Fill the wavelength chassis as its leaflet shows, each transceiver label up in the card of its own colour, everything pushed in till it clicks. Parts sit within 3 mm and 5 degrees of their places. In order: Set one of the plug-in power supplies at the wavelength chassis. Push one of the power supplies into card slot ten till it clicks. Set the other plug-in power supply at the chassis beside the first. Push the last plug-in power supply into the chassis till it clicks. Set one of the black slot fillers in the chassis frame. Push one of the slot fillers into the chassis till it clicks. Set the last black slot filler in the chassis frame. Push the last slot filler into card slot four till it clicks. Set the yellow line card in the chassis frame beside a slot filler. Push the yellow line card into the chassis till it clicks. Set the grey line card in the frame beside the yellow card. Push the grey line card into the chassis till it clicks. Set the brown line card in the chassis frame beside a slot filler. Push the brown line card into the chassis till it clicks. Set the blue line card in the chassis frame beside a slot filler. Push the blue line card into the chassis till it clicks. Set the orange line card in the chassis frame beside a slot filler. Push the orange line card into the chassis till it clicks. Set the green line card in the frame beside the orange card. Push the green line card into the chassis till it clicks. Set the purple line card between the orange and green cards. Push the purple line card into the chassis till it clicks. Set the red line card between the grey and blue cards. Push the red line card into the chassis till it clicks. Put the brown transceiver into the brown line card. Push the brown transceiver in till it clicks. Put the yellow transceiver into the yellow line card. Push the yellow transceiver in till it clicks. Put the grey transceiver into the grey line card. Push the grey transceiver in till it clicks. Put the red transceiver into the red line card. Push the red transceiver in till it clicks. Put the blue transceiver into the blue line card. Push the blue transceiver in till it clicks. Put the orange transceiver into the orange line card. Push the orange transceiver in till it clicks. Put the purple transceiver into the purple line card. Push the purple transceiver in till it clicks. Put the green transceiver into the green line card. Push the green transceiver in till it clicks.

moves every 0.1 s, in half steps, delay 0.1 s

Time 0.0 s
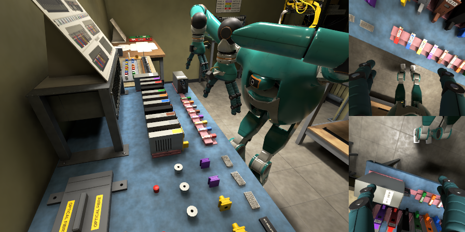C534 R529580484500600500558500418126t500425646i512574647m488574647e538518558 L541580394499600500443500582126t500575645i512426647m488426647e605531357

hold
R500494500e506488499 L500494500
R500480500e518462500 L500478500e498498500
R502462500500500502500e531434496 L502458502500500502500e498490502
R502448500e540418495 L502446500e501478506
R502446502498500502500e540416493 L502446500498500502500e502468509
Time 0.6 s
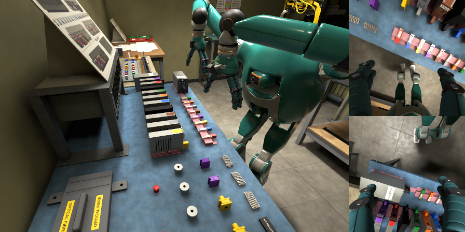C534 R529572484499600499558500418126t500425646i512574647m488574647e544505557 L541571394498600499443499582126t500575645i512426647m488426647e605528357

R500448502e543414490 L502448500e504462511
R500456502e540416485 L500454502e508460514
R502462500e536420481 L500460500500500500500e508462514
R500464500e535424478 L500464500e509464514
R498464500e536424474 L500468500e511466518
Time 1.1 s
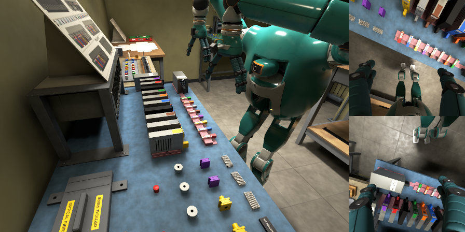C534 R530561484499600498558499418126t500425646i512574647m488574647e553487554 L542559394498600499443500582126t500575645i512426647m488426647e607519360

R498472500e535422466 L498474500e510468522
R498488498502500498500e521438463 L496492499502500498500e510480522
R498504498 L496512497503500496500e502500511
Le498510502
R498504502
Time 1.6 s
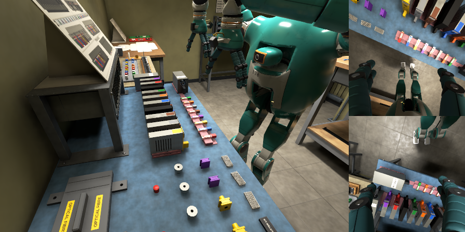C534 R529557484500600500557500418126t500425646i512574647m488574647e560470546 L541557394500600500443500582126t500575645i512426647m488426647e609512366

L500488502
R502498500500500500500
L509498496
L528498483
L551498469
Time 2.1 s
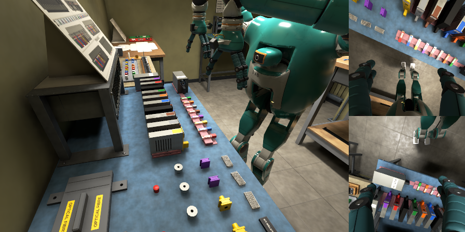C534 R529557484500600500558500418126t500425646i512574647m488574647e559471546 L544556393499600500443500582126t500575645i512426647m488426647e611514363

L572496457
L583496451
L585498449
L585500449
L585498449
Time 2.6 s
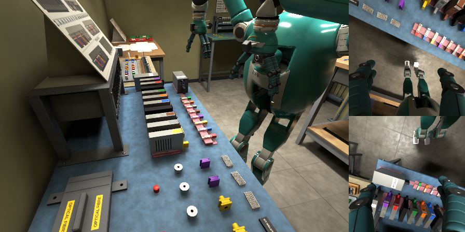C534 R529557484500600500558500418126t500425646i512574647m488574647e559471546 L563556381499600499443500582126t500575645i512426647m488426647e627514352

L583498449
L585498449
L585498449
L583498449
L576500454e592488498
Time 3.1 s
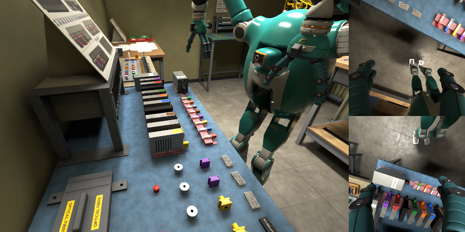C534 R529557484500600500558500418126t500425646i512574647m488574647e559471546 L587556367499600499443500582126t500575645i512426647m488426647e653514344

L558500464
L537498477
L516498489
L505500497
L500500500
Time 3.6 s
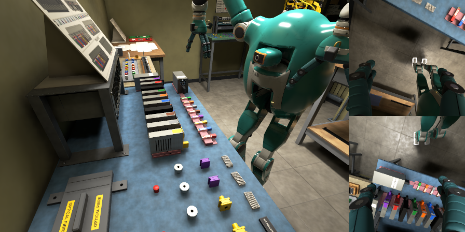C534 R529557484500600500558500418126t500425646i512574647m488574647e559471546 L598556360499600499443500582126t500575645i512426647m488426647e670513344

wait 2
B503503497
B509508492
B515514487
R499500494 B520518482
B524522478
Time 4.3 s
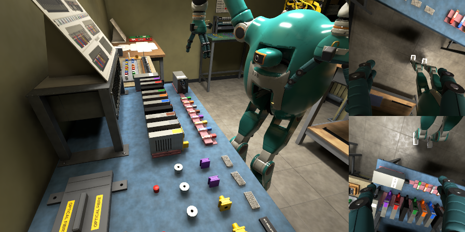C534 R528557481500600500555500417126t500425646i512574647m488574647e560471542 L593556356499600499445500584126t500575645i512426647m488426647e663513335

B528526475
B532529472
B535531469
B538533466
B539534465
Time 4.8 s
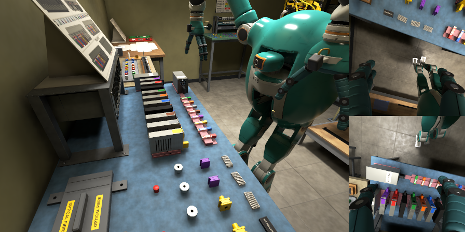C534 R524557471500600500546500411126t500425646i512574647m488574647e562471527 L575556338499600499454500589126t500575645i512426647m488426647e641513310

B540535465
B539535465
B539534466
B537533467
B534531469
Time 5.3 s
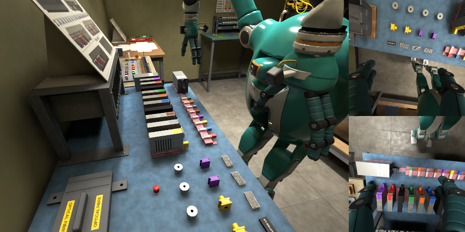C534 R517557459500600500535500406126t500425646i512574647m488574647e561471512 L552556322499600500465500594126t500575645i512426647m488426647e617513288

B531528472
B528524476
B524521479
B519517483
B513512488
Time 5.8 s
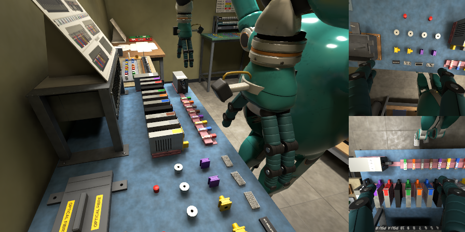C534 R509557450500600500524500403126t500425646i512574647m488574647e560471497 L529556309499600500476500597126t500575645i512426647m488426647e589513268

B508507493
hold
hold
hold
hold
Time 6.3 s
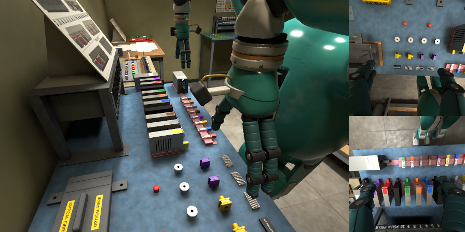C534 R508557449500600500523500403126t500425646i512574647m488574647e559471495 L526556308499600500477500597126t500575645i512426647m488426647e586513266

hold
hold
hold
hold
hold
R501500496496500501500
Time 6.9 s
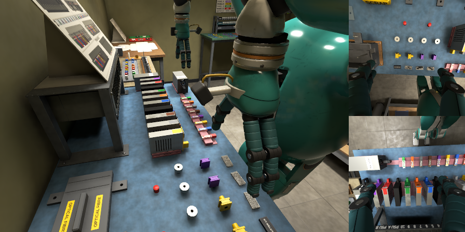C534 R508557448500600500523500403126t500425646i512574647m488574647e559471495 L526556308499600500477500597126t500575645i512426647m488426647e586513266

R502500489492500500500e503500504
R503500483487502498500e504500501
R504498477481504498500e505502505
R504496469477504498500e506504511
R503490463471504499500e511502514
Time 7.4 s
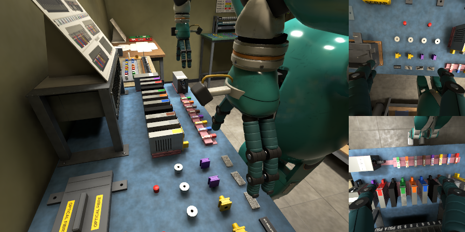C534 R509556444501599488521488403126t500425646i512574647m488574647e560471497 L525556308499600500477500597126t500575645i512426647m488426647e586513266

R500488459467506500500e509504517
R495480454464510501500e512506518
R491474453460512504500e514508520
R485468452456514504500e515510524
R477458454452518507500e515510526
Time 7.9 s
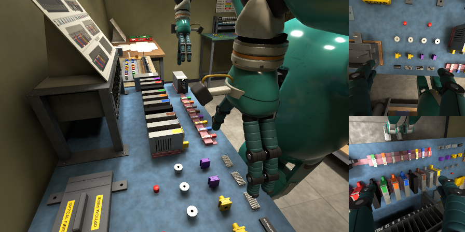C534 R508552432498591459514460409126t500425646i512574647m488574647e563473500 L525556308499600500477500597126t500575645i512426647m488426647e586513266

R468454459453524509500e515512526
R459448469453528509500e515514526
R451446481453532509500e514516528
R442444493455538511500e514516528
R435448511457544508500e514518528
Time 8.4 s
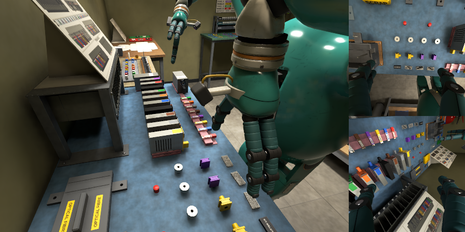C534 R496536421475561425499422437126t500425646i512574647m488574647e567477508 L525556308499600500477500597126t500575645i512426647m488426647e586512266

R432456527462548505500e512522528
R431466544466552503500e512524528
R434482558471554497500e509522527
R440502571478554490500e507524527
R452520579482554483500e507526527
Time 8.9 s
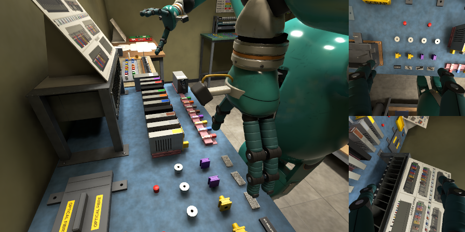C534 R478527430441537428480407468126t500425646i512574647m488574647e570481514 L526556308499600500477500597126t500575645i512426647m488426647e586513266

R465542582487554476500e505526526
R483562581492550469500e503526524
R500576575497546464500e500528522
R518586572502542457500e502528522
R536592572509536451500e504526520
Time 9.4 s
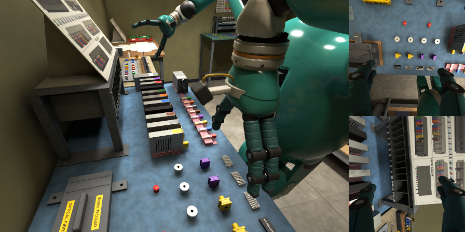C534 R470540452424549458448415494126t500425646i512574647m488574647e571488521 L526556308499600500477500597126t500575645i512426647m488426647e586513266

R547584576517528452500e508524519
R549566576522520457500e510522518
R547546572524512465500e511520516
R546534567522506467500e513518514
R548528556520502468500e509518513
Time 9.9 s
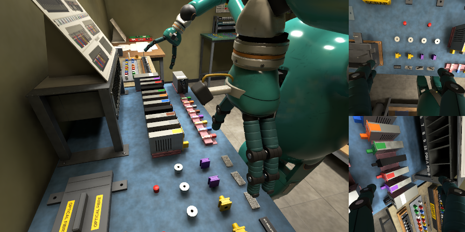C534 R482561473443581484418442499126t500425646i512574647m488574647e573494526 L526556308499600500477500597126t500575645i512426647m488426647e586513266

R552526545518498468500e506518511
R552520539515496471500e506516509
R551518531510494469500e504516509
R547512523509492472500e502516508
R544512518507492474500e502514508
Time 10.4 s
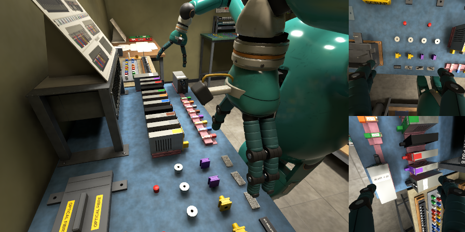C534 R498568486472596497405471488126t500425646i512574647m488574647e576500529 L526556308499600500477500597126t500575645i512426647m488426647e586513266

R541508514504492477500e501512506
R537506511502492479500e501510506
R532506508502492481500e499510504
R524502506501494485500e498508502
R517500503500496490500e500506502
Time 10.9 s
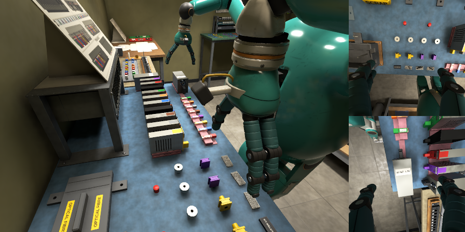C534 R508570489490599499403490480126t500425646i512574647m488574647e577502530 L526556308499600500477500597126t500575645i512426647m488426647e586513266

R511500504501498494500
hold
R502500500
hold
hold
hold
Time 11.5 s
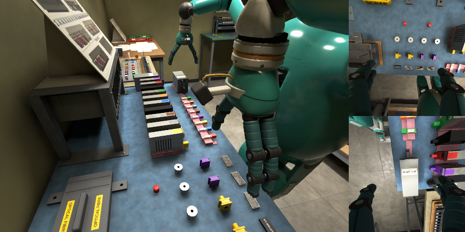C534 R511570490495600499403495478126t500425646i512574647m488574647e577503530 L526556308499600500477500597126t500575645i512426647m488426647e586513266

R500504500t500508500i500492500m500492500
R500508500t500512500i500488500m500488500
R500510500t500511500i500489500m500489500
R500510500t500509499i500490499m500490499
R500512500500498500500t500507500i500489500m500489500
R500514500t500506500i500489500m500489500
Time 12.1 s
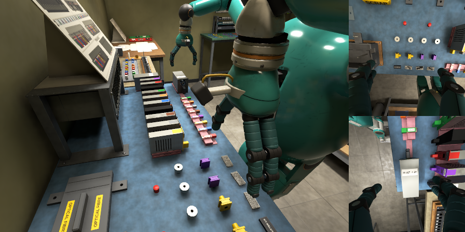C534 R511572490495600499403495478104t500438646i512560647m488560647e576503530 L526556308499600500477500597126t500575645i512426647m488426647e586513266

R500516500t500506500i500488500m500488500
R500516500t500507500i500489500m500489500
R500518500t500507500i500496500m500496500
R500518500t500508500i500496500m500496500
R500516500t500508500
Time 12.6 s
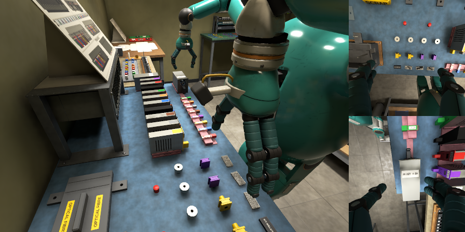C534 R511577490495600499403495477079t500448646i512544647m488544647e576503530 L526556308499600500477500597126t500575645i512426647m488426647e586513266

R500514500t500509500i500489499m500489499
R500512500t500500499i500499500m500499500
R500510500t500502500i500498500m500498500
R500508500t500500499i500504500m500504500
R500506500t500501500
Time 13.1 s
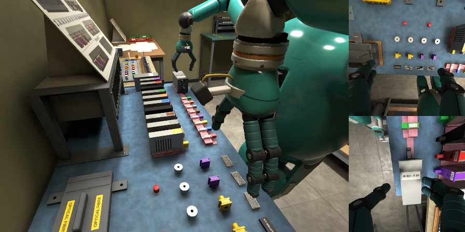C534 R511580490495600499403495477066t500456645i512539647m488539647e575503530 L526556308499600500477500597126t500575645i512426647m488426647e586513266

R500506500
hold
R500502500
hold
hold
R490512492
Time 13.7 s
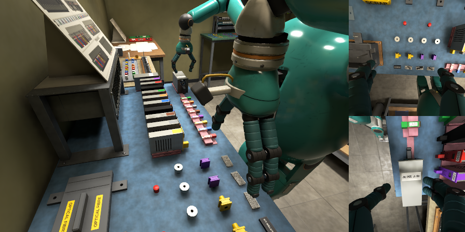C534 R511582490495600499403495477068t500457645i512542646m488542646e574503530 L526556308499600500477500597126t500575645i512426647m488426647e586513266

R482522483
R485530487
R493532493
R498530498
R502526500
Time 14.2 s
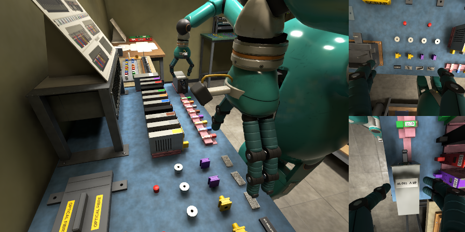C534 R508588487495600499403495478068t500457645i512542646m488542646e568506530 L525556308499600500477500597126t500575645i512426647m488426647e586513266

R502516500
hold
hold
R500500500t500504500i500496500m500496500
Rt500505500i500495500m500495500
Rt500505500i500495500m500495500
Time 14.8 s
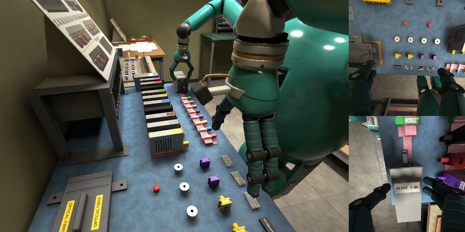C534 R508591487495600499403495478064t500458645i512540646m488540646e567506530 L526556308499600500477500597126t500575645i512426647m488426647e586513266

Rt500505500i500495500m500495500
Rt500505500i500495500m500495500
Rt500505500i500495500m500495500
Rt500509498i500494499m500493499
Rt500528491i500479495m500479495
Rt500544480i500465488m500465488
Rt500547476i500461486m500461486
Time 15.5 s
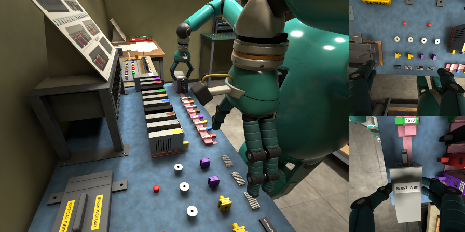C534 R508592487495600499403495478052t500465645i512534646m488535646e567506530 L526556308499600500477500597126t500575645i512426647m488426647e586513266

Rt500548475i500460485m500460485
Rt500547476
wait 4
R498496500
hold
hold
R500498500
hold
R500494500
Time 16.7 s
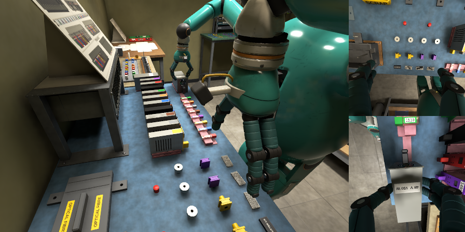C534 R508591487495600499403495478051t500467644i512534646m488535646e567506530 L526556308499600500477500597126t500575645i512426647m488426647e586513266

R500476500
R500452500
R500428498
R500408498500498500500
R497398496500496500500
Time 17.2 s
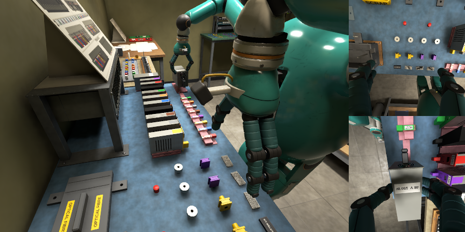C534 R508577487495600498403495477051t500467644i512534646m488535646e571504530 L525556308499600500477500597126t500575645i512426647m488426647e586513266

R493404495500492500500
R484428489500480500500
R476458482502470502500
R471478479502466502500
R471488479502466502500
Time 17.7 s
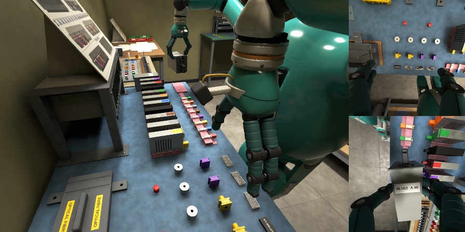C534 R503560484495600498410494457051t500467644i512534646m488535646e567505530 L525556308499600500477500597126t500575645i512426647m488426647e586513266

R471494479502466502500
R471496479500466502500
R471496479500466502500
R471496479502466502500
R471496479502466502500
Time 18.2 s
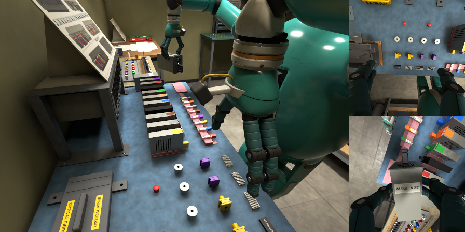C534 R495560478494600497428494430051t500467644i512534646m488535646e556509528 L525556308499600500477500597126t500575645i512426647m488426647e586513266

R471496479502466502500
R474496481502466502500
R474496481501466504500e471504487
R471494479501466504500e471500485
R473494479500464502500
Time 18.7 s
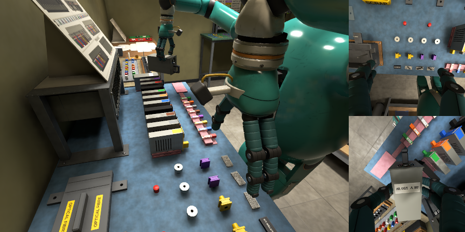C534 R488559472494600496455494411051t500467644i512534646m488535646e546511525 L525556308499600500477500597126t500575645i512426647m488426647e586513266

R473496479500464502500
R472496481502466502500
R472496481502466502500
R473496479501466504500
R473494479501466504500
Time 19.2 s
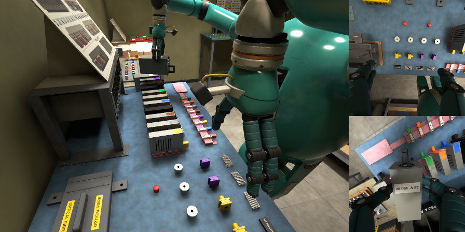C534 R481559467494600495484494401051t500467644i512534646m488535646e539513521 L525556308499600500477500597126t500575645i512426647m488426647e586513266

R472494481500466502500
R470494479500466502500
R465496478500468502500
R461496479500474502500
R456496482502480502500
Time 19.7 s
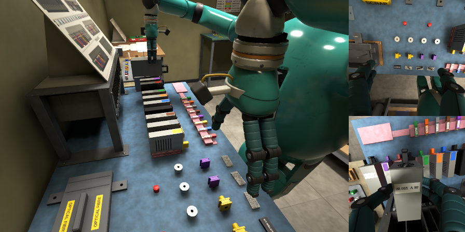C534 R472558462495600494516495401051t500467644i512534646m488535646e530516515 L525556308499600500477500597126t500575645i512426647m488426647e586513266

R459496486
R466498490500498502500
R481496498
hold
hold
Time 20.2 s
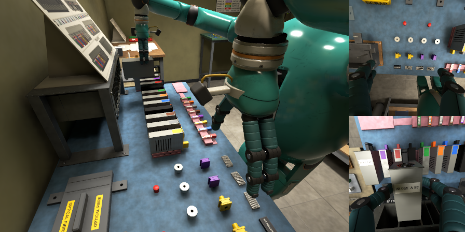C534 R463558459495600494522496403051t500467644i512534646m488535646e523518508 L525556308499600500477500597126t500575645i512426647m488426647e586513266

hold
R500498498
hold
R496498499498498500500
R485496497
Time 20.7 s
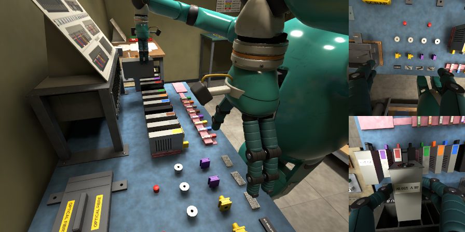C534 R463558459495600494522496403051t500467644i512534646m488535646e523518508 L525556308499600500477500597126t500575645i512426647m488426647e586513266

R478496494
R478496492498500500500
R480496494
R485496495
R483496495
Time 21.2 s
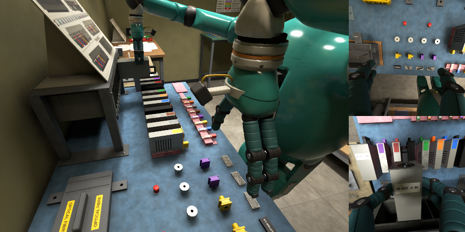C534 R457558457495600493523494403051t500467644i512534646m488535646e519519504 L525556308499600500477500597126t500575645i512426647m488426647e586513266

R474498493
R464498491
R455498490e477496464
R453498489e476496458
R455498488e475498456
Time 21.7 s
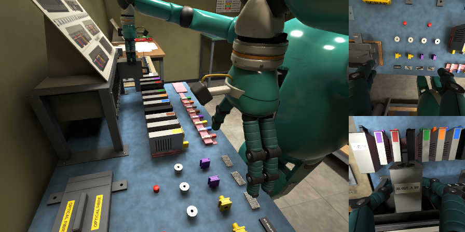C534 R448558455495600493523494403051t500467644i512534646m488535646e515519498 L525556308499600500477500597126t500575645i512426647m488426647e586513266

R468498492
hold
hold
hold
R500502500t500537485i500469490m500468490
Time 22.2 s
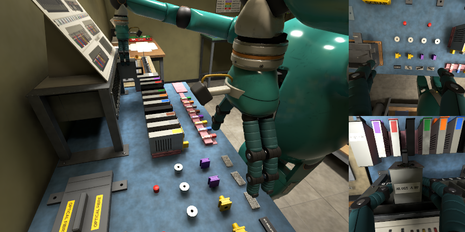C534 R443558454495600493523494403051t500467644i512534646m488535646e511519491 L525556308499600500477500597126t500575645i512426647m488426647e586513266

Rt500513497i500489498m500489498
R500500500t500499500i500501500m500501500
Rt500498500i500502500m500502500
Rt500498500i500503500m500503500
Rt500497500i500504500m500504500
Rt500494500i500506500m500506500
Ri500504500m500504500
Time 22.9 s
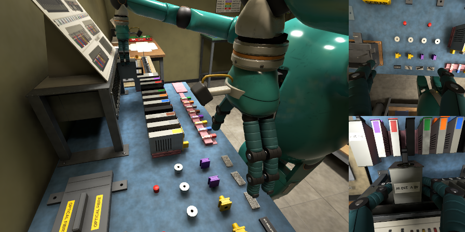C534 R443558454495600493523494403058t500463644i512538646m488538646e511519491 L526556308499600500477500597126t500575645i512426647m488426647e586513266

R500500500t500496501
hold
R502500502
R519500504501500504500
R538498509500500510500
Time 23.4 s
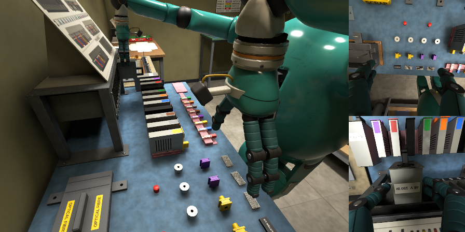C534 R445558454494600493523495403068t500457645i512542646m488542646e512519493 L525556308499600500477500597126t500575645i512426647m488426647e586513266

R549498511498500513500
R551498510498500513500
R551500510498500513500
R547498511499500515500
R534498520499500515500
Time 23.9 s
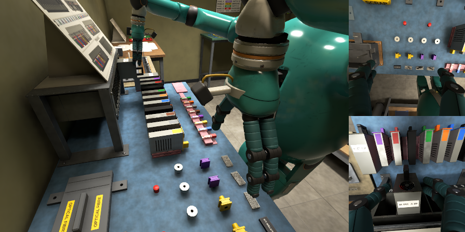C534 R458558457480598492523497403068t500457645i512542646m488542646e524518510 L525556308499600500477500597126t500575645i512426647m488426647e586513266

R518498529499500515500
R503498534499502516500
R494498534499502516500
R494498530499500515500
R492498524500500512500
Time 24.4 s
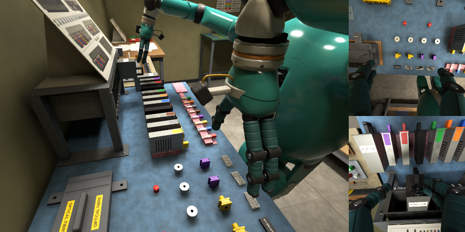C534 R459557465467594492522499403068t500457645i512542646m488542646e533517518 L526556308499600500477500597126t500575645i512426647m488426647e586513266

R480500510
R463500497
R453502491e466502474
R451500489e466504472
R451500489
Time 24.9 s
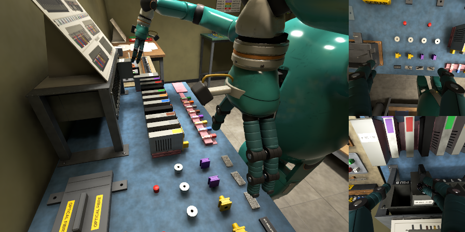C534 R451557466464593492523500403068t500457645i512542646m488542646e531517516 L526556308499600500477500597126t500575645i512426647m488426647e586513266

R451502489m500500501
R453502489
R455500488
R462500491
R470500494
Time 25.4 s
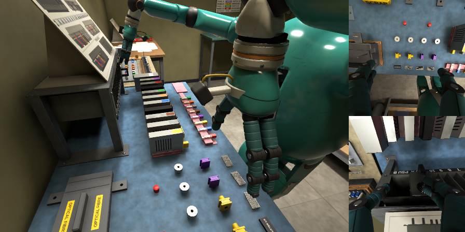C534 R438557463464593492523500403068t500457645i512542646m488542647e521520506 L526556308499600500477500597126t500575645i512426647m488426647e586512266

R471500496
R466502492
R466502492
R470502494
R483500495
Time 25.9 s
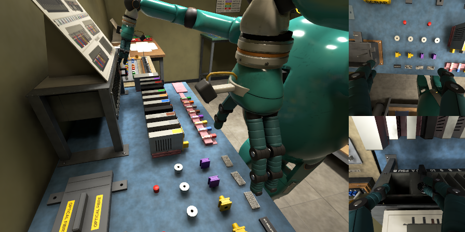C534 R437557463466594491527501404068t500457645i512542646m488543646e519521504 L527556308499600500478500597126t500575645i512426647m488426647e586512266

R495500497
R506500499m500499501
R513500502
R511500502
hold
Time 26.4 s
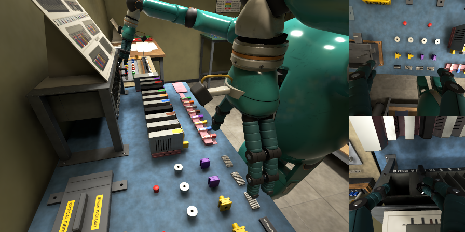C534 R439557463463593492523500403068t500457645i512542646m488542647e522520508 L525556307499600500477500597126t500575645i512426647m488426647e586512266

hold
hold
hold
hold
R502502500
hold
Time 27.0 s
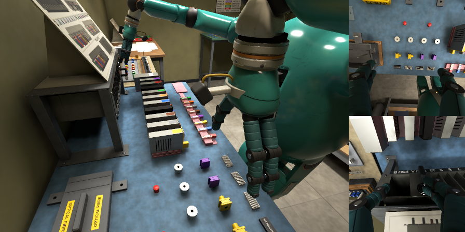C534 R439557463463593492522500403068t500457645i512542646m488542647e522520508 L526556308499600500477500597126t500575645i512426647m488426647e586512266

hold
hold
R522502510
R545508522499500496500
R551522541500500488500
R548538556500500482500
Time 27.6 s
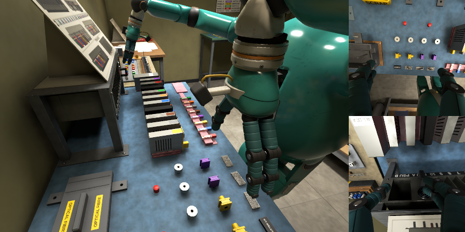C534 R444558465464593492522500403068t500457645i512542646m488542647e526520512 L525556308499600500477500597126t500575645i512426647m488426647e586512266

R543546565502500479500e532498528
R540548568502500477500e529494523
R538548568501500475500e522504518
R538548568501500475500e519504515
R538550568502498477500e519506515
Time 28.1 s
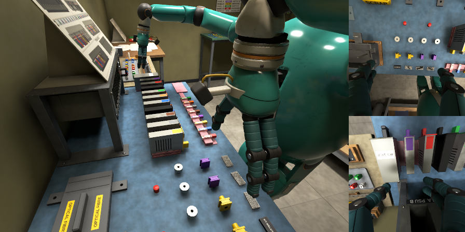C534 R457572485485599493522497403068t500457645i512542646m488542647e534520520 L526556308499600500477500597126t500575645i512426647m488426647e586513266

R535542565502500479500
R530540551502500481500
R519524535502500487500
R509510517
hold
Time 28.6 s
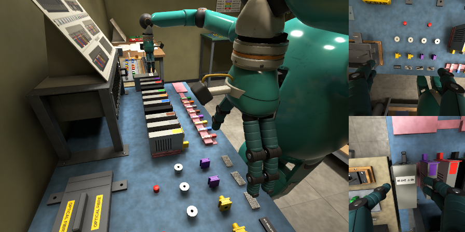C534 R465582498501600494522494403068t500457645i512542646m488542647e537522522 L525556308499600500477500597126t500575645i512426647m488426647e586513266

R500500500
hold
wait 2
R495512493500498500500
R490524490
R490530492
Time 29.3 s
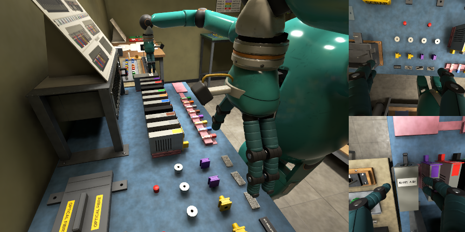C534 R464584498501600495523494403068t500457645i512542646m488542647e536523521 L526556308499600500477500597126t500575645i512426647m488426647e586513266

R495530497
R500528500
R500524500
R500514500
hold
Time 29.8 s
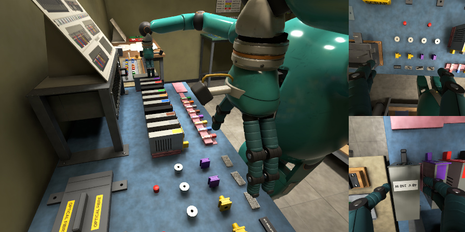C534 R463590497501600494523494403068t500457645i512542646m488542647e535525521 L526556308499600500477500597126t500575645i512426647m488426647e586513266

hold
Rt500504500i500496501m500496500
Rt500505500i500495501m500495500
Rt500505500i500495500
Rt500505500i500495500m500495500
Rt500500499i500495500m500495500
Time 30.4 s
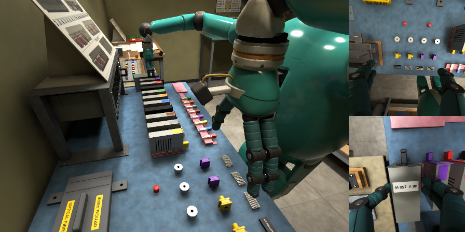C534 R463591497501600495523494403060t500461646i512538647m488538647e535525521 L526556308499600500477500597126t500575645i512426647m488426647e586513266

Rt500499500i500495500m500495500
Ri500495500m500494499
Rt500510499i500494499m500493498
Rt500531492i500480495m500480495
Rt500547480i500467488m500467488
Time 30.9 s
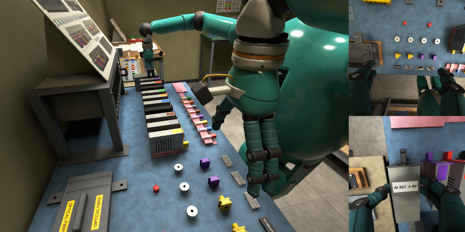C534 R463591497501600495523494403053t500462645i512533647m488533647e535525521 L526556308499600500477500597126t500575645i512426647m488426647e586513266

Rt500549476i500462485m500462485
Rt500549475i500460484m500460484
hold
Rt500548476
hold
hold
hold
R500498498
R500496498
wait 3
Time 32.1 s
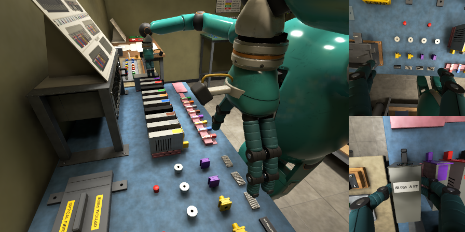C534 R463591497501600494522494403050t500465645i512533646m488533646e535525521 L525556308499600500477500597126t500575645i512426647m488426647e586513266

R500476498
R500450498
R500424500
R500404500
R499394496
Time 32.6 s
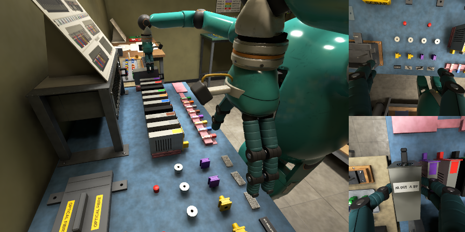C534 R463579497501600495523495403050t500465645i512533646m488533646e535523520 L525556308499600500477500597126t500575645i512426647m488426647e586513266

R501400484
R507424454500500502500e494476489
R511450422501500506500e492480489
R509472409501500506500e487490486
R501486412499500506500
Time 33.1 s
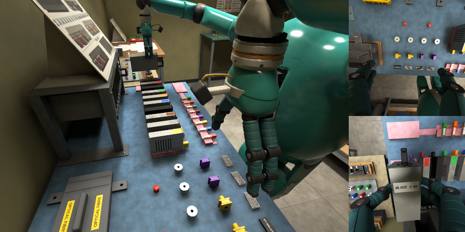C534 R465559485499600495523496403050t500465645i512533646m488533646e533516518 L525556308499600500477500597126t500575645i512426647m488426647e586513266

R482490438
R465498468
R458498484
R464496491
R481498496
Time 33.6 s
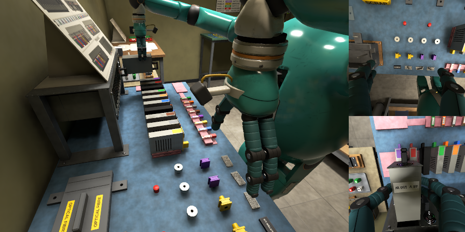C534 R458558473497600495523496403050t500465645i512533646m488533646e525518510 L525556308499600500477500597126t500575645i512426647m488426647e586512266

R496496499
hold
hold
R492496500498500502500
R484496501496500501500
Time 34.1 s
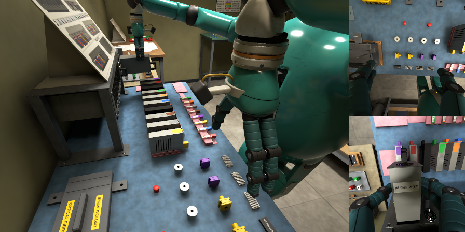C534 R456558472497600495523496403050t500465645i512533646m488533647e523518509 L525556308499600500477500597126t500575645i512426647m488426647e586512266

R482494500
R483496497
R478496494
R470496492
R459498490
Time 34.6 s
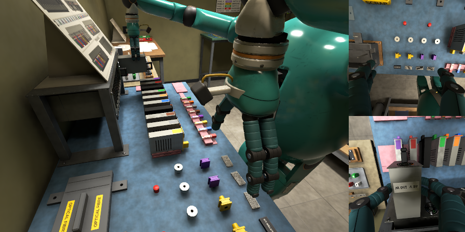C534 R449557471497600493523494403050t500465645i512533646m488533647e518519503 L526556308499600500477500597126t500575645i512426647m488426647e586512266

R453498489
R455498488
R462498491
R479496496
R494496499
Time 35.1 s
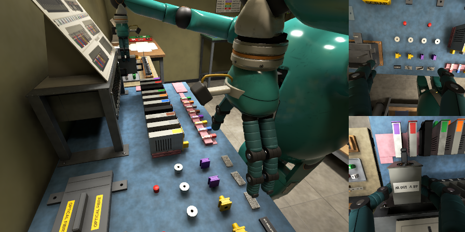C534 R439558469497600493523494403050t500465645i512533646m488533646e511519492 L525556308499600500477500597126t500575645i512426647m488426647e586512266

R500496500
hold
R500500500t500538485i500468490m500468490
Rt500514497i500489498m500489498
Rt500499500i500501500m500501500
Rt500498500i500502500m500502500
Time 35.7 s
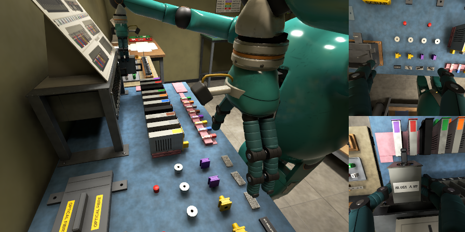C534 R439558469497600493523494403053t500463645i512534647m488534647e511519491 L526556308499600500477500597126t500575645i512426647m488426647e586512266

Rt500497500i500503500m500503500
Rt500497500i500504500m500504500
Rt500494500i500507500m500507500
Rt500496501
hold
Rm500501500
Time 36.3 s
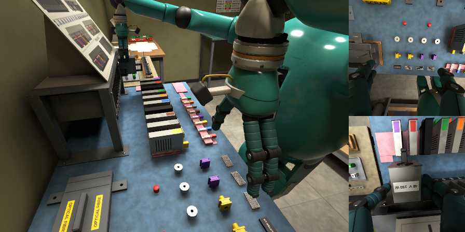C534 R439558469496600493523494403066t500457645i512541647m488541647e511519491 L526556308499600500477500597126t500575645i512426647m488426647e586512266

R504500499
R519500504499502504500
R538498509500502510500
R549498513501500514500e556492581
R553498512499500515500e557490574
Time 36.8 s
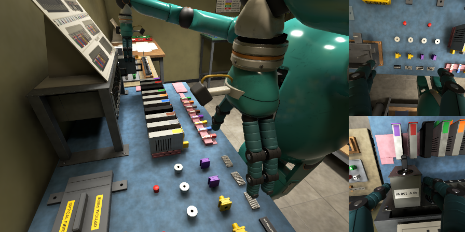C534 R444558470491599494522496403068t500456646i512542647m488542647e515520499 L525556308499600500477500597126t500575645i512426647m488426647e586512266

R555500512498500513500
R549500513498500513500
R534498520497500517500
R517498527497500517500
R505496534499500516500
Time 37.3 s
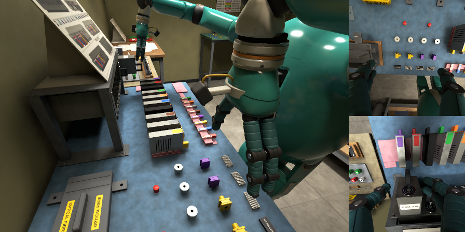C534 R456558475476597492522498403068t500456646i512542647m488542647e531517516 L526556308499600500477500597126t500575645i512426647m488426647e586513266

R495498536499500516500
R494500532499500515500
R492498524498500513500
R478498510500500508500
R463500497
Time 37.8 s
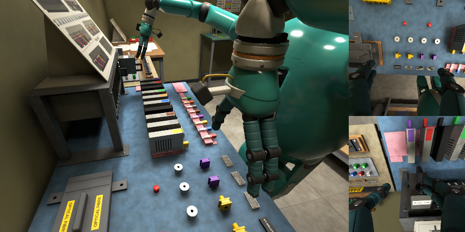C534 R454557483464593491522500402068t500456646i512542647m488542647e541515523 L526556308499600500477500597126t500575645i512426647m488426647e586513266

R453502489
R449500490
R451500489
R453500489
R453500489
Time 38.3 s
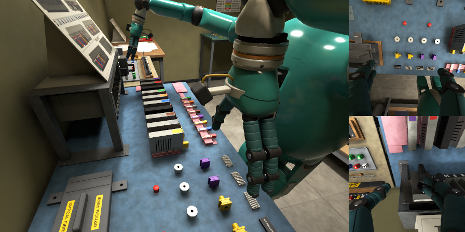C534 R442557480464593491522499403068t500456646i512542647m488542647e531519516 L526556308499600500477500597126t500575645i512426647m488426647e586513266

R453500489
R462500491
R470500494m500501500e479496476
R470500494
R466502490
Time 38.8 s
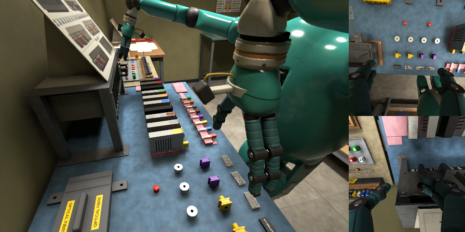C534 R434557479465593491524500403069t500456646i512542647m488543646e523521509 L526556308499600500478500597126t500575645i512426647m488426647e586512266

R466502490
R472502491m500499501
R484502493
R497502494m500498502
R506500499
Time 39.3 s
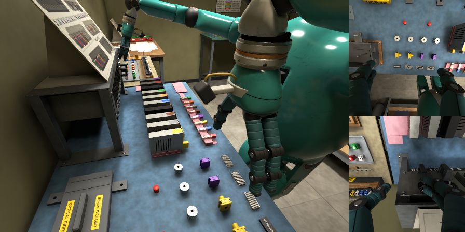C534 R434557478464593491526500403068t500456646i512542647m488541646e523520509 L526556308499600500477500597126t500575645i512426647m488426647e586512266

R512500500
R511502502m500501501
Rm500501500
hold
Rm500500499
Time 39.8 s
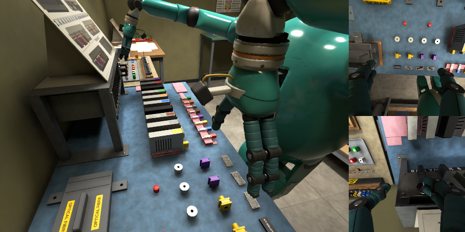C534 R435557478463593491523500403068t500456646i512542647m488542647e525520511 L526556308499600500477500597126t500575645i512426647m488426647e586512266

hold
hold
hold
R500502502
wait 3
R527502501500500498500
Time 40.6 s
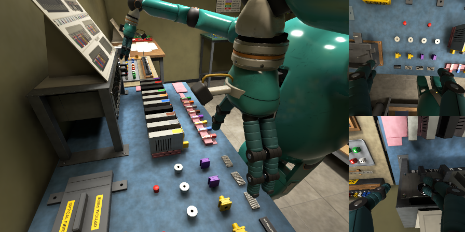C534 R435557479463593491522500402068t500456646i512542647m488542647e525520511 L526556308499600500477500597126t500575645i512426647m488426647e586512266

R555508498501500496500t500504500i500496500m500496500
R570522482502500489500t500512500i500488500m500488500
R574536461502500481500t500512500i500488500m500488500
R572546449504500477500t500512500i500488500m500488500
R569546448504500477500t500506498i500496499m500496499
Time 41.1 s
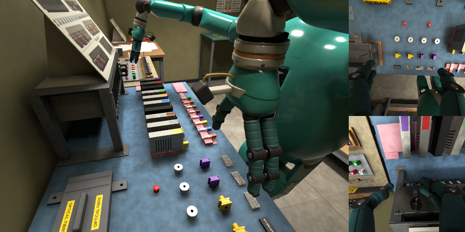C534 R452563473472596493522499402047t500467646i512532647m488531647e531520516 L526556308499600500477500597126t500575645i512426647m488426647e586512266

R571548447504500477500t500522493i500483496m500484496
R571546447502500477500t500504499i500497499m500497499e493504495
R571546447502500477500t500518494i500485496m500485496
R566542451502500479500t500492503i500504502m500504502
R554534461503500483500t500492503
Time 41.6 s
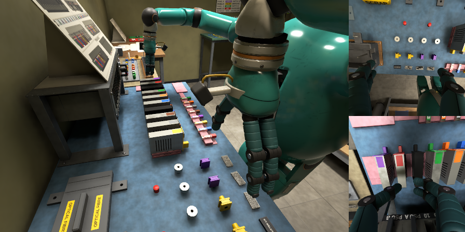C534 R472576459493600496522498402015t500485641i512518644m488518644e528522515 L526556308499600500477500597126t500575645i512426647m488426647e586513266

R537526472502500487500
R520512486
R506504497
hold
hold
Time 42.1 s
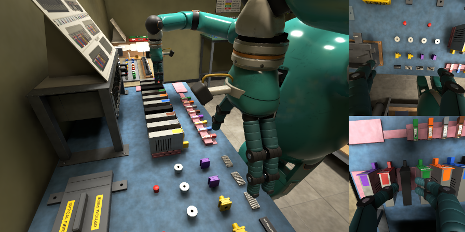C534 R479581454500600498521498402033t500474645i512524646m488524646e527524514 L526556308499600500477500597126t500575645i512426647m488426647e586513266

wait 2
R500498498
hold
R498500498
hold
R500500500
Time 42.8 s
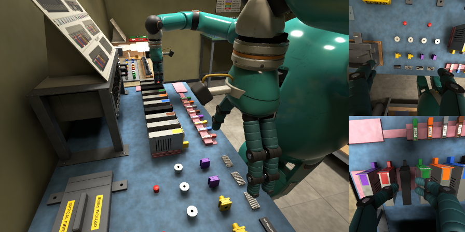C534 R479581454500600498522498402033t500474645i512525646m488524646e526524513 L526556308499600500477500597126t500575645i512426647m488426647e586513266

hold
R502506502
R505520505500498498500
R507530507
R505532503500498500500
R502528502
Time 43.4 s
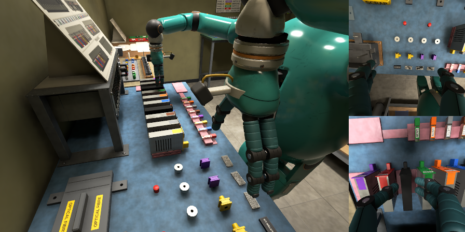C534 R480585455501600497523497403033t500474645i512525646m488524646e527525514 L525556308499600500477500597126t500575645i512426647m488426647e586513266

R500528500
R500520500
hold
R500502500
Rt500504500i500496500m500496500
Ri500495500
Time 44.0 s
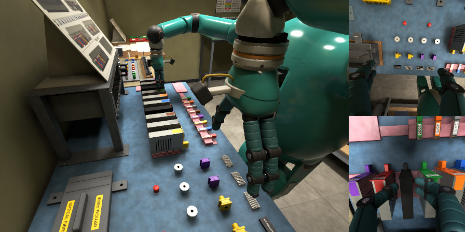C534 R480590455501600497523497403033t500474645i512525646m488524646e527527514 L526556308499600500477500597126t500575645i512426647m488426647e586513266

Rt500505500m500495500
Rt500505500i500495500m500495500
Ri500495500m500495500
Rt500501500i500499500m500499500
Rt500518492i500487495m500487495
Rt500535480i500474487m500474487
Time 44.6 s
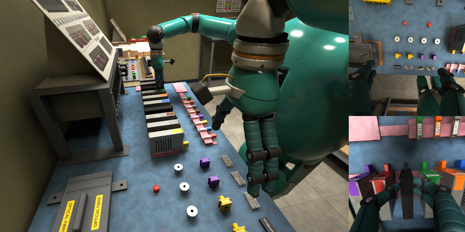C534 R480590455501600497523497403023t500479646i512519647m488519647e527527514 L526556308499600500477500597126t500575645i512426647m488426647e586513266

Rt500544469i500464480m500464480
Rm500465481
Rt500541471
Rm500464481
hold
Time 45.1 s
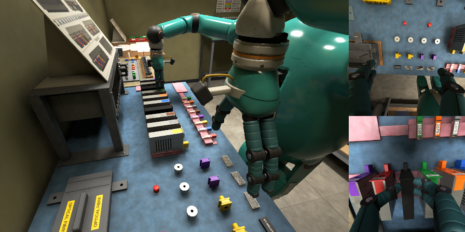C534 R480590455501600497523497403018t500482644i512518646m488518646e527527514 L526556308499600500477500597126t500575645i512426647m488426647e586513266

R500496500
R500478500
R500456500
R500434500
R500418498
R498408498e498468492
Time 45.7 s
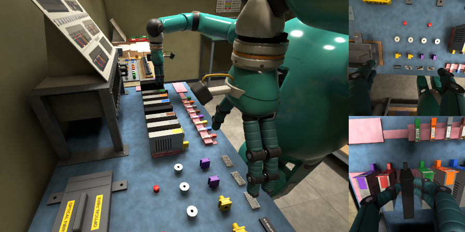C534 R480579455501600497523497403018t500483644i512518646m488518646e527523514 L526556308499600500477500597126t500575645i512426647m488426647e586513266

R497408493e493466485
R486420468498500500500
R475440444
R463466436498502500500
R456482439
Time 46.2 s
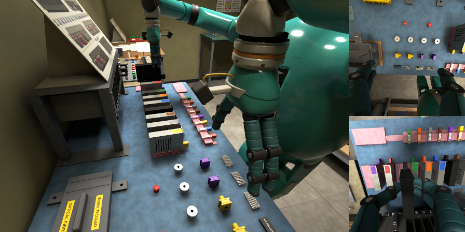C534 R477559449500600496523496403018t500483644i512518646m488518646e523518508 L526556308499600500477500597126t500575645i512426647m488426647e586512266

R456492460498500502500
R459498479
R462500491
R468502492t500540473i500464480m500464480
R481500496
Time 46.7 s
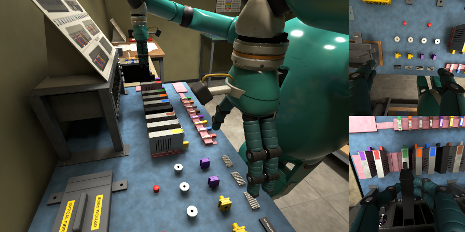C534 R465557439500600495523495403018t500483644i512518646m488518646e513519494 L526556308499600500477500597126t500575645i512426647m488426647e586512266

R494500499
hold
hold
hold
R492500500496500499500
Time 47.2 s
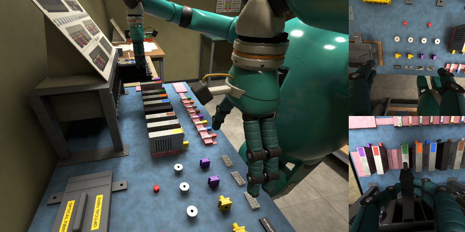C534 R463557438499600495523496403018t500482644i512518646m488518646e513519494 L526556308499600500477500597126t500575645i512426647m488426647e586512266

R484500499494500499500
R484500499
R483500497
R481500496
R475500495
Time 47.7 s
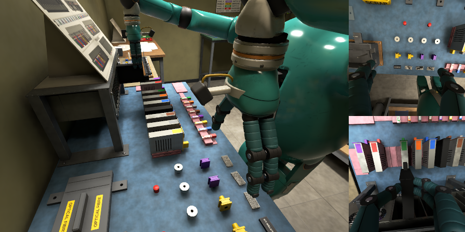C534 R459557438500600493523493403018t500482644i512518646m488518646e512519492 L526556308499600500477500597126t500575645i512426647m488426647e586512266

R464500493
R455500490
R455500488
R462500491
R479500496
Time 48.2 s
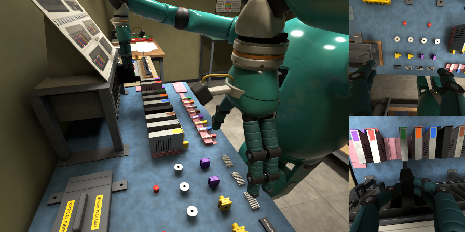C534 R449557435500600493523493403018t500482644i512518646m488518646e507520483 L525556308499600500477500597126t500575645i512426647m488426647e586512266

R494500499
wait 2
Rt500522490i500480492m500480492
Rt500501500i500499500m500499500
Rt500499500i500501500m500501500
Rt500498500i500502500m500503500
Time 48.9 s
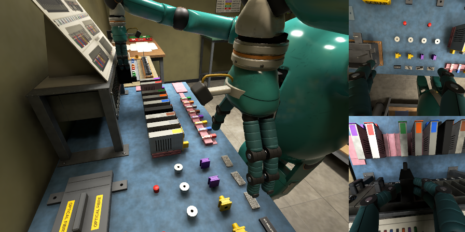C534 R447557435500600493523493403020t500481644i512519646m488519646e506519480 L525556308499600500477500597126t500575645i512426647m488426647e586512266

Rt500497500i500503500m500503500
Rt500495500i500505500m500505500
Rt500494501i500505500m500505500
hold
hold
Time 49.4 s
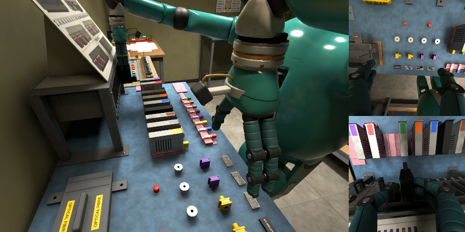C534 R447557435500600493523493403033t500474645i512525647m488525647e506519480 L526556308499600500477500597126t500575645i512426647m488426647e586512266

hold
R511500502501500504500e508494521
R530500506500500512500e521494555
R547498511500500520500
R556498514499500525500
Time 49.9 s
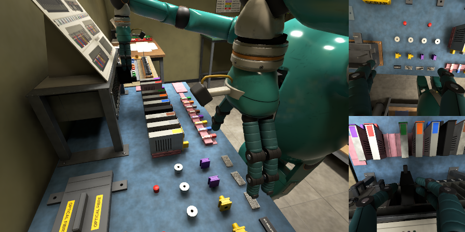C534 R452557436491599493523495403036t500473645i512526647m488526647e510519490 L525556308499600500477500597126t500575645i512426647m488426647e586513266

R547500519497502527500
R524502528497502529500
R506502529499500527500
R499502525500500522500
R489502514499500515500
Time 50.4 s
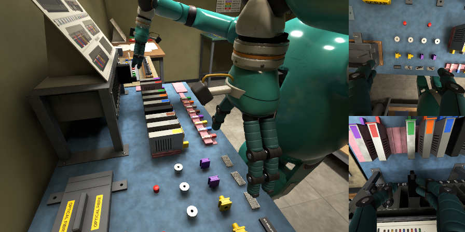C534 R458557443466594492522500403036t500473645i512526647m488527647e521518507 L526556308499600500477500597126t500575645i512426647m488426647e586513266

R472500501
R460500492
R455502488
R455502490
R457500490
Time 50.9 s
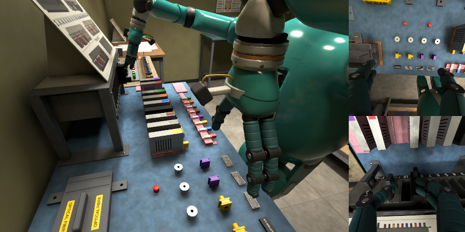C534 R449558442464593491523499403036t500473645i512526647m488526647e518520503 L525556308499600500477500597126t500575645i512426647m488426647e586513266

R462500491
R470500494
R475500495
R466500494
R464500495
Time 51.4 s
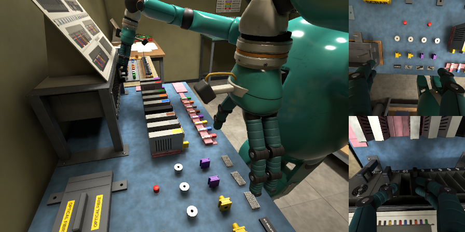C534 R443557440466594491525500403035t500473645i512526647m488525645e513521496 L527556308499600500478500597126t500575645i512426647m488426647e586513266

Rm500502502
R475500497
R488500500m500502503e505494507
R498500502e511490514
R507500503
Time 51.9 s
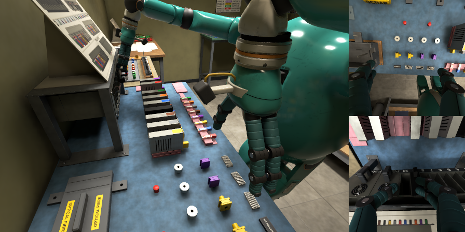C534 R443557440465593491525500403036t500473645i512526647m488526647e515520498 L526556308499600500477500597126t500575645i512426647m488426647e586513266

R511502502
hold
Rm500500499
Rm500499499
Rm500499499
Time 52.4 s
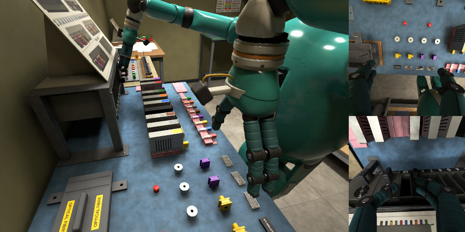C534 R444557441464593491523500403036t500473645i512526647m488527647e515520499 L526556308499600500477500597126t500575645i512426647m488426647e586513266

hold
R506500501
R527502501
R550506496502500498500m500499500
R564518473502500491500t500505499i500496499m500496499
R565530449503500485500t500501500i500499500m500499500
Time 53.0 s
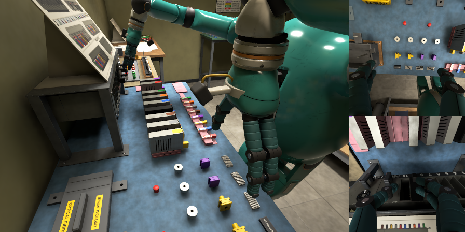C534 R450558440464593492523500403036t500473645i512526647m488526647e518520502 L525556308499600500477500597126t500575645i512426647m488426647e586513266

R565536436502500481500
R564536433502500481500
R564538433502500481500
R565538434502500481500e476510458
R565538434502500481500e477510456
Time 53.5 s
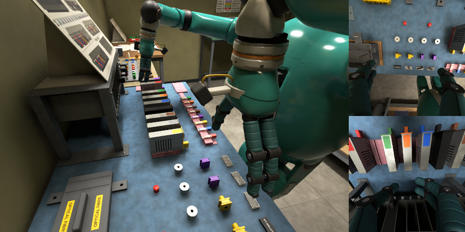C534 R471569422481598495523499403033t500474645i512525646m488525647e511523493 L526556308499600500477500597126t500575645i512426647m488426647e586513266

R562536433503500483500
R563538435502500481500
R560536440502500481500
R548528452502500487500
R534520465500500492500
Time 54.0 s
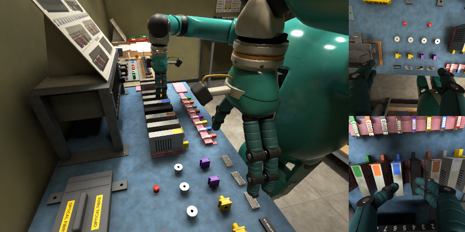C534 R487578407496600498522498403033t500474645i512525646m488525647e506527481 L525556308499600500477500597126t500575645i512426647m488426647e586512266

R517510482
hold
R500500500500500498500
hold
hold
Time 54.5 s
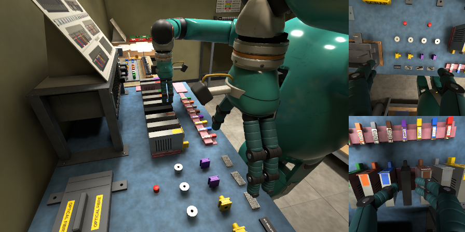C534 R492581402501600498522498402033t500474645i512525646m488525647e505529477 L526556308499600500477500597126t500575645i512426647m488426647e586512266

R502514502498498500500
R505526503
R505532503500498500500
R500530502
R500526500
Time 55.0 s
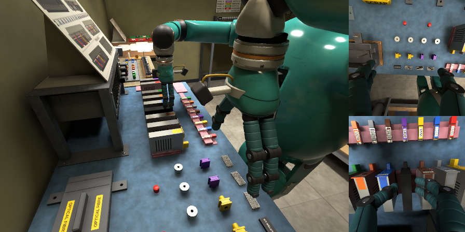C534 R492585403501600497523497403033t500474645i512525646m488525647e505532478 L526556308499600500477500597126t500575645i512426647m488426647e586512266

R500522500
R500514500
hold
hold
Rt500504500i500496500m500496500
Ri500495500m500495500
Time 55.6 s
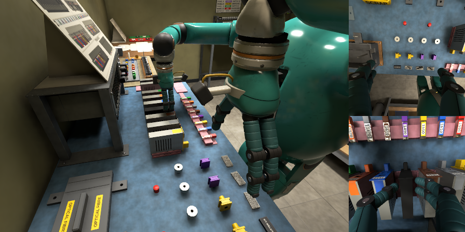C534 R492590403501600497523497403033t500474645i512525646m488525647e505534478 L526556308499600500477500597126t500575645i512426647m488426647e586512266

Rt500505500m500495500
Rt500505500i500495500m500495500
Rt500505500i500495500m500495500
Rt500501500i500499500m500499500
Rt500518492i500487495m500486494
Rt500534480i500474487m500473487
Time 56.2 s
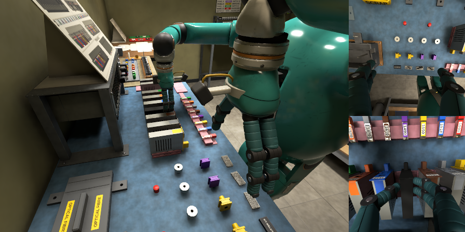C534 R492590403501600497523497403021t500480645i512519647m488519647e505534478 L526556308499600500477500597126t500575645i512426647m488426647e586512266

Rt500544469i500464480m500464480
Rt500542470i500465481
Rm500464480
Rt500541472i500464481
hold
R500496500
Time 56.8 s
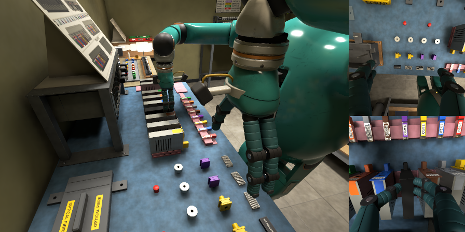C534 R492590403501600497524497403018t500483644i512518646m488518646e505534478 L526556308499600500477500597126t500575645i512426647m488426647e586512266

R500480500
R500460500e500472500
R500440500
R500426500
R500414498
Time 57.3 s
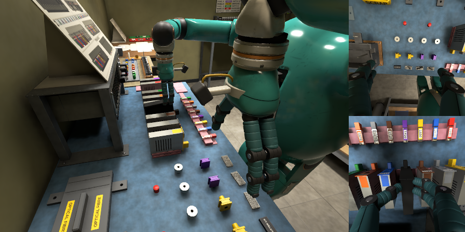C534 R492580403501600497523497403018t500483644i512519646m488518646e505529478 L526556308499600500477500597126t500575645i512426647m488426647e586512266

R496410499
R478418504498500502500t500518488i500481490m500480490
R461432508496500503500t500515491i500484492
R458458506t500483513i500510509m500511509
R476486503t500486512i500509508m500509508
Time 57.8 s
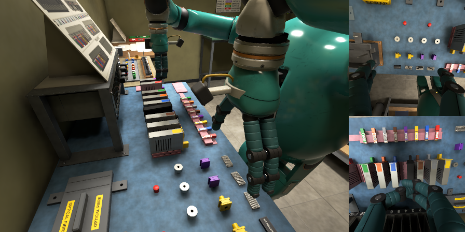C534 R486558404499600496524496403000t500506635i512498640m488497640e506519476 L526556308499600500477500597126t500575645i512426647m488426647e586512266

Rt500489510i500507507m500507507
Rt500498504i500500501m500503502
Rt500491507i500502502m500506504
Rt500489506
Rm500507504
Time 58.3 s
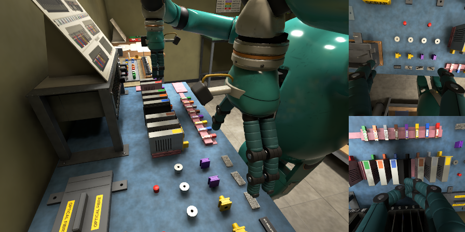C534 R485558404499600496524496403000t500505640i512502646m488498643e505519476 L526556308499600500477500597126t500575645i512426647m488426647e586512266

Ri500503501
Rt500490505i500502501m500504502
Rt500490504
Ri500503501
hold
Rt500491504i500503501
hold
R500500500500498500500t500487505i500508503m500509503
R500502500500494500500t500466510i500532509m500533509
R498506500500488500500t500437509i500561506m500561507
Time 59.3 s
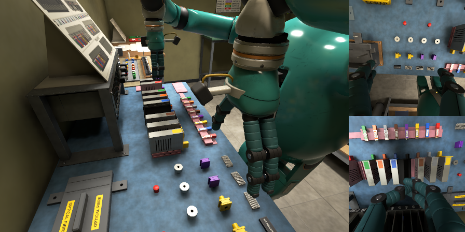C534 R485558404499600496524496403000t500503639i512501646m488500645e505519476 L526556308499600500477500597126t500575645i512426647m488426647e586512266

R498508500500484500500t500435502i500563499m500562501
R498510500500480500500i500544493m500544493
R500510500500478500500t500477495i500521494m500521493
R500510500500478500500i500507497m500508496
R498512500500478500500t500496499
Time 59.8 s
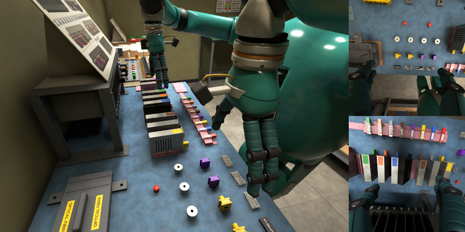C534 R484560404500600496539496408123t500430646i512571649m488570649e505520476 L526556308499600500477500597126t500575645i512426647m488426647e586512266

R498512500502478500500i500500499
R500510500502480500500m500500499
R500510500500478502500t500501500i500500499
R500512500500478502500
R498512500500478500500t500501501i500499499m500499499
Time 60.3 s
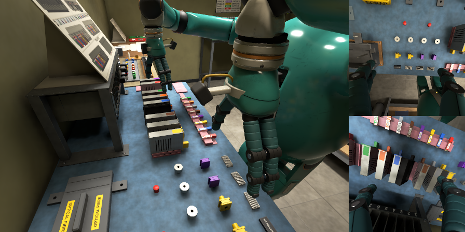C534 R484563404500600497559497420126t500427645i512572647m488572647e505523476 L526556308499600500477500597126t500575645i512426647m488426647e586512266

R498512500500478500500
R498510500500478500500
R500510500500478500500
R500510500500478500500
R500512500502480500500
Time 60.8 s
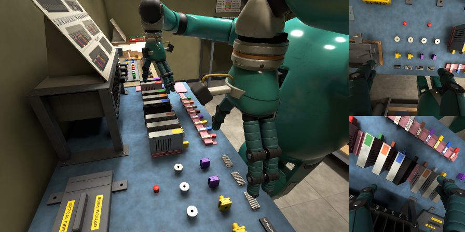C534 R484566404500600497575498434126t500427645i512571646m488571646e505525476 L526556308499600500477500597126t500575645i512426647m488426647e586512266

R498512500502480500500
R498512502500478500500
R498510502500478500500
R498510500500478502500
R500510500500478502500
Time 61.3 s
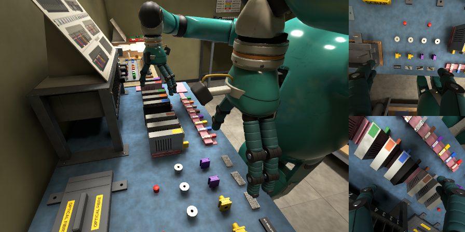C534 R484569404501600498586498449126t500427645i512571646m488571646e504527476 L526556308499600500477500597126t500575645i512426647m488426647e586512266

R500510500500478500500
R498510500500478500500
R498512500500478500500e500500500
R500512500500480500500
R500510500500480500500
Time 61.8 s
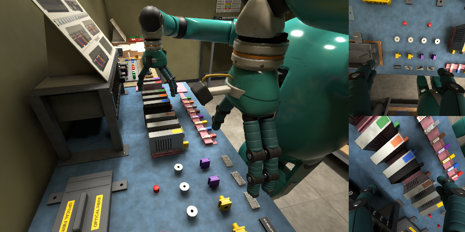C534 R483572404501600498595499468126t500427645i512571646m488571646e504528476 L526556308499600500477500597126t500575645i512426647m488426647e586512266

R500512500502478500500
R498512500502478500500
R498510500500478500500
R500510500500478502500
R500510500500478502500
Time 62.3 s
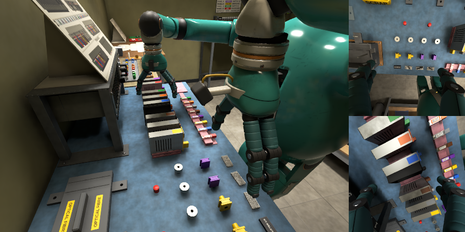C534 R483575404501600499599499490126t500427645i512571646m488571646e504530476 L525556308499600500477500597126t500575645i512426647m488426647e586512266

R500512500500478500500
R498512500500478500500
R498512500500478500500
R498510500500480500500
R500508500500482500500
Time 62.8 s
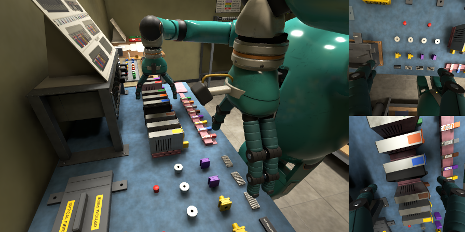C534 R483578404500600499600500509126t500427645i512571646m488571646e504531476 L526556308499600500477500597126t500575645i512426647m488426647e586512266

R500506500500486500500
R500506500500490500500
R500504500500494500500
hold
hold
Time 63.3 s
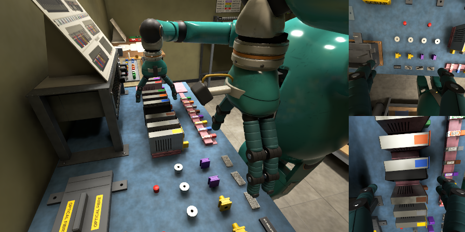C534 R482580404500600499598500521126t500427645i512571646m488571646e504532476 L526556308499600500477500597126t500575645i512426647m488426647e586512266

R498518500502500500500
R496534501
R496540499
R498536498
R500532500
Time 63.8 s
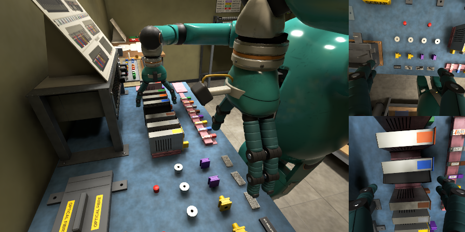C534 R482586404501600500598499521126t500427645i512571646m488571646e504535475 L525556308499600500477500597126t500575645i512426647m488426647e586512266

R502532502
R500530500
R500528500
R500516500
hold
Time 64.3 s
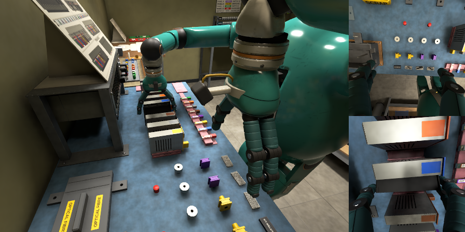C534 R482594404501600500598499521126t500427645i512571646m488571646e504540476 L526556308499600500477500597126t500575645i512426647m488426647e586512266

R500500500
Rt500509500i500491500m500491500
Rt500512500i500488500m500488500
Ri500493500m500493500
Rt500510502i500492502m500492502
Rt500531503i500476503m500476503
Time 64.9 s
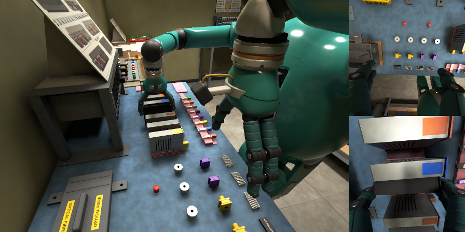C534 R482595404501600500598499521109t500436645i512562646m488562646e504540476 L526556308499600500477500597126t500575645i512426647m488426647e586512266

Rt500551496i500459500m500459500
Rt500555494i500456499m500456499
Rt500556490i500453496m500453496
hold
hold
Rt500553492i500455497m500455497
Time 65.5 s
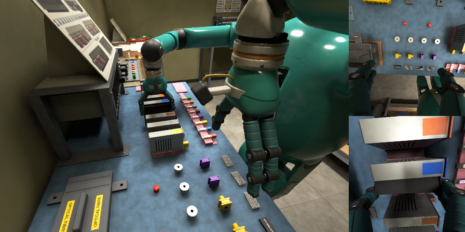C534 R482595404500600500598499521105t500440646i512561647m488561647e504540476 L526556308499600500477500597126t500575645i512426647m488426647e586512266

R500496498504500501500t500546496i500460499m500460499
R501492494513500502500t500541498i500465500m500465500
R504488489521500504500t500537499i500467501m500467501e490478457
R506488487528498507500t500535500i500469501m500469501
R506490487530498508500t500534500e490474437
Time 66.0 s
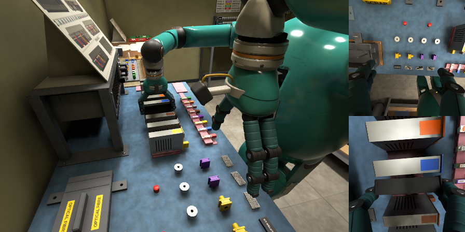C534 R482593403498599512598499522105t500439646i512562647m488562647e503538470 L525556308499600500477500597126t500575645i512426647m488426647e586512266

R506494489530500506500t500536500i500468501m500468501e494468436
R506496489530500506500t500539498i500465500m500465500e497464433
R506496489530498508500t500542498i500463500m500463500e501464431
R506498491528498507500t500544496i500462499m500462499e503470440
R505498493519500504500e503478455
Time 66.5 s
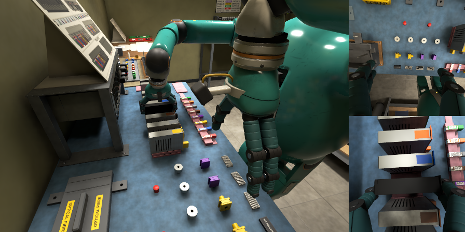C534 R484592401491591539597500523105t500439646i512562647m488562647e502529453 L526556308499600500477500597126t500575645i512426647m488426647e586512266

R503500495511500502500
R502498500504500501500
Rt500542498i500463500m500463500
Rt500540498i500464500m500465500
Rt500539498i500466500m500466500
R500502498t500538499m500467500
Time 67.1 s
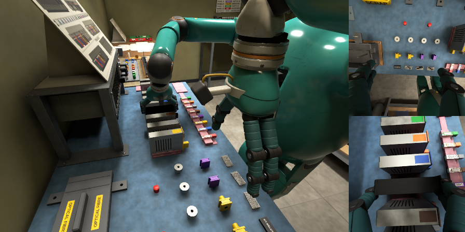C534 R484592400489588546597500522105t500439646i512562647m488562647e502526446 L526556308499600500477500597126t500575645i512426647m488426647e586512266

R500506498i500467500e502492498
R502508498498498498500t500537499e501486496
R500508498m500468500e502488498
R500510500500500500500i500468501e502494498
R500510500
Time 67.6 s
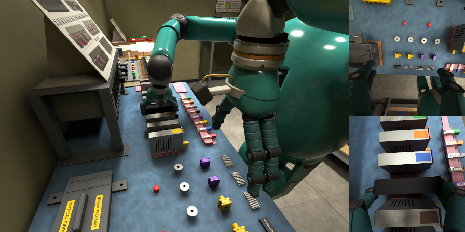C534 R484594400490589545597500523105t500439646i512562647m488562647e503524445 L526556308499600500477500597126t500575645i512426647m488426647e586512266

R500510500
R500510500t500536500m500468501
hold
hold
hold
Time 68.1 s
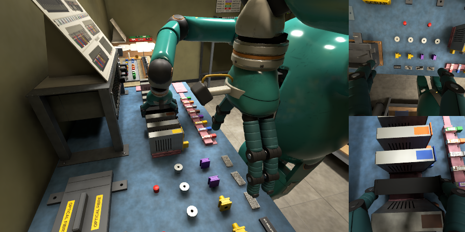C534 R484596400489588545597500523106t500439646i512562647m488562647e503525445 L526556308499600500477500597126t500575645i512426647m488426647e586512266

R500502500t500519502i500484502m500484502
Rt500501500i500500501m500500501
Rt500499500i500502500m500502500
Rt500498500i500503500m500503500
Rt500497500i500503500m500503500
Rt500491500i500507500m500507500
Rt500493500m500504500
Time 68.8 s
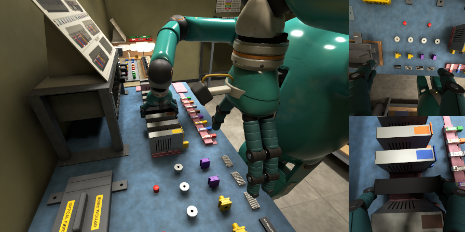C534 R484596400490588545597500523114t500435645i512566647m488566647e503526445 L526556308499600500477500597126t500575645i512426647m488426647e586512266

Ri500502500m500502500
hold
hold
R501490496
R504472487
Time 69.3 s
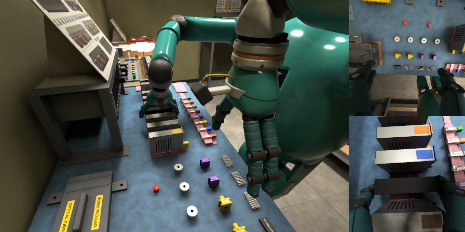C534 R484595400490588545597500523124t500428645i512570647m488570647e503525445 L525556308499600500477500597126t500575645i512426647m488426647e586512266

R504460481e506472487
R504456481e509460482
R503458483e509460482
R503462483e509464484
R502472489498506500500t500509500i500492500m500492500e506474491
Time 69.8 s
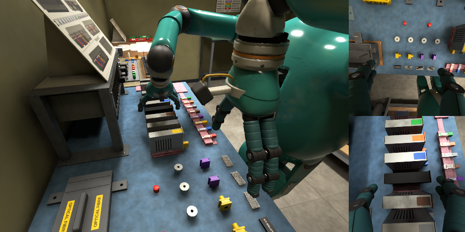C534 R486584395490588545597500523124t500428645i512570647m488570647e505516440 L526556308499600500477500597126t500575645i512426647m488426647e586513266

R502480498494514503500t500513500i500489500m500488500e503482504
R501486504493522503500t500511500i500489500m500489500
R502486508491530504500t500507500i500489500m500489500
R503484507491534506500t500505500i500489500m500489500
R503486507491534506500t500505500i500489500m500489500
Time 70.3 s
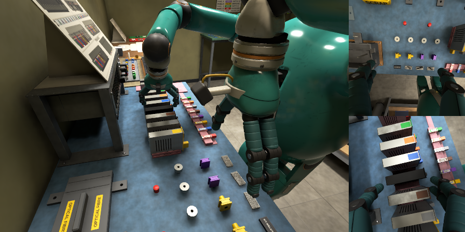C534 R486580395495591541600504504095t500442646i512555647m488555647e505513443 L526556308499600500477500597126t500575645i512426647m488426647e586513266

R503486507489534506500t500506500i500489500m500489500
R503488507489534506500t500507500i500489500m500489500
R503492507491534506500t500508500i500489500m500488500
R505494507491534506500t500509500i500488500m500488500e501490524
R505496507489534506500t500509500i500488500m500488500e501488526
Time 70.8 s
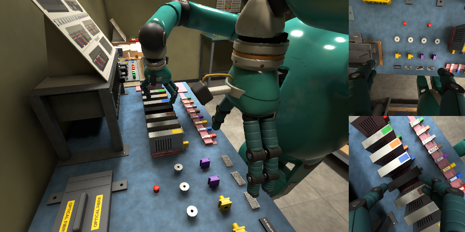C534 R488577397502595532594508468066t500453646i512537647m488536647e504511451 L525556308499600500477500597126t500575645i512426647m488426647e586513266

R503496507489536506500t500509500i500488500m500489500
R505498507489534506500t500510500i500494500m500494500
R505498507489534506500t500512500i500496500m500496500
R505498507489534506500t500512500
R508500509491534504500t500511497i500490497m500490497
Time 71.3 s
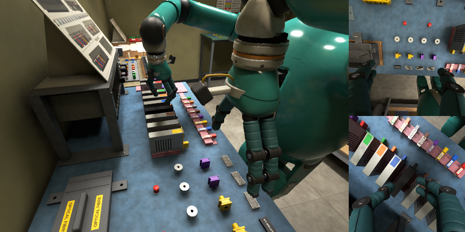C534 R489576399505598521580509440041t500468646i512526647m488526647e505510457 L526556308499600500477500597126t500575645i512426647m488426647e586513266

R508500509491534504500t500503500i500499500m500499500
R505500507489534506500t500501500i500501500
R505500507489534506500m500504501e508490531
R505500507491534506500
R506500509491534506500
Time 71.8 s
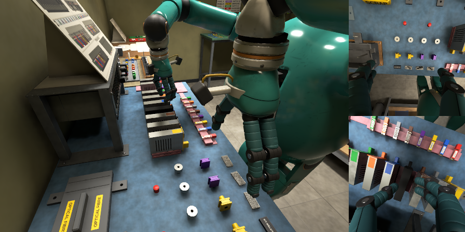C534 R491576400505599510556505417033t500474645i512524646m488524647e506509466 L526556308499600500477500597126t500575645i512426647m488426647e586512266

R508504509489534506500
R507502507489534506500
R507506507491532506500
R505514507493526503500
R503522504494516503500
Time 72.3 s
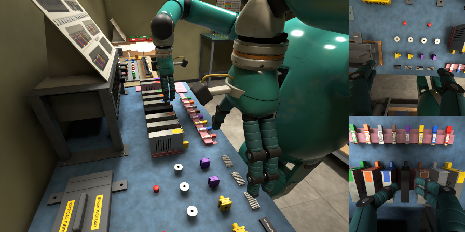C534 R493577402501600499527499404034t500474645i512525647m488525647e508508475 L526556308499600500477500597126t500575645i512426647m488426647e586512266

R500520502
R500510500500502500500
hold
hold
hold
R500514500e500498500
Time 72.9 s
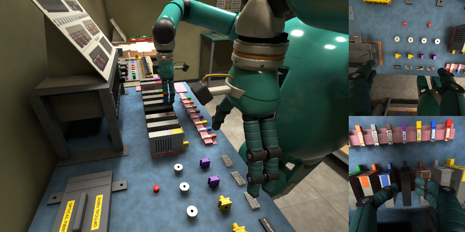C534 R493581403500600498522498402034t500474645i512525647m488525647e508510476 L526556308499600500477500597126t500575645i512426647m488426647e586512266

R500526502
R500530502500498500500
R500530502 L500500500
R500530502
R500524502
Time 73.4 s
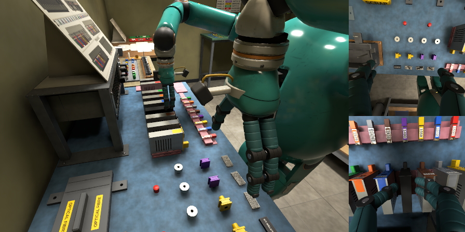C534 R493587403501600498523498403034t500474645i512525647m488525647e507512476 L526556308499600500477500597126t500575645i512426647m488426647e586512266

R500514502
hold
R500502500
Rt500504500i500496500m500496500
R500500500i500495500m500495500
Rt500504500m500495500
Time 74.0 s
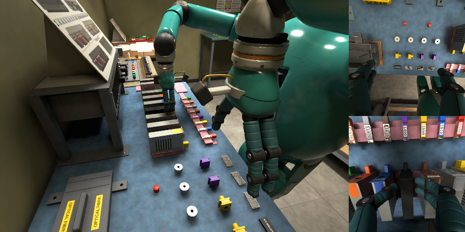C534 R493590403501600497523497403032t500475645i512524646m488524647e507514476 L526556308499600500477500597126t500575645i512426647m488426647e586512266

Rt500504500i500495500m500495500
Rt500504500i500495500m500495500
Rt500499500i500495500m500495500
Rt500509497i500494498m500493498
Rt500528487i500481491m500480491
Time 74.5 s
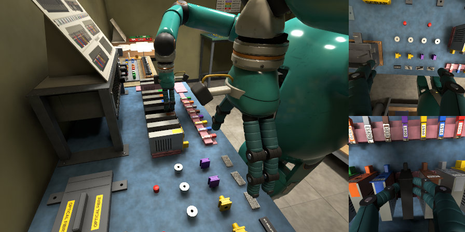C534 R493590403500600498523497403023t500478646i512518647m488518647e507514476 L526556308499600500477500597126t500575645i512426647m488426647e586512266

Rt500542473i500469483m500469483
Rt500544469i500466481m500466480
Ri500465481m500465480
Rt500542471m500464480
hold
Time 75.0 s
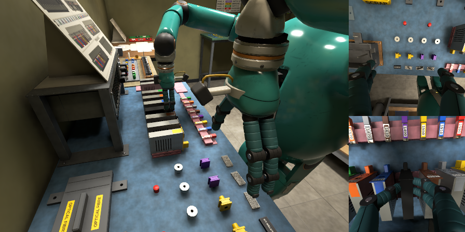C534 R493590403501600497523497403018t500481644i512517646m488517646e507514476 L526556308499600500477500597126t500575645i512426647m488426647e586512266

hold
R500480500
R500458500
R498436500
R500424500e513460506
R500414498e515456503
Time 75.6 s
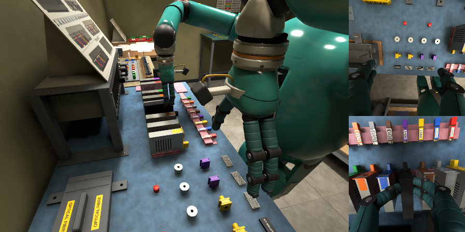C534 R493580403500600497523497403018t500481644i512517646m488517646e509507477 L526556308499600500477500597126t500575645i512426647m488426647e586512266

R496412499e515460503
R478416502498500500500
R458428504498500502500
R441456501498500502500
R436482498
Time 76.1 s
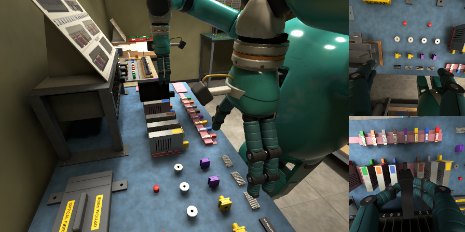C534 R488560404499600497523497403018t500481644i512517646m488517646e511501477 L526556308499600500477500597126t500575645i512426647m488426647e586512266

R444494497
R456498494500500502500
R464500493
R470500494e496498480
R483500495
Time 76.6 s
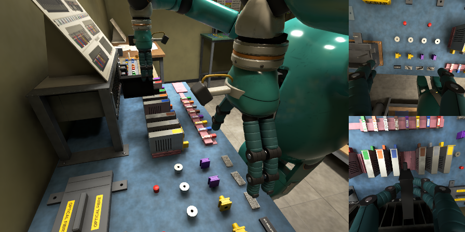C534 R474557402499600496523496403018t500481644i512517646m488517646e509503471 L526556308499600500477500597126t500575645i512426647m488426647e586512266

hold
hold
hold
R492500500498500500500
R484502499496500499500
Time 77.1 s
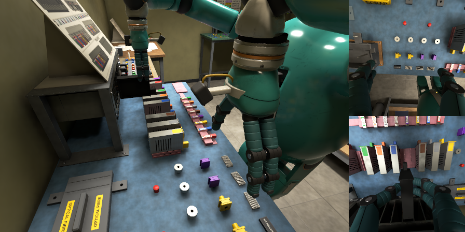C534 R472557402499600496523496403018t500481644i512517646m488517646e508502470 L526556308499600500477500597126t500575645i512426647m488426647e586512266

R484502499
R484500499498500500500
R481498496
R474500493
R464500491
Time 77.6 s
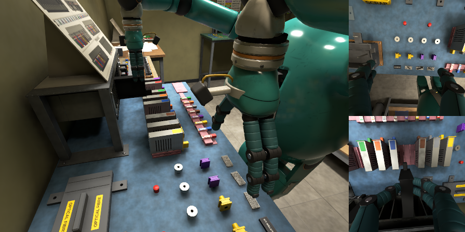C534 R467557401499600494523494403018t500481644i512517646m488517646e508504468 L526556308499600500477500597126t500575645i512426647m488426647e586513266

R455500490t500542472i500464480m500464479
R455502490
R464502493
R479500496
hold
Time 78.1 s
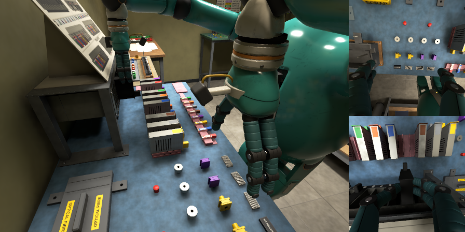C534 R456557398499600494523494403018t500481644i512517646m488517646e506507458 L525556308499600500477500597126t500575645i512426647m488426647e586513266

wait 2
Rt500524489i500481492m500480491
Rt500499500i500499500m500499500
Rt500499500i500501500m500501500
Rt500498500i500502500m500502500
Rt500498500i500503500m500503500
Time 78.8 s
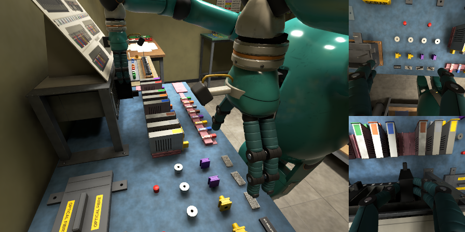C534 R456557398499600494523494403023t500479645i512519647m488519647e506507458 L526556308499600500477500597126t500575645i512426647m488426647e586513266

Rt500494500i500507500m500507500
Rt500493501m500507500
Rt500496501m500505500
Rm500502500
hold
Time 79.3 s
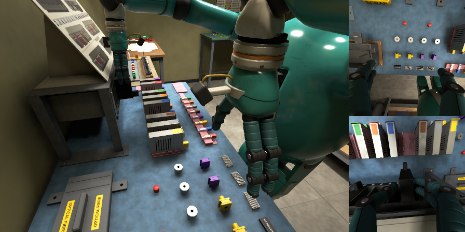C534 R456557398499600494523494403036t500472645i512526647m488526647e506507458 L526556308499600500477500597126t500575645i512426647m488426647e586513266

R511500502501500504500
R530500506500502512500e511478545
R545498510498502521500
R556498514499500525500
R545498520499500527500
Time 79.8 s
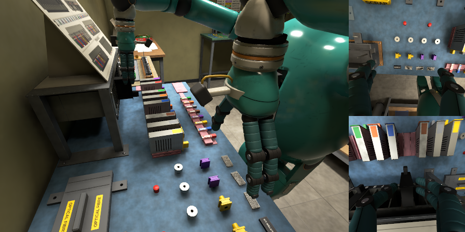C534 R463557400487599493523496403037t500472646i512526647m488527647e509502470 L525556308499600500477500597126t500575645i512426647m488426647e586513266

R522502528497502529500
R506502531497502527500
R499502527498500521500
R489502514498500513500
R472502501
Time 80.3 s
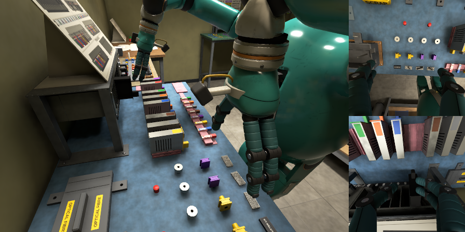C534 R467557407465593492522500402037t500472646i512526647m488527647e513500482 L526556308499600500477500597126t500575645i512426647m488426647e586513266

R458500492
R455500488e490500471
R455500490e490502471
R457500490500500502500
R462504491
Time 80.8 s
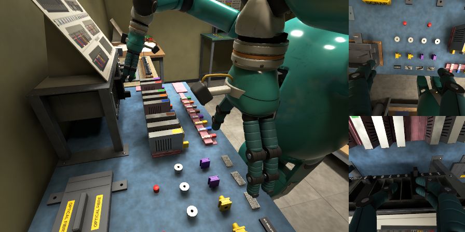C534 R456557405464593491522500402037t500472646i512526647m488527647e511501477 L525556308499600500477500597126t500575645i512426647m488426647e586512266

R468500494
R475498495
R467500496
R463500497
hold
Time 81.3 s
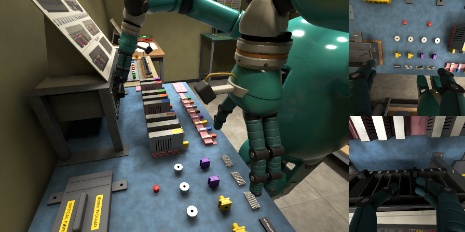C534 R452558403466593492524500403036t500472646i512526647m488524645e509504472 L527556308499600500478500597126t500575645i512426647m488426647e586512266

R471498499m500504502
R484498503
R497498505m500504502
R507498505m500504502
R509498504
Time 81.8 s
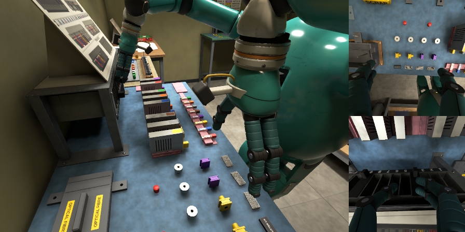C534 R452558404464593491524500403037t500472646i512526647m488526646e509503475 L525556308499600500477500597126t500575645i512426647m488426647e586512266

Rm500501501
Rm500499500
R502500500m500498499
hold
R516502499
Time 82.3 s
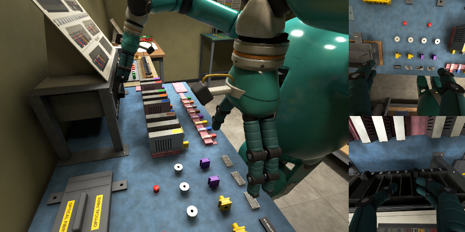C534 R453557404463593492522500402037t500472646i512526647m488528647e510503476 L526556308499600500477500597126t500575645i512426647m488426647e586512266

R542504498502500498500e508488511
R560512484501500494500e504488501
R567524456502500487500e495496474
R567538436502500481500e485508452
R566534428502500481500e485506442
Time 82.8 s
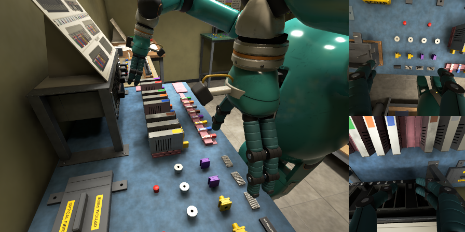C534 R465561400468594493522500402037t500472646i512526647m488527647e510501474 L526556308499600500477500597126t500575645i512426647m488426647e586513266

R566542430502500481500e484514438
R566536428501498484500e488514437
R566536428500498482500e489518435
R566540430502500481500e491522431
R564538431502500481500e495522430
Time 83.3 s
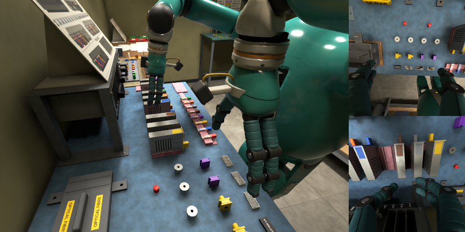C534 R484571381485599495522498403037t500472646i512526647m488527647e506505457 L526556308499600500477500597126t500575645i512426647m488426647e586512266

R564536429500500482500e498524429
R558534440501500484500
R544526455502500489500
R525516473501500494500
R510506488
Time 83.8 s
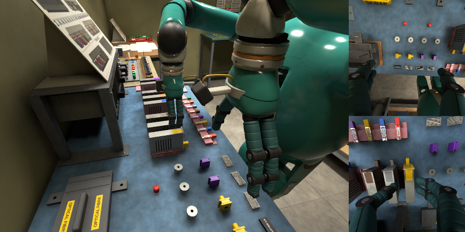C534 R500580364499600497522498402037t500472646i512526647m488527647e506511440 L526556308499600500477500597126t500575645i512426647m488426647e586512266

hold
hold
hold
R500512502500498500500
R500526502
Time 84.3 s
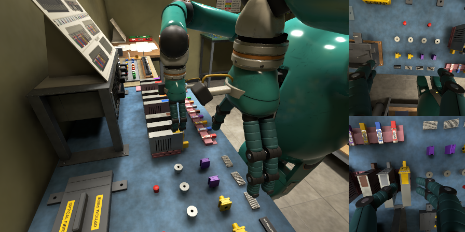C534 R501581363501600497522497402037t500472646i512526647m488527647e506512438 L526556308499600500477500597126t500575645i512426647m488426647e586512266

R502532502
R500530502498500500500
R500528502
R500524502500498500500
R502514500500498500500
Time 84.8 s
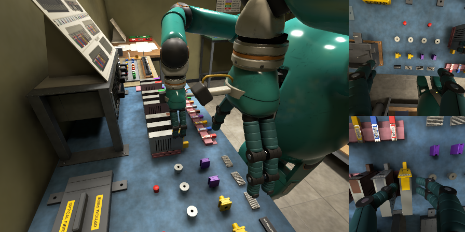C534 R501589363501600496523496403037t500472646i512526647m488527647e505516439 L526556308499600500477500597126t500575645i512426647m488426647e586512266

R500504500
hold
Rt500504500i500496500m500496500
Rt500505500i500495500m500495500
Rt500505500i500495500m500495500
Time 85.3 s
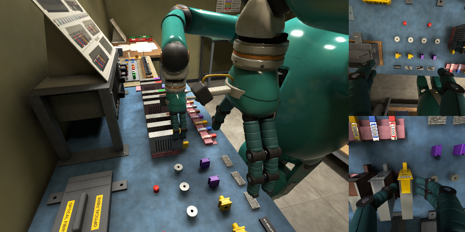C534 R502591363501600496523496403031t500475646i512524647m488524647e505517439 L526556308499600500477500597126t500575645i512426647m488426647e586512266

Rt500505500i500495500m500495500
Rt500505500i500495500m500495500
Rt500505500i500495500m500495500
Rt500501500i500499500m500499500
Rt500519492i500487495m500487495
Rt500535480i500473488m500474488
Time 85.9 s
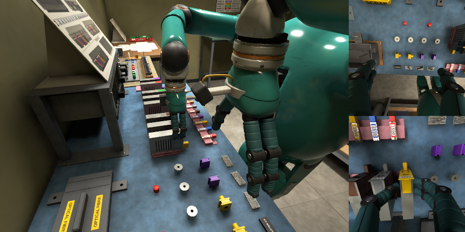C534 R502590363501600496523496403023t500479646i512519647m488519647e505517439 L526556308499600500477500597126t500575645i512426647m488426647e586512266

Rt500544468i500464480m500464480
Rt500542469
Ri500463480m500463480
Rt500541471
hold
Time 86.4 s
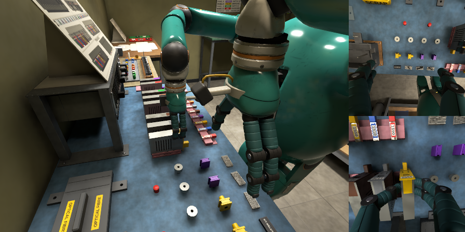C534 R502591363501600496523496403018t500483644i512519646m488519646e505517439 L526556308499600500477500597126t500575645i512426647m488426647e586512266

hold
R500478500
R500454500e507470503
R498430500e509456504
R500414500e511456504
R498406502e511456506
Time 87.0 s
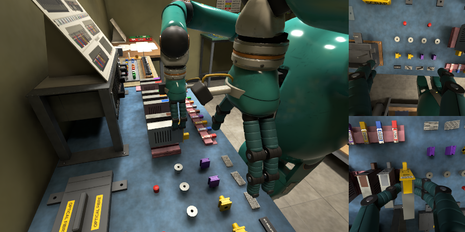C534 R502579363501600496523496403018t500483644i512519646m488519646e506511439 L526556308499600500477500597126t500575645i512426647m488426647e586512266

R496402509e512452512
R487428537e505466538
R475452568498500500500e499478567
R468476588e498488586
R465492594498500500500e499500590
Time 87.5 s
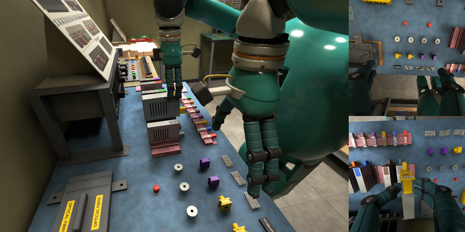C534 R497560376501600495523495403018t500483644i512519646m488519646e508501453 L526556308499600500477500597126t500575645i512426647m488426647e586512266

R465498594e503504591
R465498594498500500500e509504588
R465498594t500540472i500462479m500462479e512508585
R467496594498502500500e518506580
R468498596e521508577
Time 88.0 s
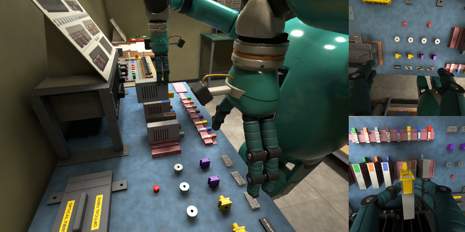C534 R487559402500600493523493403018t500483644i512519646m488519646e510503478 L525556308499600500477500597126t500575645i512426647m488426647e586513266

R466496596498500500500e525510575
R465498594e527508568
R465498592e530504561
R461496585498500500500
R458498569
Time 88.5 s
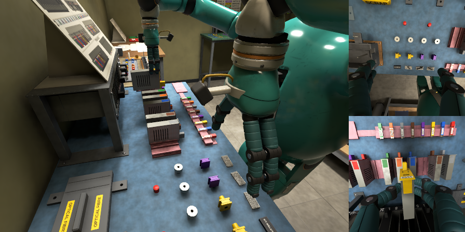C534 R478559425500600491523491403018t500483644i512519646m488519646e516504493 L526556308499600500477500597126t500575645i512426647m488426647e586512266

R455500539
R455498509
R460498494
R468500492
R481500496
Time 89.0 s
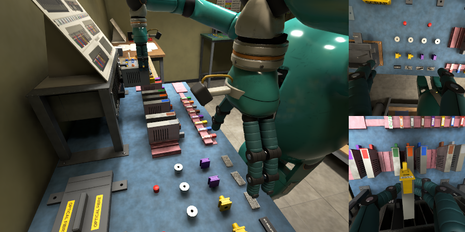C534 R466558432500600490523491403018t500483644i512519646m488519646e516507494 L525556307499600500477500597126t500575645i512426647m488426647e586512266

hold
hold
hold
R491494498498500502500
R483490497
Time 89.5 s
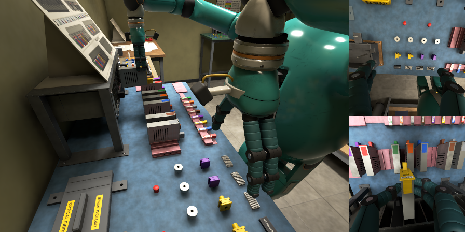C534 R464558431500600490523490403018t500483644i512519646m488519646e515507492 L526556308499600500477500597126t500575645i512426647m488426647e586512266

R483492497498500500500t500540473i500462478m500462478
R485498497
R481500496
R474500493
R464500491
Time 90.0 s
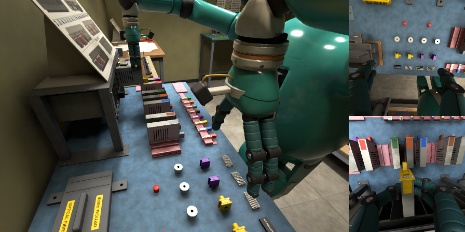C534 R458557430500599489523490403018t500483644i512519646m488519646e512508488 L526556308499600500477500597126t500575645i512426647m488426647e586512266

R455500490e482500459
R455498490
R462498491
R478500494
R493500497
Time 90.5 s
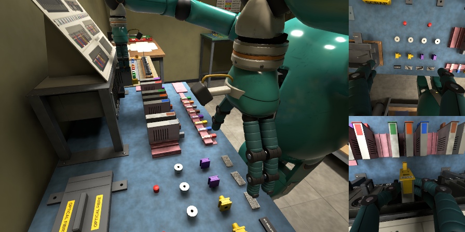C534 R449557428500599489523490403018t500483644i512519646m488519646e509509479 L525556308499600500477500597126t500575645i512426647m488426647e586512266

hold
hold
R500500500t500522490i500479492m500479492
Rt500499500i500499500m500499500
Rt500499500i500501500m500501500
Rt500498500i500503500m500503500
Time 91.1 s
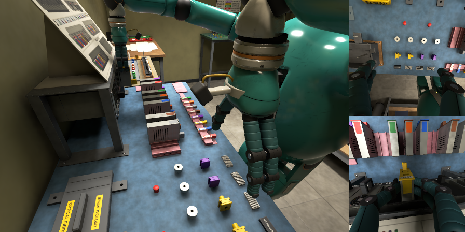C534 R448557427499599489523490403023t500480645i512520647m488520647e508509478 L526556308499600500477500597126t500575645i512426647m488426647e586512266

Rt500498500i500503500m500503500
Rt500495500i500506500m500506500
Rt500494501
hold
hold
hold
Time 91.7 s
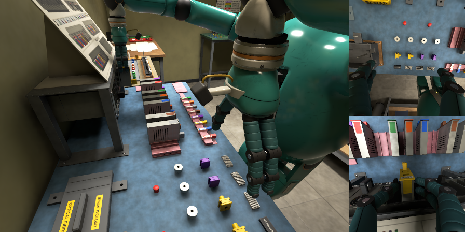C534 R448557427499599489523490403035t500474645i512526647m488526647e508509478 L526556308499600500477500597126t500575645i512426647m488426647e586512266

R509500502501500504500t500499500
R524498506500500510500
R536498509501502516500
R545498510501502518500
R543500512502502520500
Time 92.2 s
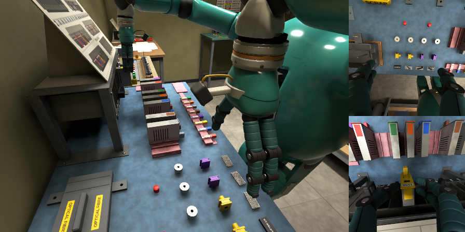C534 R454557429490599490523493403037t500473645i512527647m488527647e511508486 L526556308499600500477500597126t500575645i512426647m488426647e586512266

R536500515500502522500
R523500522501502524500e534488548
R509500527501502524500e533490543
R501500524500500520500
R498500519501500516500
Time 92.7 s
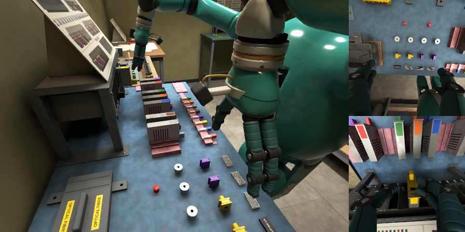C534 R460557434469595491522498403037t500473645i512527647m488527647e521505500 L526556308499600500477500597126t500575645i512426647m488426647e586512266

R487502509
R471500497501500504500
R458500492
R455502490
R455502490
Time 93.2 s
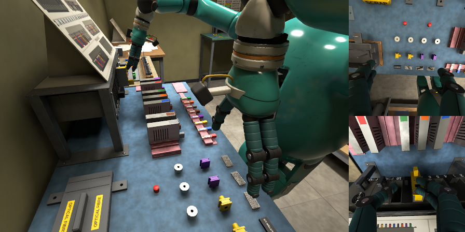C534 R453557435463592491523500403037t500473645i512527647m488527647e521506501 L526556308499600500477500597126t500575645i512426647m488426647e586512266

R456500492
R462500493
R470500494
R474498493
R466500494
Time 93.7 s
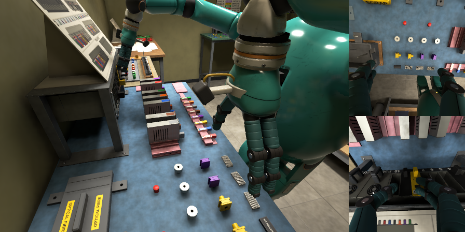C534 R445557433464593491524500403036t500473645i512527647m488525646e516508494 L526556308499600500478500597126t500575645i512426647m488426647e586512266

R464500495498504502500
hold
R473500497m500502502
R486498501e507490507
R498498502m500503503
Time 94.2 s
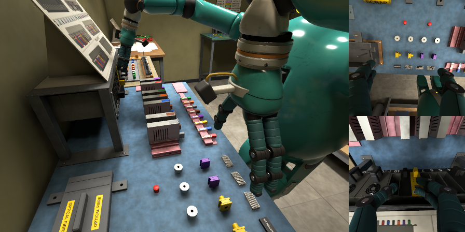C534 R445557433465593491525500403036t500473645i512527647m488526646e515508493 L526556308499600500477500597126t500575645i512426647m488426647e586512266

R507500503
R511500502
hold
Rm500499499
hold
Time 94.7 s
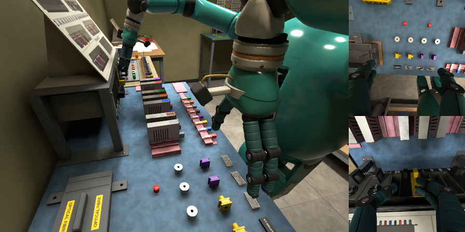C534 R446557433463593491522500403037t500473645i512527647m488528648e517507495 L525556308499600500477500597126t500575645i512426647m488426647e586512266

hold
R528502499
R557506491502500498500
R566516465500500492500
R565528434501500485500
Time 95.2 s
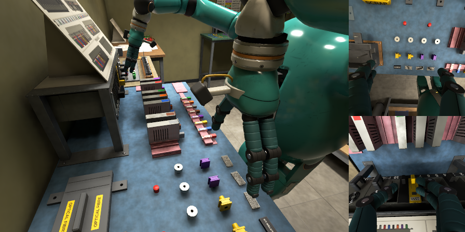C534 R454558432464593492522500402037t500473645i512527647m488526647e518506498 L526556308499600500477500597126t500575645i512426647m488426647e586512266

R562534421503500483500e475494454
R559532417503500485500
R562530419501500485500
R562530421501500484500
R562532419501500484500
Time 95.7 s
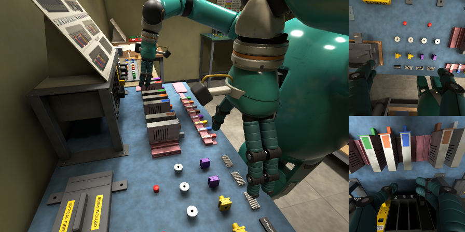C534 R474568408480598494522499402037t500473645i512527647m488526647e511507482 L526556308499600500477500597126t500575645i512426647m488426647e586512266

R560534419501500485500
R560532419501498485500e480508429
R560532419501498485500e483508424
R560530419501500485500e485514423
R558534423501500484500e487520425
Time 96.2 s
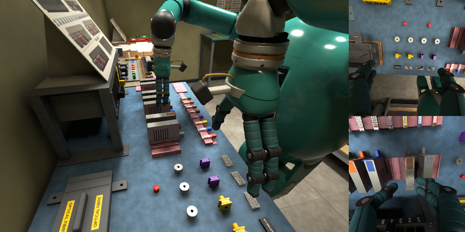C534 R489576388492600496522498403037t500473645i512527647m488526647e506509467 L526556308499600500477500597126t500575645i512426647m488426647e586512266

R545524438502500487500
R532516457500500492500
R518508478
hold
R500500500
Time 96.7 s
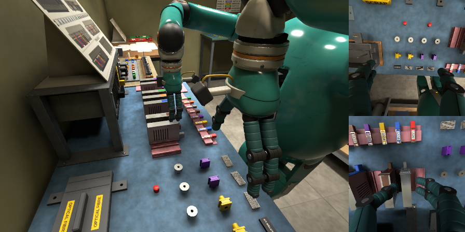C534 R499581376500600497522497402037t500473645i512527647m488527647e504513452 L526556308499600500477500597126t500575645i512426647m488426647e586512266

hold
R500502500
R498512500
R498526500
R500532500
R500530500500498498500
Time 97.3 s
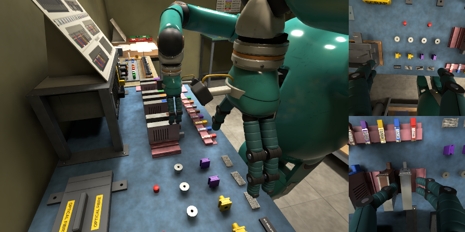C534 R499586376500600497522497403037t500473645i512527647m488527647e504515452 L526556308499600500477500597126t500575645i512426647m488426647e586512266

R500528500
R498526500
R500516500
hold
hold
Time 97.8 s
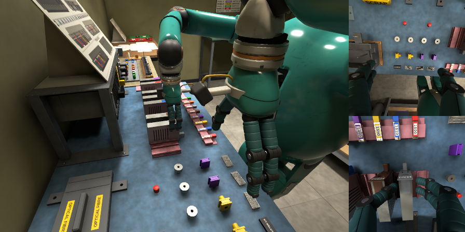C534 R499591376501600497523497403037t500473645i512527647m488527647e503518452 L526556308499600500477500597126t500575645i512426647m488426647e586512266

Rt500504500i500495500m500495500
Rt500505500m500494500
Rt500505500i500495500m500494500
Rt500505500i500495500m500494500
Rt500505500i500495500m500494500
Rt500502500i500495500m500494500
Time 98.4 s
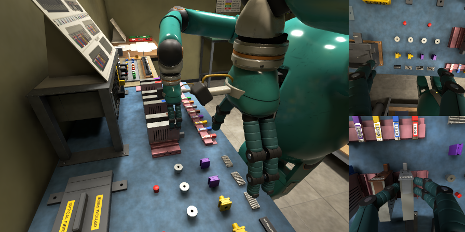C534 R499591376501600497523497403024t500478646i512520647m488520647e503518452 L526556308499600500477500597126t500575645i512426647m488426647e586512266

Rt500499500i500494500m500499499
Rt500519492i500487495m500486494
Rt500536480i500475488m500473487
Rt500546467i500466480m500464480
Rt500544469
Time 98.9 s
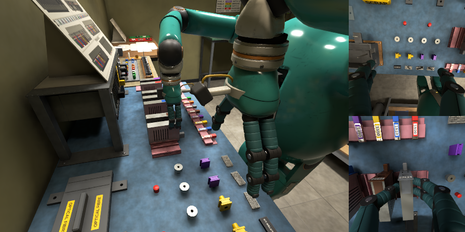C534 R499591376501600497523497403019t500480645i512517646m488517646e503518452 L526556308499600500477500597126t500575645i512426647m488426647e586512266

Ri500465480m500464480
Rt500542471
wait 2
R500478500
R500454500
R500428500e507458505
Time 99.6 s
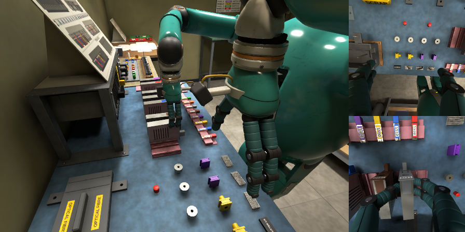C534 R498588376501600497523496403018t500481644i512517646m488517646e503518452 L525556308499600500477500597126t500575645i512426647m488426647e586512266

R498414500e511450506
R498402502e514450508
R494402511e515454513
R483428540500500500500e512466539
R471452569498500500500
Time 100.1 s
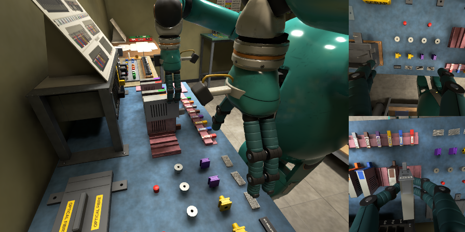C534 R497562380501600496523496403018t500481644i512517646m488517646e507504457 L526556307499600500477500597126t500575645i512426647m488426647e586512266

R464476586498500500500
R461490593
R461496595498500500500
R461496595e522502581
R461496595498502502500
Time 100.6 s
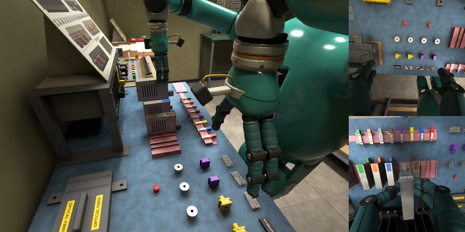C534 R487559402501600494523494403018t500481644i512517646m488517646e509505475 L525556308499600500477500597126t500575645i512426647m488426647e586512266

R461496591
R457496584
R453496570500500500500
R453496540
R455498511
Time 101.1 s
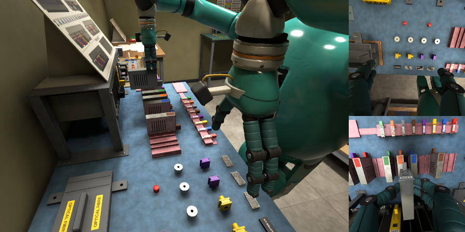C534 R475558424500600493522493403018t500481644i512517646m488517646e515507492 L526556308499600500477500597126t500575645i512426647m488426647e586512266

R458500494
R466500490e489498476
R481500496
hold
hold
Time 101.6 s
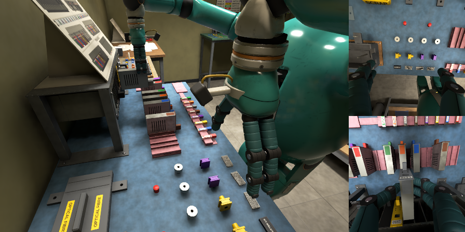C534 R467558424500600493522493403018t500481644i512517646m488517646e512507487 L525556308499600500477500597126t500575645i512426647m488426647e586512266

R500498500i500464479
R498498498498500500500
R491496498
R484496499496498503500
R483498497
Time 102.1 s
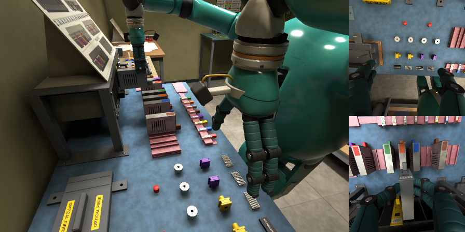C534 R465558423499600492523492403018t500481644i512517646m488517646e512508486 L525556308499600500477500597126t500575645i512426647m488426647e586512266

R483498497
R481498496500500500500
R474498493
R464500491
R457500490
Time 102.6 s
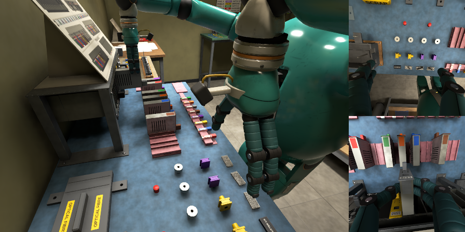C534 R459557422500600491523492403018t500481644i512517646m488517646e510509483 L526556308499600500477500597126t500575645i512426647m488426647e586512266

R457500490
R462500491
R478498494
R494498499
hold
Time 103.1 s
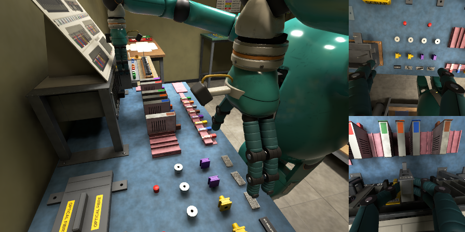C534 R450558420500600491523492403018t500481644i512517646m488517646e507511473 L525556308499600500477500597126t500575645i512426647m488426647e586512266

hold
R500500500t500534481i500472485m500471486
Rt500512495i500489496m500490496
Rt500499500i500501500m500501500
Rt500498500i500502500m500502500
Rt500497500i500503500m500503500
Rt500497500i500503500m500503500
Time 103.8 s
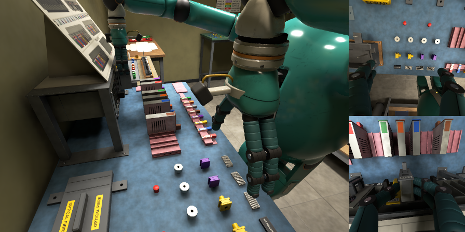C534 R450558420499600491523492403024t500478645i512520647m488520647e507511474 L526556308499600500477500597126t500575645i512426647m488426647e586512266

Rt500493501i500507500m500507500
Rt500496501i500506500m500506500
Rm500504500
hold
R502500500
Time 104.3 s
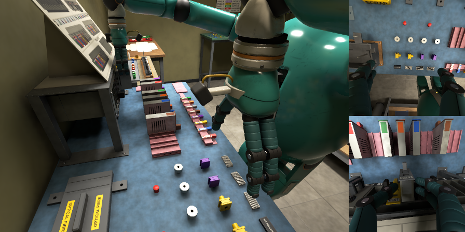C534 R450558420499600491523492403036t500473645i512526647m488526647e507511474 L526556308499600500477500597126t500575645i512426647m488426647e586512266

R515500503501502506500
R532500506500502512500e520484549
R543498510500500518500t500499500
R545498512500500520500
R540500515500502520500
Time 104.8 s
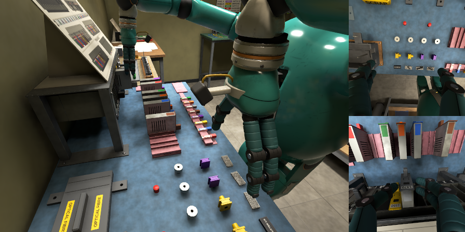C534 R457557422488599492523495403037t500473645i512527647m488526647e510508483 L526556308499600500477500597126t500575645i512426647m488426647e586512266

R530500519500502520500
R515500524500502522500
R501500526501502524500
R498500523500500518500
R495500515498500513500
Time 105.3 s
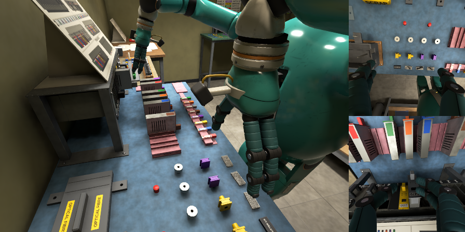C534 R462557428466594492522499403037t500472645i512527647m488526647e519506498 L526556308499600500477500597126t500575645i512426647m488426647e586512266

R478500504
R464500495500500502500
R457500490
R453500491e482500471
R455502490e482498469
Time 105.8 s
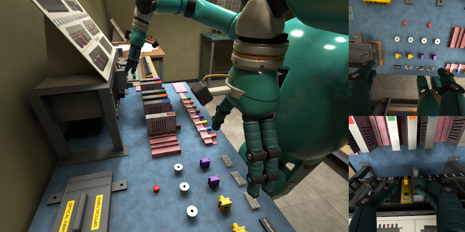C534 R454557427464593491522500402037t500472645i512527647m488526647e517507496 L526556308499600500477500597126t500575645i512426647m488426647e586512266

R459500490
R466500492
R473498495
R471500496
R464500495
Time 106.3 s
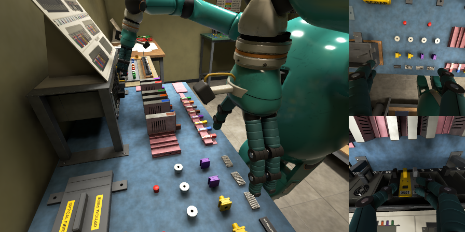C534 R447558425465593492524500403037t500472645i512527647m488525646e513508489 L527556308499600500478500597126t500575645i512426647m488426647e586513266

R464500495m500502501
R467500498
R480498500m500503502
R493498503m500504503
R503498504
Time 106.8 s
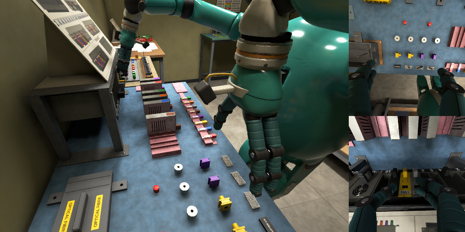C534 R447558426465593491525500403037t500472645i512527647m488526646e513508490 L526556308499600500477500597126t500575645i512426647m488426647e586513266

R509498502
R510500500
Rm500500499
R502500502m500499499
Rm500498499
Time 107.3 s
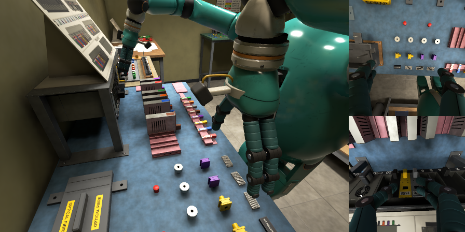C534 R448557426463593491522500403038t500472645i512527647m488527647e514508491 L526556308499600500477500597126t500575645i512426647m488426647e586513266

hold
hold
R527502501
R552508496501500496500
R564518475502500489500
R568530452501500485500e492494481
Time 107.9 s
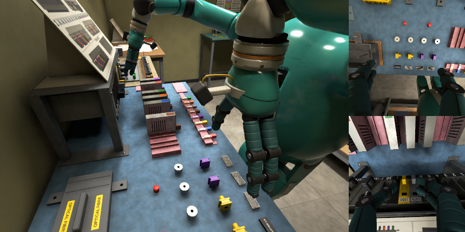C534 R457559424467594492522500402037t500472645i512527647m488527647e515508493 L526556308499600500477500597126t500575645i512426647m488426647e586513266

R567538438503500483500
R567538434502500481500
R567540436502500481500
R565538436500500482500
R567538436500500482500
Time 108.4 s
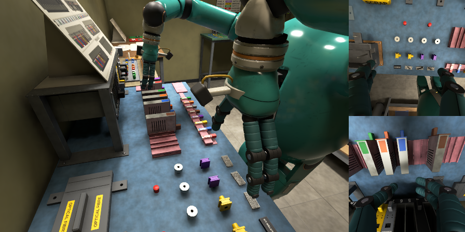C534 R474569409481598494522499402037t500472645i512527647m488527647e511508484 L525556308499600500477500597126t500575645i512426647m488426647e586513266

R565538436502500481500e479510445
R565538436502500481500e483510442
R560536441501500484500
R548528454501498485500
R534522467502498489500
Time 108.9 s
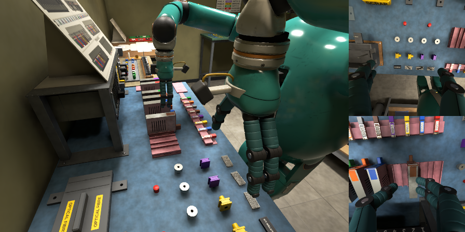C534 R492579392497600496522497402037t500472645i512527647m488527647e506512470 L526556308499600500477500597126t500575645i512426647m488426647e586512266

R517510482499500496500
hold
hold
hold
R498512500
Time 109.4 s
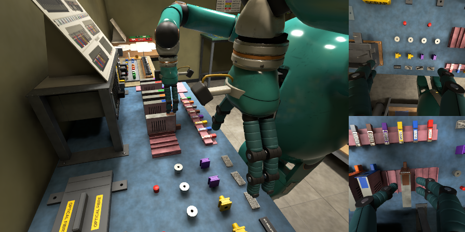C534 R496581389501600497522497402037t500472645i512527647m488527647e504514465 L526556308499600500477500597126t500575645i512426647m488426647e586512266

R498524500
R498530500
R500530500500502500500
R500530500
R498524500
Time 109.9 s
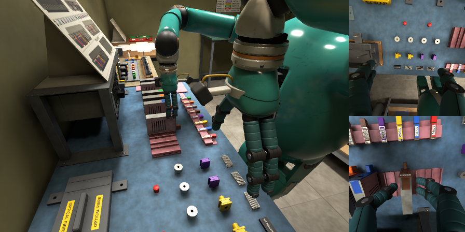C534 R496588389501600497521497402037t500472645i512527647m488527647e504517465 L526556308499600500477500597126t500575645i512426647m488426647e586512266

R500514500
hold
R500500500
Rt500504500i500495500m500495500
Rt500505500
Rt500505500i500495500m500495500
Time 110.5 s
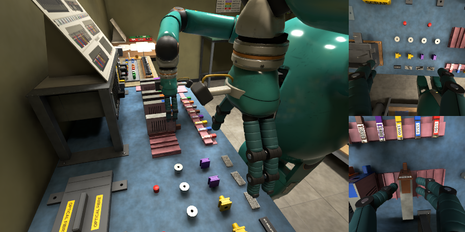C534 R495591389501600497521497402036t500473645i512526647m488526647e503519465 L526556308499600500477500597126t500575645i512426647m488426647e586512266

Rt500505500i500495500m500495500
Rt500505500i500495500m500495500
Rt500499500i500495500m500495500
Ri500498500m500499500
Rt500519493i500487495m500487495
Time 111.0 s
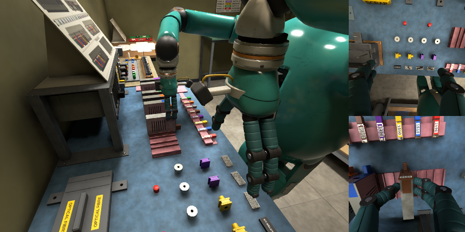C534 R495591389501600497521497402024t500477646i512518647m488518647e503519465 L526556308499600500477500597126t500575645i512426647m488426647e586512266

Rt500537480i500475488m500475488
Rt500546468i500466480m500465480
Rt500543469i500465480
Rm500464480
Rt500542471i500464480
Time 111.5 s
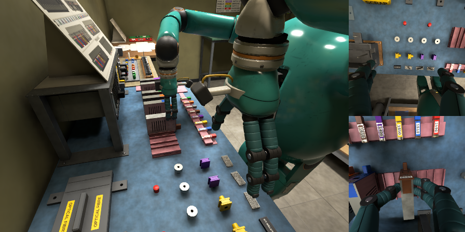C534 R495591389501600497521497402018t500482644i512517646m488518646e503519465 L526556308499600500477500597126t500575645i512426647m488426647e586512266

hold
hold
R500478500
R500454500e504470501
R500430500e509458502
R500416500e511458502
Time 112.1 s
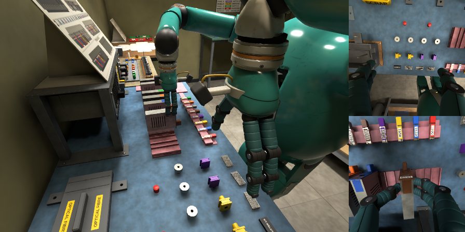C534 R495584389501600497521497402018t500482644i512517646m488518646e504516465 L525556308499600500477500597126t500575645i512426647m488426647e586512266

R498404500e513454504
R496406509e514456508
R485426536e514468532
R474450564e517482556
R468474586498500500500e518498572
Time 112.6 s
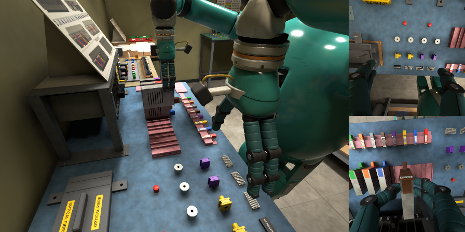C534 R492561397501600497521497402018t500482644i512517646m488518646e508505472 L526556307499600500477500597126t500575645i512426647m488426647e586513266

R465488592e523502577
R463498595e524506573
R463496593500500500500e528506570
R463498593e529508564
R463496593e529506557
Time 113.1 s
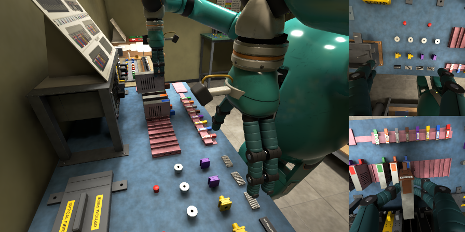C534 R483559420501600495521495402018t500482644i512517646m488518646e514506489 L525556308499600500477500597126t500575645i512426647m488426647e586512266

R463496595498500500500e533504557
R463498593
R459494583
R456496568500500502500
R456498535
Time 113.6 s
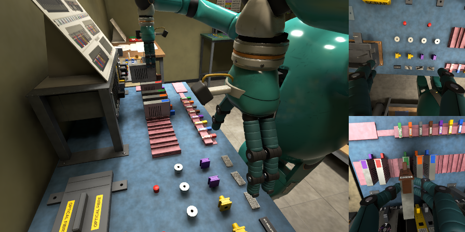C534 R471558445500600493521494403018t500482644i512517646m488518646e522508503 L526556308499600500477500597126t500575645i512426647m488426647e586512266

R457500508
R460500494
R466498492
R481498496
hold
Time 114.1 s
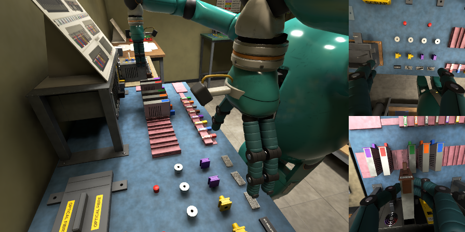C534 R461558446500600494521494402018t500482644i512517646m488518646e518510498 L525556308499600500477500597126t500575645i512426647m488426647e586512266

hold
Rt500541472i500464479m500463479
R498498498
R491496498498498502500
R485496497496496503500
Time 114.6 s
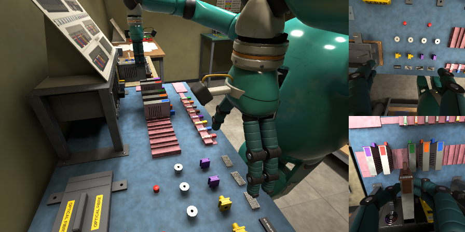C534 R460558445499600493522494403018t500482644i512517646m488517646e517510498 L525556308499600500477500597126t500575645i512426647m488426647e586512266

R483498495
R483498495
R481498496
R475498495
R464500491e484498469
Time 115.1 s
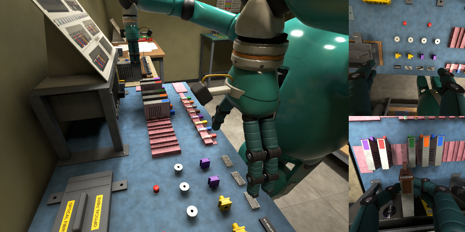C534 R455557444499600492523493403018t500482644i512517646m488518646e515511494 L526556308499600500477500597126t500575645i512426647m488426647e586512266

R455500488e477498458
R455500490e477504456
R462500491e482506461
R478500494
hold
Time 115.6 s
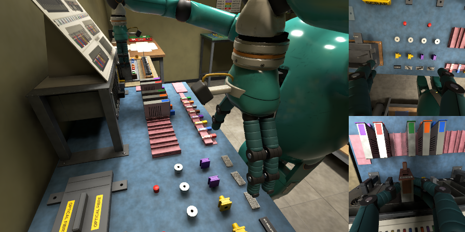C534 R445557442499600492523493403018t500482644i512517646m488517646e510511484 L525556308499600500477500597126t500575645i512426647m488426647e586512266

R500498500
hold
R500500500t500533482i500471486m500471486
Rt500512496i500489497m500489497
Rt500499500i500501500m500501500
Rt500498500i500502500m500502500
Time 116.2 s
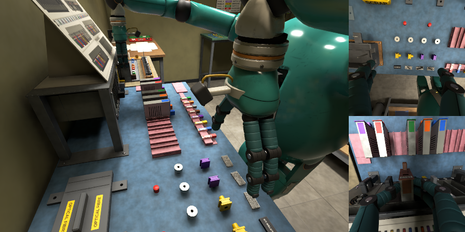C534 R445557442499600492523493403020t500480645i512518647m488518647e510511483 L526556308499600500477500597126t500575645i512426647m488426647e586512266

Rt500498500i500503500m500503500
Rt500497500i500504500m500504500
Rt500494500i500507500m500507500
Ri500505500m500505500
Rt500497501
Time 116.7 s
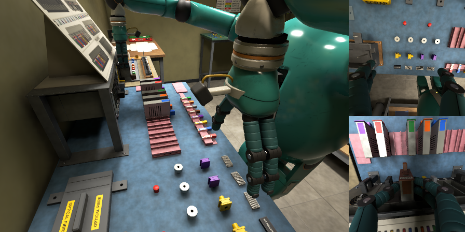C534 R445558442499600492523493403030t500476645i512523647m488523647e510511483 L526556308499600500477500597126t500575645i512426647m488426647e586512266

hold
R502500500
R519500504500500508500
R540498508500500518500
R554498514498502523500
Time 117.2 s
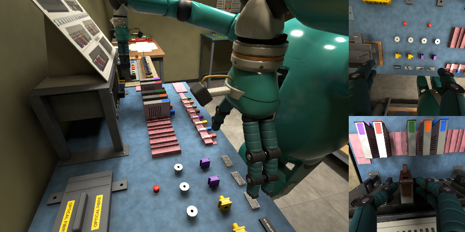C534 R447558442494600492523494403036t500473646i512526647m488526647e511511487 L525556307499600500477500597126t500575645i512426647m488426647e586512266

R554500516499502525500
R535500524499500527500
R514500530499500529500
R501500528499502525500
R494500522500502518500
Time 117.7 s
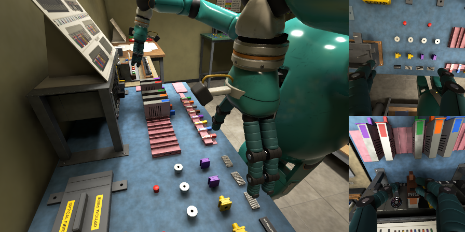C534 R456557449467594491522499403036t500473646i512526647m488526647e526509509 L526556308499600500477500597126t500575645i512426647m488426647e586512266

R479500508
R465502497e484498483
R455502490
R453498489
R457500490
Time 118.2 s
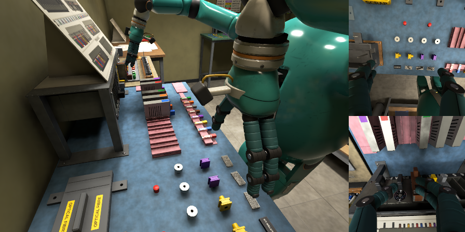C534 R448557449464593492522500402036t500473646i512526647m488526647e524509507 L526556308499600500477500597126t500575645i512426647m488426647e586512266

R460500492m500501500
R466500492
R472500493
R469500496
R464502493
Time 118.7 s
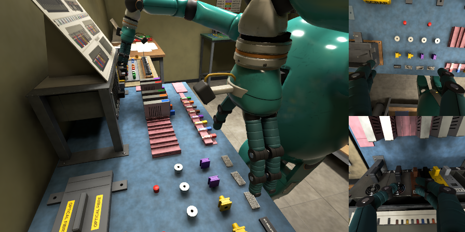C534 R441557447465593492523500403036t500473646i512526647m488525646e519511500 L526556308499600500478500597126t500575645i512426647m488426647e586512266

R464500495m500502501
R467500496
R479500498m500502503
R492500500m500502503
R502500502m500503503
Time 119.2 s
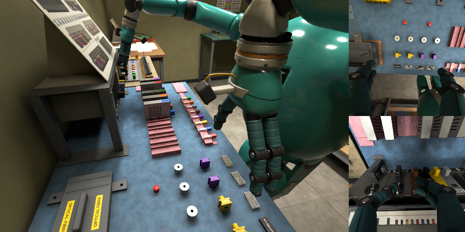C534 R441557448465593491525500403036t500473646i512526647m488526646e519511500 L526556308499600500477500597126t500575645i512426647m488426647e586512266

R509500502
R508500500
Rm500501500
Rm500499499
hold
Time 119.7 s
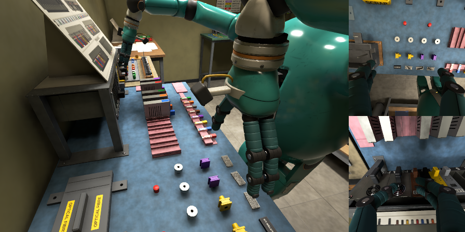C534 R442557448464593491522500403037t500473646i512526647m488528648e520511502 L526556308499600500477500597126t500575645i512426647m488426647e586512266

Rm500499499
hold
R515502501
R537504501e520488521
R555512491501500494500
R565524469502500487500
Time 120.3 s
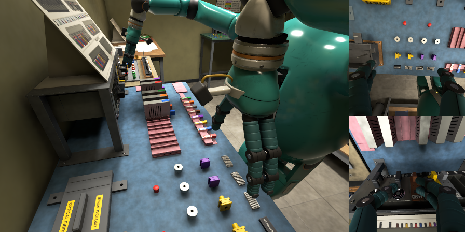C534 R448558448464593492522500402036t500473646i512526647m488527647e522510504 L525556308499600500477500597126t500575645i512426647m488426647e586512266

R568536452501500484500
R567540444502498481500
R564538443502498481500
R564538443502500481500
R564538443502500481500
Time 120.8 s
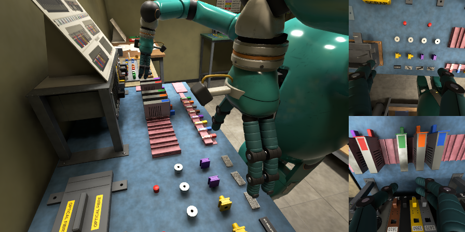C534 R469569433481598494523498403036t500473646i512526647m488527647e519511501 L526556308499600500477500597126t500575645i512426647m488426647e586512266

R564540443502500481500e475506466
R562538443500500482500e477506466
R562538443500500482500e477510464
R556532452501500484500
R542526465502498487500
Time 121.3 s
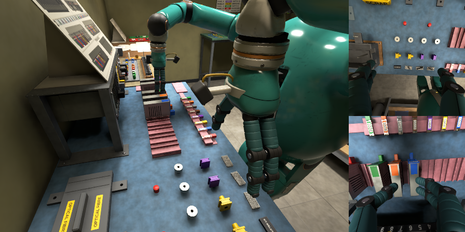C534 R485578419496600496522497403036t500473646i512526647m488527647e514513493 L526556308499600500477500597126t500575645i512426647m488426647e586512266

R524516479
R509506492500500498500
hold
hold
hold
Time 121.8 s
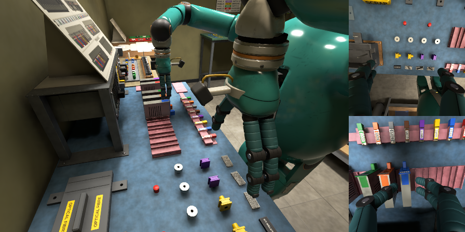C534 R489581416500600496523496403036t500473646i512526647m488527647e511515489 L526556308499600500477500597126t500575645i512426647m488426647e586512266

R500514500
R500526500
R500532500502498498500
R500530498
R500528498
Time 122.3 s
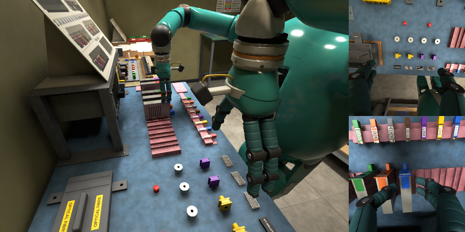C534 R489587415501600497523497403036t500473646i512526647m488527647e510518488 L526556308499600500477500597126t500575645i512426647m488426647e586512266

R500524500
R500514502
hold
R498500500
Rt500505500i500495500m500495500
Ri500494500
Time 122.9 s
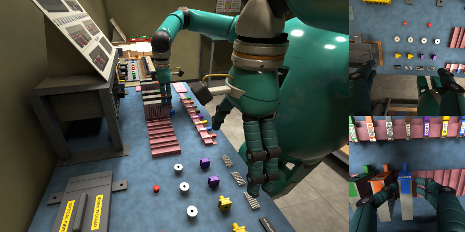C534 R489591416501600497523497403036t500473646i512526647m488527647e510520488 L526556308499600500477500597126t500575645i512426647m488426647e586512266

Rt500506500m500495500
Rt500506500i500494500m500495500
Rt500506500i500494500m500495500
Rt500501500i500499500m500495500
Rt500509497i500493498m500494498
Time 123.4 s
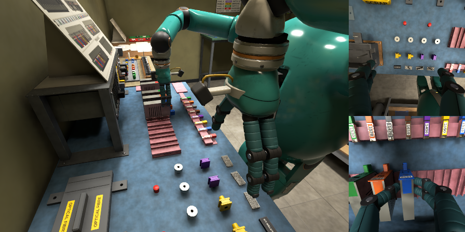C534 R489591416501600497523497403023t500479646i512519647m488520647e510520488 L526556308499600500477500597126t500575645i512426647m488426647e586512266

Rt500528486i500479491m500480492
Rt500542472i500467482m500468483
Rt500544468i500463479m500464480
hold
Ri500462479
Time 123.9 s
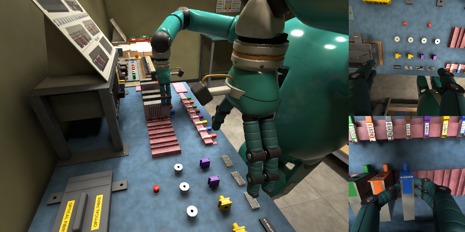C534 R489591416501600497523497403018t500483644i512518647m488518646e510520488 L526556308499600500477500597126t500575645i512426647m488426647e586512266

Rt500542470
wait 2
R500480500
R500458500
R500438498e507466503
R500424498e508460500
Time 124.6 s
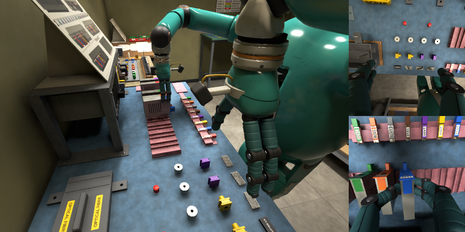C534 R489583415501600497523496403018t500483644i512518647m488518646e511516489 L525556308499600500477500597126t500575645i512426647m488426647e586512266

R500412500e510460500
R496406499e512460498
R482416491496500501500e506468489
R464428483494500501500
R451456479494502501500
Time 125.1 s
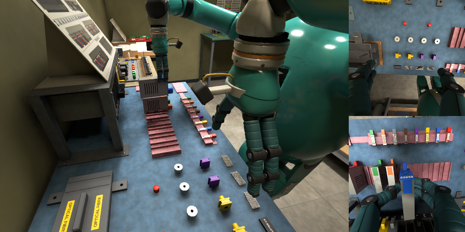C534 R486562414501600495523495403018t500483644i512518647m488518646e513507488 L526556308499600500477500597126t500575645i512426647m488426647e586512266

R443478480494502501500
R448492486
R457496488
R464500491
R470500494
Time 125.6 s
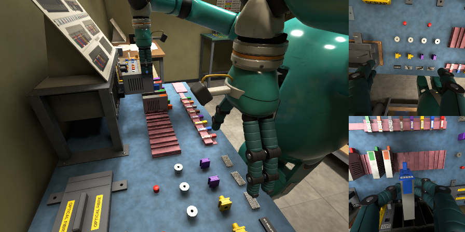C534 R473557410501600492523492403018t500483644i512518647m488518646e510508480 L525556308499600500477500597126t500575645i512426647m488426647e586512266

R483500497t500542471m500463479
R494500499
hold
hold
R492500502
R484502501498500500500
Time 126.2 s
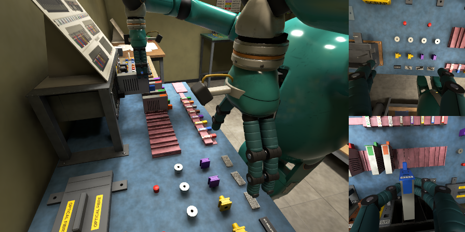C534 R470557409500600492523492403018t500483644i512518647m488518646e508509477 L526556308499600500477500597126t500575645i512426647m488426647e586512266

R484502499
R485500497
R481498496
R475498495e497496482
R464500493
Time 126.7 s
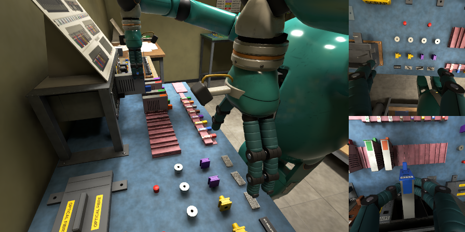C534 R464558408501600491523491403018t500483644i512518647m488518646e507509474 L526556308499600500477500597126t500575645i512426647m488426647e586512266

R455500490
R455500490
R464500491
R479500496
hold
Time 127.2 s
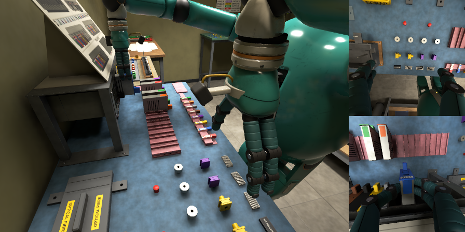C534 R454558406501600491523491403018t500483644i512518647m488518646e505511465 L525556308499600500477500597126t500575645i512426647m488426647e586512266

hold
hold
R500500500t500524489i500479492m500480492
Rt500499500i500499500m500499500
Rt500499500i500501500m500501500
Rt500498500i500502500m500502500
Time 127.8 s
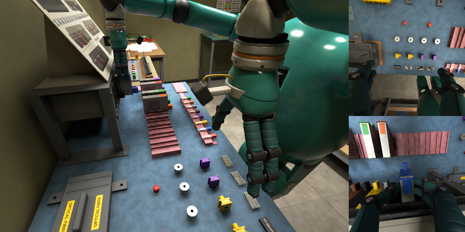C534 R454558406500600491523491403022t500480645i512519647m488520647e505511465 L526556308499600500477500597126t500575645i512426647m488426647e586512266

Rt500498500i500503500m500503500
Rt500494500i500507500m500506500
Rt500493500
Rt500495500i500504499
hold
hold
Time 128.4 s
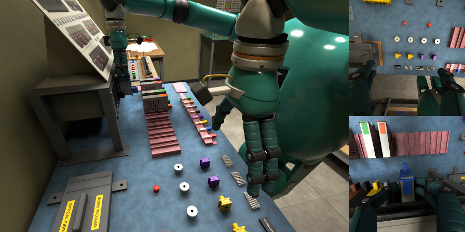C534 R454558406500600491523491403036t500473645i512527647m488526647e505511465 L526556308499600500477500597126t500575645i512426647m488426647e586512266

R509500502499500504500
R523498504500502510500
R536498507501502516500
R545498510500500518500
R543500514500500520500e522480559
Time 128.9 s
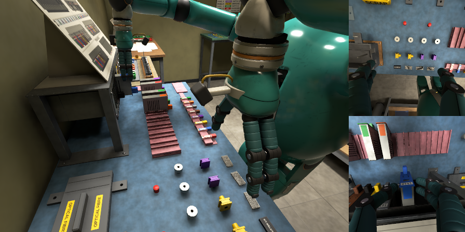C534 R458558407493599491522493403037t500473645i512527646m488527647e507509472 L525556308499600500477500597126t500575645i512426647m488426647e586512266

R536500517500502522500
R524498520501502524500
R509498525501502524500
R499500525500500522500
R498500519499500516500
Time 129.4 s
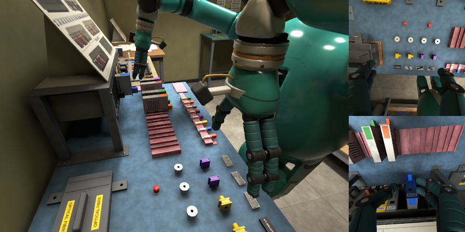C534 R465557413469595492522499402037t500473645i512527646m488527647e513505488 L526556308499600500477500597126t500575645i512426647m488426647e586513266

R490500510500500508500
R471500499
R458500492
R453500489
R455500488500500502500
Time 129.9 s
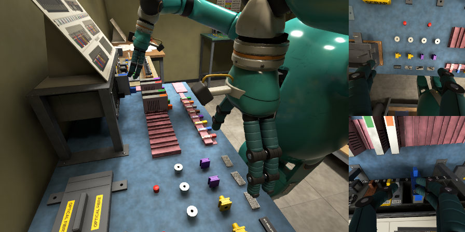C534 R460557414464593491522499402037t500473645i512527646m488527647e512506487 L526556308499600500477500597126t500575645i512426647m488426647e586513266

R455500490
R460500494
R470502494e494498479
R475500495
R466502494
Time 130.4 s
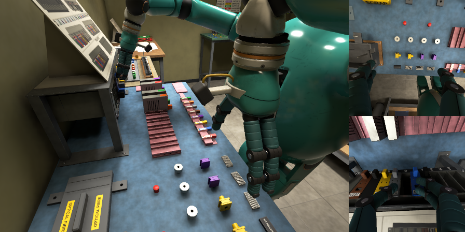C534 R450557411464593491523500403036t500473645i512527646m488525646e510508481 L526556308499600500478500597126t500575645i512426647m488426647e586513266

R462502495
hold
R471500499m500504502
R484500503
R497500505
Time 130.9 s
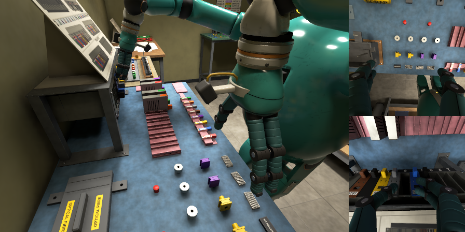C534 R450557411465593491525500403036t500473645i512527646m488525645e509508480 L526556308499600500477500597126t500575645i512426647m488426647e586512266

R505500505m500504502
R509500502m500503502
R508500500
Rm500499500
Rm500498499
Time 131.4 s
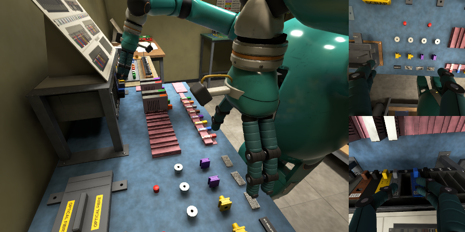C534 R451557412463592491522500403038t500473645i512527646m488529648e510507482 L525556308499600500477500597126t500575645i512426647m488426647e586512266

Rm500498499
R515502503500500498500
R541506510501500496500
R559520521502500489500
R569540531502500481500
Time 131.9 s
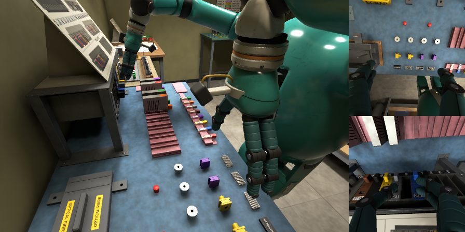C534 R457558413465593492522500403037t500473645i512527646m488527647e512507486 L525556308499600500477500597126t500575645i512426647m488426647e586512266

R572554537503500475500e515508538
R573558539504500471500
R573560539504500471500
R571562539504500471500
R562552535503500473500
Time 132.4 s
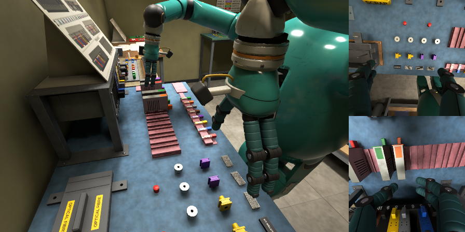C534 R475572423485599495522498402037t500473645i512527646m488527647e515510494 L526556308499600500477500597126t500575645i512426647m488426647e586512266

R546538526502500479500
R527524515502500487500
R511510506
hold
hold
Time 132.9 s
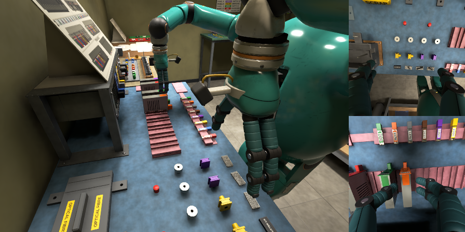C534 R486581429501600497522497402037t500473645i512527646m488527647e517514499 L526556308499600500477500597126t500575645i512426647m488426647e586512266

R498514498
R498526498500498500500
R500530498
R500528498e495506497
R500528498e498502498
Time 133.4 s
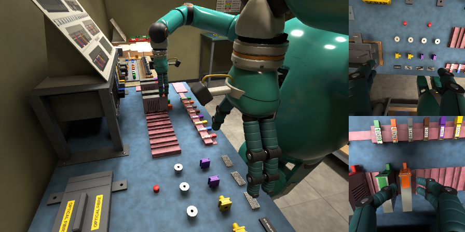C534 R486586428501600497522497403037t500473645i512527646m488527647e516516498 L525556308499600500477500597126t500575645i512426647m488426647e586512266

R498524500e498508498
R498512500
hold
hold
Rt500503501i500497501m500495500
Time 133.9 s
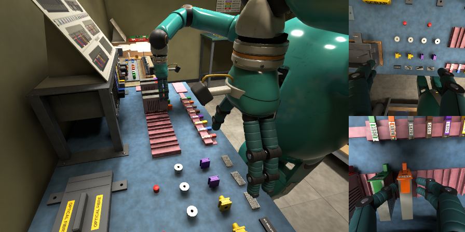C534 R486591428501600497522497403037t500473645i512527646m488527647e515518498 L526556308499600500477500597126t500575645i512426647m488426647e586512266

R500500500t500504501i500496501
Rt500505500i500495500m500495500
Rt500506500i500494500m500495500
Rt500506500i500494500m500495500
Rt500506500i500495500m500495500
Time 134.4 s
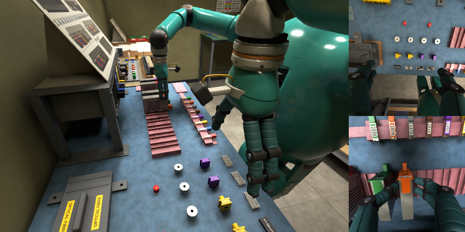C534 R486591428501600497522497403025t500478646i512521647m488521647e515518498 L526556308499600500477500597126t500575645i512426647m488426647e586512266

Rt500501500i500497500m500499500
Rt500519492i500486495m500486495
Rt500535479i500473487m500473487
Rt500545467i500463479m500463479
Rt500543469m500464480
Rm500463480
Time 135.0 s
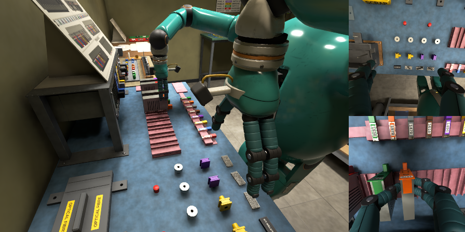C534 R486591428501600497522497403018t500483644i512518647m488519646e515518498 L526556308499600500477500597126t500575645i512426647m488426647e586512266

hold
Ri500463479
hold
R500496500
R500478500
R500454500
R500430498
R500412498
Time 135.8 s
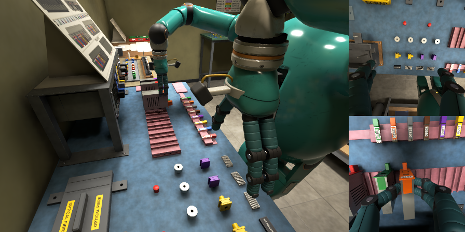C534 R486582428501600497523497403018t500483644i512518646m488519646e516514498 L525556308499600500477500597126t500575645i512426647m488426647e586512266

R499402496
R498404488e506460489
R496424458498500500500e489468465
R494450426496500501500e475478444
R492474406496500501500e468488429
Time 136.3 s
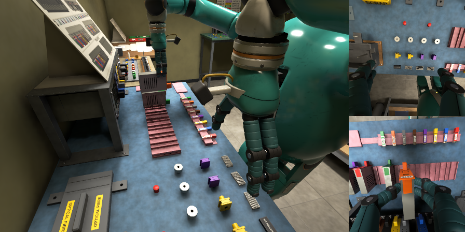C534 R485560420501600495523495403018t500483644i512518646m488519646e515506491 L526556308499600500477500597126t500575645i512426647m488426647e586513266

R491484400494500501500e469492423
R486492407494500501500
R478496419
R469494445496500503500
R462498473
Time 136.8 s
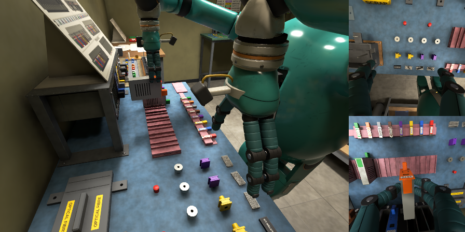C534 R482557397501600492523492403018t500483644i512518646m488519646e508505474 L525556308499600500477500597126t500575645i512426647m488426647e586513266

R459500490
R466500492
R481500496
hold
hold
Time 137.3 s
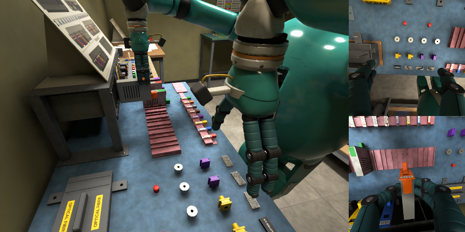C534 R473558394500600491523491403018t500483644i512518646m488519646e506507467 L525556308499600500477500597126t500575645i512426647m488426647e586513266

R500498502
Rt500541471m500463479
hold
R496498499
R488498500498500500500
R484500499
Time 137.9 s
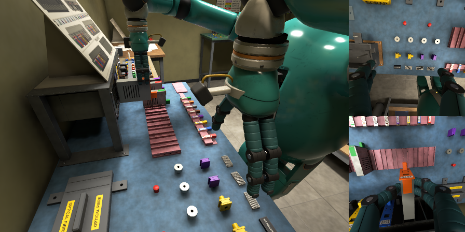C534 R473557395500600491523491403018t500483644i512518646m488518646e506507466 L526556308499600500477500597126t500575645i512426647m488426647e586513266

R483500497
R483500495
R476500494
R468500494e497500476
R460500492e497500466
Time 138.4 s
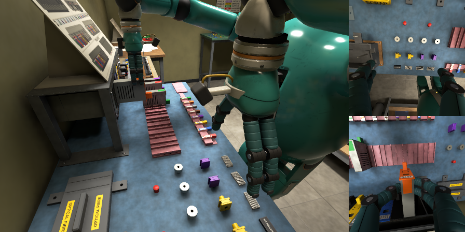C534 R468557394500600490523491403018t500483644i512518646m488518646e506508464 L526556308499600500477500597126t500575645i512426647m488426647e586513266

R455498490
R457500490
R470500494
R487500496
hold
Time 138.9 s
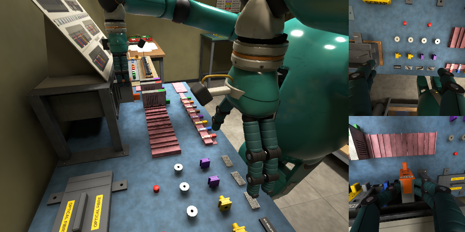C534 R457558391501600490523491403018t500483644i512518646m488518646e505510454 L525556308499600500477500597126t500575645i512426647m488426647e586512266

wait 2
Rt500523489i500479492m500479492
Rt500500501i500499500m500499500
Rt500499500i500501500m500501500
Rt500498500i500503500m500503500
R500500500500500498500t500498499i500503500m500503500
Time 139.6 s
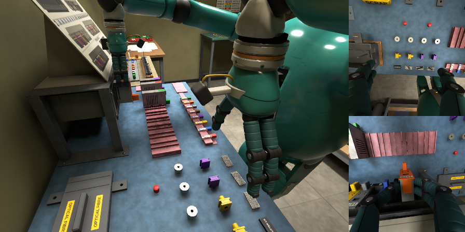C534 R457557391500600490523491403023t500480645i512520647m488521647e505510454 L526556308499600500477500597126t500575645i512426647m488426647e586512266

Rt500494500i500506500m500506500
Rt500494500
hold
hold
hold
R509500502501502504500
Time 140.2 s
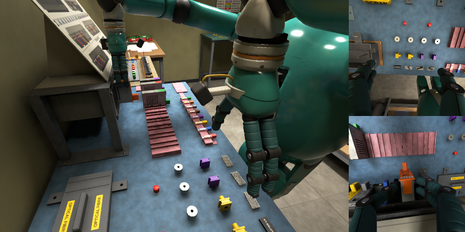C534 R457557391501600490523490403036t500473645i512526647m488527647e505510453 L526556308499600500477500597126t500575645i512426647m488426647e586512266

R524500506500502510500
R536498509501500516500
R545498510502500520500
R543498512500502520500e515476554
R536500515500502522500
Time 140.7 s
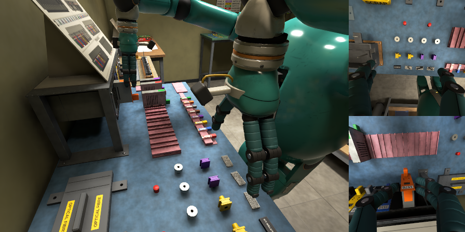C534 R464557393489599491523494403036t500473645i512527647m488527647e506507464 L526556308499600500477500597126t500575645i512426647m488426647e586512266

R524500520500502522500
R509500525501500524500
R499498525500500522500
R498500519499500516500
R490500510500500510500
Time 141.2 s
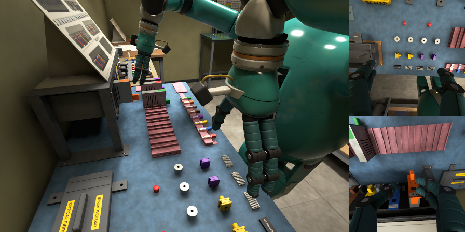C534 R468557399466594491522499403036t500473645i512527647m488527647e510503477 L526556308499600500477500597126t500575645i512426647m488426647e586512266

R471500499
R458502492
R455502490
R455500490
R455500490e493502473
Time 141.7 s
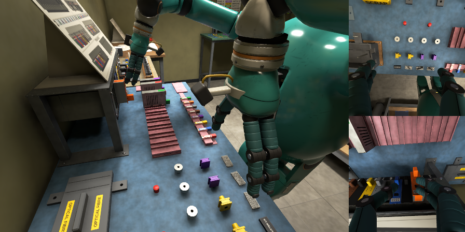C534 R461557398464593491522499403036t500473645i512527647m488527647e509504474 L525556308499600500477500597126t500575645i512426647m488426647e586512266

R462500491
R470500494
R475500495
R467500496
R462500495t500499500
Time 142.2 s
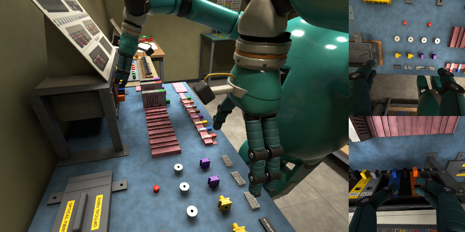C534 R454557396465593491524500403035t500473645i512527647m488525646e507506468 L526556308499600500477500597126t500575645i512426647m488426647e586512266

R465500497499506504500
R472500501m500504502
R485498505m500505502
R497498505m500505503
R507500505m500505502
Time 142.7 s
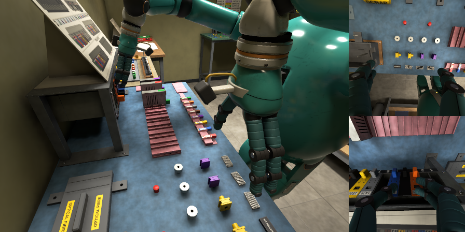C534 R453557397465593491524500403037t500472645i512527647m488526646e507506469 L526556308499600500477500597126t500575645i512426647m488426647e586512266

R511500504m500504502
Rm500502501
Rm500498499
hold
hold
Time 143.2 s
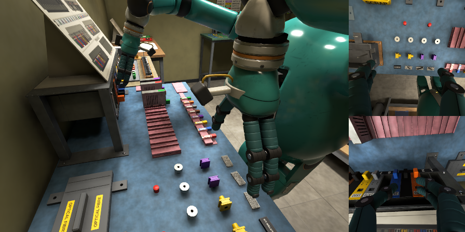C534 R455557397463593491522500402038t500472645i512527647m488528647e508505470 L526556308499600500477500597126t500575645i512426647m488426647e586512266

R527504511500500498500
R552510527501500494500
R555522552502500487500e517496554
R549538574502500481500
R545546583502500479500
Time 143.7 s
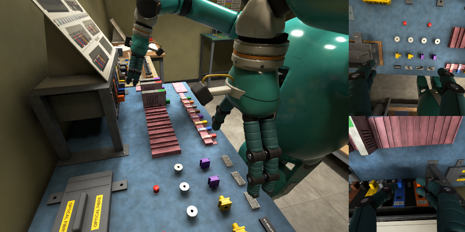C534 R465561406469595492522499402037t500472645i512527647m488527647e511505482 L526556308499600500477500597126t500575645i512426647m488426647e586512266

R543548583504500477500
R543546583504498477500
R543546583504498477500
R541546584504500477500
R540544580504500479500
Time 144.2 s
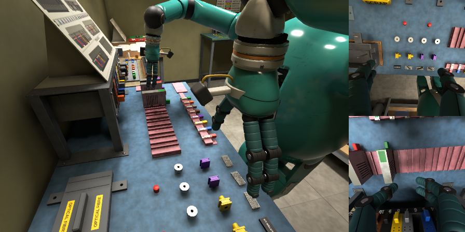C534 R476573427488599494523497403037t500472645i512527647m488527647e517510497 L526556308499600500477500597126t500575645i512426647m488426647e586512266

R533534563503500483500e526506538
R523524542502500487500e519500525
R510512522
hold
hold
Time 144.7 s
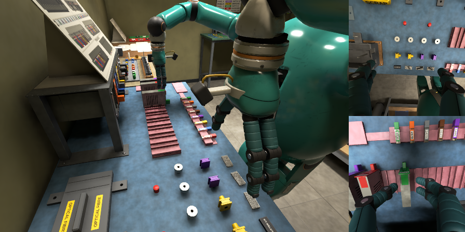C534 R483581441501600496522496403037t500472645i512527647m488527647e523512506 L526556308499600500477500597126t500575645i512426647m488426647e586512266

hold
R500514500
R500526500
R500532500
R498530498
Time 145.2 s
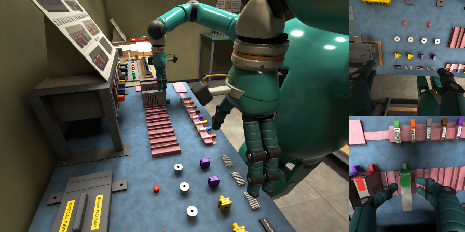C534 R483585442501600497522496403037t500472645i512527647m488527647e522513506 L526556308499600500477500597126t500575645i512426647m488426647e586512266

R498530498502498500500
R498524500
R500514500
hold
hold
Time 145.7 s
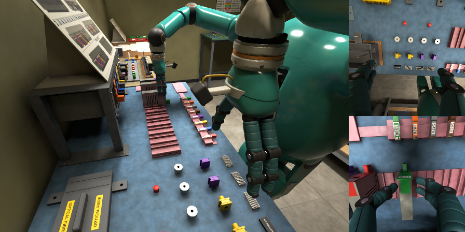C534 R483591441501600497523497403037t500472645i512527647m488527647e521516505 L526556308499600500477500597126t500575645i512426647m488426647e586512266

Rt500503501i500495500m500496500
Rt500504501i500494500m500495500
Rt500504500i500494499m500495500
R500500500t500506500i500494500m500495500
Rt500506500i500494500m500495500
Rt500506500i500495500m500495500
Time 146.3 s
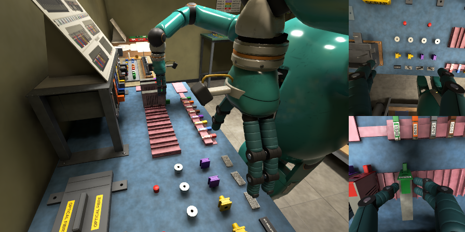C534 R483591441501600497523497403025t500478646i512519647m488521647e521516505 L526556308499600500477500597126t500575645i512426647m488426647e586512266

Rt500500499i500499500m500495500
Rt500510496i500492497m500494498
Rt500529486i500478490m500480491
Rt500542473i500466482m500469483
Rt500545468i500463479m500465480
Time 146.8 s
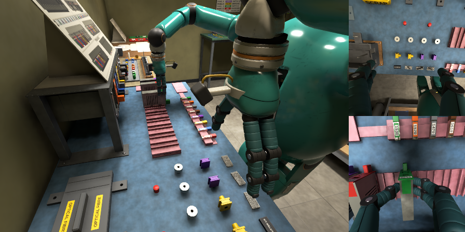C534 R483591441501600497523497403019t500481645i512517646m488517646e521516505 L525556308499600500477500597126t500575645i512426647m488426647e586512266

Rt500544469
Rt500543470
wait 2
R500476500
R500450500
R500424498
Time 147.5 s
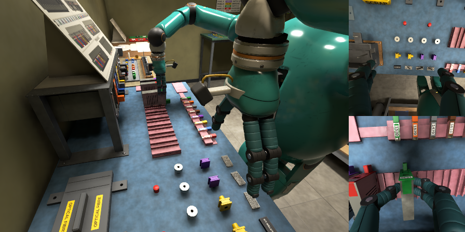C534 R483589442501600498523497403018t500482644i512517646m488517646e521515505 L525556308499600500477500597126t500575645i512426647m488426647e586512266

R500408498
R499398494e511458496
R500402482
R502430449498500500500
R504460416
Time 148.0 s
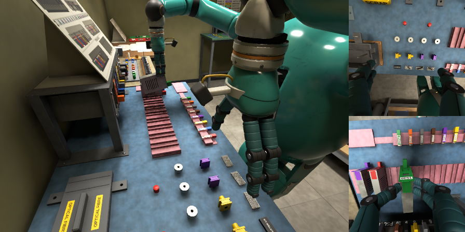C534 R483565440501600497523497403018t500482644i512518646m488518646e523506504 L526556308499600500477500597126t500575645i512426647m488426647e586513266

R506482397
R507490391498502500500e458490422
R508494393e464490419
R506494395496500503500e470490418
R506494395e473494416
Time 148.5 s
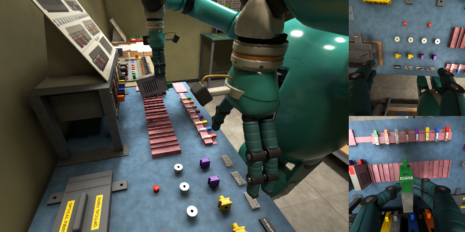C534 R485559413501600496522496403018t500482644i512518646m488518646e513503485 L525556308499600500477500597126t500575645i512426647m488426647e586513266

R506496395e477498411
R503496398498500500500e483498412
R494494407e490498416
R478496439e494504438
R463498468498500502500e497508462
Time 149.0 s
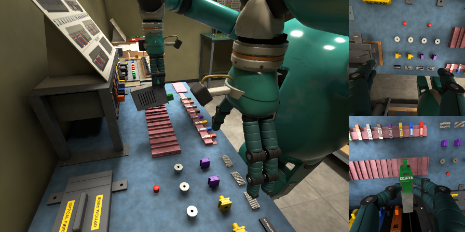C534 R486558385501600495522495403018t500482644i512518646m488518646e507502460 L525556308499600500477500597126t500575645i512426647m488426647e586513266

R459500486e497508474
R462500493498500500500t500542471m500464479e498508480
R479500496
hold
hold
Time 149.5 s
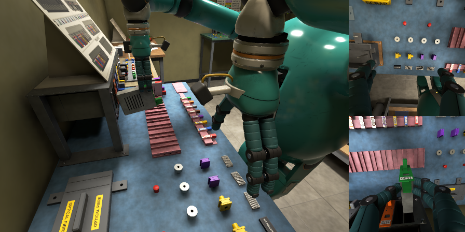C534 R477557380501600494523494403018t500482644i512517646m488517646e507505452 L525556308499600500477500597126t500575645i512426647m488426647e586512266

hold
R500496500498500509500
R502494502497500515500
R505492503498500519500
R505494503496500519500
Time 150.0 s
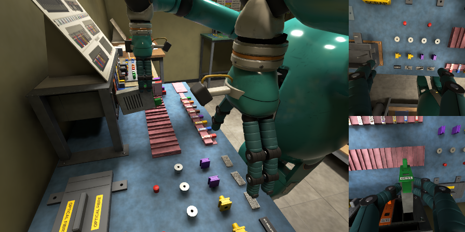C534 R477557380495600492523494403018t500482644i512517646m488517646e507503455 L525556308499600500477500597126t500575645i512426647m488426647e586512266

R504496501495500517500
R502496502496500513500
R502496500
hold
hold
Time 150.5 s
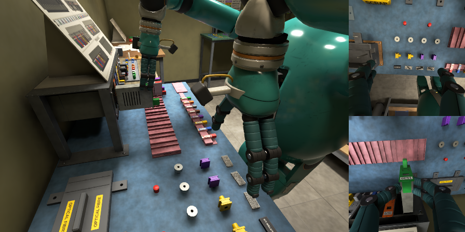C534 R478556381482598489524494403018t500482644i512517646m488517646e508501459 L526556308499600500477500597126t500575645i512426647m488426647e586512266

hold
R491502498500498500500
R485504497502498500500
R483502495
R483500495
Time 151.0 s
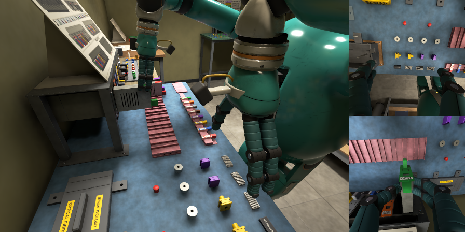C534 R476557380483598490524494403018t500482644i512517646m488517646e507502458 L525556308499600500477500597126t500575645i512426647m488426647e586512266

R481498496
R475498495
R464500493
R455502490e497506474
R455500490e499504472
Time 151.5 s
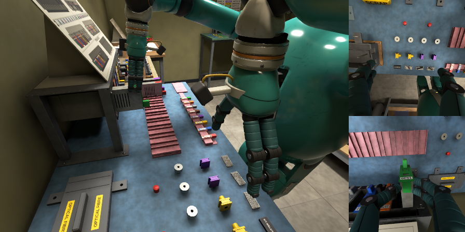C534 R466557378483598490524494403018t500482644i512517646m488517646e507504452 L525556308499600500477500597126t500575645i512426647m488426647e586512266

R464500491
R479498496t500542472i500462478m500464478
hold
hold
hold
R500500500500500500500t500524489i500479491m500480491
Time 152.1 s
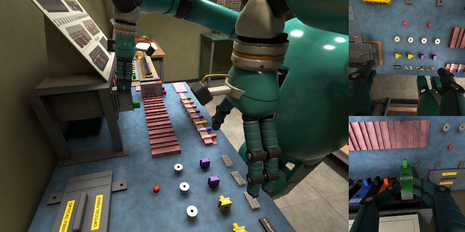C534 R461557377483598490525494403018t500482644i512517646m488517646e506505449 L525556308499600500477500597126t500575645i512426647m488426647e586513266

Rt500501500i500499500m500499500
Rt500499500i500501500m500501500
Rt500498500i500502500m500502500
Rt500497500i500503500m500503500
Rt500494500i500507500m500506500
Rt500493500m500506500
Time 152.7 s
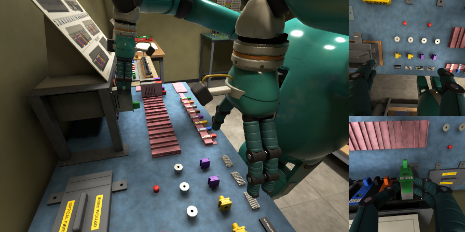C534 R461557376483598490525494403026t500477645i512521647m488521647e506505449 L526556308499600500477500597126t500575645i512426647m488426647e586513266

Rt500496500
hold
hold
R511498502500500502500
R530498506500500508500
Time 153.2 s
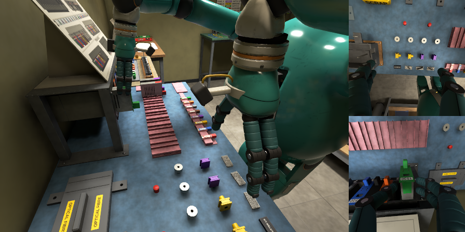C534 R462557377483598490525495403037t500472645i512527647m488527647e506505449 L526556308499600500477500597126t500575645i512426647m488426647e586513266

R545498510500502510500
R551500510500502512500
R541500514500502512500
R523502526501502514500e509480535
R508504531501502514500
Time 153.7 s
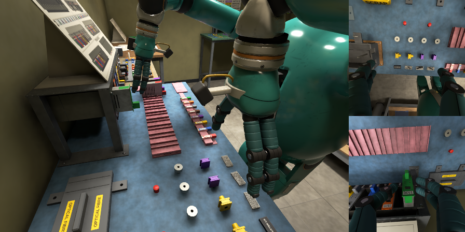C534 R472557380472595491523497403037t500472645i512527647m488527647e508501457 L526556308499600500477500597126t500575645i512426647m488426647e586513266

R499504529500502512500
R487504519502502510500
R470502504
R458502492
R453502491
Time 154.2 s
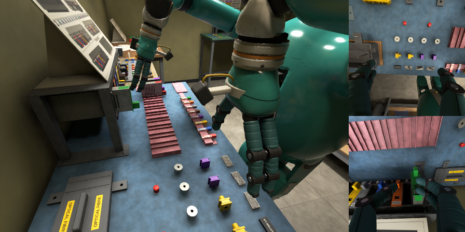C534 R467558384463593492522500402037t500472645i512527647m488526647e508500461 L526556308499600500477500597126t500575645i512426647m488426647e586513266

R453500491
R455500490
R462500491
R470500494
R476500494e501500485
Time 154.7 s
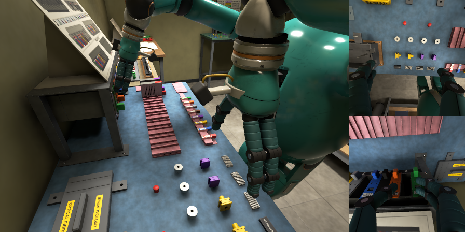C534 R457558382464593492523500403036t500472645i512527647m488525646e507503456 L526556308499600500477500597126t500575645i512426647m488426647e586513266

R469500496
R465500497
R465500499m500503502
R474498501m500505502
R487498505m500506503
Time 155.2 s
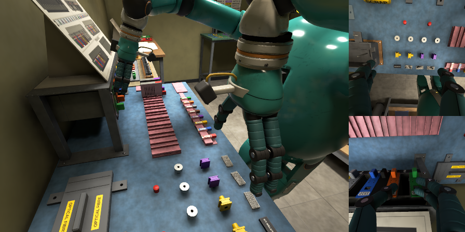C534 R457558381465593492525501403036t500472645i512527647m488524645e507504455 L527556308499600500477500597126t500575645i512426647m488426647e586512266

R499500506m500506503
R509500506
R511500504m500504502
Rm500501500
R504498501m500498499
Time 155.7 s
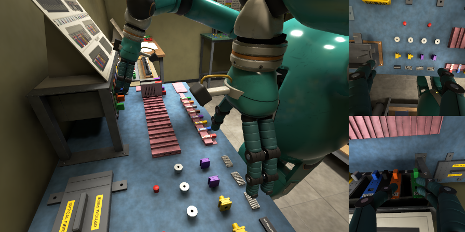C534 R458558383463593492523500403038t500472645i512527647m488529648e507503457 L525556308499600500477500597126t500575645i512426647m488426647e586512266

R502500500
Rm500498499
R514502508
R536502519500500498500
R543508545499500494500
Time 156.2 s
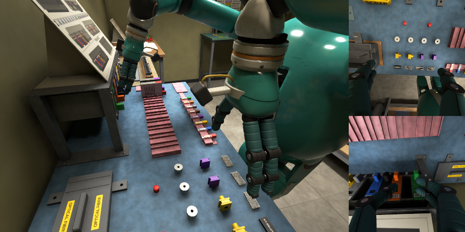C534 R462558384464593492522500403037t500472645i512527647m488527647e508502461 L525556307499600500477500597126t500575645i512426647m488426647e586512266

R533518575500500490500e510498573
R521526596502500487500e514502583
R515528599503500485500e518510584
R513528599501500485500e522514581
R513526599502500487500e525514579
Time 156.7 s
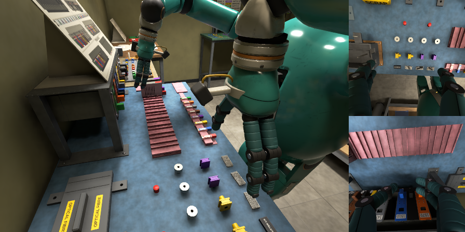C534 R468564406473596493522499403037t500472645i512527647m488527647e511503478 L525556308499600500477500597126t500575645i512426647m488426647e586512266

R516532601503500485500e529516578
R515528599503500485500e532514569
R513526599502500487500e537510566
R515530599501500485500
R515528599503500485500
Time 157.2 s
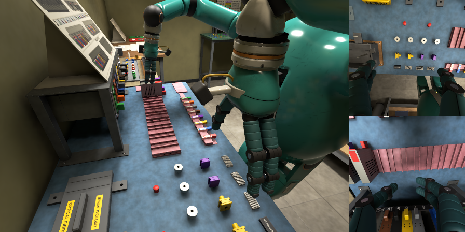C534 R472572434485599494522497402037t500472645i512527647m488527647e519506499 L526556308499600500477500597126t500575645i512426647m488426647e586512266

R515526599503498485500
R513526597502500487500
R513528597502500487500
R512524585502500489500
R511518565502500491500
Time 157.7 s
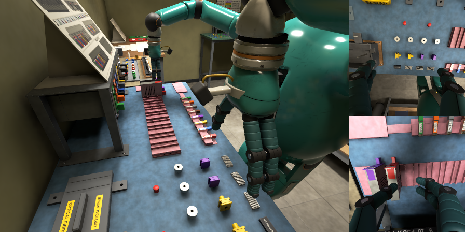C534 R476579461497600495522496403037t500472645i512527647m488527647e530510513 L526556308499600500477500597126t500575645i512426647m488426647e586512266

R506510540503500493500
R501504516
hold
hold
R498514498
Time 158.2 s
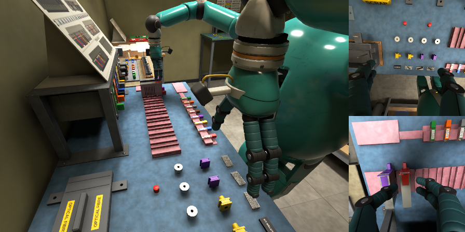C534 R477581468501600497522496403037t500472645i512527647m488527647e534511517 L526556308499600500477500597126t500575645i512426647m488426647e586512266

R496528499
R496532501500498500500e493502495
R498528500
R500526498
R502526500
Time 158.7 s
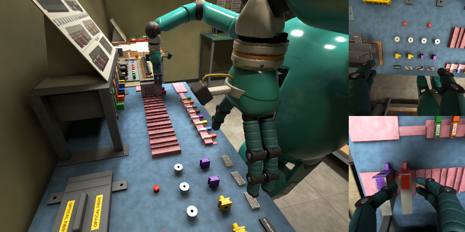C534 R476588468501600497523496403037t500472645i512527647m488527647e533512516 L526556308499600500477500597126t500575645i512426647m488426647e586512266

R500514500
R500504500
hold
Rt500503501i500495500m500496500
Rt500504501i500494500m500495500
Rt500505500i500494500m500495500
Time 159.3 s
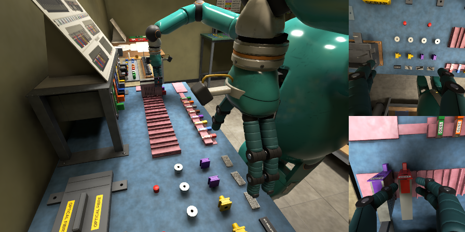C534 R476591468501600497523496403032t500474646i512524647m488524647e532513516 L526556308499600500477500597126t500575645i512426647m488426647e586512266

Rt500506500i500494500m500495500
Rt500506500i500494500m500495500
Rt500506500i500494500m500495500
Rt500500499i500499500m500495500
Rt500511496i500491497m500493498
Rt500529486i500477490m500480491
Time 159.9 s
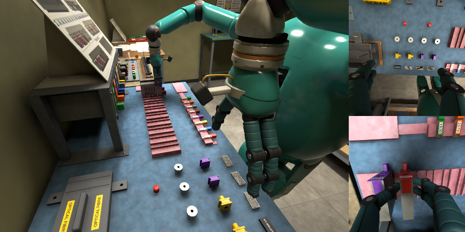C534 R476591468501600497523496403023t500478646i512519648m488519647e532513516 L526556308499600500477500597126t500575645i512426647m488426647e586512266

Rt500543472i500466481m500468482
Rt500545468i500463479m500465480
Rm500465480
Ri500463479
Rt500543470
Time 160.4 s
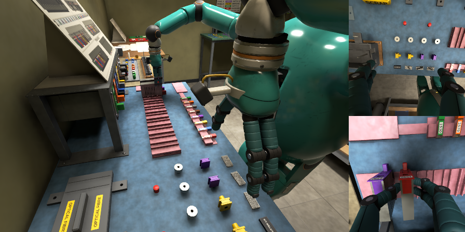C534 R476591468501600497523496403018t500482645i512517647m488517646e532513516 L526556308499600500477500597126t500575645i512426647m488426647e586512266

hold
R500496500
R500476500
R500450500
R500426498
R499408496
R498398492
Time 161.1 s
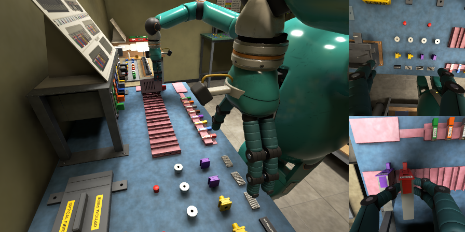C534 R477581468501600497523496403018t500482645i512517647m488517646e534511516 L525556308499600500477500597126t500575645i512426647m488426647e586512266

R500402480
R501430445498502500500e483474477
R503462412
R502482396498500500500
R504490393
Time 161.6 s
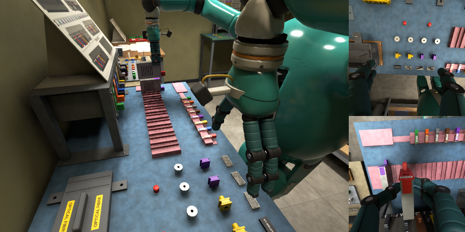C534 R477560456501600496522496403018t500482645i512517647m488517646e530505511 L526556308499600500477500597126t500575645i512426647m488426647e586513266

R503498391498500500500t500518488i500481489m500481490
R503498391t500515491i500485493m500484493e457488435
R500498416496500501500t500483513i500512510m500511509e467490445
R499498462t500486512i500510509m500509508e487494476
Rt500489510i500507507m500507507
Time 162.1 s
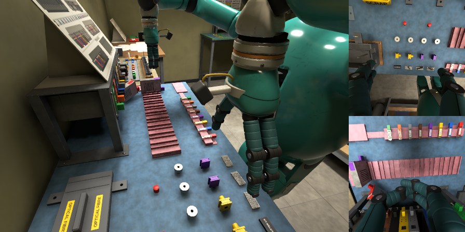C534 R478558428500600494523494403000t500506635i512497640m488498640e519502495 L525556307499600500477500597126t500575645i512426647m488426647e586512266

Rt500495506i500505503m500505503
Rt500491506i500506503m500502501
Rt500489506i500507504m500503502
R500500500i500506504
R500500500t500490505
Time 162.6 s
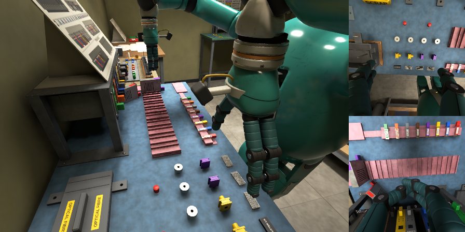C534 R478558427500600494523494403000t500505640i512498644m488502646e518502495 L526556308499600500477500597126t500575645i512426647m488426647e586513266

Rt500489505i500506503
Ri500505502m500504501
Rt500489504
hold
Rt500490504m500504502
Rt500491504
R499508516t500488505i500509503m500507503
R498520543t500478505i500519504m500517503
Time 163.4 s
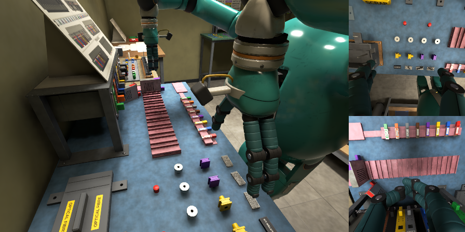C534 R478559428500600494523494403000t500503638i512499645m488501645e518502495 L526556308499600500477500597126t500575645i512426647m488426647e586513266

R495532568502500500500t500468505i500529504m500527503
R494540587t500466505i500531504m500528503
R494544593502500500500t500482502i500518501
R494544595t500493501i500507500m500507500e538514550
R494544595502500500500t500499501i500501499m500501499e539512545
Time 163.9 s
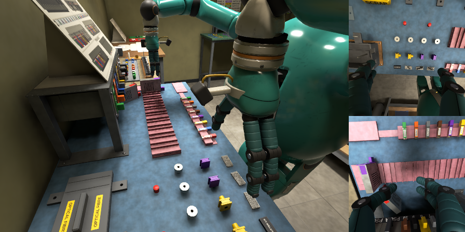C534 R476570452500600495523495403043t500469644i512530649m488530648e527508509 L525556308499600500477500597126t500575645i512426647m488426647e586513266

R494544595502500500500t500501501e536514540
R494544595502500500500i500499499m500499499
R494546593502500500500i500499499
R495538578502500500500t500501500
R495528560
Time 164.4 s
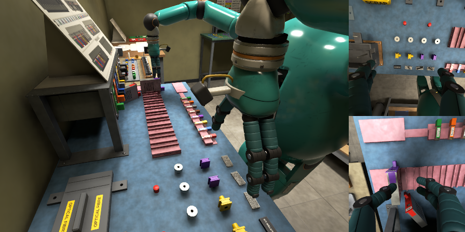C534 R474582476501600496523496403040t500470645i512528647m488528647e536512518 L526556308499600500477500597126t500575645i512426647m488426647e586513266

R499516535502500500500m500499500
R498506513t500501501
Ri500499499m500499499
hold
Rt500501500
R500508500
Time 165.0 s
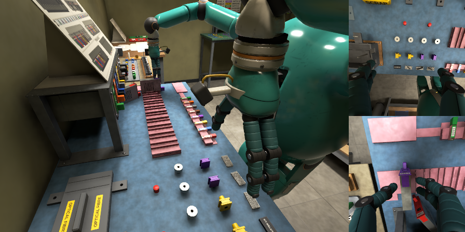C534 R474584481501600497522497403038t500471646i512527646m488527646e537512519 L526556308499600500477500597126t500575645i512426647m488426647e586512266

R500520500
R500528500
R500530500
R500530500
R500528500
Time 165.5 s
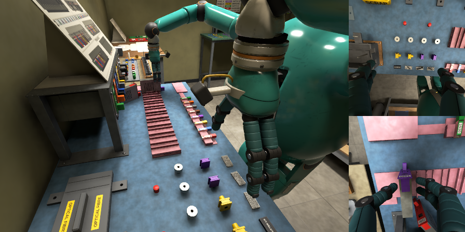C534 R474590481501600497522496403038t500472645i512527646m488527646e536514519 L526556308499600500477500597126t500575645i512426647m488426647e586512266

R498518500
R500508500
hold
hold
Rt500505500i500496500m500496500
hold
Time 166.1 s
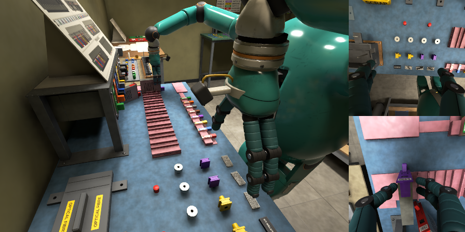C534 R473593481501600497522497403038t500472645i512527646m488527646e535515519 L526556308499600500477500597126t500575645i512426647m488426647e586512266

Rt500505500i500496500m500496500
Rt500505500i500496500m500496500
Rt500505500i500496500m500496500
Rt500499500i500496500m500496500
Ri500496500m500496500
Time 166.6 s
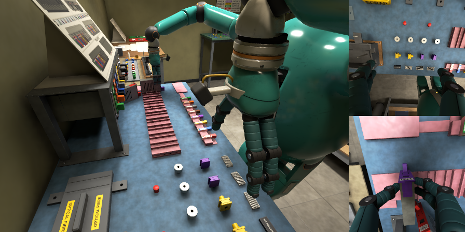C534 R473593481501600497522497403024t500479646i512521646m488521646e535515519 L526556308499600500477500597126t500575645i512426647m488426647e586512266

Ri500501500m500496500
Rm500496500
Ri500502500m500496500
Rm500501500
Rt500521492i500485495m500486495
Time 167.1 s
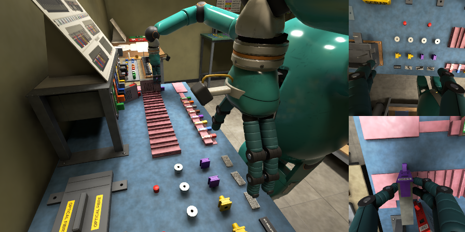C534 R473593481501600497522496403026t500476646i512521646m488517647e535515519 L526556308499600500477500597126t500575645i512426647m488426647e586512266

Rt500537480i500471487m500473486
Rt500543471i500466482m500464479
Rm500464479
Ri500466482m500463479
hold
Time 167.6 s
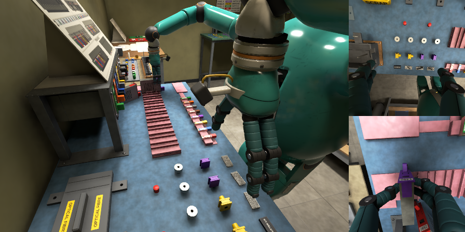C534 R473594481501600497523496403019t500481644i512517645m488517646e535515519 L526556308499600500477500597126t500575645i512426647m488426647e586512266

Rt500540473
hold
R500486500
R498464500
R498436500
R500416500e515472503
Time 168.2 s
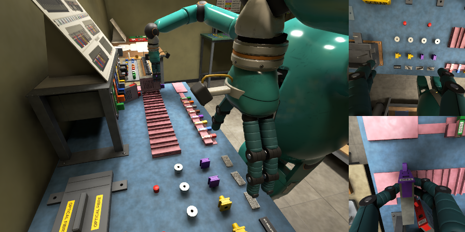C534 R473586481501600497522496403019t500481644i512517645m488517646e537513519 L525556308499600500477500597126t500575645i512426647m488426647e586512266

R501404496
R500398492
R504418467500500500500
R507446429
R510474406
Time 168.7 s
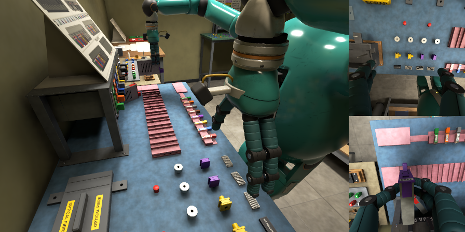C534 R474564473501600497523496403019t500481644i512517645m488517646e536507517 L526556308499600500477500597126t500575645i512426647m488426647e586512266

R511488398498500500500e465486466
R512496396t500540474i500465481m500462478
R514496395
R512496396498500502500
R512496396e459488447
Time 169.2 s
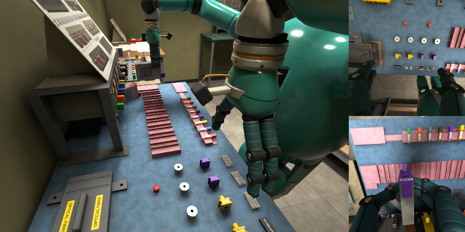C534 R478562448501600496523496403019t500481644i512517645m488517646e527505508 L526556308499600500477500597126t500575645i512426647m488426647e586512266

R512498396e460486441
R514498395498498500500e462490438
R512492396e465490435
R513498398498500500500e464496428
R513496398e469494425
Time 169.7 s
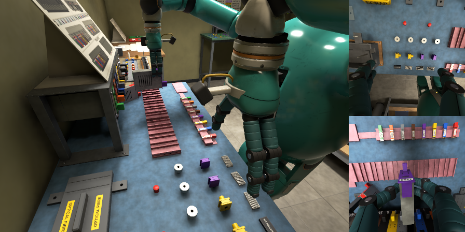C534 R482561419500600495523495403019t500481644i512517645m488517646e516502491 L526556308499600500477500597126t500575645i512426647m488426647e586512266

R513496398e472494420
R509496400e476496417
R504498404498500500500e480500418
R488494427e489498435
R470498459
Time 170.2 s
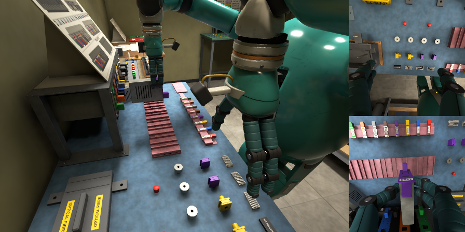C534 R483560390500600494523495403019t500481644i512517645m488517646e508501465 L525556307499600500477500597126t500575645i512426647m488426647e586512266

R460500481
R462500491
R473500495
R489500498
hold
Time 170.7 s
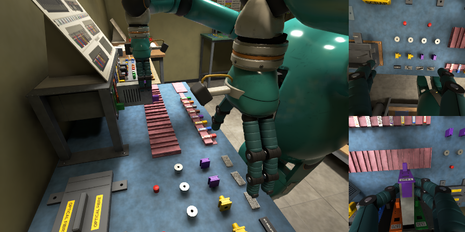C534 R475560387500600494523494403019t500481644i512517645m488517646e507504459 L525556308499600500477500597126t500575645i512426647m488426647e586513266

hold
R490498500498498502500
R482496500496498503500
R483498497t500540475m500462477
R485498497
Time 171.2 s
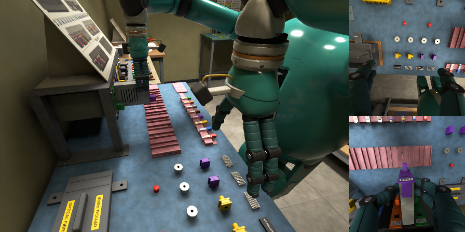C534 R473560387499600493524493403019t500481644i512517645m488517646e507504459 L525556308499600500477500597126t500575645i512426647m488426647e586512266

R479498496
R472498493
R464500491
R455500490
R455500490
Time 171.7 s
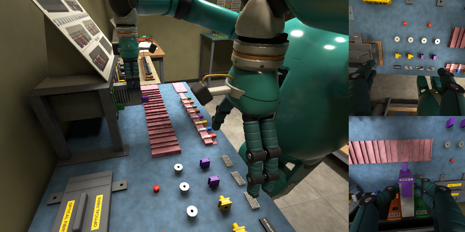C534 R464560385499600492524493403019t500481644i512517645m488517646e506507452 L526556308499600500477500597126t500575645i512426647m488426647e586513266

R464500493
R479500496
hold
hold
hold
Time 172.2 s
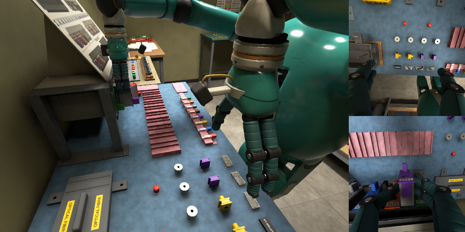C534 R459560384499600492524493403019t500481644i512517645m488517646e505509447 L525556308499600500477500597126t500575645i512426647m488426647e586512266

R500500500500500500500t500522490i500481492m500479490
Rt500499500i500499500m500499500
Rt500499500i500501500m500501500
Rt500498500i500503500m500503500
Rt500498500i500503500m500503500
Rt500495500i500506500m500507500
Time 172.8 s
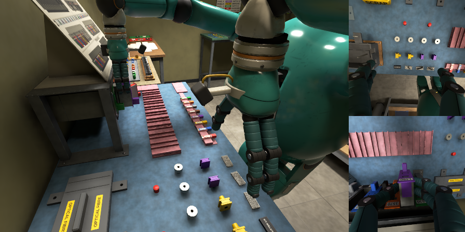C534 R459560384499600492524493403025t500478644i512520646m488520647e505509447 L526556308499600500477500597126t500575645i512426647m488426647e586513266

Rt500494501i500506501m500507500
Rt500497501m500505500
hold
hold
R509498502501500504500i500501500e503488514
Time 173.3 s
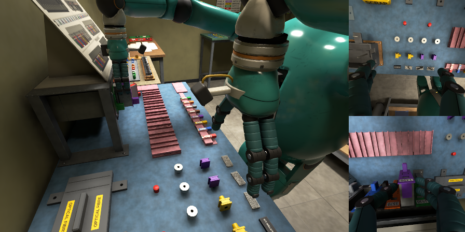C534 R459560384499600492524493403036t500473645i512525647m488526647e505509447 L526556308499600500477500597126t500575645i512426647m488426647e586513266

R524498506500500510500e505476536
R536498507499500516500
R545498510500502518500
R543500512500502518500
R534496518498502521500
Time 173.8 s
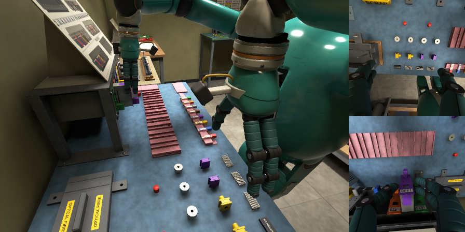C534 R466560385488599492524496403036t500473645i512526647m488526647e507503456 L526556308499600500477500597126t500575645i512426647m488426647e586512266

R521492522498502523500
R507488525498502523500
R501490524500502520500
R498492519501502516500
R488496511500500510500
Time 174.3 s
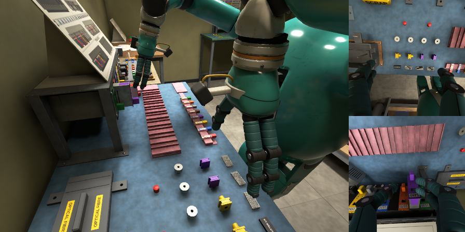C534 R470558392466594492523500403036t500473645i512526647m488526647e510498469 L526556308499600500477500597126t500575645i512426647m488426647e586512266

R471498499e499500496
R458500494e494504481
R455500488e493506477
R453500491
R455500490
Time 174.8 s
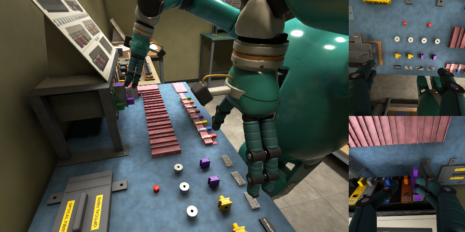C534 R461557391464593492523500403036t500473645i512526647m488526647e509499465 L526556308499600500477500597126t500575645i512426647m488426647e586512266

R462502491
R470500494
R475498495
R467500496m500502501
R463500497
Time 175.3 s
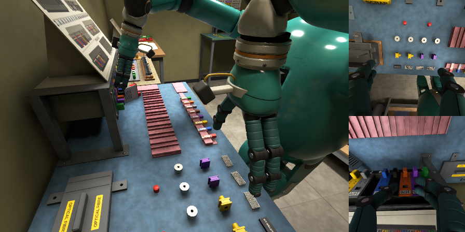C534 R455557389465593491525500403035t500473645i512526647m488524645e508502461 L527556308499600500477500597126t500575645i512426647m488426647e586512266

Rm500504502
R471498499m500505503
R484498503
R497498505m500506503
R507500505
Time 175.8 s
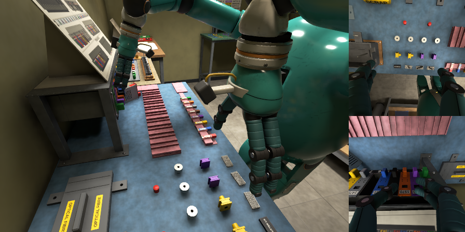C534 R455557389465593491526500403035t500473645i512526647m488525646e508502461 L526556308499600500477500597126t500575645i512426647m488426647e586513266

R511500502m500505502
Rm500502501
Rm500498499
hold
hold
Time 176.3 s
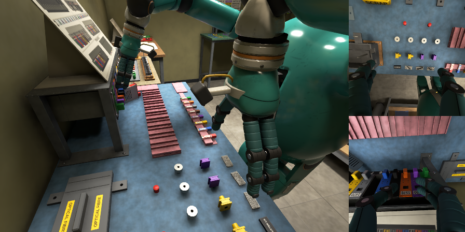C534 R456557390464593491523500403038t500473645i512526647m488529648e508501463 L526556308499600500477500597126t500575645i512426647m488426647e586512266

R528500507t500497500i500503500m500501499e507486515
R555502520
R556506546498494502500i500502500
R543514573496486503500
R520524594496480503500
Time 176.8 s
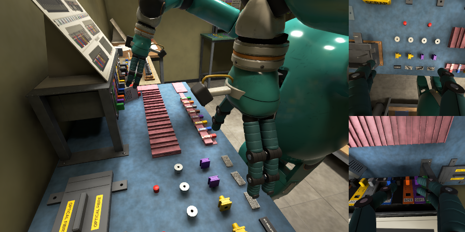C534 R466558397463592489526500403041t500470645i512529647m488529646e512499477 L526556307499600500477500597126t500575645i512426647m488426647e586513266

R500528604496478503500e540518612
R492528605495476505500
R494526605495476505500
R494528605496476503500
R492526605497476505500
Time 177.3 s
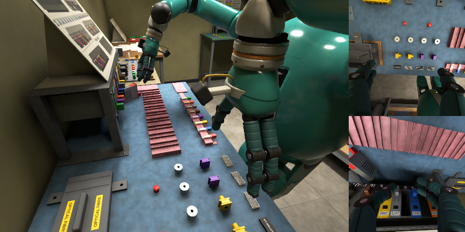C534 R466566425462590477546497411041t500470645i512529647m488529646e525506506 L526556308499600500477500597126t500575645i512426647m488426647e586513266

R492528605497476505500
R494528605497476505500
R491526602495478505500
R487528598495478505500
R477536582496482503500
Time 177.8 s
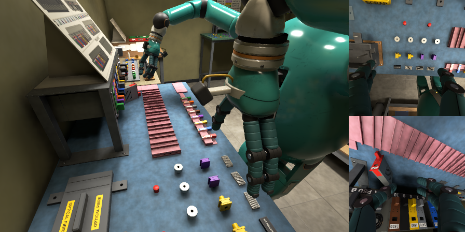C534 R464572450464587466563496422041t500470645i512529647m488529646e540510520 L526556308499600500477500597126t500575645i512426647m488426647e586512266

R467540561498488502500
R461542538500492502500e480508494
R459540522
R462534514
R471532510
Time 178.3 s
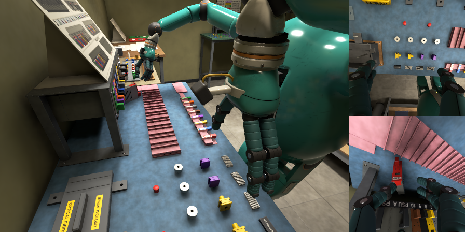C534 R454583466466585461571496429041t500470645i512529647m488529646e538515521 L526556308499600500477500597126t500575645i512426647m488426647e586512266

R483516505
R494504501
hold
hold
R491512494
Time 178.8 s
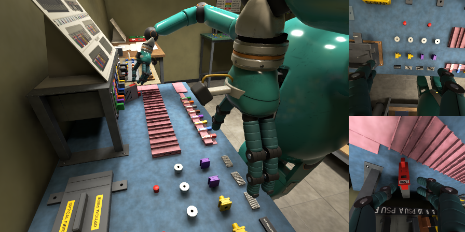C534 R451586467466585461571496429041t500470645i512529647m488529646e536516520 L526556308499600500477500597126t500575645i512426647m488426647e586512266

R481522487
R479526486
R481524485
R483522485
R483520487498500500500
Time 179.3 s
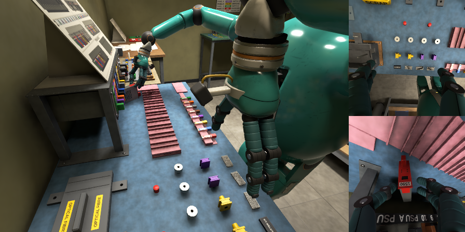C534 R446592463466585461571496429041t500470645i512529647m488529646e530519516 L525556308499600500477500597126t500575645i512426647m488426647e586512266

R490514492
R498506498500500500500
R500500500
Rt500504500i500495500m500496500
Rt500505500
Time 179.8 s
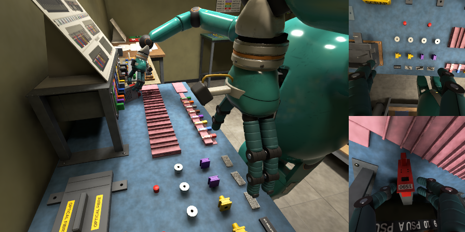C534 R444594462466585461571496429041t500470645i512529647m488529646e529520515 L526556308499600500477500597126t500575645i512426647m488426647e586512266

Ri500495500m500495500
Rt500505500i500495500m500496500
Rt500504500i500495500m500496500
Rt500505500i500495500m500496500
Rt500499500i500495500m500496500
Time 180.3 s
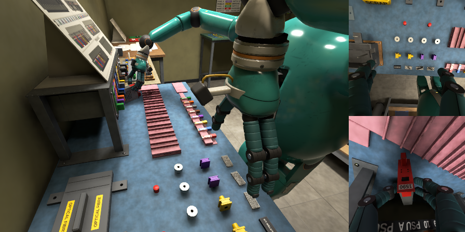C534 R444594462466585461571496429027t500477645i512521647m488522646e529520515 L526556308499600500477500597126t500575645i512426647m488426647e586512266

Ri500495500m500496500
Rt500498500i500499500m500496500
Rm500496500
Rm500496500
Rt500508498i500493498m500495499
Rt500527489i500479491m500481492
Rt500541476i500468483m500469483
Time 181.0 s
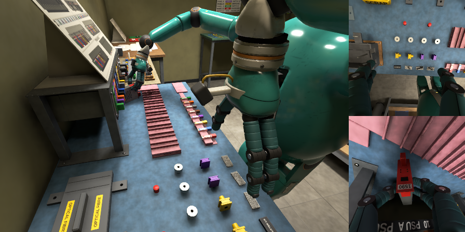C534 R444594462466585461571496429021t500478645i512516646m488516646e529520515 L526556308499600500477500597126t500575645i512426647m488426647e586512266

Rt500543470i500465479m500465479
Rt500543471i500464479m500464479
Rt500542472
Ri500463479
hold
R500496500
R504486501
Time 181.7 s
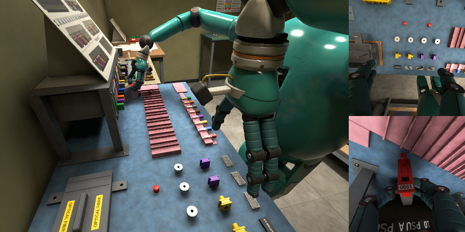C534 R444594462466585461571496429018t500480644i512516646m488516646e529520515 L525556308499600500477500597126t500575645i512426647m488426647e586512266

R513474504
R524472506e519480513
R534474508500502500500e530474519
R547482509500508500500
R557486511498514502500
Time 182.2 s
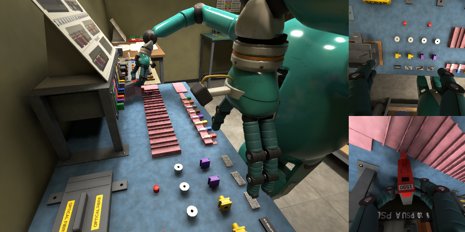C534 R452588463465585462569496427018t500480644i512516646m488516646e536515519 L525556308499600500477500597126t500575645i512426647m488426647e586513266

R565490512498518500500
R566486505498522500500
R557466487498526502500
R545446467498530502500
R536436454498530500500
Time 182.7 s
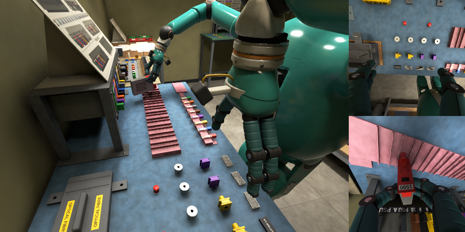C534 R468581462455584470551496414018t500480644i512516646m488516646e549511526 L526556308499600500477500597126t500575645i512426647m488426647e586513266

R532438445498528500500
R526446434498524500500
R522456424498518500500
R519464419498514500500e448484461
R518470415498510500500e442480454
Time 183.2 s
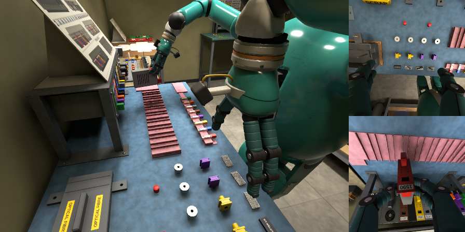C534 R475567444450584478533495406018t500480644i512516646m488516646e542508521 L525556308499600500477500597126t500575645i512426647m488426647e586513266

R518474413498508500500
R516476413498510500500
R510476417500510500500
R502478424500508502500
R483486446
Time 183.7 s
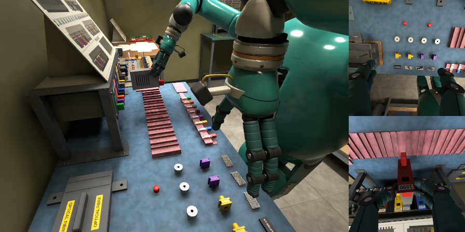C534 R478561421448584483525495403018t500480644i512516646m488516646e525503504 L525556308499600500477500597126t500575645i512426647m488426647e586513266

R466494470498502500500
R460498485
R464498493e491498485
R479498496
hold
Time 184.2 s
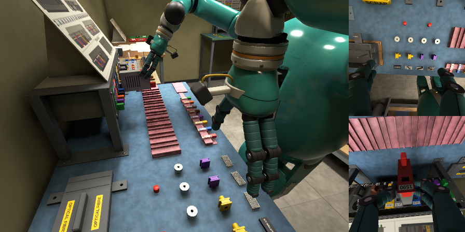C534 R470560416448584482524494403018t500480644i512516646m488516646e521503499 L525556308499600500477500597126t500575645i512426647m488426647e586512266

R500502500
hold
Rt500541473m500463478
R492502500500498502500
R483504497499498504500
R481502498
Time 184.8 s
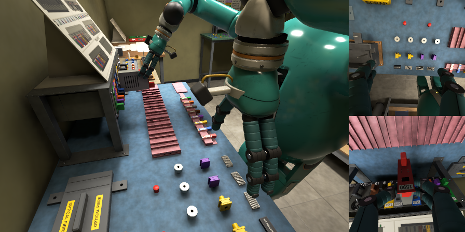C534 R469560416448583482524495403018t500480644i512516646m488516646e520503498 L526556308499600500477500597126t500575645i512426647m488426647e586512266

R481500498
R481498496
R476500494
R464500493
R453500491
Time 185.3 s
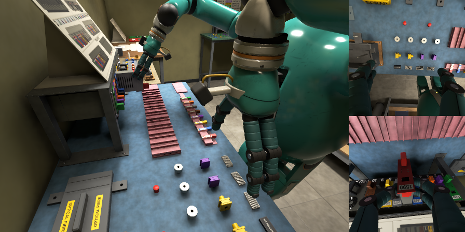C534 R462561415447583481525494403018t500480644i512516646m488516646e518505496 L526556308499600500477500597126t500575645i512426647m488426647e586512266

R453500489
R462500491
R477500496
hold
hold
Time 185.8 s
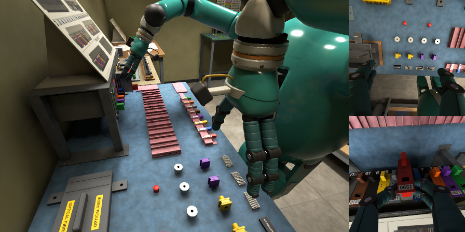C534 R453561413447583481525494403018t500480644i512516646m488516646e515506492 L525556308499600500477500597126t500575645i512426647m488426647e586512266

hold
R500500500500500500500t500523490i500480492m500480491
Rt500499500i500499500m500499500
Rt500499500i500501500m500501500
Rt500498500i500503500m500503500
Rt500498500i500503500m500503500
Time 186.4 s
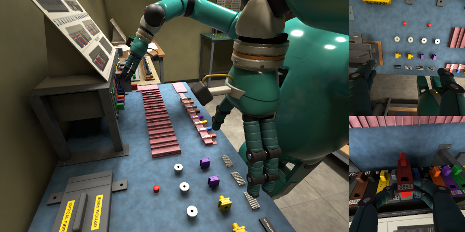C534 R453561412447582481525494403023t500477645i512517647m488518647e515506492 L526556308499600500477500597126t500575645i512426647m488426647e586512266

Rt500495500i500509500m500508500
Rt500494500
Rt500497501i500506500
Rt500500501
hold
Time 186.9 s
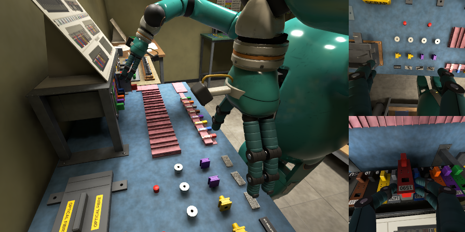C534 R453561413447582481525494403037t500472645i512526647m488526647e515506492 L526556308499600500477500597126t500575645i512426647m488426647e586512266

R511498502502500498500
R530498506505500493500e507486505
R545496510506502489500e509484506
R553498510506502487500e510488508
R542494516506500487500e512486508
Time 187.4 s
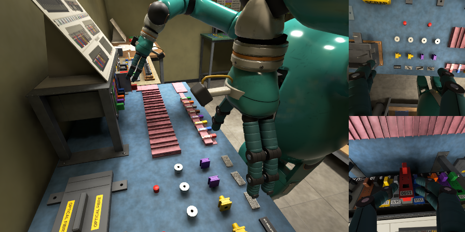C534 R461560414452587485524496403036t500473646i512526647m488526647e517504493 L526556308499600500477500597126t500575645i512426647m488426647e586512266

R519496527509502484500
R502494530509502484500
R495494527508500486500
R485494519504500491500
R470498504
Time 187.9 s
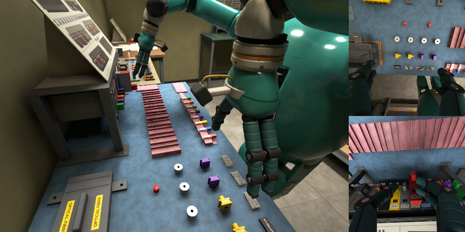C534 R463559421463592491523500403036t500473646i512526647m488526647e518502494 L525556308499600500477500597126t500575645i512426647m488426647e586512266

R460502494
R455500490
R453500489
R455500490
R462500493
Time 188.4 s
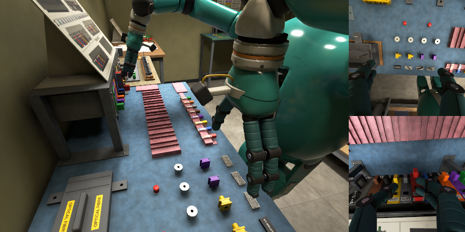C534 R451559419464593491523500403036t500473646i512526647m488526646e513505487 L526556308499600500477500597126t500575645i512426647m488426647e586512266

R470500494
R475500495
R471500496500502502500m500502501
R467502496
Rm500503502
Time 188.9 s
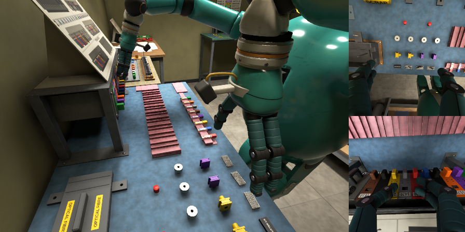C534 R448559418466593491524500403036t500473646i512526647m488525645e512506484 L527556308499600500477500597126t500575645i512426647m488426647e586512266

R478500500
R490500502m500504503e505490507
R501500504
R511500504m500504502
R515500503
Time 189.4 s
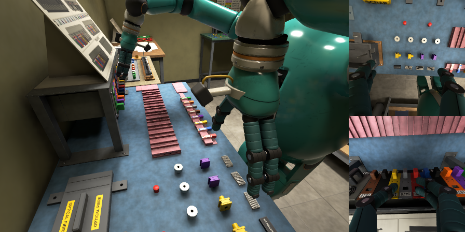C534 R449559419464593491523500403037t500473646i512526647m488528647e513504486 L525556307499600500477500597126t500575645i512426647m488426647e586513266

Rm500500499
Rm500498499
hold
hold
B496501500
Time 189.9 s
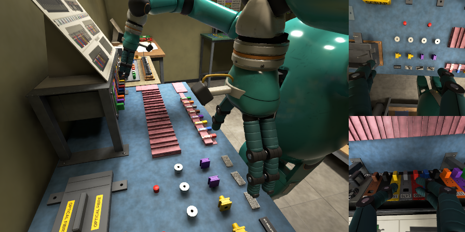C534 R450559419464593492522500403037t500473646i512526647m488527647e513504486 L525556308499600500477500597126t500575645i512426647m488426647e586513266

B484505499
B469509499
B458513499
B456513499
B463511499
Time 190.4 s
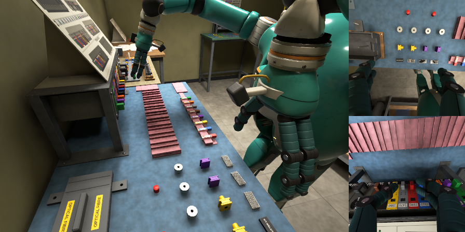C534 R468558418463593492522500402037t500473646i512526647m488527647e531504486 L543556307499600500478500597126t500575645i512426647m488426647e603513265

B478507499
hold
hold
hold
hold
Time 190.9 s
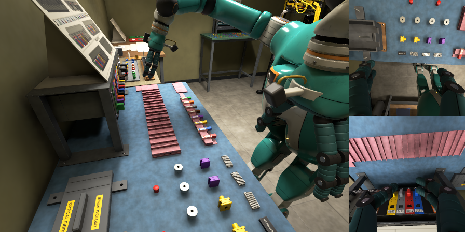C534 R473559418464593492522500402037t500473646i512526647m488527647e537504485 L548556306499600500478500598126t500575645i512426647m488426647e609513264

hold
hold
hold
hold
hold
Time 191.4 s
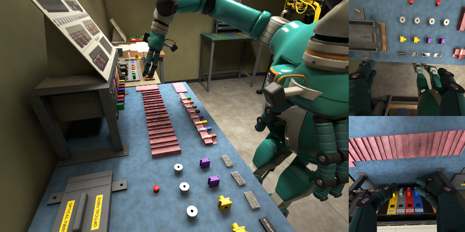C534 R473559418464593492522500402037t500473646i512526647m488527647e536504485 L548556306499600500478500598126t500575645i512426647m488426647e608513264

hold
R520514500500500498500t500505500i500495500m500495500
R543532502497500496500
R562546504497500496500t500505500i500495500m500495500
R572552504497500495500t500505499i500497499m500496499
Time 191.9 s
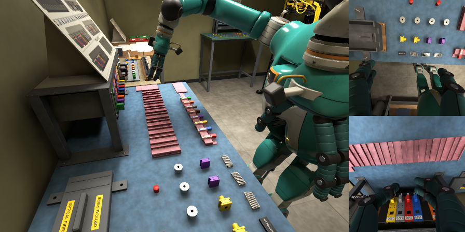C534 R482565419465593491522498402028t500477646i512522647m488522647e538506490 L548556306499600500478500598126t500575645i512426647m488426647e608513264

R578554503496500493500t500519493i500486496m500486496
R578556503496498493500t500507498i500495499m500495499e514508528
R576556503497498495500t500515494i500488496m500488496
R578556503496500493500t500490504i500506502m500506502
R578556503496500493500
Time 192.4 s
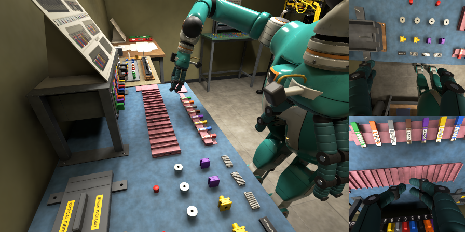C534 R501579419470595488522495403002t500492641i512511644m488511644e541508496 L548556306499600500478500598126t500575645i512426647m488426647e608513264

R576554503496500493500t500488504i500508503m500508503
R576554503496500493500
R572552502497498495500
R555542501497498496500e499512504
R539528502499500496500
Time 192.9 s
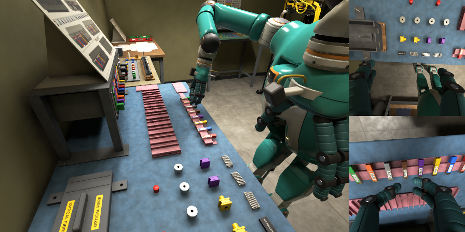C534 R523594420476596485523490403023t500479645i512519647m488519647e542514500 L548556306499600500478500598126t500575645i512426647m488426647e608513264

R520514500
hold
hold
hold
R501514504
R503530505
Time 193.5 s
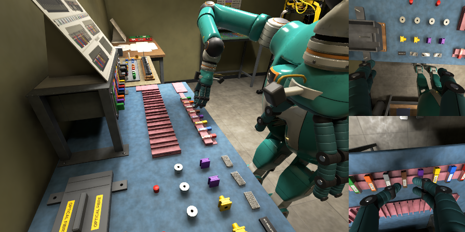C534 R525596420477596485522490403023t500479645i512519647m488519647e541515500 L548556306499600500478500598126t500575645i512426647m488426647e608513264

R503534505498500500500
R503532504
R500528502
R500524500
R500514500
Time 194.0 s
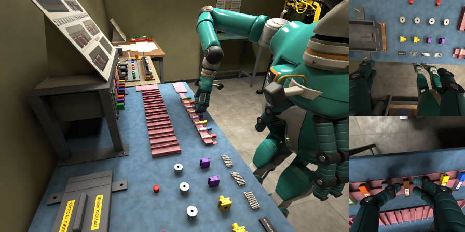C534 R526604421477596484522489403023t500479645i512519647m488519647e540520500 L548556306499600500478500598126t500575645i512426647m488426647e608513264

hold
hold
Rt500504500i500496500m500496500
Rt500505500i500495500m500495500
Rt500505500i500495500
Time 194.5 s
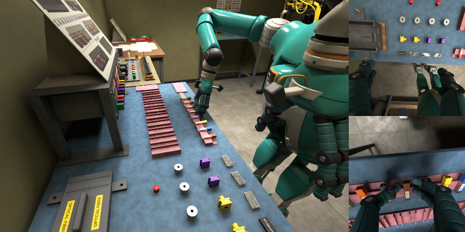C534 R526606421477596483522489403020t500481645i512518647m488518646e540521500 L548556306499600500478500598126t500575645i512426647m488426647e608513264

Rt500505500i500495500m500495500
Rt500505500i500495500m500495500
Rt500505500i500495500m500495500
Rt500499500i500500499m500495500
Rt500504498i500496498m500497499
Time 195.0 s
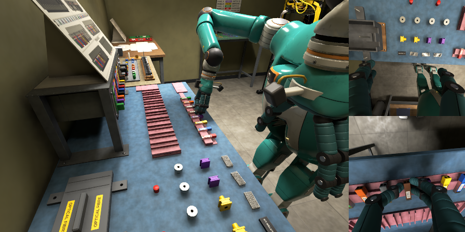C534 R526606421477596483522488403011t500486646i512513648m488515647e540521500 L548556306499600500478500598126t500575645i512426647m488426647e608513264

Rt500511495i500491496m500492497
R498504502502500500500t500518492i500487495m500488495
Rt500518492i500486495m500487495
Ri500486494
Rt500516492
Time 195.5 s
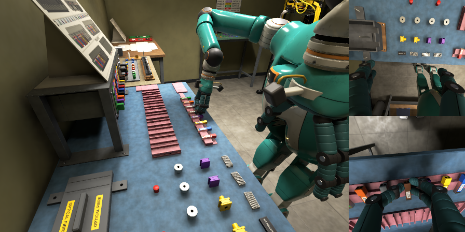C534 R526606421477596483523489403008t500488645i512513647m488514646e540521500 L548556306499600500478500598126t500575645i512426647m488426647e608513264

Rm500487495
hold
R498498502
R495476503
R487450505
R466438513
R441440522
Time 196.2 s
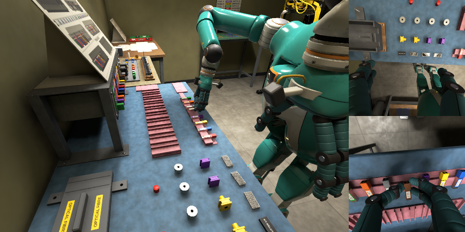C534 R524599422477596484523489403008t500488645i512513647m488514646e543516502 L548556306499600500478500598126t500575645i512426647m488426647e608513264

R424446529500502498500
R417448533
R415452535500502500500e514480507
R413452534500502502500
R413452534
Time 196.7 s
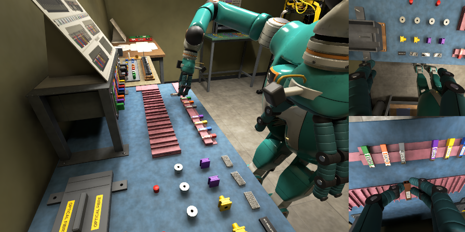C534 R502584430477596484521489403008t500488645i512513647m488514646e547510506 L548556306499600500478500598126t500575645i512426647m488426647e608512264

R415454533500502500500
R413452534
R415452533500502502500
R415452533
R415454533
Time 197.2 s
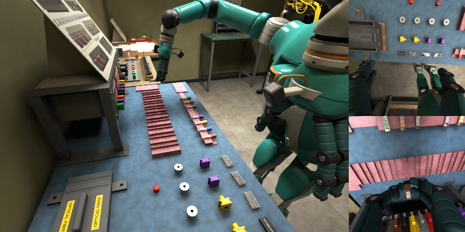C534 R481572438477596484520488403008t500488645i512513647m488514646e545510503 L548556306499600500478500598126t500575645i512426647m488426647e608513264

R416458529500502500500e474494460
R421464524
R431476512502502502500
R443490499
R454498495
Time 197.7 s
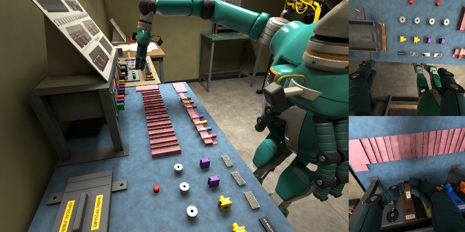C534 R457561445476596484519489402008t500488645i512513647m488514646e536510489 L548556306499600500478500598126t500575645i512426647m488426647e608513264

R464500493
R481500496
hold
hold
R500500500
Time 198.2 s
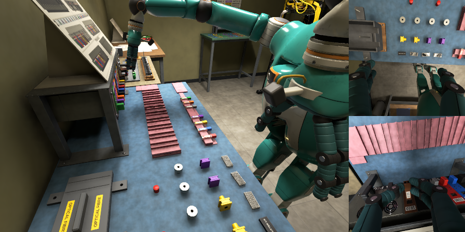C534 R451561444476596485518489402008t500488645i512513647m488514646e533512484 L548556306499600500478500598126t500575645i512426647m488426647e608513264

hold
R494498499496498503500
R489496498
R489498498496498501500
R491500496
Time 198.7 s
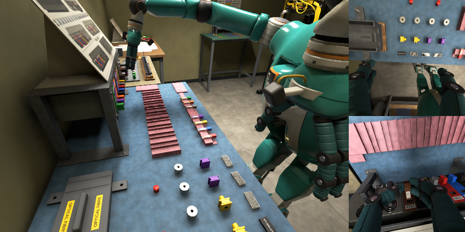C534 R450561443475595483519488403008t500488645i512513647m488514646e533512483 L548556306499600500478500598126t500575645i512426647m488426647e608513264

R491500498500500500500
R493500497
hold
hold
R500500500
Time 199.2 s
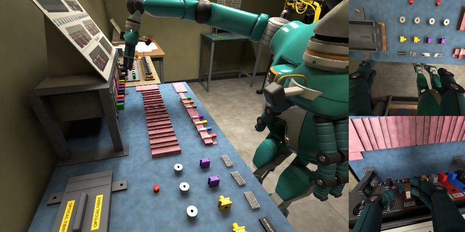C534 R448561443475595482520487403008t500488645i512513647m488514646e532513481 L548556306499600500478500598126t500575645i512426647m488426647e608513264

hold
R498500500
R494500499
R489500498
R487500496
R487500496t500512495i500489496m500490496
Rt500504499i500496499m500496499
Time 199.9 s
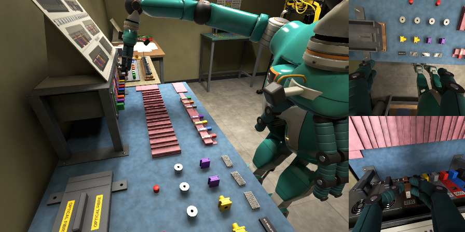C534 R446560442475595482520487403008t500488645i512513647m488514646e531514478 L548556306499600500478500598126t500575645i512426647m488426647e608513264

Rt500499500i500501500m500501500
Rt500498500i500502500m500502500
Rt500497500i500503500m500504500
Rt500496500i500504500m500504500
Rt500494500i500505500m500505500
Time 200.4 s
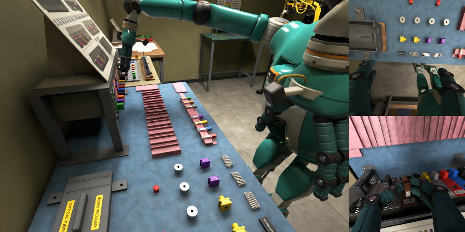C534 R445560442475595482520487403013t500485646i512515647m488516647e530514477 L548556306499600500478500598126t500575645i512426647m488426647e608513264

Rm500502500
hold
hold
R502500502
R519498504503500504500
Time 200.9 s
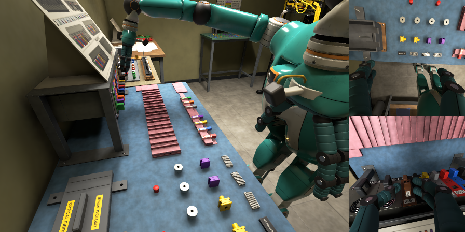C534 R445560442475595482520487403023t500479646i512520647m488520647e530514477 L548556306499600500478500598126t500575645i512426647m488426647e608513264

R538498509508500509500e529476562
R544500516511498512500e536474566
R537502521511498512500e531482555
R519506523508498511500e524488538
R502510520508498509500e512498520
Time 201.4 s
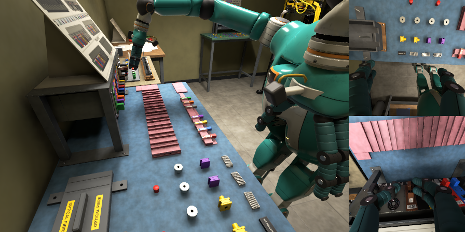C534 R454561447465593490522498402023t500479646i512520647m488520647e538509492 L548556306499600500478500598126t500575645i512426647m488426647e608513264

R488502511505498505500
R482502502
R478502494
R478500494
R479500496
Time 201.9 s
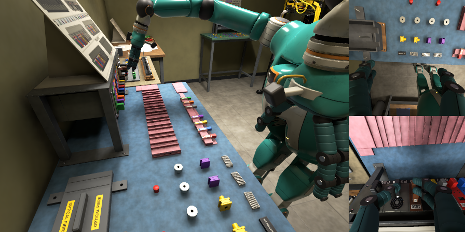C534 R450562448463593492522500403023t500479646i512520647m488520647e537510490 L548556306499600500478500598126t500575645i512426647m488426647e608513264

R479502496
R478502494
R478500494
R475498495
R468496494m500501501
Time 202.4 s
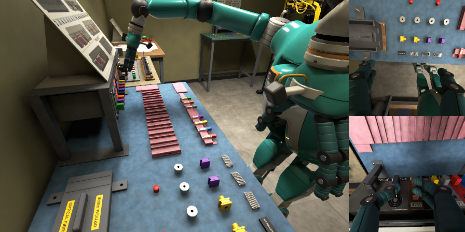C534 R446562447465593492523500403023t500479646i512520647m488519646e534512484 L549556307499600500478500598126t500575645i512426647m488426647e608513264

R470496494m500501501
R473496495
R483496497
R496496499
R506496499
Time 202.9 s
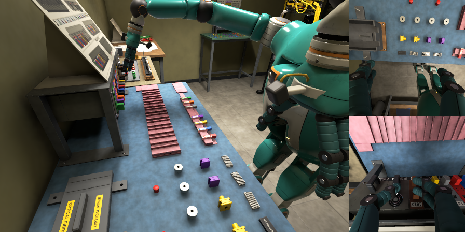C534 R446562447465593492524501403023t500479646i512520647m488520646e533512483 L549556307499600500478500598126t500575645i512426647m488426647e608513264

R513496502m500501501
R511498502m500502501
Rm500501500
R502500500m500500499
hold
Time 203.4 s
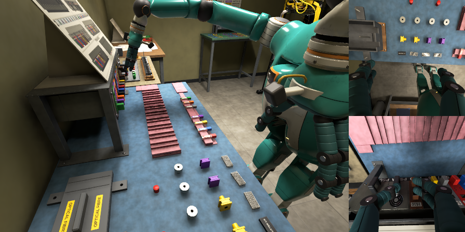C534 R448562447463593492523500403024t500479646i512520647m488521647e535511487 L548556306499600500478500598126t500575645i512426647m488426647e608513264

R504500499
R527502501e515488524
R553506498m500499501e527484542
R572518484500500498500e529488543
R580526462497500496500m500499500e523492532
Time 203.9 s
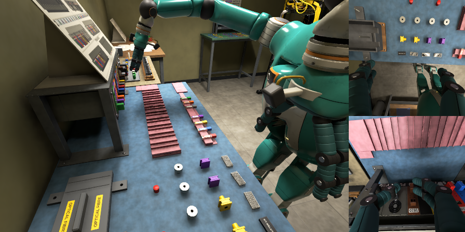C534 R458563446463593492522500403023t500479646i512520647m488520647e540509495 L548556306499600500478500598126t500575645i512426647m488426647e608513264

R582536449497500495500e515498522
R581538447497500495500e509498513
R579536447497500495500
R579536447497500495500
R582538449497500495500
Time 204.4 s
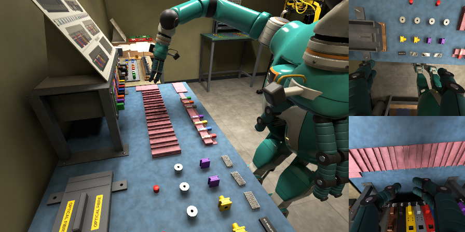C534 R478573433467594490522497403023t500479646i512520647m488519646e543508498 L548556306499600500478500598126t500575645i512426647m488426647e608513264

R581536447497500495500
R579536446497500495500
R579536447497500495500e488498480
R579536447497500495500
R579536447
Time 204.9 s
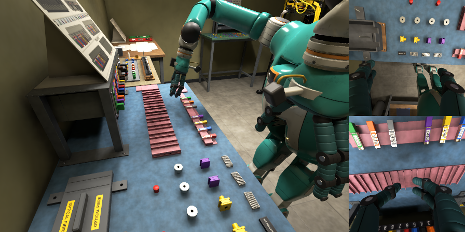C534 R501583419471595487522494403023t500479646i512520647m488519646e541509496 L548556306499600500478500598126t500575645i512426647m488426647e608513264

R581538447497500495500
R581536447497500495500
R579536447497500495500
R576536450
R561528459497500496500
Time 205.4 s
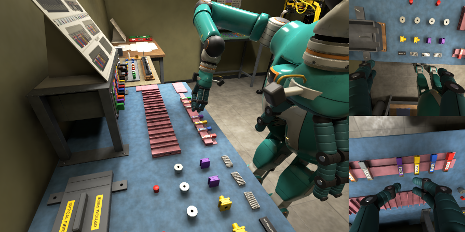C534 R525594403475596485521491403023t500479646i512520647m488519646e532513482 L548556306499600500478500598126t500575645i512426647m488426647e608513264

R543518471
R522510485e492500481
R507504496500498498500
hold
hold
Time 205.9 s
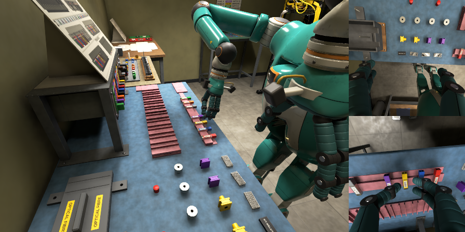C534 R531597399477596484522490403023t500479646i512520647m488519646e530514477 L548556306499600500478500598126t500575645i512426647m488426647e608513264

R498512500
R498526500
R500532500
R500530502
R500526502
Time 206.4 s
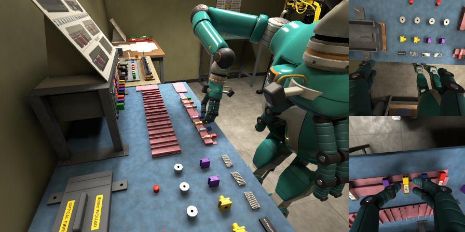C534 R531603400477596484522490403023t500479646i512520647m488519646e529519477 L548556306499600500478500598126t500575645i512426647m488426647e608513264

R500524500
R500514500
hold
hold
R500502500t500505500i500495500m500497501
Rt500506500i500494500m500496501
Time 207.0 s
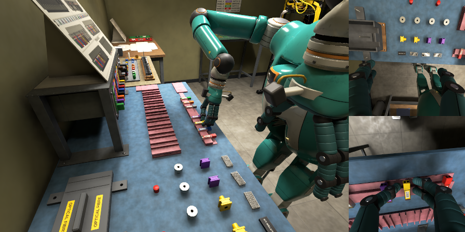C534 R531606400477596484522489403023t500479646i512520647m488519646e529521476 L548556306499600500478500598126t500575645i512426647m488426647e608513264

Rt500506500i500494500m500495500
Rt500506500i500494500m500494500
Rt500506500i500494500m500494500
Rt500501500i500499500m500494500
Rt500503499i500497499m500498499
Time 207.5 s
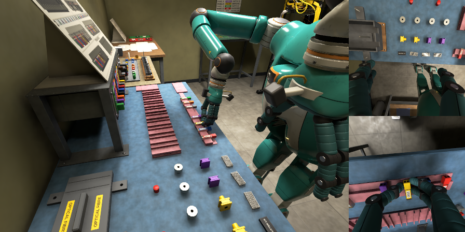C534 R531606399477596484522489403011t500486647i512513648m488516647e529521476 L548556306499600500478500598126t500575645i512426647m488426647e608513264

Rt500509496i500492496m500493497
Rt500516493i500487495m500489496
Rt500519490i500485493m500486494
Rt500518492
Rt500517492i500485494
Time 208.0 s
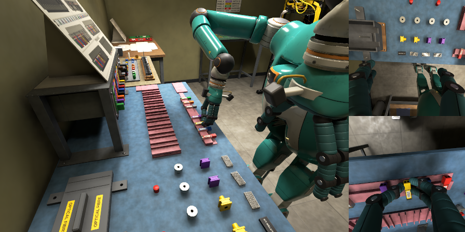C534 R531606399477596484522489403008t500488645i512512647m488514646e529521476 L548556306499600500478500598126t500575645i512426647m488426647e608513264

hold
hold
R495474503
R487446507
R463436518
R439440531
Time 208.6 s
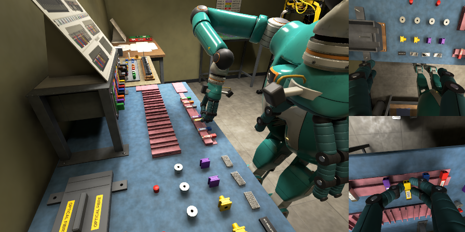C534 R529598401477596484522489403008t500488645i512512647m488514646e531515480 L548556306499600500478500598126t500575645i512426647m488426647e608513264

R422444538500502500500
R414450542e526472540
R413452542500502500500
R413452542500502500500
R413450542500502500500
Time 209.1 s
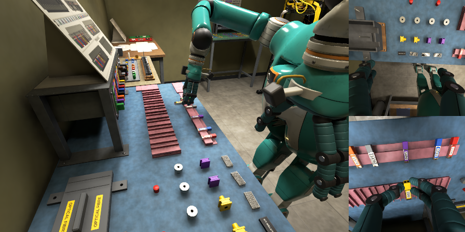C534 R509585410477596484521489403008t500488645i512512647m488514646e537509490 L548556306499600500478500598126t500575645i512426647m488426647e608513264

R413452544502502500500
R413452542502502500500
R413452542500502502500
R414454542500502502500
R414454542500504500500e492494481
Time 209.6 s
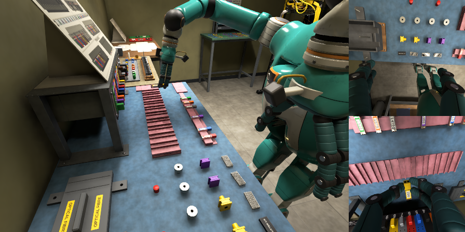C534 R482570422477596485519489402008t500488645i512512647m488514646e539508492 L548556306499600500478500598126t500575645i512426647m488426647e608513264

R414456538e486494470
R418460531e483498465
R430478516
R441488502
R452498495
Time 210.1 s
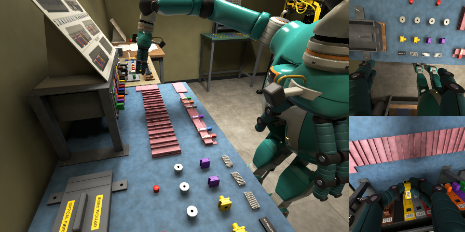C534 R463561430477596485517489402008t500488645i512512647m488514646e535508485 L548556306499600500478500598126t500575645i512426647m488426647e608513264

R462500493
R479500496
hold
R500500500
hold
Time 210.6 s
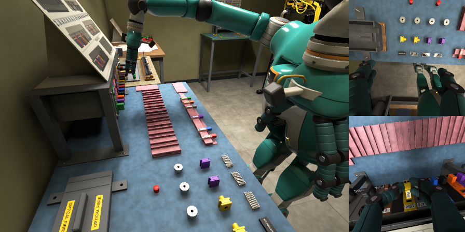C534 R454560429477596485517489402008t500488645i512512647m488514646e531510477 L548556306499600500478500598126t500575645i512426647m488426647e608513264

hold
R496500501498500500500
R492500500496498501500
R492500500
R491500498
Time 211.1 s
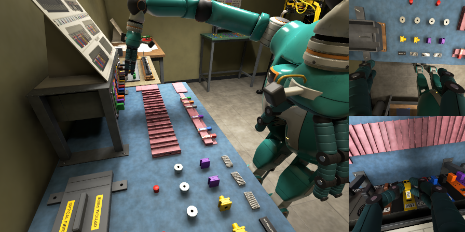C534 R453560428476596483518488402008t500488645i512512647m488514646e531511477 L548556306499600500478500598126t500575645i512426647m488426647e608513264

R491500498
R493500497
R496500499
Ri500484493m500487495
hold
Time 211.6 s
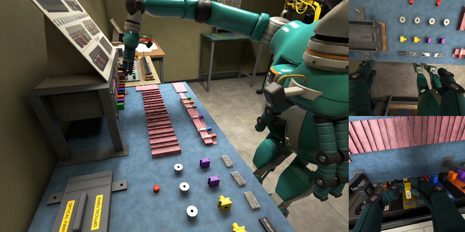C534 R451560428476596483518487403008t500488645i512512647m488514646e530512475 L548556306499600500478500598126t500575645i512426647m488426647e608513264

hold
R494500499
R487500496
R487500495
R489500496t500513494i500488495m500490497
R494500499t500504498i500496498m500497499
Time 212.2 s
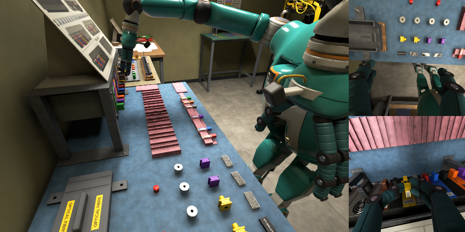C534 R449560427476596483518487402008t500488645i512512647m488514646e529512471 L548556306499600500478500598126t500575645i512426647m488426647e608513264

Rt500499500i500501500m500501500
Rt500498500i500502500m500502500
Rt500497500i500503500m500503500
R498500500t500496500i500504500m500504500
Rt500493500i500506500m500505500
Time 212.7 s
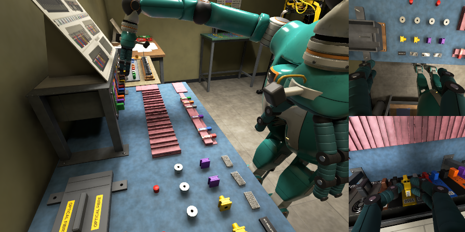C534 R448560427476596483518487402015t500484646i512516647m488518647e529513471 L548556306499600500478500598126t500575645i512426647m488426647e608513264

Rt500495500m500502500
Ri500503500m500501500
hold
R504500501
R521500504503500505500
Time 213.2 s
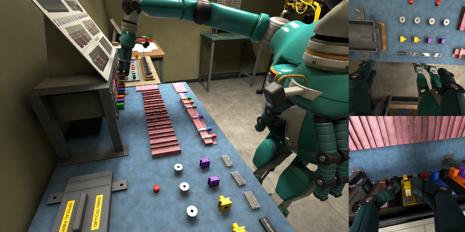C534 R448560427476596483518487402024t500479646i512520647m488520647e529513470 L548556306499600500478500598126t500575645i512426647m488426647e608513264

R538498509506498509500
R544498518508498511500e529474564
R537502521509498513500e527476554
R518508521509496513500
R502506520508496511500
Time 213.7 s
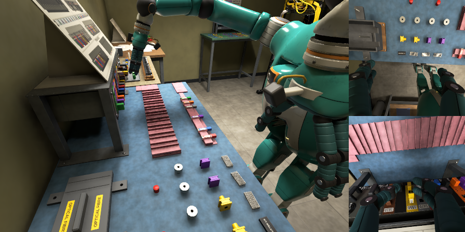C534 R457561432466593490521497402024t500479646i512521647m488520647e535508486 L548556306499600500478500598126t500575645i512426647m488426647e608513264

R490506512505498507500
R482504502
R478502494
R478500494
R476500494
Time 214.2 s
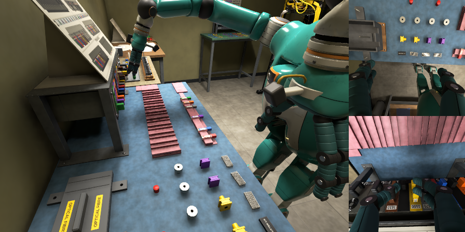C534 R453562433463593491522500402024t500479646i512521647m488520647e534509483 L548556306499600500478500598126t500575645i512426647m488426647e608513264

R476500494
R478500494
R479500496
R475498495
R468498494
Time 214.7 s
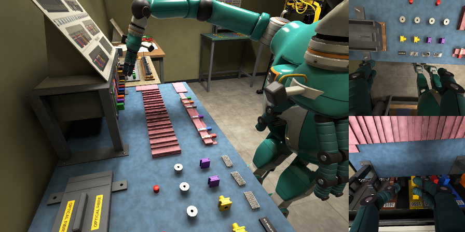C534 R449562432465593492523500403023t500479646i512521647m488519646e532511478 L549556307499600500478500598126t500575645i512426647m488426647e608513264

hold
Rm500502501
R484496499m500502502
R496496501
R504496501m500502502
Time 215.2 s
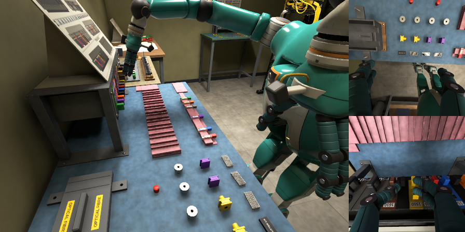C534 R449562432464593491524500403024t500479646i512521647m488519646e532511478 L549556307499600500478500598126t500575645i512426647m488426647e608513264

R511496502
R511498502m500502501
Rm500501500
Rm500500499
Rm500499499
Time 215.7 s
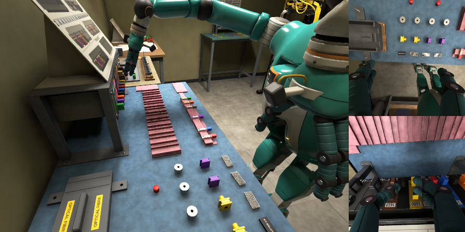C534 R451562432463592491522500402024t500479646i512521647m488521647e533510482 L548556306499600500478500598126t500575645i512426647m488426647e608513264

R504500501e502492502
R529502504e513486522
R556506507500500498500i500499500m500499500e523486542
R575522506497500496500e529492553
R586538501497500495500
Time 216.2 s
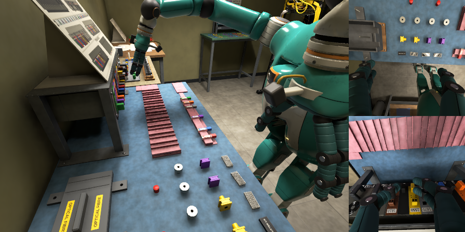C534 R459563434464593491522500402024t500479646i512520647m488520647e536508487 L548556306499600500478500598126t500575645i512426647m488426647e608513264

R591546498497500495500
R591548498496500493500
R591548498496500493500
R591548498498498492500e523504532
R591548496496498493500e522500526
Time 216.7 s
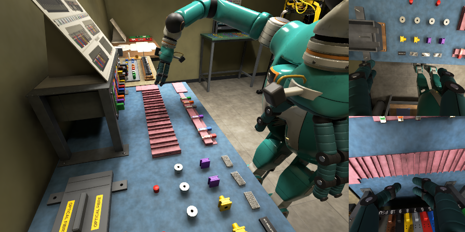C534 R487577433469594489522495403023t500479646i512520647m488519647e545509502 L548556306499600500478500598126t500575645i512426647m488426647e608513264

R591548496497500495500
R589548498497500495500
R589548498496500493500
R589548497496500493500
R587546497496498493500
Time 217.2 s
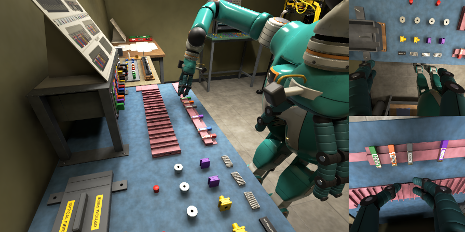C534 R510589433474595486522492403023t500479646i512520647m488519647e549510508 L548556306499600500478500598126t500575645i512426647m488426647e608513264

R569536498
R549524498499500496500
R524514499
hold
R500500500
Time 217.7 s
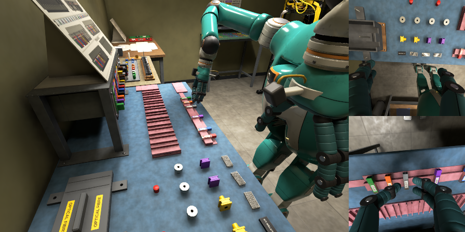C534 R524597432477596485522490403023t500479646i512520647m488519647e551514510 L548556306499600500478500598126t500575645i512426647m488426647e608513264

hold
R500502500
R500512498
R500524498
R498530500e490508492
R498530500
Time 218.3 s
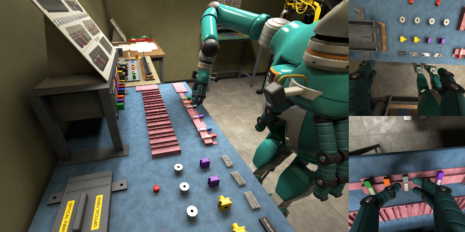C534 R524601432478596485522490403023t500479646i512520647m488519647e549515509 L548556306499600500478500598126t500575645i512426647m488426647e608513264

R500526498
R500526498500498500500
R500514500
hold
R500502500
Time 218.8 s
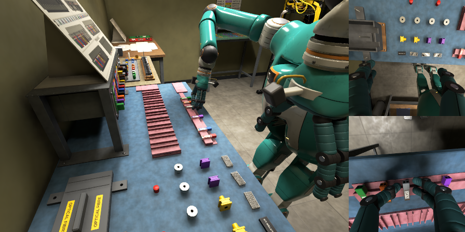C534 R523606432478596484523489403023t500479646i512520647m488519647e547518508 L548556306499600500478500598126t500575645i512426647m488426647e608512264

Rt500505500i500494500m500496500
Rt500506500m500495500
Rt500506500i500493499
Rt500506500i500493499m500495500
Rt500506500i500494500m500495500
Rt500500499i500499500m500495500
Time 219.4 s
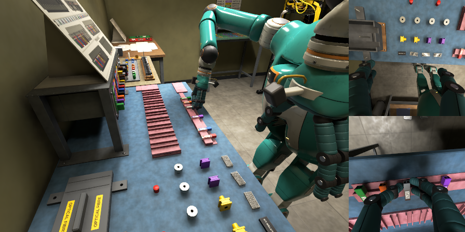C534 R524606432478596484523489403012t500485646i512513647m488516647e547518508 L548556306499600500478500598126t500575645i512426647m488426647e608512264

Rt500503499i500498499m500498500
Rt500509496i500493497m500494498
Rt500516493i500488495m500490496
Rt500519491i500485493m500486494
hold
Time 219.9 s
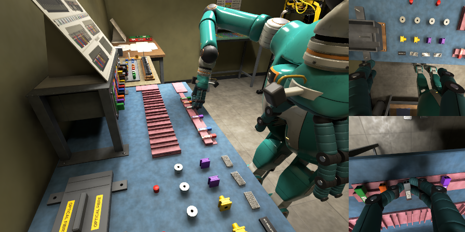C534 R524606432477596484523489403008t500488645i512512647m488514647e547518508 L548556306499600500478500598126t500575645i512426647m488426647e608512264

Rt500517492m500487495
hold
hold
R496474501
R488446500
R464434495500502500500
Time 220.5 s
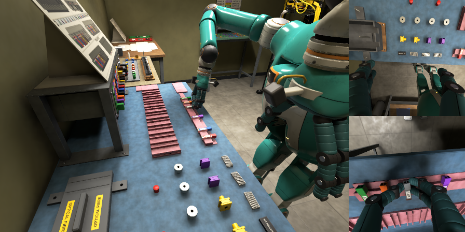C534 R523604432478596484523489403008t500488645i512512647m488514646e548517508 L548556306499600500478500598126t500575645i512426647m488426647e608513264

R439434492
R420438489500502500500
R412440487498504500500
R412442487e479482467
R412442487500502502500e476482464
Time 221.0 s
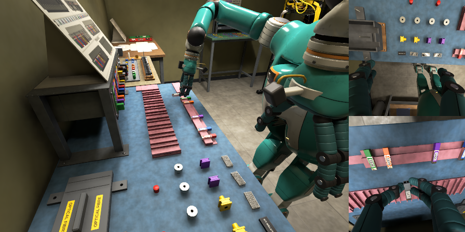C534 R506586430477596484520489403008t500488645i512512647m488514646e547511506 L548556306499600500478500598126t500575645i512426647m488426647e608512264

R412444487500504502500e474490462
R410444487498504500500e473490458
R410444489
R412444489500502500500
R414446487500504502500
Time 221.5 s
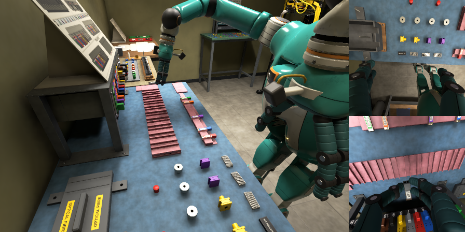C534 R482570426477596484518488402008t500488645i512512647m488514646e540507495 L548556306499600500478500598126t500575645i512426647m488426647e608513264

R418456488500504502500
R429472490
R443490491
R453498491
R464500493e487502464
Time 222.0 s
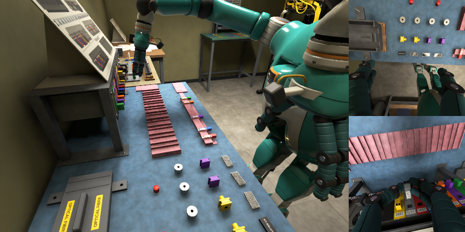C534 R460560422477596484516488402008t500488645i512512647m488514646e532509477 L548556306499600500478500598126t500575645i512426647m488426647e608513264

R479500496
hold
hold
hold
R496502501496500501500
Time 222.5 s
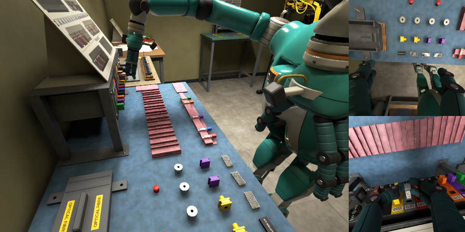C534 R456560421476596484516488402008t500488645i512512647m488514646e531509475 L548556306499600500478500598126t500575645i512426647m488426647e608513264

R490502500495498503500
R490502500
R491500498
R493500497
R493500497
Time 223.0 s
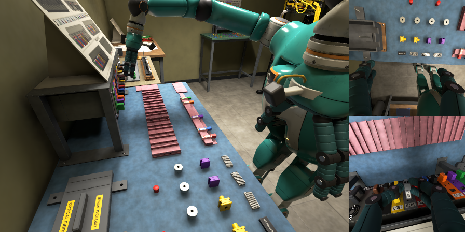C534 R454560421475595482517486403008t500488645i512512647m488514646e530510474 L548556306499600500478500598126t500575645i512426647m488426647e608513264

hold
hold
hold
R494500499
R487500496
R485500495
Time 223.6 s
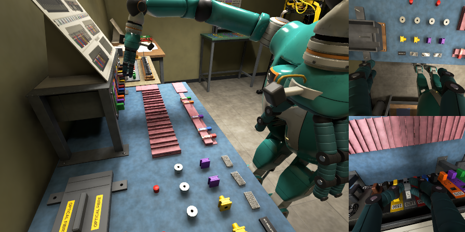C534 R453560421475595482517486403008t500488645i512512647m488514646e530511472 L548556306499600500478500598126t500575645i512426647m488426647e608513264

R487500496t500513495i500488495m500490496
R492500500t500504499i500496499m500497499
R498500500t500499500i500501500m500501500
Rt500498500i500502500m500502500
Rt500497499i500503500m500503500
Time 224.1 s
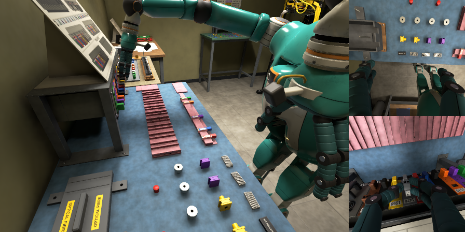C534 R450560420475595482517486403011t500486646i512513647m488515647e529511470 L548556306499600500478500598126t500575645i512426647m488426647e608513264

Rt500496500i500504500m500504500
Rt500494500i500506500m500505500
Rm500503500
hold
hold
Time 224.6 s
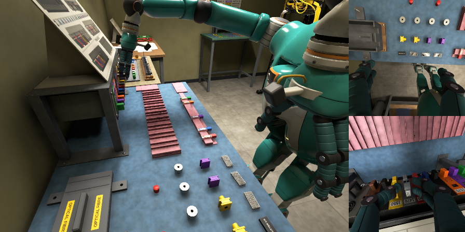C534 R450560420475595482517486403022t500480646i512519647m488520647e529511470 L548556306499600500478500598126t500575645i512426647m488426647e608513264

R502500502
R519498504505498503500
R538498509507498507500
R544500516510496510500
R539502521511496512500
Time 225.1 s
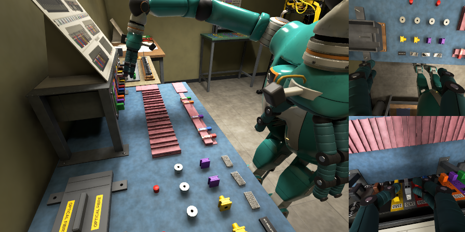C534 R456560422471595485519490402024t500479646i512520647m488520647e531509475 L548556306499600500478500598126t500575645i512426647m488426647e608513264

R520506520510496510500
R502508518510496508500e509490513
R488506511505498505500
R480500502
R479502496
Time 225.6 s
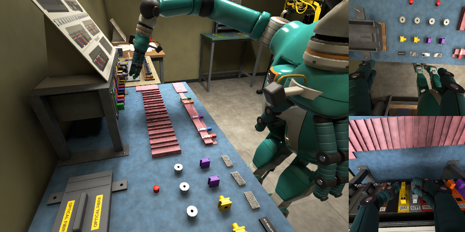C534 R457562426464593491522499402024t500479646i512520647m488520647e534507481 L548556306499600500478500598126t500575645i512426647m488426647e608513264

R478500494502500500500
R476500494
R478500494
R479500496
R479500496
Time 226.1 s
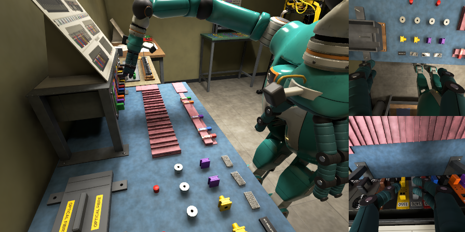C534 R452562425465593492522500403024t500479646i512520647m488520646e531509476 L548556306499600500478500598126t500575645i512426647m488426647e608513264

R475498495
R470498494
R471496496
Rm500502502
R483496497
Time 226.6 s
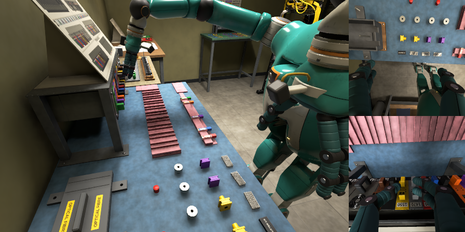C534 R451562425466594492524501403023t500479646i512520647m488519645e530510473 L549556307499600500478500598126t500575645i512426647m488426647e608513264

R496496501
R504496501
R511498502m500503501
R511498502
Rm500501500
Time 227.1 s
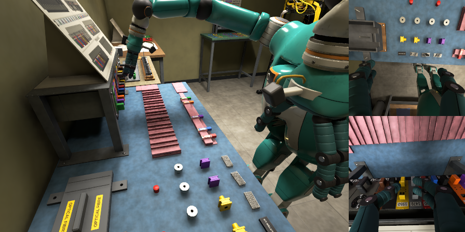C534 R452562425464593492523500403024t500479646i512520647m488521647e531509477 L548556306499600500478500598126t500575645i512426647m488426647e608513264

Rm500499500
hold
R506502501
R529502500e513486522
R553506498t500501500i500499500e522480536
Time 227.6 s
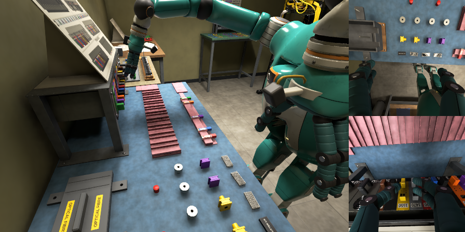C534 R454562425464593492522500402024t500479646i512520647m488520647e532508478 L548556306499600500478500598126t500575645i512426647m488426647e608513264

R572516482498500498500
R580528462497500496500
R580538449497500495500
R579538447497500495500
R581536447497500495500
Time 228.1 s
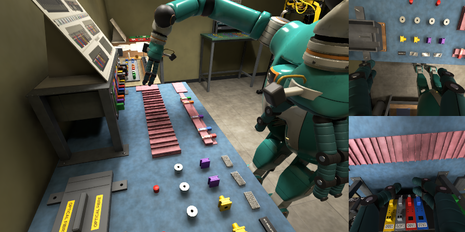C534 R477570415467594490522498402023t500480646i512519647m488520647e536506485 L548556306499600500478500598126t500575645i512426647m488426647e608513264

R581534447e497492486
R581536447497500496500
R579536446497498495500
R579538447497498495500
R579536447497500495500
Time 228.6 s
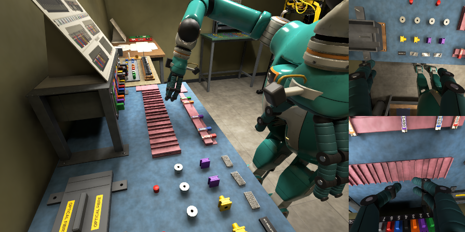C534 R499580401470595488522495403023t500480646i512519647m488520647e533506479 L548556306499600500478500598126t500575645i512426647m488426647e608513264

R579536447497500495500
R581536447497500495500e484506452
R581536447497500496500e485506446
R579536446497500496500e486512440
R579536446497500495500e486516440
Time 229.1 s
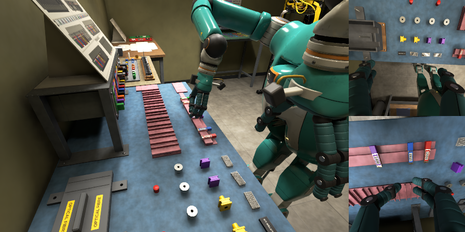C534 R522590387474595486522492403023t500480646i512519647m488520647e529508465 L548556306499600500478500598126t500575645i512426647m488426647e608512264

R576536450497500495500e487520437
R560528462497500496500e492518449
R542516473e497510464
R522510487
R507504496
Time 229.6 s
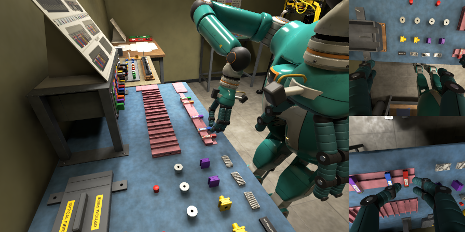C534 R536597378476596484521489403023t500480646i512519647m488520647e527512453 L548556306499600500478500598126t500575645i512426647m488426647e608512264

hold
hold
R498514500
R500526500500498498500
R500532500
R498530500
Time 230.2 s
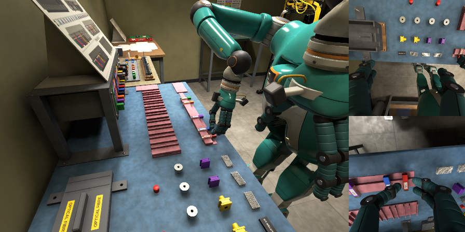C534 R536600378477596484522489403023t500480646i512519647m488520647e527516452 L548556306499600500478500598126t500575645i512426647m488426647e608513264

R500528502
R502524502
R502514500
hold
Rm500500499
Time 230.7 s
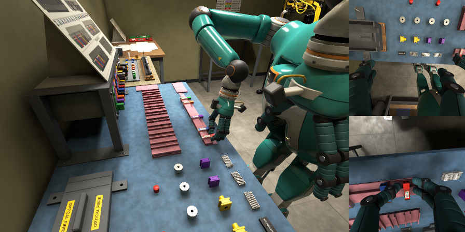C534 R536606378477596484522489403022t500480646i512519647m488520647e526519451 L548556306499600500478500598126t500575645i512426647m488426647e608513264

Rt500505500i500495500m500495500
Ri500494500
Rt500506500i500494500m500495500
R498502502t500506500i500494500m500494500
Rt500506500i500494500m500494500
Rt500500499i500499499
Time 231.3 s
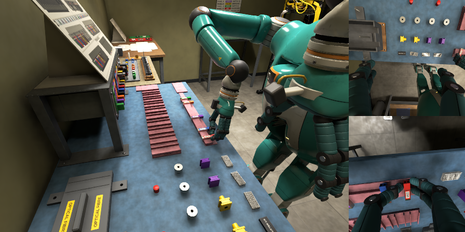C534 R536606378477596483522489403011t500486646i512513648m488516647e526519451 L548556306499600500478500598126t500575645i512426647m488426647e608513264

Rt500504498i500495498m500496499
R498504502502500500500t500511495i500490496m500492497
Rt500518493i500486495m500488495
Rt500519491i500485494m500487494
hold
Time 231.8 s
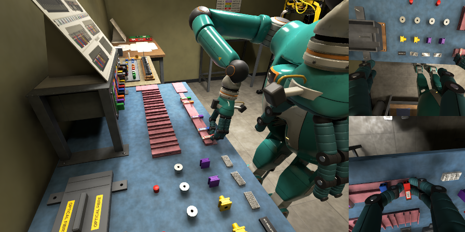C534 R536606378478596484523489403008t500488646i512512647m488514647e526519451 L548556306499600500478500598126t500575645i512426647m488426647e608513264

hold
R494476501t500517492i500484493m500487495
R489450506
R469440518
R447444531
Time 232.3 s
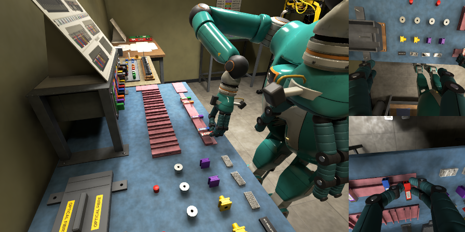C534 R535599379478596484523489403008t500488645i512512647m488514646e527514456 L548556306499600500478500598126t500575645i512426647m488426647e608512264

R429448541500502500500e513466563
R422454546e515472564
R420458547500502500500e516480560
R421456544
R420458547500502500500
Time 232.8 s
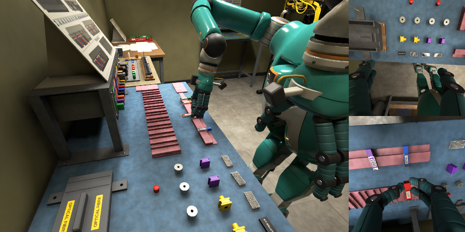C534 R517587389477596484521489403008t500488645i512512647m488514646e530508470 L548556306499600500478500598126t500575645i512426647m488426647e608513264

R420458547
R422458546500502500500
R422458546
R422458546500502500500
R422456546
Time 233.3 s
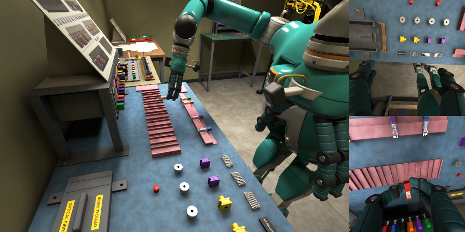C534 R494575401477596484520488403008t500488645i512512647m488514646e534506480 L548556306499600500478500598126t500575645i512426647m488426647e608513264

R420458549498502500500
R421458544e502494500
R422462540500502502500
R426468529500502502500
R438482514
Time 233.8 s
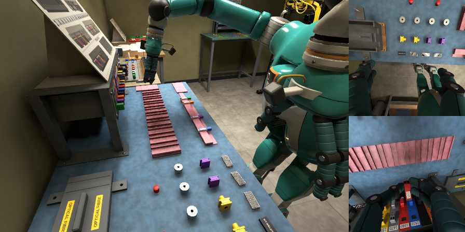C534 R473563413477596483519487403008t500488645i512512647m488514646e534506481 L548556306499600500478500598126t500575645i512426647m488426647e608513264

R447492500
R456498494
R466500493
R481500496
hold
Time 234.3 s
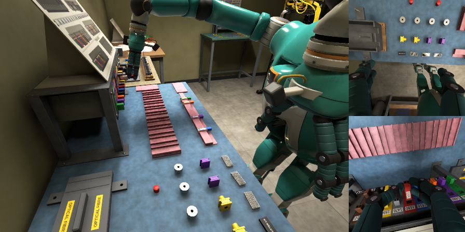C534 R459560414477596483518487403008t500488645i512512647m488514646e530509472 L548556306499600500478500598126t500575645i512426647m488426647e608513264

hold
hold
R496502499
R492502500500500498500
R492502500
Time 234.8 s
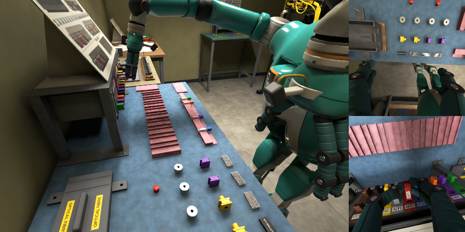C534 R457560414477596483518487402008t500488645i512512647m488514646e529510470 L548556306499600500478500598126t500575645i512426647m488426647e608513264

R493500497
R493500497
R494500499
R496500499
hold
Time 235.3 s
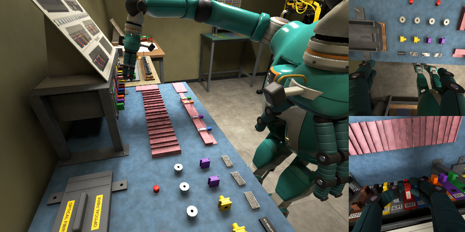C534 R455561414477596483518487403008t500488645i512512647m488514646e529511468 L548556306499600500478500598126t500575645i512426647m488426647e608513264

hold
hold
R494500499
R487500498
R487500496
R487500496t500513495i500488495m500490497
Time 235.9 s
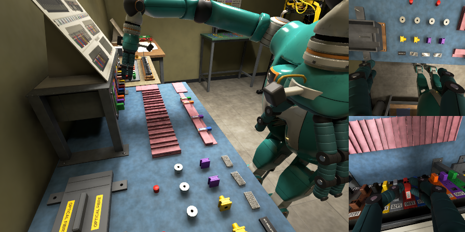C534 R454561413477596483518487403008t500488645i512512647m488514646e528511466 L548556306499600500478500598126t500575645i512426647m488426647e608513264

Rt500504498i500496498m500497499
Rt500499500i500501500m500501500
Rt500498500i500502500m500502500
Rt500497500i500503500m500503500
Rt500496500i500504500m500504500
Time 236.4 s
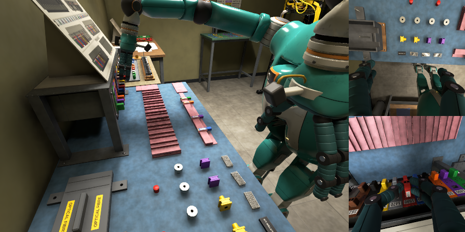C534 R452560413477596483518487403012t500486646i512514648m488516647e528512464 L548556306499600500478500598126t500575645i512426647m488426647e608513264

Rt500494500i500506500m500506500
Rm500503500
Ri500503499m500501500
hold
R502500500
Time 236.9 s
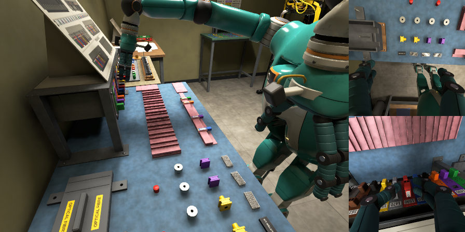C534 R452561413477596483518487403024t500479646i512520647m488520647e528512464 L548556306499600500478500598126t500575645i512426647m488426647e608513264

R519498504503498504500
R539498511506498509500e519472555
R544500518509498515500
R539502521511496514500
R520506520511496512500
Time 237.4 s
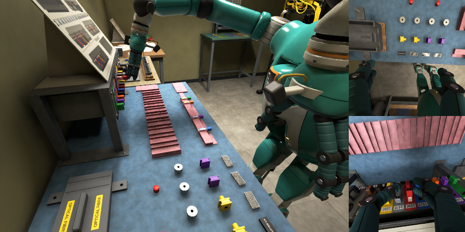C534 R460560416470594487520494402024t500479646i512520647m488520647e531507473 L548556306499600500478500598126t500575645i512426647m488426647e608512264

R500506520508498511500
R488506511504498507500
R482502502
R479500496
R478500494
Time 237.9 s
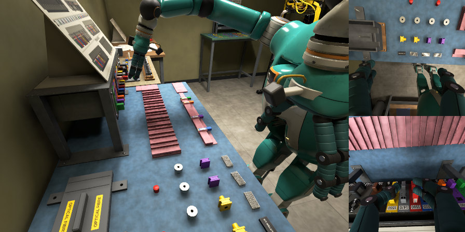C534 R458561419463593491523499403024t500479646i512520647m488520647e533506478 L548556306499600500478500598126t500575645i512426647m488426647e608513264

R478500494
R479500496
R478500494
R478500494
R475498495
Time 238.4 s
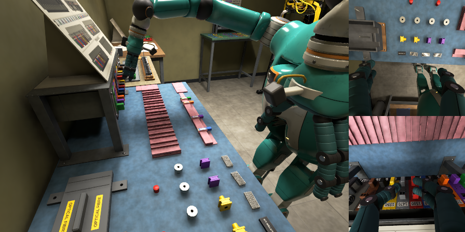C534 R453562417464593491523500403024t500479646i512520647m488520646e531508472 L548556306499600500478500598126t500575645i512426647m488426647e608513264

R469498496500502502500
R471496496
R473496497m500502501
R484496499
R496496503m500503502
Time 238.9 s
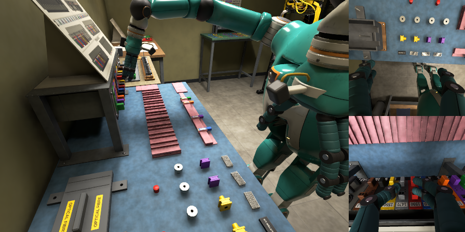C534 R453562417466594492524500403023t500479646i512520647m488519646e530509470 L549556307499600500478500598126t500575645i512426647m488426647e608513264

R507496503e510484520
R513496504
R513498502
Rm500500499
Rm500499499
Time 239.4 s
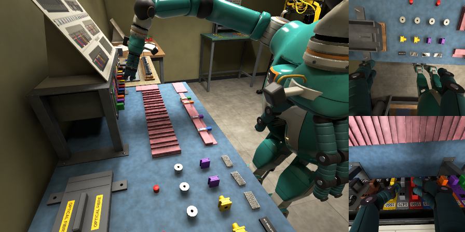C534 R455561418464593492523500403024t500479646i512520647m488521647e531507474 L548556306499600500478500598126t500575645i512426647m488426647e608513264

hold
R504500501
R527502503
R553506502i500499500m500499500
R573520487498500498500
R584534473497500496500
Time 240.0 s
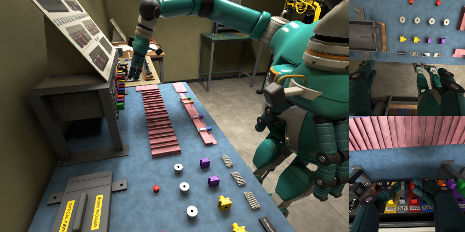C534 R461562418464593492522500403024t500479646i512520647m488520647e533506478 L548556306499600500478500598126t500575645i512426647m488426647e608513264

R587542464497500495500e507494515
R586542462497500495500e505494507
R586540462497500495500e500500502
R586538462497500495500e499500496
R587546464498500492500e494506491
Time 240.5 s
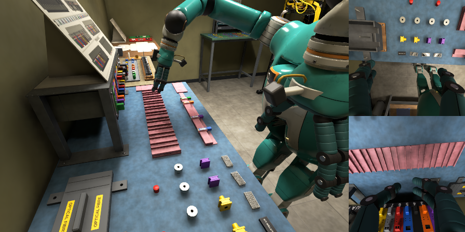C534 R485572409467594489522496403023t500479646i512519646m488519646e535505483 L548556306499600500478500598126t500575645i512426647m488426647e608512264

R584538461497500495500e493504485
R586546460497500495500e488510480
R586542460497500495500e487510476
R586540462497498495500e487508468
R586540462497500495500
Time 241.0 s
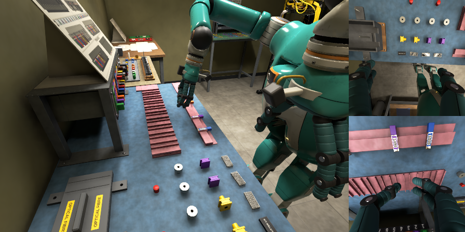C534 R511586398472595487522493403023t500479646i512519646m488519646e532507476 L548556306499600500478500598126t500575645i512426647m488426647e608513264

R586542462497500495500
R581542466497500495500
R564532471497500495500
R545522481
R525510491
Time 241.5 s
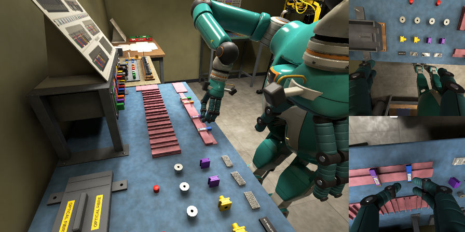C534 R531595390476596485521490403023t500479646i512519646m488519646e529511467 L548556306499600500478500598126t500575645i512426647m488426647e608513264

hold
hold
hold
R498512498
R500526498
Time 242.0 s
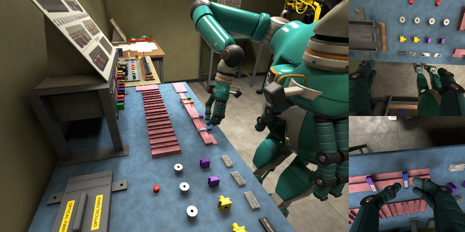C534 R534597389477596484521489403023t500479646i512519646m488519646e528512465 L548556306499600500478500598126t500575645i512426647m488426647e608513264

R500532500500498500500
R500532500
R500528500e496512493
R500524500500500498500
R500514500
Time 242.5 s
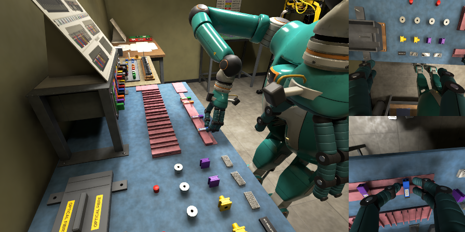C534 R534605389477596484522489403023t500479646i512519646m488519646e527517463 L548556306499600500478500598126t500575645i512426647m488426647e608513264

hold
R500502500
Rt500505499i500496500m500497500
Rt500506499i500495500m500496500
Rt500505500
Rt500504500i500495500m500496500
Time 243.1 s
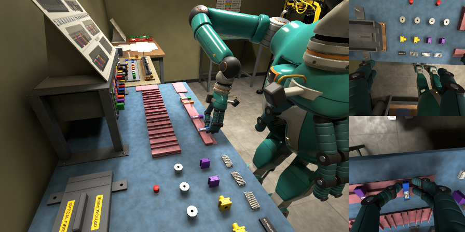C534 R534606388478596484522489403018t500483645i512517647m488518646e526518463 L548556306499600500478500598126t500575645i512426647m488426647e608513264

Rt500504500i500495500m500496500
Rt500505500i500495500
Rt500499500i500501500m500496500
Rm500498500
Rt500507497i500493498m500496499
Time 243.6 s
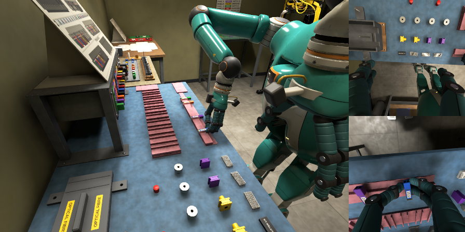C534 R534606388478596483523489403012t500485646i512514647m488516647e527518463 L548556306499600500478500598126t500575645i512426647m488426647e608513264

Rt500514495i500488496m500491497
Rt500518492i500485494m500487495
Rm500487495
Rm500487495
Ri500485494
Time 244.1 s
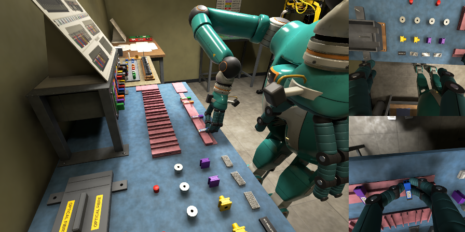C534 R534606388478596484522489403008t500488645i512512647m488515646e526518463 L548556306499600500478500598126t500575645i512426647m488426647e608513264

hold
R498498502
R496476503
R489450504
R467438511
R443440520500502500500
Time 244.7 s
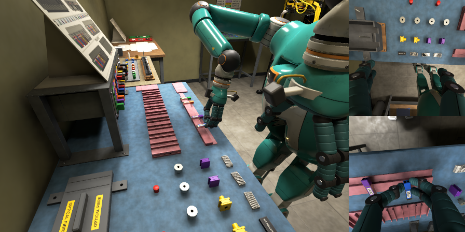C534 R530597390477596484522489403008t500488645i512512647m488515646e528512467 L548556306499600500478500598126t500575645i512426647m488426647e608513264

R425444525
R416448529500502500500
R414450529500504500500
R412450530500504500500e514484530
R414450529e513484522
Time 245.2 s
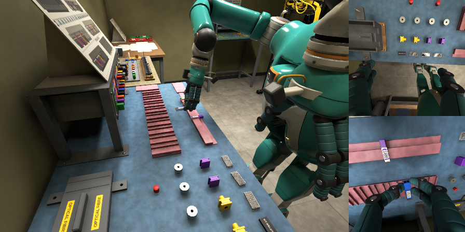C534 R510584396477596484520489403008t500488645i512512647m488515646e532508476 L548556306499600500478500598126t500575645i512426647m488426647e608513264

R414452529498502500500
R414452529498504500500
R414452529500504500500
R414452529500504500500
R416452529
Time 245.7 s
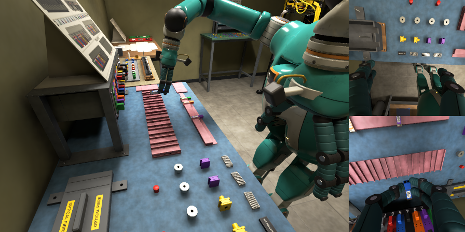C534 R486570404477596483517487402008t500488645i512512647m488515646e534506480 L548556306499600500478500598126t500575645i512426647m488426647e608513264

R419458524500502500500e494496479
R422464518e489498467
R432478507500502502500e489504464
R444486497
R456498494
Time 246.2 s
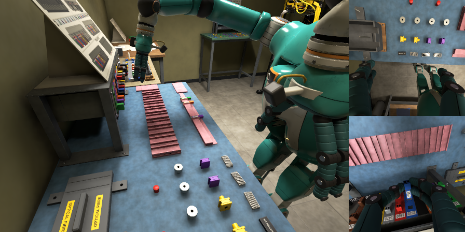C534 R465560408477596483516487402008t500488645i512512647m488515646e531506473 L548556306499600500478500598126t500575645i512426647m488426647e608513264

R466504493
R481500496
R494500499
hold
R500500500
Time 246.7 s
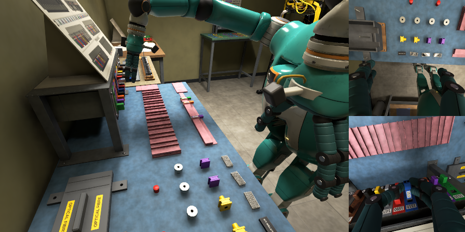C534 R459561407477596483515487402008t500488645i512512647m488515646e529509466 L548556306499600500478500598126t500575645i512426647m488426647e608513264

hold
R495500497498500500500
R493500497494498501500
R491500498
R491500498
R493500497
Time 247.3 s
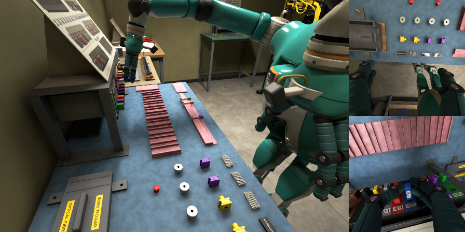C534 R458560407476595481516485403008t500488645i512512647m488515646e529509466 L548556306499600500478500598126t500575645i512426647m488426647e608513264

R493500497
hold
Rt500515493i500484493m500488496
hold
hold
R492500500
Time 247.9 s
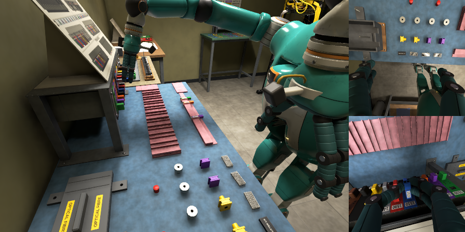C534 R457560406476595481516484403008t500488645i512512647m488514646e529510465 L548556306499600500478500598126t500575645i512426647m488426647e608513264

R487500496
R485502497
R487502496t500512495i500488495m500491497
Rt500504499i500496499m500497499
R498500500t500499500i500501500m500501500
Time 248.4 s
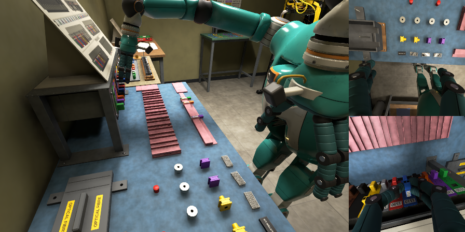C534 R454561405476595481516484403008t500488645i512512647m488514646e528511461 L548556306499600500478500598126t500575645i512426647m488426647e608513264

R498500500t500498500i500502500m500502500
Rt500497500i500503500m500503500
Rt500496500i500504500m500504500
Rt500494500i500506500m500505500
Rm500502500
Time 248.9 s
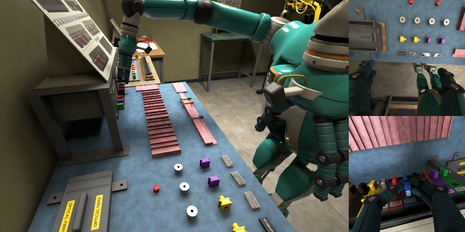C534 R453561405476595481516484403015t500484646i512516647m488518646e528511461 L548556306499600500478500598126t500575645i512426647m488426647e608513264

hold
Ri500501499
R504500501
R521498504505498505500
R541496510510498508500
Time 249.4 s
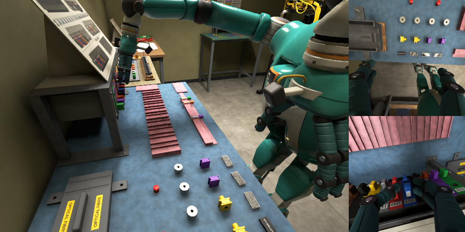C534 R455561406475595482517486402023t500479646i512520646m488520646e528510463 L548556306499600500478500598126t500575645i512426647m488426647e608513264

R546498517511496512500
R538502519511494514500e517474546
R520506520513494512500e514480530
R502508520510496510500e507490515
R488508511505498507500
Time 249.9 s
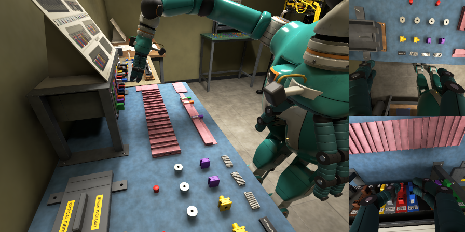C534 R463561411465593490522498402023t500479646i512520646m488520646e532505473 L548556306499600500478500598126t500575645i512426647m488426647e608513264

R480500502
R479502496
R478500494
R478500494
R479500496
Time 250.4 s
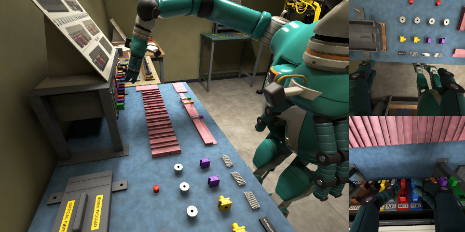C534 R457562411463593491522500403023t500479646i512520646m488520646e531506471 L548556306499600500478500598126t500575645i512426647m488426647e608513264

R479500496
R479500496
R473498495
R466498495500502502500m500501501
hold
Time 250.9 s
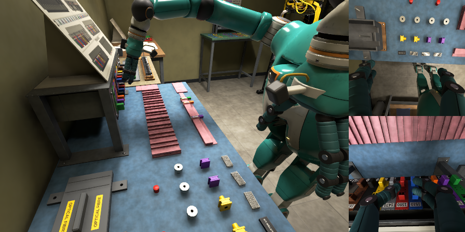C534 R455562410466594492524501403022t500479646i512520646m488518645e529509465 L549556307499600500478500598126t500575645i512426647m488426647e608513264

R471496498m500503502
R482496500m500504502
R495496503
R505496503m500504502
R511496502m500504502
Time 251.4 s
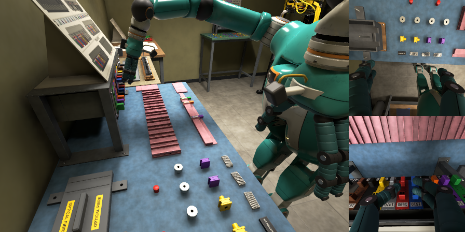C534 R455562410464593492523501403023t500479646i512520646m488520647e530508468 L548556306499600500478500598126t500575645i512426647m488426647e608513264

R511498502
Rm500501500
Rm500498499
R500500500
R504500501
R528502507e511486524
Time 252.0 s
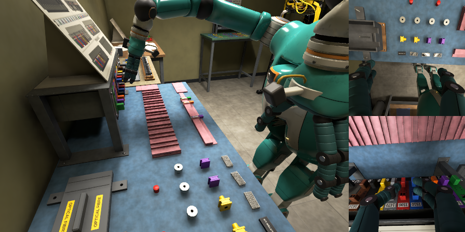C534 R456562411464593492522500402024t500479646i512520646m488521647e530507469 L548556306499600500478500598126t500575645i512426647m488426647e608513264

R552508516m500499500e518482547
R571522529498500498500e523488567
R579540539497500495500e527498574
R580544541496500493500e531502573
R582550543496500493500e529506566
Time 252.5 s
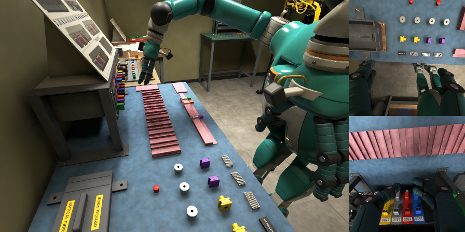C534 R473568418465593491522498402023t500479646i512520646m488520647e537505486 L548556306499600500478500598126t500575645i512426647m488426647e608513264

R582548543497500495500
R580548543497498495500
R580548543496498493500
R582548543496500493500
R582548543496500493500
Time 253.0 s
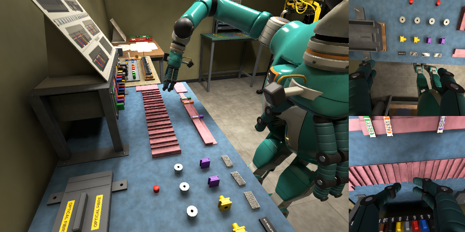C534 R496581430470595487522494403023t500479646i512520646m488520647e547508504 L548556306499600500478500598126t500575645i512426647m488426647e608513264

R580548543496500493500e542508549
R580548543497500495500
R577544540497500495500
R562536533499500494500
R541526522
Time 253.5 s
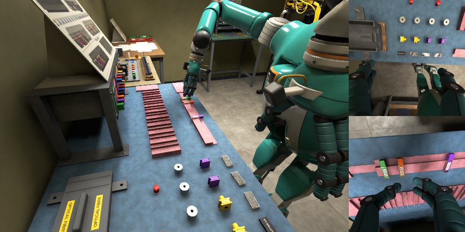C534 R516593440475596485522490403023t500479646i512520646m488520647e556511514 L548556306499600500478500598126t500575645i512426647m488426647e608513264

R521514512500500498500
hold
hold
hold
R498514498500498498500
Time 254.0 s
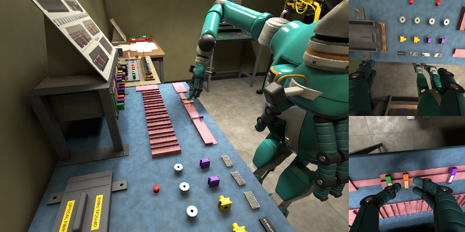C534 R521597444476596484522489403023t500479646i512520646m488520647e560512517 L548556306499600500478500598126t500575645i512426647m488426647e608513264

R497528496
R497534496502498500500
R498530498
R500526498
R500522500
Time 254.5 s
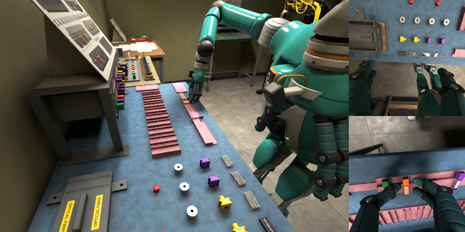C534 R521603443477596485523490403023t500479646i512520646m488520647e556514516 L548556306499600500478500598126t500575645i512426647m488426647e608513264

hold
R500504500
Rt500505500i500496500m500495500
hold
Rt500505500i500496500m500495500
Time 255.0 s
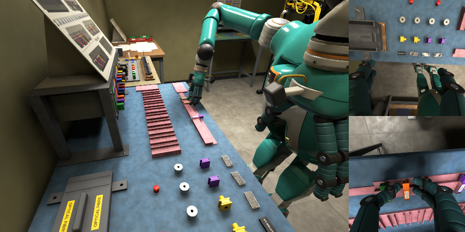C534 R521606443477596484523490403022t500480646i512519646m488519647e555516515 L548556306499600500478500598126t500575645i512426647m488426647e608513264

Rt500505500i500496500m500495500
Rt500505500i500496500m500494500
Rt500505500i500496500
Rt500500499i500501500m500494500
Rt500502499i500499500m500498499
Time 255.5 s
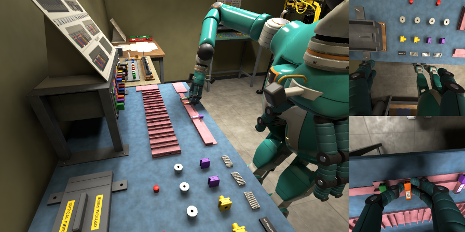C534 R521606442477596484523489403011t500487646i512515647m488516647e556516515 L548556306499600500478500598126t500575645i512426647m488426647e608513264

Rt500508497i500494498m500493498
Rt500515494i500489496m500489496
Rt500518491i500486494m500486494
Rt500516492i500486494m500485494
hold
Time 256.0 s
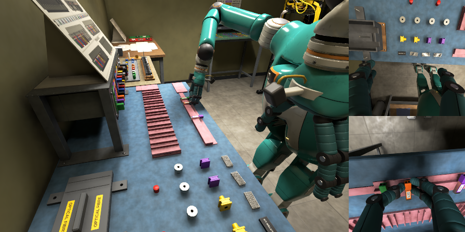C534 R521606443477596484523489403008t500489645i512514646m488515646e556516515 L548556306499600500478500598126t500575645i512426647m488426647e608513264

Rm500486495
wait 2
R496476501
R491450494
R475438474e493470487
R456440456500500498500
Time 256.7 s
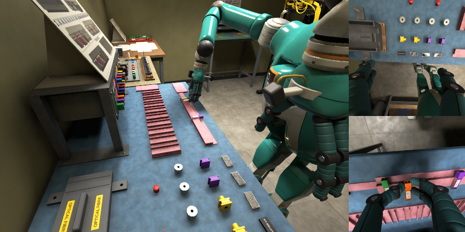C534 R519599442477596484523490403008t500489645i512514646m488515646e556512514 L548556307499600500478500598126t500575645i512426647m488426647e608513264

R444444442
R436448437
R436450435498500500500
R436450435
R436450435
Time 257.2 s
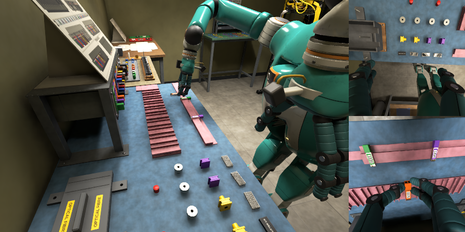C534 R505585427478596484523489403008t500489645i512514646m488514646e546508503 L548556306499600500478500598126t500575645i512426647m488426647e608513264

R434452436e462484434
R434452436498500500500e466486431
R436452437e470490431
R436450437e471492424
R436454437e472496422
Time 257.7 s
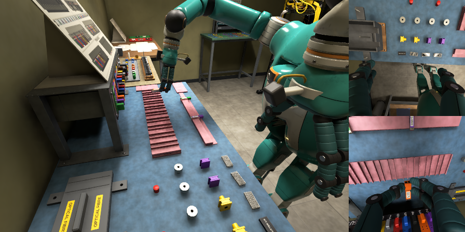C534 R487571409478596483523488403008t500489645i512514646m488514646e536505484 L548556306499600500478500598126t500575645i512426647m488426647e608512264

R435458442e477500423
R437462449498500502500e481504426
R444476464e487506437
R449492480
R457500490
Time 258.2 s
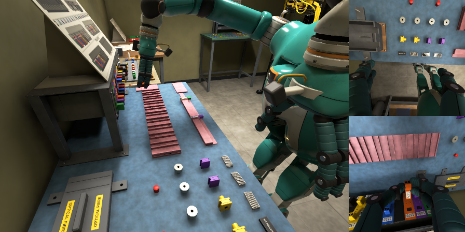C534 R471561394478596482523487404008t500489645i512514646m488514646e530505464 L548556306499600500478500598126t500575645i512426647m488426647e608512264

R464500493
R479498496
R494500499
Rt500515493i500485494
hold
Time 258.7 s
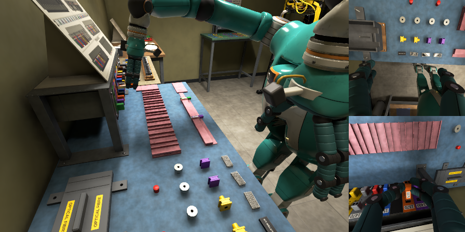C534 R463560392478596482523487404008t500489645i512514646m488514646e528508457 L548556306499600500478500598126t500575645i512426647m488426647e608513264

hold
R496500501498500500500
R492500502496498501500
R490500500
R489500498
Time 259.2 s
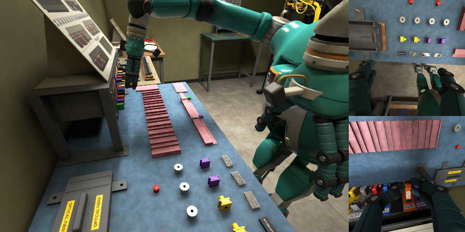C534 R462560393478595480524486404008t500489645i512514646m488514646e528509457 L548556306499600500478500598126t500575645i512426647m488426647e608513264

R491500498
R494500499
hold
hold
R493500497
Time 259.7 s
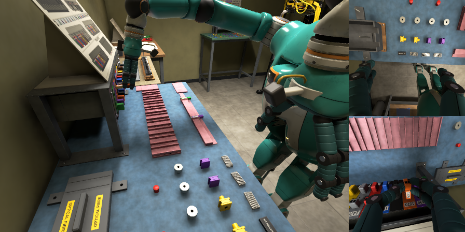C534 R460560392478595480524486404008t500489645i512514646m488514646e528510455 L548556306499600500478500598126t500575645i512426647m488426647e608513264

R487502496
R485502497
R485500497t500511495i500489495m500490496
Rt500504499i500496499m500496499
Rt500499500i500501500m500501500
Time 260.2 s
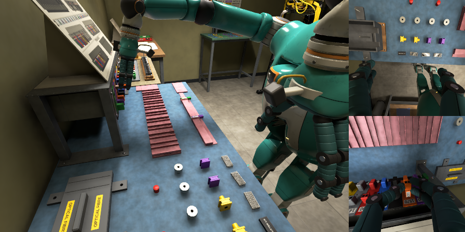C534 R457561391478595480524486404008t500489645i512514646m488514646e528511451 L548556306499600500478500598126t500575645i512426647m488426647e608513264

Rt500498500i500502500m500502500
Rt500497500i500503500m500503500
Rt500496500i500504500m500504500
Rt500493500i500505500m500505500
Ri500502500m500502500
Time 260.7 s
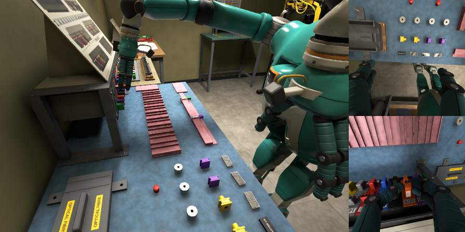C534 R457561391478595480524486404019t500483646i512519647m488519647e528511451 L548556306499600500478500598126t500575645i512426647m488426647e608513264

Ri500501500
hold
R502500502500500502500
R519498504503500505500
R538498509506502509500
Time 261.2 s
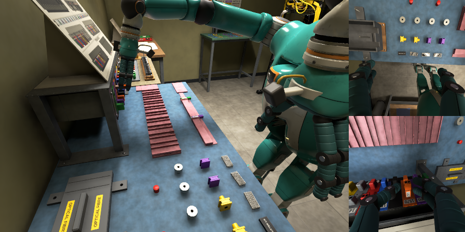C534 R459561392476595481524487404023t500479646i512520647m488520647e528510454 L548556306499600500478500598126t500575645i512426647m488426647e608513264

R544500514509502513500e512464551
R536504519511502514500
R520506520511502512500
R504504518508502511500
R490504510505502507500
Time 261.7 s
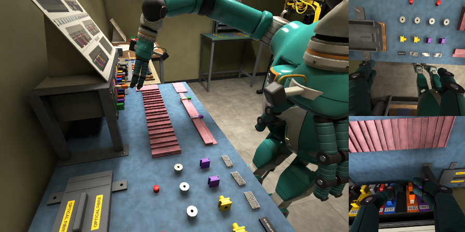C534 R466561396465593489523498403023t500479646i512520647m488520647e530504463 L548556306499600500478500598126t500575645i512426647m488426647e608513264

R482502500
R478502494
R478500494
R477500496
R477502496
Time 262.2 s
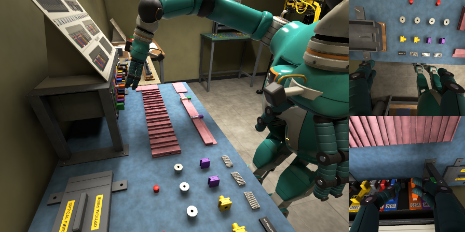C534 R460561396463592491523500403023t500479646i512520647m488520647e529505459 L548556306499600500478500598126t500575645i512426647m488426647e608513264

R477502496
R478500494
R473496495
R467498496m500501501
R469496496m500503501
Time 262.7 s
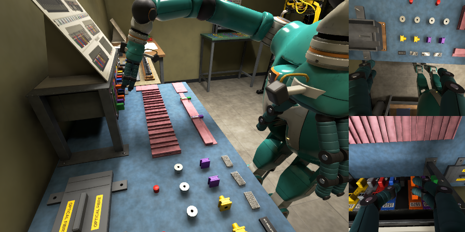C534 R458562395465593491525500403022t500479646i512520647m488517645e528508455 L549556307499600500478500598126t500575645i512426647m488426647e608513264

R471496500
R482496502m500504502
R495494503m500505502
R505496503e504484511
R511496502
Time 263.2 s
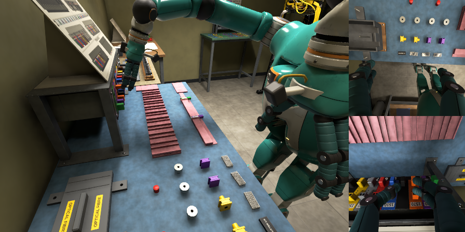C534 R458562396463593491524500403023t500479646i512520647m488520647e529506458 L548556306499600500478500598126t500575645i512426647m488426647e608513264

R511496502m500503501
Rm500500501
Rm500498500
R500500500m500498499
R504500501
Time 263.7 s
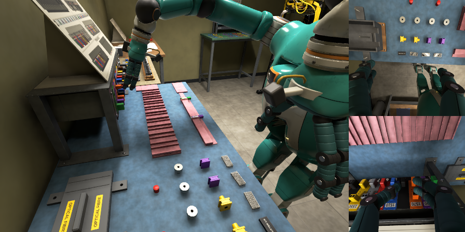C534 R460562396463592491523500403024t500479646i512520647m488521647e529505459 L548556306499600500478500598126t500575645i512426647m488426647e608513264

R527502505
R553508510500500498500m500499500
R571522517499500496500
R581538518499500494500e514488552
R585546518497500495500
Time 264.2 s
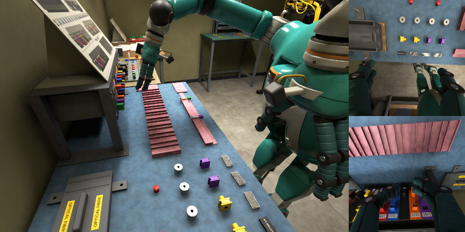C534 R475567399465593491523499403023t500479646i512520647m488519647e532503470 L548556306499600500478500598126t500575645i512426647m488426647e608513264

R587546515497500495500
R587548517496500493500
R587548517496500493500
R587548517496500493500e510502531
R587548515498500492500
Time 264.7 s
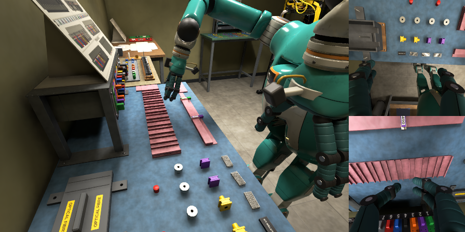C534 R499580404470595488522494403023t500479646i512520647m488519647e535503481 L548556306499600500478500598126t500575645i512426647m488426647e608513264

R587548515498500492500
R585548518496500493500
R585548518496500493500
R581546517497498495500e500516512
R566536513499498496500e499510506
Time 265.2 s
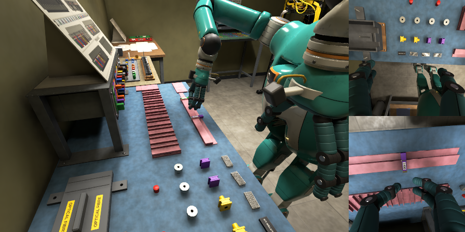C534 R520592409475596485522491403023t500479646i512520647m488519647e536507486 L548556306499600500478500598126t500575645i512426647m488426647e608513264

R544524507499500496500e498508502
R523512504
hold
hold
hold
hold
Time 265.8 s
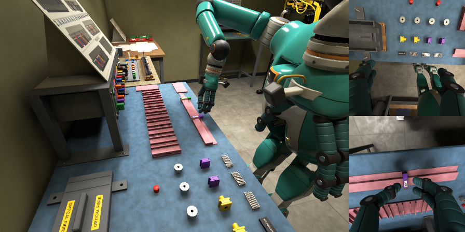C534 R529597410477596485522490403023t500479646i512520647m488519647e536509487 L548556306499600500478500598126t500575645i512426647m488426647e608513264

R500512500
R500526500
R500532500
R500530500
R500530500
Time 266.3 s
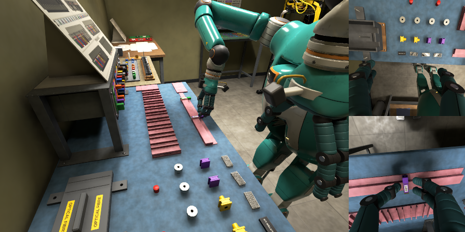C534 R529603410477596485522490403023t500479646i512520647m488519647e534513486 L548556306499600500478500598126t500575645i512426647m488426647e608513264

R500526502
R500514502
R500504500
hold
Rt500504500i500496500m500496500
Rt500505500i500495500
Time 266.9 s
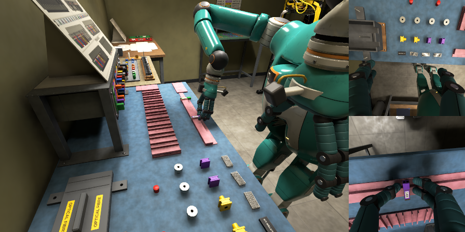C534 R529606410477596485522490403023t500479646i512520647m488519646e533515485 L548556306499600500478500598126t500575645i512426647m488426647e608513264

Rt500505500i500495500m500495500
Rt500505500i500495500m500495500
Rt500505500i500495500m500495500
Rt500505500i500495500m500495500
Rt500500499i500499500m500495500
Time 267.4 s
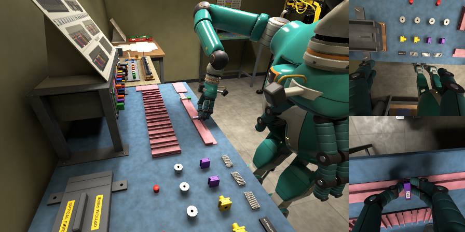C534 R529606410477596484522489403012t500486646i512514647m488516647e533515485 L548556306499600500478500598126t500575645i512426647m488426647e608513264

Rt500504498i500496498m500497499
Rt500511495i500491496m500493497
Rt500517492i500487494m500489495
Rt500518492i500486495m500487495
Ri500486494
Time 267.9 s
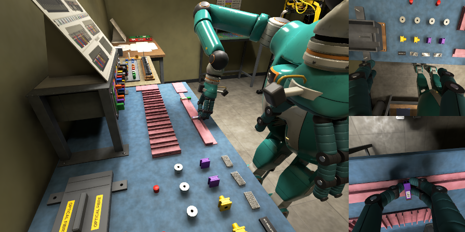C534 R529606410477596484522489403008t500488645i512512647m488514646e533515485 L548556306499600500478500598126t500575645i512426647m488426647e608513264

hold
hold
R496474501
R489446496
R466432484
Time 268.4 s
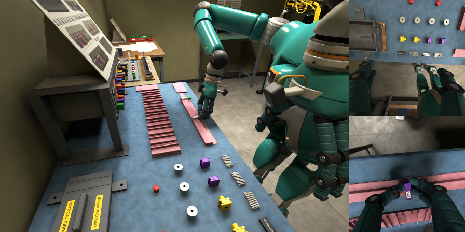C534 R528604410477596485522490403008t500488645i512512647m488514646e534514486 L548556306499600500478500598126t500575645i512426647m488426647e608513264

R442434475
R425438470498502498500e505466483
R418442465e499474476
R415444464
R418444465500502502500
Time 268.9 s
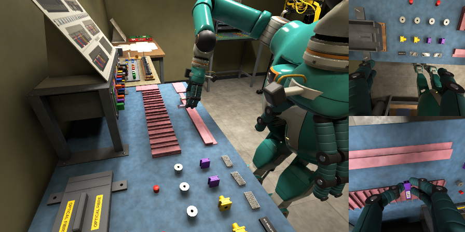C534 R510585402478596484521489403008t500488645i512512647m488514646e535504481 L548556306499600500478500598126t500575645i512426647m488426647e608512264

R418442465
R416442466498502500500
R416444466
R416446466e489494443
R418448465498502502500
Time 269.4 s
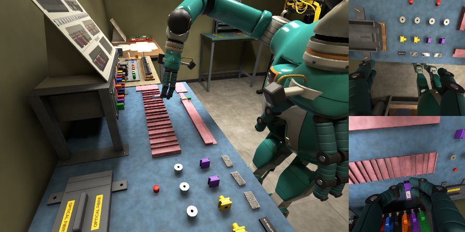C534 R487569393478596483520488403008t500488645i512512647m488514646e531503468 L548556306499600500478500598126t500575645i512426647m488426647e608513264

R423454471
R432470477
R442490485500502500500
R453498491
R462500493
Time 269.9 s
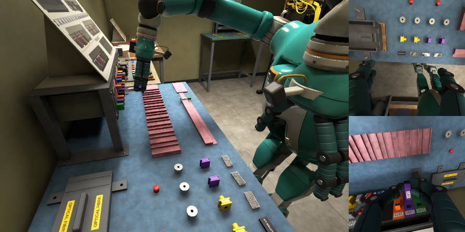C534 R470561386477596483519487403008t500488645i512512647m488514646e529506455 L548556306499600500478500598126t500575645i512426647m488426647e608513264

R479500496
R494500499
hold
hold
R496500499499500504500
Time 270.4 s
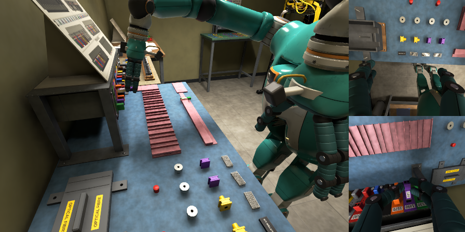C534 R465560385477596483519487403008t500488645i512512647m488514646e528508450 L548556306499600500478500598126t500575645i512426647m488426647e608513264

R491500498497498505500
R491500498
R492502500
R491502498
R493500497
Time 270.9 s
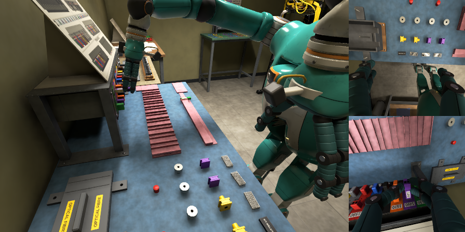C534 R463560385475595482520486403008t500488645i512512647m488514646e528509450 L548556306499600500478500598126t500575645i512426647m488426647e608513264

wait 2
R500500500
hold
R498500500
R494500499
R489500496
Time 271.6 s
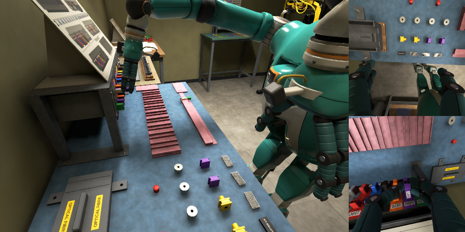C534 R462560384475595482520486403008t500488645i512512647m488514646e528509449 L548556306499600500478500598126t500575645i512426647m488426647e608513264

R487500496
R487500496t500512495i500489496m500490497
Rt500504499i500496499m500497499
R498500500t500499500i500501500m500501500
Rt500498500i500502500m500502500
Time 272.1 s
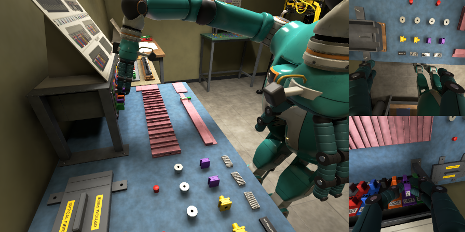C534 R459560384475595482520486403010t500487646i512513647m488515647e528511445 L548556306499600500478500598126t500575645i512426647m488426647e608513264

Rt500497500i500503500m500503500
Rt500496500i500504500m500504500
Rt500494500i500505500m500505500
Rm500503500
Rm500501500
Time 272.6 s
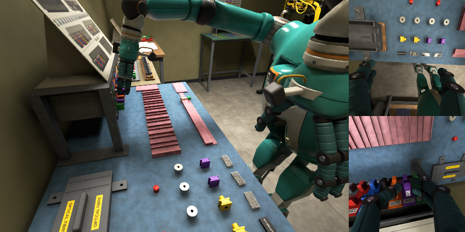C534 R459560384475595482520486403021t500481646i512518647m488519647e528511445 L548556306499600500478500598126t500575645i512426647m488426647e608513264

hold
R502500500
R521498504505500505500e505478524
R538498509508500509500e509464543
R544498516508498511500
R538504519511498512500
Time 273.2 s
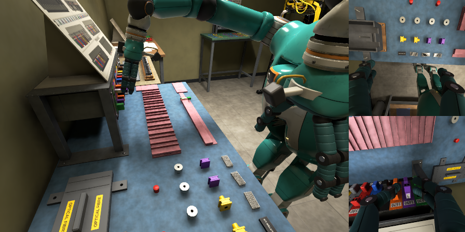C534 R464560385471595485520491403023t500479646i512520647m488520647e529505453 L548556306499600500478500598126t500575645i512426647m488426647e608513264

R521506522511498512500
R502508520510498510500
R488506513
R480502502
R477502496
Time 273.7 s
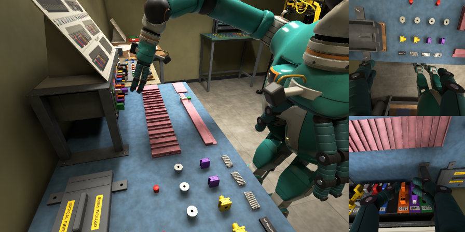C534 R466561390463593492522500403023t500479646i512520647m488520647e530503456 L548556306499600500478500598126t500575645i512426647m488426647e608513264

R478500494
R478500494
R478500494
R478500494
R479500496
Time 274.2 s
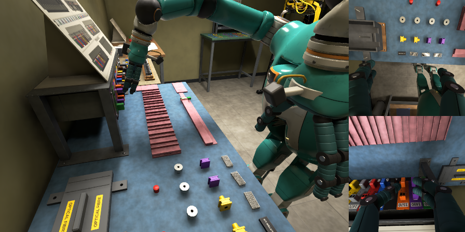C534 R461562389463593492522500403023t500479646i512520647m488520647e529506452 L548556306499600500478500598126t500575645i512426647m488426647e608513264

R473500497
R467500496m500503501
hold
R469498500m500505503
R480498504m500506504
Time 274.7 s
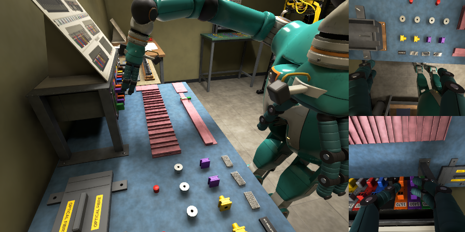C534 R460562387466594492524500403022t500479646i512520647m488516644e529508448 L549556307499600500478500598126t500575645i512426647m488426647e608513264

R493498505m500507504
R503498505m500507503e505482517
R509500504
R511500502
Rm500500499
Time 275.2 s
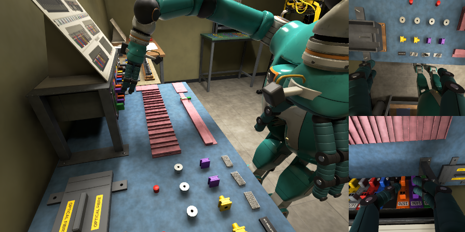C534 R461562389463593491523500403025t500479646i512520647m488522648e529505452 L548556306499600500478500598126t500575645i512426647m488426647e608513264

Rm500497499
Rm500497499
R504502501
R527502511
R549506523m500498500
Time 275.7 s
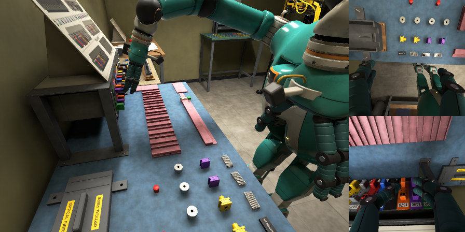C534 R463562389463593492522500403024t500479646i512520647m488521647e530504455 L548556306499600500478500598126t500575645i512426647m488426647e608513264

R562520545498500498500
R564534565497500495500e515490587
R560542576e520494588
R560542576499500494500e523500585
R562540575496500493500e527506584
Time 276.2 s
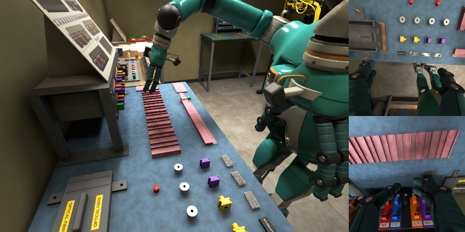C534 R479570405465593490522498402023t500479646i512520647m488519647e535502478 L548556306499600500478500598126t500575645i512426647m488426647e608513264

R562540577496500493500e533508583
R562544577499500494500e536510580
R560540576499500494500e540512576
R560546576498500492500e543514575
R558542576497500495500
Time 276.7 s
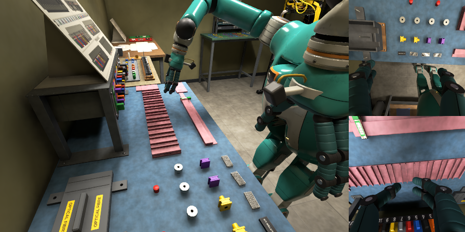C534 R496581426470595488522494403023t500479646i512520647m488519647e545504500 L548556306499600500478500598126t500575645i512426647m488426647e608513264

R560540576497500495500
R562540577499500494500
R560540576499500494500
R557540572499500494500
R546532558
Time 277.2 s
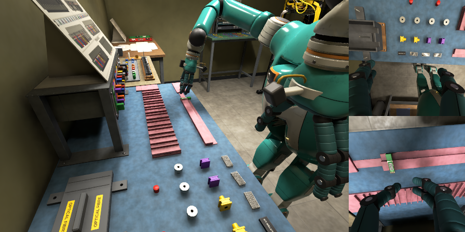C534 R512592447475596486521491403023t500479646i512520647m488519647e562509518 L548556306499600500478500598126t500575645i512426647m488426647e608513264

R533522540499500496500
R516512521
hold
R500500500500500500500
hold
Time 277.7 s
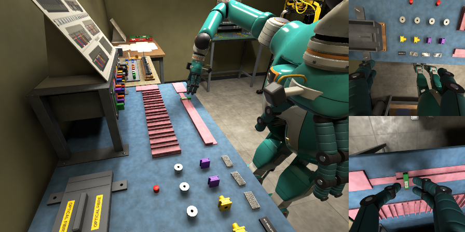C534 R518597454477596485521490403023t500479646i512520647m488519647e568511522 L548556306499600500478500598126t500575645i512426647m488426647e608513264

R500502500
R498514498500498500500
R497528496
R498532498
R498530500
R500526500
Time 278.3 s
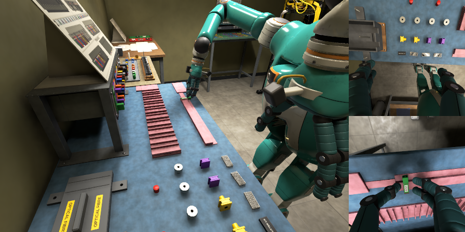C534 R518602454477596485522490403023t500479646i512520647m488519647e564512521 L548556306499600500478500598126t500575645i512426647m488426647e608513264

R500522500
R500514500
hold
R500504502500500500500t500506500i500494500m500495500
hold
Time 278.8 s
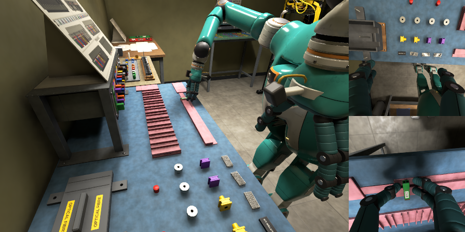C534 R518606454477596484522489403022t500479646i512520647m488518646e563513520 L548556306499600500478500598126t500575645i512426647m488426647e608513264

R500502502t500506500i500494500
Rt500506500i500494500m500495500
Rt500506500i500494500m500495500
Rt500500499i500499499m500495500
R498504502t500504498i500495498m500497499
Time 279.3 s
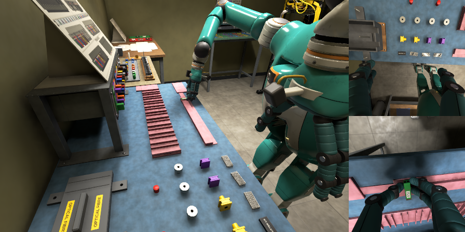C534 R518606453477596484523489403010t500486647i512513648m488515647e564513520 L548556306499600500478500598126t500575645i512426647m488426647e608513264

Rt500511495i500490496m500492497
Rt500518492i500486494m500488495
Rt500519492i500485494m500487495
hold
Rt500517492
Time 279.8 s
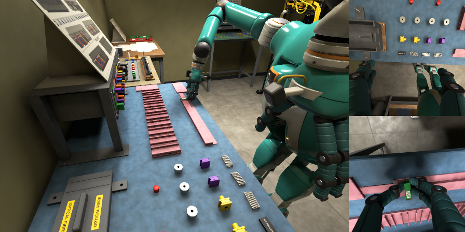C534 R518606453477596484523489403008t500488645i512512647m488514646e563513520 L548556306499600500478500598126t500575645i512426647m488426647e608513264

hold
hold
R498476498
R492450491
R479438465e485476485
R466442440500502500500e456474462
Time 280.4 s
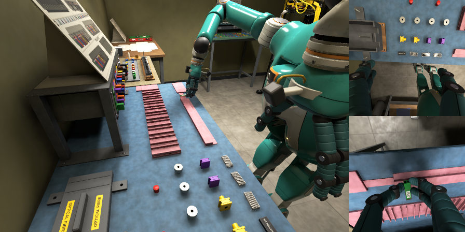C534 R517599452477596484522489403008t500488645i512512647m488514646e565512521 L548556307499600500478500598126t500575645i512426647m488426647e608513264

R456450421e438476445
R453460418500502498500
R450456414
R450456414
R450456414498502502500
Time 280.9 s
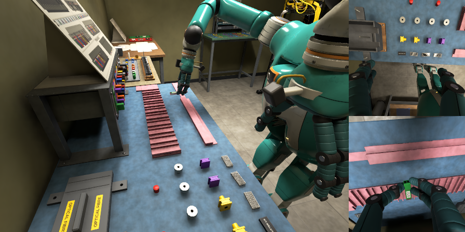C534 R503584428477596485521489403008t500488645i512512647m488514646e546505502 L548556306499600500478500598126t500575645i512426647m488426647e608512264

R453458416
R453458416500502500500e460480420
R451458416
R451458416
R453456416498502500500
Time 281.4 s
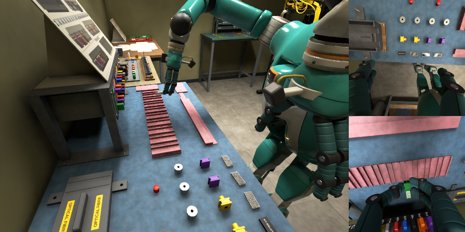C534 R490573404477596485519489402008t500488645i512512647m488514646e535502480 L548556306499600500478500598126t500575645i512426647m488426647e608513264

R453456416
R451458416498502502500
R449464420e486500407
R449468431e490504408
R448478453500502500500e493512424
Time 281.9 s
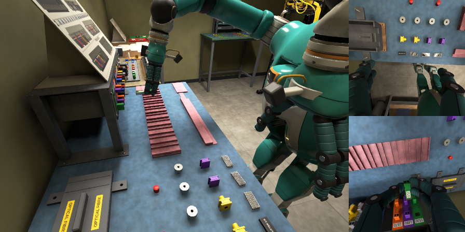C534 R478563384477596484518488402008t500488645i512512647m488514646e531502460 L548556306499600500478500598126t500575645i512426647m488426647e608513264

R450490473
R455500487
R464498493
R479500498
hold
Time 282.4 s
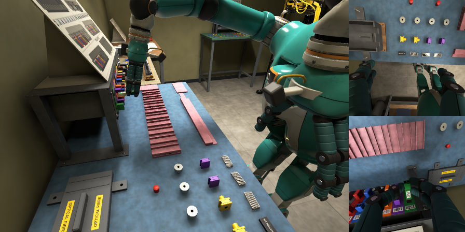C534 R467560378477596484517488402008t500488645i512512647m488514646e529506444 L548556306499600500478500598126t500575645i512426647m488426647e608513264

R500500500500500502500
hold
hold
R496500499498498502500
R491500498496498503500
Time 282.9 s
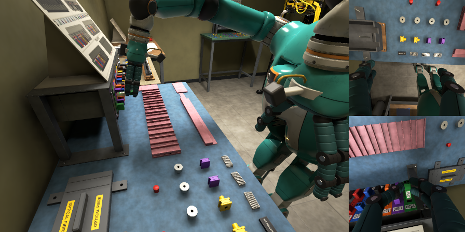C534 R466560378476596484518488402008t500488645i512512647m488514646e529507444 L548556306499600500478500598126t500575645i512426647m488426647e608513264

R491500498496498503500
R491500498
R491500498
R491500498
hold
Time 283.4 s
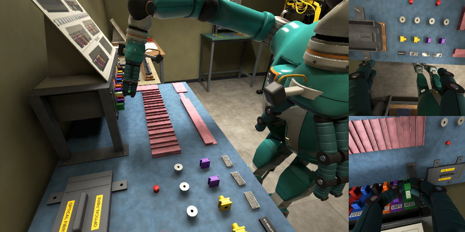C534 R465560377475595482519487403008t500488645i512512647m488514646e529508443 L548556306499600500478500598126t500575645i512426647m488426647e608513264

hold
R500500502
R509500502
R509500502
hold
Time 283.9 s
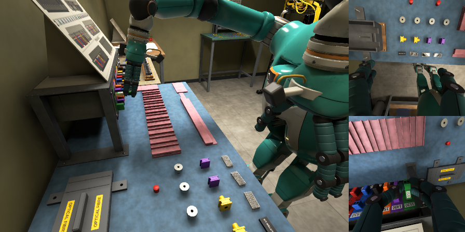C534 R466560377475595482519487403008t500488645i512512647m488514646e529507445 L548556306499600500478500598126t500575645i512426647m488426647e608513264

hold
hold
R498502500500500498500
R496502499
R494502499
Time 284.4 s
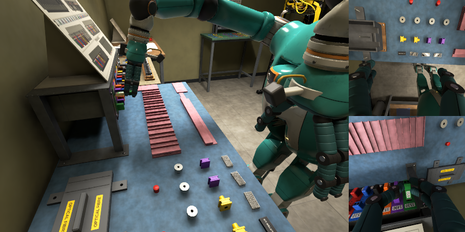C534 R466560378475595482519487403008t500488645i512512647m488514646e529507445 L548556306499600500478500598126t500575645i512426647m488426647e608513264

R494500499
R493500497
R493500497
hold
hold
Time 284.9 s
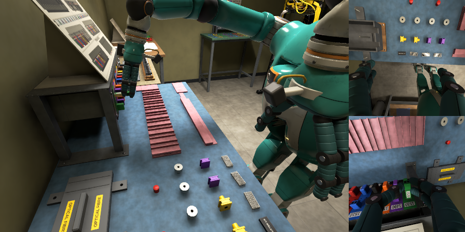C534 R464561377475595482519487403008t500488645i512512647m488514646e529509443 L548556306499600500478500598126t500575645i512426647m488426647e608513264

hold
R494500499
R487500498
R485502497
R487500496t500512494i500488495m500490496
R491500498t500504499i500496499m500497499
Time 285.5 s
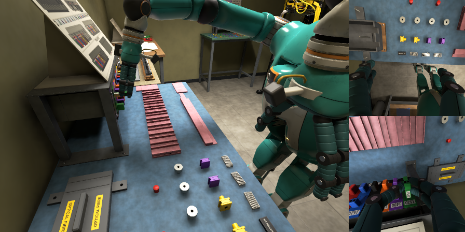C534 R462561377475595482519487403008t500488645i512512647m488514646e529510440 L548556306499600500478500598126t500575645i512426647m488426647e608513264

Rt500499500i500501500m500501500
Rt500498500i500502500m500502500
Rt500497500i500503500m500503500
Rt500496500i500504500m500504500
Rt500494499i500506499m500506500
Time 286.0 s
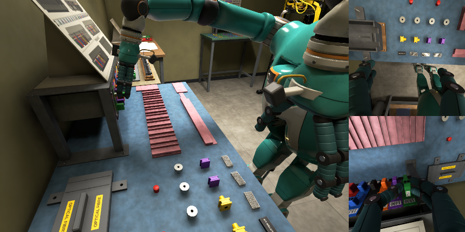C534 R461561376475595482519487403014t500485646i512515648m488517647e529511439 L548556306499600500478500598126t500575645i512426647m488426647e608513264

Rm500503500
Rt500497500m500501500
Ri500501500
R504500501
R521498504505500503500
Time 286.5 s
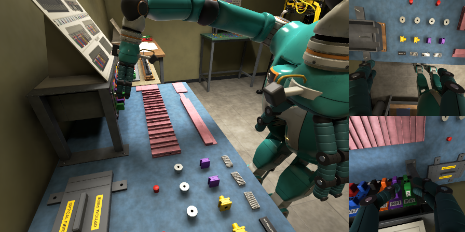C534 R461561376475595482519487403024t500479646i512520647m488520647e529510439 L548556306499600500478500598126t500575645i512426647m488426647e608513264

R538498509508498509500e504464542
R544498514508498511500e507460547
R539502521511498512500e508466541
R521508522511498512500e505478527
R502506520508498509500
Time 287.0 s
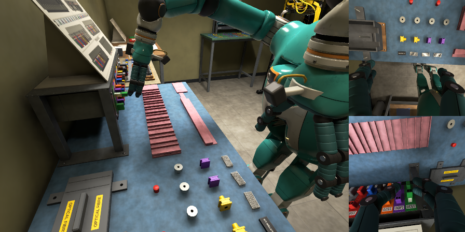C534 R469561380468594488521495402024t500479646i512520647m488520647e530503448 L548556306499600500478500598126t500575645i512426647m488426647e608513264

R488506513505498505500
R480502502
R478500494
R478500494
R479500496
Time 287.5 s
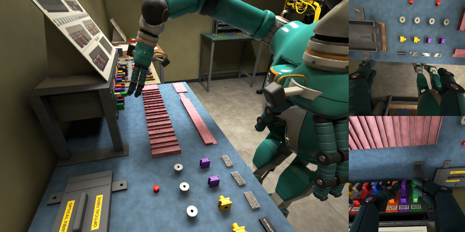C534 R466562382463593492522500403024t500479646i512520647m488520647e530503449 L548556306499600500478500598126t500575645i512426647m488426647e608513264

R479500496
R478500494
R478502494
R473500495
R465500497m500503502
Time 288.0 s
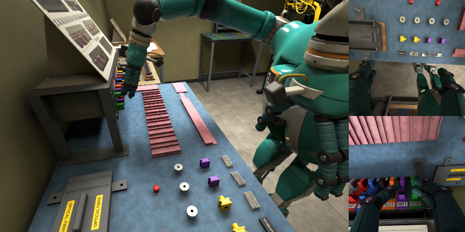C534 R462562381465593492523500403022t500479646i512520647m488517645e530507443 L549556307499600500478500598126t500575645i512426647m488426647e608513264

Rm500504502
R470498502499504504500m500506503
R480500504m500507504
R493500505m500508504
R504500507
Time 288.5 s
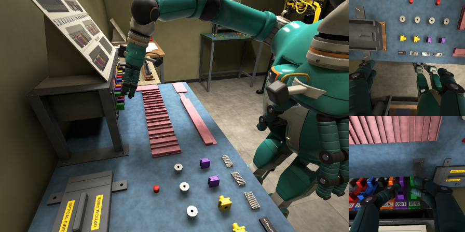C534 R462562381465593491524500403022t500479646i512520647m488517645e529506444 L549556307499600500478500598126t500575645i512426647m488426647e608513264

R509502506m500507503e503484516
R511502502m500504501
Rm500498499
Rm500496498
hold
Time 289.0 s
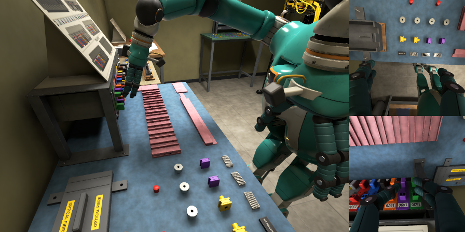C534 R464562381464593492522500403026t500479646i512520647m488523648e530504446 L548556306499600500478500598126t500575645i512426647m488426647e608513264

R502500502
R526498507
R550496515500500498500t500496500i500504500m500504500
R569494529501500494500t500487500i500512500m500512500
R582492541502500489500t500480500i500520500m500520500e516464560
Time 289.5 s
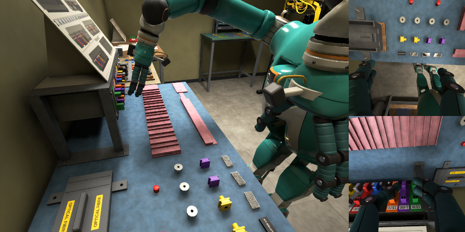C534 R469561383464593492522500403025t500478646i512521647m488521647e531502451 L548556306499600500478500598126t500575645i512426647m488426647e608513264

R584490544504500487500t500481500i500519500m500519500
R580490543504500487500
R564492534502500489500
R546494526502500491500
R523498512
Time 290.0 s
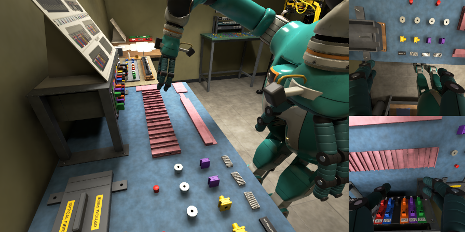C534 R491559395473596494522500403069t500456646i512542647m488543647e536494468 L548556306499600500478500598126t500575645i512426647m488426647e608513264

R507500503
hold
hold
hold
hold
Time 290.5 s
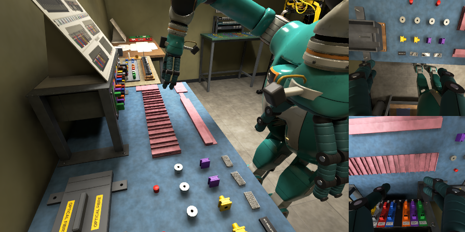C534 R493559396475597495522500403070t500456646i512543647m488543647e536494468 L548556306499600500478500598126t500575645i512426647m488426647e608513264

hold
hold
hold
hold
hold
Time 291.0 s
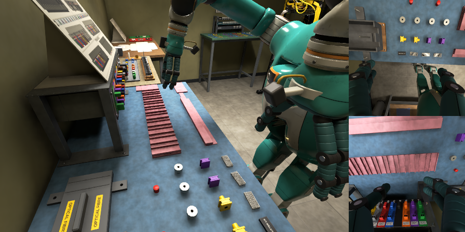C534 R493559396475597495522500403070t500456646i512543647m488543647e536494468 L548556306499600500478500598126t500575645i512426647m488426647e608513264

done
